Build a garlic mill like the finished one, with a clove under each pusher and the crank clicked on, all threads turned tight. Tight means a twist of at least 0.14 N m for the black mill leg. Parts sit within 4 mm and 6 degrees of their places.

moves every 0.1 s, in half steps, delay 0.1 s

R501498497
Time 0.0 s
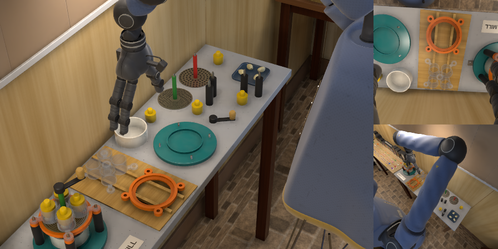C539 R462741561500600501449500414152t500408677i515590678m485590678e526632649

B498505494
B494518480
B490532464
B488540454
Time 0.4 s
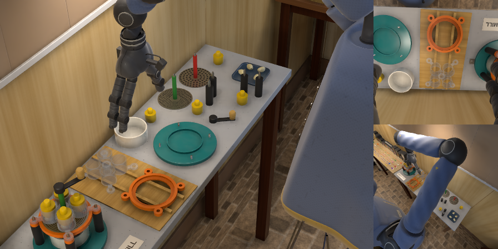C539 R462741563500600500444500417152t500408677i515590678m485590678e530632646

B488539456
B491529467
B496514484
hold
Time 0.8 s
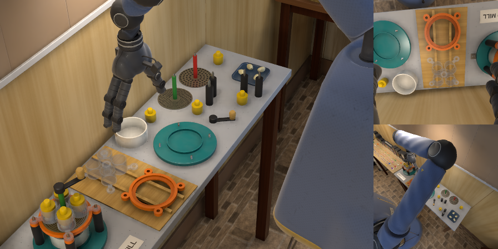C539 R460741562500600501436501423152t500408677i515590678m485590678e537632641

hold
hold
hold
hold
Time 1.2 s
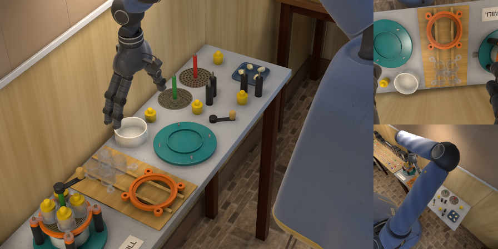C539 R461741564500600500436500423152t500408677i515590678m485590678e537632641

hold
hold
hold
hold
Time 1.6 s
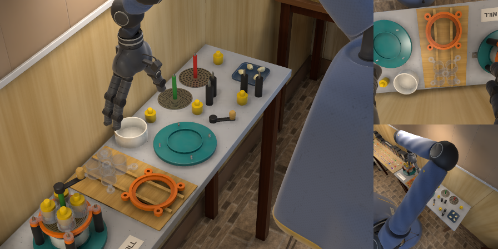C539 R461741564500600500436500423152t500408677i515590678m485590678e537632641

R509504511t500504500i500496500m500496500
R518512531500498500500t500512500i500488500m500488500
R533524564500486500500
R546534589500470500500t500510499i500490499m500490499e550510576
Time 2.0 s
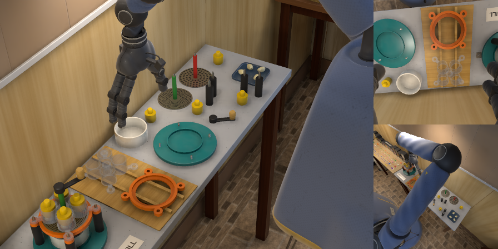C539 R464744571500600501440500420139t500418677i515580679m485580679e541633648

R555540603500450500500t500508499i500490499m500490499e564506580
R557540606500432500500t500507500i500489500m500489500e568506579
R557540606500424500500t500506500i500488500m500488500e570508575
R554542606501424502500t500506500i500487500m500487500e572510570
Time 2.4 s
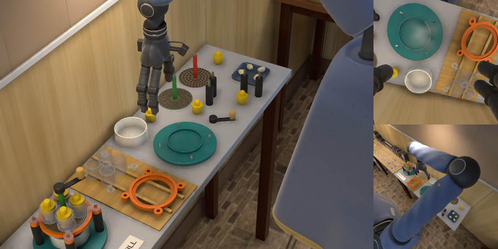C539 R476753594499600500482500402118t500427677i515567678m485567678e556634665

R554542606503424500500t500507500i500488500m500488500e572512565
R554540606502422499500t500508500i500488500m500488500e574514561
R554540606502422499500t500508500i500488500m500488500e574516558
R554540606501424502500t500509500i500488500m500488500e576518557
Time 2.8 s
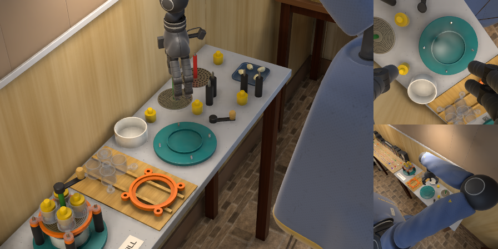C539 R488762618500600500538500408094t500436677i515553678m485553678e572637679

R553540601501424502500t500509500i500488500m500488500e575518552
R553538601503426500500t500510500i500488500m500488500e571520548
R552538600503426500500t500510500i500488500m500488500e570522543
R550538601503426500500t500511500i500488500m500488500e570524540
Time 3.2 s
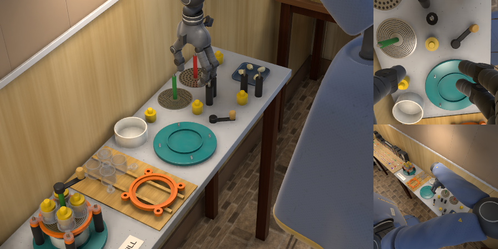C539 R498770638499600500577500436072t500446677i515540678m485540678e585640687

R549538597503430500500t500512500i500490500m500490500e568538547
R546534589503434500500t500512500i500495500m500495500e566558557
R536526569502448499500t500512500i500497500m500497500
R526516546502466499500t500512500
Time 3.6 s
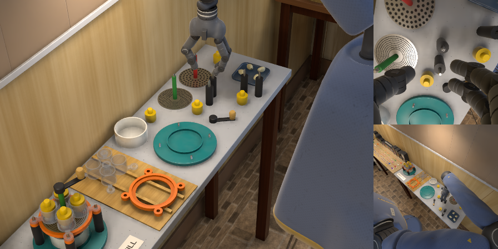C539 R509779660500600499599500486046t500462677i515530678m485530678e602650700

R511506519503482500500t500507498i500492498m500492498
R503500503t500502500i500499500m500499500
Rt500507498i500495499m500495499
Rt500518495i500489497m500489497
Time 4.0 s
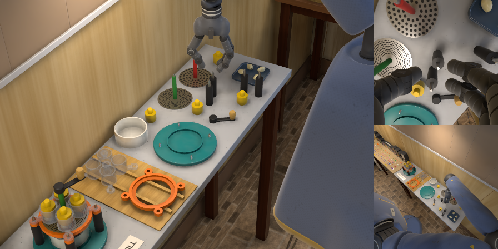C539 R510780663500600500600500494035t500469676i515526677m485526677e604651700

R502498499500500500500t500501501i500503501m500503501
Rt500495502
R500504497m500508502
R499520498e497538521
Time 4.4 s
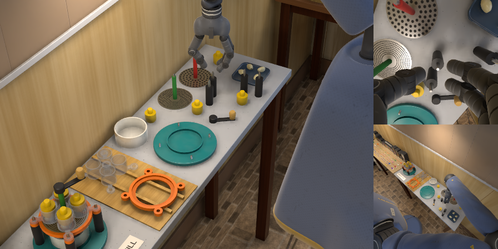C539 R511781664500600500600500494032t500472676i515527678m485527678e605651701

R499540498i500501500e493560532
R500558500
R499556498t500505500i500495500m500495500
R500542497
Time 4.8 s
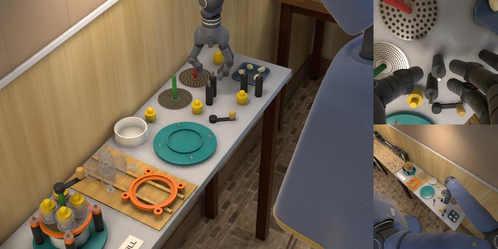C539 R510791664500600500600500494036t500470676i515528678m485528678e602660705

R501522494t500505500i500495500m500495500
R502508496t500505500i500495500m500495500
R502502496t500505500i500495500m500495500
Rt500505500i500495500m500495500
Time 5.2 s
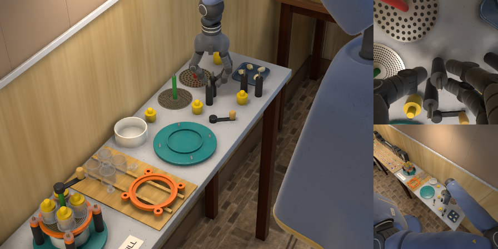C539 R511795664500600500600500494023t500477676i515522678m485522678e600664706

Rt500505500i500495500m500495500
Rt500505500i500495500m500499500
Rt500499500i500495500
Rt500502499i500498499m500497499
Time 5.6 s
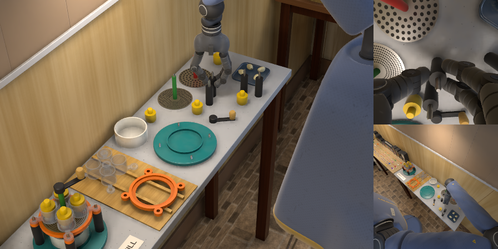C539 R511796664500600500600500494015t500481677i515517679m485520679e600664707

Rt500508497i500495498m500492498
R499496496t500512496i500494497m500490497
R501494494t500511496
Rt500511496i500493497m500490497
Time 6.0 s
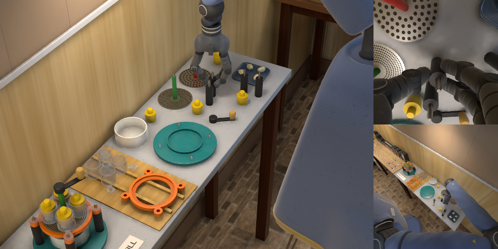C539 R510796664500600500600500494013t500482676i515516678m485519678e600664707

hold
Rm500490496
Rt500511495i500493497m500489496
R500488497500494500500t500512495
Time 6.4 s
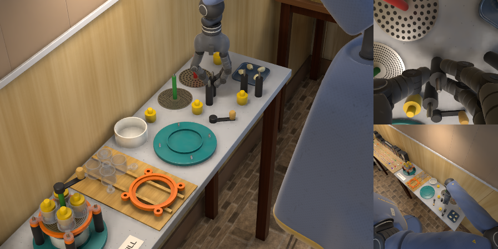C539 R511795663500600500600500494012t500482676i515516678m485518678e600664706

R500474497500484500500i500492497
R499448496500468500500
R499422496500452500500t500512495m500488496e522452479
R494400487500438500500t500513495i500491497e520438471
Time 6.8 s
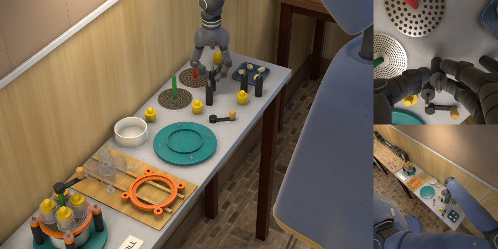C539 R510785663500600500599500517012t500482676i515516677m485518678e603658704

R487388472501428502500t500514494m500487495e513432463
R472400448502422499500e484436459
R456422422502420499500e455442452
R443456404500420500500e429456452
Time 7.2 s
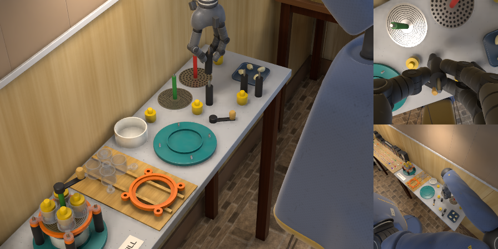C539 R506767656500600500579500561012t500483676i515516678m485518678e603646697

R441484395500420500500e415470454
R442508392500420500500e406484456
R442524392498420501500e400496455
R441534395498422501500e399502454
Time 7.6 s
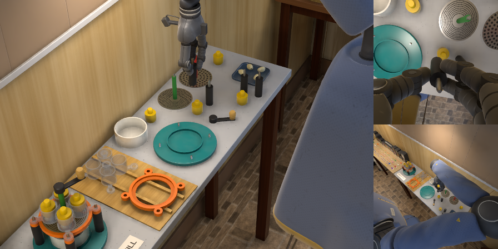C539 R493765634500600501531499595012t500483676i515515678m485518678e585638686

R444540398498422501500e399506451
R445546400498422501500e400512448
R448550403498424501500e402518449
R455548418498432501500e416520453
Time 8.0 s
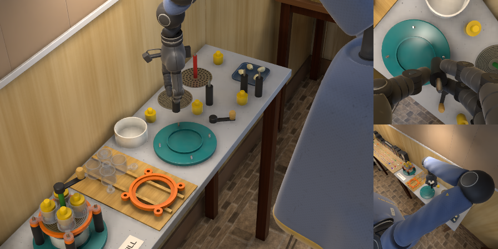C539 R481774612501600501473499596012t500483676i515515678m485518678e562637673

R463542434498444501500e432520463
R474530454498460501500e454516476
R484520469500474503500e472512485
R493510482500486503500e486508496
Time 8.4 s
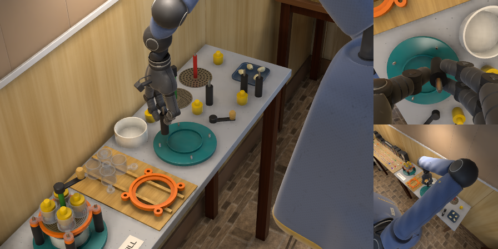C539 R474783600501600501439500579012t500483676i515515678m485518678e547640663

R498502491498496501500e497506503
hold
hold
R490510491506500501500
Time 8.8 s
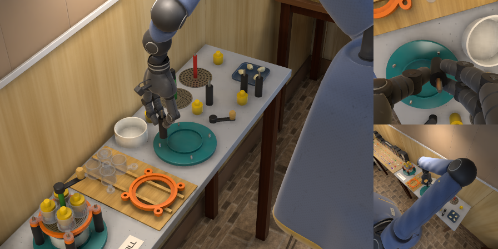C539 R473784598500600500436500577012t500483676i515515678m485518678e545641662

R480524483510500499500
R482530481
R491526489
R500520497
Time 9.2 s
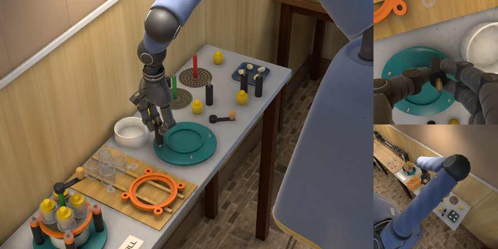C539 R470789596501600504436497577012t500483676i515515678m485518678e538643656

R503516500
R502516499
R500514497502500499500i500490496
hold
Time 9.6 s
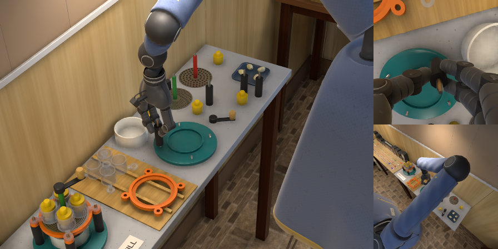C539 R470790596500600504436497577011t500483675i515515677m485518678e537644657

hold
hold
hold
hold
hold
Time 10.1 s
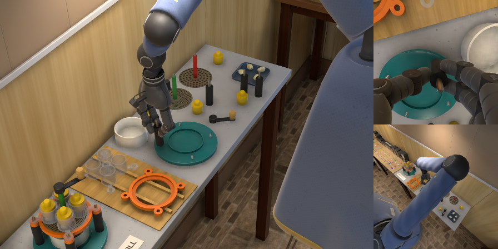C539 R470790596500600505436496577011t500483675i515515677m485518677e537644656

R503504497
R504496499
R503490497
R502486496
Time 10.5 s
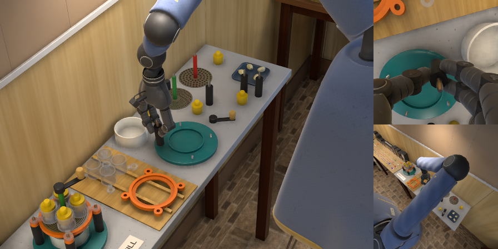C539 R470790596501600505436497577012t500483676i515515677m485518678e537644656

R502488496
hold
hold
hold
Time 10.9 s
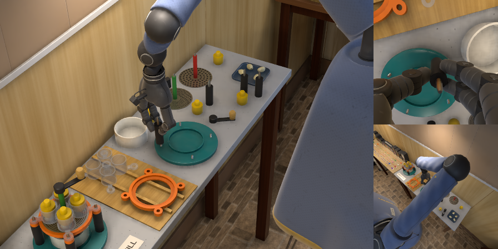C539 R470788596501600505436497577012t500483676i515515677m485518678e538643656

R502500499
hold
R503504497
R500510497
R500514497
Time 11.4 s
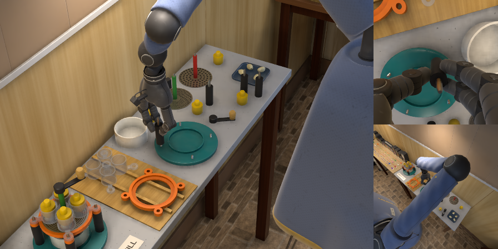C539 R471789596501600505436497577012t500483676i515515677m485518678e538643656

R500514497
R502514499
hold
hold
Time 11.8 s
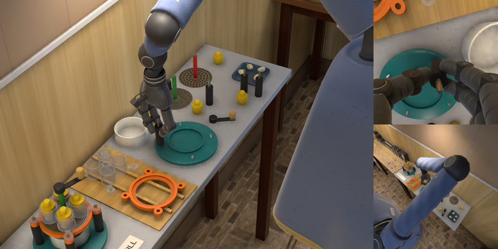C539 R471790596500600505436496577011t500483675i515515677m485518678e537644657

R503506500
R505496503500498500500
R509484505498496501500
R511470507497494503500
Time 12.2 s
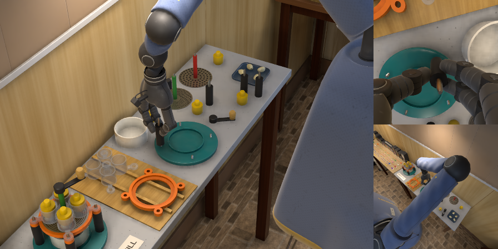C539 R471789597500600504435497576012t500483676i515515677m485518678e539643658

R510466502
R507476499500498500500e513484500
R502488499
hold
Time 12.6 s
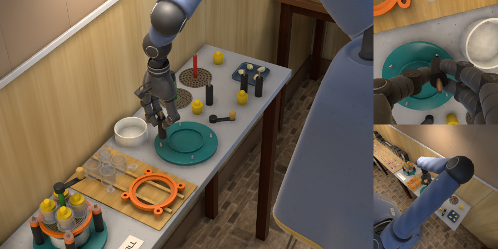C539 R473784598499600504434497575012t500483676i515515677m485518678e543640659

R500498497
hold
R500500497
R495512494502500499500
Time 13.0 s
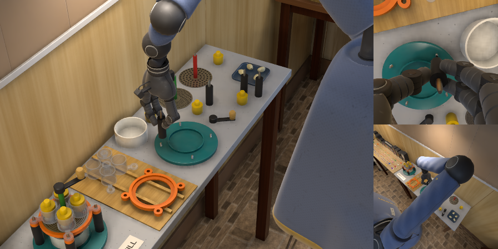C539 R473784598499600503434497575012t500483676i515515677m485518678e543640659

R491526489
R492530491
R496524495
R500518497
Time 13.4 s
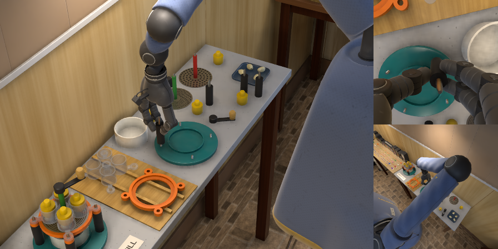C539 R471790597500600504434497575012t500483676i515515677m485518678e539643657

R500514497
R500508497
hold
hold
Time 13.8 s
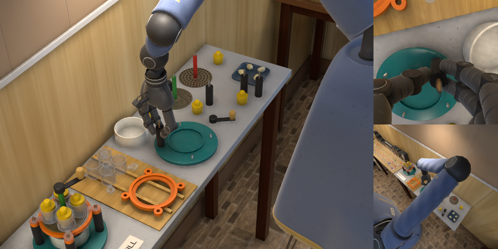C539 R471792597500600504434497575012t500483676i515515677m485518678e537645658

R500502500502540499500t500517493i500488496m500485495
R500502500502582499500t500518492i500487495m500484494e491528518
R500502500500600500500
R500502500500604500500
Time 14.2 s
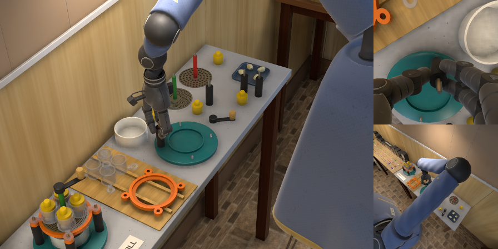C539 R471792597502600504466497594011t500483676i515515677m485518678e536647659

R501502502499604498500e496538527
R501502502500602497500
R504502502502602499500
R504502502502602499500
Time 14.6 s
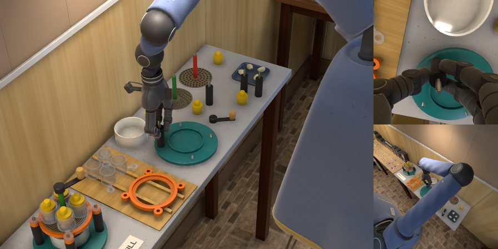C539 R470792597504600501548497588011t500482676i515514677m485518678e536656666

R506500501500600500500e503538531
R506500501499600498500
R507500499500600497500
R507500499500600497500e505534525
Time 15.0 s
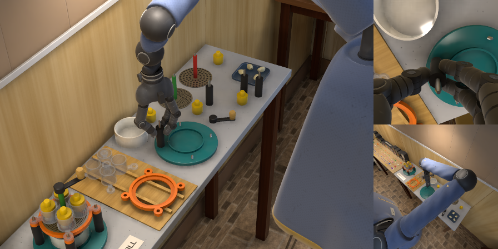C539 R470792598503600498595498532011t500482676i515514677m485517678e537664673

R506500498502598499500
R507500496502598499500
R507500496499598498500i500489496e506536526
R507500496499596498500e506530523
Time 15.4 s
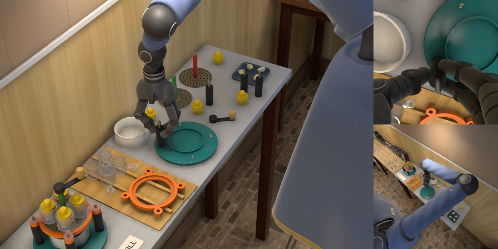C539 R470792598501600496592498461011t500482676i515513677m485517678e539670678

R507500496500596497500e503530519
R506500495500596497500e503528516
R506500495499596498500
R506500495500596500500
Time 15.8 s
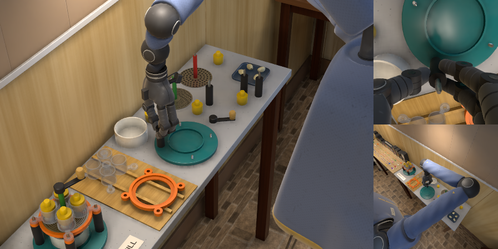C539 R471792599498600496545497411011t500482676i515514677m485517678e540675681

R505500493500596500500
R505500493499596498500e497520505
R504500492499596498500
R504500492499596498500
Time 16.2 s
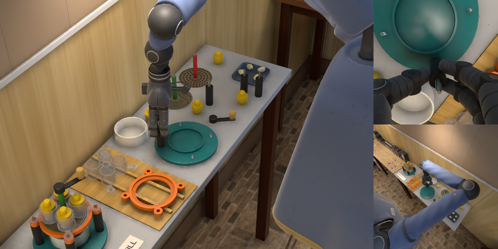C539 R472792598496600498476497403011t500482676i515514677m485517678e539679683

R502500493499594498500
R502500493500590500500e492504494
R502500493502590499500t500516494i500491497m500488496e493470482
R499500493502592499500t500506498i500496499m500495499e493476485
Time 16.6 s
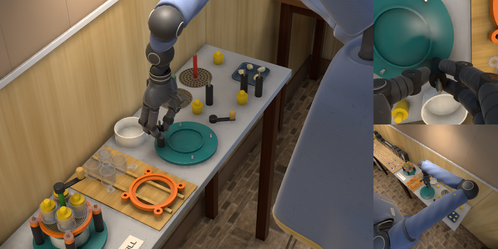C539 R472792598495600501420497440011t500482676i515514677m485518678e537678681

R501500494500594500500t500499500i500501500m500501500
R499500496500578500500t500498500i500502500m500502500
R500500497499542498500t500497500i500503500m500503500
R500500497500512500500t500496500i500505500m500504500e501500502
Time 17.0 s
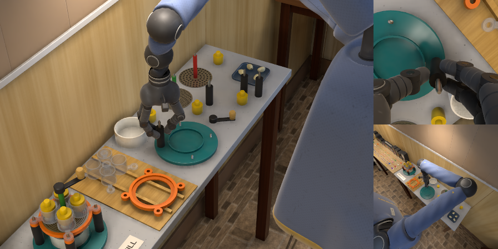C539 R472792597497600503401497487015t500480676i515515677m485520678e536679680

Rt500494500i500509500m500505499
Rt500496500i500510500
R500498497500496500500i500507501m500502500
R500498497500468500500i500502501
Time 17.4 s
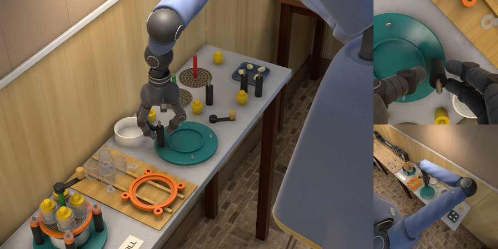C539 R472792597496600503401497488028t500474676i515524677m485524678e536678679

R502496499500432500500
R500496500500410500500e512488505
R500498500500404500500
R502498499500404500500
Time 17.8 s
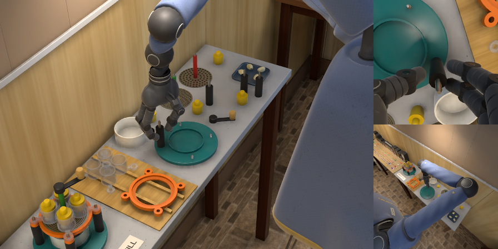C539 R472792598496600501419497441028t500474676i515525678m485525678e537677680

R500496500500406500500e510482499
R499496498500406500500
R499496498502404499500
R499498498502404499500e502482493
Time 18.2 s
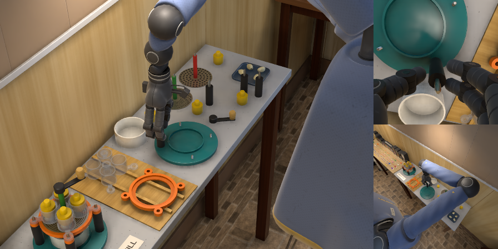C539 R472792598497600498477498403028t500474676i515525678m485525678e539673680

R499498498500406500500
R499496498500406500500
R499498498501406502500e500478487
R497498497501404502500
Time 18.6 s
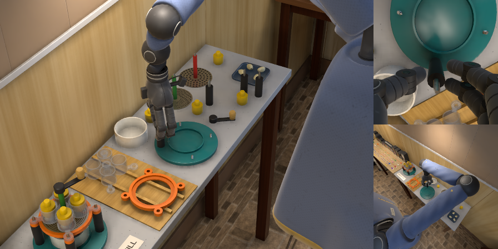C539 R471792598499600498553498416028t500474676i515525678m485525678e539667677

R498496494501402502500
R499498496500402500500e497476481
R499498496500400500500
R499496496501400502500
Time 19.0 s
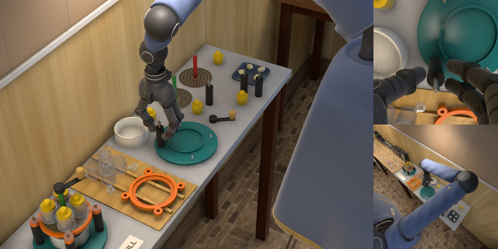C539 R471792598501600498593498464028t500474676i515525678m485525678e539663674

R498496494501402502500e498472478
R501498494501402502500
R501498494501402502500
R502498496500400503500e501472479
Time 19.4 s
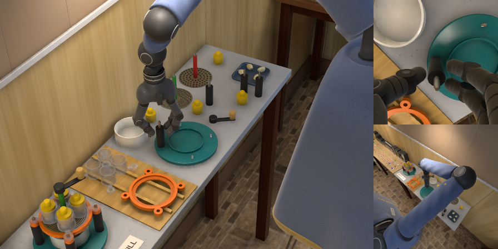C539 R471792597501600500589499545028t500474676i515525678m485525678e538655667

R502498496498400501500
R503498495500400500500
R502498496501402502500e501472476
R502498496500402503500
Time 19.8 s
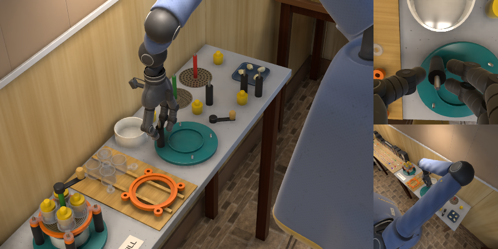C539 R471792597501600501535499593028t500474676i515525678m485525678e538648662

R502496496498402501500
R503498497498400501500t500502501i500496500m500497500e505476481
R503498497498400501500t500504501i500494500m500495500
R503496497498402501500m500495500
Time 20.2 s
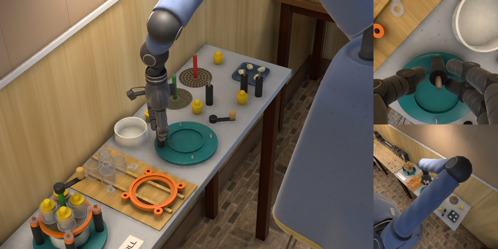C539 R471792597500600500472500596026t500475677i515523678m485524678e539644658

R503498497500424500500t500505500i500494500m500495500
R502498499500462500500t500506500i500499500m500495500
R502498499500490500500t500506500i500500499m500500499
Rt500506500m500501500
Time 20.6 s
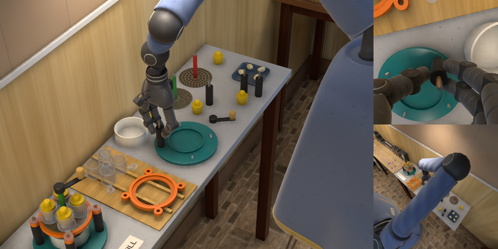C539 R472792597500600500433500574016t500481677i515521679m485519678e540640655

Rt500507497i500492497m500494498
R500498497500522500500t500513494i500485496m500487496e497506503
R497498497500562500500t500518491i500481494m500482494
R499498496500590500500t500518491m500484494
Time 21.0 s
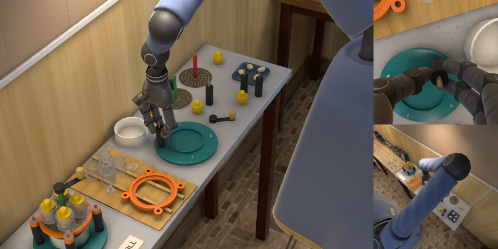C539 R472792597500600500450500587013t500483677i515519678m485517678e540641657

R499498496500598500500t500519491i500483494e495532525
R497498497502600499500
R497498497502600499500m500486495
R499498498500600500500e496530524
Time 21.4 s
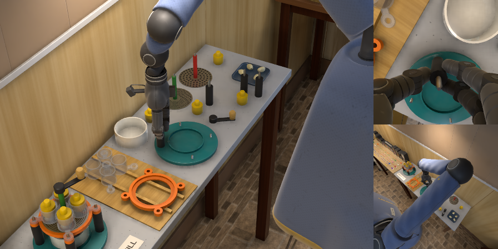C539 R471792597500600500521500598012t500483677i515518678m485516678e539647662

R500498500500600500500
R500498500500598500500
R500498500500598497500e495532522
R500498500500600497500
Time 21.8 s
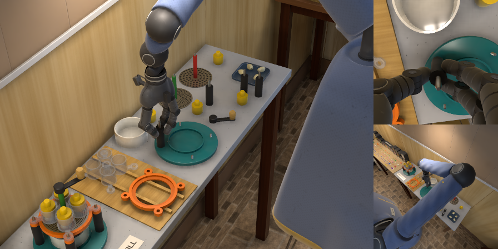C539 R470792597500600500581500558012t500482677i515517678m485516678e538653667

R502498499502600499500
R503498500500600500500e498530520
R503498500500598500500
R503498500502598499500
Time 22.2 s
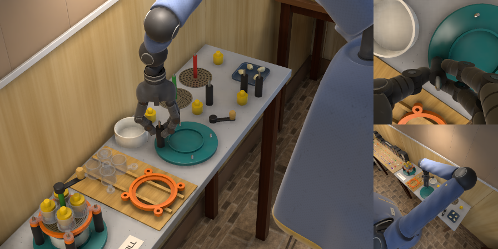C539 R470792598499600500599501488012t500482677i515517678m485516678e538659671

R506498501500600497500e497528515
R506498501499600498500
R506498501500598500500
R507498499502598499500e497528515
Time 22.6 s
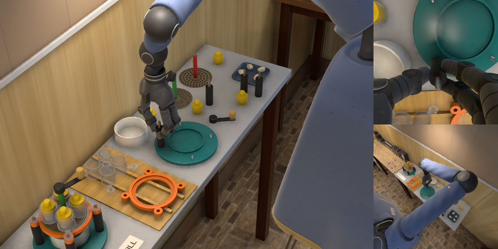C539 R470792598499600500565500424012t500482677i515517678m485516678e538665675

R506498498500600497500
R506498498500600497500e497526513
R507498496502598499500
R507498496502596499500
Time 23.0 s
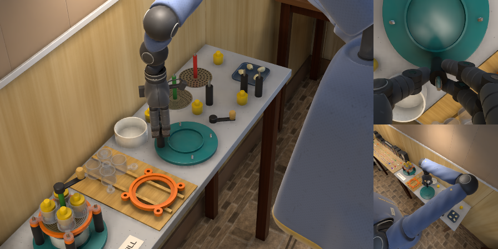C539 R471792599500600500497500400012t500482677i515517678m485516678e538670677

R507498496499596498500e500526513
R506498495499596498500e500524513
R506498495502594499500e496522508
R505498493502594499500t500516493i500488496m500489496e496524508
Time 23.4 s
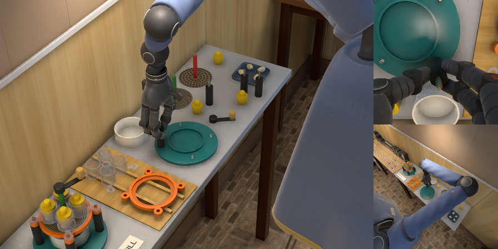C539 R471792599500600500439500421012t500483677i515518678m485516678e538674679

R505498493500596500500t500506498i500495499m500496499e498526510
R505498493500596500500t500499500i500501500m500501500e498524510
R503498495499576498500t500498500i500502500m500502500e497520505
R501500494500538497500t500497500i500502500m500502500
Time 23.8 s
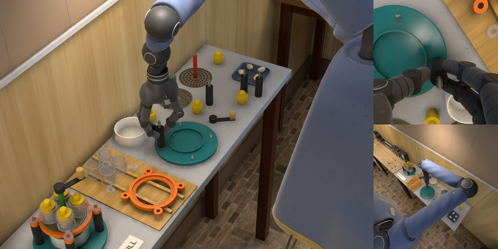C539 R472792598499600500402499479015t500482677i515519679m485518678e537679681

R502500496t500496500i500503500m500503500
R502498496500502500500t500495500i500504499m500505500
Rm500505499
R500498497i500502499
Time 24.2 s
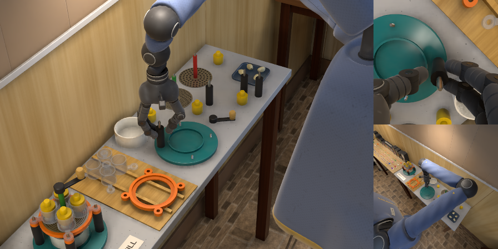C539 R472792598500600500401500489025t500476677i515523678m485523678e537680681

R500498497500480500500t500499500m500501500
R499498498501444502500
R499498498501416502500i500499501e503484495
R499498498500406500500i500499500m500499500
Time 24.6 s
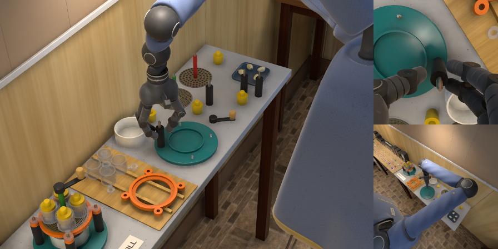C539 R472792598500600500407500463027t500475677i515524678m485524678e537679681

R500498500500404500500
R499498498500404500500e503480495
R499498498500406500500
R497496497501406502500e502476490
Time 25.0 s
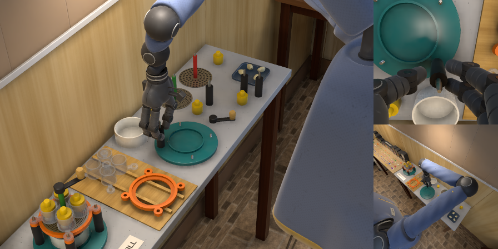C539 R472792599500600500462500407026t500475677i515523678m485524678e537673678

R497498497501404502500
R499498498500402500500e502478490
R497498497500400500500
R497498497500400500500
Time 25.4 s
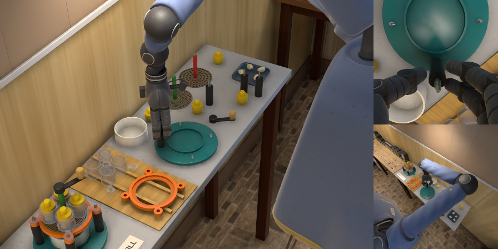C539 R471792599500600500524500403026t500475677i515523678m485524678e538669676

R499498496500402500500e502478490
R499496496500402503500
R499496496500400503500e503474485
R499498496500400500500
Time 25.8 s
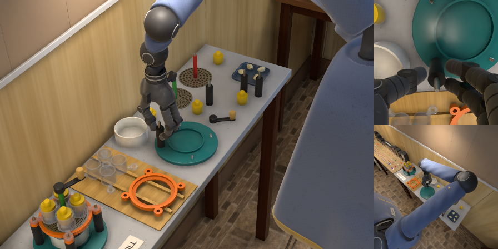C539 R471792598500600500588500453026t500475677i515523678m485524678e538662673

R498498494500402500500
R501498494500402500500e501476486
R501498494500402500500
R501498494501400502500
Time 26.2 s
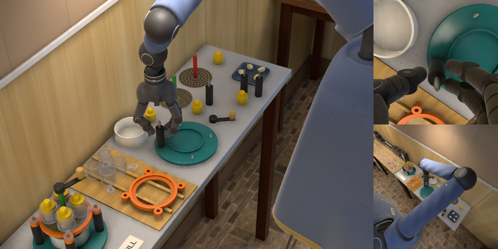C539 R471792598500600500599500515026t500475677i515523678m485524678e538658670

R501498494500400503500e504476483
R502496496498402501500
R503496495500402500500
R503498497500400500500e502474480
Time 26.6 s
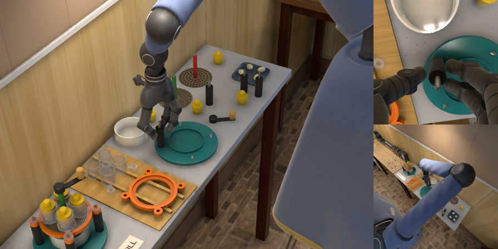C539 R471792597500600500555500583026t500475677i515523678m485524678e539651665

R502498496500400500500
R503498497500402500500
R503498497498402501500t500502500i500499500m500498500e505474481
R503498497498402501500t500506500i500496500m500495500
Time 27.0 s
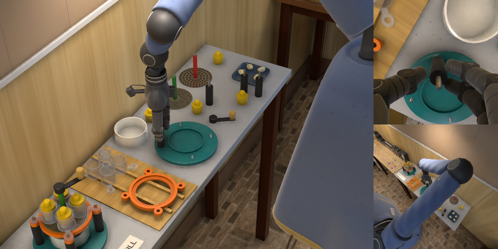C539 R471792597500600500485500599025t500476677i515523678m485524678e539644659

R503496497501400502500
R503498497501416502500t500506500i500496500m500495500
R500498497500454500500t500506500i500501500m500495500
R502498499t500506500m500500499
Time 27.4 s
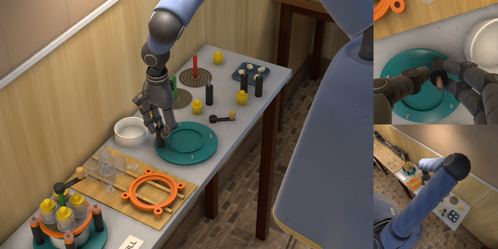C539 R472792597500600500434499575016t500482677i515521678m485519678e540640655

Rt500506497i500495498m500496498
Rt500512494i500488496m500490496
R500498497500516500500t500518490i500483494m500484494
R499498496500554500500t500514494i500487496m500488496e497516513
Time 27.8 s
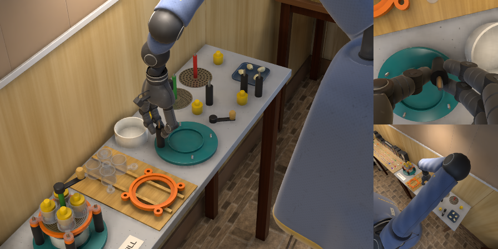C539 R472792597500600500437500577012t500484676i515520678m485517677e540640656

R497498497500586500500t500512495i500490497m500491497
R497496497500598500500t500513495i500489497m500491497
R497498497500598500500t500515493i500488496m500489496e495530525
R499498498502598499500t500517492i500486495m500488496
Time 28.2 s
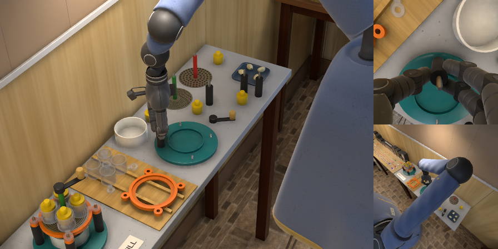C539 R471792597499600500499500600012t500483676i515519678m485517677e539646661

R499498498502600499500t500518492
R499498498500600500500e498532525
R500498500500600500500
R500498500499600498500
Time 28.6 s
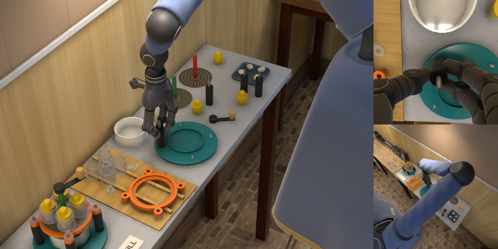C539 R470792597499600500567500574012t500483676i515519678m485516677e538652665

R501498502500598497500e497530521
R503498500502598499500
R503498500502600499500
R504498502500600500500e499530521
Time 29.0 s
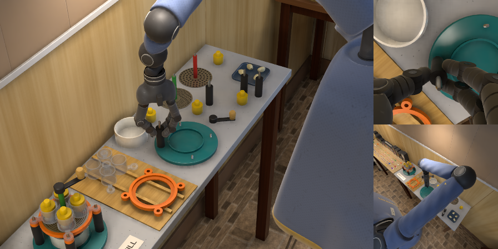C539 R470792597500600500598500519012t500483677i515518677m485516677e538656668

R504498502500598500500
R506498501500600497500
R506498501500600497500e497528515
R507498499502598499500
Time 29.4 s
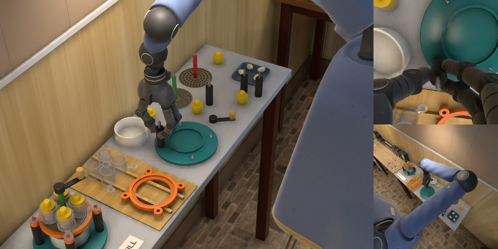C539 R470792598500600500580500440012t500483677i515518677m485516677e538664674

R507498499502598499500
R507498499499600498500e500530516
R507498496499600498500
R507498496502598499500
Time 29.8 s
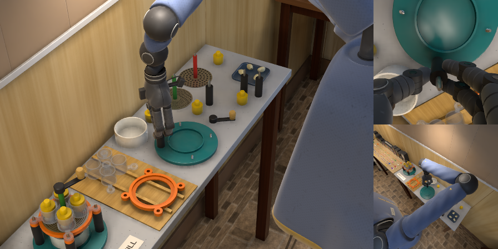C539 R471792599499600500519500402012t500483677i515518678m485516678e538669677

R507498496500598497500e496526511
R508498494499596498500e499524511
R508498494500594500500e499524511
R506498495502594499500e496524508
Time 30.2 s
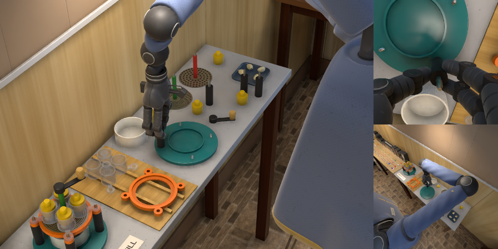C539 R471792599499600500457500410012t500483676i515519678m485516678e538673679

R505498493500596497500t500517492i500488495m500490496e495524507
R504498492499596498500t500508497i500494498m500495498
R504498492500594500500t500499500i500500501m500501500
R502498493500582500500t500498500i500502500m500502500
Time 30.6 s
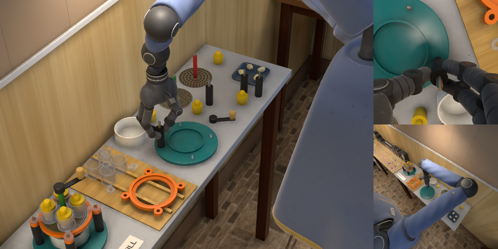C539 R472792598500600500405500468013t500483677i515520678m485517678e537679681

R502498493500548500500t500497500i500503500m500502500
Rt500496500i500504500m500503500e500502500
Rt500494500i500505500m500504500
Ri500502500m500505500
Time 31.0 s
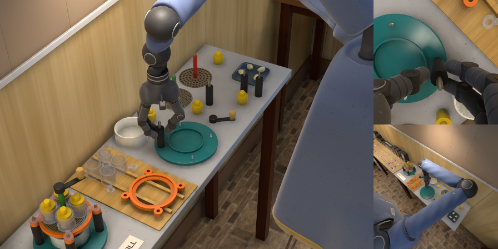C539 R472792598499600500401499489022t500478677i515524678m485521678e537680681

Rt500497500i500500499m500504500
R499498498500478500500i500499500m500502500
R499498498500442500500m500499500
R500498500500414500500m500499500e503484495
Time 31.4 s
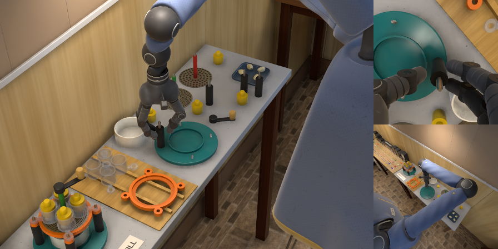C539 R472792598500600500403500477027t500475677i515524678m485525678e537680681

R500498500500406500500
R499496498500406500500
R499498498500404500500e502480493
R499498498501404502500
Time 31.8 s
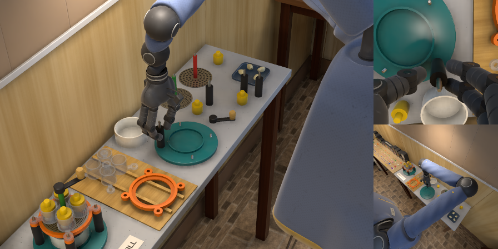C539 R472792598500600500440500420026t500475677i515524678m485524678e537676680

R499498498501404502500e502476490
R497498497500404500500
R497498497500402500500
R497498497498402501500e504480492
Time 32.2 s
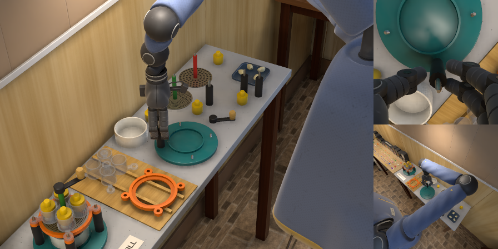C539 R471792599500600500508500400026t500475677i515524678m485524678e537671677

R497498497500402500500
R499496496501402502500
R498496494501400502500e503476487
R499498496500400500500
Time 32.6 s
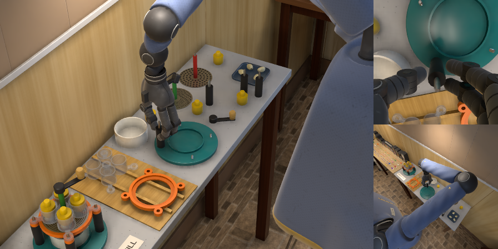C539 R471792598500600500579500439026t500475677i515524678m485524678e538664673

R499498496500402500500e503476487
R499498496498402501500
R501498494498400501500e503474485
R502498493500400500500
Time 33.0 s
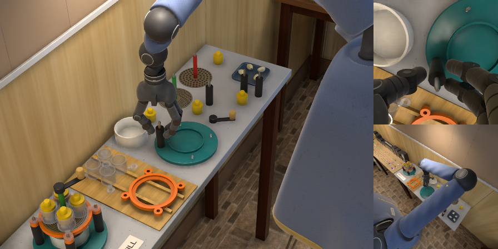C539 R470792598500600500600500508026t500475677i515524678m485524678e538658670

R501496494501402502500
R502498496501402502500e503476485
R502498496498402501500
R503498495500400500500e503476482
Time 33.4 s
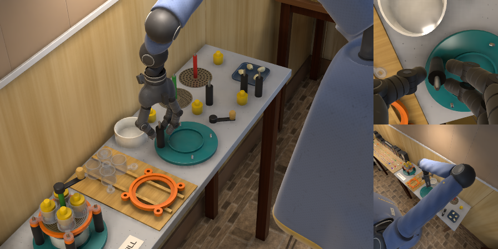C539 R471792597500600501575500566026t500475677i515524678m485524678e538654666

R502498496500400500500
R502496496500400500500e503472479
R503496497498402501500
R503496497498402501500t500503500i500497500m500498500
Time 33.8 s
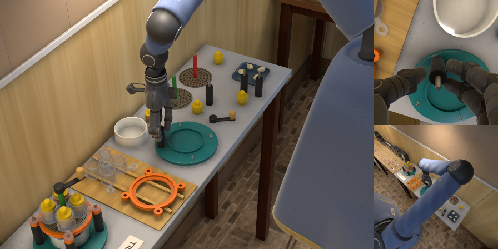C539 R471792597500600500510500599026t500475677i515524678m485524678e539648662

R503500497500402500500t500505500i500495500m500495500e502474477
R502498499501400502500t500505500i500495500
R502498496501420502500t500505500i500495500m500495500
R502496496500458500500t500505500i500500499m500495500
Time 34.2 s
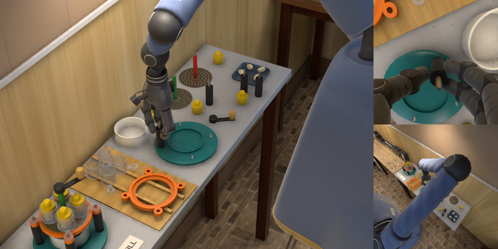C539 R472792597500600500442499581018t500480677i515520678m485520678e539641656

R502498499t500505500i500501500m500501500
Rt500503499i500496499m500497499
Rt500509496i500489497m500492497
R500498497500520500500t500516492i500484495m500486495
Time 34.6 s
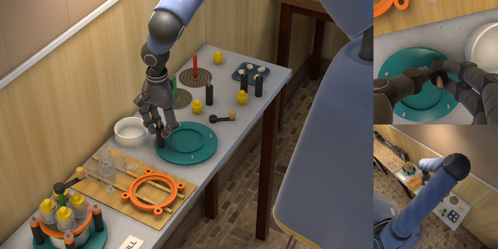C539 R472792597500600500433500574015t500482677i515520678m485519678e540640655

R499498496500558500500t500517492m500486495e496518517
R499498496500586500500t500512494i500489496m500490496
R497498497500598500500t500513494i500488496
R499498498500600500500t500515493i500487495m500489496e496532524
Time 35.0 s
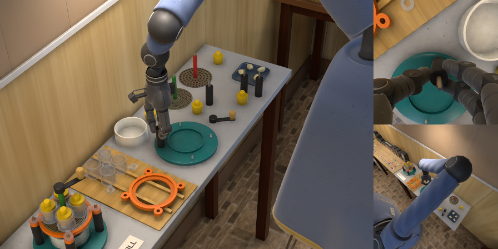C539 R471792597500600500482500598012t500483676i515518678m485517677e539645660

R499498498502600499500t500517492i500486494m500488495
R499498498502598499500t500519491i500485494m500488495
R499498498500600500500t500519492e496530524
R500498500500600500500
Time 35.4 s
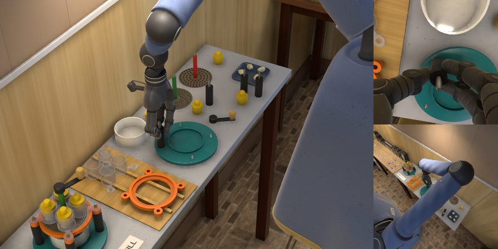C539 R471792597500600500554500584012t500483676i515518678m485516677e538651664

R500498500499600498500
R500498500499600498500e498532523
R503498500502598499500
R503498500502598499500
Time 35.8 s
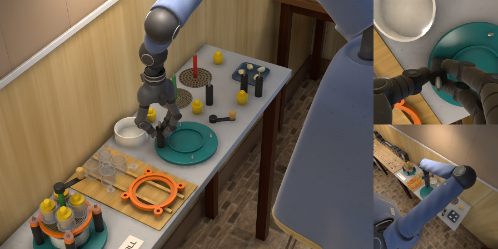C539 R470792597500600500594501535012t500482676i515517678m485516677e538656668

R503498500502600499500e498532523
R504498502500600500500
R506498501500598497500e498528517
R506498501500598497500
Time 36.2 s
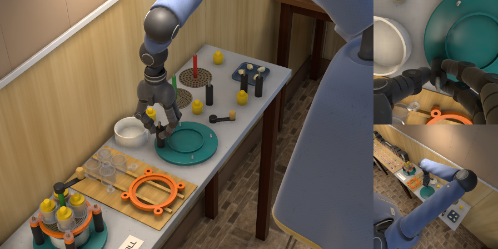C539 R470792598499600500589500455012t500482676i515517678m485516677e538663673

R504498499502600499500e497528515
R506498498500600500500
R506498498499600498500e500528516
R506498498500598497500
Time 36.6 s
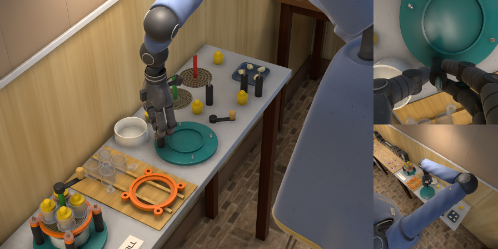C539 R470792599499600500543500410012t500483676i515517678m485516677e538667676

R507498496500598497500
R507498496500598500500e500528516
R506498495500596500500e499522511
R506498495502594499500e498522510
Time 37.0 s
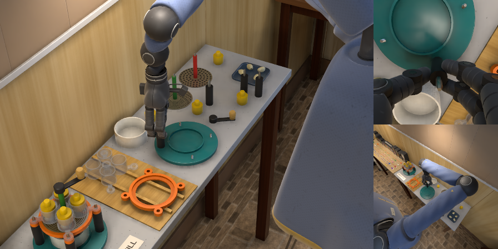C539 R471792599499600500472500404012t500483676i515518678m485516677e538673678

R505498493499594498500e498526510
R505498493499596498500t500516493i500488496m500490496e499526511
R505498493500596500500t500507497i500495498m500496498e496526508
R504498492502594499500t500499500i500501500m500501500e496524508
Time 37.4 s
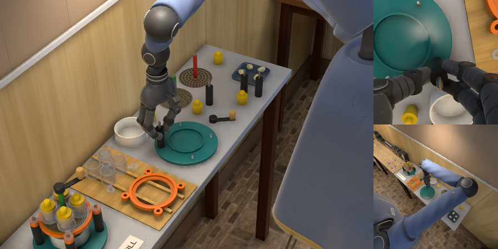C539 R472792598500600500412500453012t500483676i515518678m485517677e537678680

R502498493500580500500t500498500i500501500m500502500e497522505
R501498494500544500500t500497500i500502500m500502500
Rt500496500i500504500m500503500
Rt500494500i500505500m500504500
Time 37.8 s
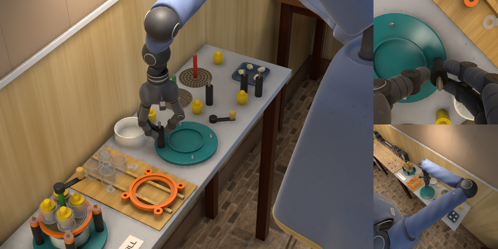C539 R472792598500600500401500489018t500480676i515521678m485520678e536680681

Rm500505500
R500498497500486500500t500497500i500501500m500503500
R500498497500450500500m500501500
R500498500500418500500i500499500e503482495
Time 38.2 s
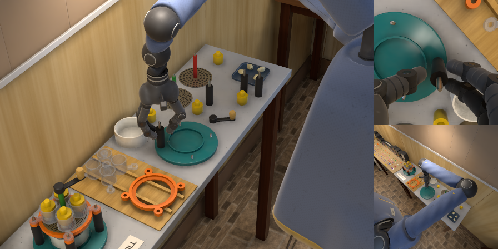C539 R472792598500600500402500480027t500475676i515524678m485524678e536680681

R500498500500406500500
R499496498500404500500
R499498498500404500500e503482495
R497498500500406500500
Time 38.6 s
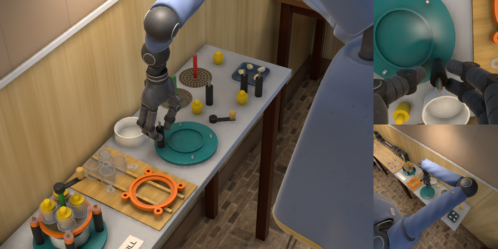C539 R472792598500600500438500422027t500475676i515524678m485524678e537676680

R497498500501406502500
R497496497500404503500e504478492
R499498496500402500500
R499498496500400500500
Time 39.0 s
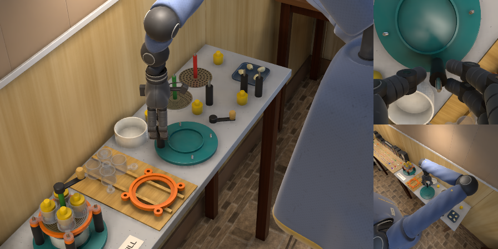C539 R471792599500600500513500401027t500475676i515524678m485524678e537670677

R497498497500400500500e502478490
R497498497500402500500
R498496494500402503500
R499498496500402503500e504474486
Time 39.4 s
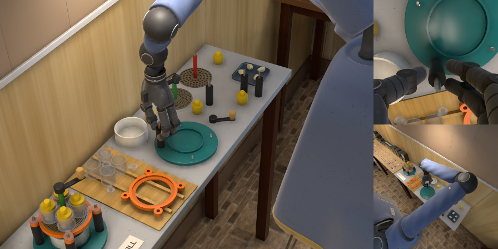C539 R471792598500600500577500436027t500475676i515524678m485524678e537665674

R499498496500400500500
R501496494500400500500
R501498494500402500500
R501498494501402502500e502476483
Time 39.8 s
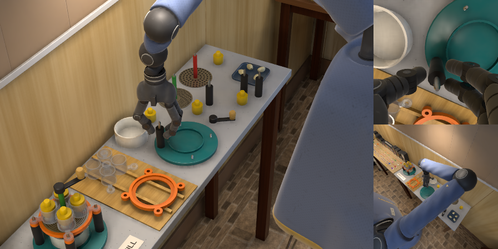C539 R471792598500600500600500495027t500475676i515524678m485524678e538660671

R501498494501400502500
R502496493498400501500e504474483
R502498496500402500500
R502498496500402500500
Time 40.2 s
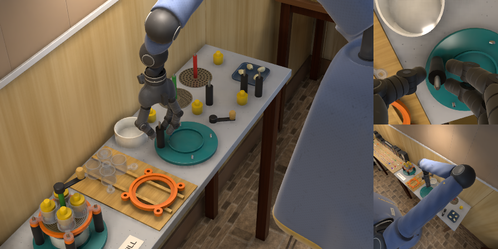C539 R471792597500600500577500564027t500475676i515524678m485524678e538654667

R502498496500400500500e503476485
R502496496498400501500
R503498497498402501500e505472481
R503498497500402500500i500499500
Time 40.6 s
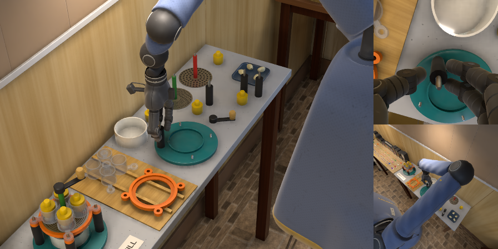C539 R471792597500600500505500600027t500475676i515524678m485524678e539647661

R503496497501400502500t500505500i500495500m500496500
R503498497501400502500
R502498499500414500500i500495500m500496500e503480482
R502498499500450500500t500505500i500499500m500496500
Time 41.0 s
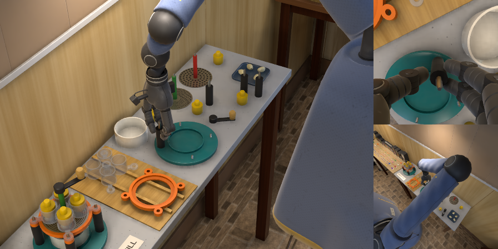C539 R472792597500600501439499579019t500479676i515520678m485521678e539641656

Rt500505500m500496500
Rt500502500m500501500
Rt500505497i500493497m500496498
R500498497500514500500t500514493i500485494m500489495
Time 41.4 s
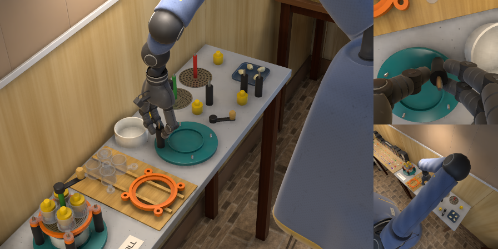C539 R472792597500600500433499574016t500482677i515520678m485520678e540640656

R500498497500550500500t500523489i500479492m500482493
R499498496500582500500t500519491i500483494m500485495e495526522
R497498497499596498500t500516493i500486495m500489496
R497498497499600498500t500518492i500484494m500488496
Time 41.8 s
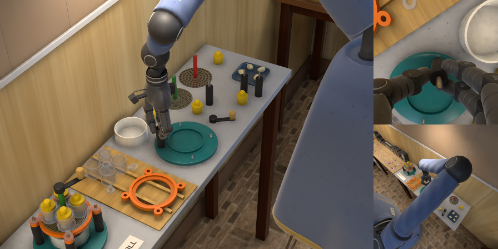C539 R471793597500600500479500598012t500483676i515518677m485517677e539645660

R499498498502600499500t500521490i500482493m500486495e495530522
R499498498502600499500t500522489m500485494
R499498498502600499500i500482493
R500498500500600500500e496530524
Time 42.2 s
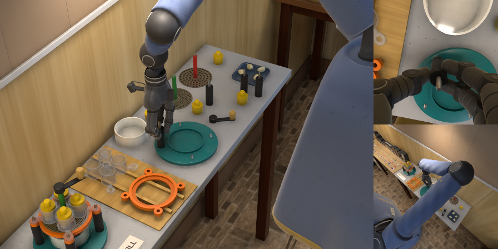C539 R471792597500600500542500591012t500483676i515517677m485516677e538650663

R500498500500598500500
R500498500500598500500
R503498500500600500500e498532520
R503498500502600499500
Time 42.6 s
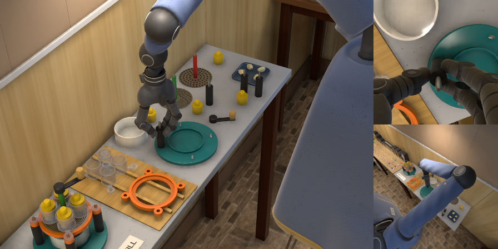C539 R470793597499600500595501530012t500482676i515517677m485516677e538657669

R503498500500598497500
R503500500499598498500e499532521
R504500499500600500500
R504498499502600499500
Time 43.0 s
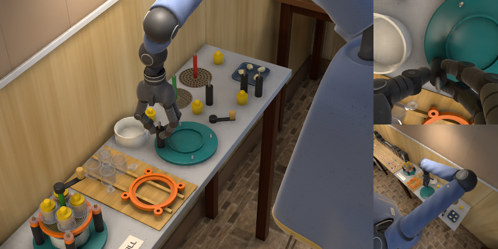C539 R470793598499600500591501458012t500482676i515517677m485516677e538663673

R504498499502598499500e497528515
R506498498500598500500
R506498498500600500500e500526516
R506498498499600498500
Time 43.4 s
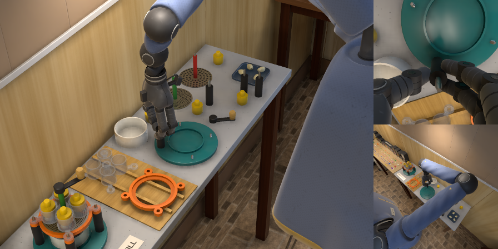C539 R470793599499600500547501412012t500482676i515517677m485516677e537668675

R506498498500598497500e497526513
R506498498500598497500
R506498495500596500500e499526511
R506498495500596500500e501522510
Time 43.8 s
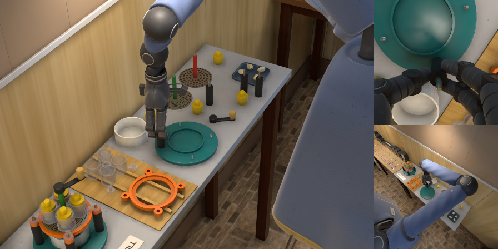C539 R471793599500600500467500406012t500483675i515517677m485516677e537674679

R505498493502594499500
R505498493502596499500
R503498495500596500500e498526510
R502498496499596498500
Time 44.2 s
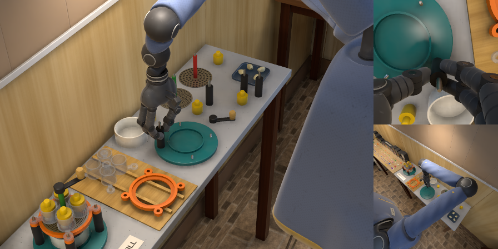C539 R472793598500600500418500442011t500483675i515515677m485519677e537677680

R500498497500588500500i500487494m500481493
R497498500502554499500t500521490m500478492
R498498501
R498498501500504500500i500491496m500476491
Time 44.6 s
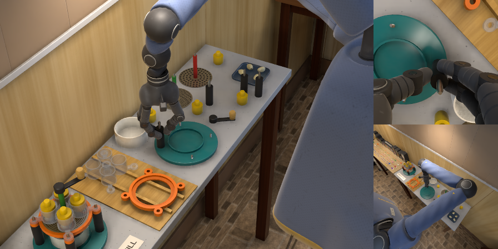C539 R472793597500600500401500487009t500484675i515511676m485521678e536682681

hold
hold
R500496503t500515494i500494497m500483494e505484496
Rt500504498i500498499m500495498e505476493
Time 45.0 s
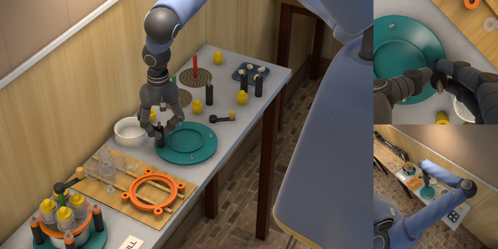C539 R472793597500600500401500487009t500484675i515511676m485521678e536682681

R498496501t500499500i500501500m500501500
Rt500498500i500502500m500502500
Rt500497500i500504500m500503500
Rt500496500i500506500m500504500
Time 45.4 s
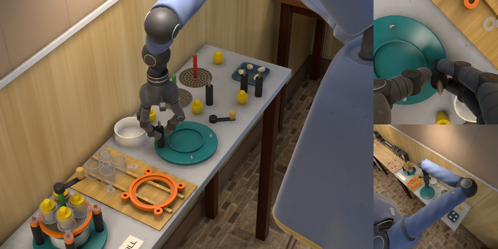C539 R472793597500600500401500488013t500482675i515512677m485524678e536679680

Rt500489501i500517501m500508500
R500496500i500518501m500505500e503490497
Ri500517501m500501500e503482495
R502488496500494500500t500497501i500505501m500499500e507466489
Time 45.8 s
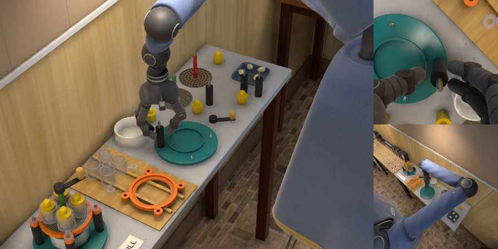C539 R472792598500600500401500489034t500472676i515528678m485530678e537678680

R501476494500482500500i500498500e510454487
R500454497500462500500i500496500e517448486
R500420497500436500500e528434487
R507396505500416500500e544422490
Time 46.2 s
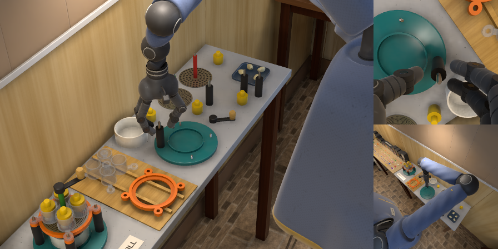C539 R472783598500600500408500461036t500470677i515529678m485529678e541664676

R524390516500408500500e562420500
R541406531500408500500e576430513
R558434548500410500500e587448529
R573458559500410500500e594466541
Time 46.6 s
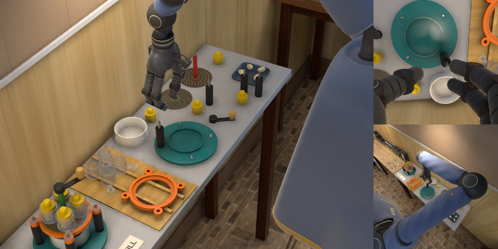C539 R478764603499600500446500416036t500470677i515529678m485529678e552651677

R579480564500412500500e597482547
R582494567502412499500e597490547
R582504567502412499500e595498546
R581510563502414499500e594506544
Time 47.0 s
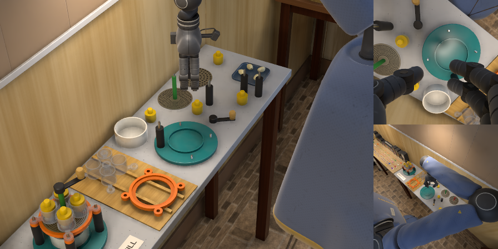C539 R498761620499600500517500401036t500470677i515529678m485529678e579645689

R578514562502416499500e593512543
R577518561502416499500e589518541
R574520561502418499500e587520539
R573524559502418499500e589524538
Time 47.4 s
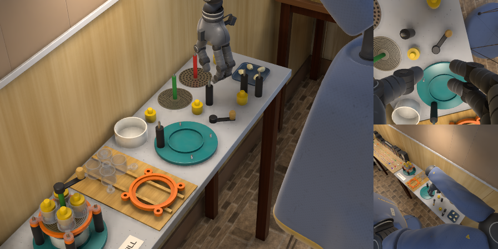C539 R514765634499600500571500430036t500470677i515529678m485529678e599648697

R573526559502420499500e589528535
R573526559503420500500e593534534
R571526558501420502500e594540531
R570528553500420500500e593540527
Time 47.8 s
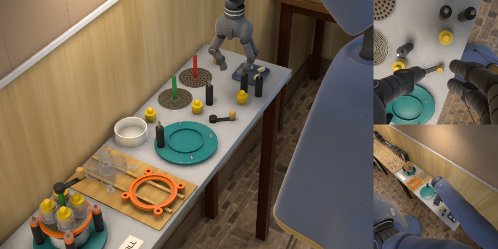C539 R530772647499600500598501483036t500470677i515529678m485529678e619655704

R569530555502422499500e587542524
R568530553503424500500e588546521
R558528548503430500500e582544517
R545522535503448500500e561536511
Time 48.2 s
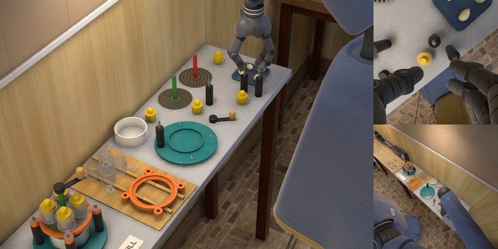C539 R544778659499600499593501538036t500470677i515529678m485529678e637664709

R528512521502468499500
R511502507502484499500
hold
hold
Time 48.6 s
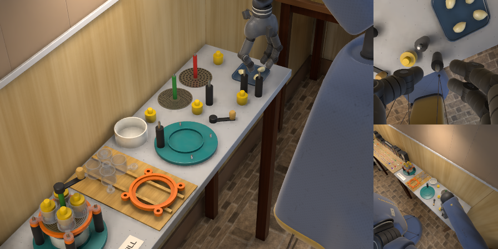C539 R548780663500600500586500551036t500470677i515529678m485529678e642667709

hold
R502516493
R502538490
R502554493
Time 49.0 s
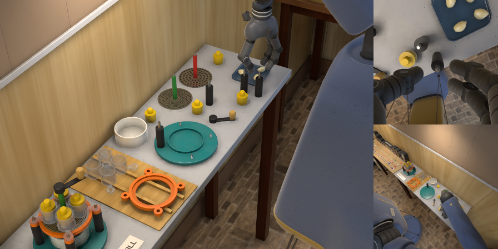C539 R548783662500600500586500551036t500470677i515529678m485529678e641667710

R500558497t500504500i500496500m500496500e485534513
R500548497t500505500i500495500m500495500e491524511
R499528496t500505500m500495500
R500512497t500505500i500495500m500495500
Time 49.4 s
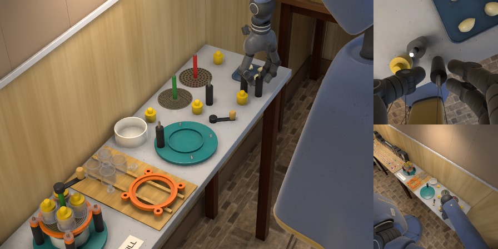C539 R548795662500600500586500551028t500475677i515525678m485525678e636673712

R502504496t500505500i500495500m500495500
Rt500505500m500495500
Rt500505500i500495500m500495500
Rt500505500i500495500m500495500
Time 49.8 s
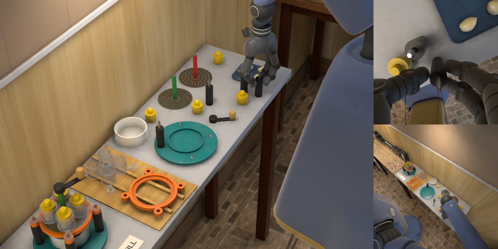C539 R548796661500600500586500551018t500480677i515521678m485520678e636673713

Rt500501500i500499500m500495500
R499496498t500505498i500497499m500497499
R499484496t500511495i500493497m500493497
R497468490
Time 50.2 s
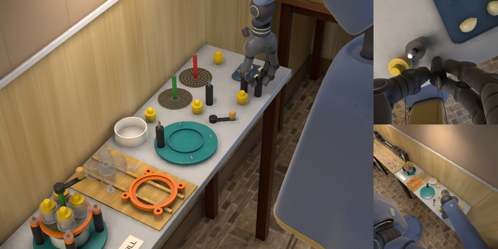C539 R548795662500600500586500551014t500482677i515519678m485518678e636673712

R483448470500490500500i500493497
R465434446500474500500i500492497m500492497e456450479
R446438420502448499500e419436474
R434452402500428500500t500511496i500491497m500491497e395438468
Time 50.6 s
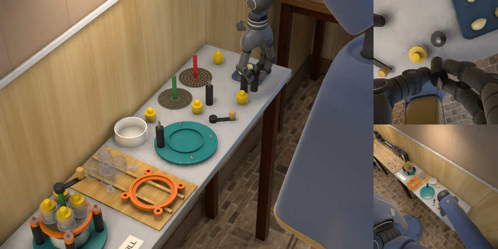C539 R543785654500600500578500562013t500483676i515519678m485518678e631666710

R428468391499418498500t500513495i500490496m500490496e378448466
R426478390500416500500t500514495i500488496m500489496e371460461
R425488388498416501500e370470457
R426494387497416500500e371476451
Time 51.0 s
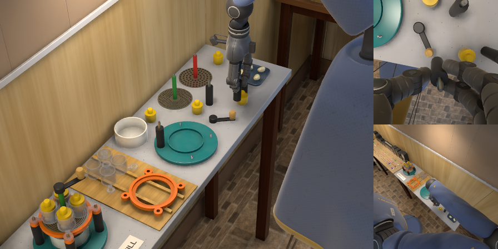C539 R527779631500600502529498596013t500483676i515519678m485517678e604653701

R426500387497416500500e371484446
R426506387498416501500e373490442
R425508388497418503500e378496435
R427512391497420503500e387500433
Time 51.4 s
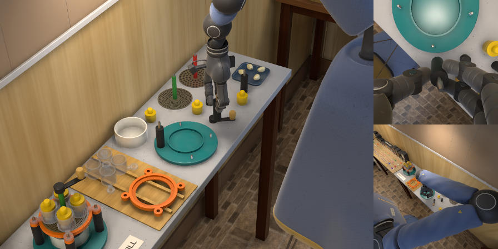C539 R509780604500600501460499592013t500483676i515519678m485517678e567646683

R436516405498428501500
R447514421498440501500
R462514445498458501500
R477512467498474501500
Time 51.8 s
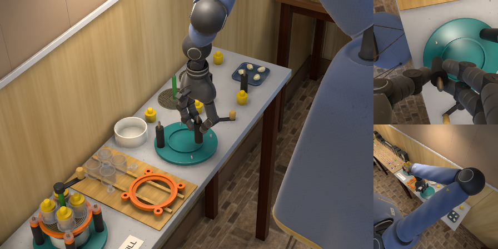C539 R498783588501600501425500566013t500483676i515519678m485517678e548647670

R489506483498488501500
R498502494498496501500
hold
R500498497
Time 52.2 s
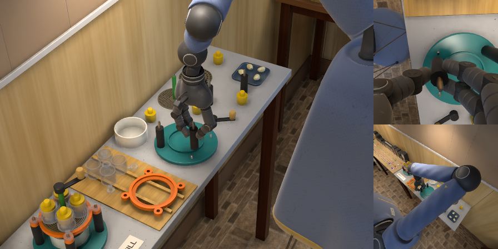C539 R497784586500600500421500561013t500483676i515519678m485517678e546648669

R498500494
R493510485504500502500
R488520479505500503500
R490524482505500503500e470506476
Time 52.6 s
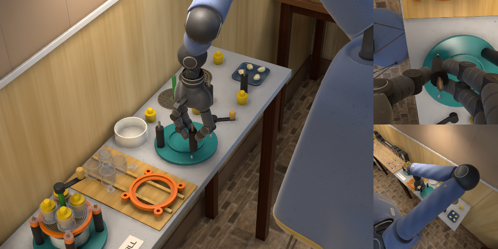C539 R495787584499600502421498561013t500483676i515519678m485517678e542649666

R495524491
R500520497
R500516497500500500500
R500508497
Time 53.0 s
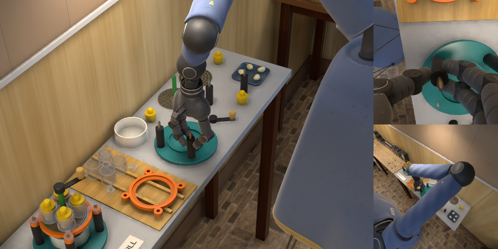C539 R495791583498600503421497561013t500483676i515519678m485517678e539650664

hold
hold
hold
R496500495500542500500t500517493i500486495m500486495
R496500495500582500500t500518492m500485494
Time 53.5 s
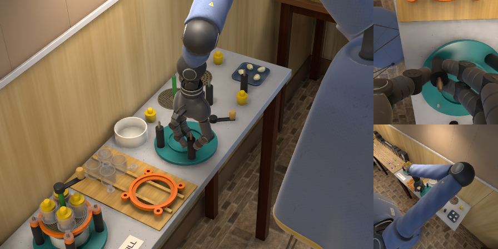C539 R495792583499600504423497564012t500483676i515518678m485517678e538652665

R496500495500598500500e494518505
R495500497500600500500
R495498497500600500500
R496498498500600500500
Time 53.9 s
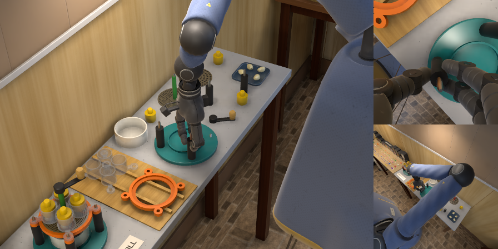C539 R494792583501600503475497597012t500483676i515518678m485517678e537654666

R497498500502602499500e497522515
R497498500502602499500
R497498500500600500500e504524520
R498498501500598500500
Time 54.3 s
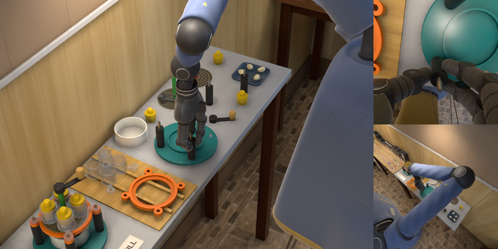C539 R493792583503600502547497588012t500483676i515518678m485517678e536659669

R500498503499598498500e508526525
R501498502499600498500
R501498502500600500500
R501498502502600499500e508522522
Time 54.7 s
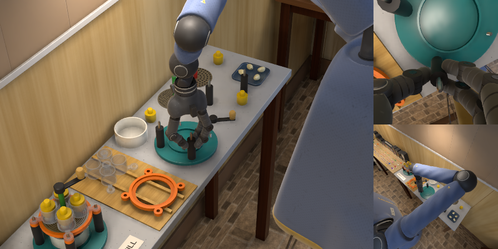C539 R493792584503600498597498525012t500483676i515518678m485517678e538666675

R503496500502598499500
R506496501500596500500
R506498501499596498500e511524522
R506498501499596498500
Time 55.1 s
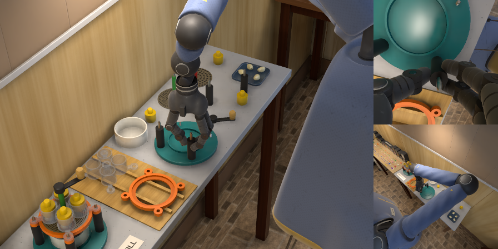C539 R493792584501600497589498454012t500483676i515518678m485517678e539670678

R506496498500594500500
R506496498500594500500e506512510
R507498496499594498500
R506498495499596498500
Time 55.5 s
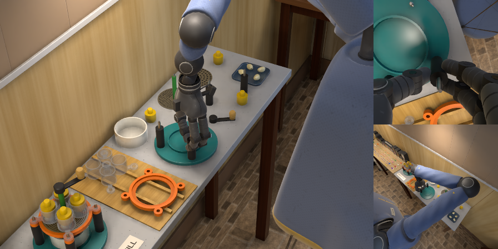C539 R493792585498600496545498411012t500483676i515518678m485517678e540672680

R506496495499594498500e499514506
R506496495499594498500e498510501
R505498493500594500500e496510501
R505496493500592500500e496508498
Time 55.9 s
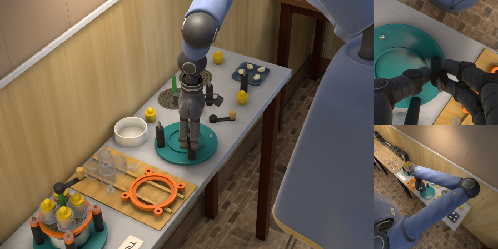C539 R494792585496600498468497405012t500483676i515518678m485517678e539675681

R504496492499592498500t500514494i500489496m500489496e495508497
R504498492499592498500t500505499i500496499m500496499
R502496490500594500500t500499500i500501500m500501500
R501496492500574500500t500498500i500502500m500502500
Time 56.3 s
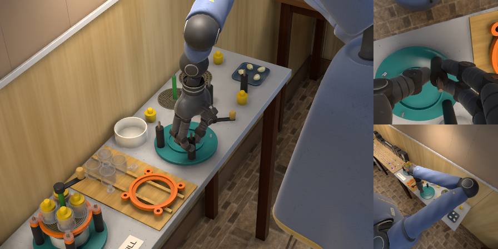C539 R495792584496600500415496448013t500482677i515518678m485518678e537676680

R501498494500536500500t500497500i500503500m500503500
Rt500497500i500505500m500504500
Rt500494500i500506500m500506500
Ri500503500
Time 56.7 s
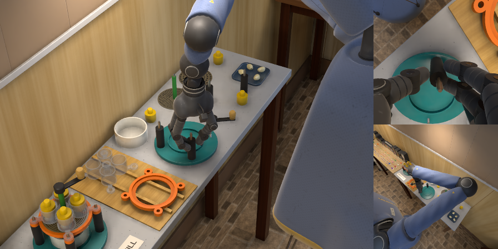C539 R495792584496600501405496470021t500478677i515522678m485521678e536677679

R500498497500498500500m500502500
R500498497500468500500e506496501
R499498498500430500500
R500498500500410500500
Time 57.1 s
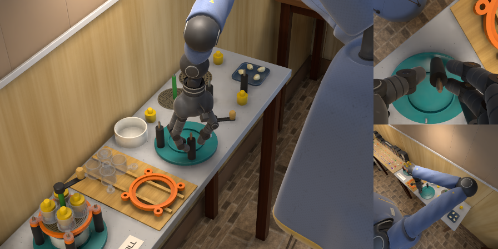C539 R495792584496600501408496462028t500474677i515524678m485525678e537676679

R500498500500406500500e512496508
R497498500502404499500
R496498498502404499500
R497498497500404500500e507494502
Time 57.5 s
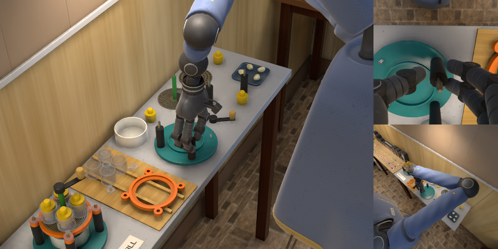C539 R494792584497600499453497412028t500474677i515524678m485524678e538675680

R497498497500406500500
R499498498501406502500
R497498497501406502500e503488497
R497498497501404502500
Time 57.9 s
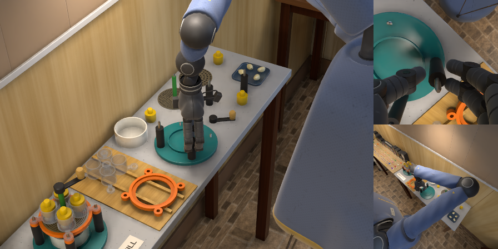C539 R494792584499600498522498402028t500474677i515524678m485524678e539673680

R498498494500404500500
R498498494500406500500e499486490
R497498497501406502500
R499496496501404502500
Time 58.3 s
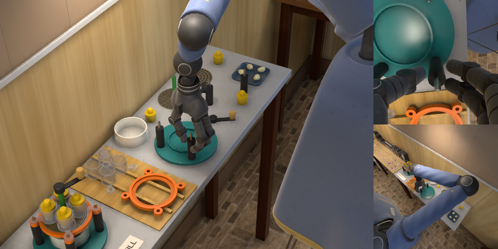C539 R493792584501600498580498440028t500474677i515524678m485524678e538670677

R501498494501402502500e498484488
R501498494501402502500
R501498494501402502500
R501498494501402502500e499482490
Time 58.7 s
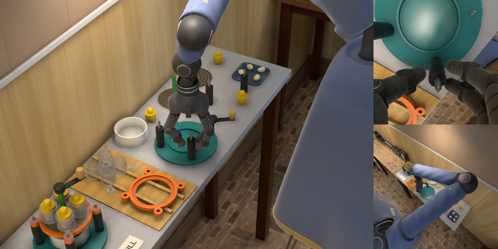C539 R493792584501600499599499517028t500474677i515524678m485524678e537665674

R501498494501400502500
R502498493500400500500
R503498495500402500500e505484493
R502498496498402501500
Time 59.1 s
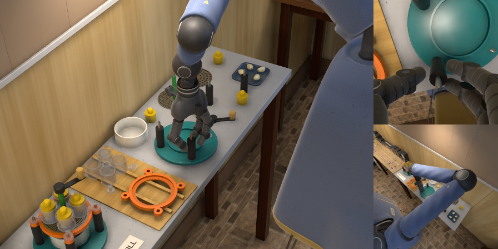C539 R493792583501600501561499579028t500474677i515524678m485524678e537660671

R503498495498400501500e507484496
R503498497500402503500
R503498497501404502500
R503498497500404500500t500502500i500498500m500498500e507486496
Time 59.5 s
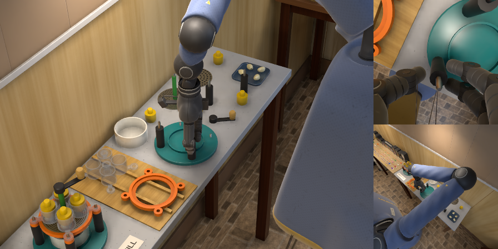C539 R494792583499600501493499600028t500474677i515524678m485524678e538657669

R503498497500404500500t500506500i500495500m500494500
R502498499498406501500
R502498499500418500500t500506500i500495500m500494500e507488502
R502498499500452500500t500506500i500495500m500500499
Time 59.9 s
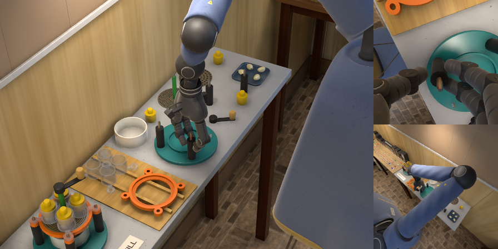C539 R494792583499600500430499571019t500479677i515520678m485520679e539654668

Rt500506500i500495500
Rt500505498i500496499m500495499
R500498497500500500500t500511494i500491496m500488496
Rt500512494i500489495m500486496
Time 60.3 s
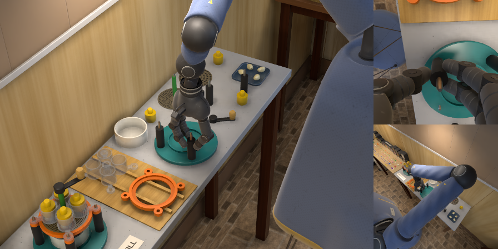C539 R495792583499600500421499561014t500482677i515518678m485519678e540653668

Rt500514494i500489496m500487496
R500496497500512500500
R499496496500548500500
R499496496500580500500e498516510
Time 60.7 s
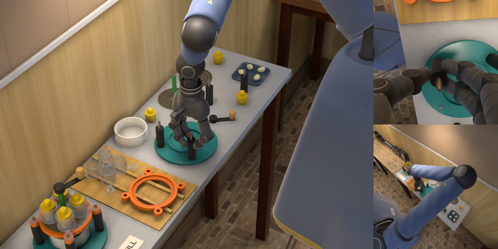C539 R494792583499600500426499567013t500482676i515517678m485518678e539653668

R499498496499594498500t500515494i500489496m500487496
R497498497499596498500t500517493i500487495m500485495e499516511
R497496497500596500500t500519492i500486494m500484494
R499498496502596499500
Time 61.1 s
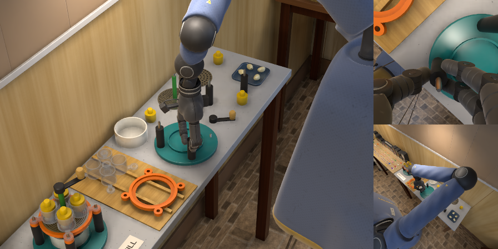C539 R494792583500600500485500599012t500482676i515517678m485517678e539657670

R500498497500598500500
R499498498500600500500e500518513
R499498498500600500500
R500498497502598499500
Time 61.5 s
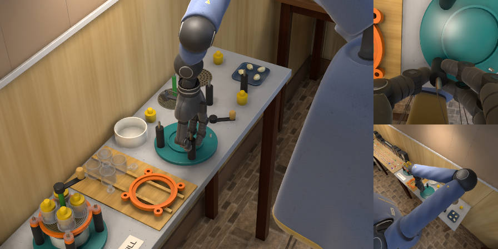C539 R493792583499600500563500578012t500483676i515517678m485517678e538661672

R502498499500598500500e500518513
R502498499500600500500
R502498499500600500500
R502498499499598498500e503520513
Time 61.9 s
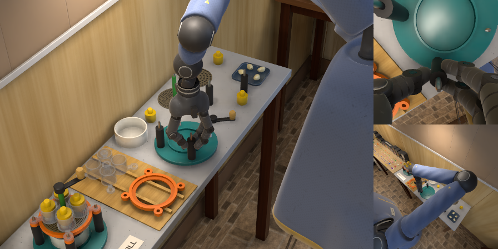C539 R493792584499600500599501515012t500483676i515517678m485517678e537665674

R503498497499598498500
R503498497502598499500
R503498497502596499500e499514508
R505498496500594500500
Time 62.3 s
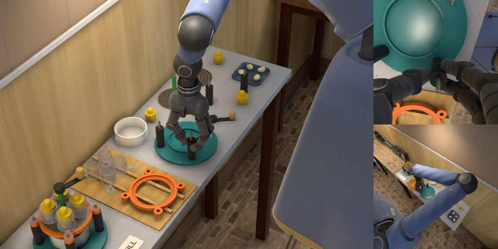C539 R493792584500600500584500446012t500482676i515517678m485517678e537668675

R505498496500594500500
R505498496499594498500e501516507
R505498496499596498500
R505498496500596500500
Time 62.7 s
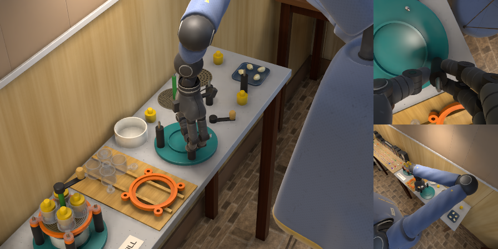C539 R494792585499600500529500404012t500482677i515517677m485517678e537671677

R503498495502594499500
R503498495500594497500e498512504
R503498495499596498500
R503498495500596500500
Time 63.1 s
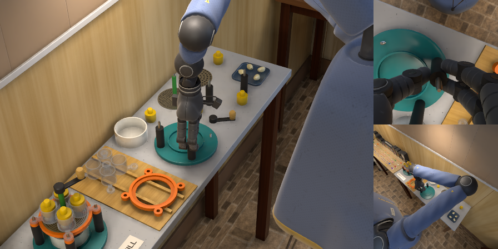C539 R494792585500600500459500409012t500482677i515517677m485517678e537674678

R502496493500594500500t500514494i500491496m500489496e499516508
R502498493500594500500t500504498i500497499m500497499
R502498493500594500500t500499500i500501500m500501500
R501496494500570500500t500498500i500502500m500502500e502510506
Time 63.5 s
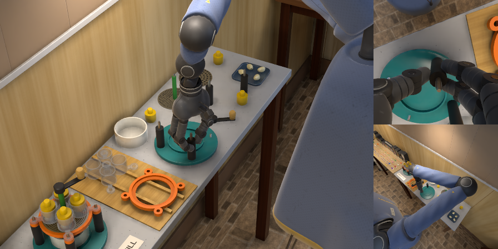C539 R495792584499600500410500457014t500481677i515517678m485518678e536677679

R502498496500534500500t500497500i500504500m500503500
Rt500496500i500505500m500504500
R500498497t500495500i500506500m500505500
Rt500497500i500503501
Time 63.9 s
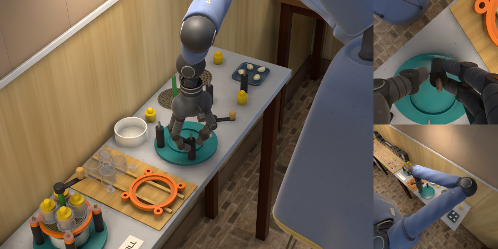C539 R495792584499600500404500471022t500477677i515521678m485521678e536677679

R500498497500492500500m500502500
R499498498500460500500
R500498500500426500500m500499500e507492502
R500498500500408500500
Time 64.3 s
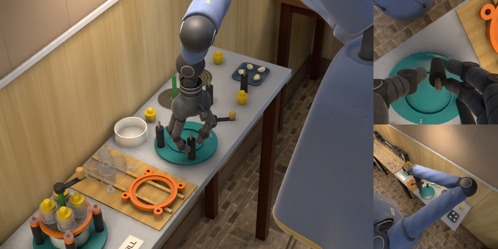C539 R494792584499600500412500452026t500475677i515524679m485524678e536677679

R499498498500404500500
R497498497500404500500e504490499
R497498497500404500500
R499498498501406502500
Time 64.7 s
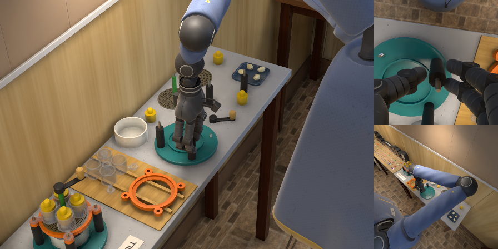C539 R494792584500600500465500406026t500475677i515524679m485523678e537674678

R499498498501406502500e504486499
R497498497500404500500
R496498495500404500500
R499498496500406500500e503486495
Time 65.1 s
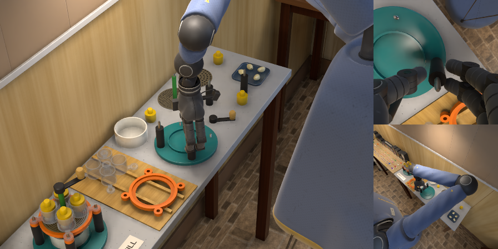C539 R494792584500600500534500406026t500475677i515524679m485523678e537671677

R499498496501406502500
R499498496501404502500
R499498496500404500500e504490499
R499498496500406500500
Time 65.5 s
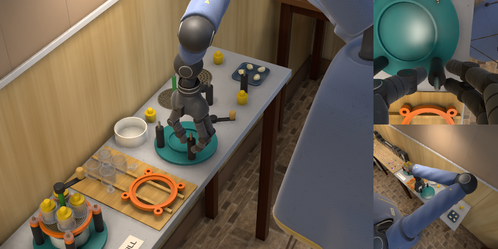C539 R493792584500600500591500459026t500475677i515524679m485523678e537667675

R501498494500404500500e505484496
R501498494500402500500
R501496494500402500500
R501498494498400501500e506488498
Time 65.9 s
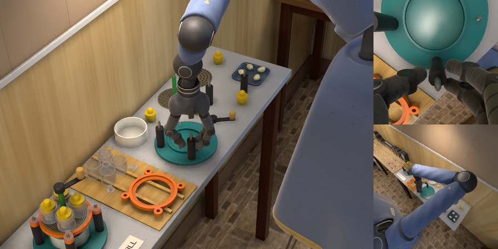C539 R493792583500600500596500529026t500475677i515524679m485523678e537664673

R502498496498400501500
R502498496501402502500
R503498495501402502500e502486493
R503498495500400500500
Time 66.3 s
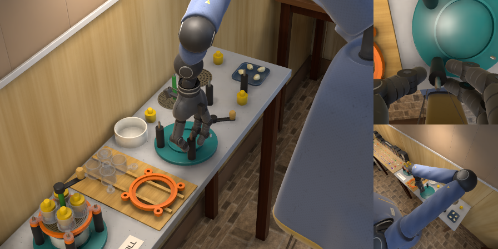C539 R493792583499600500558500581026t500475677i515524679m485523678e538661672

R502498496500400500500
R502498499500402500500e506486495
R503498497500404500500
R503498497500404500500t500504500i500495500m500496500
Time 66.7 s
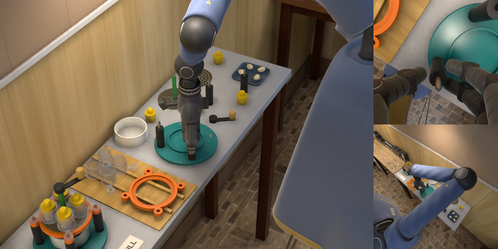C539 R494792583500600500480500598026t500475677i515524679m485523678e538657669

R503498497500404500500t500505500i500494500m500494500e506486495
R502498499500406500500t500505500i500494500
R502498499500424500500t500505500i500497500m500494500
R500498497500460500500t500505500i500499499m500500499
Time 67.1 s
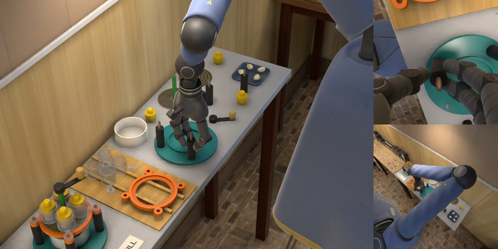C539 R495792583500600500424500565016t500480677i515520679m485518679e539654668

Rt500503499i500495498m500497499
Rt500509496i500489496m500492497
Rt500513494i500486495m500487496
R499498496500518500500t500513494
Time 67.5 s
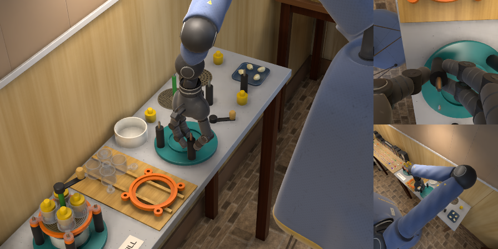C539 R495792583500600500421500561014t500482677i515518678m485518678e539654668

R499496496500554500500t500514494m500488496e502508509
R499496496500584500500t500516493i500487495m500486495
R499498496500594500500t500518492i500485494m500485494
R499496496500596500500m500484494e499516511
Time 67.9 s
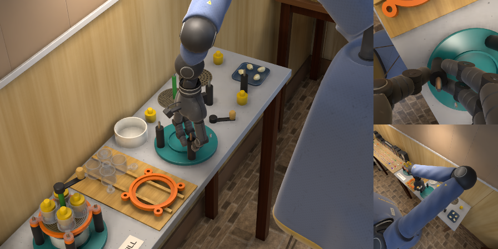C539 R494792583500600500463500593012t500482676i515517678m485517678e539657669

R497496497500596500500
R497498497500598500500t500519492
R497496497500598500500e499518511
R499496498500598500500
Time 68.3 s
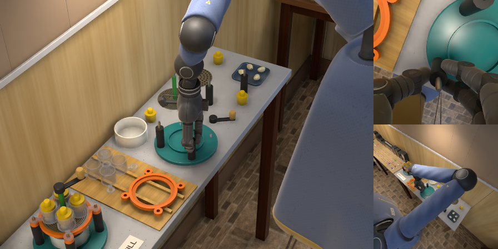C539 R493792583499600500534500594012t500482676i515517678m485517678e538660671

R499498498502600499500
R499498498502600499500e499518514
R500498497500598500500
R502498499500598500500e502516512
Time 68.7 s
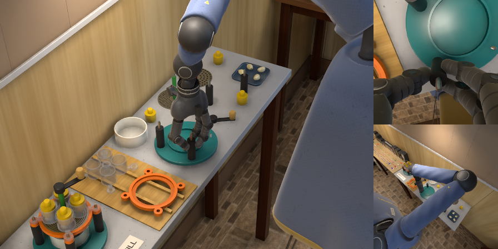C539 R493792583499600500588500547012t500482676i515517678m485517678e537664673

R502498499500600500500
R502498499500600500500
R502498499499598498500e502516512
R503498497499596498500
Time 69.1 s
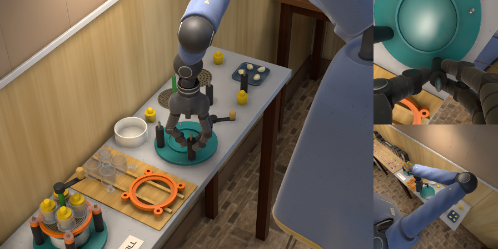C539 R493792584499600500597500475012t500482676i515517678m485517678e537667675

R503498497502596499500
R503498497502594499500
R503498497500594500500e503516510
R505498496500596500500
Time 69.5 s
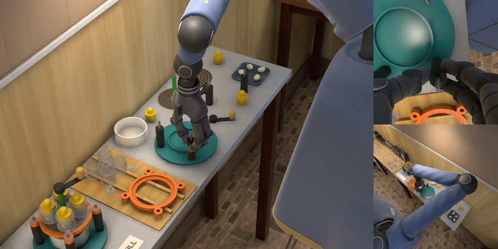C539 R493792584499600500558500418012t500482676i515517678m485517678e537670677

R505498496500596500500
R505498496499594498500e502514509
R503498495499594498500
R503498495500594500500
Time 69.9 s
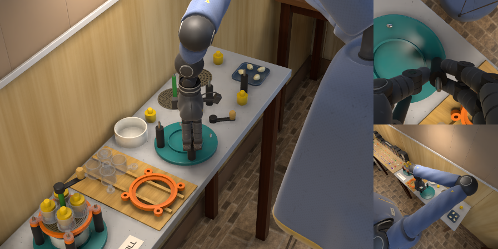C539 R494792585499600500490500400012t500482677i515516678m485517678e537673678

R503498495500596500500
R503498495499596498500e501514507
R502498493499596498500t500512495i500492497m500491496
R502498493500594500500t500502499i500498499m500498499
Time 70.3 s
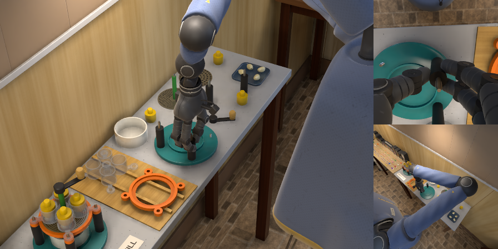C539 R494792584499600500428500431012t500482677i515516678m485517678e536676679

R502498493500592500500t500499500i500501500m500501500
R501498494500564500500t500498500i500502500m500502500e502510506
R500498497500526500500t500497500i500504500m500503500
Rt500495500i500506500m500505500
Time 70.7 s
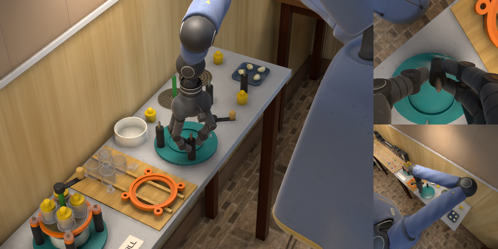C539 R494792584499600500405499470017t500480677i515518678m485519678e536678679

Rt500495500i500506500m500505500
R500498497t500497500i500503500m500503500
R500498497500492500500
R500498497500458500500
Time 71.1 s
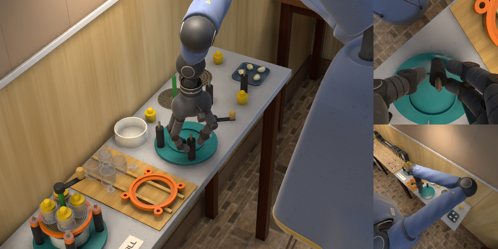C539 R495792584499600500405499468026t500475677i515524678m485524678e536677679

R500498500500422500500
R499498498500406500500e504488499
R499498498500404500500
R497498497500404500500
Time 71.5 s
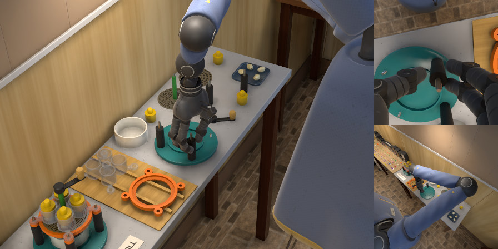C539 R494792584500600500443500418026t500475677i515524678m485524678e537675679

R499498498501406502500e506486498
R499498498501406502500
R497496497500404500500
R497498497500404500500e503490497
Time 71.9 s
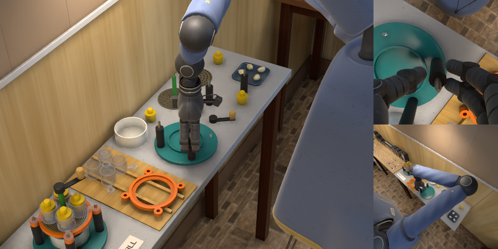C539 R494792584500600500501500400026t500475677i515524678m485524678e537673678

R497498497501406502500
R499498496501406502500
R499498496500406500500e504490499
R499498496500406500500
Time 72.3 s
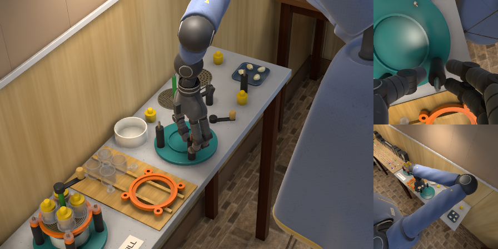C539 R493792584500600500572500431026t500475677i515524678m485524678e537669676

R499498496500404500500e503486495
R499498496500404500500
R501498494501404502500
R501498494500402503500e503486495
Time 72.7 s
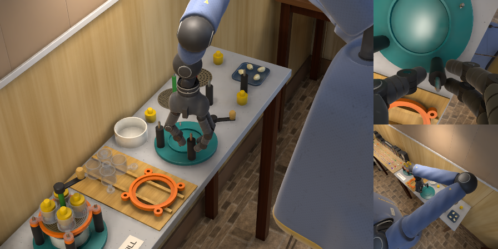C539 R493792584500600500600500495026t500475677i515524678m485524678e537666674

R501498494500400500500
R501498494500402500500
R501498494500402500500e505488496
R502498496500400500500
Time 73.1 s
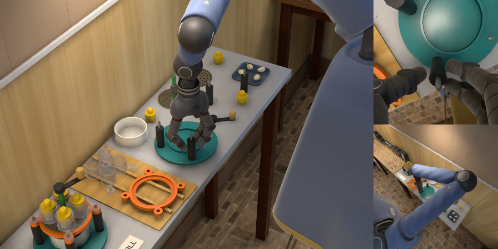C539 R493792583500600500583500556026t500475677i515524678m485524678e537664673

R503498495500400500500e506484495
R503498495498400501500
R503498497500402500500
R503498497501402502500e504482492
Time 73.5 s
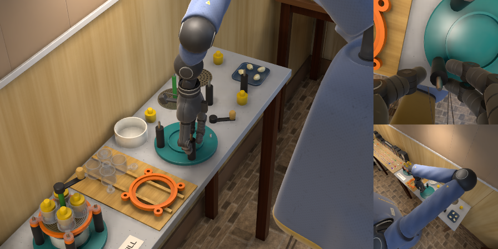C539 R494792583500600500523500597026t500475677i515524678m485524678e538660671

R502498496501404502500
R503496497500404500500t500505500i500496500m500495500
R503498500500406500500t500506500i500495500m500494500e508490501
R503498500500406500500i500495500
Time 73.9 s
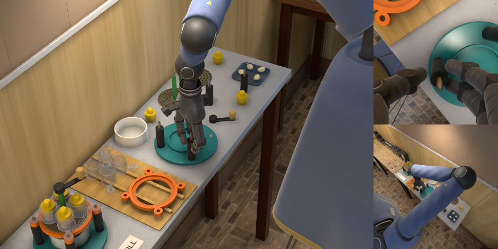C539 R494792583500600500446499584020t500478677i515521678m485521678e539655669

R502498499500426500500t500506500i500495500m500494500
R500498497500464500500t500506500i500499500m500499500
Rt500503499i500497499m500497499
Rt500510495i500491496m500491496
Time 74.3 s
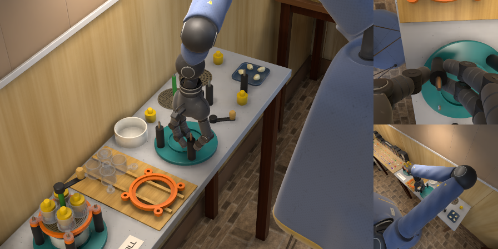C539 R495792583500600500421500561015t500482678i515520679m485519679e539654668

R499498496500500500500t500516492i500485494m500485494
R499498496t500519491i500484494m500484494
Rm500484494
R499496496500522500500e503500503
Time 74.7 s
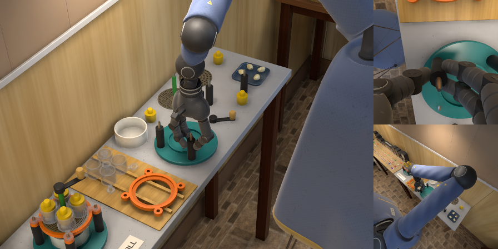C539 R495792583500600500421500561012t500483676i515518678m485517678e539654668

R499496496500558500500
R498496494500586500500
R496496495500594500500e497518513
R497498497500596500500
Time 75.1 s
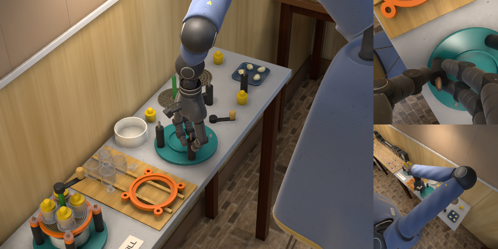C539 R494792583500600500464500593012t500483676i515518678m485517678e538657669

R497498497500598500500e499518511
R497496497500598500500
R497498497500598500500
R499498498500600500500e499518511
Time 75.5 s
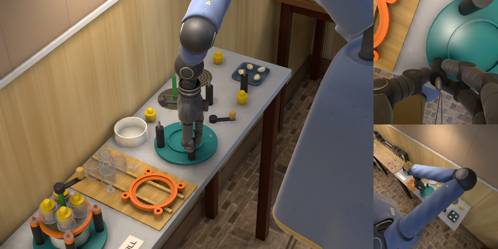C539 R494792583499600500526500596012t500483676i515518678m485517678e538659670

R499496498500600500500
R499498498500598500500
R500498500499598498500e502518512
R500498500499600498500
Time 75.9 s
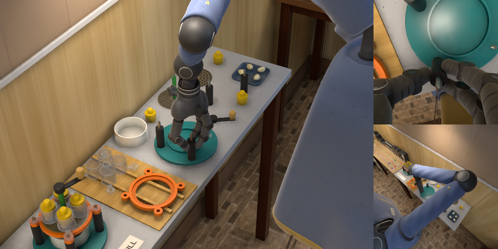C539 R493793583499600500584501554012t500483676i515517678m485517678e537663673

R502498499502600499500
R502498499502598499500e499518511
R502498499500596500500
R503498497500596500500
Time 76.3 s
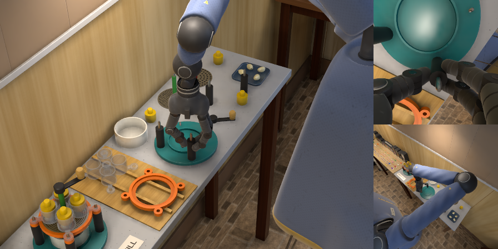C539 R493793584500600500597500474012t500483676i515517678m485517678e537667675

R503498497500596500500e501516510
R503498497500596500500
R503498497500596500500
R503498497499594498500e502516509
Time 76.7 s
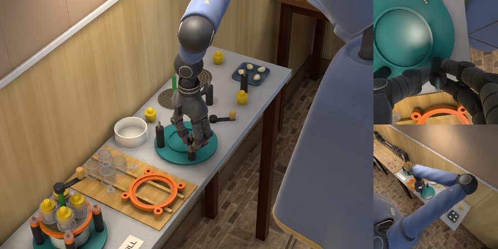C539 R493793584499600500556501417012t500482676i515517678m485516678e537671677

R505498496499594498500
R505498496502596499500
R505498496502596499500e499516508
R503498495500594500500
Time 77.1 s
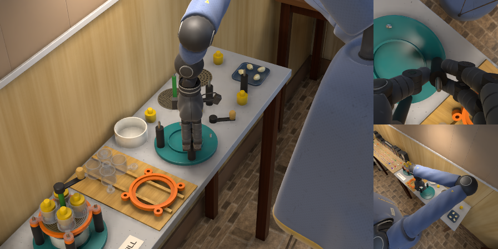C539 R494793585500600501488500401012t500482676i515517678m485516678e536673678

R503496495500594500500e503516513
R503496495499596498500i500488495
R503498495499596498500t500511496i500493498m500492497e501514507
R502498493500596500500t500501500i500499500m500499500
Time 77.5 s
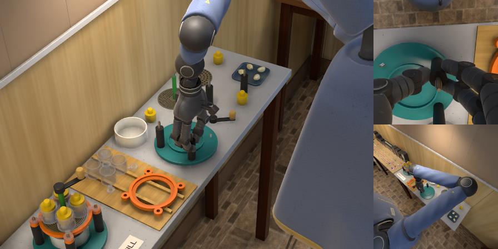C539 R494793584500600500426500432012t500482676i515517678m485517678e536676679

R502498493500590500500t500498500i500501500m500501500
R501498494500558500500t500497500i500502500m500502500
R502498496500522500500t500497499i500504499m500503499
Rt500496500i500505500m500505500
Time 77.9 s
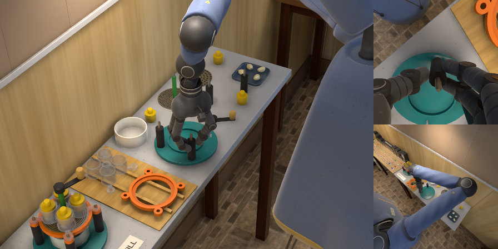C539 R495792584499600500405499470017t500479677i515519678m485519678e536678679

R500498497t500496500i500505500m500505500
R499498498500496500500i500502501m500504500
R499498498500464500500m500501500e506492501
R499498498500428500500
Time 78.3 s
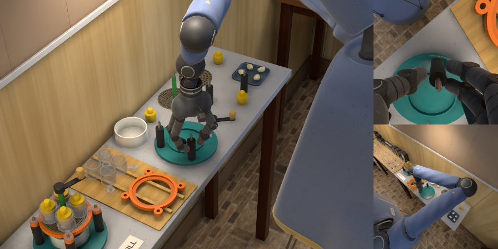C539 R495793584500600500408499460026t500475677i515524678m485524678e536678679

R499496498500410500500
R499498498500406500500e504490499
R499498498501404502500
R499498498501404502500
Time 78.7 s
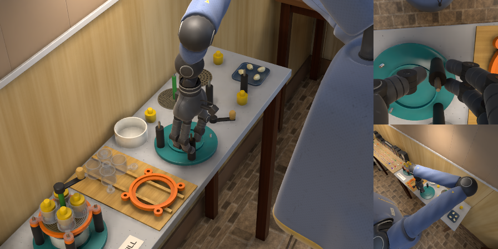C539 R494792584500600500455500411026t500475677i515523678m485524678e536675678

R499498498500404500500e506492501
R499498498500406500500
R497498497501406502500e503484495
R499498496501404502500
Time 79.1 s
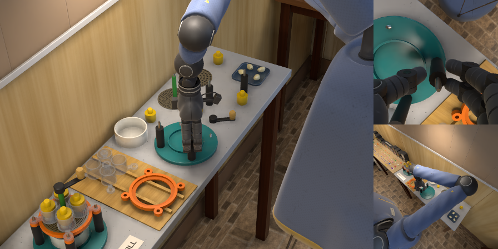C539 R494792585500600500514500401026t500475677i515523678m485524678e537673678

R499498496500404500500
R499498496500406500500e503490497
R497498497500406500500
R498498494501404502500
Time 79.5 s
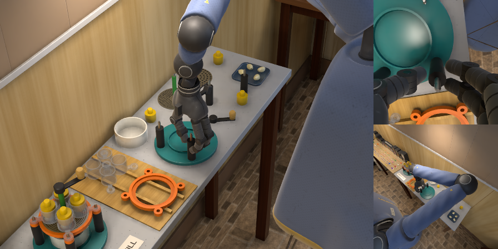C539 R493792584500600500576500434026t500475677i515523678m485524678e537670676

R498498494501404502500e503486495
R501498494500404500500
R501498494500402500500e505486496
R501498494500400500500
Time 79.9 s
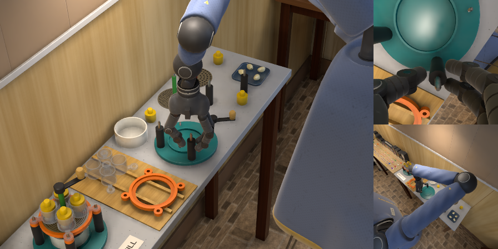C539 R493793584500600500600500500026t500475677i515523678m485524678e537667674

R502498496500400500500
R502498496500402500500e505486496
R502498496498402501500
R503498495498402501500e506484495
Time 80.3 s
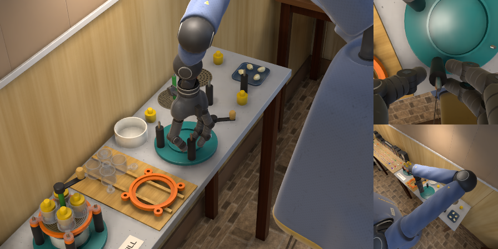C539 R493792583500600500567500574026t500475677i515523678m485524678e537662672

R503498495500400500500
R502496496501400502500
R503498497501402502500
R503498497500404500500e507486496
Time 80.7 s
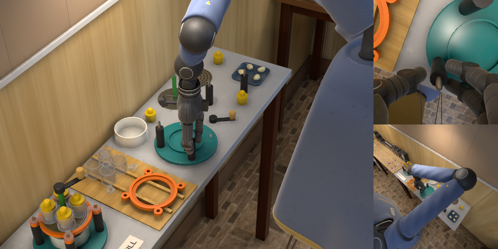C539 R494792583499600500508500600026t500475677i515523678m485524678e538659670

R503498497500406500500t500503500i500497500m500497500
R502498499500406500500t500505500i500494500m500495500e506484495
R502498499500404500500t500505500m500495500
R502498499500420500500t500505500i500494500m500495500
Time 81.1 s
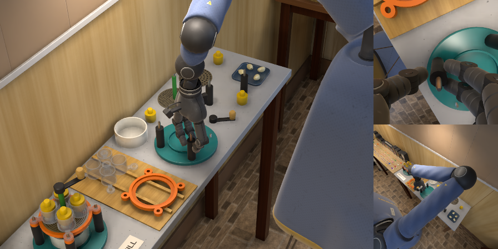C539 R494792583500600500441500581020t500478677i515520679m485521678e539656668

R502498499500456500500t500505500i500499500m500499500
Rt500501500i500498499m500499500
Rt500507497i500492497m500494498
Rt500516493i500484494m500486495
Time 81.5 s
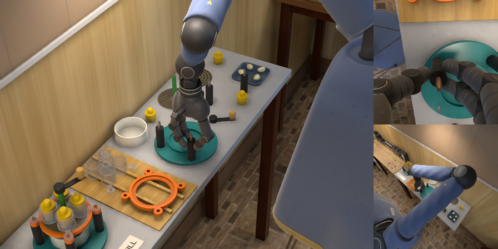C539 R495792583500600500421500561015t500481677i515519679m485519678e539654668

R499498496500514500500t500524488i500478491m500480492
R499498496500550500500e499508506
R499498496500582500500t500524488
R498496494500594500500
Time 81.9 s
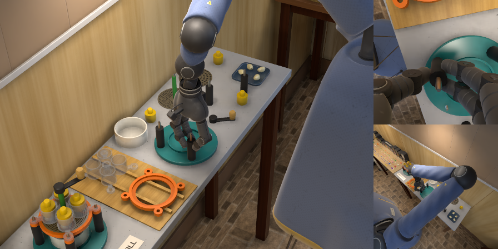C539 R494793583500600500438500578012t500483676i515517678m485516678e539655668

R499498496500596500500e499518511
R497498497500596500500t500523489
R497498497500598500500
R497498497500600500500e497520513
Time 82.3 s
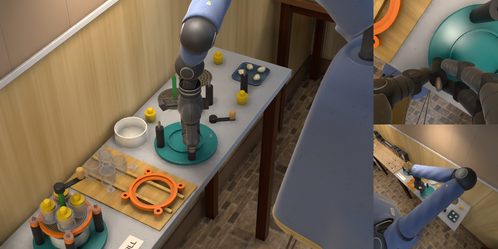C539 R494793583499600500514500599011t500483676i515517678m485516678e538660671

R499498498499600498500
R499498498499598498500
R499498498500598500500e499518511
R499498498502600499500
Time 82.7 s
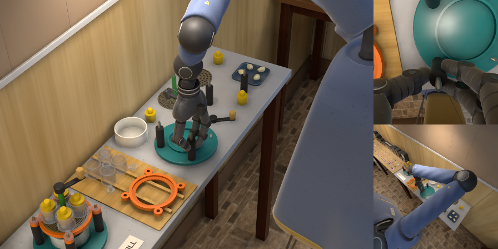C539 R493793583500600500571500571011t500483676i515517678m485516678e538663672

R500498497502600499500e499516511
R502498499500598500500
R502498499500598500500e503518513
R502498499500598500500
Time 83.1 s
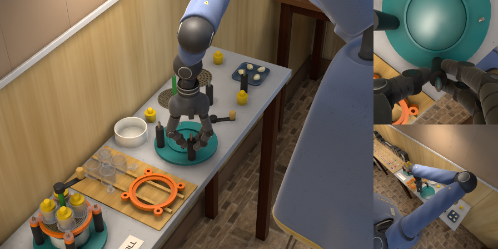C539 R493793584500600500600500505011t500483676i515517678m485516678e537666674

R502498499500598500500
R503498497500596500500e502516512
R503498497500594500500
R503498497500594500500
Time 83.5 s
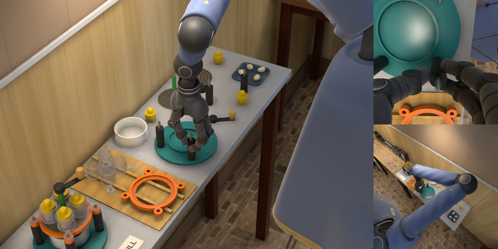C539 R493793584499600500578501438011t500483676i515517678m485516678e537669676

R503498497499596498500e502516509
R503498497499596498500
R505498496500596500500
R503498495500594500500
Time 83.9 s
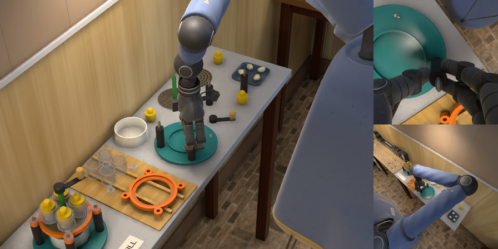C539 R494793585499600500510500400011t500483676i515517678m485516678e537673678

R503498495502594499500e498514507
R503498495502596499500
R503498495500596500500e501514507
R503498495500596500500
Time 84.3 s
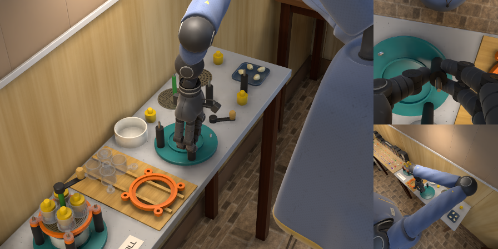C539 R494793585499600500443500418011t500483676i515516678m485516678e536676679

R502498493500596500500
R501498494500594500500e501514507
R500498497500568500500t500524489i500486494m500479492
R499498498500532500500
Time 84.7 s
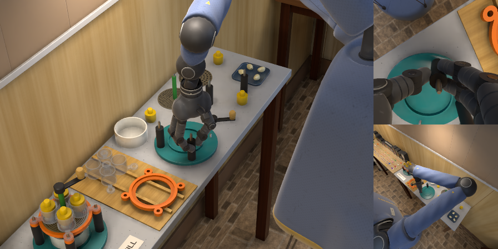C539 R495793583499600500406500467010t500483676i515511677m485520678e535678679

Ri500490495m500476490
hold
Rt500521490i500491496m500478491
R497496503t500510496i500496498m500490497e507490502
R497494503t500499500i500501500m500500501e509478498
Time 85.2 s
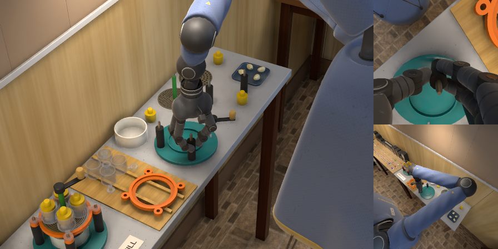C539 R495793583499600500405499470009t500483676i515510677m485520678e536678679

Rt500498500i500502500m500501500e509482498
Rt500497500i500503500m500502500
Rt500497500i500505500m500504500
Rt500490500i500516500m500509499
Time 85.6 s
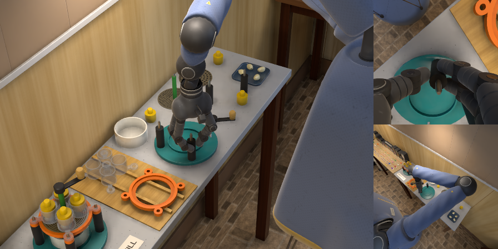C539 R495793583500600500405500470014t500480676i515511677m485522679e536675678

Ri500520500m500511499
R498492501500498500500i500520500m500505499
R500480497500488500500i500508501m500501500e514458491
R501460494500476500500i500500501m500497500e523426481
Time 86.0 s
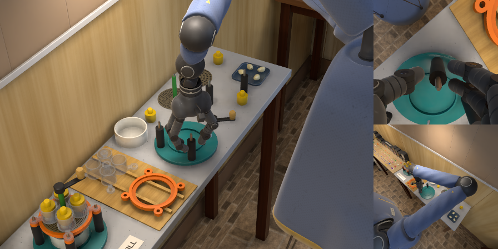C539 R495792584500600500405500469038t500471676i515531677m485531678e537671677

R502430493500460500500m500498500e534422485
R505416503500446500500e547434500
R516428531500442500500e563452523
R530452558500442500500i500499500e578472544
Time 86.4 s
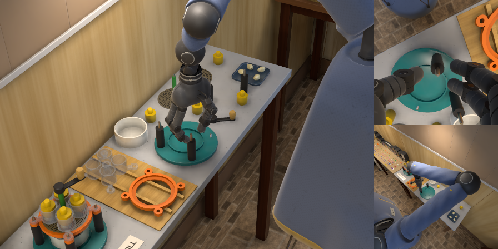C539 R495777585499600500420500440036t500471676i515529678m485529678e547656677

R544476583500438500500e595490561
R552490600500430500500e606500568
R555498603502428499500e609506568
R552502600502430499500e607512562
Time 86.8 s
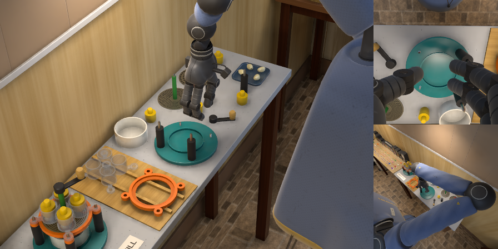C539 R503773601499600500451499413036t500471676i515529678m485529678e564654687

R551504598502430499500e608518558
R552506600503430500500e610520554
R551510598503430500500e610498536
R549510597503430500500e610488523
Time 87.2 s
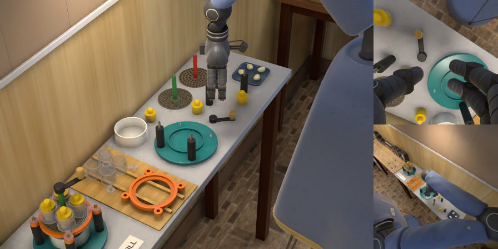C539 R515774624499600499501499400036t500471676i515529678m485529678e588658700

R550508594503432500500e607504525
R550510594503432500500e604526531
R548514595503434500500e602534529
R547514594503434500500e599536525
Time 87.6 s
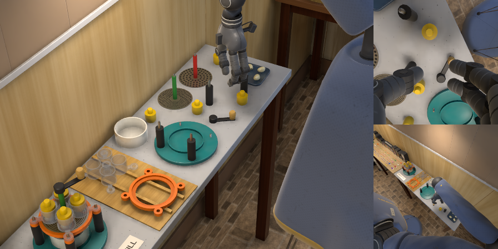C539 R527777648499600499556500417036t500471676i515529678m485529678e617660707

R545512588503438500500e589534519
R534508566503452500500e566528513
R522504542503468500500e542518507
R510500518
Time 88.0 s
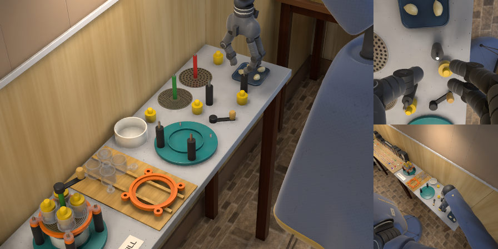C539 R535780664499600499582500443036t500471676i515529678m485529678e630665710

R501498504502496499500
hold
hold
R502516496
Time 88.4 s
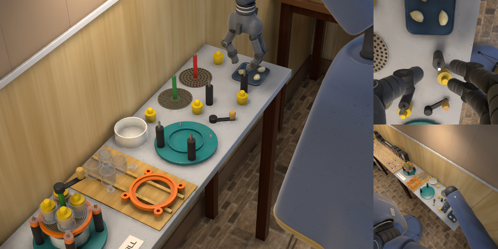C539 R536781667500600500586500449036t500471676i515529678m485529678e632666710

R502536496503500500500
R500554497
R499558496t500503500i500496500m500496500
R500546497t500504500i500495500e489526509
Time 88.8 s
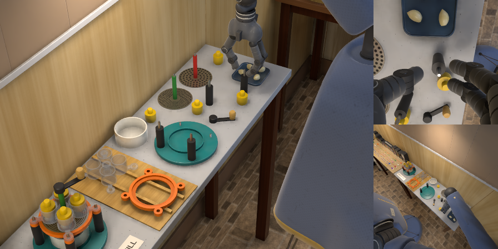C539 R536790667500600501586500449036t500471676i515529678m485529678e628671712

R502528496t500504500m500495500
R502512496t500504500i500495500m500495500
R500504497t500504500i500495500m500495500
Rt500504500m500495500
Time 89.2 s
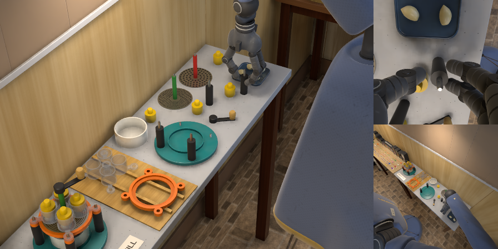C539 R536796667500600501586501449026t500475676i515524678m485524678e627673713

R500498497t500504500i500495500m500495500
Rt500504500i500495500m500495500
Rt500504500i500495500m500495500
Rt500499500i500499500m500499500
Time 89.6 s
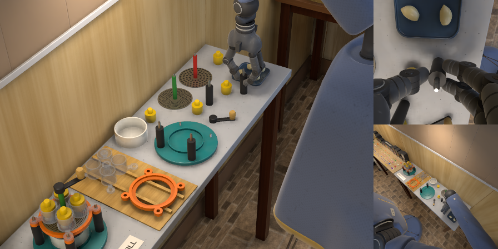C539 R536796667500600501586501449017t500479676i515518678m485519678e627673713

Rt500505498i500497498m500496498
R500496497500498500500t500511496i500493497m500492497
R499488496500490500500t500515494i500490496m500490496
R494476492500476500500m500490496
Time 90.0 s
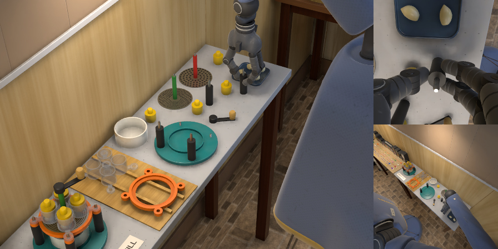C539 R536796667500600501586501450014t500480676i515517677m485517678e627673713

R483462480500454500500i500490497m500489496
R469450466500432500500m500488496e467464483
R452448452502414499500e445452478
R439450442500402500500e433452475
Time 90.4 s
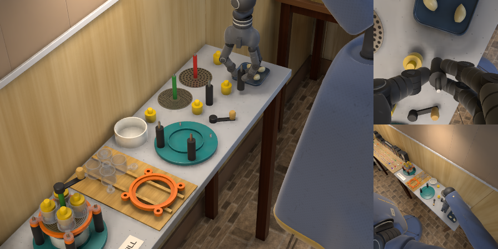C539 R532787662500600500599500488013t500482676i515516678m485517678e620665709

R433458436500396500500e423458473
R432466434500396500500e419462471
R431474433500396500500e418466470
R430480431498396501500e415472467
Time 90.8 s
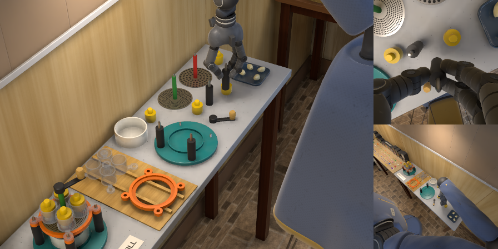C539 R517780649501600501580499560012t500482676i515516678m485517678e600655702

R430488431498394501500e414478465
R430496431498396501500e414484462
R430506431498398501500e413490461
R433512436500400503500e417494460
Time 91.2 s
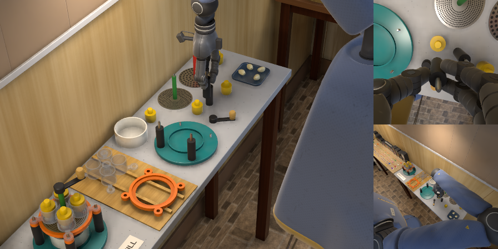C539 R502778634501600501514499599012t500482676i515516678m485517678e580650692

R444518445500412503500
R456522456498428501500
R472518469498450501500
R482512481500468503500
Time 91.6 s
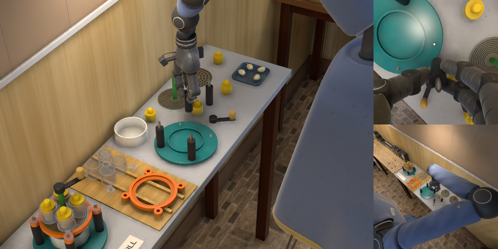C539 R490783624501600500455500589012t500482676i515516678m485517678e566650686

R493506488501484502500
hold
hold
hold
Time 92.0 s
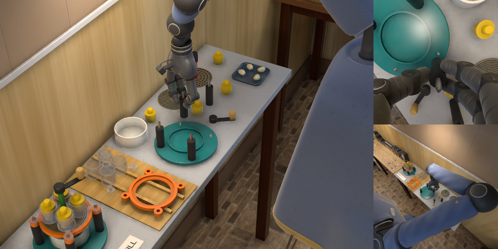C539 R488784622500600501446499584012t500482676i515516678m485517678e564650685

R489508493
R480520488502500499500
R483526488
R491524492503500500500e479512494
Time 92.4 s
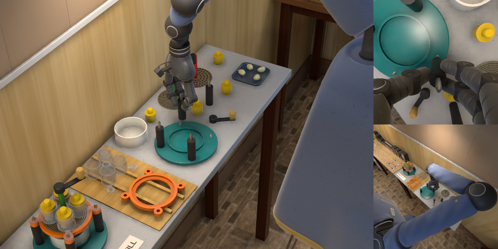C539 R487787621500600501446499584012t500482676i515516678m485517678e561652684

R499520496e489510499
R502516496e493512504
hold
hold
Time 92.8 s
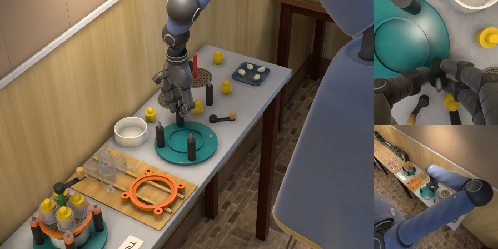C539 R485792620500600502446498584012t500482676i515516678m485517678e557654683

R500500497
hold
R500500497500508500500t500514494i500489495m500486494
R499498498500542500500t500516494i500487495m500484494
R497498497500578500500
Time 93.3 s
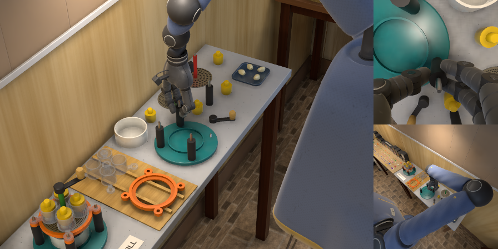C539 R485792621500600502448498585012t500482675i515516678m485517678e557654683

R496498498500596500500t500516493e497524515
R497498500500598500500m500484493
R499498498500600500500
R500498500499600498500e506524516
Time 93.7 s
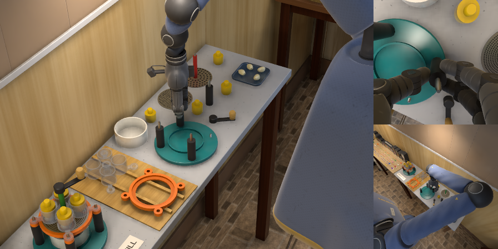C539 R485792621501600501510499600012t500482676i515515677m485517678e557659686

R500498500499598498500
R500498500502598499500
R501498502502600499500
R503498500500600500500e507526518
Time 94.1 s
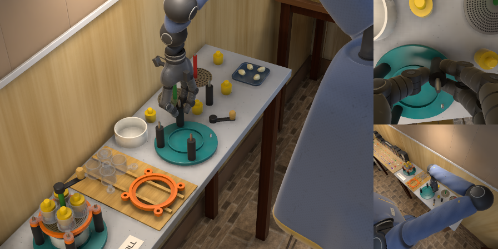C539 R484792621502600500580499560012t500482676i515515677m485517678e558665690

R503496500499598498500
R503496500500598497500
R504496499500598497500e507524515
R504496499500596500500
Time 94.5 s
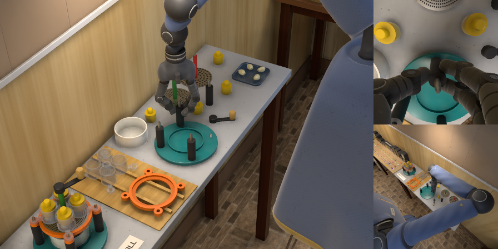C539 R484792622501600498600499500012t500481676i515515677m485517678e559669693

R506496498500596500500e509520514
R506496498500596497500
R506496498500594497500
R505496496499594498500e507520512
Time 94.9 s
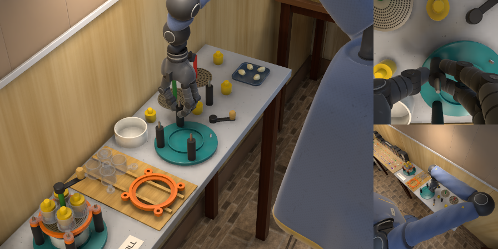C539 R485792622499600498575499434012t500481676i515514677m485517678e560673695

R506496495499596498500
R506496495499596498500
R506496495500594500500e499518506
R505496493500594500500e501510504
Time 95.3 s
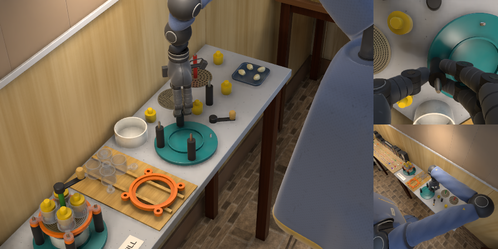C539 R485792622498600498505498400012t500482676i515515677m485517678e561678697

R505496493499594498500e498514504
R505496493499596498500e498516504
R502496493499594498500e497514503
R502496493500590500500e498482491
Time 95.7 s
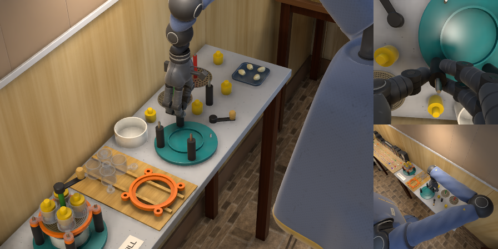C539 R486792622497600500439498421012t500482676i515515677m485517678e560680698

R502496493500588500500t500514494i500490496m500487494e498474488
R501496492500590500500t500506498i500496499m500494498
R499496493499594498500t500499500i500501500m500501500e494514502
R501496494499580498500t500498500i500502500m500502500
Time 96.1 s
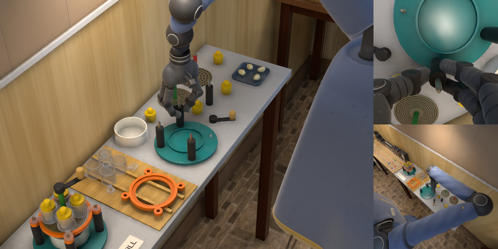C539 R486792621498600502403498476013t500481676i515515678m485517678e559677696

R501496494500544500500t500497500i500503500m500503500
Rt500496500i500504500m500503500
Rt500495500i500508500m500504499
Rm500504499
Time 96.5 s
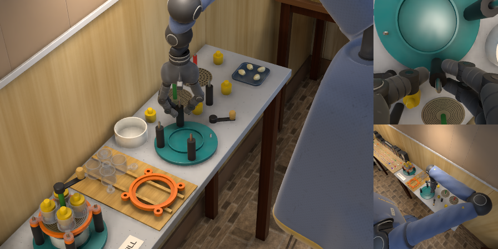C539 R486792621498600502400498505019t500478676i515518678m485521678e558678696

Rt500498501m500503500
R500498497500472500500e504498502
R502498499500434500500
R500498500500410500500e511486501
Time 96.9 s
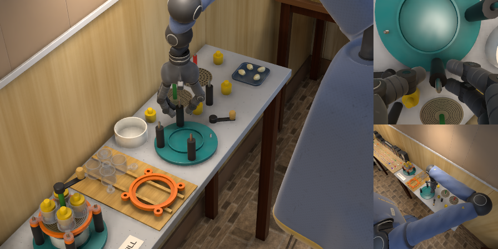C539 R486792621498600501400498497028t500474676i515525678m485525678e558678696

R500498500500404500500
R500496500500406500500
R500498500500406500500e507494502
R500498500501404502500
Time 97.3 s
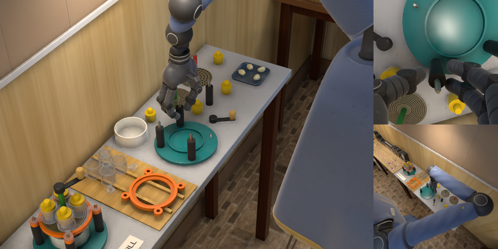C539 R486792621498600500425499434028t500474677i515525678m485525678e560675696

R499498498501404502500e506486498
R499498498500406500500
R499496498500406500500e503486495
R499498498501404502500
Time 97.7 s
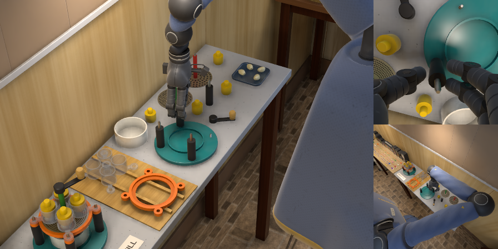C539 R486792622498600499486499401028t500474677i515525678m485525678e561672695

R499498498501404502500e499484493
R497496497500406500500
R496496495500406500500
R499500496501404502500e497484490
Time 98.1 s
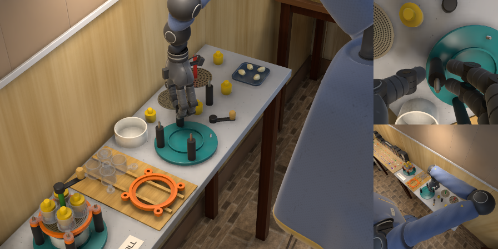C539 R485792622500600498561499421028t500474677i515525678m485525678e560667692

R499498496501404502500
R498496494501402502500
R499498496501400502500e497480487
R499498496501402502500
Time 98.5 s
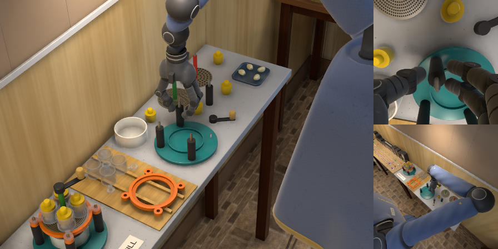C539 R485792621500600499596499472028t500474677i515525678m485525678e559664690

R501496494501402502500
R501496494501400502500e500480487
R501498494500400500500
R502498493500402500500e500480487
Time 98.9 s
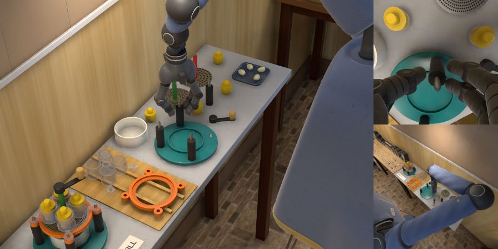C539 R485792621500600500590500544028t500474677i515525678m485525678e558659687

R502498496500402503500
R503498495500402503500e504480489
R503498497500402500500
R502496496500400500500t500502500i500499500m500499500
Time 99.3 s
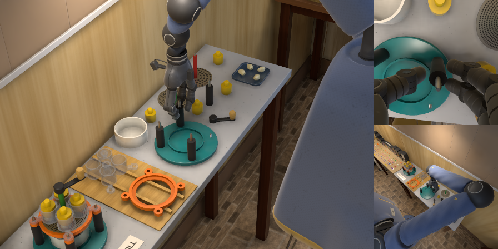C539 R485792621500600500537500593028t500474677i515525678m485525678e558654683

R503498497500400500500t500505500i500496500m500495500e502482490
R503496497500402503500t500505500
R503496497500418503500t500505500i500496500m500495500
R503498497500454500500t500505500i500496500m500495500
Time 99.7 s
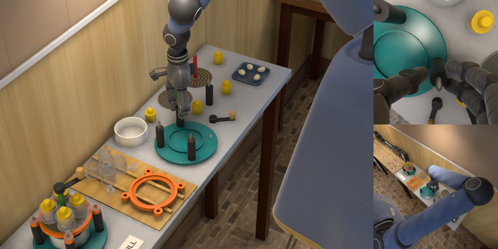C539 R486792621499600500457500590020t500479677i515522678m485521678e559649680

R500498497t500505500i500496500m500495500
Rt500501500i500499500m500499500
Rt500506497i500496498m500496498
R500498497500516500500t500513494i500490496m500490496e501504502
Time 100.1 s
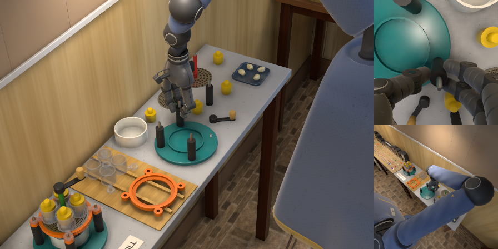C539 R486792621500600500446500584016t500482677i515520678m485519679e559648680

R499498496500554500500t500519491i500485494m500485494
R497498497500584500500i500486495
R497498497500598500500t500518492e498524517
R497496497500600500500
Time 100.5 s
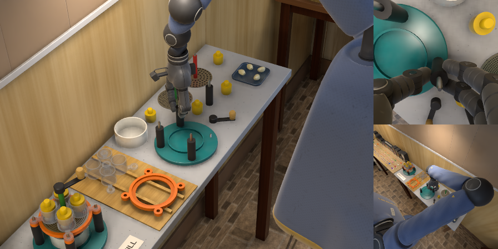C539 R485792620500600500478500598012t500483676i515519677m485518678e559651681

R497496497499600498500
R499498498499598498500e500524516
R499498498502598499500
R500496500502600499500
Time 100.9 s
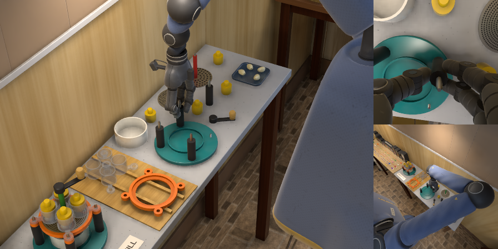C539 R485792620500600500558501582012t500483676i515518677m485517677e558656685

R500498500500600500500e503526519
R501498502500600500500
R503498500500598497500
R503498500500598497500e502524514
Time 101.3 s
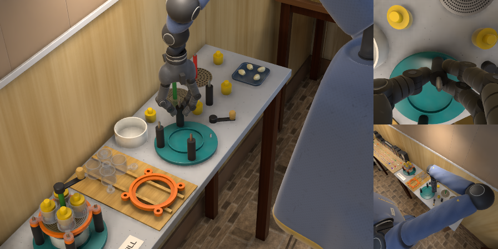C539 R484792621499600500595501530012t500483676i515518677m485517677e559660687

R504498499500600500500
R504498499500600500500e505518512
R504498499499598498500
R506498498500598497500
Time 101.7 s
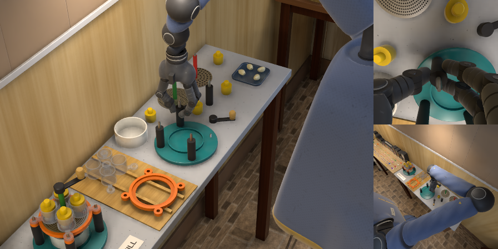C539 R484792622499600500591501458012t500483676i515518677m485517677e559664690

R506498498500598497500e500524513
R505498496502596499500
R506498495500596500500e502522512
R506498495499596498500e505520512
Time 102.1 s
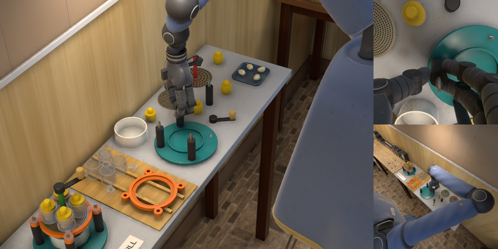C539 R485792622499600500531501405012t500483676i515518677m485517677e559669693

R506498495499594498500e503518510
R505496493499594498500
R505498493499594498500
R505498493499594498500e499524508
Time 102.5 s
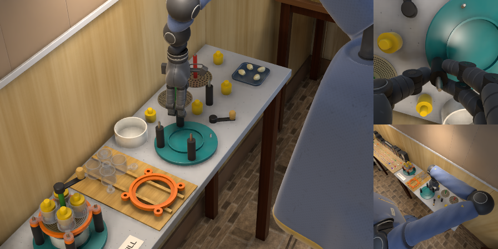C539 R485792622499600500470500405012t500483676i515518677m485517677e560672694

R504496492502594499500e498518507
R504496492502596499500e498518507
R502498493500596500500t500509497i500494498m500493498e502518509
R501498492500596500500t500499500i500499500m500499500
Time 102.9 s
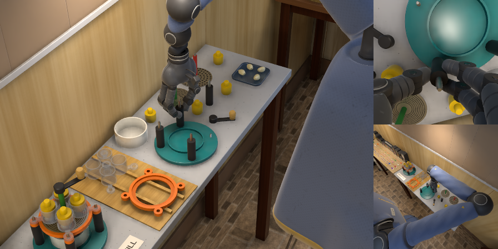C539 R486792622500600501415500447012t500483676i515518677m485517677e559676695

R501496492499588498500t500499500i500501500m500502500
R501498494499554498500t500498500i500503500m500503500
R500498497500520500500t500497500i500504500m500503500
R500498497i500504500m500503500e504498502
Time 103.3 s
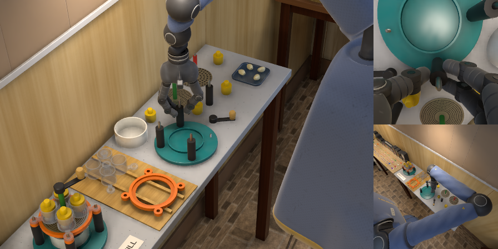C539 R486792621500600500400500503017t500481677i515520678m485520678e559679697

Rt500497500i500502500
Rt500497500
R500498497500494500500
R500498497500460500500t500498500m500501500
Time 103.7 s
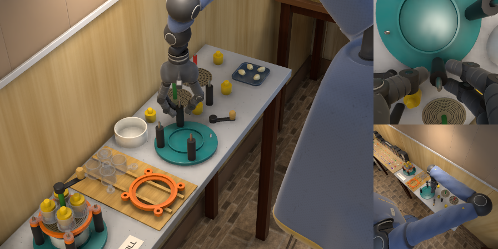C539 R486792621500600500400500505023t500477677i515523678m485522678e559678696

R500498497501424502500e504490499
R500498500501408502500
R500496500500406500500e506484498
R499498498500406500500
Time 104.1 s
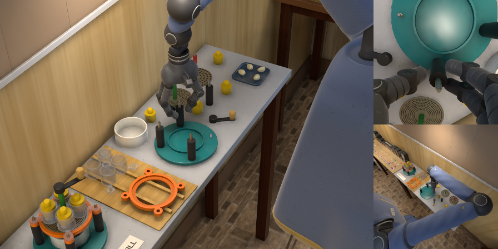C539 R486792622500600500412500452025t500475677i515523678m485523678e559675695

R499498498500404500500
R499498498500404500500e503488497
R497496500501406502500
R497496497501406502500e502486496
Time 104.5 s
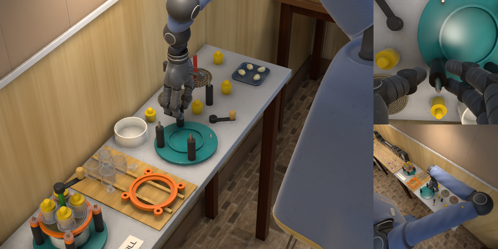C539 R486792622500600500465500406025t500475677i515523678m485523678e559672694

R499498496500404500500e503482495
R497498497500404500500
R497498497501404502500
R497498497501404502500e501486494
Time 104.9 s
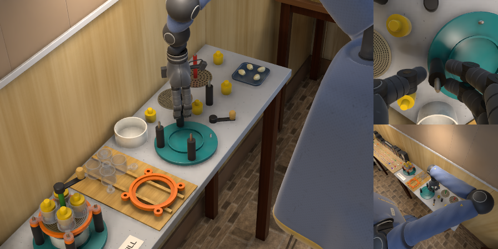C539 R485792622500600500535500406025t500475677i515523678m485523678e559668692

R499498496500404500500
R498496494500402500500e501482492
R499496496500402503500
R499496496500402503500e504482492
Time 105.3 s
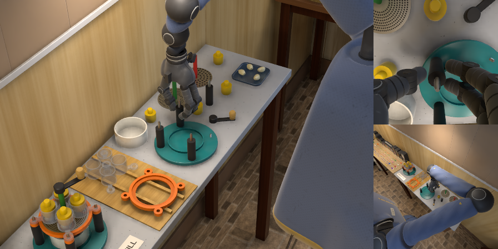C539 R484792622500600500588500453026t500475677i515523678m485523678e559664690

R501498494500400500500
R501498494500400500500
R501498494501400502500e499482490
R502498496501400502500
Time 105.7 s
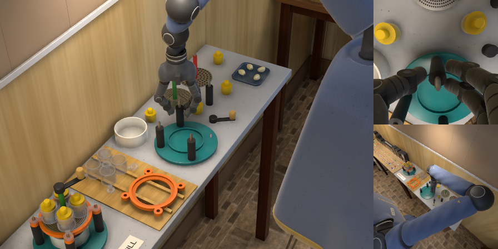C539 R484792621500600500599500516026t500475677i515523678m485523678e559661688

R502498493500402500500e500480487
R503498495500402500500
R502496496500400503500
R503498497501400502500e502482490
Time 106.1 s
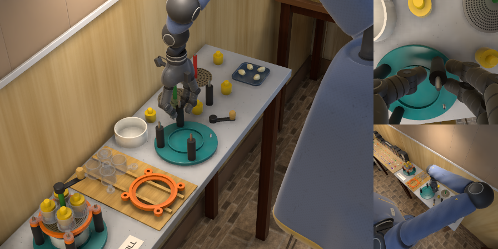C539 R485792621500600500562500578026t500475677i515523678m485523678e558656685

R503498497500402500500
R501496494500402500500t500505500i500496500m500495500e501478486
R503498497500402500500
R503496497501402502500t500505500m500495500
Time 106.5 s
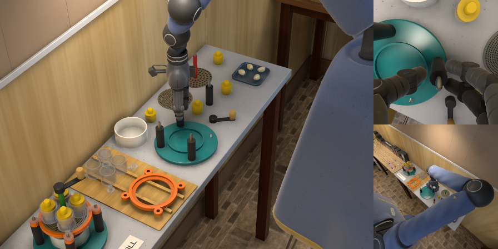C539 R485792620500600500484500599022t500477677i515522678m485521678e558650681

R502498499500430500500t500505500i500496500m500495500e502486493
R500498497500470500500t500505500i500501500m500501500
Rt500501500i500499500m500499500
Rt500508497i500494498m500493498
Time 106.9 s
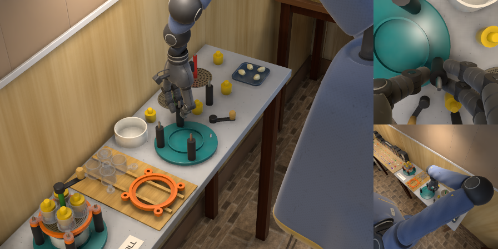C539 R486792621500600500446500584015t500481677i515520678m485518678e559648679

Rt500514493i500487495m500487495
R497498497500530500500t500518491i500484494m500484494
R497498497500570500500i500486495
R497496497500592500500t500518492i500486495e501524520
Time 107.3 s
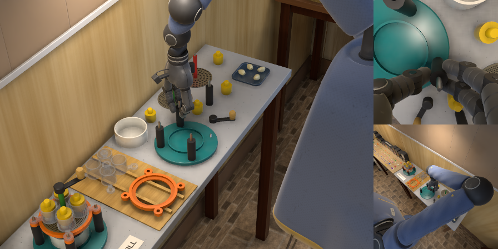C539 R486792621500600500468500595012t500483676i515518677m485517678e558650681

R497496497500600500500
R497496497500600500500e501524517
R497496497500598500500
R499496498500600500500e501524517
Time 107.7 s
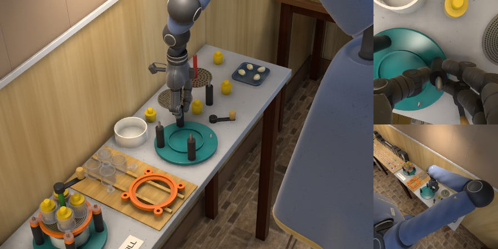C539 R485792620500600500540500592012t500483676i515518677m485516678e558655684

R499496498499600498500
R500498500499600498500e503524516
R500496500500598500500
R500496500502598499500
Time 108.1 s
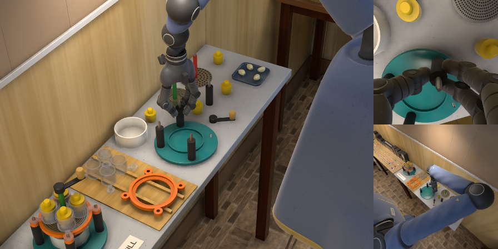C539 R484792621499600500591501541012t500483676i515518677m485516678e559659687

R502498499502600499500e500524516
R503498500500600500500
R503498500499598498500e504522515
R504498499499598498500
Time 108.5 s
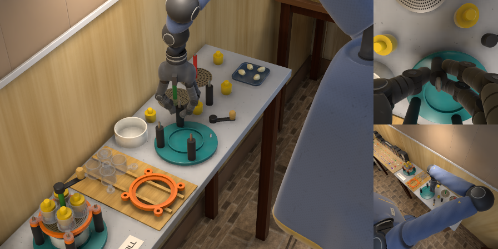C539 R484792621499600500597501477012t500483676i515518677m485516678e559663689

R504498499502600499500
R504498499502600499500e500522513
R506496498499598498500
R505498496499596498500e505518512
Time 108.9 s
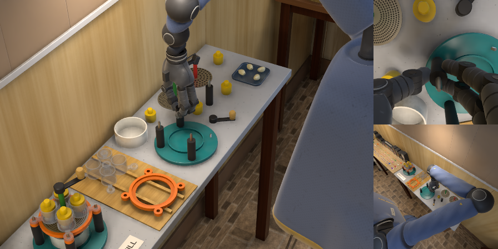C539 R485792622499600500549500413012t500483676i515518677m485516678e559668692

R505498496499594498500
R506496495502594499500
R506496495502594499500e501520510
R505498493499596498500e501522510
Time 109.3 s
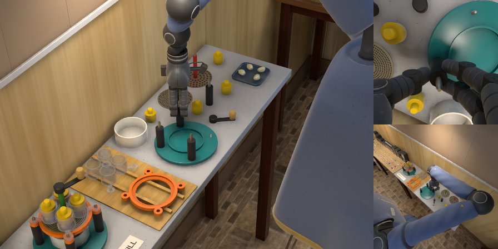C539 R485792622499600500481500402012t500483676i515518677m485516678e559672694

R505498493499596498500e502522512
R505496493499594498500e502520509
R504496492500594500500e502518509
R502496493500594500500t500515494i500489496m500489496e501518507
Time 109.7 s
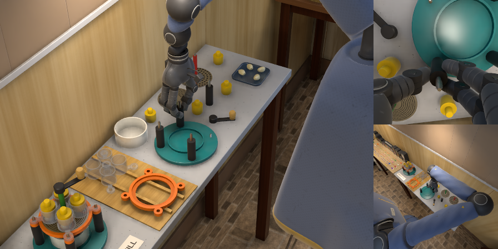C539 R486792622500600500427500432012t500483676i515518677m485516678e559675695

R502496493499596498500t500506498i500496499m500496499
R502496493499596498500t500499500i500501500m500501500
R502498493500578500500t500498500i500502500m500502500e499514506
R501498494500540500500t500497500i500503500m500503500
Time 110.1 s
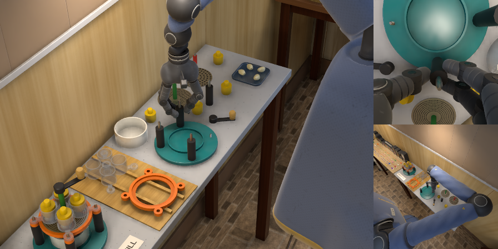C539 R486792621500600500400500500016t500481677i515520678m485518678e559679697

Rt500496500i500504500m500504500
Rt500495500i500504500m500505500
Ri500502500m500505500
R500498497500498500500m500502500
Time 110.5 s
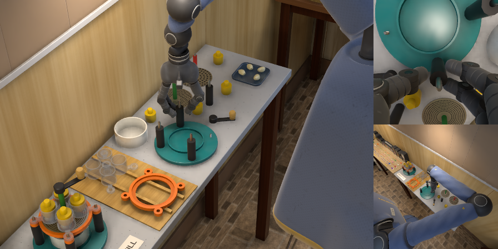C539 R486792621500600500400500505024t500477677i515523678m485522678e559679697

R500498497500472500500
R500498497501434502500
R499498498501410502500e502488496
R500496500500404500500
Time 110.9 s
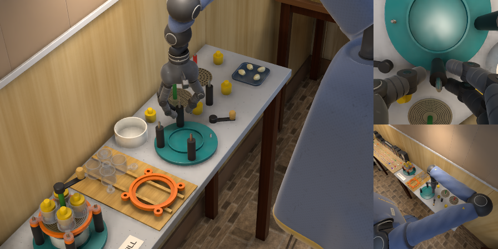C539 R486792621499600500404499473026t500475677i515524678m485524678e559678697

R500496500500404500500e505484496
R499498498501406502500
R499498498501406502500
R497498500500406500500e503486495
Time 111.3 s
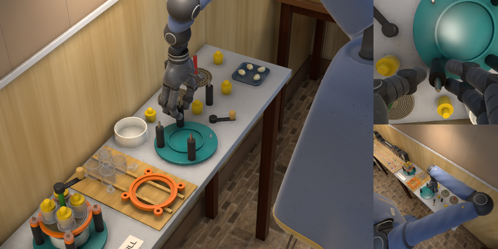C539 R486792622500600500444500417026t500475677i515524678m485524678e559674695

R497498500500404500500
R497496497501404502500
R499498496501404502500e501484494
R499498496501406502500
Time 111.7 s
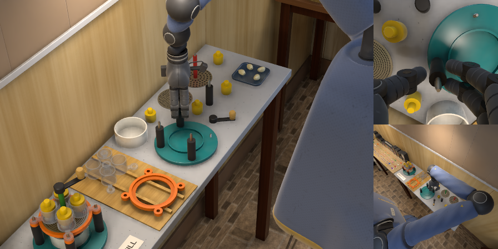C539 R485792622500600500521500402026t500475677i515524678m485524678e559670693

R496496495500406500500e499484493
R497498497500404500500
R499498496501400502500e501482492
R499498496501400502500
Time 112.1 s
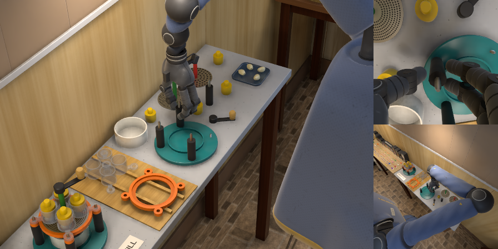C539 R485792622500600500574500433026t500475677i515524678m485524678e559667691

R499496496500402500500e501482492
R501498494500402500500
R501496494500400503500e502482490
R501498494498400501500
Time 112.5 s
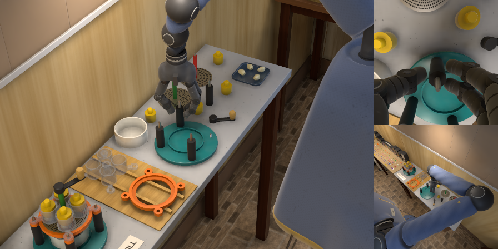C539 R485792621500600500600500501026t500475677i515524678m485524678e558663689

R501496494500400500500
R502498493501402502500e500482487
R501498494501402502500
R502496496500402500500e502480490
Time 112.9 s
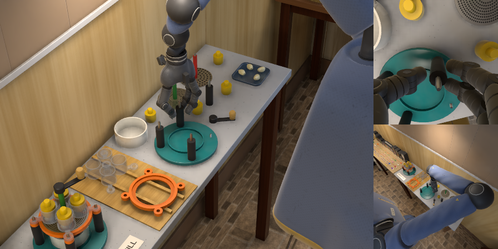C539 R485792621500600500567500575026t500475677i515524678m485524678e558657685

R503498497500400500500
R503498497501400502500e502480490
R502498496498402501500t500503500i500498500m500497500
R503496497500402500500t500505500i500496500m500495500e504480489
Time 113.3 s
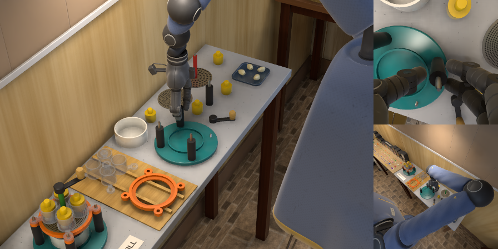C539 R485792620500600500508500600026t500475677i515524678m485524678e558653683

R503498497500402500500t500505500i500496500m500495500
R503496497501420502500t500505500i500495500m500495500
R502498499500458500500t500505500i500495500m500498500
R500498497t500502500i500501500m500500499
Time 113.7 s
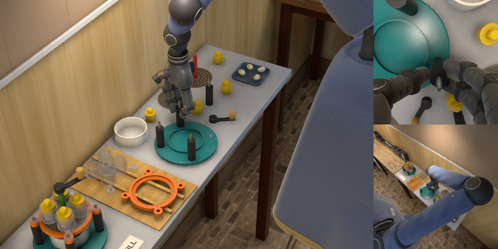C539 R486792621500600500447500585016t500481677i515520678m485518678e559649680

Rt500506497i500495498m500495498
Rt500513494i500490496m500489496
R499498496500518500500t500519491i500484494m500484494e501504504
R497496497500556500500t500518492
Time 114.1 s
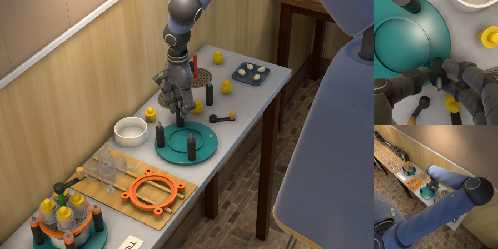C539 R486792621500600500451500587013t500483676i515518678m485517678e558649680

R497496497500588500500e500520516
R497496497500600500500
R497496497500600500500
R497496497500598500500m500487495e502522514
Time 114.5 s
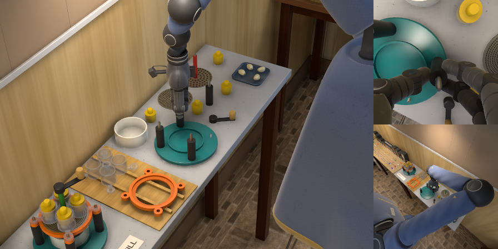C539 R485792620500600500508500600012t500483676i515518677m485516677e558652682

R499496498502600499500
R499496498502600499500
R499496498500598500500e503526519
R500498500500598500500
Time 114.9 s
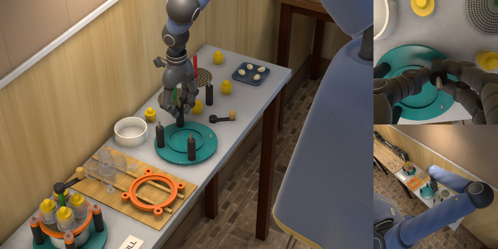C539 R484792621500600500579500561012t500483676i515518677m485516677e558658686

R500498500499600498500e503524516
R500498500499600498500
R503498500502598499500
R503498500502598499500e500522513
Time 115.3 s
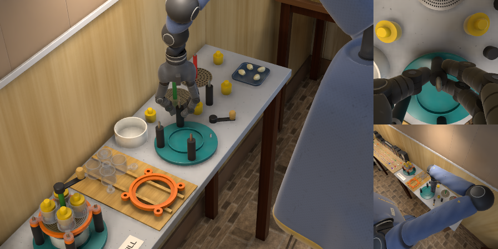C539 R484792621500600500600500492012t500483676i515518677m485516677e558663689

R503498500500600500500
R504498499499600498500e504522515
R504498499499600498500
R504498499502598499500
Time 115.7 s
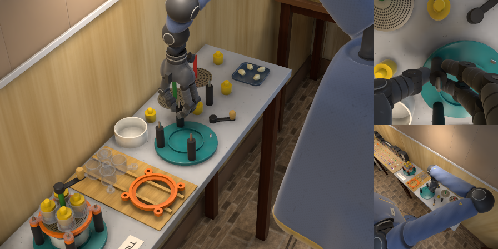C539 R484792622500600500575500433012t500483676i515518677m485516677e559666691

R505496496502596499500e501522510
R505498496499594498500
R505498496499594498500e503520510
R505496496499596498500
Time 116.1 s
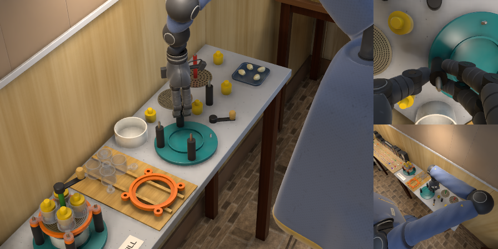C539 R485792622499600500504500400012t500483676i515518677m485516677e559671694

R505496493500596500500e502516509
R505498493500594500500e501516507
R505498493500594497500e499520508
R502496493499596498500e501522510
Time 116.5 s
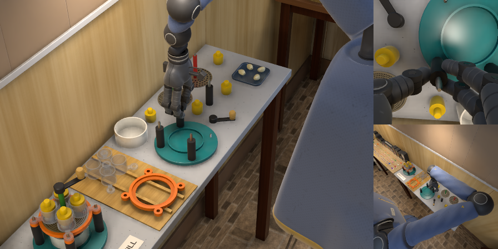C539 R486792622499600500445500417012t500483676i515518677m485516677e559673695

R502496493499594498500i500487495m500488496
R502496493500594500500t500508497i500494498m500494498
R502496493500596500500t500499500i500499500m500500499e501518507
R502498493500586500500t500498500i500502500m500502500
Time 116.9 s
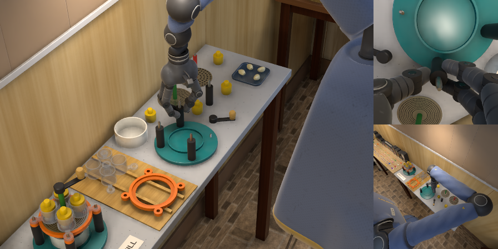C539 R486792622499600500404500473013t500482676i515518678m485516678e559678696

R501498494500552500500t500497500i500503500m500503500
Rt500497500i500504500m500503500
Rt500497500i500504500m500503500
Ri500501500
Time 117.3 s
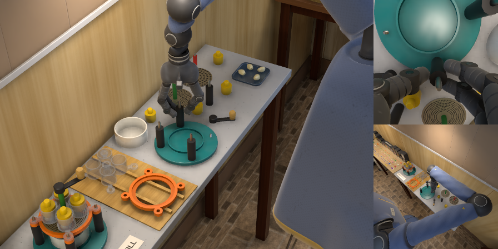C539 R486792621499600500400499505020t500479676i515522678m485520678e559679697

R500498497500490500500t500498500m500502500
R500498497500456500500i500501500m500502500e503494497
R500498497500422500500t500498500i500501500
R499496498500408500500e503488497
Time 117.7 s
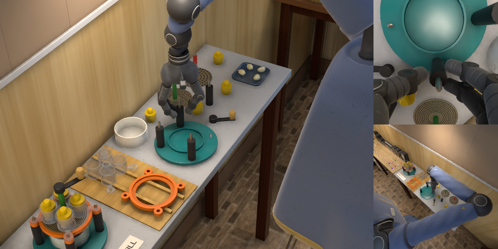C539 R486793621500600500403500474024t500476676i515523678m485523678e559678696

R498496501500406500500
R498498501501406502500e505484496
R499498498501404502500
R499496498501404502500
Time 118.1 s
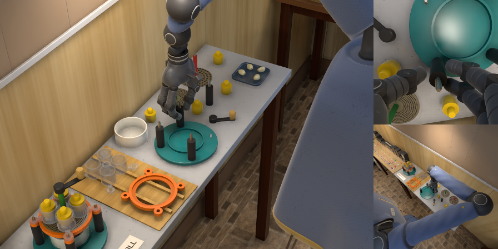C539 R486792622500600500443500418026t500475676i515523678m485523678e559674695

R499498498500404500500e502486496
R499498498500406500500
R497496497501406502500
R499498496501404502500e502484493
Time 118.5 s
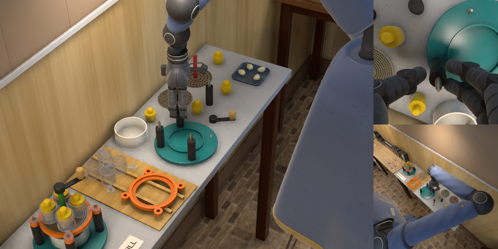C539 R485792622500600500510500401026t500475676i515523678m485523678e559671694

R499498496500404500500
R498496494500404500500e499484493
R497498497501404502500
R497498497501402502500e501482492
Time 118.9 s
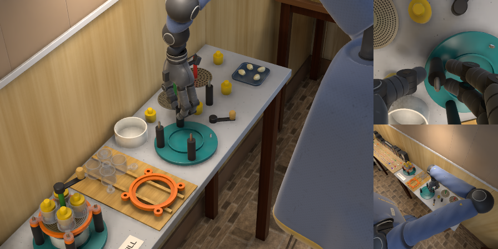C539 R485792622500600500573500432026t500475676i515523678m485523678e559667691

R499498496500400500500
R501496494500400500500e501482492
R499498493498402501500
R501498494500402503500e502482490
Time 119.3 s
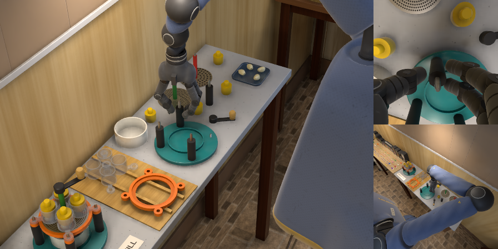C539 R485792621500600500600500490026t500475676i515523678m485523678e558663689

R501498494501400502500
R501496494501400502500
R501498494500402500500e501484492
R503498497500402500500
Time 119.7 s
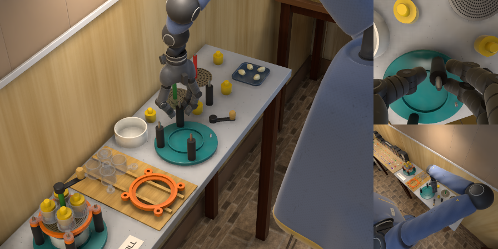C539 R484792621500600500580500560026t500475676i515523678m485523678e558659687

R502496496501400502500e502480490
R503498495501400502500
R503498497500402500500e503480487
R503496497500402500500t500505500i500495500m500496500
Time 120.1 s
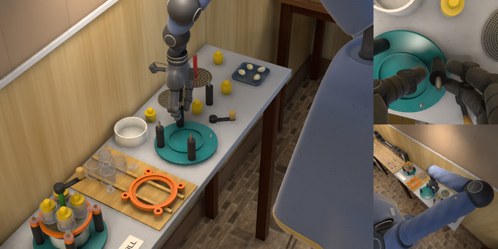C539 R485793620500600500519500598026t500475676i515523678m485523678e558654684

R503496497500402500500
R502498496498404501500m500496500e502482490
R502498499500434500500t500505500i500499500m500496500
R500496497500472500500t500505500i500501500m500501500
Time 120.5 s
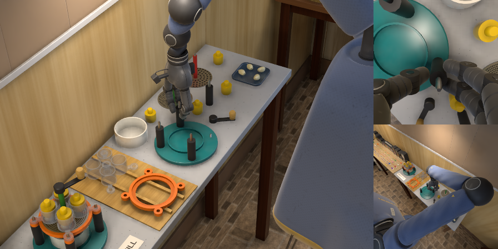C539 R486792621500600500449500586017t500480677i515520678m485519678e558648680

R500498497t500501500i500498500m500499500
Rt500508496i500491497m500492497
R500498497500504500500t500516492i500485494m500485494
R500498497500534500500t500521490i500483493m500483493
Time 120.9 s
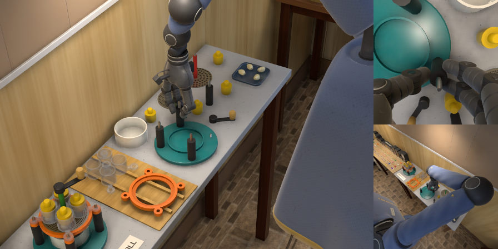C539 R486793621500600500447500585013t500482676i515518678m485518677e558649680

R497496497500572500500t500515493i500488495m500487495
R497496497500594500500t500516493i500487496e500524516
R497496497502600499500t500519492i500485495m500485495
R497496497502600499500t500521490i500484494m500483494
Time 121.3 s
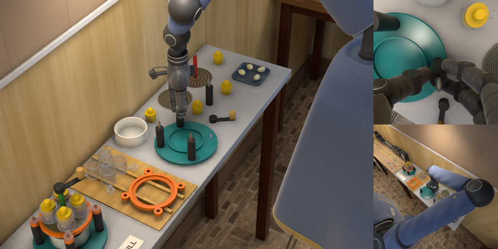C539 R485793620500600500506500600012t500483676i515517678m485517677e558653683

R499498498500598500500t500523489i500483493m500483493e501526517
R499498498500598500500t500522489
R499498498500600500500
R500498500499600498500e502522514
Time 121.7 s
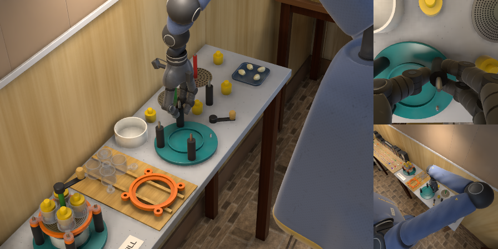C539 R484793621499600500572500570012t500483676i515517677m485517677e558658686

R500498500499598498500
R502498499502598499500
R502498499502600499500
R502498499500600500500e502524514
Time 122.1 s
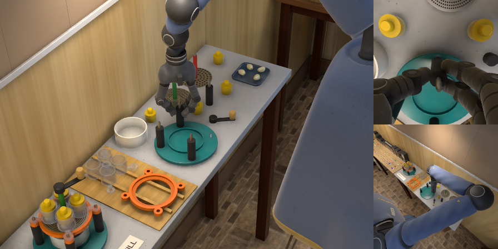C539 R484793621500600500600500503012t500483676i515517677m485516677e558663689

R503498500500600500500
R504498499499598498500e503522513
R503498497499598498500
R503498497500600500500
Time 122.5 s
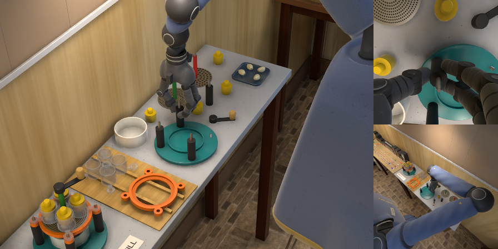C539 R484793622500600500576500435012t500483676i515517677m485516677e559667691

R503498497502598499500e502520512
R505498496499596498500
R505498496499596498500
R505498496499596498500e502518509
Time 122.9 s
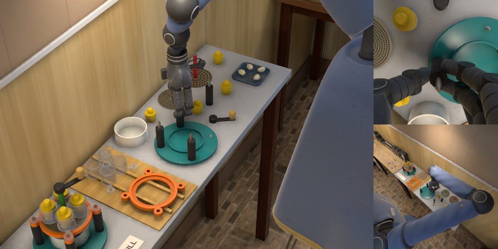C539 R485793622499600500514500401012t500483676i515517677m485516677e559671694

R503498495502594499500
R503498495502594499500
R503498495499596498500
R502498493499596498500e503518510
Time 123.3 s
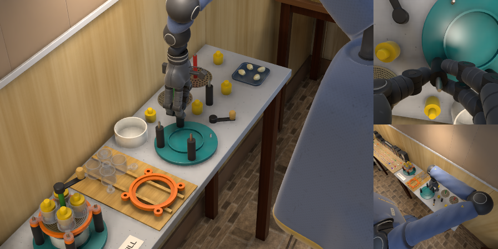C539 R486793622500600500454500411012t500483676i515517677m485517677e559674694

R502498493500596500500
R502498493500594500500
R502498493500596500500e502518509
R499498496500596500500i500487495m500480492
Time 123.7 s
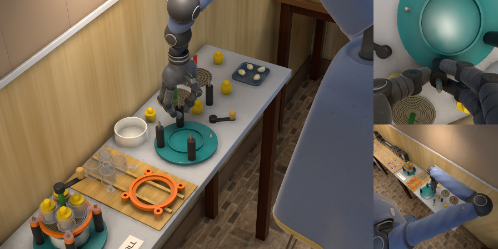C539 R486793621499600500405499470011t500483675i515513677m485519678e559678696

R497496497500576500500
R498496501499540498500i500492496m500477491
Ri500495497
hold
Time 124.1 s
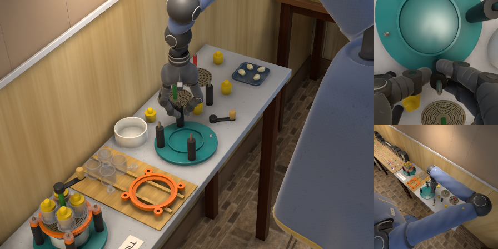C539 R486793620500600499400500504009t500484675i515509676m485520678e558680697

hold
Rt500511496i500498499m500487496e505484496
R500494503t500499500i500499500m500499500
Rt500498500i500502500m500501500
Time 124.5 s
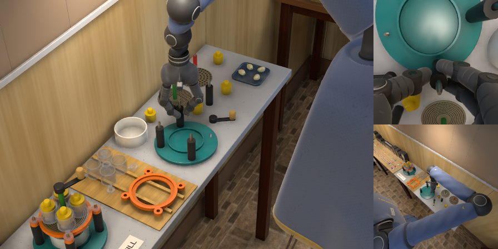C539 R486793620500600499400500504010t500483675i515510676m485521678e559679696

R498494504t500497500i500503500m500502500
Rt500497500i500504500m500503500
Rt500492500i500514500m500507499
Rt500490501i500518501m500507500
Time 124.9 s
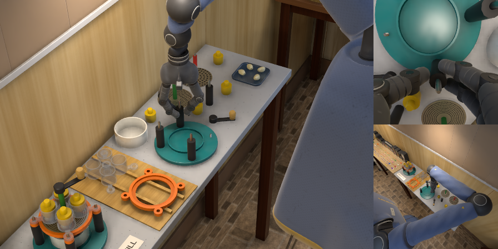C539 R486792621500600499400500505020t500478676i515516677m485525678e559678696

Rt500492501i500518501m500504500e502488496
R500496497i500510501e501480492
R501486494i500502501e505466488
R502472496i500498500e511456485
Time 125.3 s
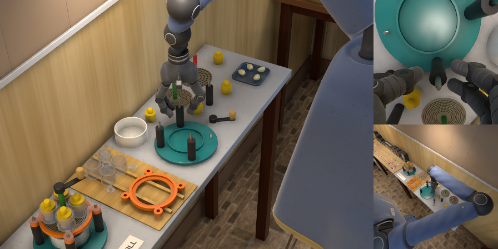C539 R486792621500600500400500505037t500471676i515531678m485529678e559673694

R502450499501482502500i500497500
R503426500501446502500i500498500
R506418508500418500500e536444491
R515426521500410500500e550446497
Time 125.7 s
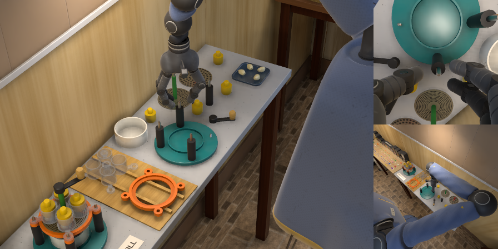C539 R487778622499600500405499470036t500470677i515529678m485529678e565661692

R525440534500412500500e559458505
R533464546500414500500e564474514
R539488556500414500500e562492521
R541504559502414499500e565488522
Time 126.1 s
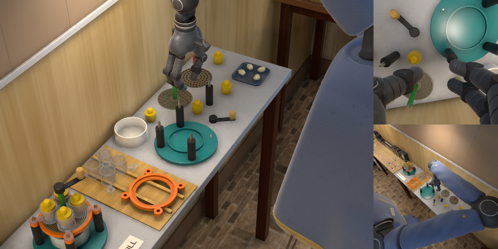C539 R493770632500600499442499418036t500470677i515529678m485529678e579654694

R540514558501414502500e561486514
R539520553501414502500e557498518
R538526552503416500500e548512523
R538530552503418500500e546516524
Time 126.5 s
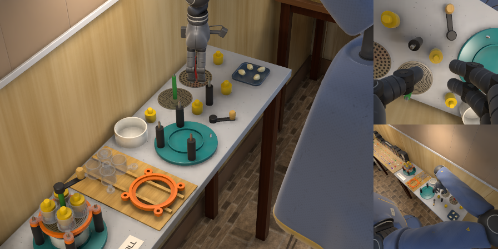C539 R501774643499600499494499400036t500470677i515529678m485529678e589652697

R534530547500424500500e544516521
R525522534500442500500
R514514520503464500500
R505504506503484500500
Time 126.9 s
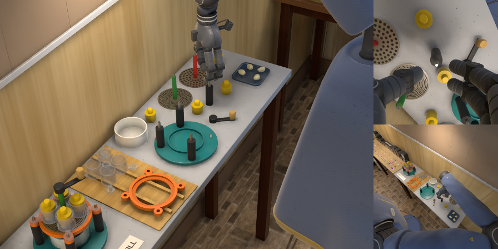C539 R507780653500600499542499409036t500470677i515529678m485529678e597655701

hold
hold
R500498497500500500500
hold
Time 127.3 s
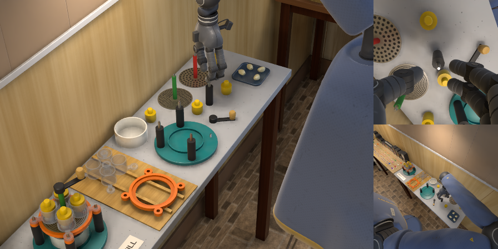C539 R508781653500600500546500411036t500470677i515529678m485529678e598655701

hold
R502516496
R502536496
R502554499
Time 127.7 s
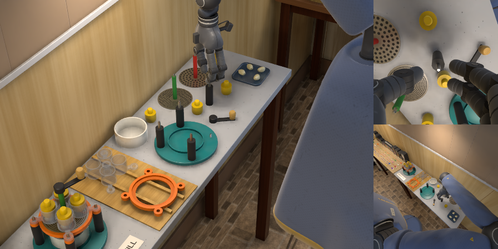C539 R508783653500600500546500411036t500470677i515529678m485529678e598656702

R500558500t500504500i500496500m500496500e482534513
R500548497t500505500m500495500
R499528496t500505500i500495500m500495500
R502512496t500505500i500495500m500495500
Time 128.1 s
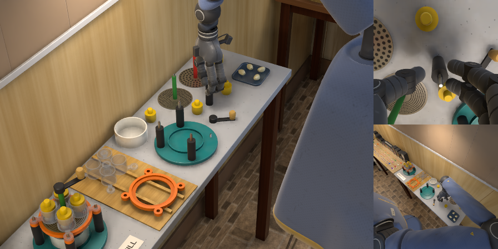C539 R508795654500600500546500411029t500474677i515525678m485525678e593662704

R503502497t500505500i500495500m500495500
R500498497t500505500i500495500m500495500
Rt500505500i500495500m500495500
R499498498t500505500i500495500m500495500
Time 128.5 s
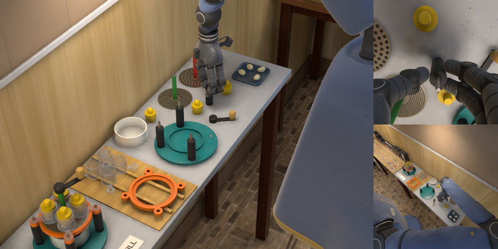C539 R508796653500600500546500411018t500480677i515520678m485520678e593664705

Rt500499500i500499500m500499500
R500498497500498500500t500505498i500497499m500496498
R502494496501490502500t500510496i500493497m500492497
R502488493501476502500t500515494i500490496m500489496
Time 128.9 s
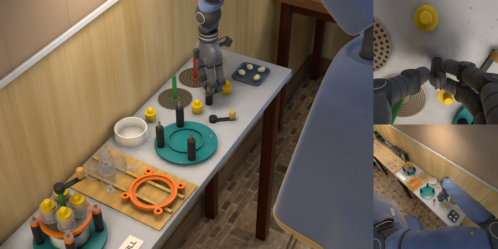C539 R508796653500600500547500412015t500481677i515518678m485519678e593664705

R502478483500454500500m500489496e501482492
R501474473502432499500i500490497m500488496e493474485
R502474462502414499500t500513495e489472483
R503476453500402500500e487472482
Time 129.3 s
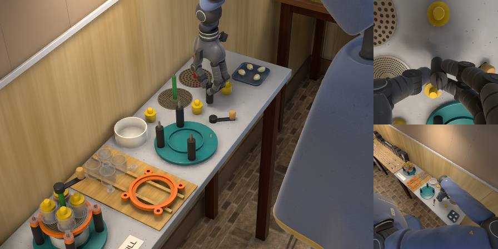C539 R508792650500600500578500437013t500483676i515517678m485518678e592660702

R503478451500396500500e486474483
R505482449500394500500e486474483
R505484449500396500500e482478481
R503486448500396500500e480480483
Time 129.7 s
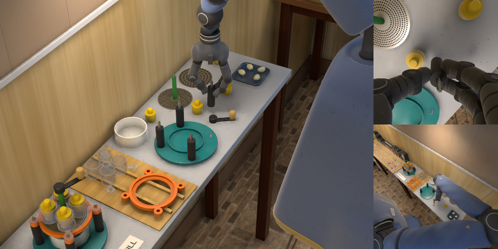C539 R509788639500600501598500519012t500483676i515517678m485518678e587652696

R504488445498396501500e481480480
R503488448498394501500e481480480
R505490449500396500500e479482481
R505490446500396500500e478484480
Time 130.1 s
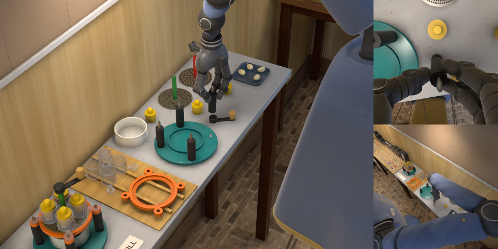C539 R510786628500600501556500583012t500483676i515517678m485518678e581646691

R503492448500396500500e476484478
R503492448498396501500e478484477
R503492448498396501500e476486478
R505492449500400500500e476488478
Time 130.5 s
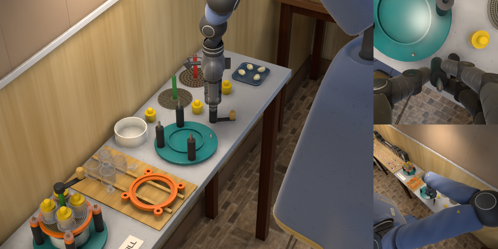C539 R511784617499600500482499598012t500483676i515517678m485518678e576642685

R504496455500412500500e479492481
R503498463500428500500e483494486
R502496475499450498500e488496492
R502496483499468498500
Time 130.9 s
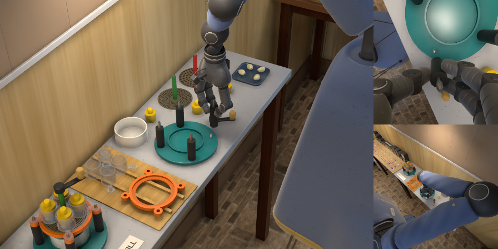C539 R511784609500600501434500575012t500483676i515517678m485518678e571639680

R501498489498484501500
hold
R500498497500500500500
hold
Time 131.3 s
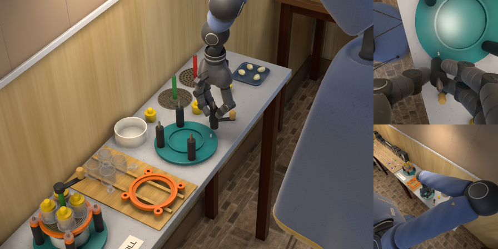C539 R511784608499600500429500570012t500483676i515517678m485518678e571639680

R499500496
R491510489504500502500
R485520482508500504500
R486526483507500502500
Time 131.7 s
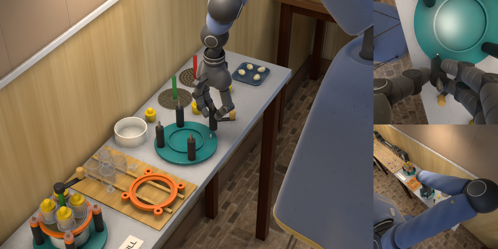C539 R510786607499600502428498570012t500483676i515517678m485518678e568639679

R492524491
R500520497
R503516500
R502508499
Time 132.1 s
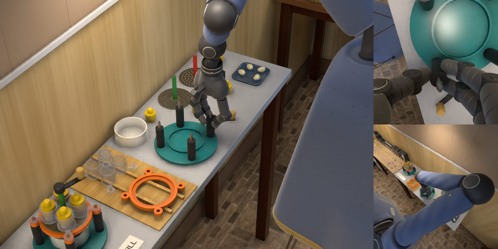C539 R509791606498600504429496570012t500483676i515517678m485518678e561642676

hold
hold
R499502496502540499500t500516493i500488495m500485494e493500495
R497500497502580499500t500517493i500487495m500484494
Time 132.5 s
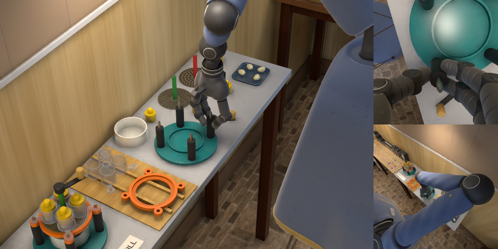C539 R509792606498600504431496572012t500483676i515517678m485518678e560643677

R496500495502596499500
R497500497500598500500e495514509
R497500497500600500500
R499500498500600500500e499516511
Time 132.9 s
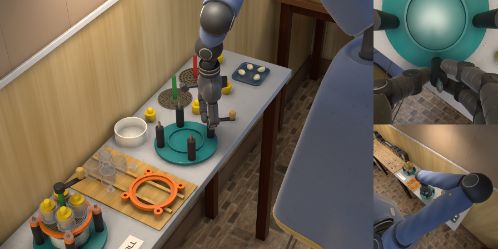C539 R508792606502600504503496600012t500483676i515516677m485518678e558645677

R497500500500600500500
R497500500502600499500
R500498500502600499500e507520518
R500498500500600500500
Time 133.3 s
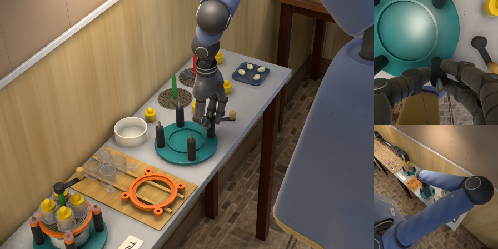C539 R507792606504600502563496578012t500483676i515516677m485518678e559647679

R500498500500600500500e514518523
R501498502500600500500
R503498500502598499500e512518521
R503498500502598499500
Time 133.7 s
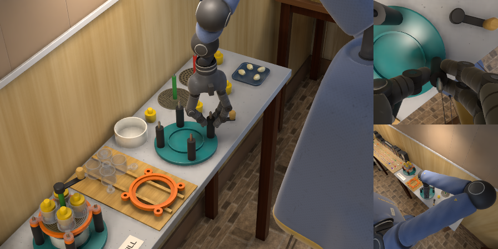C539 R507792607503600499599497515012t500483676i515516677m485518678e561651683

R503498500500598500500e515518521
R504498499500598500500
R504498499499596498500e515516518
R503498497499594498500
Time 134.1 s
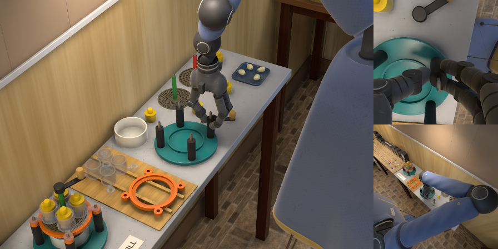C539 R508792608501600496578497438012t500483676i515516677m485518678e564655688

R505498496500596500500
R505498496500596500500e510516515
R505498496499596498500
R505498496499594498500e506512508
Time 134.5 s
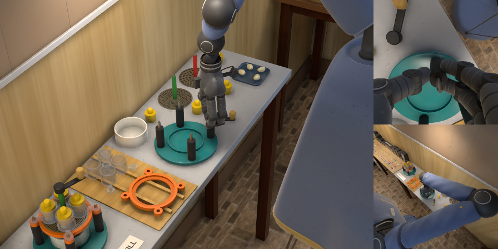C539 R508792608498600496519496402012t500483676i515516677m485518678e566658691

R503498495500592500500
R503498495502592499500e498508504
R503498495499592498500
R502498493500592500500e498504501
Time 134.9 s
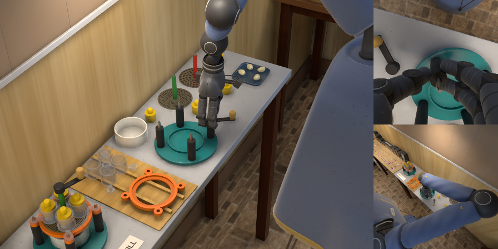C539 R509792608496600498452497412012t500483676i515516677m485518678e566659691

R502498493500592500500t500515494i500490496m500487495
R502498493500592500500t500506498i500496499m500494498e493502498
R502498493500592500500t500499500i500501500m500501500
R501498494500580500500t500498500i500502500m500502500e493502498
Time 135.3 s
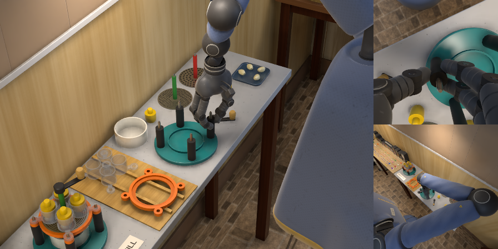C539 R509792607495600501411496454013t500482676i515517678m485519678e564658690

R499498496500546500500t500497500i500503500m500503500
Rt500496500i500504500m500503500
R500498497t500494500i500506500m500505500
Ri500506500m500503500
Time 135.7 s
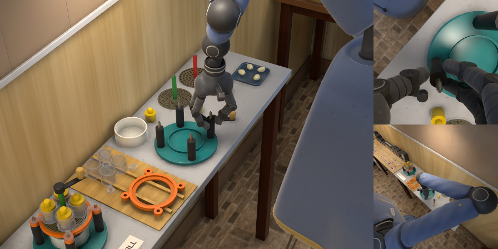C539 R509792607496600502402496482022t500477676i515521678m485523678e563658689

R500498497500500500500i500504500
R500498497500480500500
R500498500500444500500
R500498500500418500500e516502510
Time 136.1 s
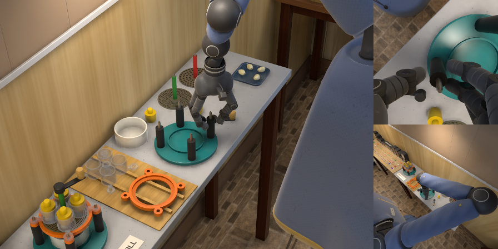C539 R509792607496600501404496471028t500474676i515525678m485524678e563658689

R500498500500408500500
R499496498502408499500e511500507
R497498500502408499500
R496498498500408500500e507498502
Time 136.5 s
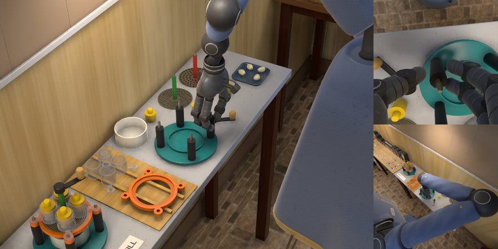C539 R509792607497600499444497417028t500474676i515525678m485524678e565658690

R497498500500406500500
R497498500502404499500e500498500
R497498497502404499500e497496497
R496498495500406500500
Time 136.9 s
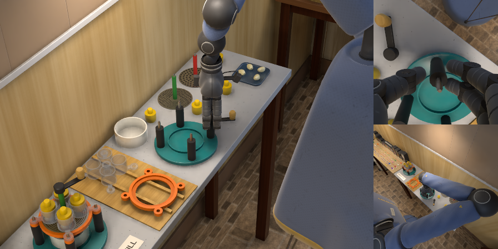C539 R508792608500600497519498402028t500474676i515525678m485524678e565657689

R496498495501406502500e496492493
R499498496501404502500
R498498494501404502500e494488490
R499498496501402502500
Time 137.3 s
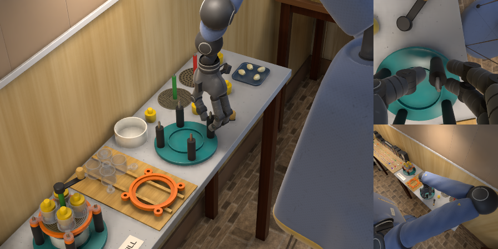C539 R508792607501600498573498432028t500474676i515525678m485524678e564655688

R499498496501402502500e495488488
R501498494500400500500
R499496493500400500500e495486488
R499498493501402502500
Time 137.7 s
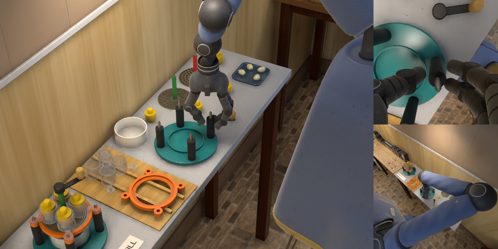C539 R508792607502600499600498498028t500474676i515525678m485524678e562652685

R501498494501402502500
R502498496501402502500e501492494
R502498496498402501500
R503498495498400501500e503490495
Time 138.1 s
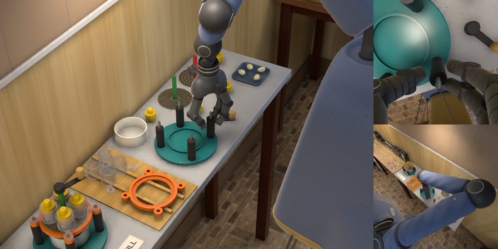C539 R508792606501600501569499572028t500474676i515525678m485524678e561649682

R503498495498400501500
R502498496501402502500e505490496
R503498497500402500500
R503496497500404500500e507494499
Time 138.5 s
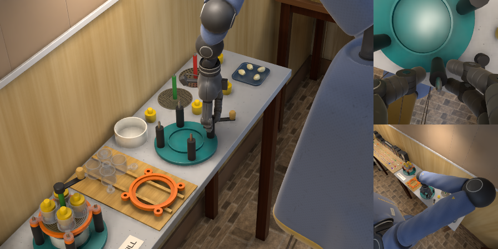C539 R508792606500600501511499599028t500474676i515525678m485524678e561647680

R503498497498406501500t500505500i500496500m500494500
R503498497498406501500e507494502
R503498497500406500500i500496500
R502498499500436500500t500505500i500496500m500494499
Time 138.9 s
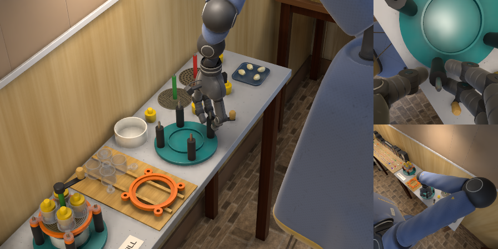C539 R509792606500600500444499583020t500478676i515522678m485520678e562645680

R500498497500474500500i500496500m500499499
R500498497t500504500i500496500
Rt500501500i500501500m500499500
R500498497500504500500t500506497i500496498m500493498
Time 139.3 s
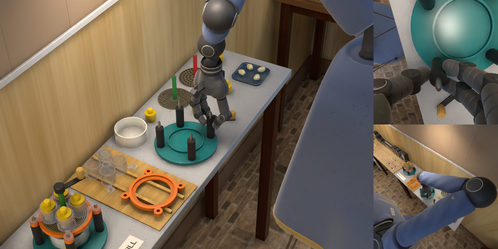C539 R509792606500600500428499570016t500481677i515519678m485519678e562645679

R499498496500532500500t500513494i500491496m500488496e503502503
R499498496500570500500t500519491i500485494m500483493
R497498497500590500500t500518492m500484494e501510507
R497498497500594500500
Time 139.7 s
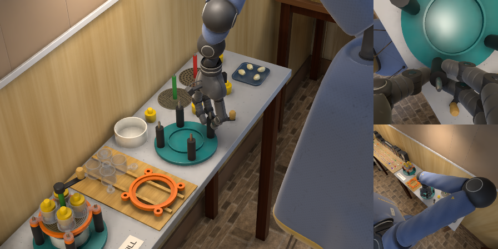C539 R508792606500600500464500593012t500482676i515517677m485517678e562646680

R497496497500596500500i500488496
R497496497500596500500e501512507
R497498497500596500500
R499498498500596500500e502510509
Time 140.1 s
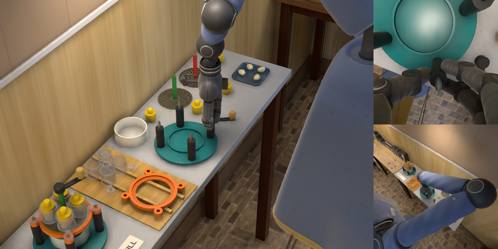C539 R508792606500600500525500597012t500482676i515517677m485517678e562647681

R499496498500596500500
R499498498500594500500
R499498498500594500500e503514510
R500498500500596500500
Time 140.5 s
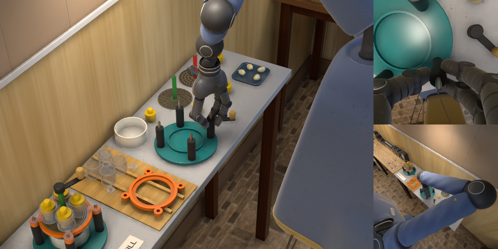C539 R507792607499600500587500550012t500483676i515517677m485517678e562650683

R502498499500596500500e503512510
R502498499499596498500
R502498499499594498500e503512510
R502498499500594500500
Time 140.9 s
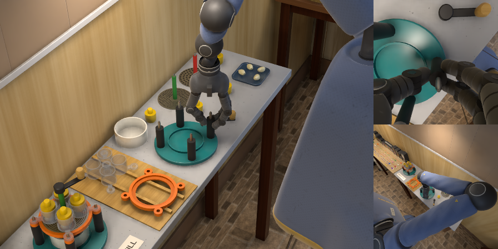C539 R507792607500600500598500481012t500482676i515517677m485517678e562652685

R502498499502596499500
R503498497502596499500e503512510
R503498497500596500500
R503498497500596500500e505510509
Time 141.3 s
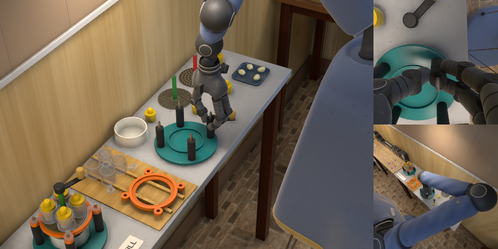C539 R508792608500600500562500422012t500482676i515517677m485517678e562654686

R503498497500594500500
R502498496500594500500e504510507
R502496496500596500500
R503496495500596500500
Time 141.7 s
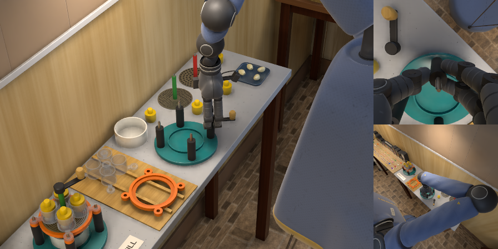C539 R508792608500600500505500400012t500482676i515517677m485517678e562655687

R503498495500594500500e502512509
R502498496500594500500
R503496495499594498500e504508505
R501496494499596498500t500511496i500493498m500491497
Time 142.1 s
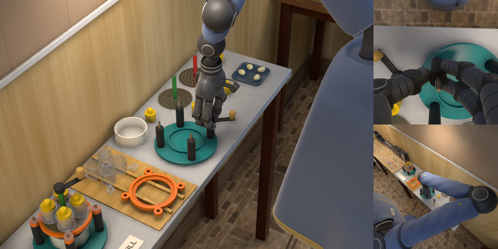C539 R509792608499600500439500421012t500482676i515517677m485517678e562657688

R501498494500596500500t500502500i500499500m500498500
R501496494500592500500t500499500i500501500m500501500e502510506
R501498494500564500500t500498500i500503500m500503500
Rt500497499i500504499m500503499
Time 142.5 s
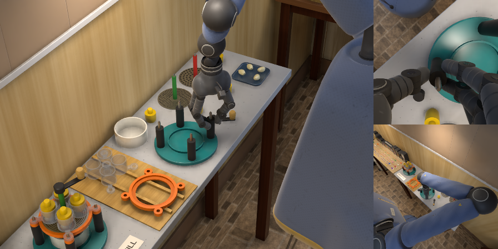C539 R509792607500600500402500480016t500480677i515518677m485519678e562659689

Ri500504500m500503500
R502498499500500500500t500498500i500502500m500503500
R502498499502498499500t500498500i500501500
R500498497502468499500i500501500
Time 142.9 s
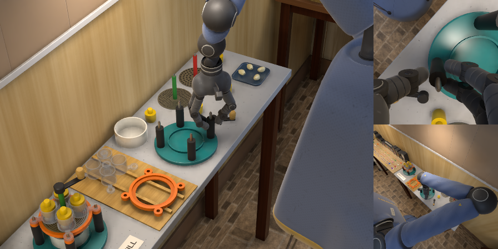C539 R509792607500600500402500482021t500478676i515521677m485522678e562659689

R499496498500430500500t500498501i500502501m500501500e504498502
R499496498500410500500
R500498500500406500500e506494501
R499500498500404500500
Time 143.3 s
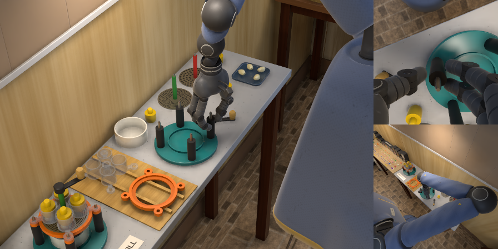C539 R509792607500600500429500429025t500476677i515523678m485523678e562658688

R497498500500404500500e506494501
R497498497500406500500
R497498497498406501500e506494498
R497498497498404501500
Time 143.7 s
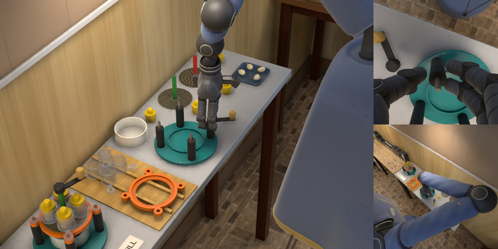C539 R508792607500600500484500401025t500475677i515523678m485523678e562656688

R499496498501404502500
R497496497501406502500e500492497
R496498495500406500500
R498498494500406500500e502494496
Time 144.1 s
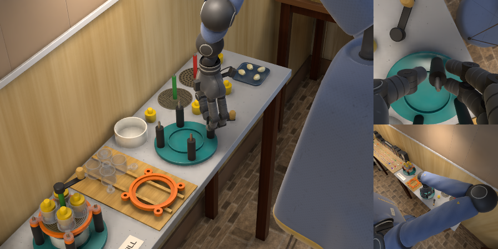C539 R508792608500600500552500415025t500475677i515523678m485523678e562655686

R499498496500404500500
R500498497501404502500e502492496
R501498494501406502500
R499498493500406500500e500492497
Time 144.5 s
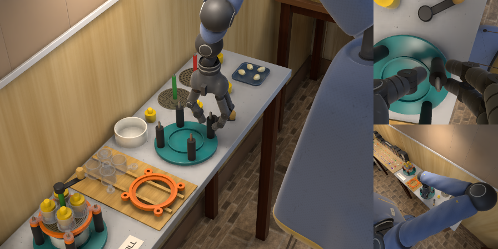C539 R508792607500600501595500469025t500475677i515523678m485523678e562653685

R499498493500404500500
R501498494500404500500e503492497
R502498496500406500500
R502496496500406500500e506492498
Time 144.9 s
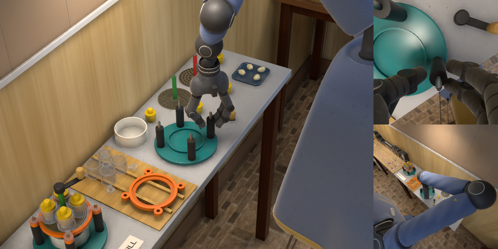C539 R508792607500600501588500547025t500475677i515523678m485523678e561650683

R502498496500406500500
R502498496500406500500e504494502
R502498496500404500500
R502498496500404500500e504490499
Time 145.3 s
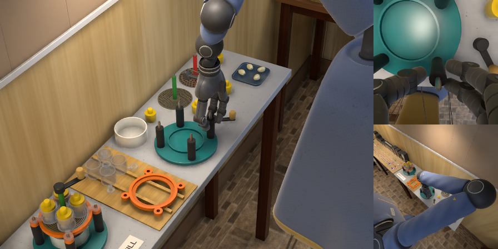C539 R508792606500600500545500589025t500475677i515523678m485523678e561649682

R505498496500406500500
R503498497500406500500e507492499
R503498497498404501500t500506500i500495500m500495500
R503498497500404500500e506492501
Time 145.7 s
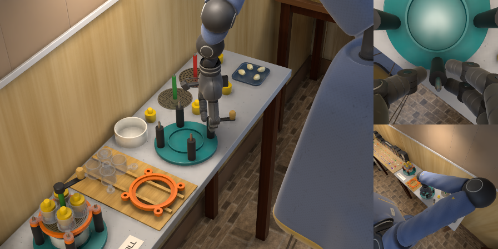C539 R508792606500600500476500597025t500476677i515523678m485523678e562646680

R503498497500408500500t500506500i500495500m500495500
R500498497500436500500i500495500m500495500
Rt500503498i500498499m500498499
Rt500510496i500493497m500493497
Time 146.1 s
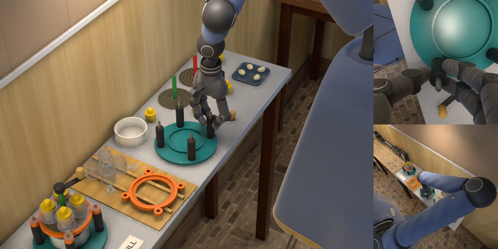C539 R509792606500600500429500570015t500481677i515518679m485518678e562645680

Rt500517492i500488495m500488495
R500498497500502500500t500514494i500491496m500490496
R500496497500532500500e504500502
R499496496500570500500
R499496496502590499500t500514494i500491497m500489496
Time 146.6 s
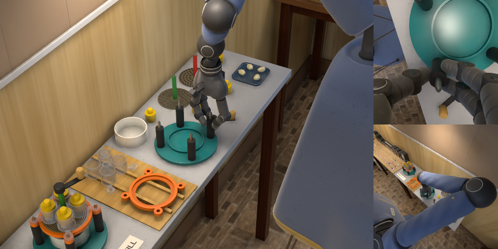C539 R509792606500600500441500581013t500482676i515517677m485518678e562645680

R497496497500594500500t500516493i500490496m500487495e501510507
R497496497500596500500t500518493i500488496m500486495
R500496497500596500500t500519492m500485495
R499496498500594500500e502512509
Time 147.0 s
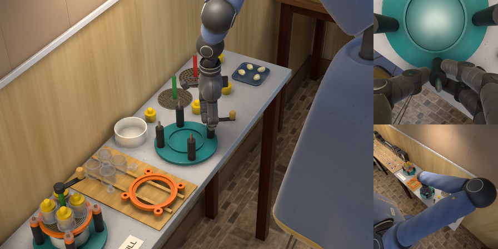C539 R508792606500600500508500600012t500483676i515517677m485518678e562648681

R499496498502594499500t500518492i500487495m500485494
R499498498502596499500e501510507
R499498498500596500500
R502496499500596500500e505512512
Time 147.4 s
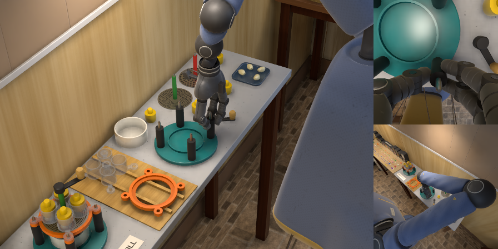C539 R508792606500600500564500577012t500483676i515516677m485518678e561649682

R502498499500596500500
R500498497500594500500e503512510
R502496499500594500500
R502496499502596499500e503512510
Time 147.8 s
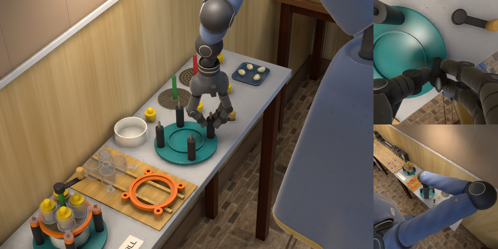C539 R507792607500600500600500508012t500483676i515516677m485518678e562652684

R502498499502596499500
R502498496500596500500e503510510
R503496497500594500500
R503496497500594500500
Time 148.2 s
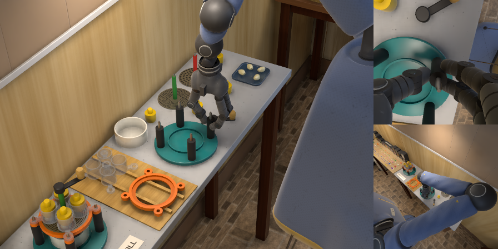C539 R507792608500600500586501448012t500483676i515516677m485518678e562653685

R502498496500596500500e503512510
R502496496500596500500
R502496496500594500500e505510509
R502496496499596498500
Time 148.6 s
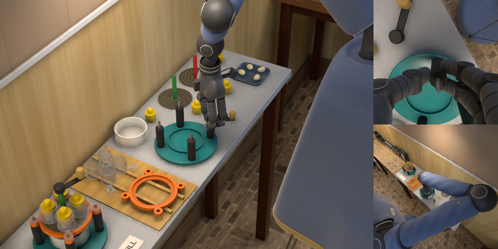C539 R508792608500600501523501403012t500483676i515516677m485518678e562655687

R502496496499596498500e505512509
R502496496500594500500
R501496494500594500500e504510507
R501496494500596500500
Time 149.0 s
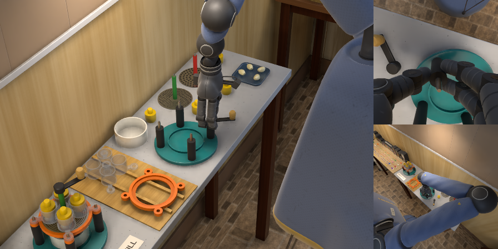C539 R509792608500600500462500407012t500483676i515516677m485518678e562657688

R501496494500596500500t500511496i500493498m500491497e504510507
R501496494500596500500t500502500i500499500m500498500
R501496494500592500500t500499500i500501500m500501500e504510507
R499498496500564500500t500498500i500502500m500502500
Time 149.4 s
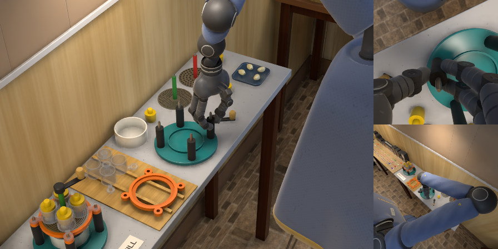C539 R509792607500600500407500463014t500481677i515517678m485518678e562659689

Rt500497499i500504499m500504499
R500498497t500495500i500505500m500505500
R500498497500500500500t500495499i500506500m500504500
Rt500497500i500503501
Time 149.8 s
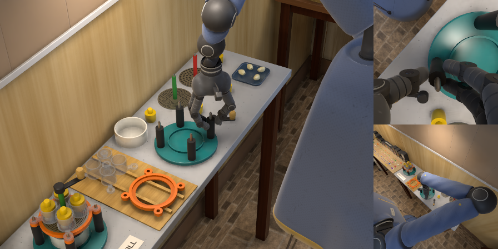C539 R509792607500600500402500482021t500478677i515520677m485522678e562659689

R500498497500498500500
R502498499500468500500
R502498499500430500500e504496499
R500498500500410500500
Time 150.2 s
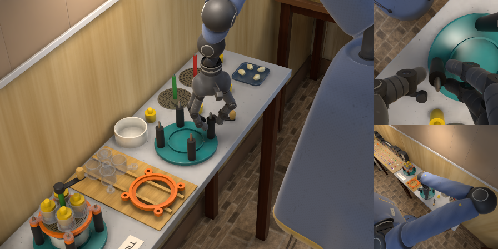C539 R509792607500600500406500466026t500475677i515523678m485524678e562659689

R499496498501406502500e503494497
R499498498501404502500
R497498497500404500500e503494497
R499498498500406500500
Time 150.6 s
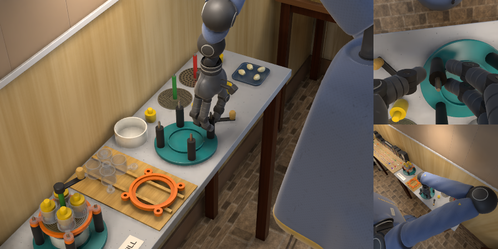C539 R509792608500600500451500413026t500475677i515523678m485524678e562657688

R499496498500404500500e503492497
R497498497500404500500
R497498497500406500500e500494497
R497498497501406502500
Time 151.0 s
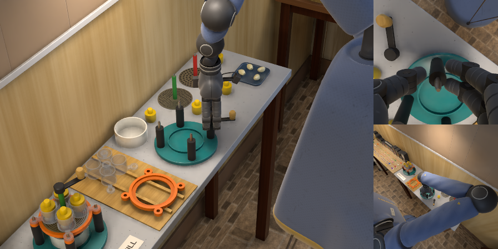C539 R508792608500600500511500401026t500475677i515523678m485524678e562656687

R497496497501404502500e502492496
R498498494500404500500
R498498494500406500500e502494496
R499498496500406500500
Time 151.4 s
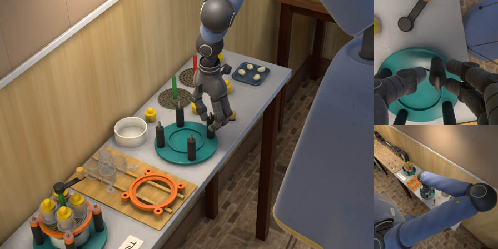C539 R508792607500600500579500438026t500475677i515523678m485524678e562653685

R499498496500404500500e503492497
R501498494500404500500
R501498494500406500500e502492496
R501498494498406501500
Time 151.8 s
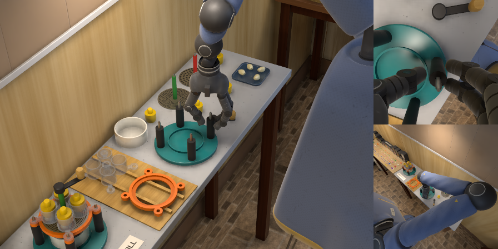C539 R508792607500600500600500504026t500475677i515523678m485524678e561651683

R501498494498404501500e504492499
R502498496501406502500
R502496496501406502500
R502498496500404500500e504494499
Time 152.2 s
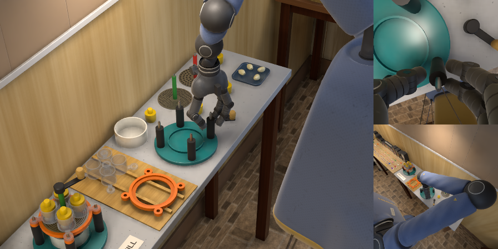C539 R508792607500600500579500561026t500475677i515523678m485524678e561649682

R502498496500404500500
R502498496500406500500e504494499
R503498497500406500500
R503498497500404500500e506492498
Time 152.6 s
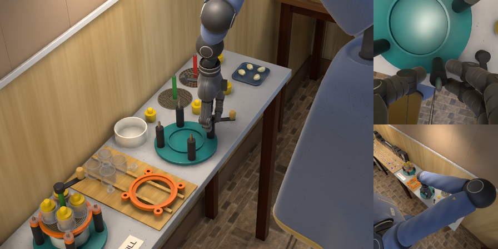C539 R508792606500600500511500599026t500475677i515523678m485524678e561647681

R503498497500404500500t500505500i500495500m500495500
R503498497500406500500e506492498
R503498497500408500500t500505500i500495500
R503498497500436500500t500505500i500495500m500495500
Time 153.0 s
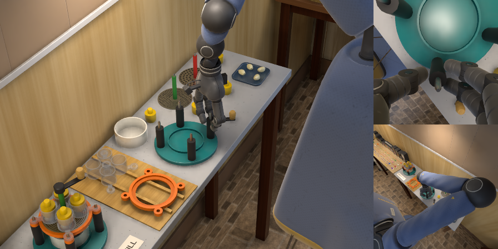C539 R509792606500600500444500583018t500479677i515519678m485520678e562645679

R500498497500474500500t500505500i500498500m500500501
R500498497t500502499i500497499m500499499
Rt500509496i500492497m500493497
R500498497500504500500t500515493i500487495m500487495
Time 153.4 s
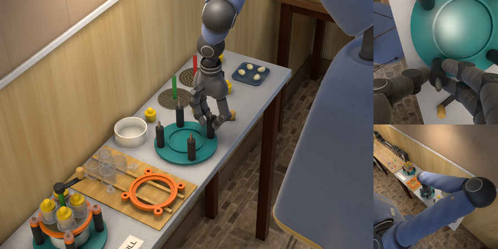C539 R509792606500600500428500570015t500481677i515518679m485519679e562645679

R500498497500532500500t500518492i500485494m500485495e501502504
R499496496500570500500t500518492m500485495
R499496496500590500500
R497496497500594500500t500518492e502512509
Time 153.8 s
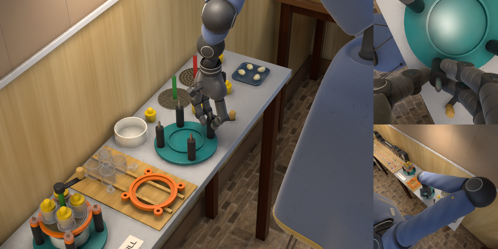C539 R509792606500600500448500585012t500482676i515516678m485518678e562646680

R497496497500596500500
R499496496502596499500e501510507
R499498498500596500500
R499498498500594500500e502510509
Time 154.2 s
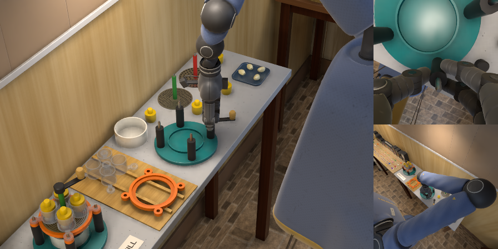C539 R508792606500600500525500597012t500483676i515516678m485518678e562649682

R499496498500594500500
R499498498502596499500
R500498497500596500500e503512510
R500498497500596500500
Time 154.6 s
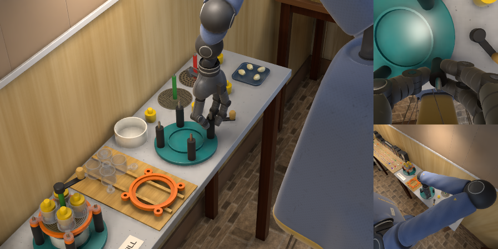C539 R507792607500600500577500564012t500482676i515516678m485518678e561650683

R500498497500594500500
R502498499500594500500e505512509
R502498499500596500500
R500498497500596500500
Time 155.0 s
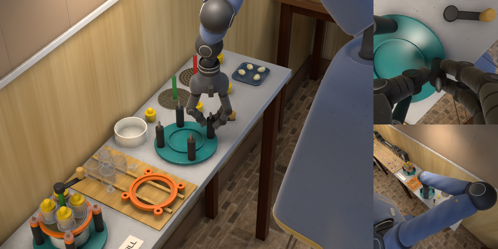C539 R507792607500600500600500490012t500482676i515516678m485517678e562652685

R500498497500594500500e503512510
R500496497500594500500
R502496496502596499500e502510509
R502498496500596500500
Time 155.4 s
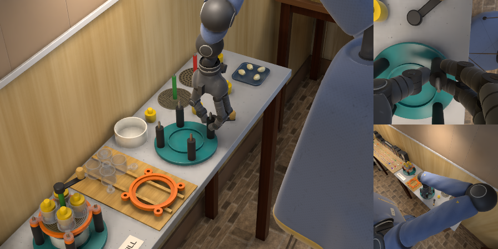C539 R508792608499600500575501434012t500482676i515516678m485517678e562654686

R502498496500596500500e503510510
R502496496500596500500
R502496496500594500500e504510507
R502496496500594500500
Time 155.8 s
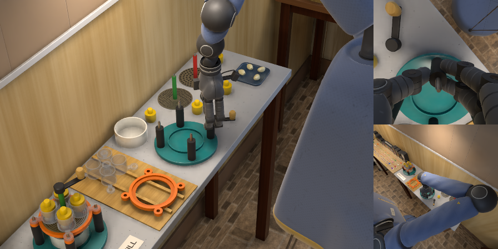C539 R508792608500600501505501400012t500482676i515516678m485517678e562656687

R502496496499596498500e505510509
R502496496499596498500
R501496494500596500500
R501496494500596500500t500511496i500492498m500491497e504508505
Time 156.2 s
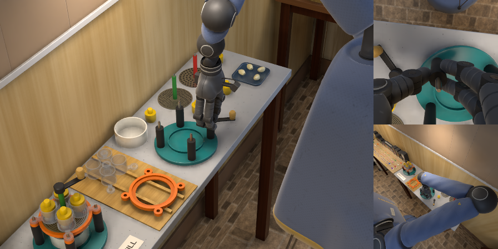C539 R509793608500600500439500421012t500482676i515516678m485517678e562659689

R501496494500594500500t500502500i500499500m500498500
R501496494502592499500t500499500i500501500m500501500
R500498497500564500500t500498500i500503500m500503500
R500498497500526500500t500497499i500504499m500504499
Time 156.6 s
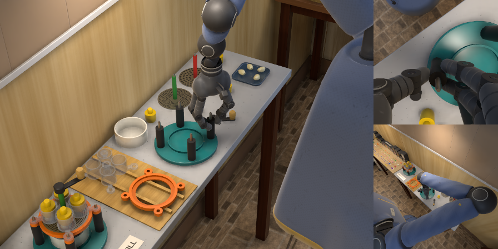C539 R509792607500600501403500477015t500480677i515517678m485519678e562660689

Rt500496500i500506500m500505500
Rt500496500i500506500m500503500
R500498497500498500500i500504500
R500498497500468500500i500501500e504496499
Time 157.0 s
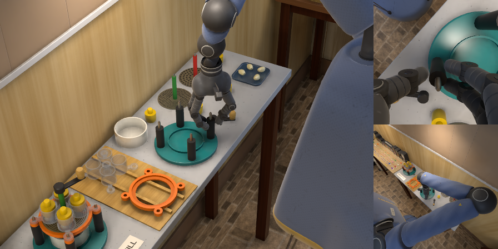C539 R509792607500600500402500482025t500476677i515523678m485523678e562660689

R499498498500430500500
R499498498500410500500e504494499
R500498500500406500500
R499498498501404502500e504494499
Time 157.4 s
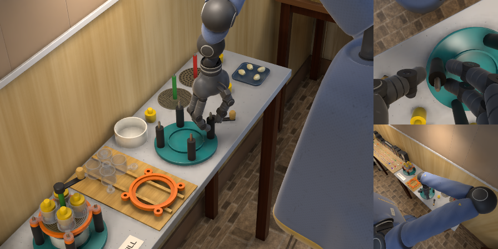C539 R509792607500600500423500436026t500475677i515523678m485523678e562658689

R497498500501404502500
R499498498500406500500e504494499
R499498498500406500500
R497498497500406500500e502494499
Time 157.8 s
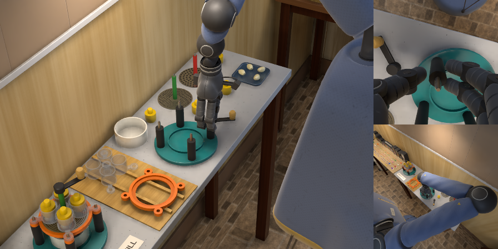C539 R508792608500600500475500403026t500475677i515523678m485523678e562657688

R497498497500404500500
R497496497500404500500e502492496
R497498497500406500500
R498498494501406502500e500492497
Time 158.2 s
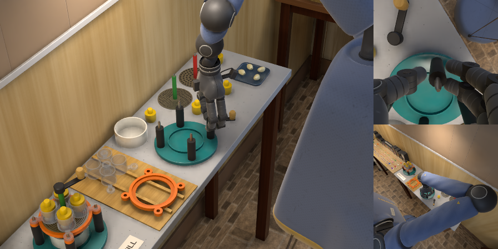C539 R508792608500600500552500415026t500475677i515523678m485523678e562655686

R498498494501404502500
R499496496500404500500e502492496
R499498496500406500500
R501498494500406500500e503494497
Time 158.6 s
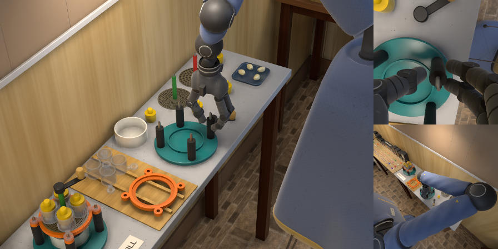C539 R507792607500600500595500469026t500475677i515523678m485523678e561652685

R501498494500404500500
R501498494500402500500e503492497
R501498494498402501500
R502498496500404500500e503490497
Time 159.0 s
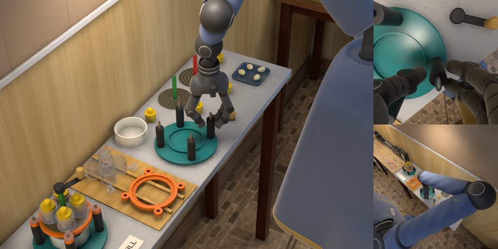C539 R507792607500600500595500531026t500475677i515523678m485523678e561651683

R502498496500404500500
R502496493500404500500e503492497
R503498495498406501500
R503498497500406500500e504492499
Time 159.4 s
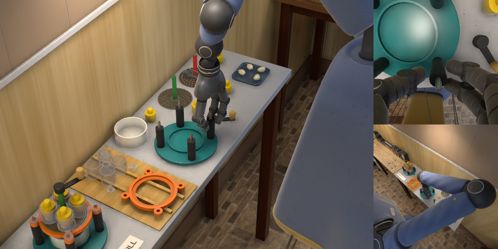C539 R508792606500600500551500586026t500475677i515523678m485523678e561649682

R503498497501404502500
R502498496501404502500e504490499
R503498497500406500500t500505500i500495500m500495500
R503498497500406500500e506492498
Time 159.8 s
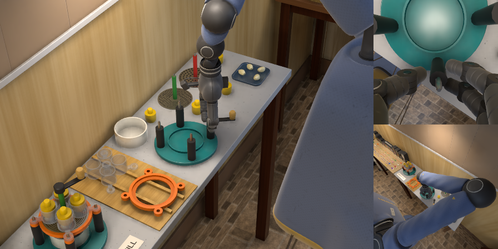C539 R508792606500600501474499597025t500475677i515523678m485523678e561646680

R502498499500410500500t500505500i500495500
R502498499500440500500t500505500i500495500m500500501
R500498497500476500500t500502500i500495500m500501500
Ri500499500m500499500
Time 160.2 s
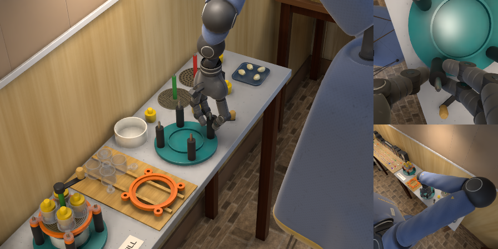C539 R509792606500600500430500571016t500480677i515518678m485519678e562645680

Rt500509496i500494497m500491497
R500498497500506500500t500518492i500488495m500484494
R500498497500536500500t500525488i500482492m500480491e501504504
R500498497500572500500
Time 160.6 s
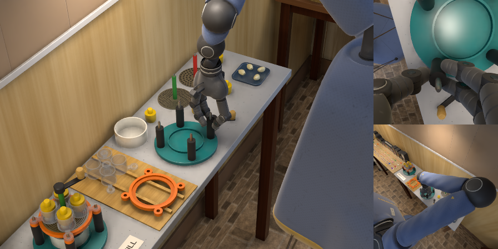C539 R509793606500600500432500573012t500482676i515516677m485518678e562645680

R499498496500592500500m500480492e501510507
R497496497500596500500
R499496498502596499500
R499498498502594499500e499512508
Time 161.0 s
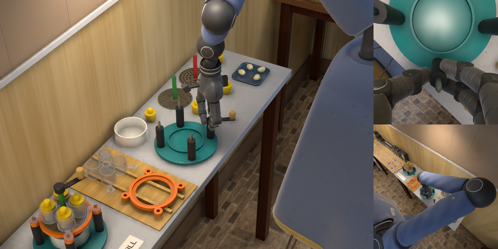C539 R508793606500600500483500598011t500483676i515515677m485518678e562647680

R499498498500596500500
R500498497500596500500e503510510
R500498497500596500500
R500498497500596500500e501512510
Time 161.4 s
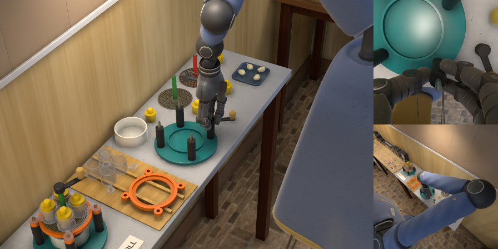C539 R508793606500600500551500586011t500483676i515515677m485518678e561649682

R500498497500596500500
R500498497500598500500e502514512
R500498497500598500500
R500498497500596500500e503512510
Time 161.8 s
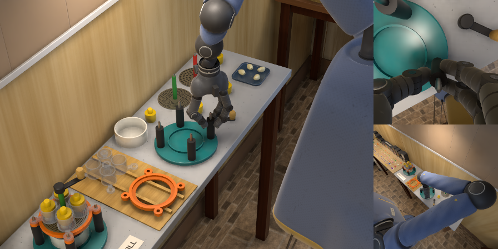C539 R507793607500600500598500522011t500483676i515515677m485518678e561652684

R500498497499596498500
R500498497499596498500e505512509
R500498497500594500500
R502498496500594500500
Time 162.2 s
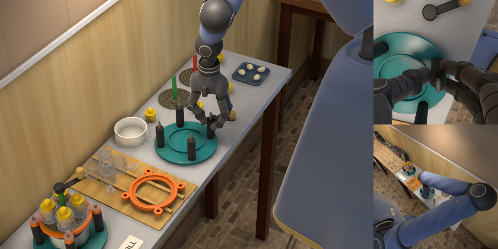C539 R507793608500600500592500461011t500483676i515515677m485518678e562653685

R502498496500596500500e503514510
R502498496500596500500
R502498496500596500500e504510507
R502498496500596500500
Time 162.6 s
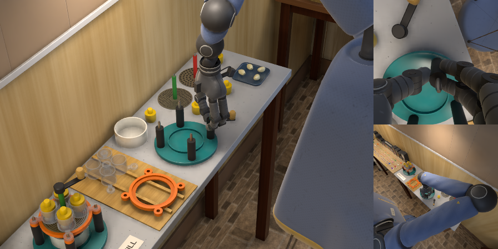C539 R508793608500600500544500410011t500483676i515515677m485518678e562655687

R501498494500594500500
R501498494500594500500e502512509
R499498496499596498500
R501498494499596498500e504510507
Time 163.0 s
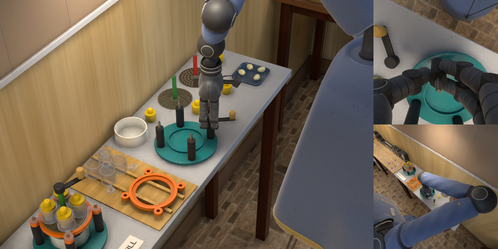C539 R509793608500600501467500405011t500483676i515515677m485518678e562658688

R499498496500596500500i500486495
R497496497501598502500i500489496m500478491
R496496498500598500500e504510507
R494496499500592500500i500495497m500475490
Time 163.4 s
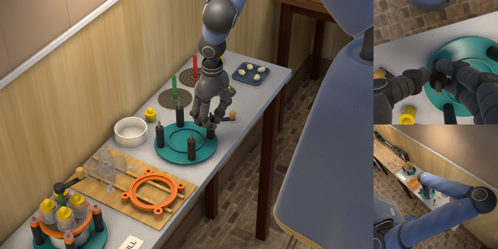C539 R510793607499600500414500449009t500483676i515508676m485521678e562660689

R496496501500560500500
Ri500501499m500474489
hold
hold
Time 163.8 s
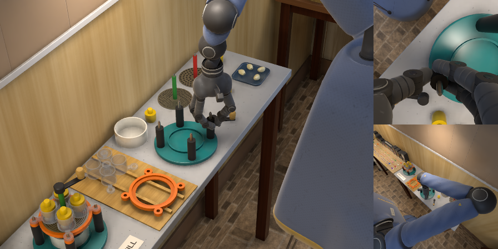C539 R509793607500600500402500481006t500484675i515505674m485521678e562660689

R496494501t500511495i500501500m500485495
R496492501t500499500i500499500m500499500
Rt500498500i500502500m500501500
Rt500497500i500503500m500502500
Rt500497500i500505500m500503500
Rt500492500i500517501m500507499
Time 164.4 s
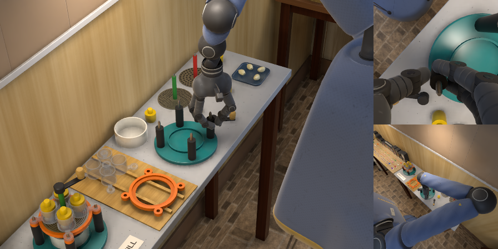C539 R509793607500600500402500481012t500480676i515505674m485524679e562660689

Rt500490500i500526503m500509499
Rt500492501i500529504m500505500
R499496498i500521503m500501500
R500490497t500493501i500510501m500503500
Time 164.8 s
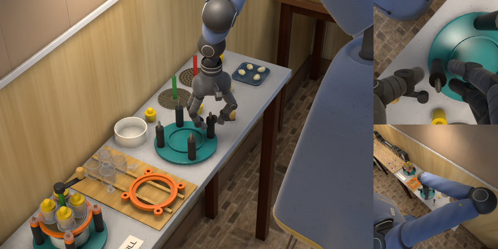C539 R509792607500600500402500482038t500471676i515532678m485531678e562660690

R502476496t500485500i500510500m500512499
R499454496502492499500t500478500i500516500m500520500e522470495
R495424497502474499500t500474500i500522500m500525500e535450489
R475412498500454500500t500473500i500526500m500527500e533446483
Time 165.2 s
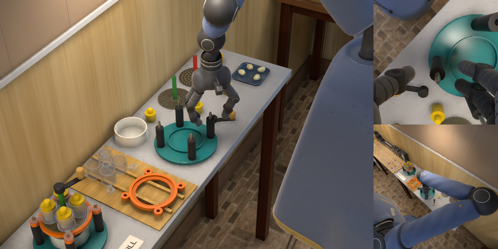C539 R508783607500600501404500473076t500450677i515549678m485548678e566653688

R440424500500436500500e509456477
R409450503500426500500e481458459
R389478504500422500500e459468451
R385498505500422500500e443488454
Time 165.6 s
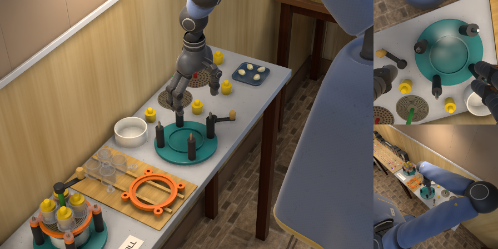C539 R494772608500600500425500434112t500432677i515566678m485566678e566645682

R386514507501422502500e436504457
R387524508500424503500e430512457
R389536507500436503500e426522458
R392544504501454504500e424532459
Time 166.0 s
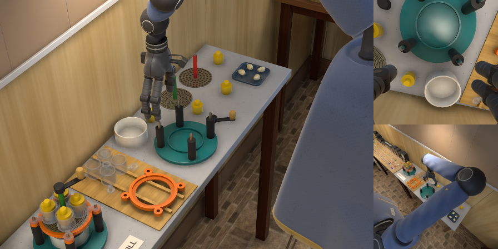C539 R467777610501600499477500403113t500431677i515567678m485567678e548645669

R402550504503476503500e428542466
R419548503e437544474
R444538502e456536485
R469524500e476524494
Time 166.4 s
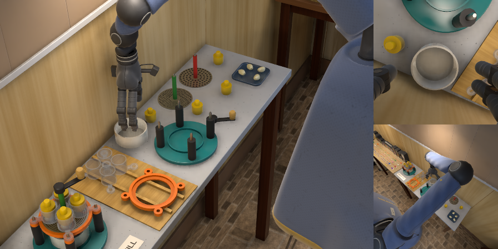C539 R449787611501600500487500401113t500431677i515567678m485567678e535653662

R489512499
hold
hold
R500498497
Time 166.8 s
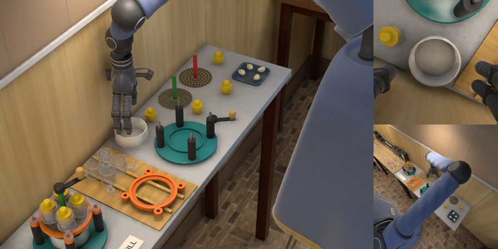C539 R447788611500600501487501401113t500431677i515567678m485567678e534654662

R500504497
R502520499
R503538497
R502552499498500501500
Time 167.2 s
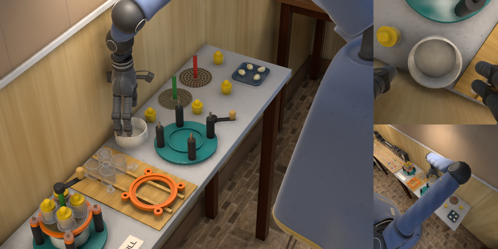C539 R447791612500600501487501401113t500431677i515567678m485567678e533655662

R502554499t500508500i500494500m500495500e484536508
R502542499
R499524496t500506500i500494500m500495500
R500510497t500501500i500494500m500495500
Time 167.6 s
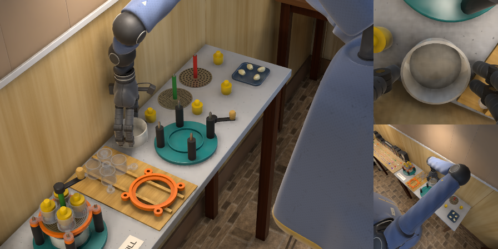C539 R447802612500600500487500401102t500438677i515562678m485563678e530662664

Ri500494500m500495500
Rt500501500i500494500m500495500
R500498497t500503500i500494500m500495500
Rt500504500i500499500m500495500
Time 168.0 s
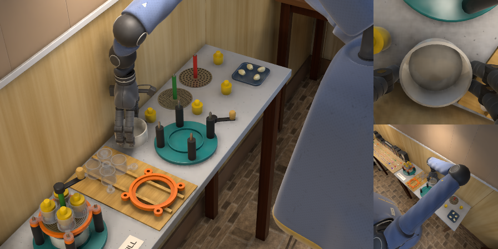C539 R448803612499600500487500401095t500439677i515556678m485557678e530663664

Rt500499500m500495500
Rt500501500i500498500m500499500
Rt500506500i500494500m500496500
R500496497t500512500i500491500m500493500
R500484497500502500500t500514500i500490500m500491500
R502466496500504500500m500491500
R506438495500508500500t500514500i500489500m500489500
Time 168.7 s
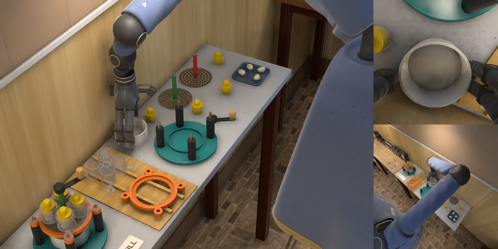C539 R447802612499600500486500401092t500440677i515555678m485555678e530662664

R513414494502512499500e529454497
R526396491502514499500t500514499e541442499
R545394486500516500500e552440506
R566400482500516500500e562444516
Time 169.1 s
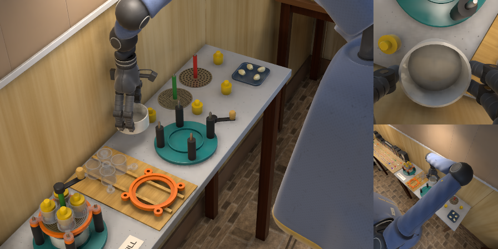C539 R452782611499600500477500403092t500440677i515554678m485555678e540649665

R583416478500516497500e565454521
R600440474500516497500e566466526
R609468472499516498500e562478531
R609504472499516498500e546500537
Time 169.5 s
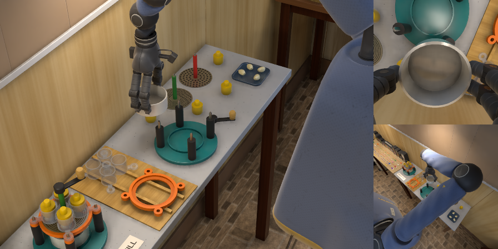C539 R471767606498600500465500406092t500441677i515555678m485555678e555640670

R599540475499516496500e521522537
R567576481499516496500e489546530
R535594489500516497500e468558524
R515590493499514498500e463560518
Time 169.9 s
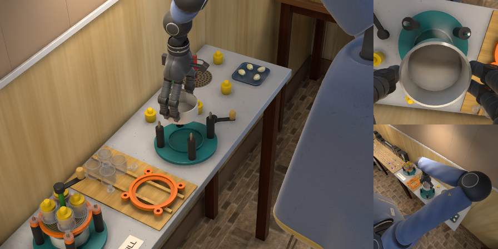C539 R487775602499600500456500410092t500441677i515555678m485555678e557644675

R503572495500510500500e467552514
R502548496500506500500e476538509
R502528496500504500500e488524507
R503510497
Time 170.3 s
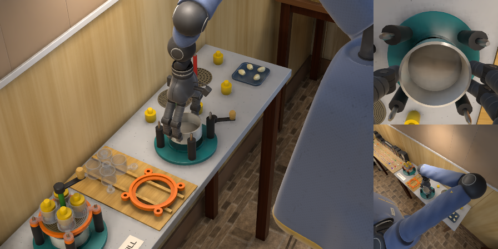C539 R489792602500600500448500414092t500441677i515555678m485555678e549655677

R502502499
hold
hold
R498512501498500501500
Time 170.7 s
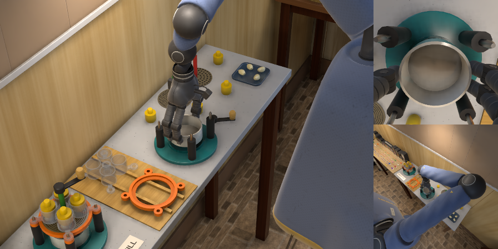C539 R489793602500600500448500415092t500441677i515555678m485555678e549656678

R498524504497500503500
R500526503
R502518499
R501510494
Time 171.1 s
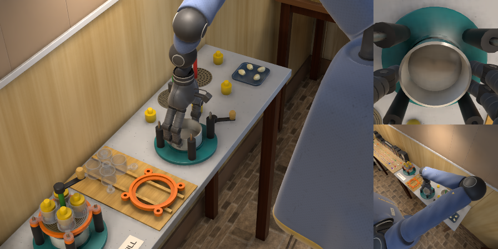C539 R489798603499600498448498415092t500441677i515555678m485555678e549660680

hold
R500498497
hold
R500500497t500510500i500491499m500492499
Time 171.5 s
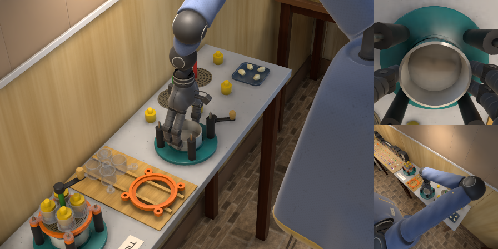C539 R489799603499600499448498415092t500440676i515554678m485555678e548661680

R500498497t500503500i500497500m500497500
Rt500499500i500501500m500501500
Rt500498500i500502500m500502500
Rt500497500i500503500m500503500
Rt500496500i500504500m500504500
Rt500493500i500509500m500509500
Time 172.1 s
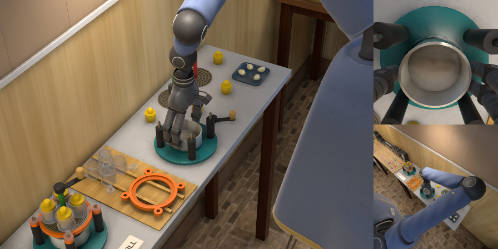C539 R489799603499600499448498415098t500437676i515557678m485557678e548661680

Rt500496500
R500490497i500506500
R500474497t500491500i500511500m500511500e514482501
R499454493t500486501i500518500m500518500e519472497
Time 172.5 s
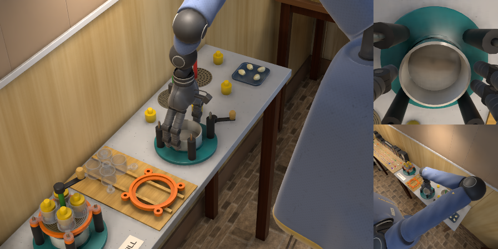C539 R489798603499600498448498415110t500433676i515565678m485566678e548660680

R497436487t500484501i500518500m500517500e522462492
R489434468t500489500e504460473
R472450429e465470449
R457474398502502499500e429486427
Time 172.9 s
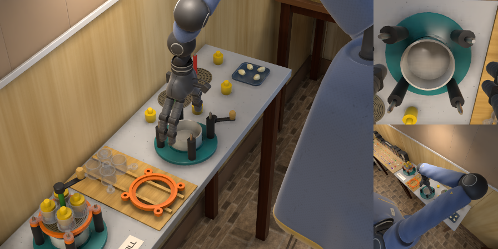C539 R487786598498600499448498415147t500415677i515585678m485584678e551652677

R450490380503502497500e411500415
R450502378e410508411
R453510378e413514408
R455516384500500500500e420520410
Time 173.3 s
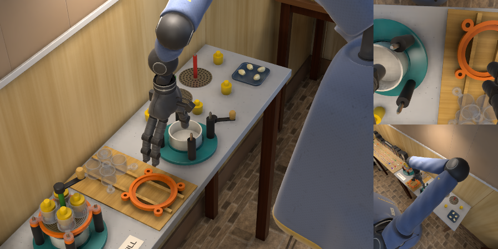C539 R475785570500600500447500415148t500414677i515585678m485584678e529651653

R457522392e428526417
R464524410e441528432
R474522438e460524455
R486516465
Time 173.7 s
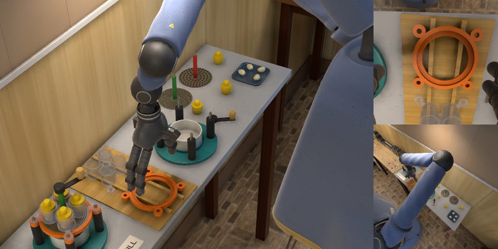C539 R468789552501600501447501415148t500414677i515585678m485584678e518654639

hold
R500498497
hold
hold
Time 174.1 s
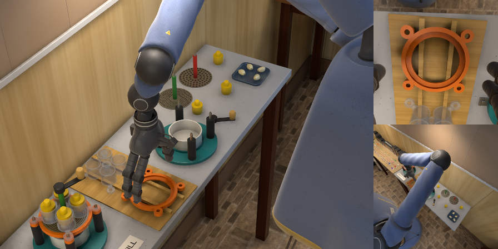C539 R467791550500600500447500415148t500414677i515585678m485584678e515656635

R502498499
hold
R503498500
hold
hold
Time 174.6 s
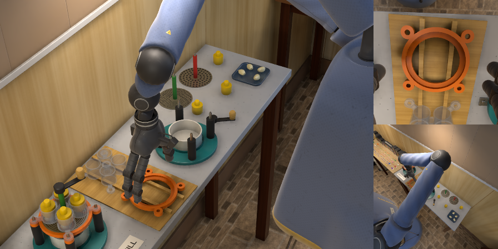C539 R467791550500600500447500415148t500414677i515585678m485584678e515656636

hold
R500516497
R500536497
R500552497
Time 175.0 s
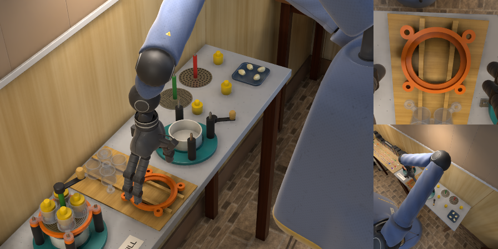C539 R467795550500600500447500415148t500414677i515585678m485584678e513659636

R502556499t500505500i500496500m500496500e479538499
R503546497t500506500e483528498
R502528496i500496500m500496500
R502514499t500503500i500496500m500496500
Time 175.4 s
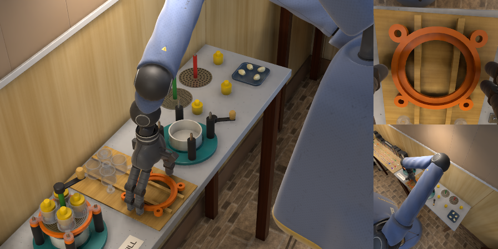C539 R467805550500600500447500415139t500420677i515581678m485580678e510665635

R502504499i500496500m500496500
Rt500502500i500496500m500496500
Rt500502500i500496500m500496500
Rt500503500i500496500m500496500
Rt500503500i500496500m500496500
Rt500498500i500496500m500501500
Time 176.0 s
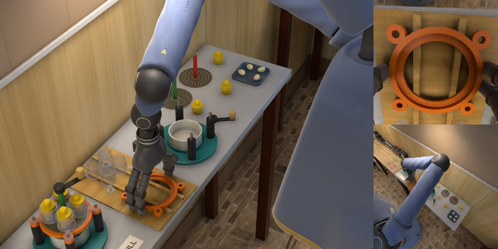C539 R467805550500600500447500415129t500423677i515574678m485574678e509666635

Rt500504501i500498500m500497500
Rt500512502i500494501m500493501
Rt500518503i500490502m500488502
R502496499t500516502
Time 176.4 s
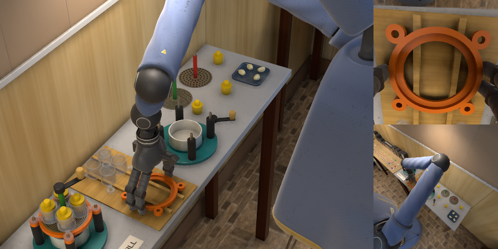C539 R467805550500600500447500415127t500424677i515573678m485573678e509666635

R501484502t500517501i500487501m500486501
R504468507t500516501
R513444525i500486501
R524426548i500487502e554448546
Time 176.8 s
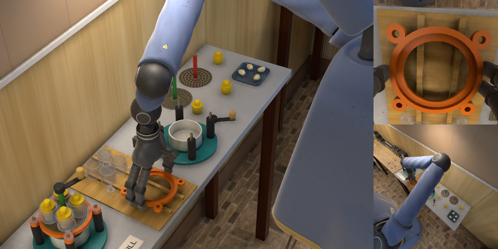C539 R468801551500600500447500415126t500424677i515573678m485572678e511664636

R533414571500498500500e574440563
R539414587e585442577
R542422600e595450585
R546434608500498497500e599458584
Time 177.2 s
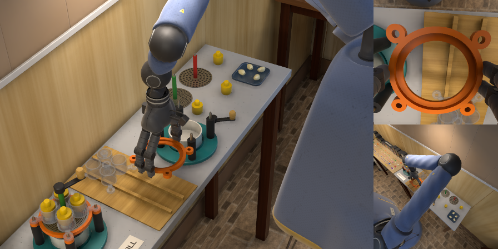C539 R475783568499600500448499415126t500424677i515572678m485572678e526651649

R548452611e599472584
R547466612502498499500e596482581
R542490600e579498572
R537508581e559508558
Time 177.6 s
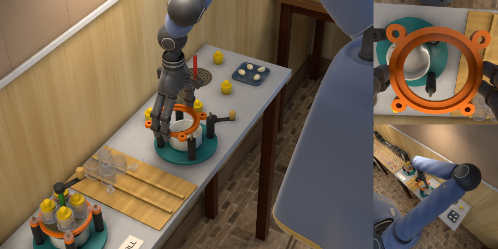C539 R486775594499600499449499414126t500424677i515572678m485572678e552644671

R525518555e535514539
R513518531e518514524
R505510512e506508511
hold
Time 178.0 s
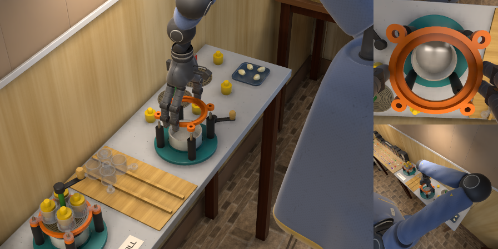C539 R489778603500600500449500414126t500424677i515572678m485572678e557646677

hold
hold
hold
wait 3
R499510498499498498500
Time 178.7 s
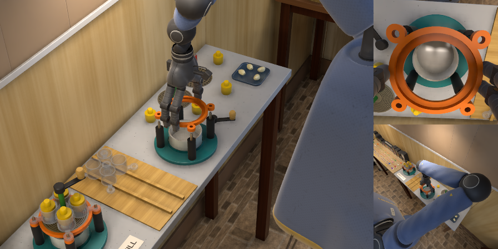C539 R489778603500600500449500414126t500424677i515572678m485572678e557646677

R499522498497498497500
R499526498
R500522497
R502520499
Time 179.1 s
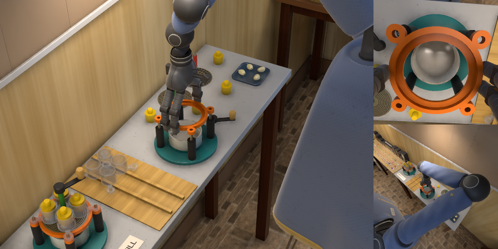C539 R489782603501600499450500414126t500424677i515572678m485572678e555650678

R502520499
R500518497
R500516497e493508501
R500510497e494504499
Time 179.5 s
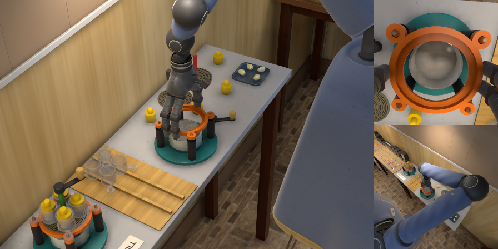C539 R489787603501600499450500414126t500424677i515573678m485572678e552653678

hold
hold
hold
Rt500515503i500489502m500489502
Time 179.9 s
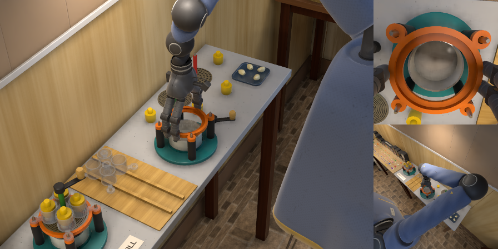C539 R489788603502600499450500414126t500424677i515573679m485572678e552653678

Rt500508503i500497502m500497503
Rt500497503i500502502m500506502
Rt500488501i500514500m500510501
Rt500485499i500511500m500515499
Rm500512498
Rt500494498i500507499m500508499
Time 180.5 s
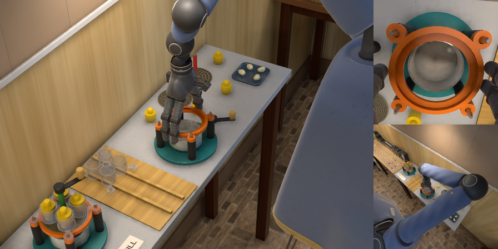C539 R489789603501600499450500414147t500414678i515584679m485583680e552653678

Rt500497499i500505499m500503499
Rt500499500
R500490497
R499476498t500501500
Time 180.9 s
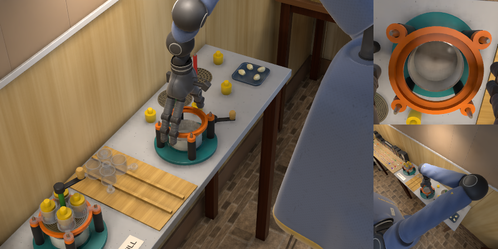C539 R489788603501600499450500414152t500407677i515590678m485590678e552653678

R497456513
R493440535
R488446564e555476519
R483466592501500502500e556488526
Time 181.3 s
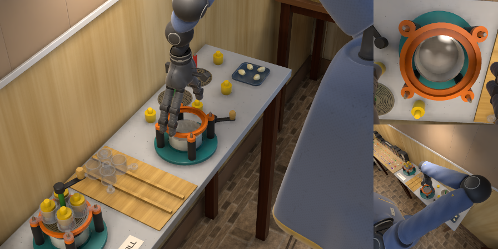C539 R488779609501600499450499413152t500408677i515590678m485591678e561647680

R477486607t500508500i500492500m500491500e551504533
R477500613t500512500i500488500m500487500e542514535
R478510612t500511500i500489500m500488500e534520531
R477516610504500502500t500509499i500490499m500489499e527522529
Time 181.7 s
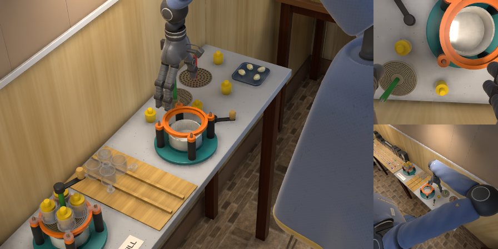C539 R483777633501600499450499414140t500418677i515580679m485580678e571649688

R479518603t500507500i500490500m500488500e522522526
R482518593t500506500i500489500m500488500e515520521
R486516574t500506500i500489500m500487500e510518518
R490512550t500507500i500489500m500488500e505514512
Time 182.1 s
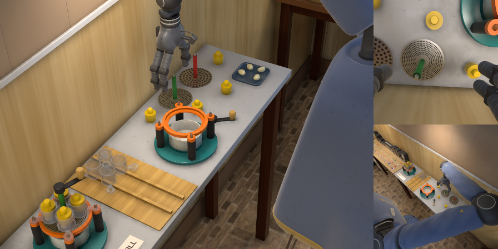C539 R479781655500600499450500414118t500427677i515568678m485566678e575653692

R493506526t500508500i500489500m500488500
Rt500508500i500489500m500488500
Rt500509500i500489500m500488498
Rt500509500i500489498m500488493
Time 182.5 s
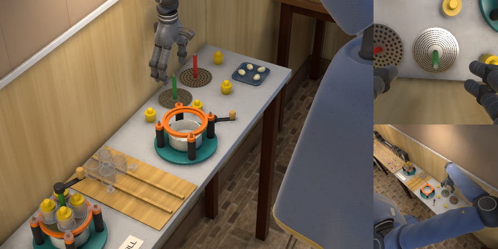C539 R478782660500600500450500414095t500436677i515555678m485552678e575654693

Rt500509500i500488493m500488487
Rt500509499i500488487m500488484
Rt500509500i500487484m500489489
Rt500511493i500489489m500490495
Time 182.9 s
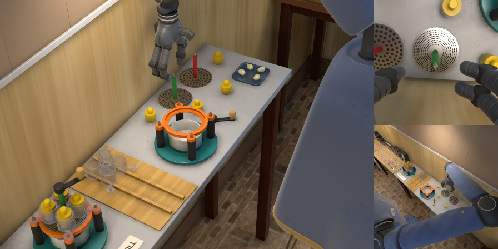C539 R478782660500600500450500414068t500447676i515539669m485535663e575654693

R500496497t500512488i500490494m500490499
Rt500512484i500491498m500494499
Rt500512487i500494499m500494499
Rt500509493i500495500m500496500
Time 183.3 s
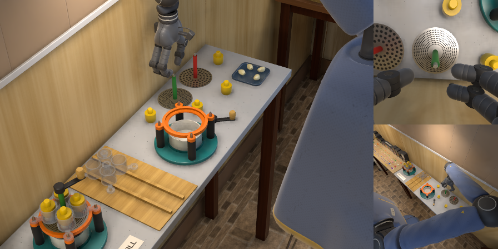C539 R478782660500600500450500414044t500461665i515528660m485525660e575654693

Rt500507498i500496500m500497500
Rt500506500
Rt500505500
R500500497
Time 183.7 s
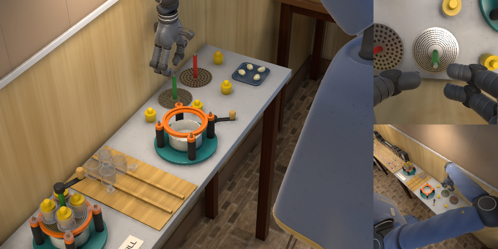C539 R478782660500600500450500414028t500472659i515522660m485522660e575654693

R503514497t500504499i500498499m500497499
R504528499t500501500i500499500m500499500
R504542499498500501500t500504499i500496499m500496499
R502546499t500503500i500497500m500497500
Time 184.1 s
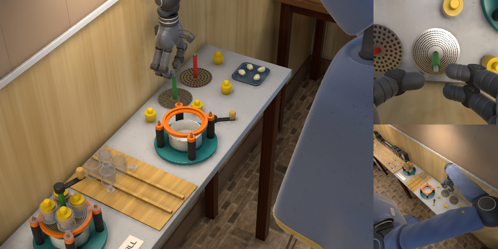C539 R479787660500600500450500413023t500475658i515521660m485520660e574658694

R503538497t500505500i500496500m500496500e488524507
R500522497t500504501i500496501m500496501
R501510494t500504501i500496501m500496501
R502504496t500504500i500495500m500495500
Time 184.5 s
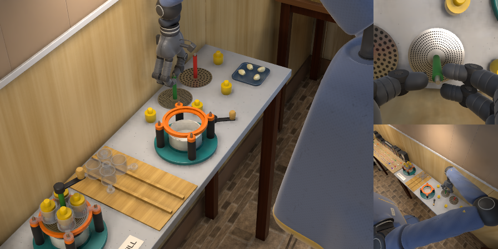C539 R479794661500600500450499413015t500480658i515517660m485517660e572660695

Rt500504500i500495500m500495500
Rt500504500i500499500m500495500
Rt500499500m500495500
Rt500501499i500498499m500499499
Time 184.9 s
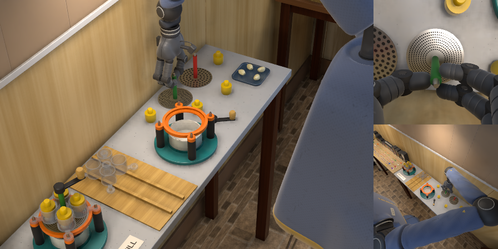C539 R479795660499600500450499413006t500484659i515514661m485510660e572661696

Rt500504497i500494497m500498498
Rt500508496i500491496m500496497
R500496497t500509495i500491496m500495497
R500484497t500509495m500495497
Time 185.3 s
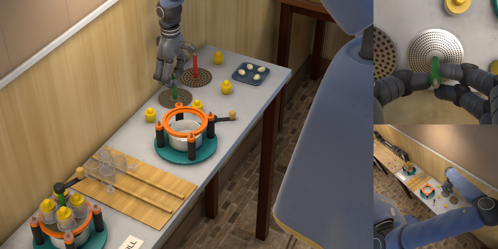C539 R479795660499600500450499413004t500484658i515513660m485508659e572661696

R499470496i500490495
R501444489t500509495i500488494m500497499
R503418479m500498500e516458482
R507400458e517444473
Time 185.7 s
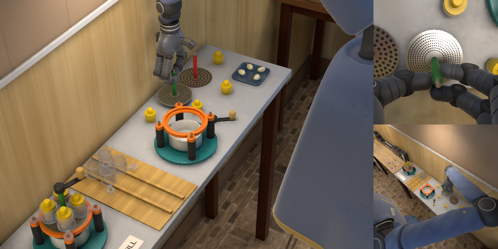C539 R479787659499600499450499414000t500486658i515514661m485503656e575655694

R510398434e511444470
R512410414e502452467
R513426400e493460467
R514444389e483468467
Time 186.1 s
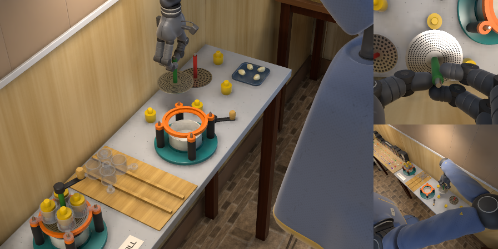C539 R481767645499600500450499414000t500486658i515514661m485502656e577643686

R516460382e475474466
R517480379t500509495i500486493m500499500e463484468
R518498384e457494471
R515514399499500498500
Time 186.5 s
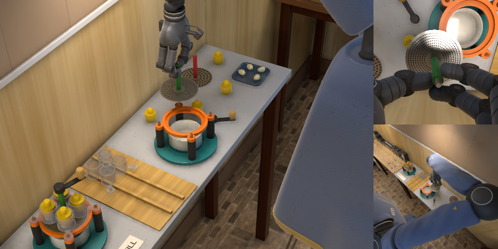C539 R484760624499600501450500414000t500486658i515514661m485502656e573639681

R512524420
R506524445
R506518466
R503508482
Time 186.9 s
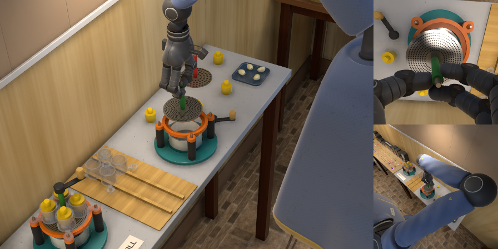C539 R487765607499600501450500414000t500486659i515514662m485501656e563639676

hold
hold
R500496497
R500498497
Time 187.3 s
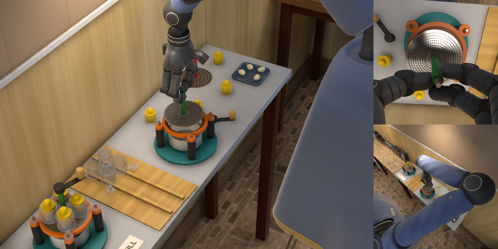C539 R487766605499600500450500414000t500486659i515514662m485501656e562640676

R503508495494500499500
R506520495490500501500
R506522498492500499500
R503516497e500516513
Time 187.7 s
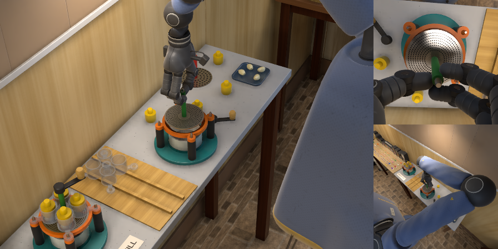C539 R488769604499600495450496414000t500486659i515514662m485501656e563645680

R501512494e497508505
R501510494e497508505
R500506497e499508506
Re502506506
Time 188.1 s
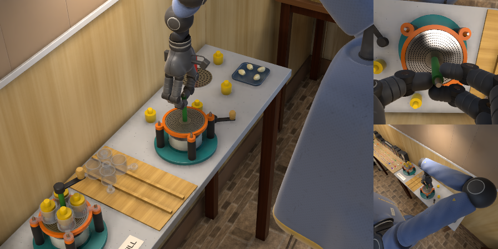C539 R488773604500600495450495414000t500486659i515514662m485501656e562646680

hold
hold
R499484496
R499472496
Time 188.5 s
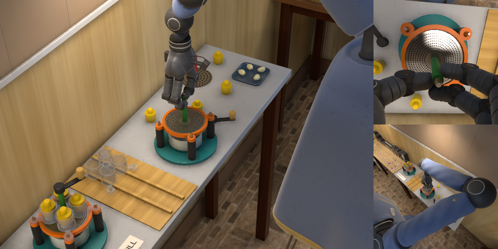C539 R488773604500600494450495414000t500486659i515514662m485501656e562646680

R499464498
R496468501
R496478501t500508496i500485492e510490499
R499490498500500500500e506496501
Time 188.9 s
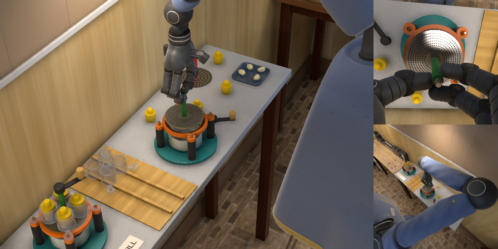C539 R487766605500600494450495414000t500486659i515514662m485501656e565643679

R499496496e503500503
Re501502504
R500498497
hold
R502498496
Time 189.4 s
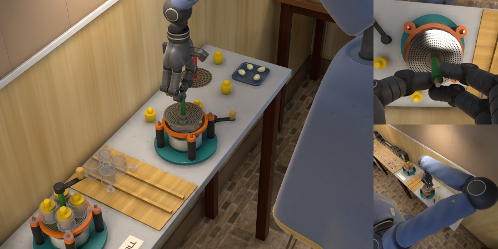C539 R487766605500600494450495414000t500486659i515514662m485501656e565642679

R503508495
R506520495
R506522495
R502518496501500502500
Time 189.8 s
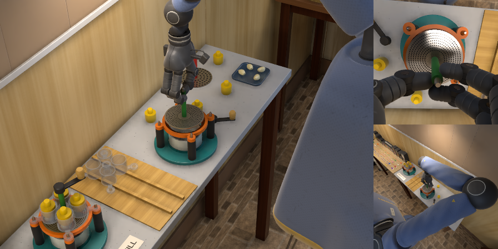C539 R488769605500600495450495414000t500486659i515514662m485501656e564644680

R499514496
R502510496
R502504496
R500500497
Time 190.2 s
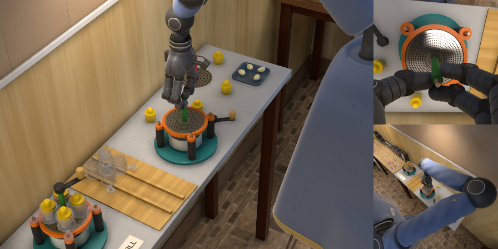C539 R488773604499600495450495414000t500486659i515514662m485501656e562646680

hold
hold
R500486497
R499472498e512484495
R497464500e515480493
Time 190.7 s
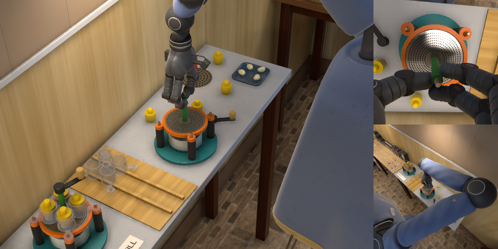C539 R488771604499600495450495414000t500486659i515514662m485501656e562646680

R496466498i500485491
R496478498
hold
hold
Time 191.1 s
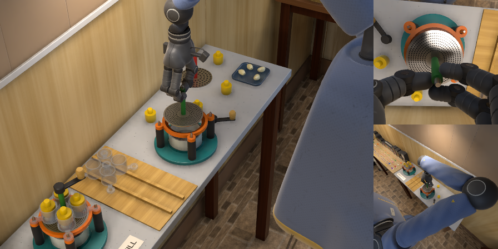C539 R487766605499600495450495414000t500486659i515513662m485501656e565642679

hold
R503510495502500499500
R508522494
R505522493
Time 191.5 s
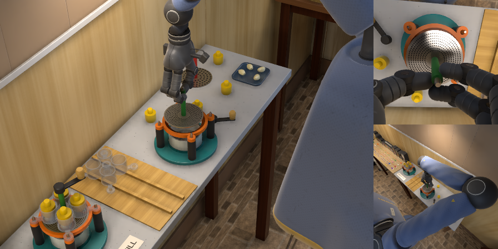C539 R488769604500600495450496414000t500486659i515513662m485501656e563644679

R502516496
R500514497
R502512496
R502506496
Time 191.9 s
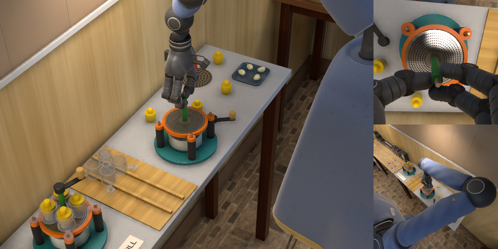C539 R488773604500600495450496414000t500486659i515514662m485501656e562646680

R500500497
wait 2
Rt500504498i500492495
R500498497t500500501i500499500
Rt500498500i500501500m500502500
Rt500497500i500503500m500503500
Rt500496499i500504499m500505500
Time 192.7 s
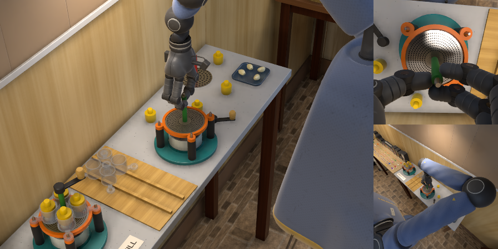C539 R488773604500600495450496414001t500484660i515515662m485502656e561646680

Rt500492500i500508499m500513502
Rt500493500i500507499m500516503
Rt500496500i500504499m500514503
R500496497
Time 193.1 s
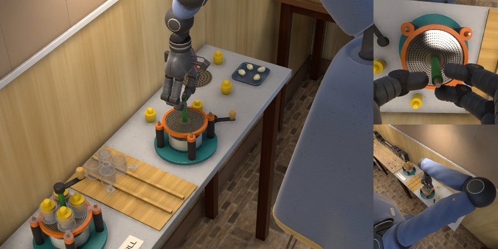C539 R488773604500600495450496414019t500477659i515522661m485515658e561646680

R500488497t500501499i500499499
R500474497e512484495
R502454496499496498500m500501501e521472491
R501428494500492500500
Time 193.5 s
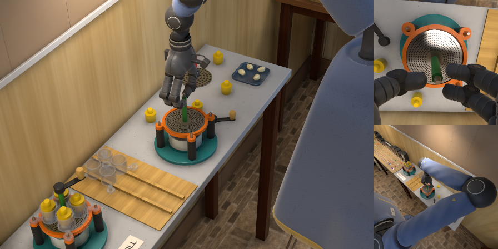C539 R488770605500600495450496414021t500477658i515522660m485520659e563644679

R508430506500480500500
R523460528502462499500
R541496552502444499500e552490519
R552520569503430500500e560500531
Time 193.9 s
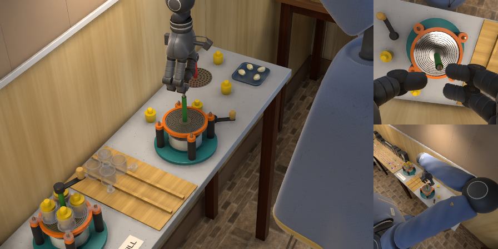C539 R490758607501600496464496407021t500478658i515521660m485521660e571637678

R558530576501422502500e565506537
R561538577501418502500e565512537
R561538577504418502500e565516537
R560538575504418502500e565520537
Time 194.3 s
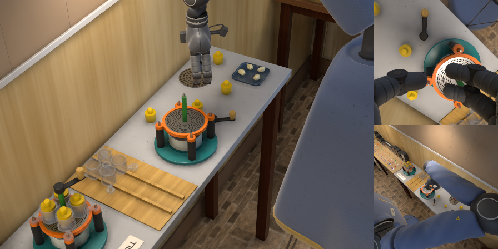C539 R504766626502600497527497404021t500478658i515521660m485521660e588639688

R559538573501420502500e565520537
R557540572501422502500e566524536
R556540570503424503500e566528536
R556540570503424503500e568532535
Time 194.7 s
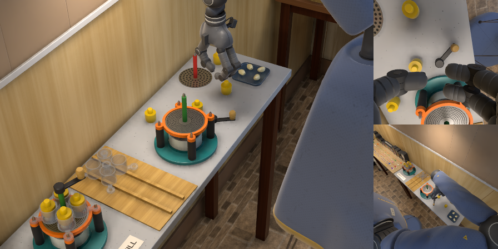C539 R515774640502600499571498430021t500478658i515521660m485521660e599642693

R556538570503424503500e571534532
R555540569501426502500e572538531
R555540572501432502500e575540531
R560544578501454502500e582548533
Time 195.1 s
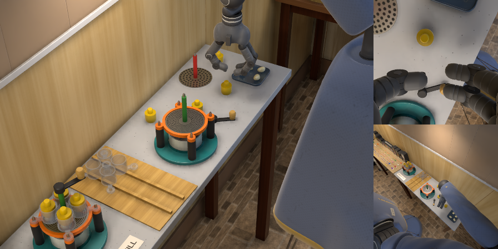C539 R529784658500600499599500485021t500478658i515521660m485521660e619651702

R566548586e589556532
R565548584e587558526
R560544578e581566526
R546532558e569574526
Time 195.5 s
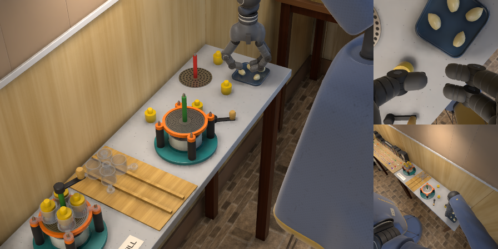C539 R541793675500600499600500499021t500478658i515521660m485521660e634660707

R531522537e552570525
R515510518e528546515
Re509518505
hold
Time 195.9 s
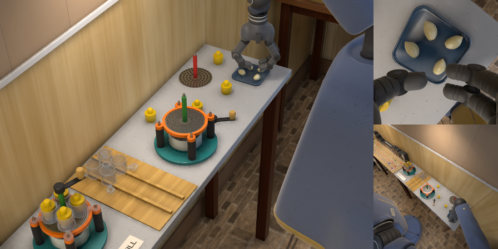C539 R548799685500600499600500499021t500478658i515521660m485521660e645673711

hold
hold
hold
R503512497e506530510
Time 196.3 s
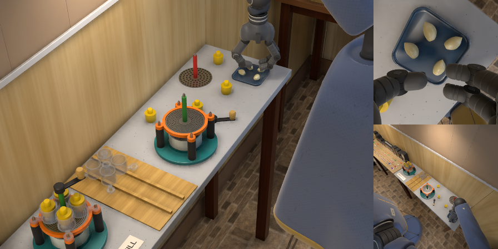C539 R548799684500600500600500499021t500478658i515521660m485521660e645673711

R506526495e510552518
R507538496e506550516
R505540496
R502532496
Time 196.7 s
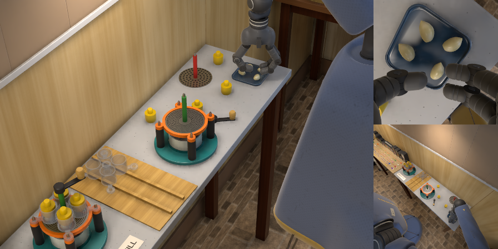C539 R549806684500600500600500499021t500478658i515521660m485521660e645681714

R499520496t500504500i500496500m500496500
R500510497t500505500i500495500m500495500
Rm500495500e508518504
R500500497t500503500i500495500m500495500
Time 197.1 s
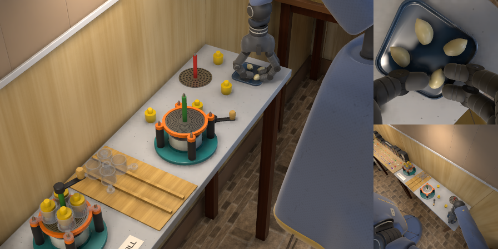C539 R549810684500600500600500499016t500480658i515519660m485518660e644683715

Rt500503500i500495500m500495500
Rt500498500i500495500m500501500
Rt500499500i500500499m500499500
Rt500501499i500499499m500499499
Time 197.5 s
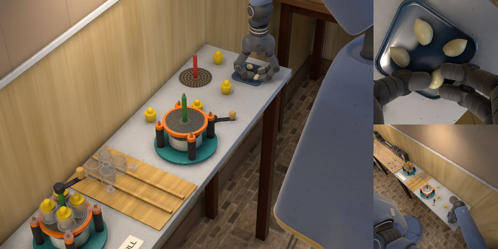C539 R549810684500600500600500499010t500482658i515514660m485515660e644684715

Rt500503498i500501499
R500496497t500503499i500499500m500498500
R498490494
R494482490
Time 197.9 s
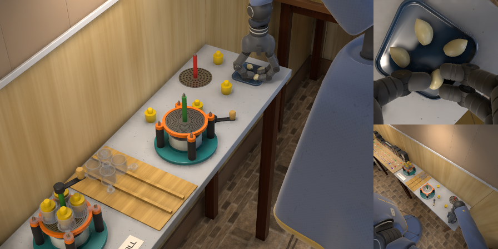C539 R549810684500600500600500499008t500483657i515514659m485515660e644684715

R481470477t500502500i500498499m500497499
R467462460
R449452439503496500500i500497499
R433448423500492500500e413454489
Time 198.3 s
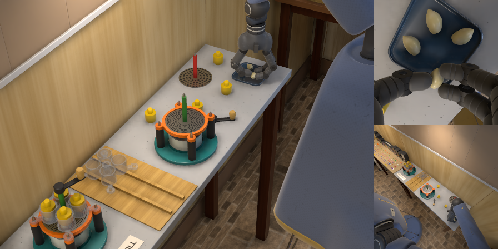C539 R545805680500600500600500499008t500484658i515514660m485514660e640681715

R426448414500490500500e402450485
R424452412500490500500e401454481
R424456412500490500500e399458475
R423458411498488501500e396464469
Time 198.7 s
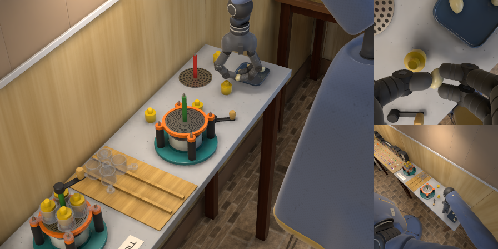C539 R528794660500600501600500506008t500484658i515513660m485514660e612666709

R422462409497488500500e398466468
R422466409497490500500e400470464
R422468409498490501500e400474458
R422470409498490501500e402476454
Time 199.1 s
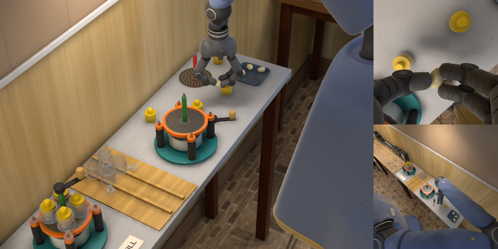C539 R511786641500600501599499514008t500484658i515513660m485514660e588658700

R422476409
R424484412
R433490423
R447496437e434498461
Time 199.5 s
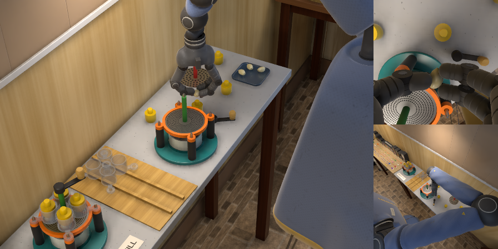C539 R496782624501600501598499518008t500484658i515513660m485514660e571655692

R463498455
R477498470
R490500485
hold
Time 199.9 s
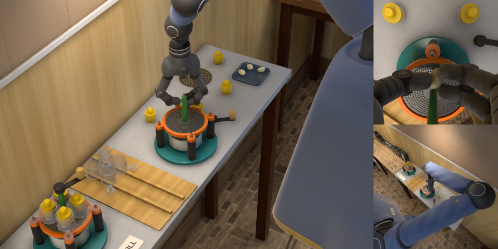C539 R487782614500600500598500518008t500484658i515513660m485514660e559655684

hold
hold
R501510489
R502522483
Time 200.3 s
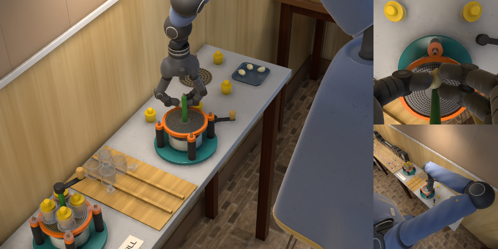C539 R487782614500600500598500518008t500484658i515513660m485514660e559655685

R500526487
R501522494
R500512497500502500500
hold
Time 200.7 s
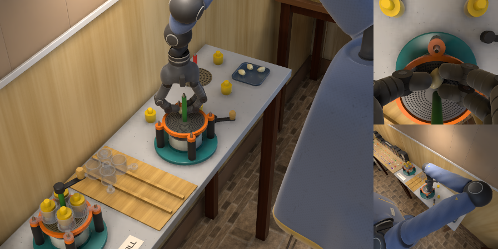C539 R487788612500600500598500518008t500484658i515513660m485514660e556659685

hold
hold
R500496497t500501500i500499499m500498499
Rt500500501i500499500m500499500
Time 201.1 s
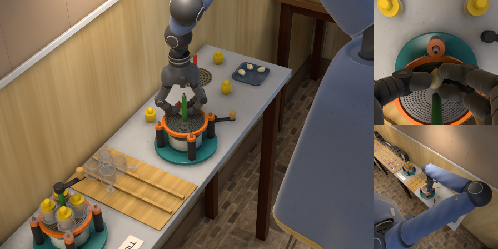C539 R487788612500600500599500517008t500484658i515513660m485514660e556658685

R500496497t500498500i500502500m500502500
Rt500497500i500503500m500503500
Rt500496499i500505500m500505500
Rt500497500i500506500m500505500
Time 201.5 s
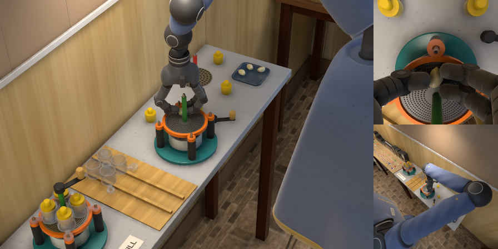C539 R487788612500600500599500517012t500481658i515515660m485516660e556658685

Rt500498500i500504500
hold
R500496497
R502488499t500499500i500501500m500501500
R504476499
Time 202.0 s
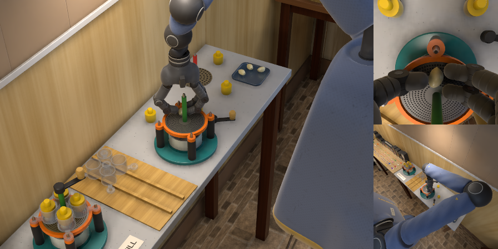C539 R487787612500600500599500517019t500479658i515520660m485520660e556658685

R516466513i500501500
R536460540e562480524
R558468569e591484541
R573488588500504500500e606502555
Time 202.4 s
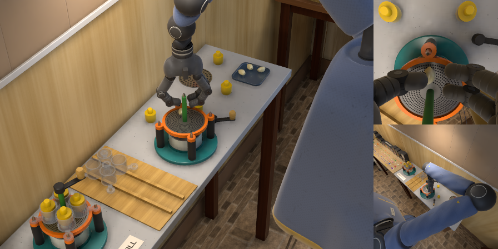C539 R492781618500600500599500517020t500478658i515521660m485521660e569653690

R579508595500524500500e610522560
R579518595502554499500e610534560
R578522594502578499500e610540557
R577522592502588499500e610544551
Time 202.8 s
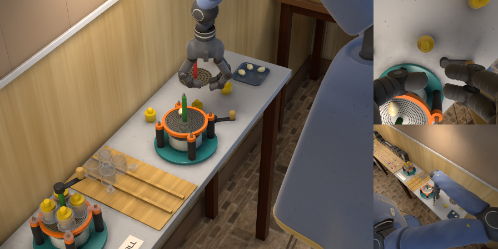C539 R509783639499600500599501490020t500478658i515521660m485521660e594660703

R577526592502588499500e612546544
R577528592502588499500e616550539
R578528594502582499500e616550533
R577528592502570499500e615550526
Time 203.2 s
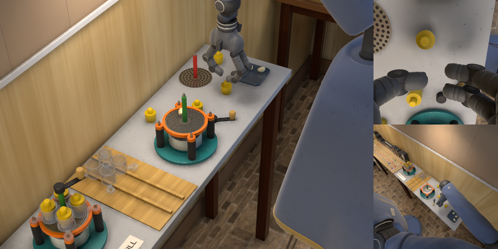C539 R524788658499600500577501437020t500478658i515521660m485521660e613667710

R575528593502550499500e615552519
R577528595502524499500e614552512
R576524591e609550506
R570520585e599546501
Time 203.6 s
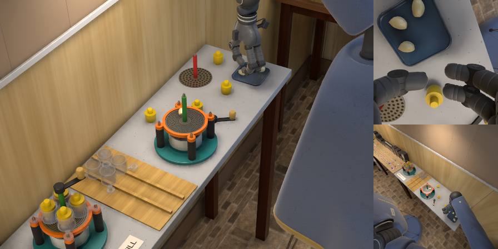C539 R542795681499600499548500412020t500478658i515521660m485521660e644680714

R558516569e580542499
R541508549e554528496
R522502529e529514497
R507498512
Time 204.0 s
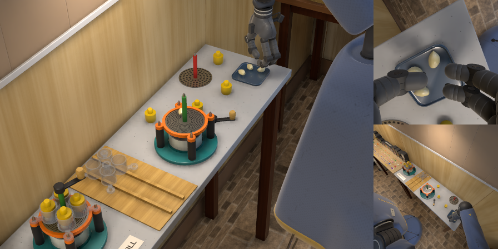C539 R553799694499600499548500413020t500478658i515521660m485521660e656686714

hold
hold
hold
R500512497
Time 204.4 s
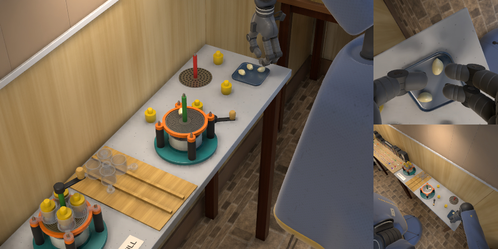C539 R554799696500600500549500413020t500478658i515521660m485521660e658686713

R500526497500498500500
R500538497
R500540497500498500500
R502532496
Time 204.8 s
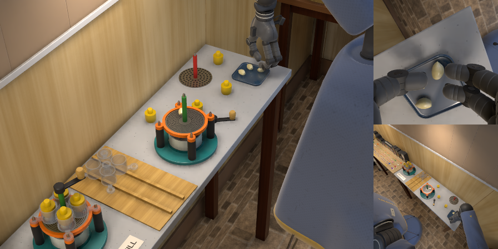C539 R554804696500600500550500413020t500478658i515521660m485521660e656689714

R502520496t500504501i500496500m500496500
R500508497t500505501i500495500m500495500
Rt500505500i500495500m500495500
R499498496t500504500i500495500m500495500
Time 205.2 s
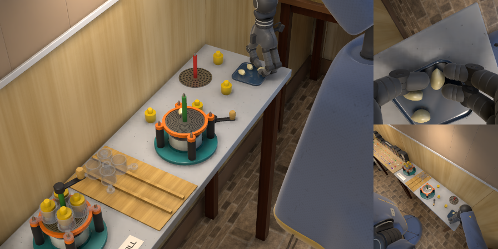C539 R555810696500600500550500414015t500481659i515518660m485518660e655691715

Rt500503500i500495500m500495500
R500498497t500498500i500495500m500500499
Rt500499499i500499500m500499499
Rt500502498i500499499m500498499
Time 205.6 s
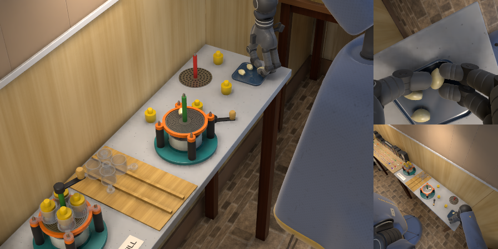C539 R555810696500600500550500414008t500483659i515513660m485515661e655691715

Rm500497499
R500496497i500500499
R499488496e503492497
R496476493m500498500
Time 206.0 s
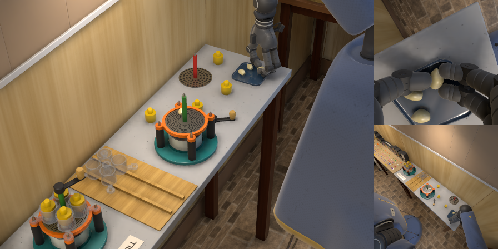C539 R555810696500600500550500414008t500483658i515513660m485514660e655691715

R485460473
R471450449
R450444422e438456500
R438442401e414444496
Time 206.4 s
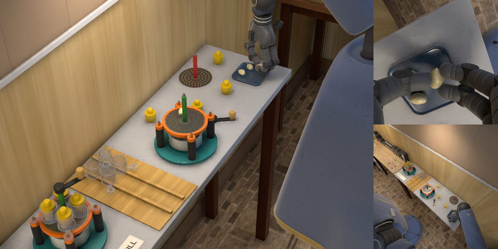C539 R551803690500600500550500413008t500484658i515514660m485514660e652686715

R435446390e403444493
R433452389i500497499m500498499e396450488
R435456388t500502500e392454483
R432458387e391454479
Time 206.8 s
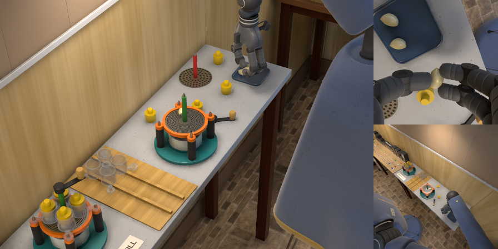C539 R538792669500600501550501413008t500484658i515513660m485514660e630673713

R431462386e385458471
R430466384499502498500e382460468
R430470384e381466461
R428476383e380472456
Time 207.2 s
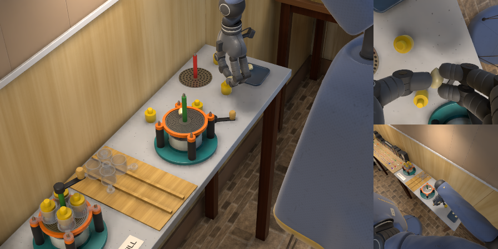C539 R521784642501600501549501413007t500484659i515513660m485514660e596659703

R428482383e382478452
R431488386e385486450
R440496399e401496453
R448504416e417502460
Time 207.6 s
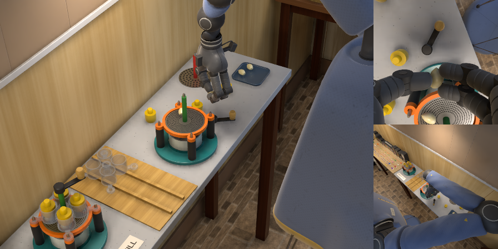C539 R506781617501600501549501413007t500484659i515513660m485514660e570654691

R464508439
R478506461
R489502481
Ri500498499
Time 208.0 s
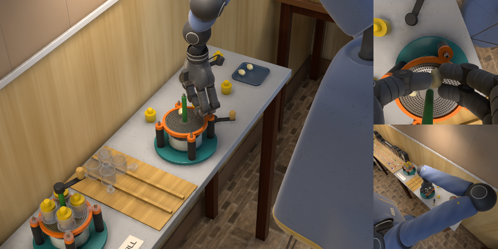C539 R500782607501600501549500413007t500484659i515513660m485514660e561655686

hold
hold
R493510495
R488524492500498500500
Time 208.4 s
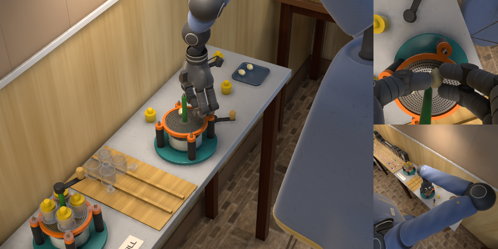C539 R499782606500600500549500413007t500484659i515513660m485514660e560655686

R492528494
R497520497
R500510497
R502502496501500502500
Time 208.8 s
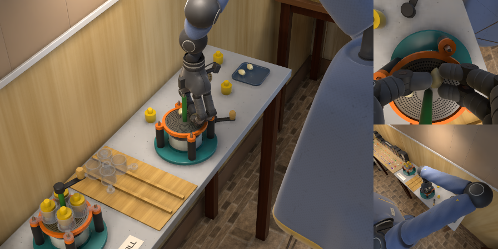C539 R497788605501600500550500413007t500484659i515513660m485514660e556659686

hold
hold
R499496498t500501500
Ri500499500m500499500
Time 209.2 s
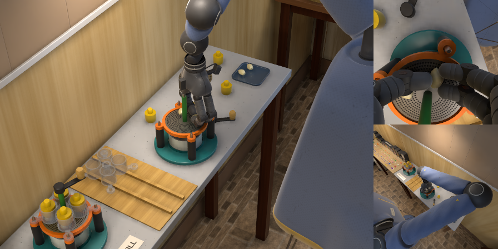C539 R498788605500600501550501414007t500484659i515513660m485514660e556659686

Rt500499500i500501500m500501500
Rt500498500i500502500m500502500
Rt500496500i500504500m500504500
Rt500495500i500506500m500506500
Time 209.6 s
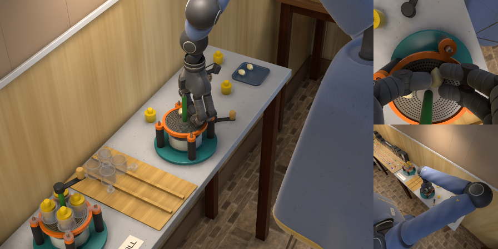C539 R497788606500600501550501414010t500482659i515514660m485515661e557659686

Rt500497500
hold
R500496497
R500488497t500499500i500502500
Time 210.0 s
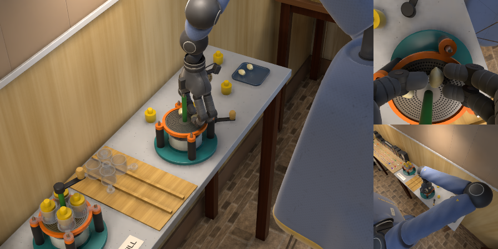C539 R497788605500600501550501414019t500479659i515520660m485520661e557659686

R503474497e514482498
R508456509500498500500
R517440533500492500500
R534444563500484500500
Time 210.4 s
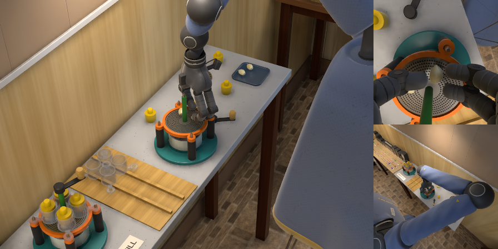C539 R498781607500600501551501414020t500478659i515521660m485521661e564654687

R547466591500472500500e612490550
R557490609500462500500e619506555
R556506614500460500500e614520553
R557518612502460499500e609530552
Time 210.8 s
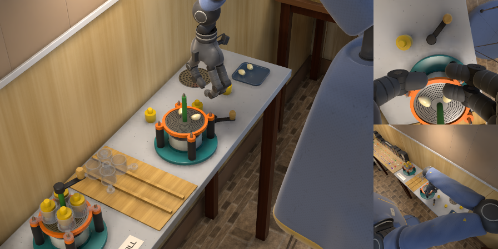C539 R509776628499600500569500428021t500478659i515521660m485521661e589654698

R555526610503460500500e607538547
R555528610503460500500e605540542
R555532610503460500500e604544538
R555534610503460500500e601546533
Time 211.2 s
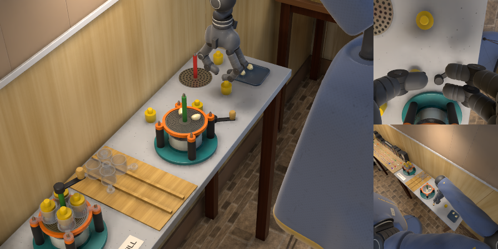C539 R521781653499600500588500452021t500478659i515521660m485521661e612662707

R554538609503460500500e598548527
R554538609503460500500e593548521
R554540609503460500500e589550517
R551540606503460500500e581548513
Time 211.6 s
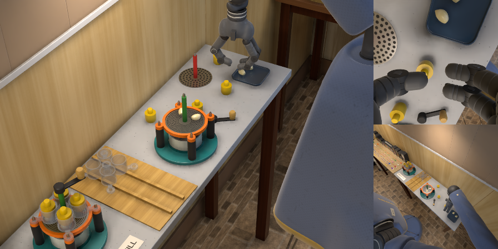C539 R531789674499600499597501476021t500478659i515521660m485521661e628670711

R549540597503464500500e573542509
R541532580503470500500
R529522557503478500500
R515512534504488499500
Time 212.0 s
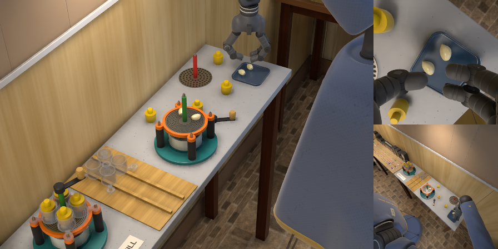C539 R542797695499600499600501503021t500478659i515521660m485521661e644678713

R505504512
hold
hold
R500496497500500500500
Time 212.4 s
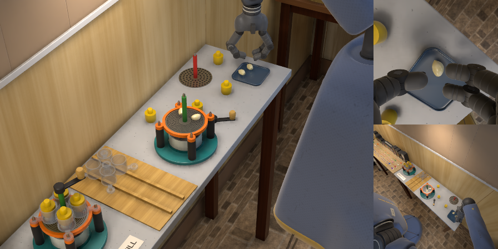C539 R544799699500600500600500508021t500478659i515521660m485521661e646680714

hold
hold
R500512497500506500500
R502526496500510500500
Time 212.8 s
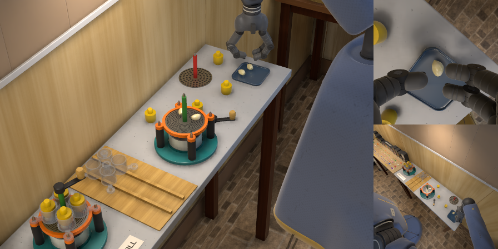C539 R544800700500600500600500508021t500478659i515521660m485521661e646681714

R502536496500510500500
R500538497
R502532499e494514505
R500520497t500505500i500495500m500495500
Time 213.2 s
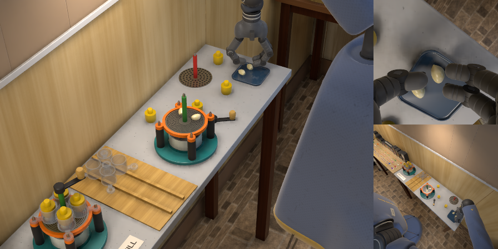C539 R544808699500600500600500502021t500478659i515521660m485521661e644684715

R500508497m500494500
R502502496t500505500i500495500
Rt500504500i500495500m500494499
R500500497500502500500t500498500i500496500m500497499
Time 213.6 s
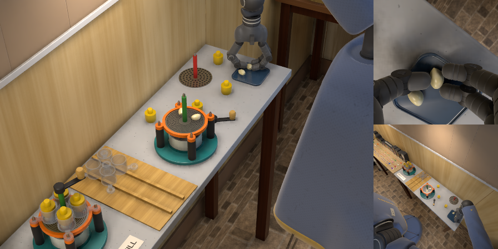C539 R544810699500600500600500502011t500483659i515517660m485516661e644684715

Ri500496501m500499500
Rt500500499i500501500m500499499
Rt500503499i500501500m500498499
Rt500505498i500501500m500497498
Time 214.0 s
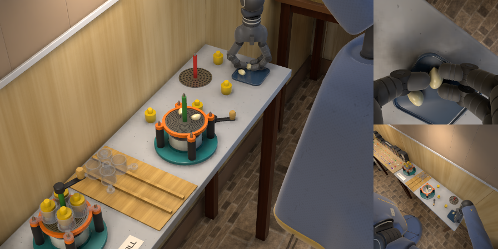C539 R544810699500600500600500501010t500481659i515513659m485514660e644685715

R500496497
R500488497t500503499i500499500m500497499
R501476494
R490454482
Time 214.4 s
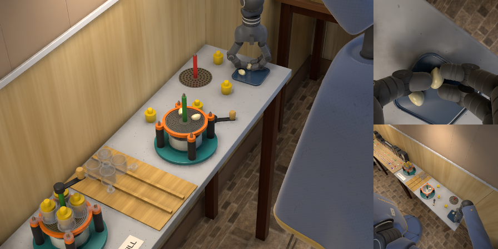C539 R544809699500600500600500501008t500484658i515514660m485514660e645684715

R479434465500496500500i500498499
R461418441502476499500e464450488
R450414422502454499500e445436484
R442414408500438500500e434432480
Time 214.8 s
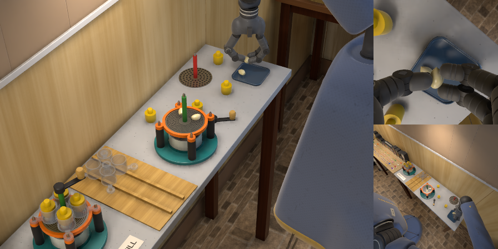C539 R538795691500600501599500513008t500484658i515514660m485513660e637673712

R441420404500430500500e430436478
R436426402500426500500e424438475
R435432400497424500500e420442470
R434436399497424500500e419442466
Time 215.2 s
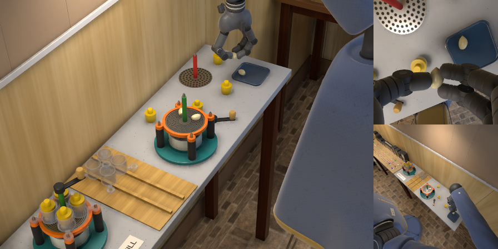C539 R527780673499600501584500555007t500484658i515514659m485513660e625662708

R434438396499424498500e415444461
R432442393500424500500e413448458
R430446391498426501500e415452454
R430452391498426501500e414454450
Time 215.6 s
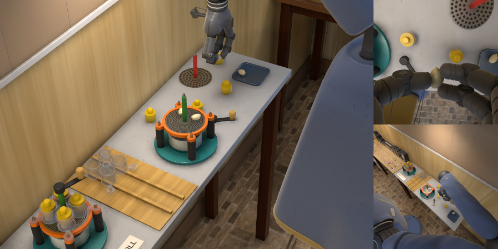C539 R511766649500600501535499594007t500484658i515514659m485513660e600645696

R430458391497426500500e413460445
R429466390497424500500e409464441
R426474387498430501500
R426488387498450501500
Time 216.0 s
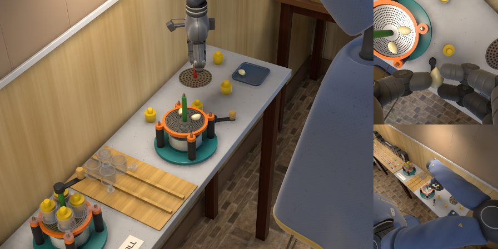C539 R496758625500600501480499598007t500484658i515514659m485513660e579636681

R429510390498472501500e397500442
R439544405e398520455
R451574426498498501500e404542473
R471590456
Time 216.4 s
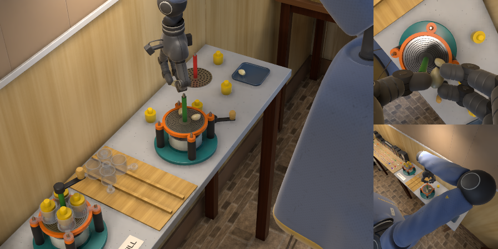C539 R483762606501600501462499592007t500484658i515514659m485513660e562636671

R490588485t500501500i500497499
R500566497
R502542499
R502520496
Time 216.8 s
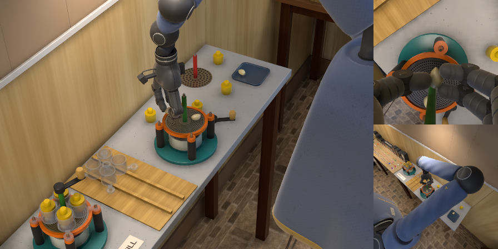C539 R479779600500600500462500592007t500484658i515514660m485513660e549646671

hold
hold
hold
R500498500
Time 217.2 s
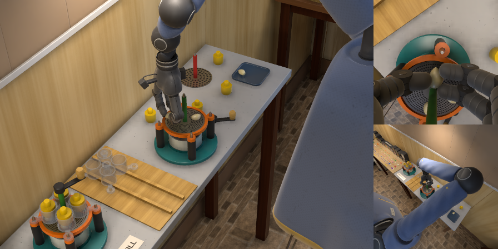C539 R479782600500600500462500592007t500483659i515513660m485513660e548648671

hold
hold
R500498500
hold
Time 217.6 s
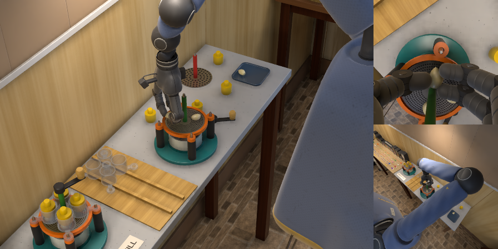C539 R479782600500600500462500592007t500483659i515513660m485513660e548648672

hold
hold
R509510498500492500500
R516524500500486500500
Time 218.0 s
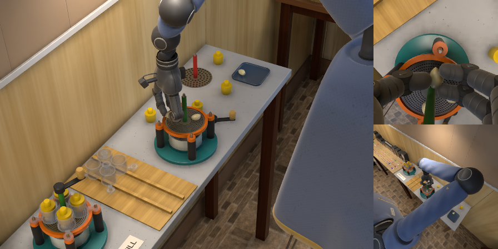C539 R480783601500600500460500592007t500483659i515513660m485513660e548649672

R513526500
R505522496
R501512494
hold
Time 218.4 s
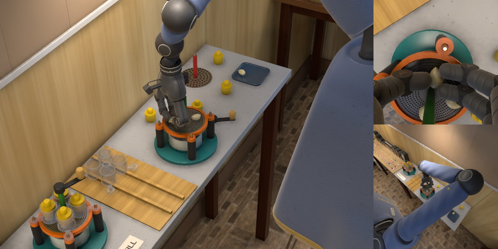C539 R481788601500600500456500590007t500483659i515513660m485513660e547652673

hold
R502498499
Rt500501500i500498498m500498499
R500496497i500499500m500499500
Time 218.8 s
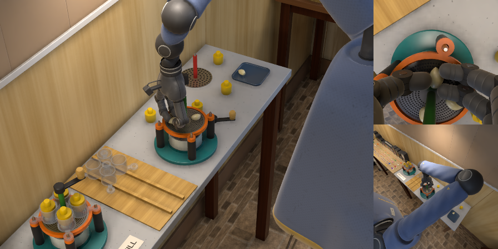C539 R481788601500600500456500590008t500483659i515513660m485513660e547652673

Rt500499500i500501500m500501500e502494496
Rt500498500i500502500m500502500
Rt500496500i500504500m500504500
Rt500495500i500505500m500506500
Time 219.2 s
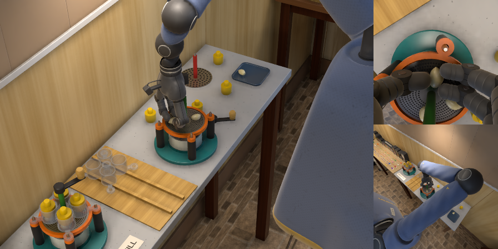C539 R481788601500600500456500590011t500481659i515515660m485515660e547650672

Rt500497500
Ri500503500
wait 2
R501498494
hold
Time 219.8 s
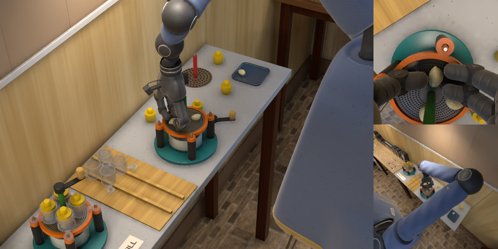C539 R481788601500600500456500590019t500478659i515520660m485520660e547650672

hold
hold
R500482497t500499500i500501500m500501500
R500460497
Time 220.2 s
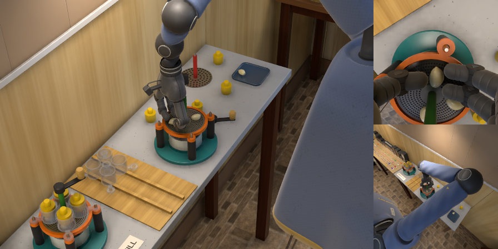C539 R481788601500600500456500590019t500478659i515520660m485520660e547650672

R500424497500504500500
R502396499500512500500
R508390506502528499500
R518406522502540499500e562458508
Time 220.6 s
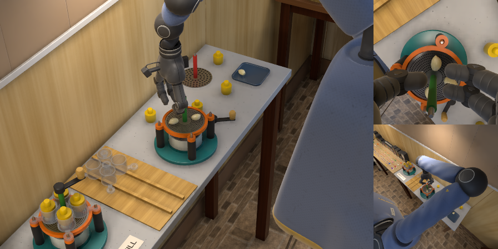C539 R481770601499600500463500593021t500478659i515521660m485521660e554643672

R536442556500548500500e575480534
R552478584500554500500e587506560
R562510599499556498500e586528572
R565528602500558497500e583538571
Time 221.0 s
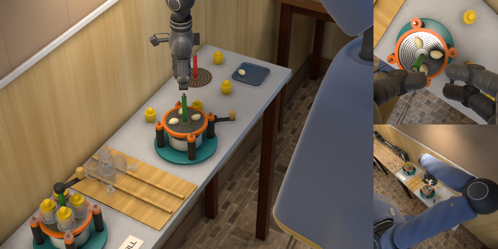C539 R490760615499600500499500600021t500477659i515521660m485521660e570638679

R562538599502558499500e579542567
R562542597502558499500e579546564
R561546595502558499500e580550561
R561550595502556499500e580554556
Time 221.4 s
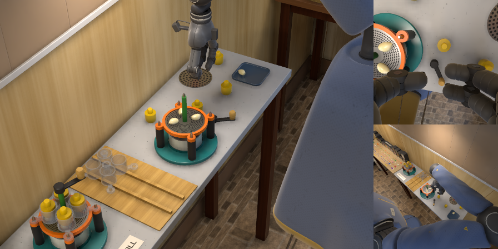C539 R504769637499600499542501591021t500477659i515521660m485521660e589646693

R561552595502556499500e582556551
R560552593502556499500e582556546
R560552593502548499500e583556540
R560552593503538500500e585556536
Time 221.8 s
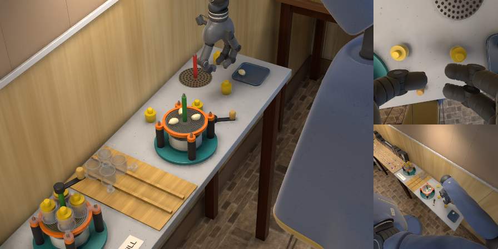C539 R517781659500600499575501566021t500477659i515521660m485521660e607658705

R558552595503522500500e584556532
R557552593e579554526
R555550587e575550521
R550542578e567544515
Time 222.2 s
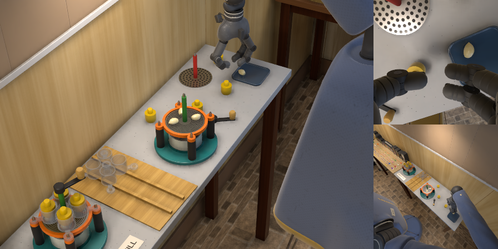C539 R531794682500600499583501555021t500477659i515521660m485521660e629672712

R536528559
R524516535
R510506515
hold
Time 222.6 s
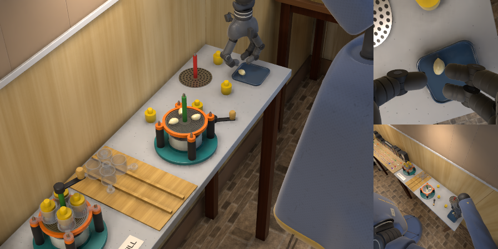C539 R537799691499600500583501556021t500477659i515521660m485521660e637677714

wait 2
R500496497
hold
R500496497
hold
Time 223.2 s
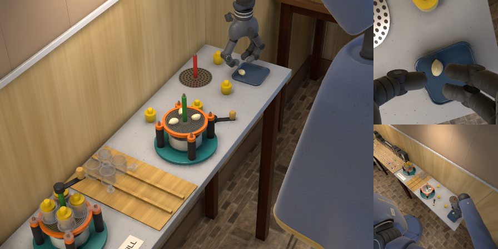C539 R537799691500600500583500556021t500477659i515521660m485521660e637677714

hold
R500510497
R500524497500502500500
R502536496500504500500
R502540496
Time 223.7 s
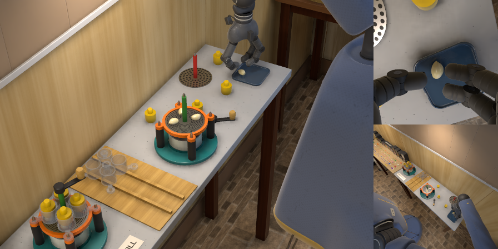C539 R537804691500600500584500555021t500477659i515521660m485521660e636680715

R500532497e491514505
R500520497t500505500i500496500m500495500
R500508497t500506500i500495500
R502504496m500494500
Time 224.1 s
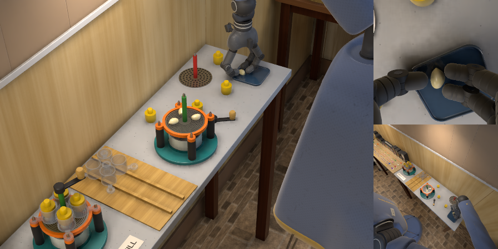C539 R537810691500600500584500554017t500480659i515519660m485519661e634681715

Rt500504500i500495500m500494500
Rt500503500i500495500m500494500
Rt500498500i500495500m500500499
Ri500495500
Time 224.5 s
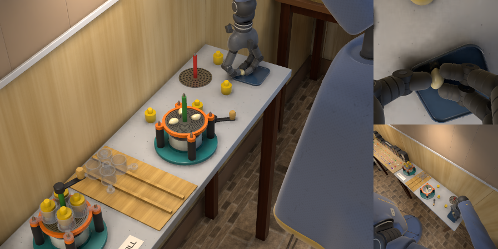C539 R537810691500600500584500554008t500484659i515513660m485514661e634681715

Rt500501498i500500499m500497498
Rt500504498i500500499m500496499
hold
R499494496
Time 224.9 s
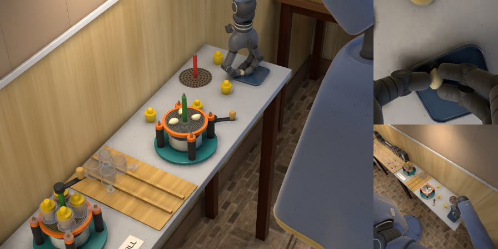C539 R537810691500600500584500554008t500483658i515513660m485513660e634682715

R497488490
R492478478t500502500
R484464462
R474450441502512499500
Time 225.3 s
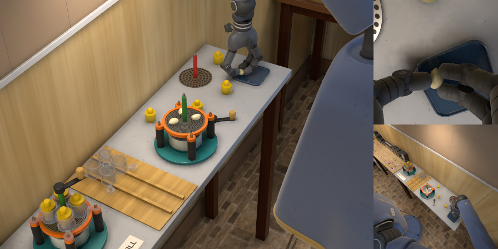C539 R536807688500600500584500554007t500483658i515513660m485513661e633680715

R465438420502536499500e451462488
R461434410499558498500e446458485
R461438413499568498500t500502499m500496498e446462485
R463442419499572498500i500498499e449468485
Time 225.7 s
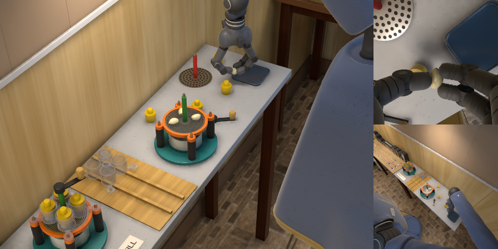C539 R527793670500600501598500520007t500484659i515513660m485513661e620670711

R466446419497574500500e451468481
R466446419498574501500e451464479
R465448417500574500500
R464448416499574498500
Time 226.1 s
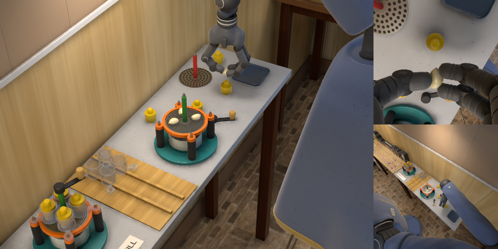C539 R521783655499600501596501472007t500484659i515513660m485513660e611663708

R462450417497574500500
R465450417497574500500e446470472
R465452417499574498500e441466466
R462454414500574500500e439470465
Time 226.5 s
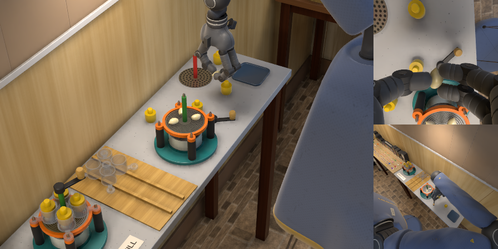C539 R513773637500600501567501426007t500484659i515513660m485513660e597656701

R461458410498574501500e438476463
R461458410498576501500e437476462
R460462408499578498500e433478460
R459466407499576498500
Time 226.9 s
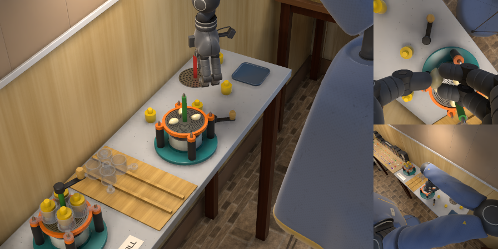C539 R504764619500600501517501402007t500484659i515513660m485513660e582648692

R457476405498576501500
R458490402498578501500e420502457
R465516414498578501500e420516463
R474550438500574500500e427538481
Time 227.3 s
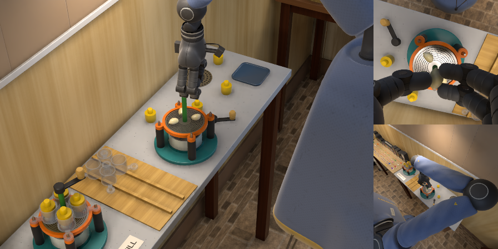C539 R495761598500600501461501408007t500484659i515513660m485513660e564645681

R485574466498570501500e440558500
R494582487498564501500m500495497e456564513
R500570497498552501500e470558517
R503550497500538500500e480544514
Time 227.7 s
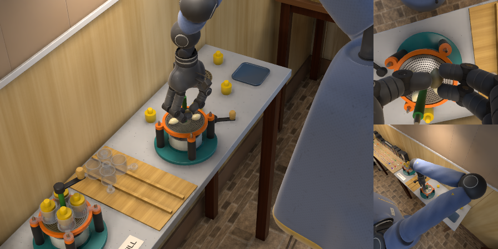C539 R492776592500600501422501438007t500483659i515513660m485513660e550654678

R502528496500522500500e489526509
R500510497500510500500
hold
hold
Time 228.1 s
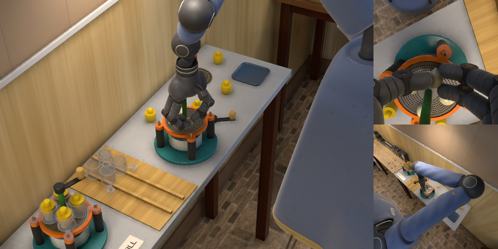C539 R493782592500600500413501450007t500483659i515513660m485513660e547660679

hold
hold
R500500497
hold
hold
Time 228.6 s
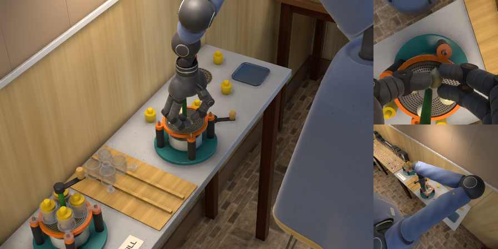C539 R493782593500600500413500450007t500483659i515513660m485513660e547660679

hold
R495512504
R491524511
R492526509
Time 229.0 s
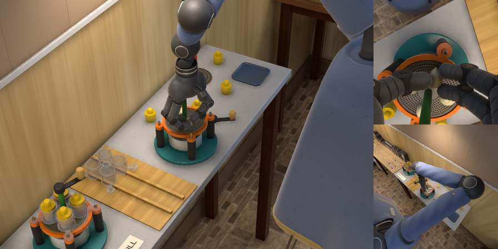C539 R492784593500600500413500450007t500483659i515513660m485513660e547661679

R497520503
R500510497501498502500
hold
R502498496
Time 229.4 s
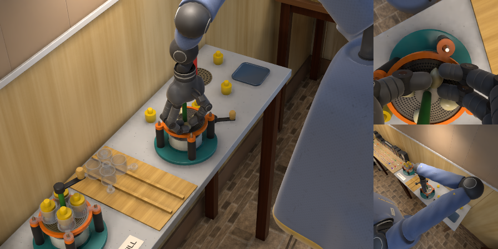C539 R491788595500600500414500449007t500483659i515513660m485513660e545665680

hold
Rt500501500i500499500m500497498
Rm500499499
R500496497t500499500i500501500m500501500
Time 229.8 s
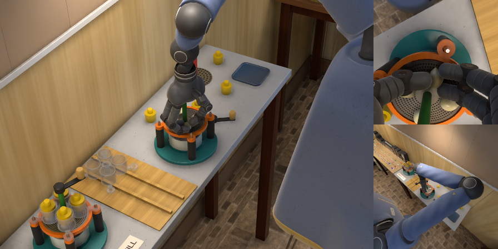C539 R491788595500600500414500449007t500483659i515513660m485513660e545665680

Rt500498500i500502500m500502500
Rt500496500i500504500m500504500
Rt500495500i500505500m500505500
Rt500497500i500505500m500505500
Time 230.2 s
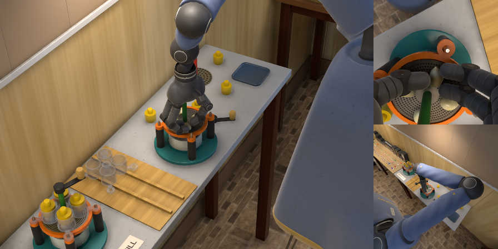C539 R491788595500600500414500449014t500480659i515516660m485517660e545664680

Ri500504500
R500490497
R500476497
R498448494e520468496
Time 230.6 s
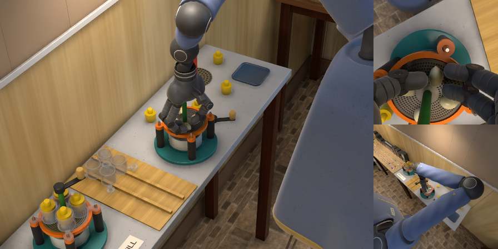C539 R491787595500600500414500449019t500478659i515520660m485520660e546664680

R491414492e529446488
R472400485e519442476
R440412469e489454459
R410444458500490500500e462450430
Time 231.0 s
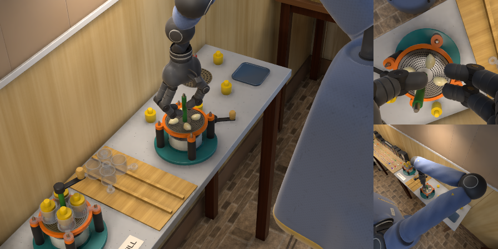C539 R487769593499600500414500449019t500478659i515520660m485520660e550654677

R391482450500470500500e446452410
R386512447500448500500t500494500i500507500m500507500e432476409
R388532450500434503500t500485501i500515500m500515500e425506419
R391544453500442503500t500483507i500522513m500522513e421526428
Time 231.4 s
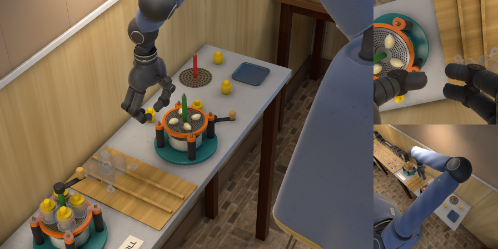C539 R461768581501600500436501424031t500473659i515526660m485526661e534645655

R396554454500468503500t500475517i500525517m500525517e418542430
R400562455t500472516i500521513m500521513e421552436
R410562458i500518506m500518506e429554442
R428556466e442550452
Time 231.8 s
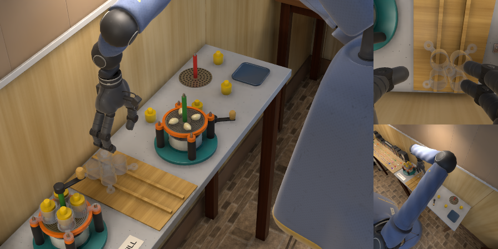C539 R442779573501600500447501415084t500445676i515551676m485551676e522652643

R454544476m500507501e462540470
R476528486i500503501
hold
R499502498
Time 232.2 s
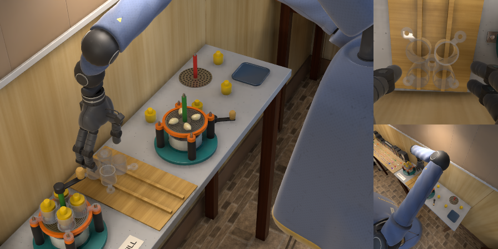C539 R433787569500600500447501415100t500438677i515560678m485560678e512659634

hold
hold
hold
R503514500
R503530500
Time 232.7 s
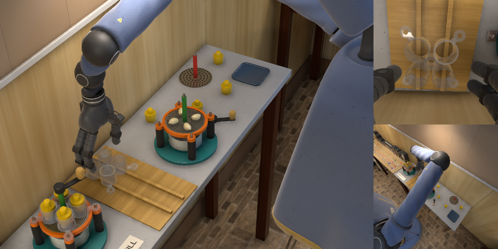C539 R432787569500600500447500415100t500438677i515561678m485560678e512661635

R503544500
R500548500t500505500i500496500m500495500
R502540499t500506500
R502524499i500496500m500495500e493516501
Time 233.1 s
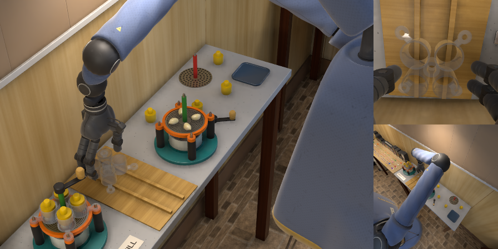C539 R433796569500600500447500415099t500439677i515560678m485559678e510666636

R502510499i500495500m500495500e497506500
R502502499m500495500
R502500499i500495500m500495500
Rt500502500i500495500m500495500
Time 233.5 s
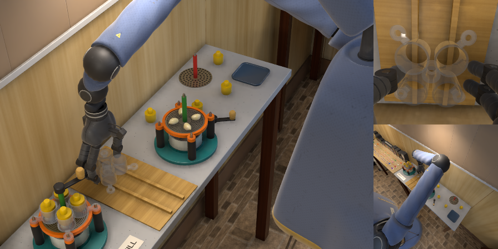C539 R433799570500600500447500415087t500444677i515554678m485552678e509667636

Rt500504500i500495500m500495500
Ri500495500m500495498
Rt500500499i500495499m500499500
Ri500495497m500501501
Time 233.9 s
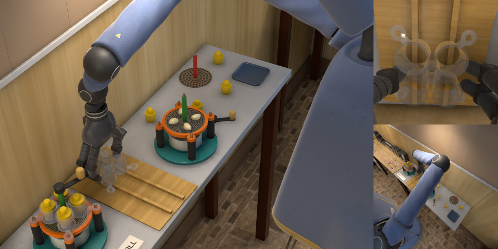C539 R433800570500600500447500415081t500446677i515549678m485548678e509667636

R502494499t500502500i500499500m500496500
R503484500t500508500i500498501m500492499
R506466501t500513499i500495501m500489498
R516438510500498500500t500514499i500492500m500489499
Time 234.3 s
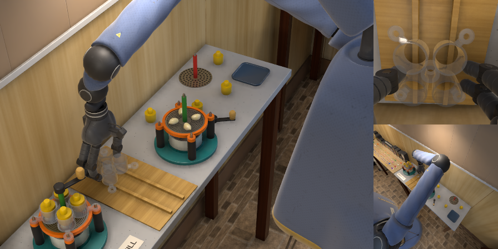C539 R433798570500600500447500415079t500446677i515547678m485547678e510666636

R528414518t500514499i500491499m500488496e540446524
R545398533i500491499m500487496e558432535
R557392544e568430545
R565394553m500488497e578434552
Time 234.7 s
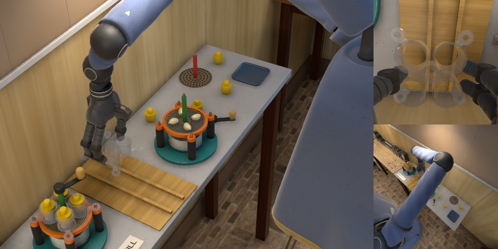C539 R440779575499600500448500415076t500448676i515546678m485547676e522652644

R570400556499498498500e583438556
R578410560e589444556
R582418564500498497500e593450558
R588432568e595462561
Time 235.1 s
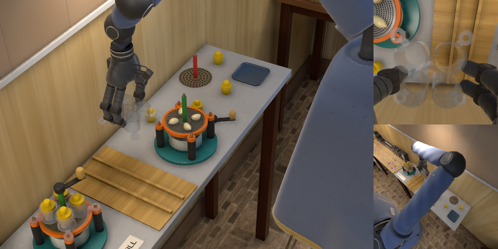C539 R453761586498600500448499414076t500448676i515545678m485547675e537641653

R590448571e597470563
R583476566e583486559
R569496555
R546512537
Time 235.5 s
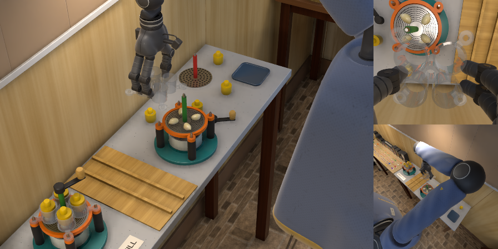C539 R472751601499600500449499414076t500448676i515545678m485547675e558634667

R528514521
R514510507
hold
hold
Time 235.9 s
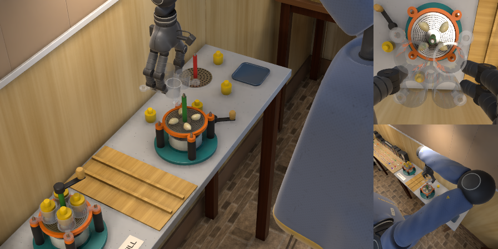C539 R479753608500600500449499414076t500448676i515545678m485547675e563636673

hold
R521498485498500494500
R539500475494502490500
R544506474493504488500e504512515
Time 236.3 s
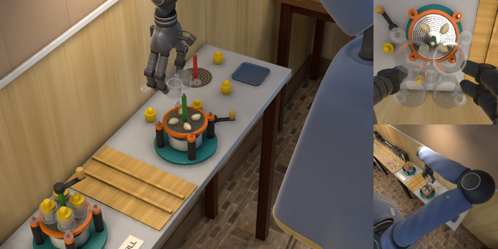C539 R481753607501600499449500414076t500448676i515545678m485547675e564636673

R535512479494502490500e500514513
R520518486495502494500e495518512
R506520492497500497500e492516509
R499514498
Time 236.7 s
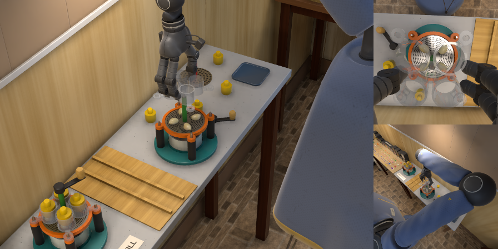C539 R488757602508600494447499415076t500448676i515545678m485547675e563639675

R497508500
R499502496
R502498493
R503500495
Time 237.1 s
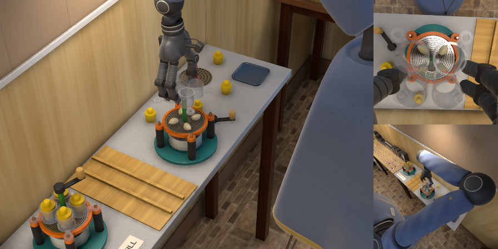C539 R488759602508599494447499415076t500448676i515545678m485547675e562640675

R505500496
R503498500
R500498503
R497498500
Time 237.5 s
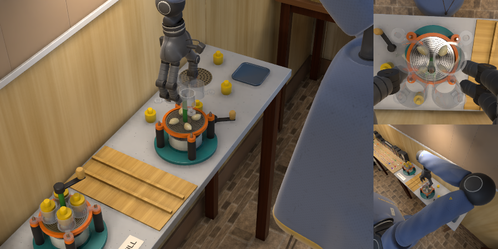C539 R488759602508599494447499415076t500448676i515545678m485547675e563640676

R496498498
R499500496
R502502496
R502502496
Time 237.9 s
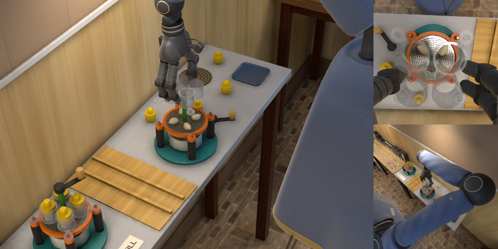C539 R488759602508599494447499415076t500448676i515545678m485547675e562641676

hold
hold
hold
R500518497
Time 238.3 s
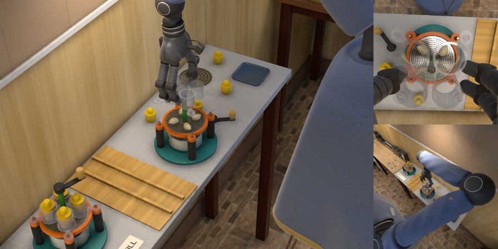C539 R488760602508599494447499415076t500448676i515545678m485547675e562641676

R500540497
R500556497e478532511
R500562497e476534509
R502552496e479532509
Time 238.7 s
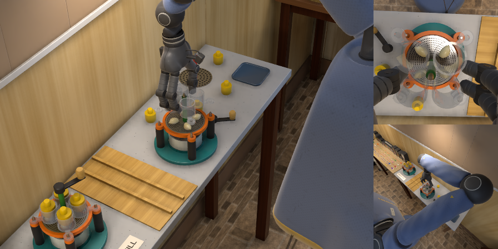C539 R488771602508599494447499415076t500448676i515545678m485547675e557647678

R503536497e485526510
R500524497e491518508
R500520497
R500520497
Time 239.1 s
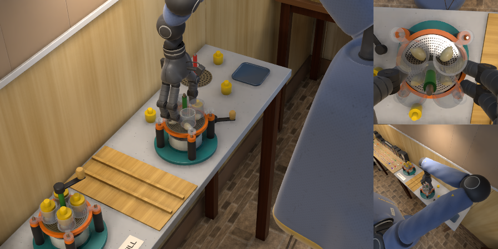C539 R488777602508599494447500415076t500448676i515545678m485548675e555650678

R502522499i500491498m500488499
hold
R503502500
hold
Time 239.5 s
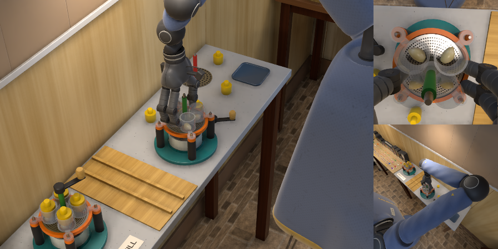C539 R488780602508599494447500415076t500449676i515546677m485548675e553652679

hold
Rt500508499i500492499m500490499
R502498499t500503500i500497500m500497500
Rt500499500i500501501m500501501
Rt500498500i500502501m500502503
Rt500496500i500503500m500503502
Rt500495500i500504500m500503501
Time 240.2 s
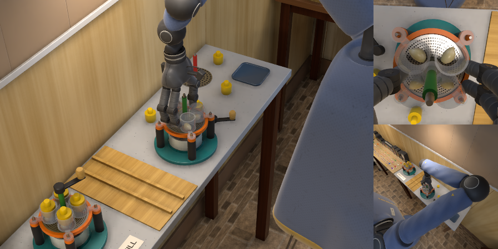C539 R488780602508600494447499415079t500448676i515549678m485551677e554652679

Rt500492500i500509499m500507500
R500490497t500495500i500507500m500505500
R500476497t500498500i500504500
R500458497t500501500
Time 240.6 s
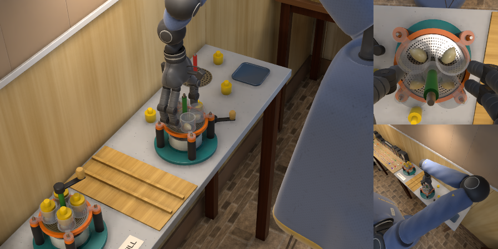C539 R488779603508599494447499415094t500441676i515557678m485557678e555651679

R497438500501500502500m500500501e525464492
R484436516504500505500e526462491
R462458542504500505500m500499500e519478495
R442492564504500505500e504500502
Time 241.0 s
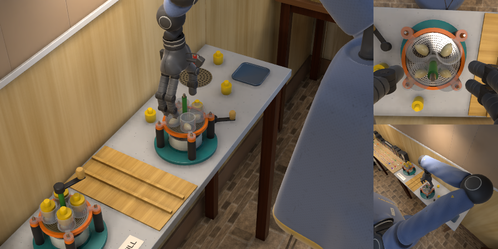C539 R487769604506600495447499415093t500442676i515557678m485557678e559645678

R430522579505500506500e491520508
R429548580506500508500t500507500i500492500m500494500e479534512
R436568574506500508500t500511498i500488497m500488496e473544515
R446578560506500508500t500511496i500488495m500488495e469550516
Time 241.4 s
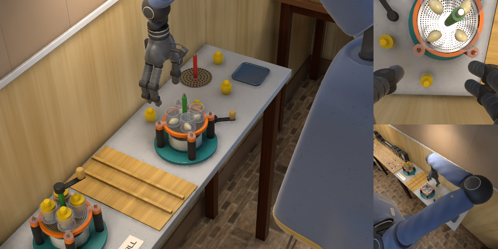C539 R471774622502600498447500415086t500445676i515553678m485554678e556650679

R457582549t500511491i500488489m500487489e467554514
R469574534t500512486i500487484m500487485e472552513
R480554519t500513487i500488488m500488488e479540509
R489532509t500510491i500490493m500490493e488526507
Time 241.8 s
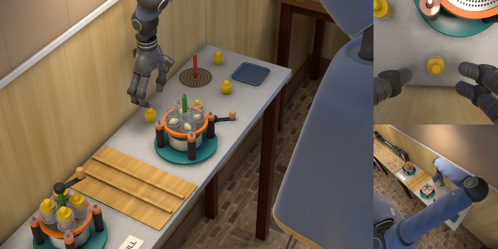C539 R463789632501600500447500415057t500459668i515538667m485537667e551658681

Ri500491498m500491498
R502502499i500487499m500487499
Rt500502500i500489500m500489500
Rt500505500i500495500m500495500
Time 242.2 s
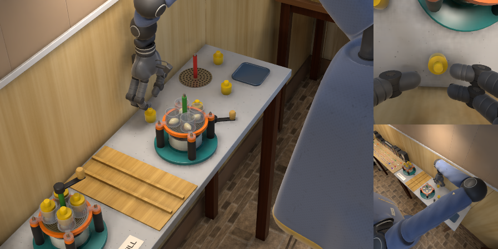C539 R462793633500600500447500415034t500469658i515525660m485525660e550661682

Rt500510500i500497500m500497500
Rt500501499
Rt500502499i500496499m500496499
Rt500503500i500499500m500499500
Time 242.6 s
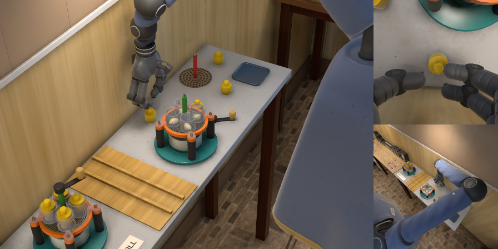C539 R462793634500600500447500415021t500475658i515518660m485518660e550661682

R500498497t500506500
R500500497t500506500
R501510494t500502499i500499499m500499499
R501522494t500502500i500501500m500501500
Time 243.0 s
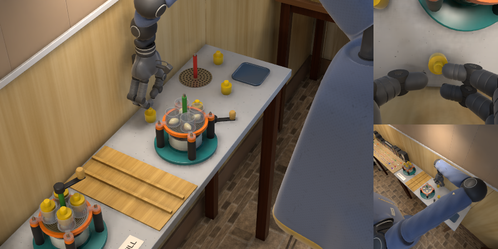C539 R462794634500600500447500415015t500480658i515517660m485517660e549662682

R501534494
R502540496i500501501
R502534496
R500520497t500503500i500497500m500497500e493514504
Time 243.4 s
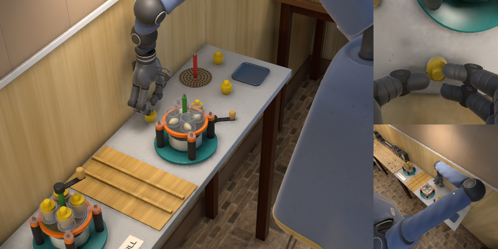C539 R462801633500600500447500415014t500481658i515518660m485518660e547666683

R500508497t500505501i500495500m500495501e496506501
R500504497t500504500i500495499m500495500e498506501
Rt500504500i500495500m500495500
R500498497t500499500i500499500m500499500
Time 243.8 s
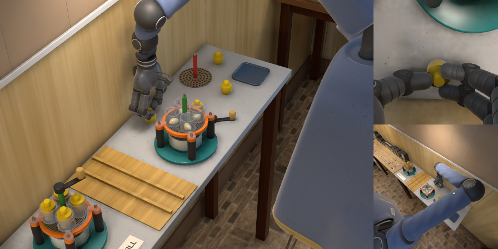C539 R462804633500600500447500415007t500485659i515514660m485514660e546667683

Rt500501499i500499499m500499499
Rt500502498i500498498m500499498
Rm500499499
R502486496i500498499m500498499
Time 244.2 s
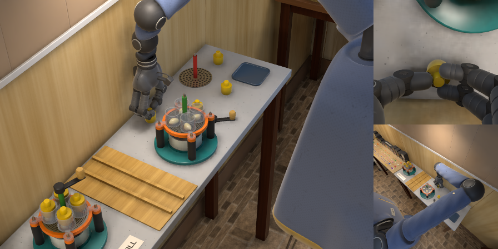C539 R462804633500600500447500415006t500485658i515513660m485513660e546667683

R502468496500502500500i500499500m500499500
R505438491500504500500t500501500
R510412484500506500500e526452494
R519392473500512500500e532440489
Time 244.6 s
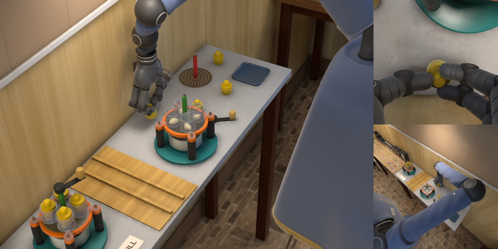C539 R463795632499600500446500416005t500485658i515513660m485513660e550661682

R528382461499518498500t500502499i500498499e538438486
R539384450499520498500m500498500e540440485
R547388440500522497500t500503499i500497499e537444485
R553398430500522497500e533448483
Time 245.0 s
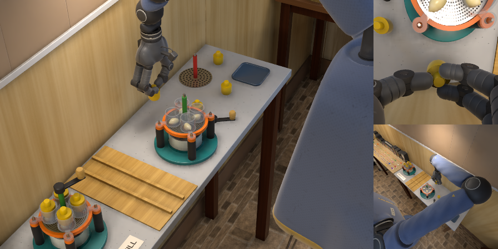C539 R468774625499600500437499423005t500485658i515513660m485512660e557650680

R558410423499522498500m500498499e530454483
R565426412499522498500e526460484
R569442408499522498500e518470485
R565480415500518497500e501488489
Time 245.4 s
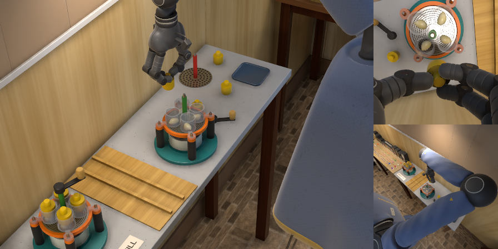C539 R481755610499600500425499434004t500486658i515513660m485512660e565638676

R555516428499516496500e485508497
R534552453497516497500e470530507
R513572478499514498500e464544517
R504566492499512498500e469544516
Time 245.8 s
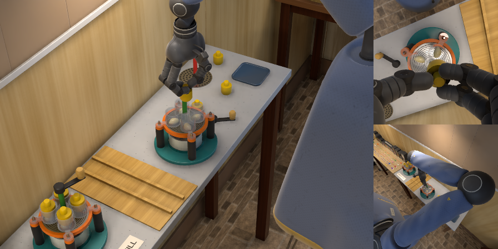C539 R492759595499600501416500446004t500486658i515513660m485512660e560641674

R501544494499508498500e480532514
R502518496
R502504496t500502499
R502498496
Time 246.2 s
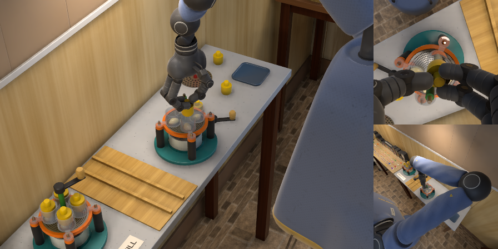C539 R492767595500600500414500450004t500486658i515513660m485512660e557644675

hold
R500500497
R500510500500500503500
R500522500498500504500
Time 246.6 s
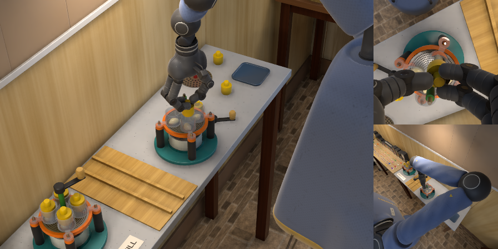C539 R493768595500600500414500450004t500486658i515513660m485512660e557645676

R502532499
R500536497
R499530496501500502500
R500522497e493512504
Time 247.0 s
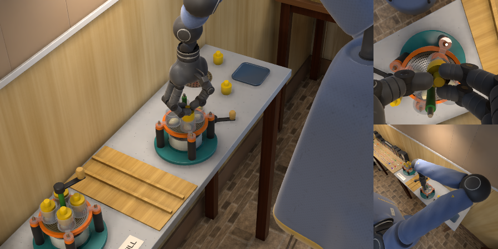C539 R492775595498600499414498450004t500486658i515513660m485512660e554650678

R503512497
hold
hold
hold
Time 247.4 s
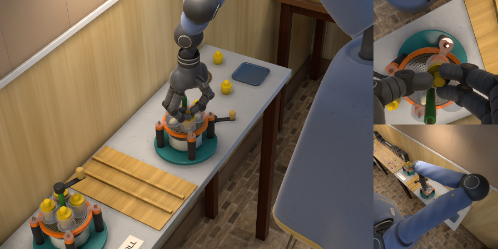C539 R493777595498600500414498450004t500486658i515513660m485512660e554651678

R499496496t500501500i500499500m500499500
Rt500501500i500499500m500499500
R500496497t500499500i500501500m500501500
Rt500497500i500503500m500503500
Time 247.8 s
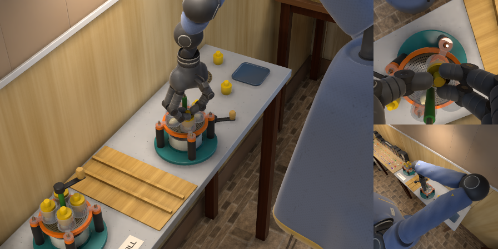C539 R493777595498600500414498450005t500485659i515513661m485512660e554651678

Rt500496500i500504500m500504500
hold
Rm500503500
hold
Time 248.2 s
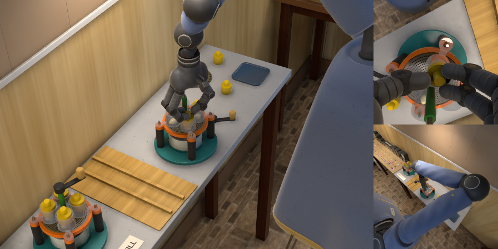C539 R493777595498600500414498450013t500482659i515517661m485516660e554651678

R500496497
R500490497
R500478497
R500456497500502500500
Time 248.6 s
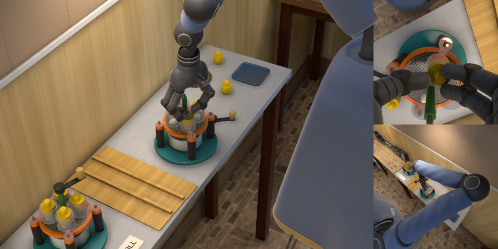C539 R493775595498600500414498450013t500481659i515517661m485517660e555649678

R500426497500510500500e535462495
R502412506500518500500e547454494
R506428529502522499500
R509464560500526497500
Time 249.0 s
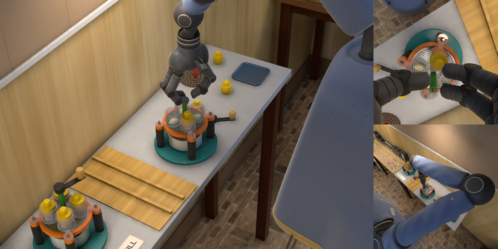C539 R493761597497600500409497458013t500481659i515517661m485517660e561642677

R510504590500530497500
R513538606500534497500e554542562
R513560606500536497500e547550560
R513572596502534499500e537558557
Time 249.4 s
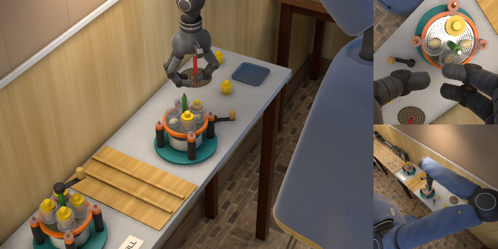C539 R495764617499600499402499480013t500481659i515517661m485517660e573646686

R512584586503530500500e529562554
R512590576503522500500e521564547
R508588563e513564541
R506580547e508556532
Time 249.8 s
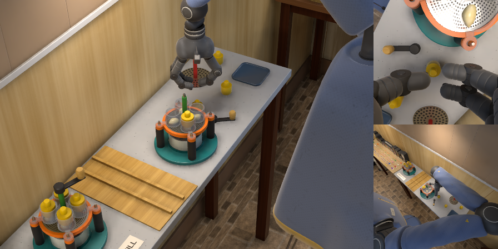C539 R498782636500600499400500499013t500481659i515517661m485517660e579659697

R504558530501500502500e504540520
R504534515
R503512503
hold
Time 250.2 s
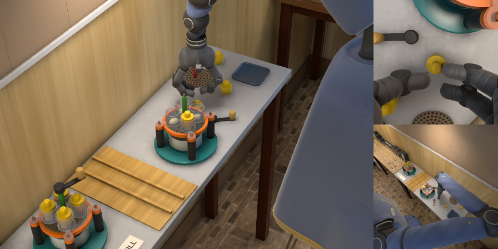C539 R499794642499600500400499499013t500481659i515517661m485517660e581668702

hold
hold
R499510496502500499500
R501526494
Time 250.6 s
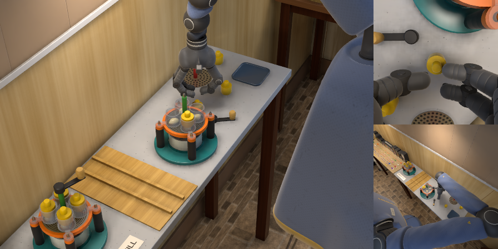C539 R499794642499600500400499499013t500481659i515517661m485517660e581667702

R501536494
R502538496
R502530496
R502520496t500505500i500495500m500495500
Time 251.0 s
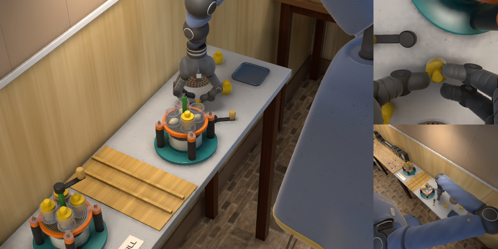C539 R499803642500600500400500499013t500481659i515517661m485517660e577673703

R500508497t500506500i500494500
Rm500495500
R500500497t500499500i500499500m500495500
Ri500500499m500498499
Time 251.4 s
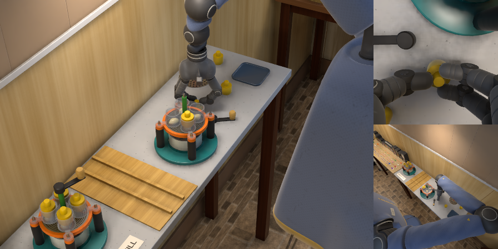C539 R499804641500600500400500499005t500485659i515513661m485512661e576674704

Rt500501499i500498499
Rt500504498i500497499
R500496497
R500484497e506490498
R499466496i500497499m500498499e510476494
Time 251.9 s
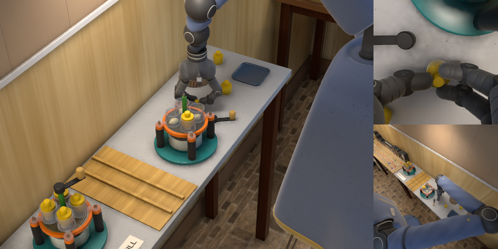C539 R499804641500600500400500499005t500485658i515513660m485512660e576674704

R497436490500502500500
R495410481
R488392463500502500500e507440474
R480390441500504497500e486434462
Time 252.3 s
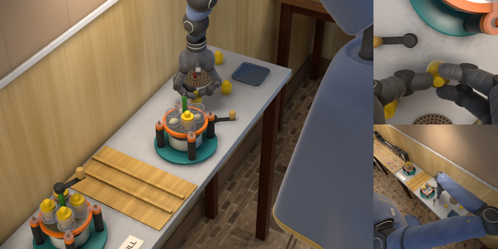C539 R498792640499600500400499500004t500485658i515512660m485512660e579666701

R470396423500504497500e472436453
R466410416e462446451
R466436416500502500500e454462455
R470464423e452478462
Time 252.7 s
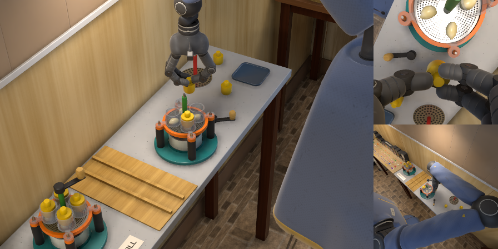C539 R492768623500600501400500502004t500486658i515512660m485512660e571650688

R480490441
R486506462
R495508481
hold
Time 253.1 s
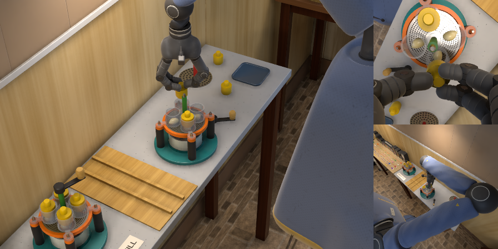C539 R488767613500600501400500503004t500486658i515512660m485512660e564649684

hold
hold
hold
R502510493498500501500
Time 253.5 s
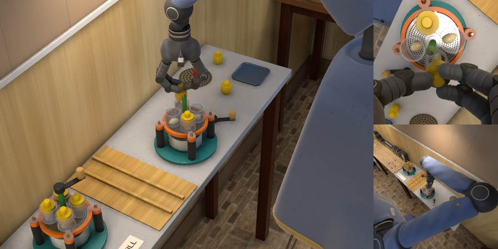C539 R488767613500600500400500503004t500486658i515512660m485512660e564649684

R504524492497500503500
R503532495
R502534496
R500530497e491518505
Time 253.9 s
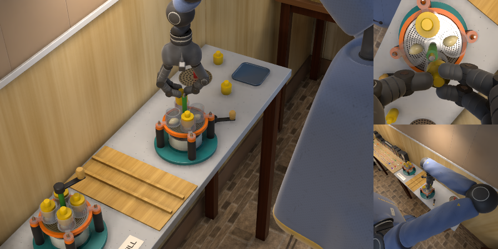C539 R488772612499600499400499503004t500486658i515512660m485512660e563653686

R500522497
R502510496
R500502497
hold
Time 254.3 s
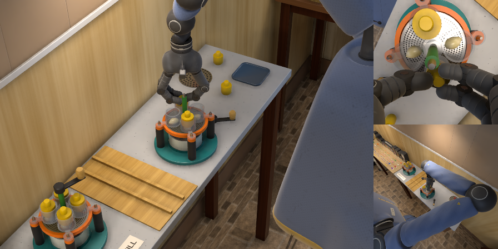C539 R488777612499600499400499503004t500486658i515512660m485512660e562656687

hold
R500496497t500502499
Rt500501500i500499500m500499500
Rt500499500i500501500m500501500
Rt500498500i500502500m500502500
Rt500496500i500504500m500504500
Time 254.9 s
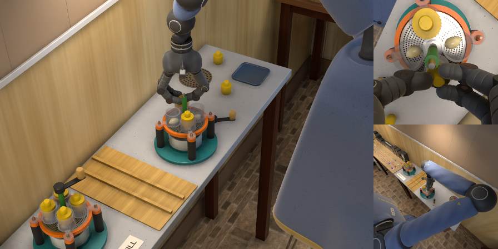C539 R488777612499600499400499503006t500485659i515513661m485512660e562656687

Rt500496500i500504500m500504500
hold
R500496497t500499500m500502500
Rm500502500
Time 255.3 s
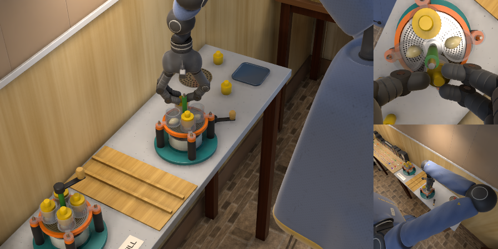C539 R488777612499600499400499503013t500481659i515517661m485516660e562656687

R500490497
R500480497
R504468502i500500499
R515458518
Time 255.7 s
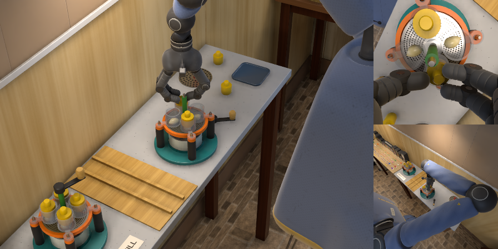C539 R488774612499600499400499503014t500481659i515517661m485518660e564654687

R529462541e558484522
R545488569502500499500e573498538
R557514588e584518550
R560532593e585534555
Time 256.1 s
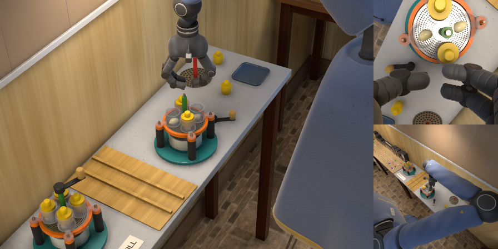C539 R496770624499600499400499503014t500481659i515517660m485518660e579653694

R557540590e582538551
R556546586e578542547
R556548586503500497500e576544544
R556550586e576546541
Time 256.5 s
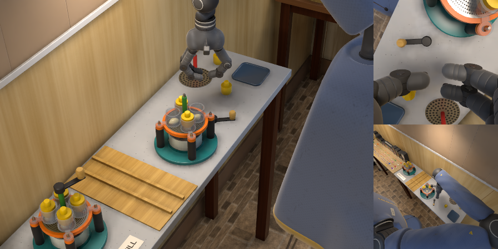C539 R506778641499600499400499503014t500481659i515517660m485518660e592659702

R553552583e575548537
R550548576e574544532
R541540562e559538524
R527528542e540528516
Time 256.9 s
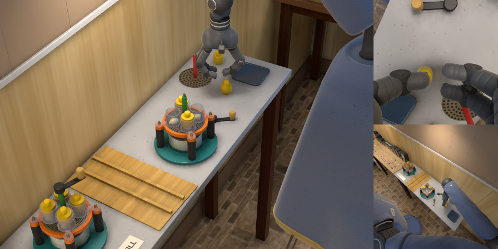C539 R518789660500600499400500503014t500481659i515517660m485518660e609669710

R514516523e522520511
R506504508e511510504
Re507502502
R500496497
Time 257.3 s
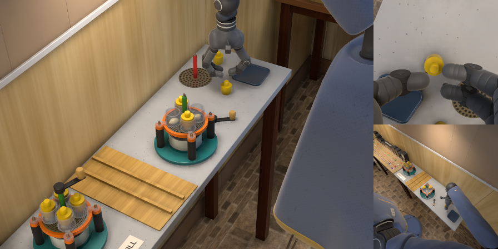C539 R522793667500600500400500503014t500481659i515517660m485518660e614672712

hold
R500504497
R505514496
R507526496
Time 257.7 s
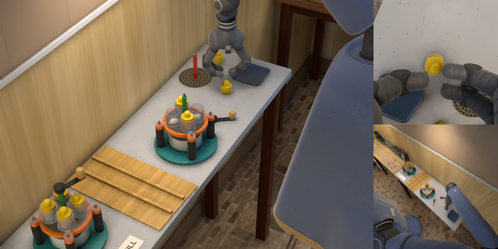C539 R522794667500600500400500503014t500481659i515517660m485518660e614673712

R506536498
R503538497501500502500
R502528496
R500516497t500505500i500495500m500495500
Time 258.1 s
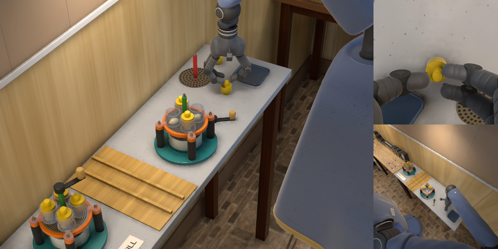C539 R523801667500600500400500503014t500481659i515517660m485518660e613677714

R500506497
Rt500505500m500495500
R500498497t500499500i500501500m500495500
Ri500501500m500495500
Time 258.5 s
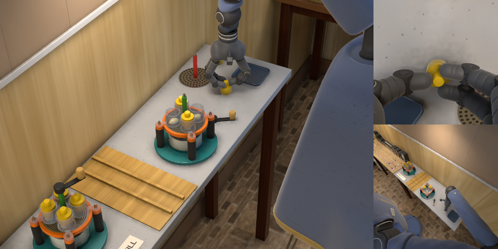C539 R523804667500600500400500503007t500485659i515514660m485513660e612679714

Rt500500499i500499500m500500499
Rt500503498i500497499m500500499
R499494496500496500500t500503499e502496499
R499482493500488500500e505488496
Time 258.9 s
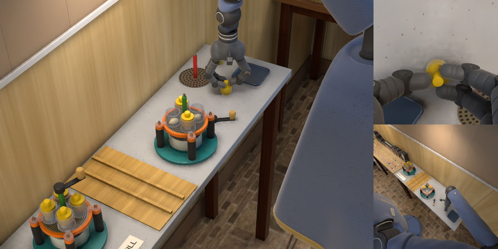C539 R523804667500600500400500503007t500484658i515514660m485511660e612679714

R496464483500474500500m500499499e502480493
R489444465500452500500m500498499e491466486
R478428445500432500500e474450478
R470420423500418500500t500502499i500497499e457442471
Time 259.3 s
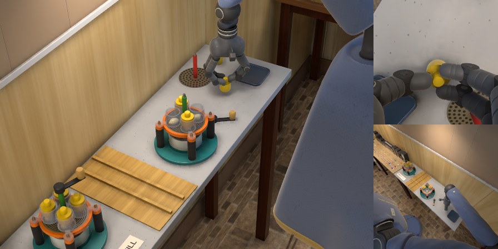C539 R522797663499600500402500482006t500485658i515514660m485511659e611673712

R463420409500410500500e444438464
R462426401500406500500t500503499e440438459
R460432398500406500500e433442454
R460440396500406500500e431446451
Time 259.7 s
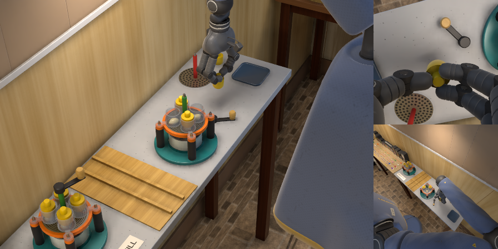C539 R515781645499600501433500426005t500485658i515513660m485511659e599659704

R457446392500406500500e428450448
R459454391500408500500e425456445
R460462396499414498500e428464448
R463476409497426500500e438474453
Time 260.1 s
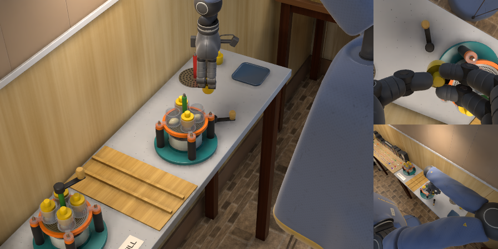C539 R505769620500600501504501400005t500485658i515513660m485511659e578644688

R471488428498442501500
R482496450498460501500
R490500469498476501500
R496500485498490501500
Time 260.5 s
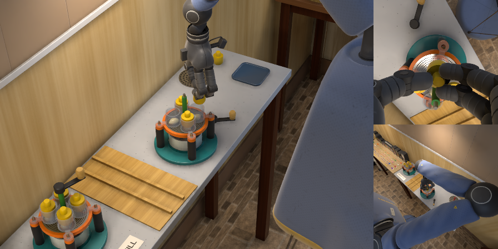C539 R499767607500600501542501409005t500485658i515513660m485511659e569641681

hold
R500498497500500500500
hold
R497502497499500498500
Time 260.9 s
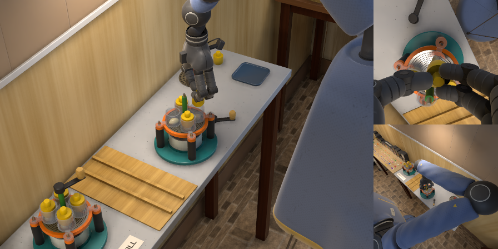C539 R499767606499600500545501410005t500485658i515513660m485511659e569642681

R494514499499500496500
R491526502501500494500
R494534499
R500534497
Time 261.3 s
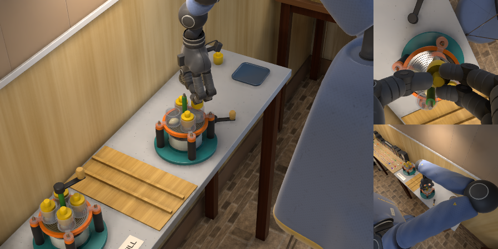C539 R498770606502600500545499411005t500485658i515513660m485511659e566644681

R503528497e488516505
R500518497
R500508497
hold
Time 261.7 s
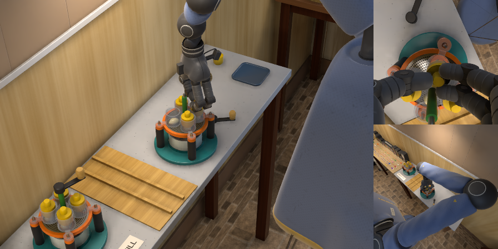C539 R498777606502600500545499411005t500485658i515513660m485511659e563647681

R500498497
hold
Rt500502499i500498499m500499500
R500496497t500501500i500499500m500499500
Rt500499500i500501500m500501500
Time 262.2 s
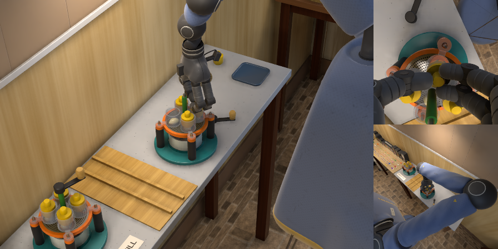C539 R498777606502600500545499411005t500485658i515513660m485511659e562647681

R500496497t500497500i500503500m500503500
Rt500496500i500504500m500504500
hold
Rm500503500
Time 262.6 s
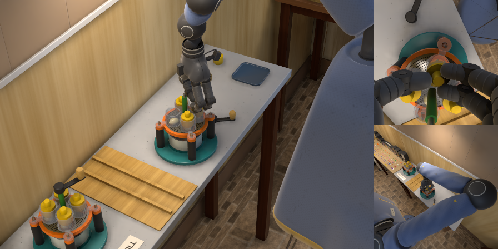C539 R498777606502600500545499411011t500482659i515516660m485514660e563647681

R500492497m500503500
R500476497
R500460497
R501446502
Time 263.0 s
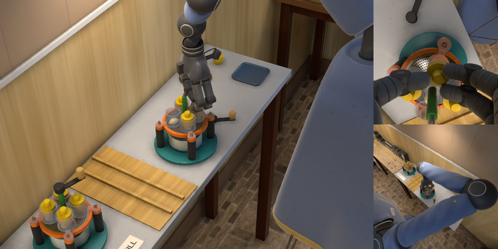C539 R498775607502600500545499410014t500481659i515518661m485517660e564646681

R505448519500502500500e541478505
R512474555500506500500e556492524
R516502588500510500500
R521518610500512500500
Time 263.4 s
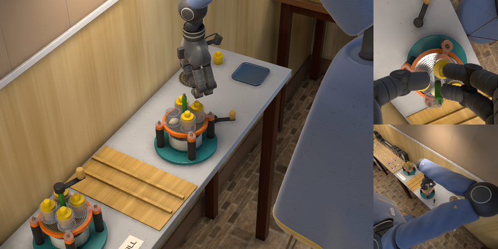C539 R499766612502600500543499410014t500481659i515518661m485517660e573642683

R522524617501514502500e575534555
R522528617501516502500e573534551
R522530614503516500500e571538548
R524532616503514500500e567540543
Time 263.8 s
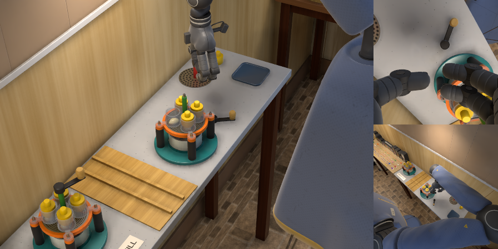C539 R503771637501600499533499406014t500481659i515518661m485517660e589649695

R522532617503514500500e567538540
R522532617501514502500e563538536
R520532618504514502500
R522532617504514502500
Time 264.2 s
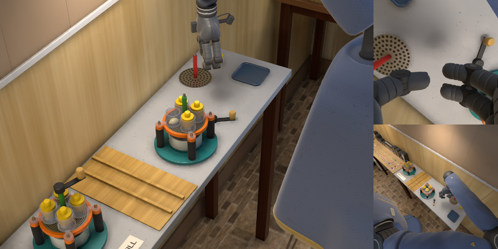C539 R508779663501600499523498403014t500481659i515518661m485517660e603657703

R521534615503512500500e550540526
R521536615e545536523
R521534613503502500500e537534519
R520530606e531528516
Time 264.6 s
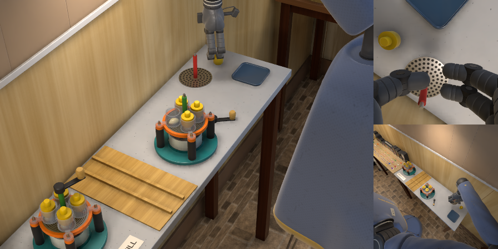C539 R513787689501600499515499401014t500481659i515518661m485517660e614665709

R516524591e523524512
R510516562e512518508
R507510536e507512505
R500502513
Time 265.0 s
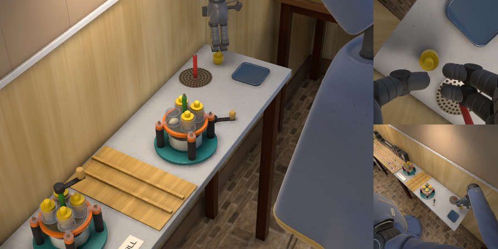C539 R517793710501600499515499401014t500481659i515518661m485517660e620670711

hold
hold
hold
hold
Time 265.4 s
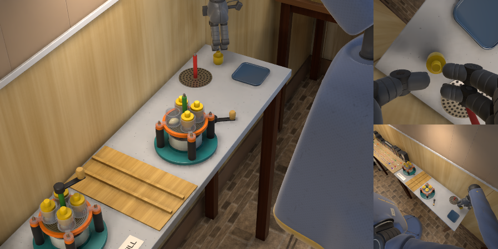C539 R517793711501600500515500401014t500481659i515518661m485517660e620670711

R503510500501500502500
R504524502
R506536501e503540516
R502536499e504554520
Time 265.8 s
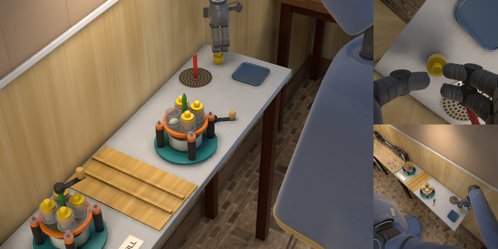C539 R517797711500600500515500401014t500481659i515518661m485517660e620674713

R500530497
R502520499t500505500i500495499m500496500
R500508497t500506500m500495500
Ri500495500
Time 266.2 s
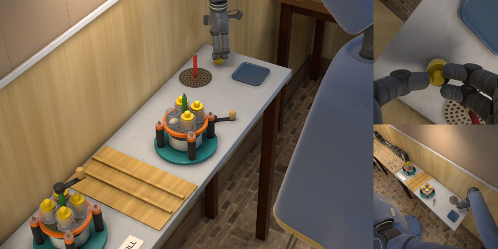C539 R518803712500600500515500401013t500482659i515517660m485517660e620679715

R500498497t500499500i500495500m500495500
Rt500500499i500499499m500500499
Rt500502498i500499499m500499499
hold
R499496496i500498499m500498499
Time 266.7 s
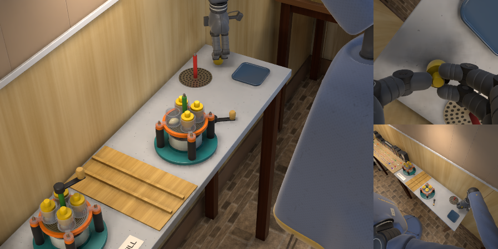C539 R518804711500600500515500401006t500485658i515513660m485513660e620679715

R498488488t500503499
R494476477
R486460452
R477450428
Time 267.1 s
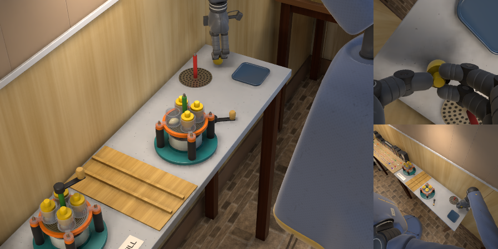C539 R517801708500600500515500401005t500486658i515513660m485513660e619677714

R467442405500502500500t500501500m500499500e464468485
R464440392e456462482
R463440387499502498500e449462480
R462442386499504498500t500502499e445464478
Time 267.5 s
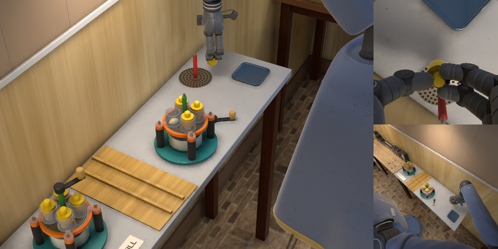C539 R510789688499600501514501401005t500485659i515513660m485513660e610669710

R462444386m500498499e440464475
R461446384497502500500t500503498e439466473
R461446384497504500500e435466469
R461446384t500503499e435466466
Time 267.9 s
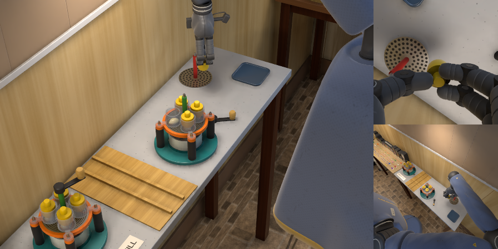C539 R503779667500600501512501401005t500485658i515513660m485513660e600662705

R461446384500502500500e431466461
R461448381498502501500e431468458
R461450381497504500500e432468455
R462450383e432468453
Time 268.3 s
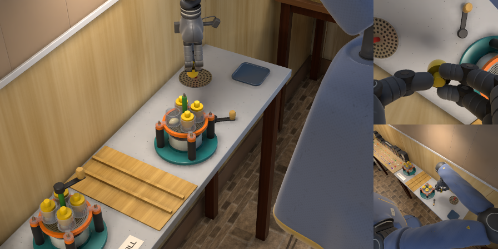C539 R494768643499600501509501400004t500486658i515513660m485513660e585653696

R461450384500502500500e431468448
R461452384498504501500e434466440
R464458392t500502499e447446427
R469466406t500501499e456450432
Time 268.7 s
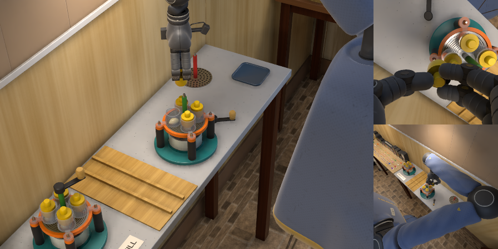C539 R486758618500600501507501400004t500486658i515513660m485513660e569644683

R477482428500502500500t500502499i500497499e463478455
R486508455e468506480
R492538478497502500500e471526503
R496558493t500501499i500498499e473538515
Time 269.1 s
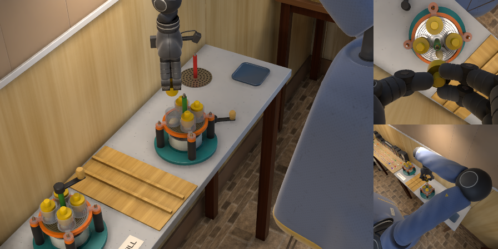C539 R481755602500600501505501400005t500486658i515513660m485513660e560638671

R500556497e477536516
R502538496m500499500
R502516496t500502499
R502504496
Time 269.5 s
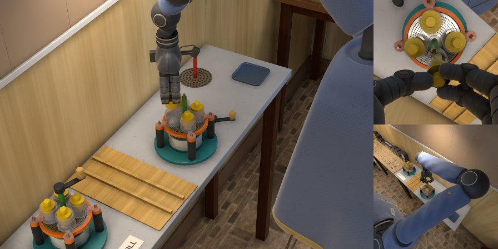C539 R480767602500600500505500400005t500485658i515513660m485512660e555644674

R500498497501502502500
hold
R500498497500500500500
R500500497
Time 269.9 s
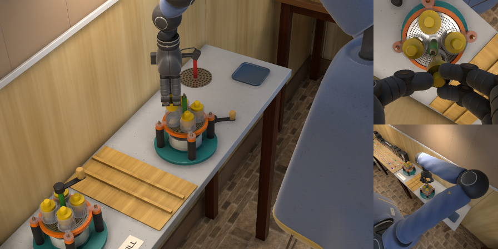C539 R480767601499600500504500400005t500486658i515513660m485513660e555644674

R503510500497500503500
R503522503495500504500
R503530503
R502534499
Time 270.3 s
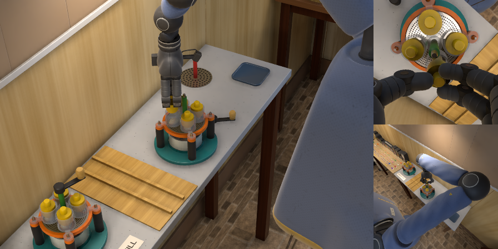C539 R480770602498600498504499400005t500486658i515513660m485513660e556647676

R502530496
R502522496
R500510497e498508504
R500502497e503502503
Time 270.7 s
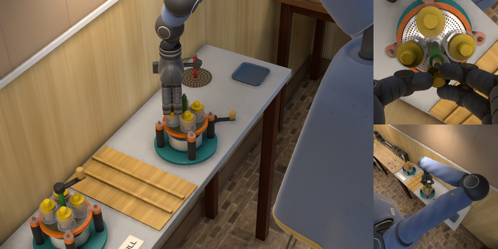C539 R481777602498600498505498400005t500486658i515513660m485513660e553651678

Re503502503
hold
Rt500501500
Ri500499500
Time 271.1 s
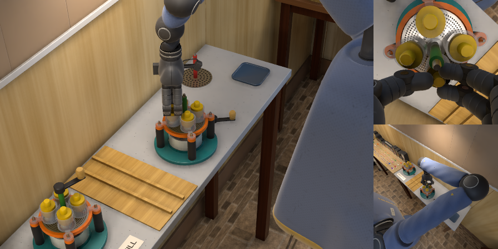C539 R481777602498600498504498400005t500485658i515513660m485513660e553651678

R500496497t500499500i500501500m500501500
Rt500498500i500502500m500503500
Rt500496500i500504500m500504500
hold
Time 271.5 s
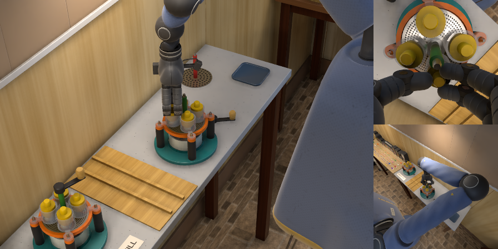C539 R481777602498600498504498400009t500483659i515515660m485515660e553651678

Rm500503500
hold
R500492497t500495500i500506500m500506500
R502478496t500491500i500510500m500509500
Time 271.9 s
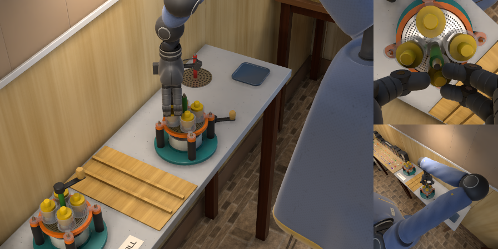C539 R481777602498600498504498400014t500481659i515517660m485518660e553651678

R502452496
R500416497i500505500e536456493
R503392500500494500500t500498500e548442489
R511392504500480500500m500501500e554442489
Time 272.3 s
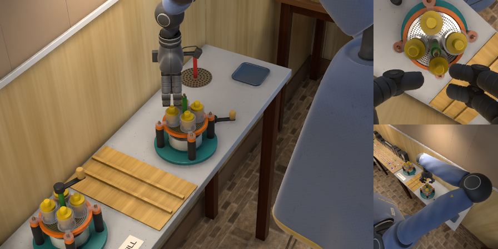C539 R481764603498600498505498400031t500473659i515526660m485526660e558646677

R520414515500460500500e556452495
R530448527502434499500e555466504
R538478533502416499500e552478509
R541504534502410499500e546490514
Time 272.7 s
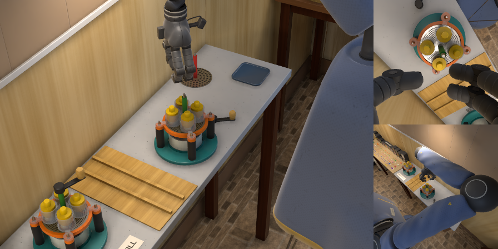C539 R487748608499600497549498413032t500472659i515526660m485526660e573633676

R542522535502408499500e538498518
R540534532500406500500e531502518
R537540529501406502500
R536544527501406502500
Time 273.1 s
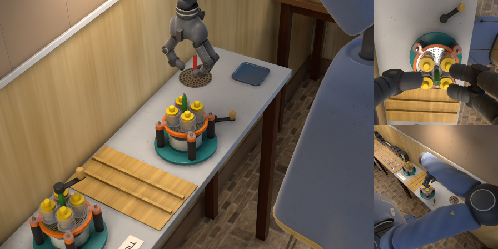C539 R496755616501600498593499464032t500472659i515526660m485526660e580633680

R536546527503406500500e518510516
R533546527503406500500e516508513
R532546523501406502500e514512517
R529548523501406502500e512516521
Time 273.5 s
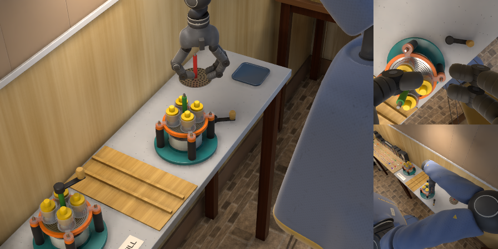C539 R502764622501600499597499524032t500472659i515526660m485526660e583635682

R529552523501406502500e509520521
R528554521500406500500e508522522
R527554519500404500500e505522522
R524554519500406503500e505524522
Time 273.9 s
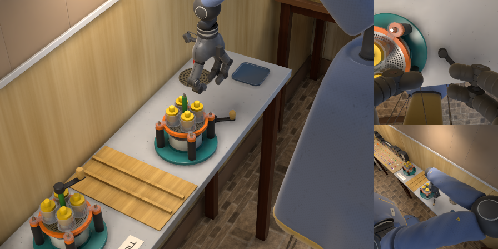C539 R509778628501600500550499586032t500472659i515526660m485526660e584639686

R517556512500406503500e495528519
R511560504500406503500e482532515
R503560500501408502500e473532512
R502558499501412502500e471532512
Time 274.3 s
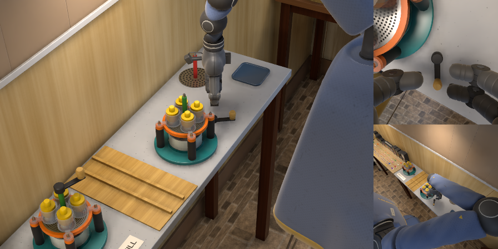C539 R511791630500600500483500599032t500472659i515526660m485526660e581645689

R500548497500428500500e476528512
R500532497498450501500e486520509
R500516497498472501500e495514507
Re501508504
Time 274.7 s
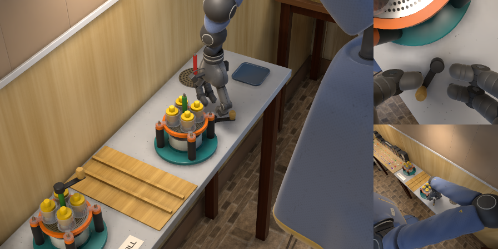C539 R511799630500600500447500585032t500472659i515526660m485526660e577648690

hold
hold
R500500497
R500514497
R499530496503502500500
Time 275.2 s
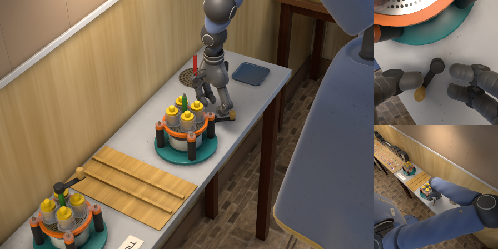C539 R511800630500600500445500584032t500472659i515526660m485526660e576650691

R499542496
R499546496
R500536497
R502524499t500505500i500495500m500496500
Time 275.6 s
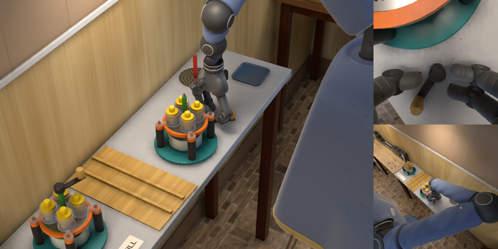C539 R511809630500600501446500584032t500472659i515526660m485526660e570656692

R502510496t500506500m500495500
R500504497i500495500m500495500e506522516
Rt500503500i500495500m500495500e508522516
Rt500502500i500495500m500495500
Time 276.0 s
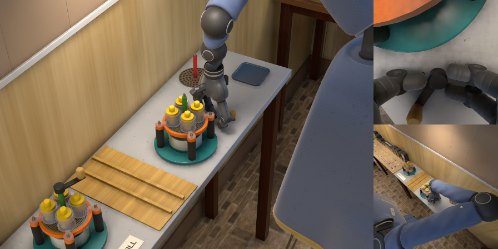C539 R511811630500600501446499584022t500477659i515522660m485522660e569659693

Rt500502500i500495500m500495500
Rt500498500i500499500m500495500
R502496496m500495500
R500484497t500504497i500496497m500497498
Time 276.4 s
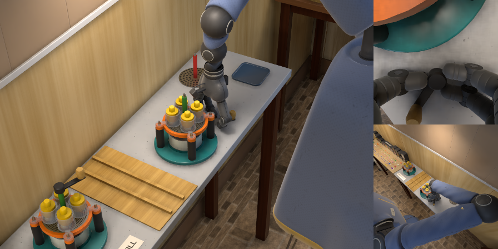C539 R511811630500600501446499584018t500478659i515518661m485517660e570660694

R500468497t500514493i500489494m500492495
R500442497t500516492i500488494m500491494
R502420496500504500500t500514493i500488494m500490494e544450490
R499418496500528500500t500515492i500485493m500488494e544452490
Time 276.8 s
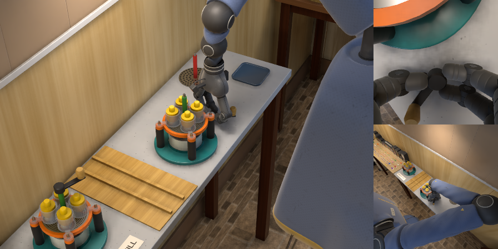C539 R511803630500600501446499584014t500480657i515517660m485515660e576652692

R500430497500556500500t500517490i500484491m500486492e538474499
R500448497499580498500t500519489i500482490m500484491e531500513
R499460498499592498500t500520488i500481489m500484490
R500466497499596498500
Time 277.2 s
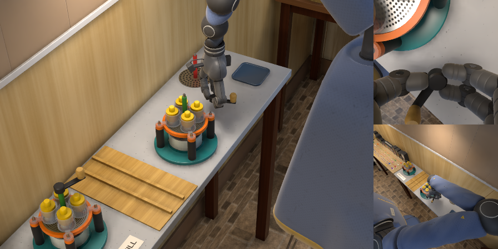C539 R511789629499600500489500599013t500480657i515517660m485515659e583649693

R499464496502596499500e515494503
R499466493502596499500e512490498
R496466493502596499500e512490498
R495466491500596500500e511494501
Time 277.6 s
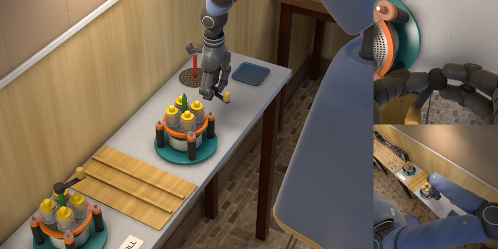C539 R511782629500600501557500582013t500481657i515517660m485515659e586647692

R492468491500596500500e508496501
R491468489500596500500e504496499
R490468488499596498500e503496497
R488468486500596500500e500496497
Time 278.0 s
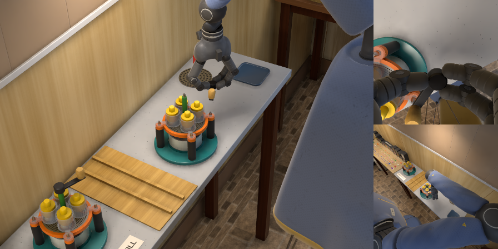C539 R510777628499600501595500533013t500481657i515517660m485515659e586646692

R489470483500596500500e496498495
R487474482500596500500e493498495
R485474482499594498500e491500495
R485476482499592498500e489500496
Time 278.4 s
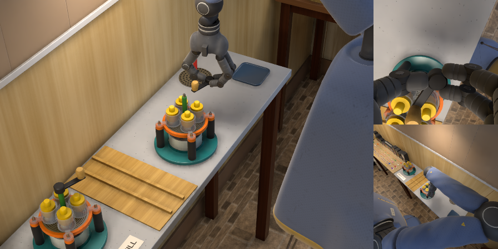C539 R507770625499600501589501454013t500481657i515517660m485515659e585643690

R483476480500592500500e487502497
R485478479500592500500e486502496
R485480479500592500500e483504496
R482480478500592500500e483504496
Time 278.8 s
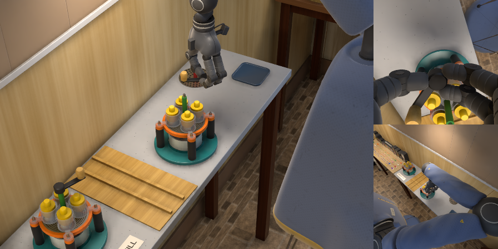C539 R503765621500600501540501408013t500481657i515517660m485515659e581643688

R479482478500592500500e481504495
R479484478500592500500e481506495
R481486477500592500500e478508495
R482488476500592500500e478510495
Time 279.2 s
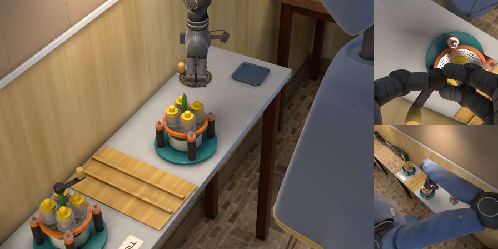C539 R499762617500600501472501404013t500481657i515517660m485515659e576643686

R480488475500592500500e476510496
R480492475500592500500e473510496
R478494474500592500500e472512495
R480496475500590500500t500519489i500480488m500483490e473514496
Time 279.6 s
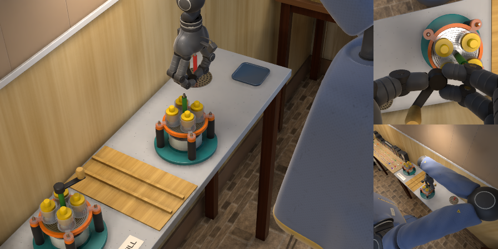C539 R495760613500600501423500436013t500481657i515517660m485515659e572644685

R481500477500582500500e475516498
R485500482500568500500e479514499
R488502486500548500500e486512502
R494500490500530500500
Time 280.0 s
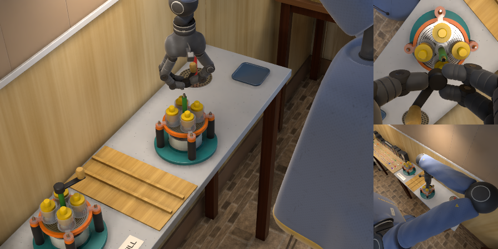C539 R491761608500600501400500496013t500480658i515517660m485515659e565647683

hold
hold
R500500484503498510500
R500504472504496517500
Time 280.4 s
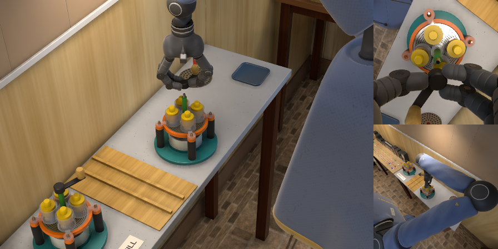C539 R490761608499600501400499505013t500480658i515517660m485515659e565647683

R501508473503496516500
R500510484503498510500
R499514493
R499516496
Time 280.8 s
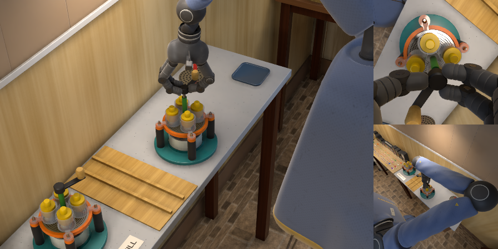C539 R490763604489599503401489502013t500480658i515517660m485515659e563648682

R502516496
R500514497
R500508497
hold
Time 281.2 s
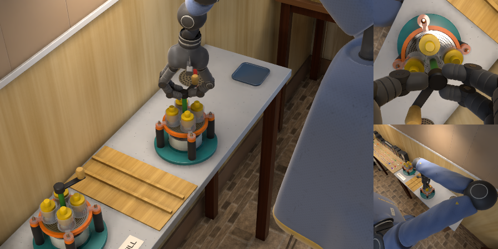C539 R490767603490599503401489502013t500480657i515517660m485515659e562650683

hold
R500506497
R500510497
R500516497e498510507
R500522497e497510505
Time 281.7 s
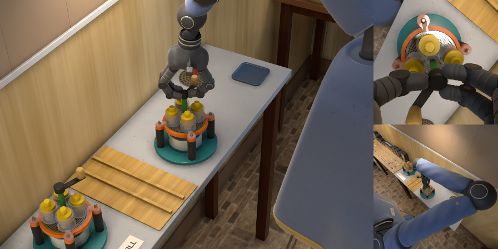C539 R490767603490599503401489503014t500480657i515517660m485516659e562650683

R500528497500500500500t500520488i500481490
R500532497
R500530497
hold
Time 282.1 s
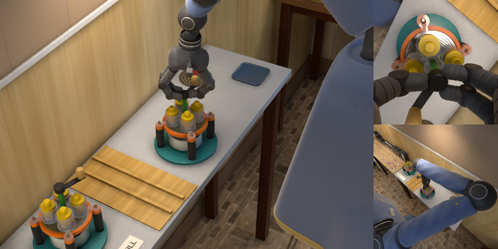C539 R490768603489599503401489503014t500480655i515517658m485516658e562650683

R500518497
R500508497
R500492497t500517494i500484493m500486494
R502486496
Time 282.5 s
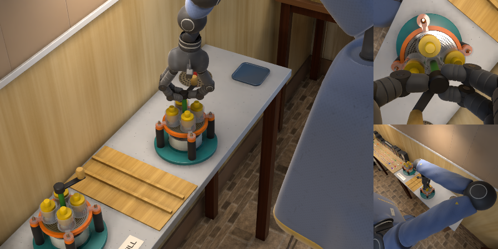C539 R490769604489599503401489503010t500482654i515516658m485514657e562651683

R502482496t500517491i500483491m500485492
R502482496
R500486497
R500492497
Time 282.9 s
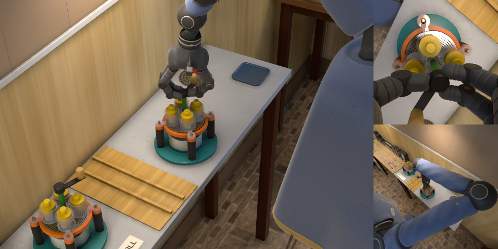C539 R490766603489599503401489503010t500483655i515517659m485515659e563650683

hold
hold
R501502494495500504500
R504506492491500508500t500513493i500486493m500487493
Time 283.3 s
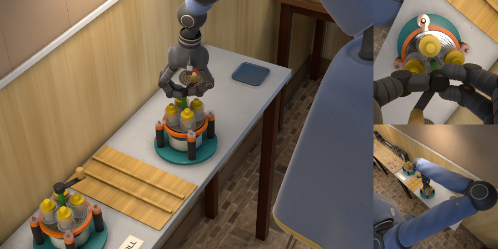C539 R490766603489599503401489503010t500483655i515517659m485515659e563649683

R503502495492500506500t500504498i500495498m500495498
Rt500499500i500501500m500501500
Rt500498500i500502500m500502500
Rt500497500i500503499m500503499
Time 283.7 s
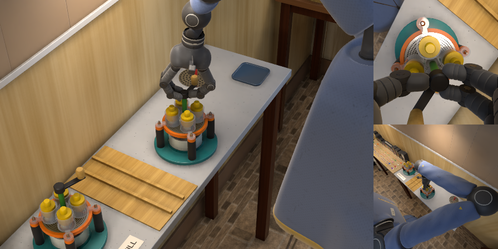C539 R490767603486599498401486503013t500481656i515518661m485516660e566653687

Rt500496500i500503499m500503499
Rt500495501i500504498m500506499
Rt500495502i500504499m500506500
Rt500498502i500502500
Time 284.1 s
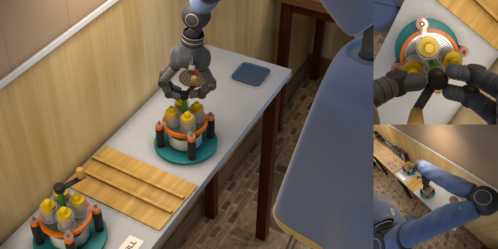C539 R490767603486599498401486503023t500476656i515522659m485521659e566653687

R502488496503500497500t500493502i500507501m500508501
R503470497508500494500t500488504i500514506m500514506e495468475
R512448493508500488500t500485509i500516509m500515509e502452467
R527428480503500485500m500511508e517450473
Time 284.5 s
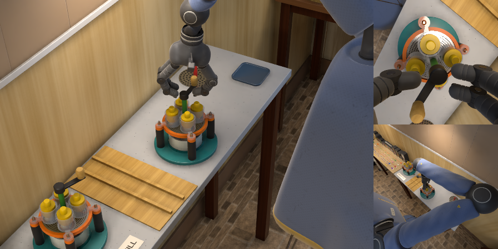C539 R490763603489599501401489503043t500467660i515532663m485532663e565649685

R542422473498500486500e527458483
R548424470498500488500e531462487
R544440474498500491500e528470490
R532460479
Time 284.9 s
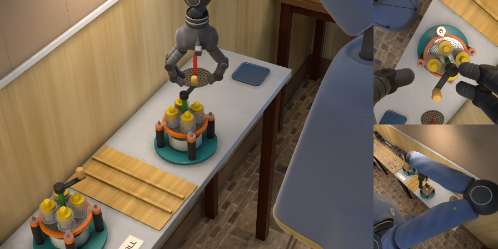C539 R500746597498600501400498503059t500459667i515540669m485540669e572637679

R517478486
R506490492t500499500
hold
hold
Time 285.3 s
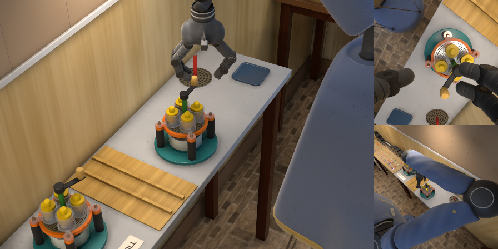C539 R503743596499600500400499503060t500458667i515540669m485540669e573636678

hold
hold
hold
hold
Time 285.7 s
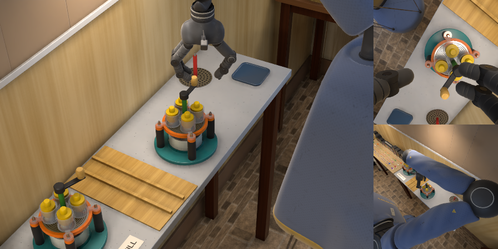C539 R503743596499600500400499503060t500458667i515540669m485540669e573636678

hold
hold
hold
hold
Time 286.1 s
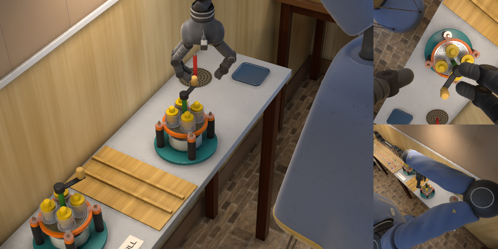C539 R503743596499600500400499503060t500458667i515540669m485540669e573636678

done
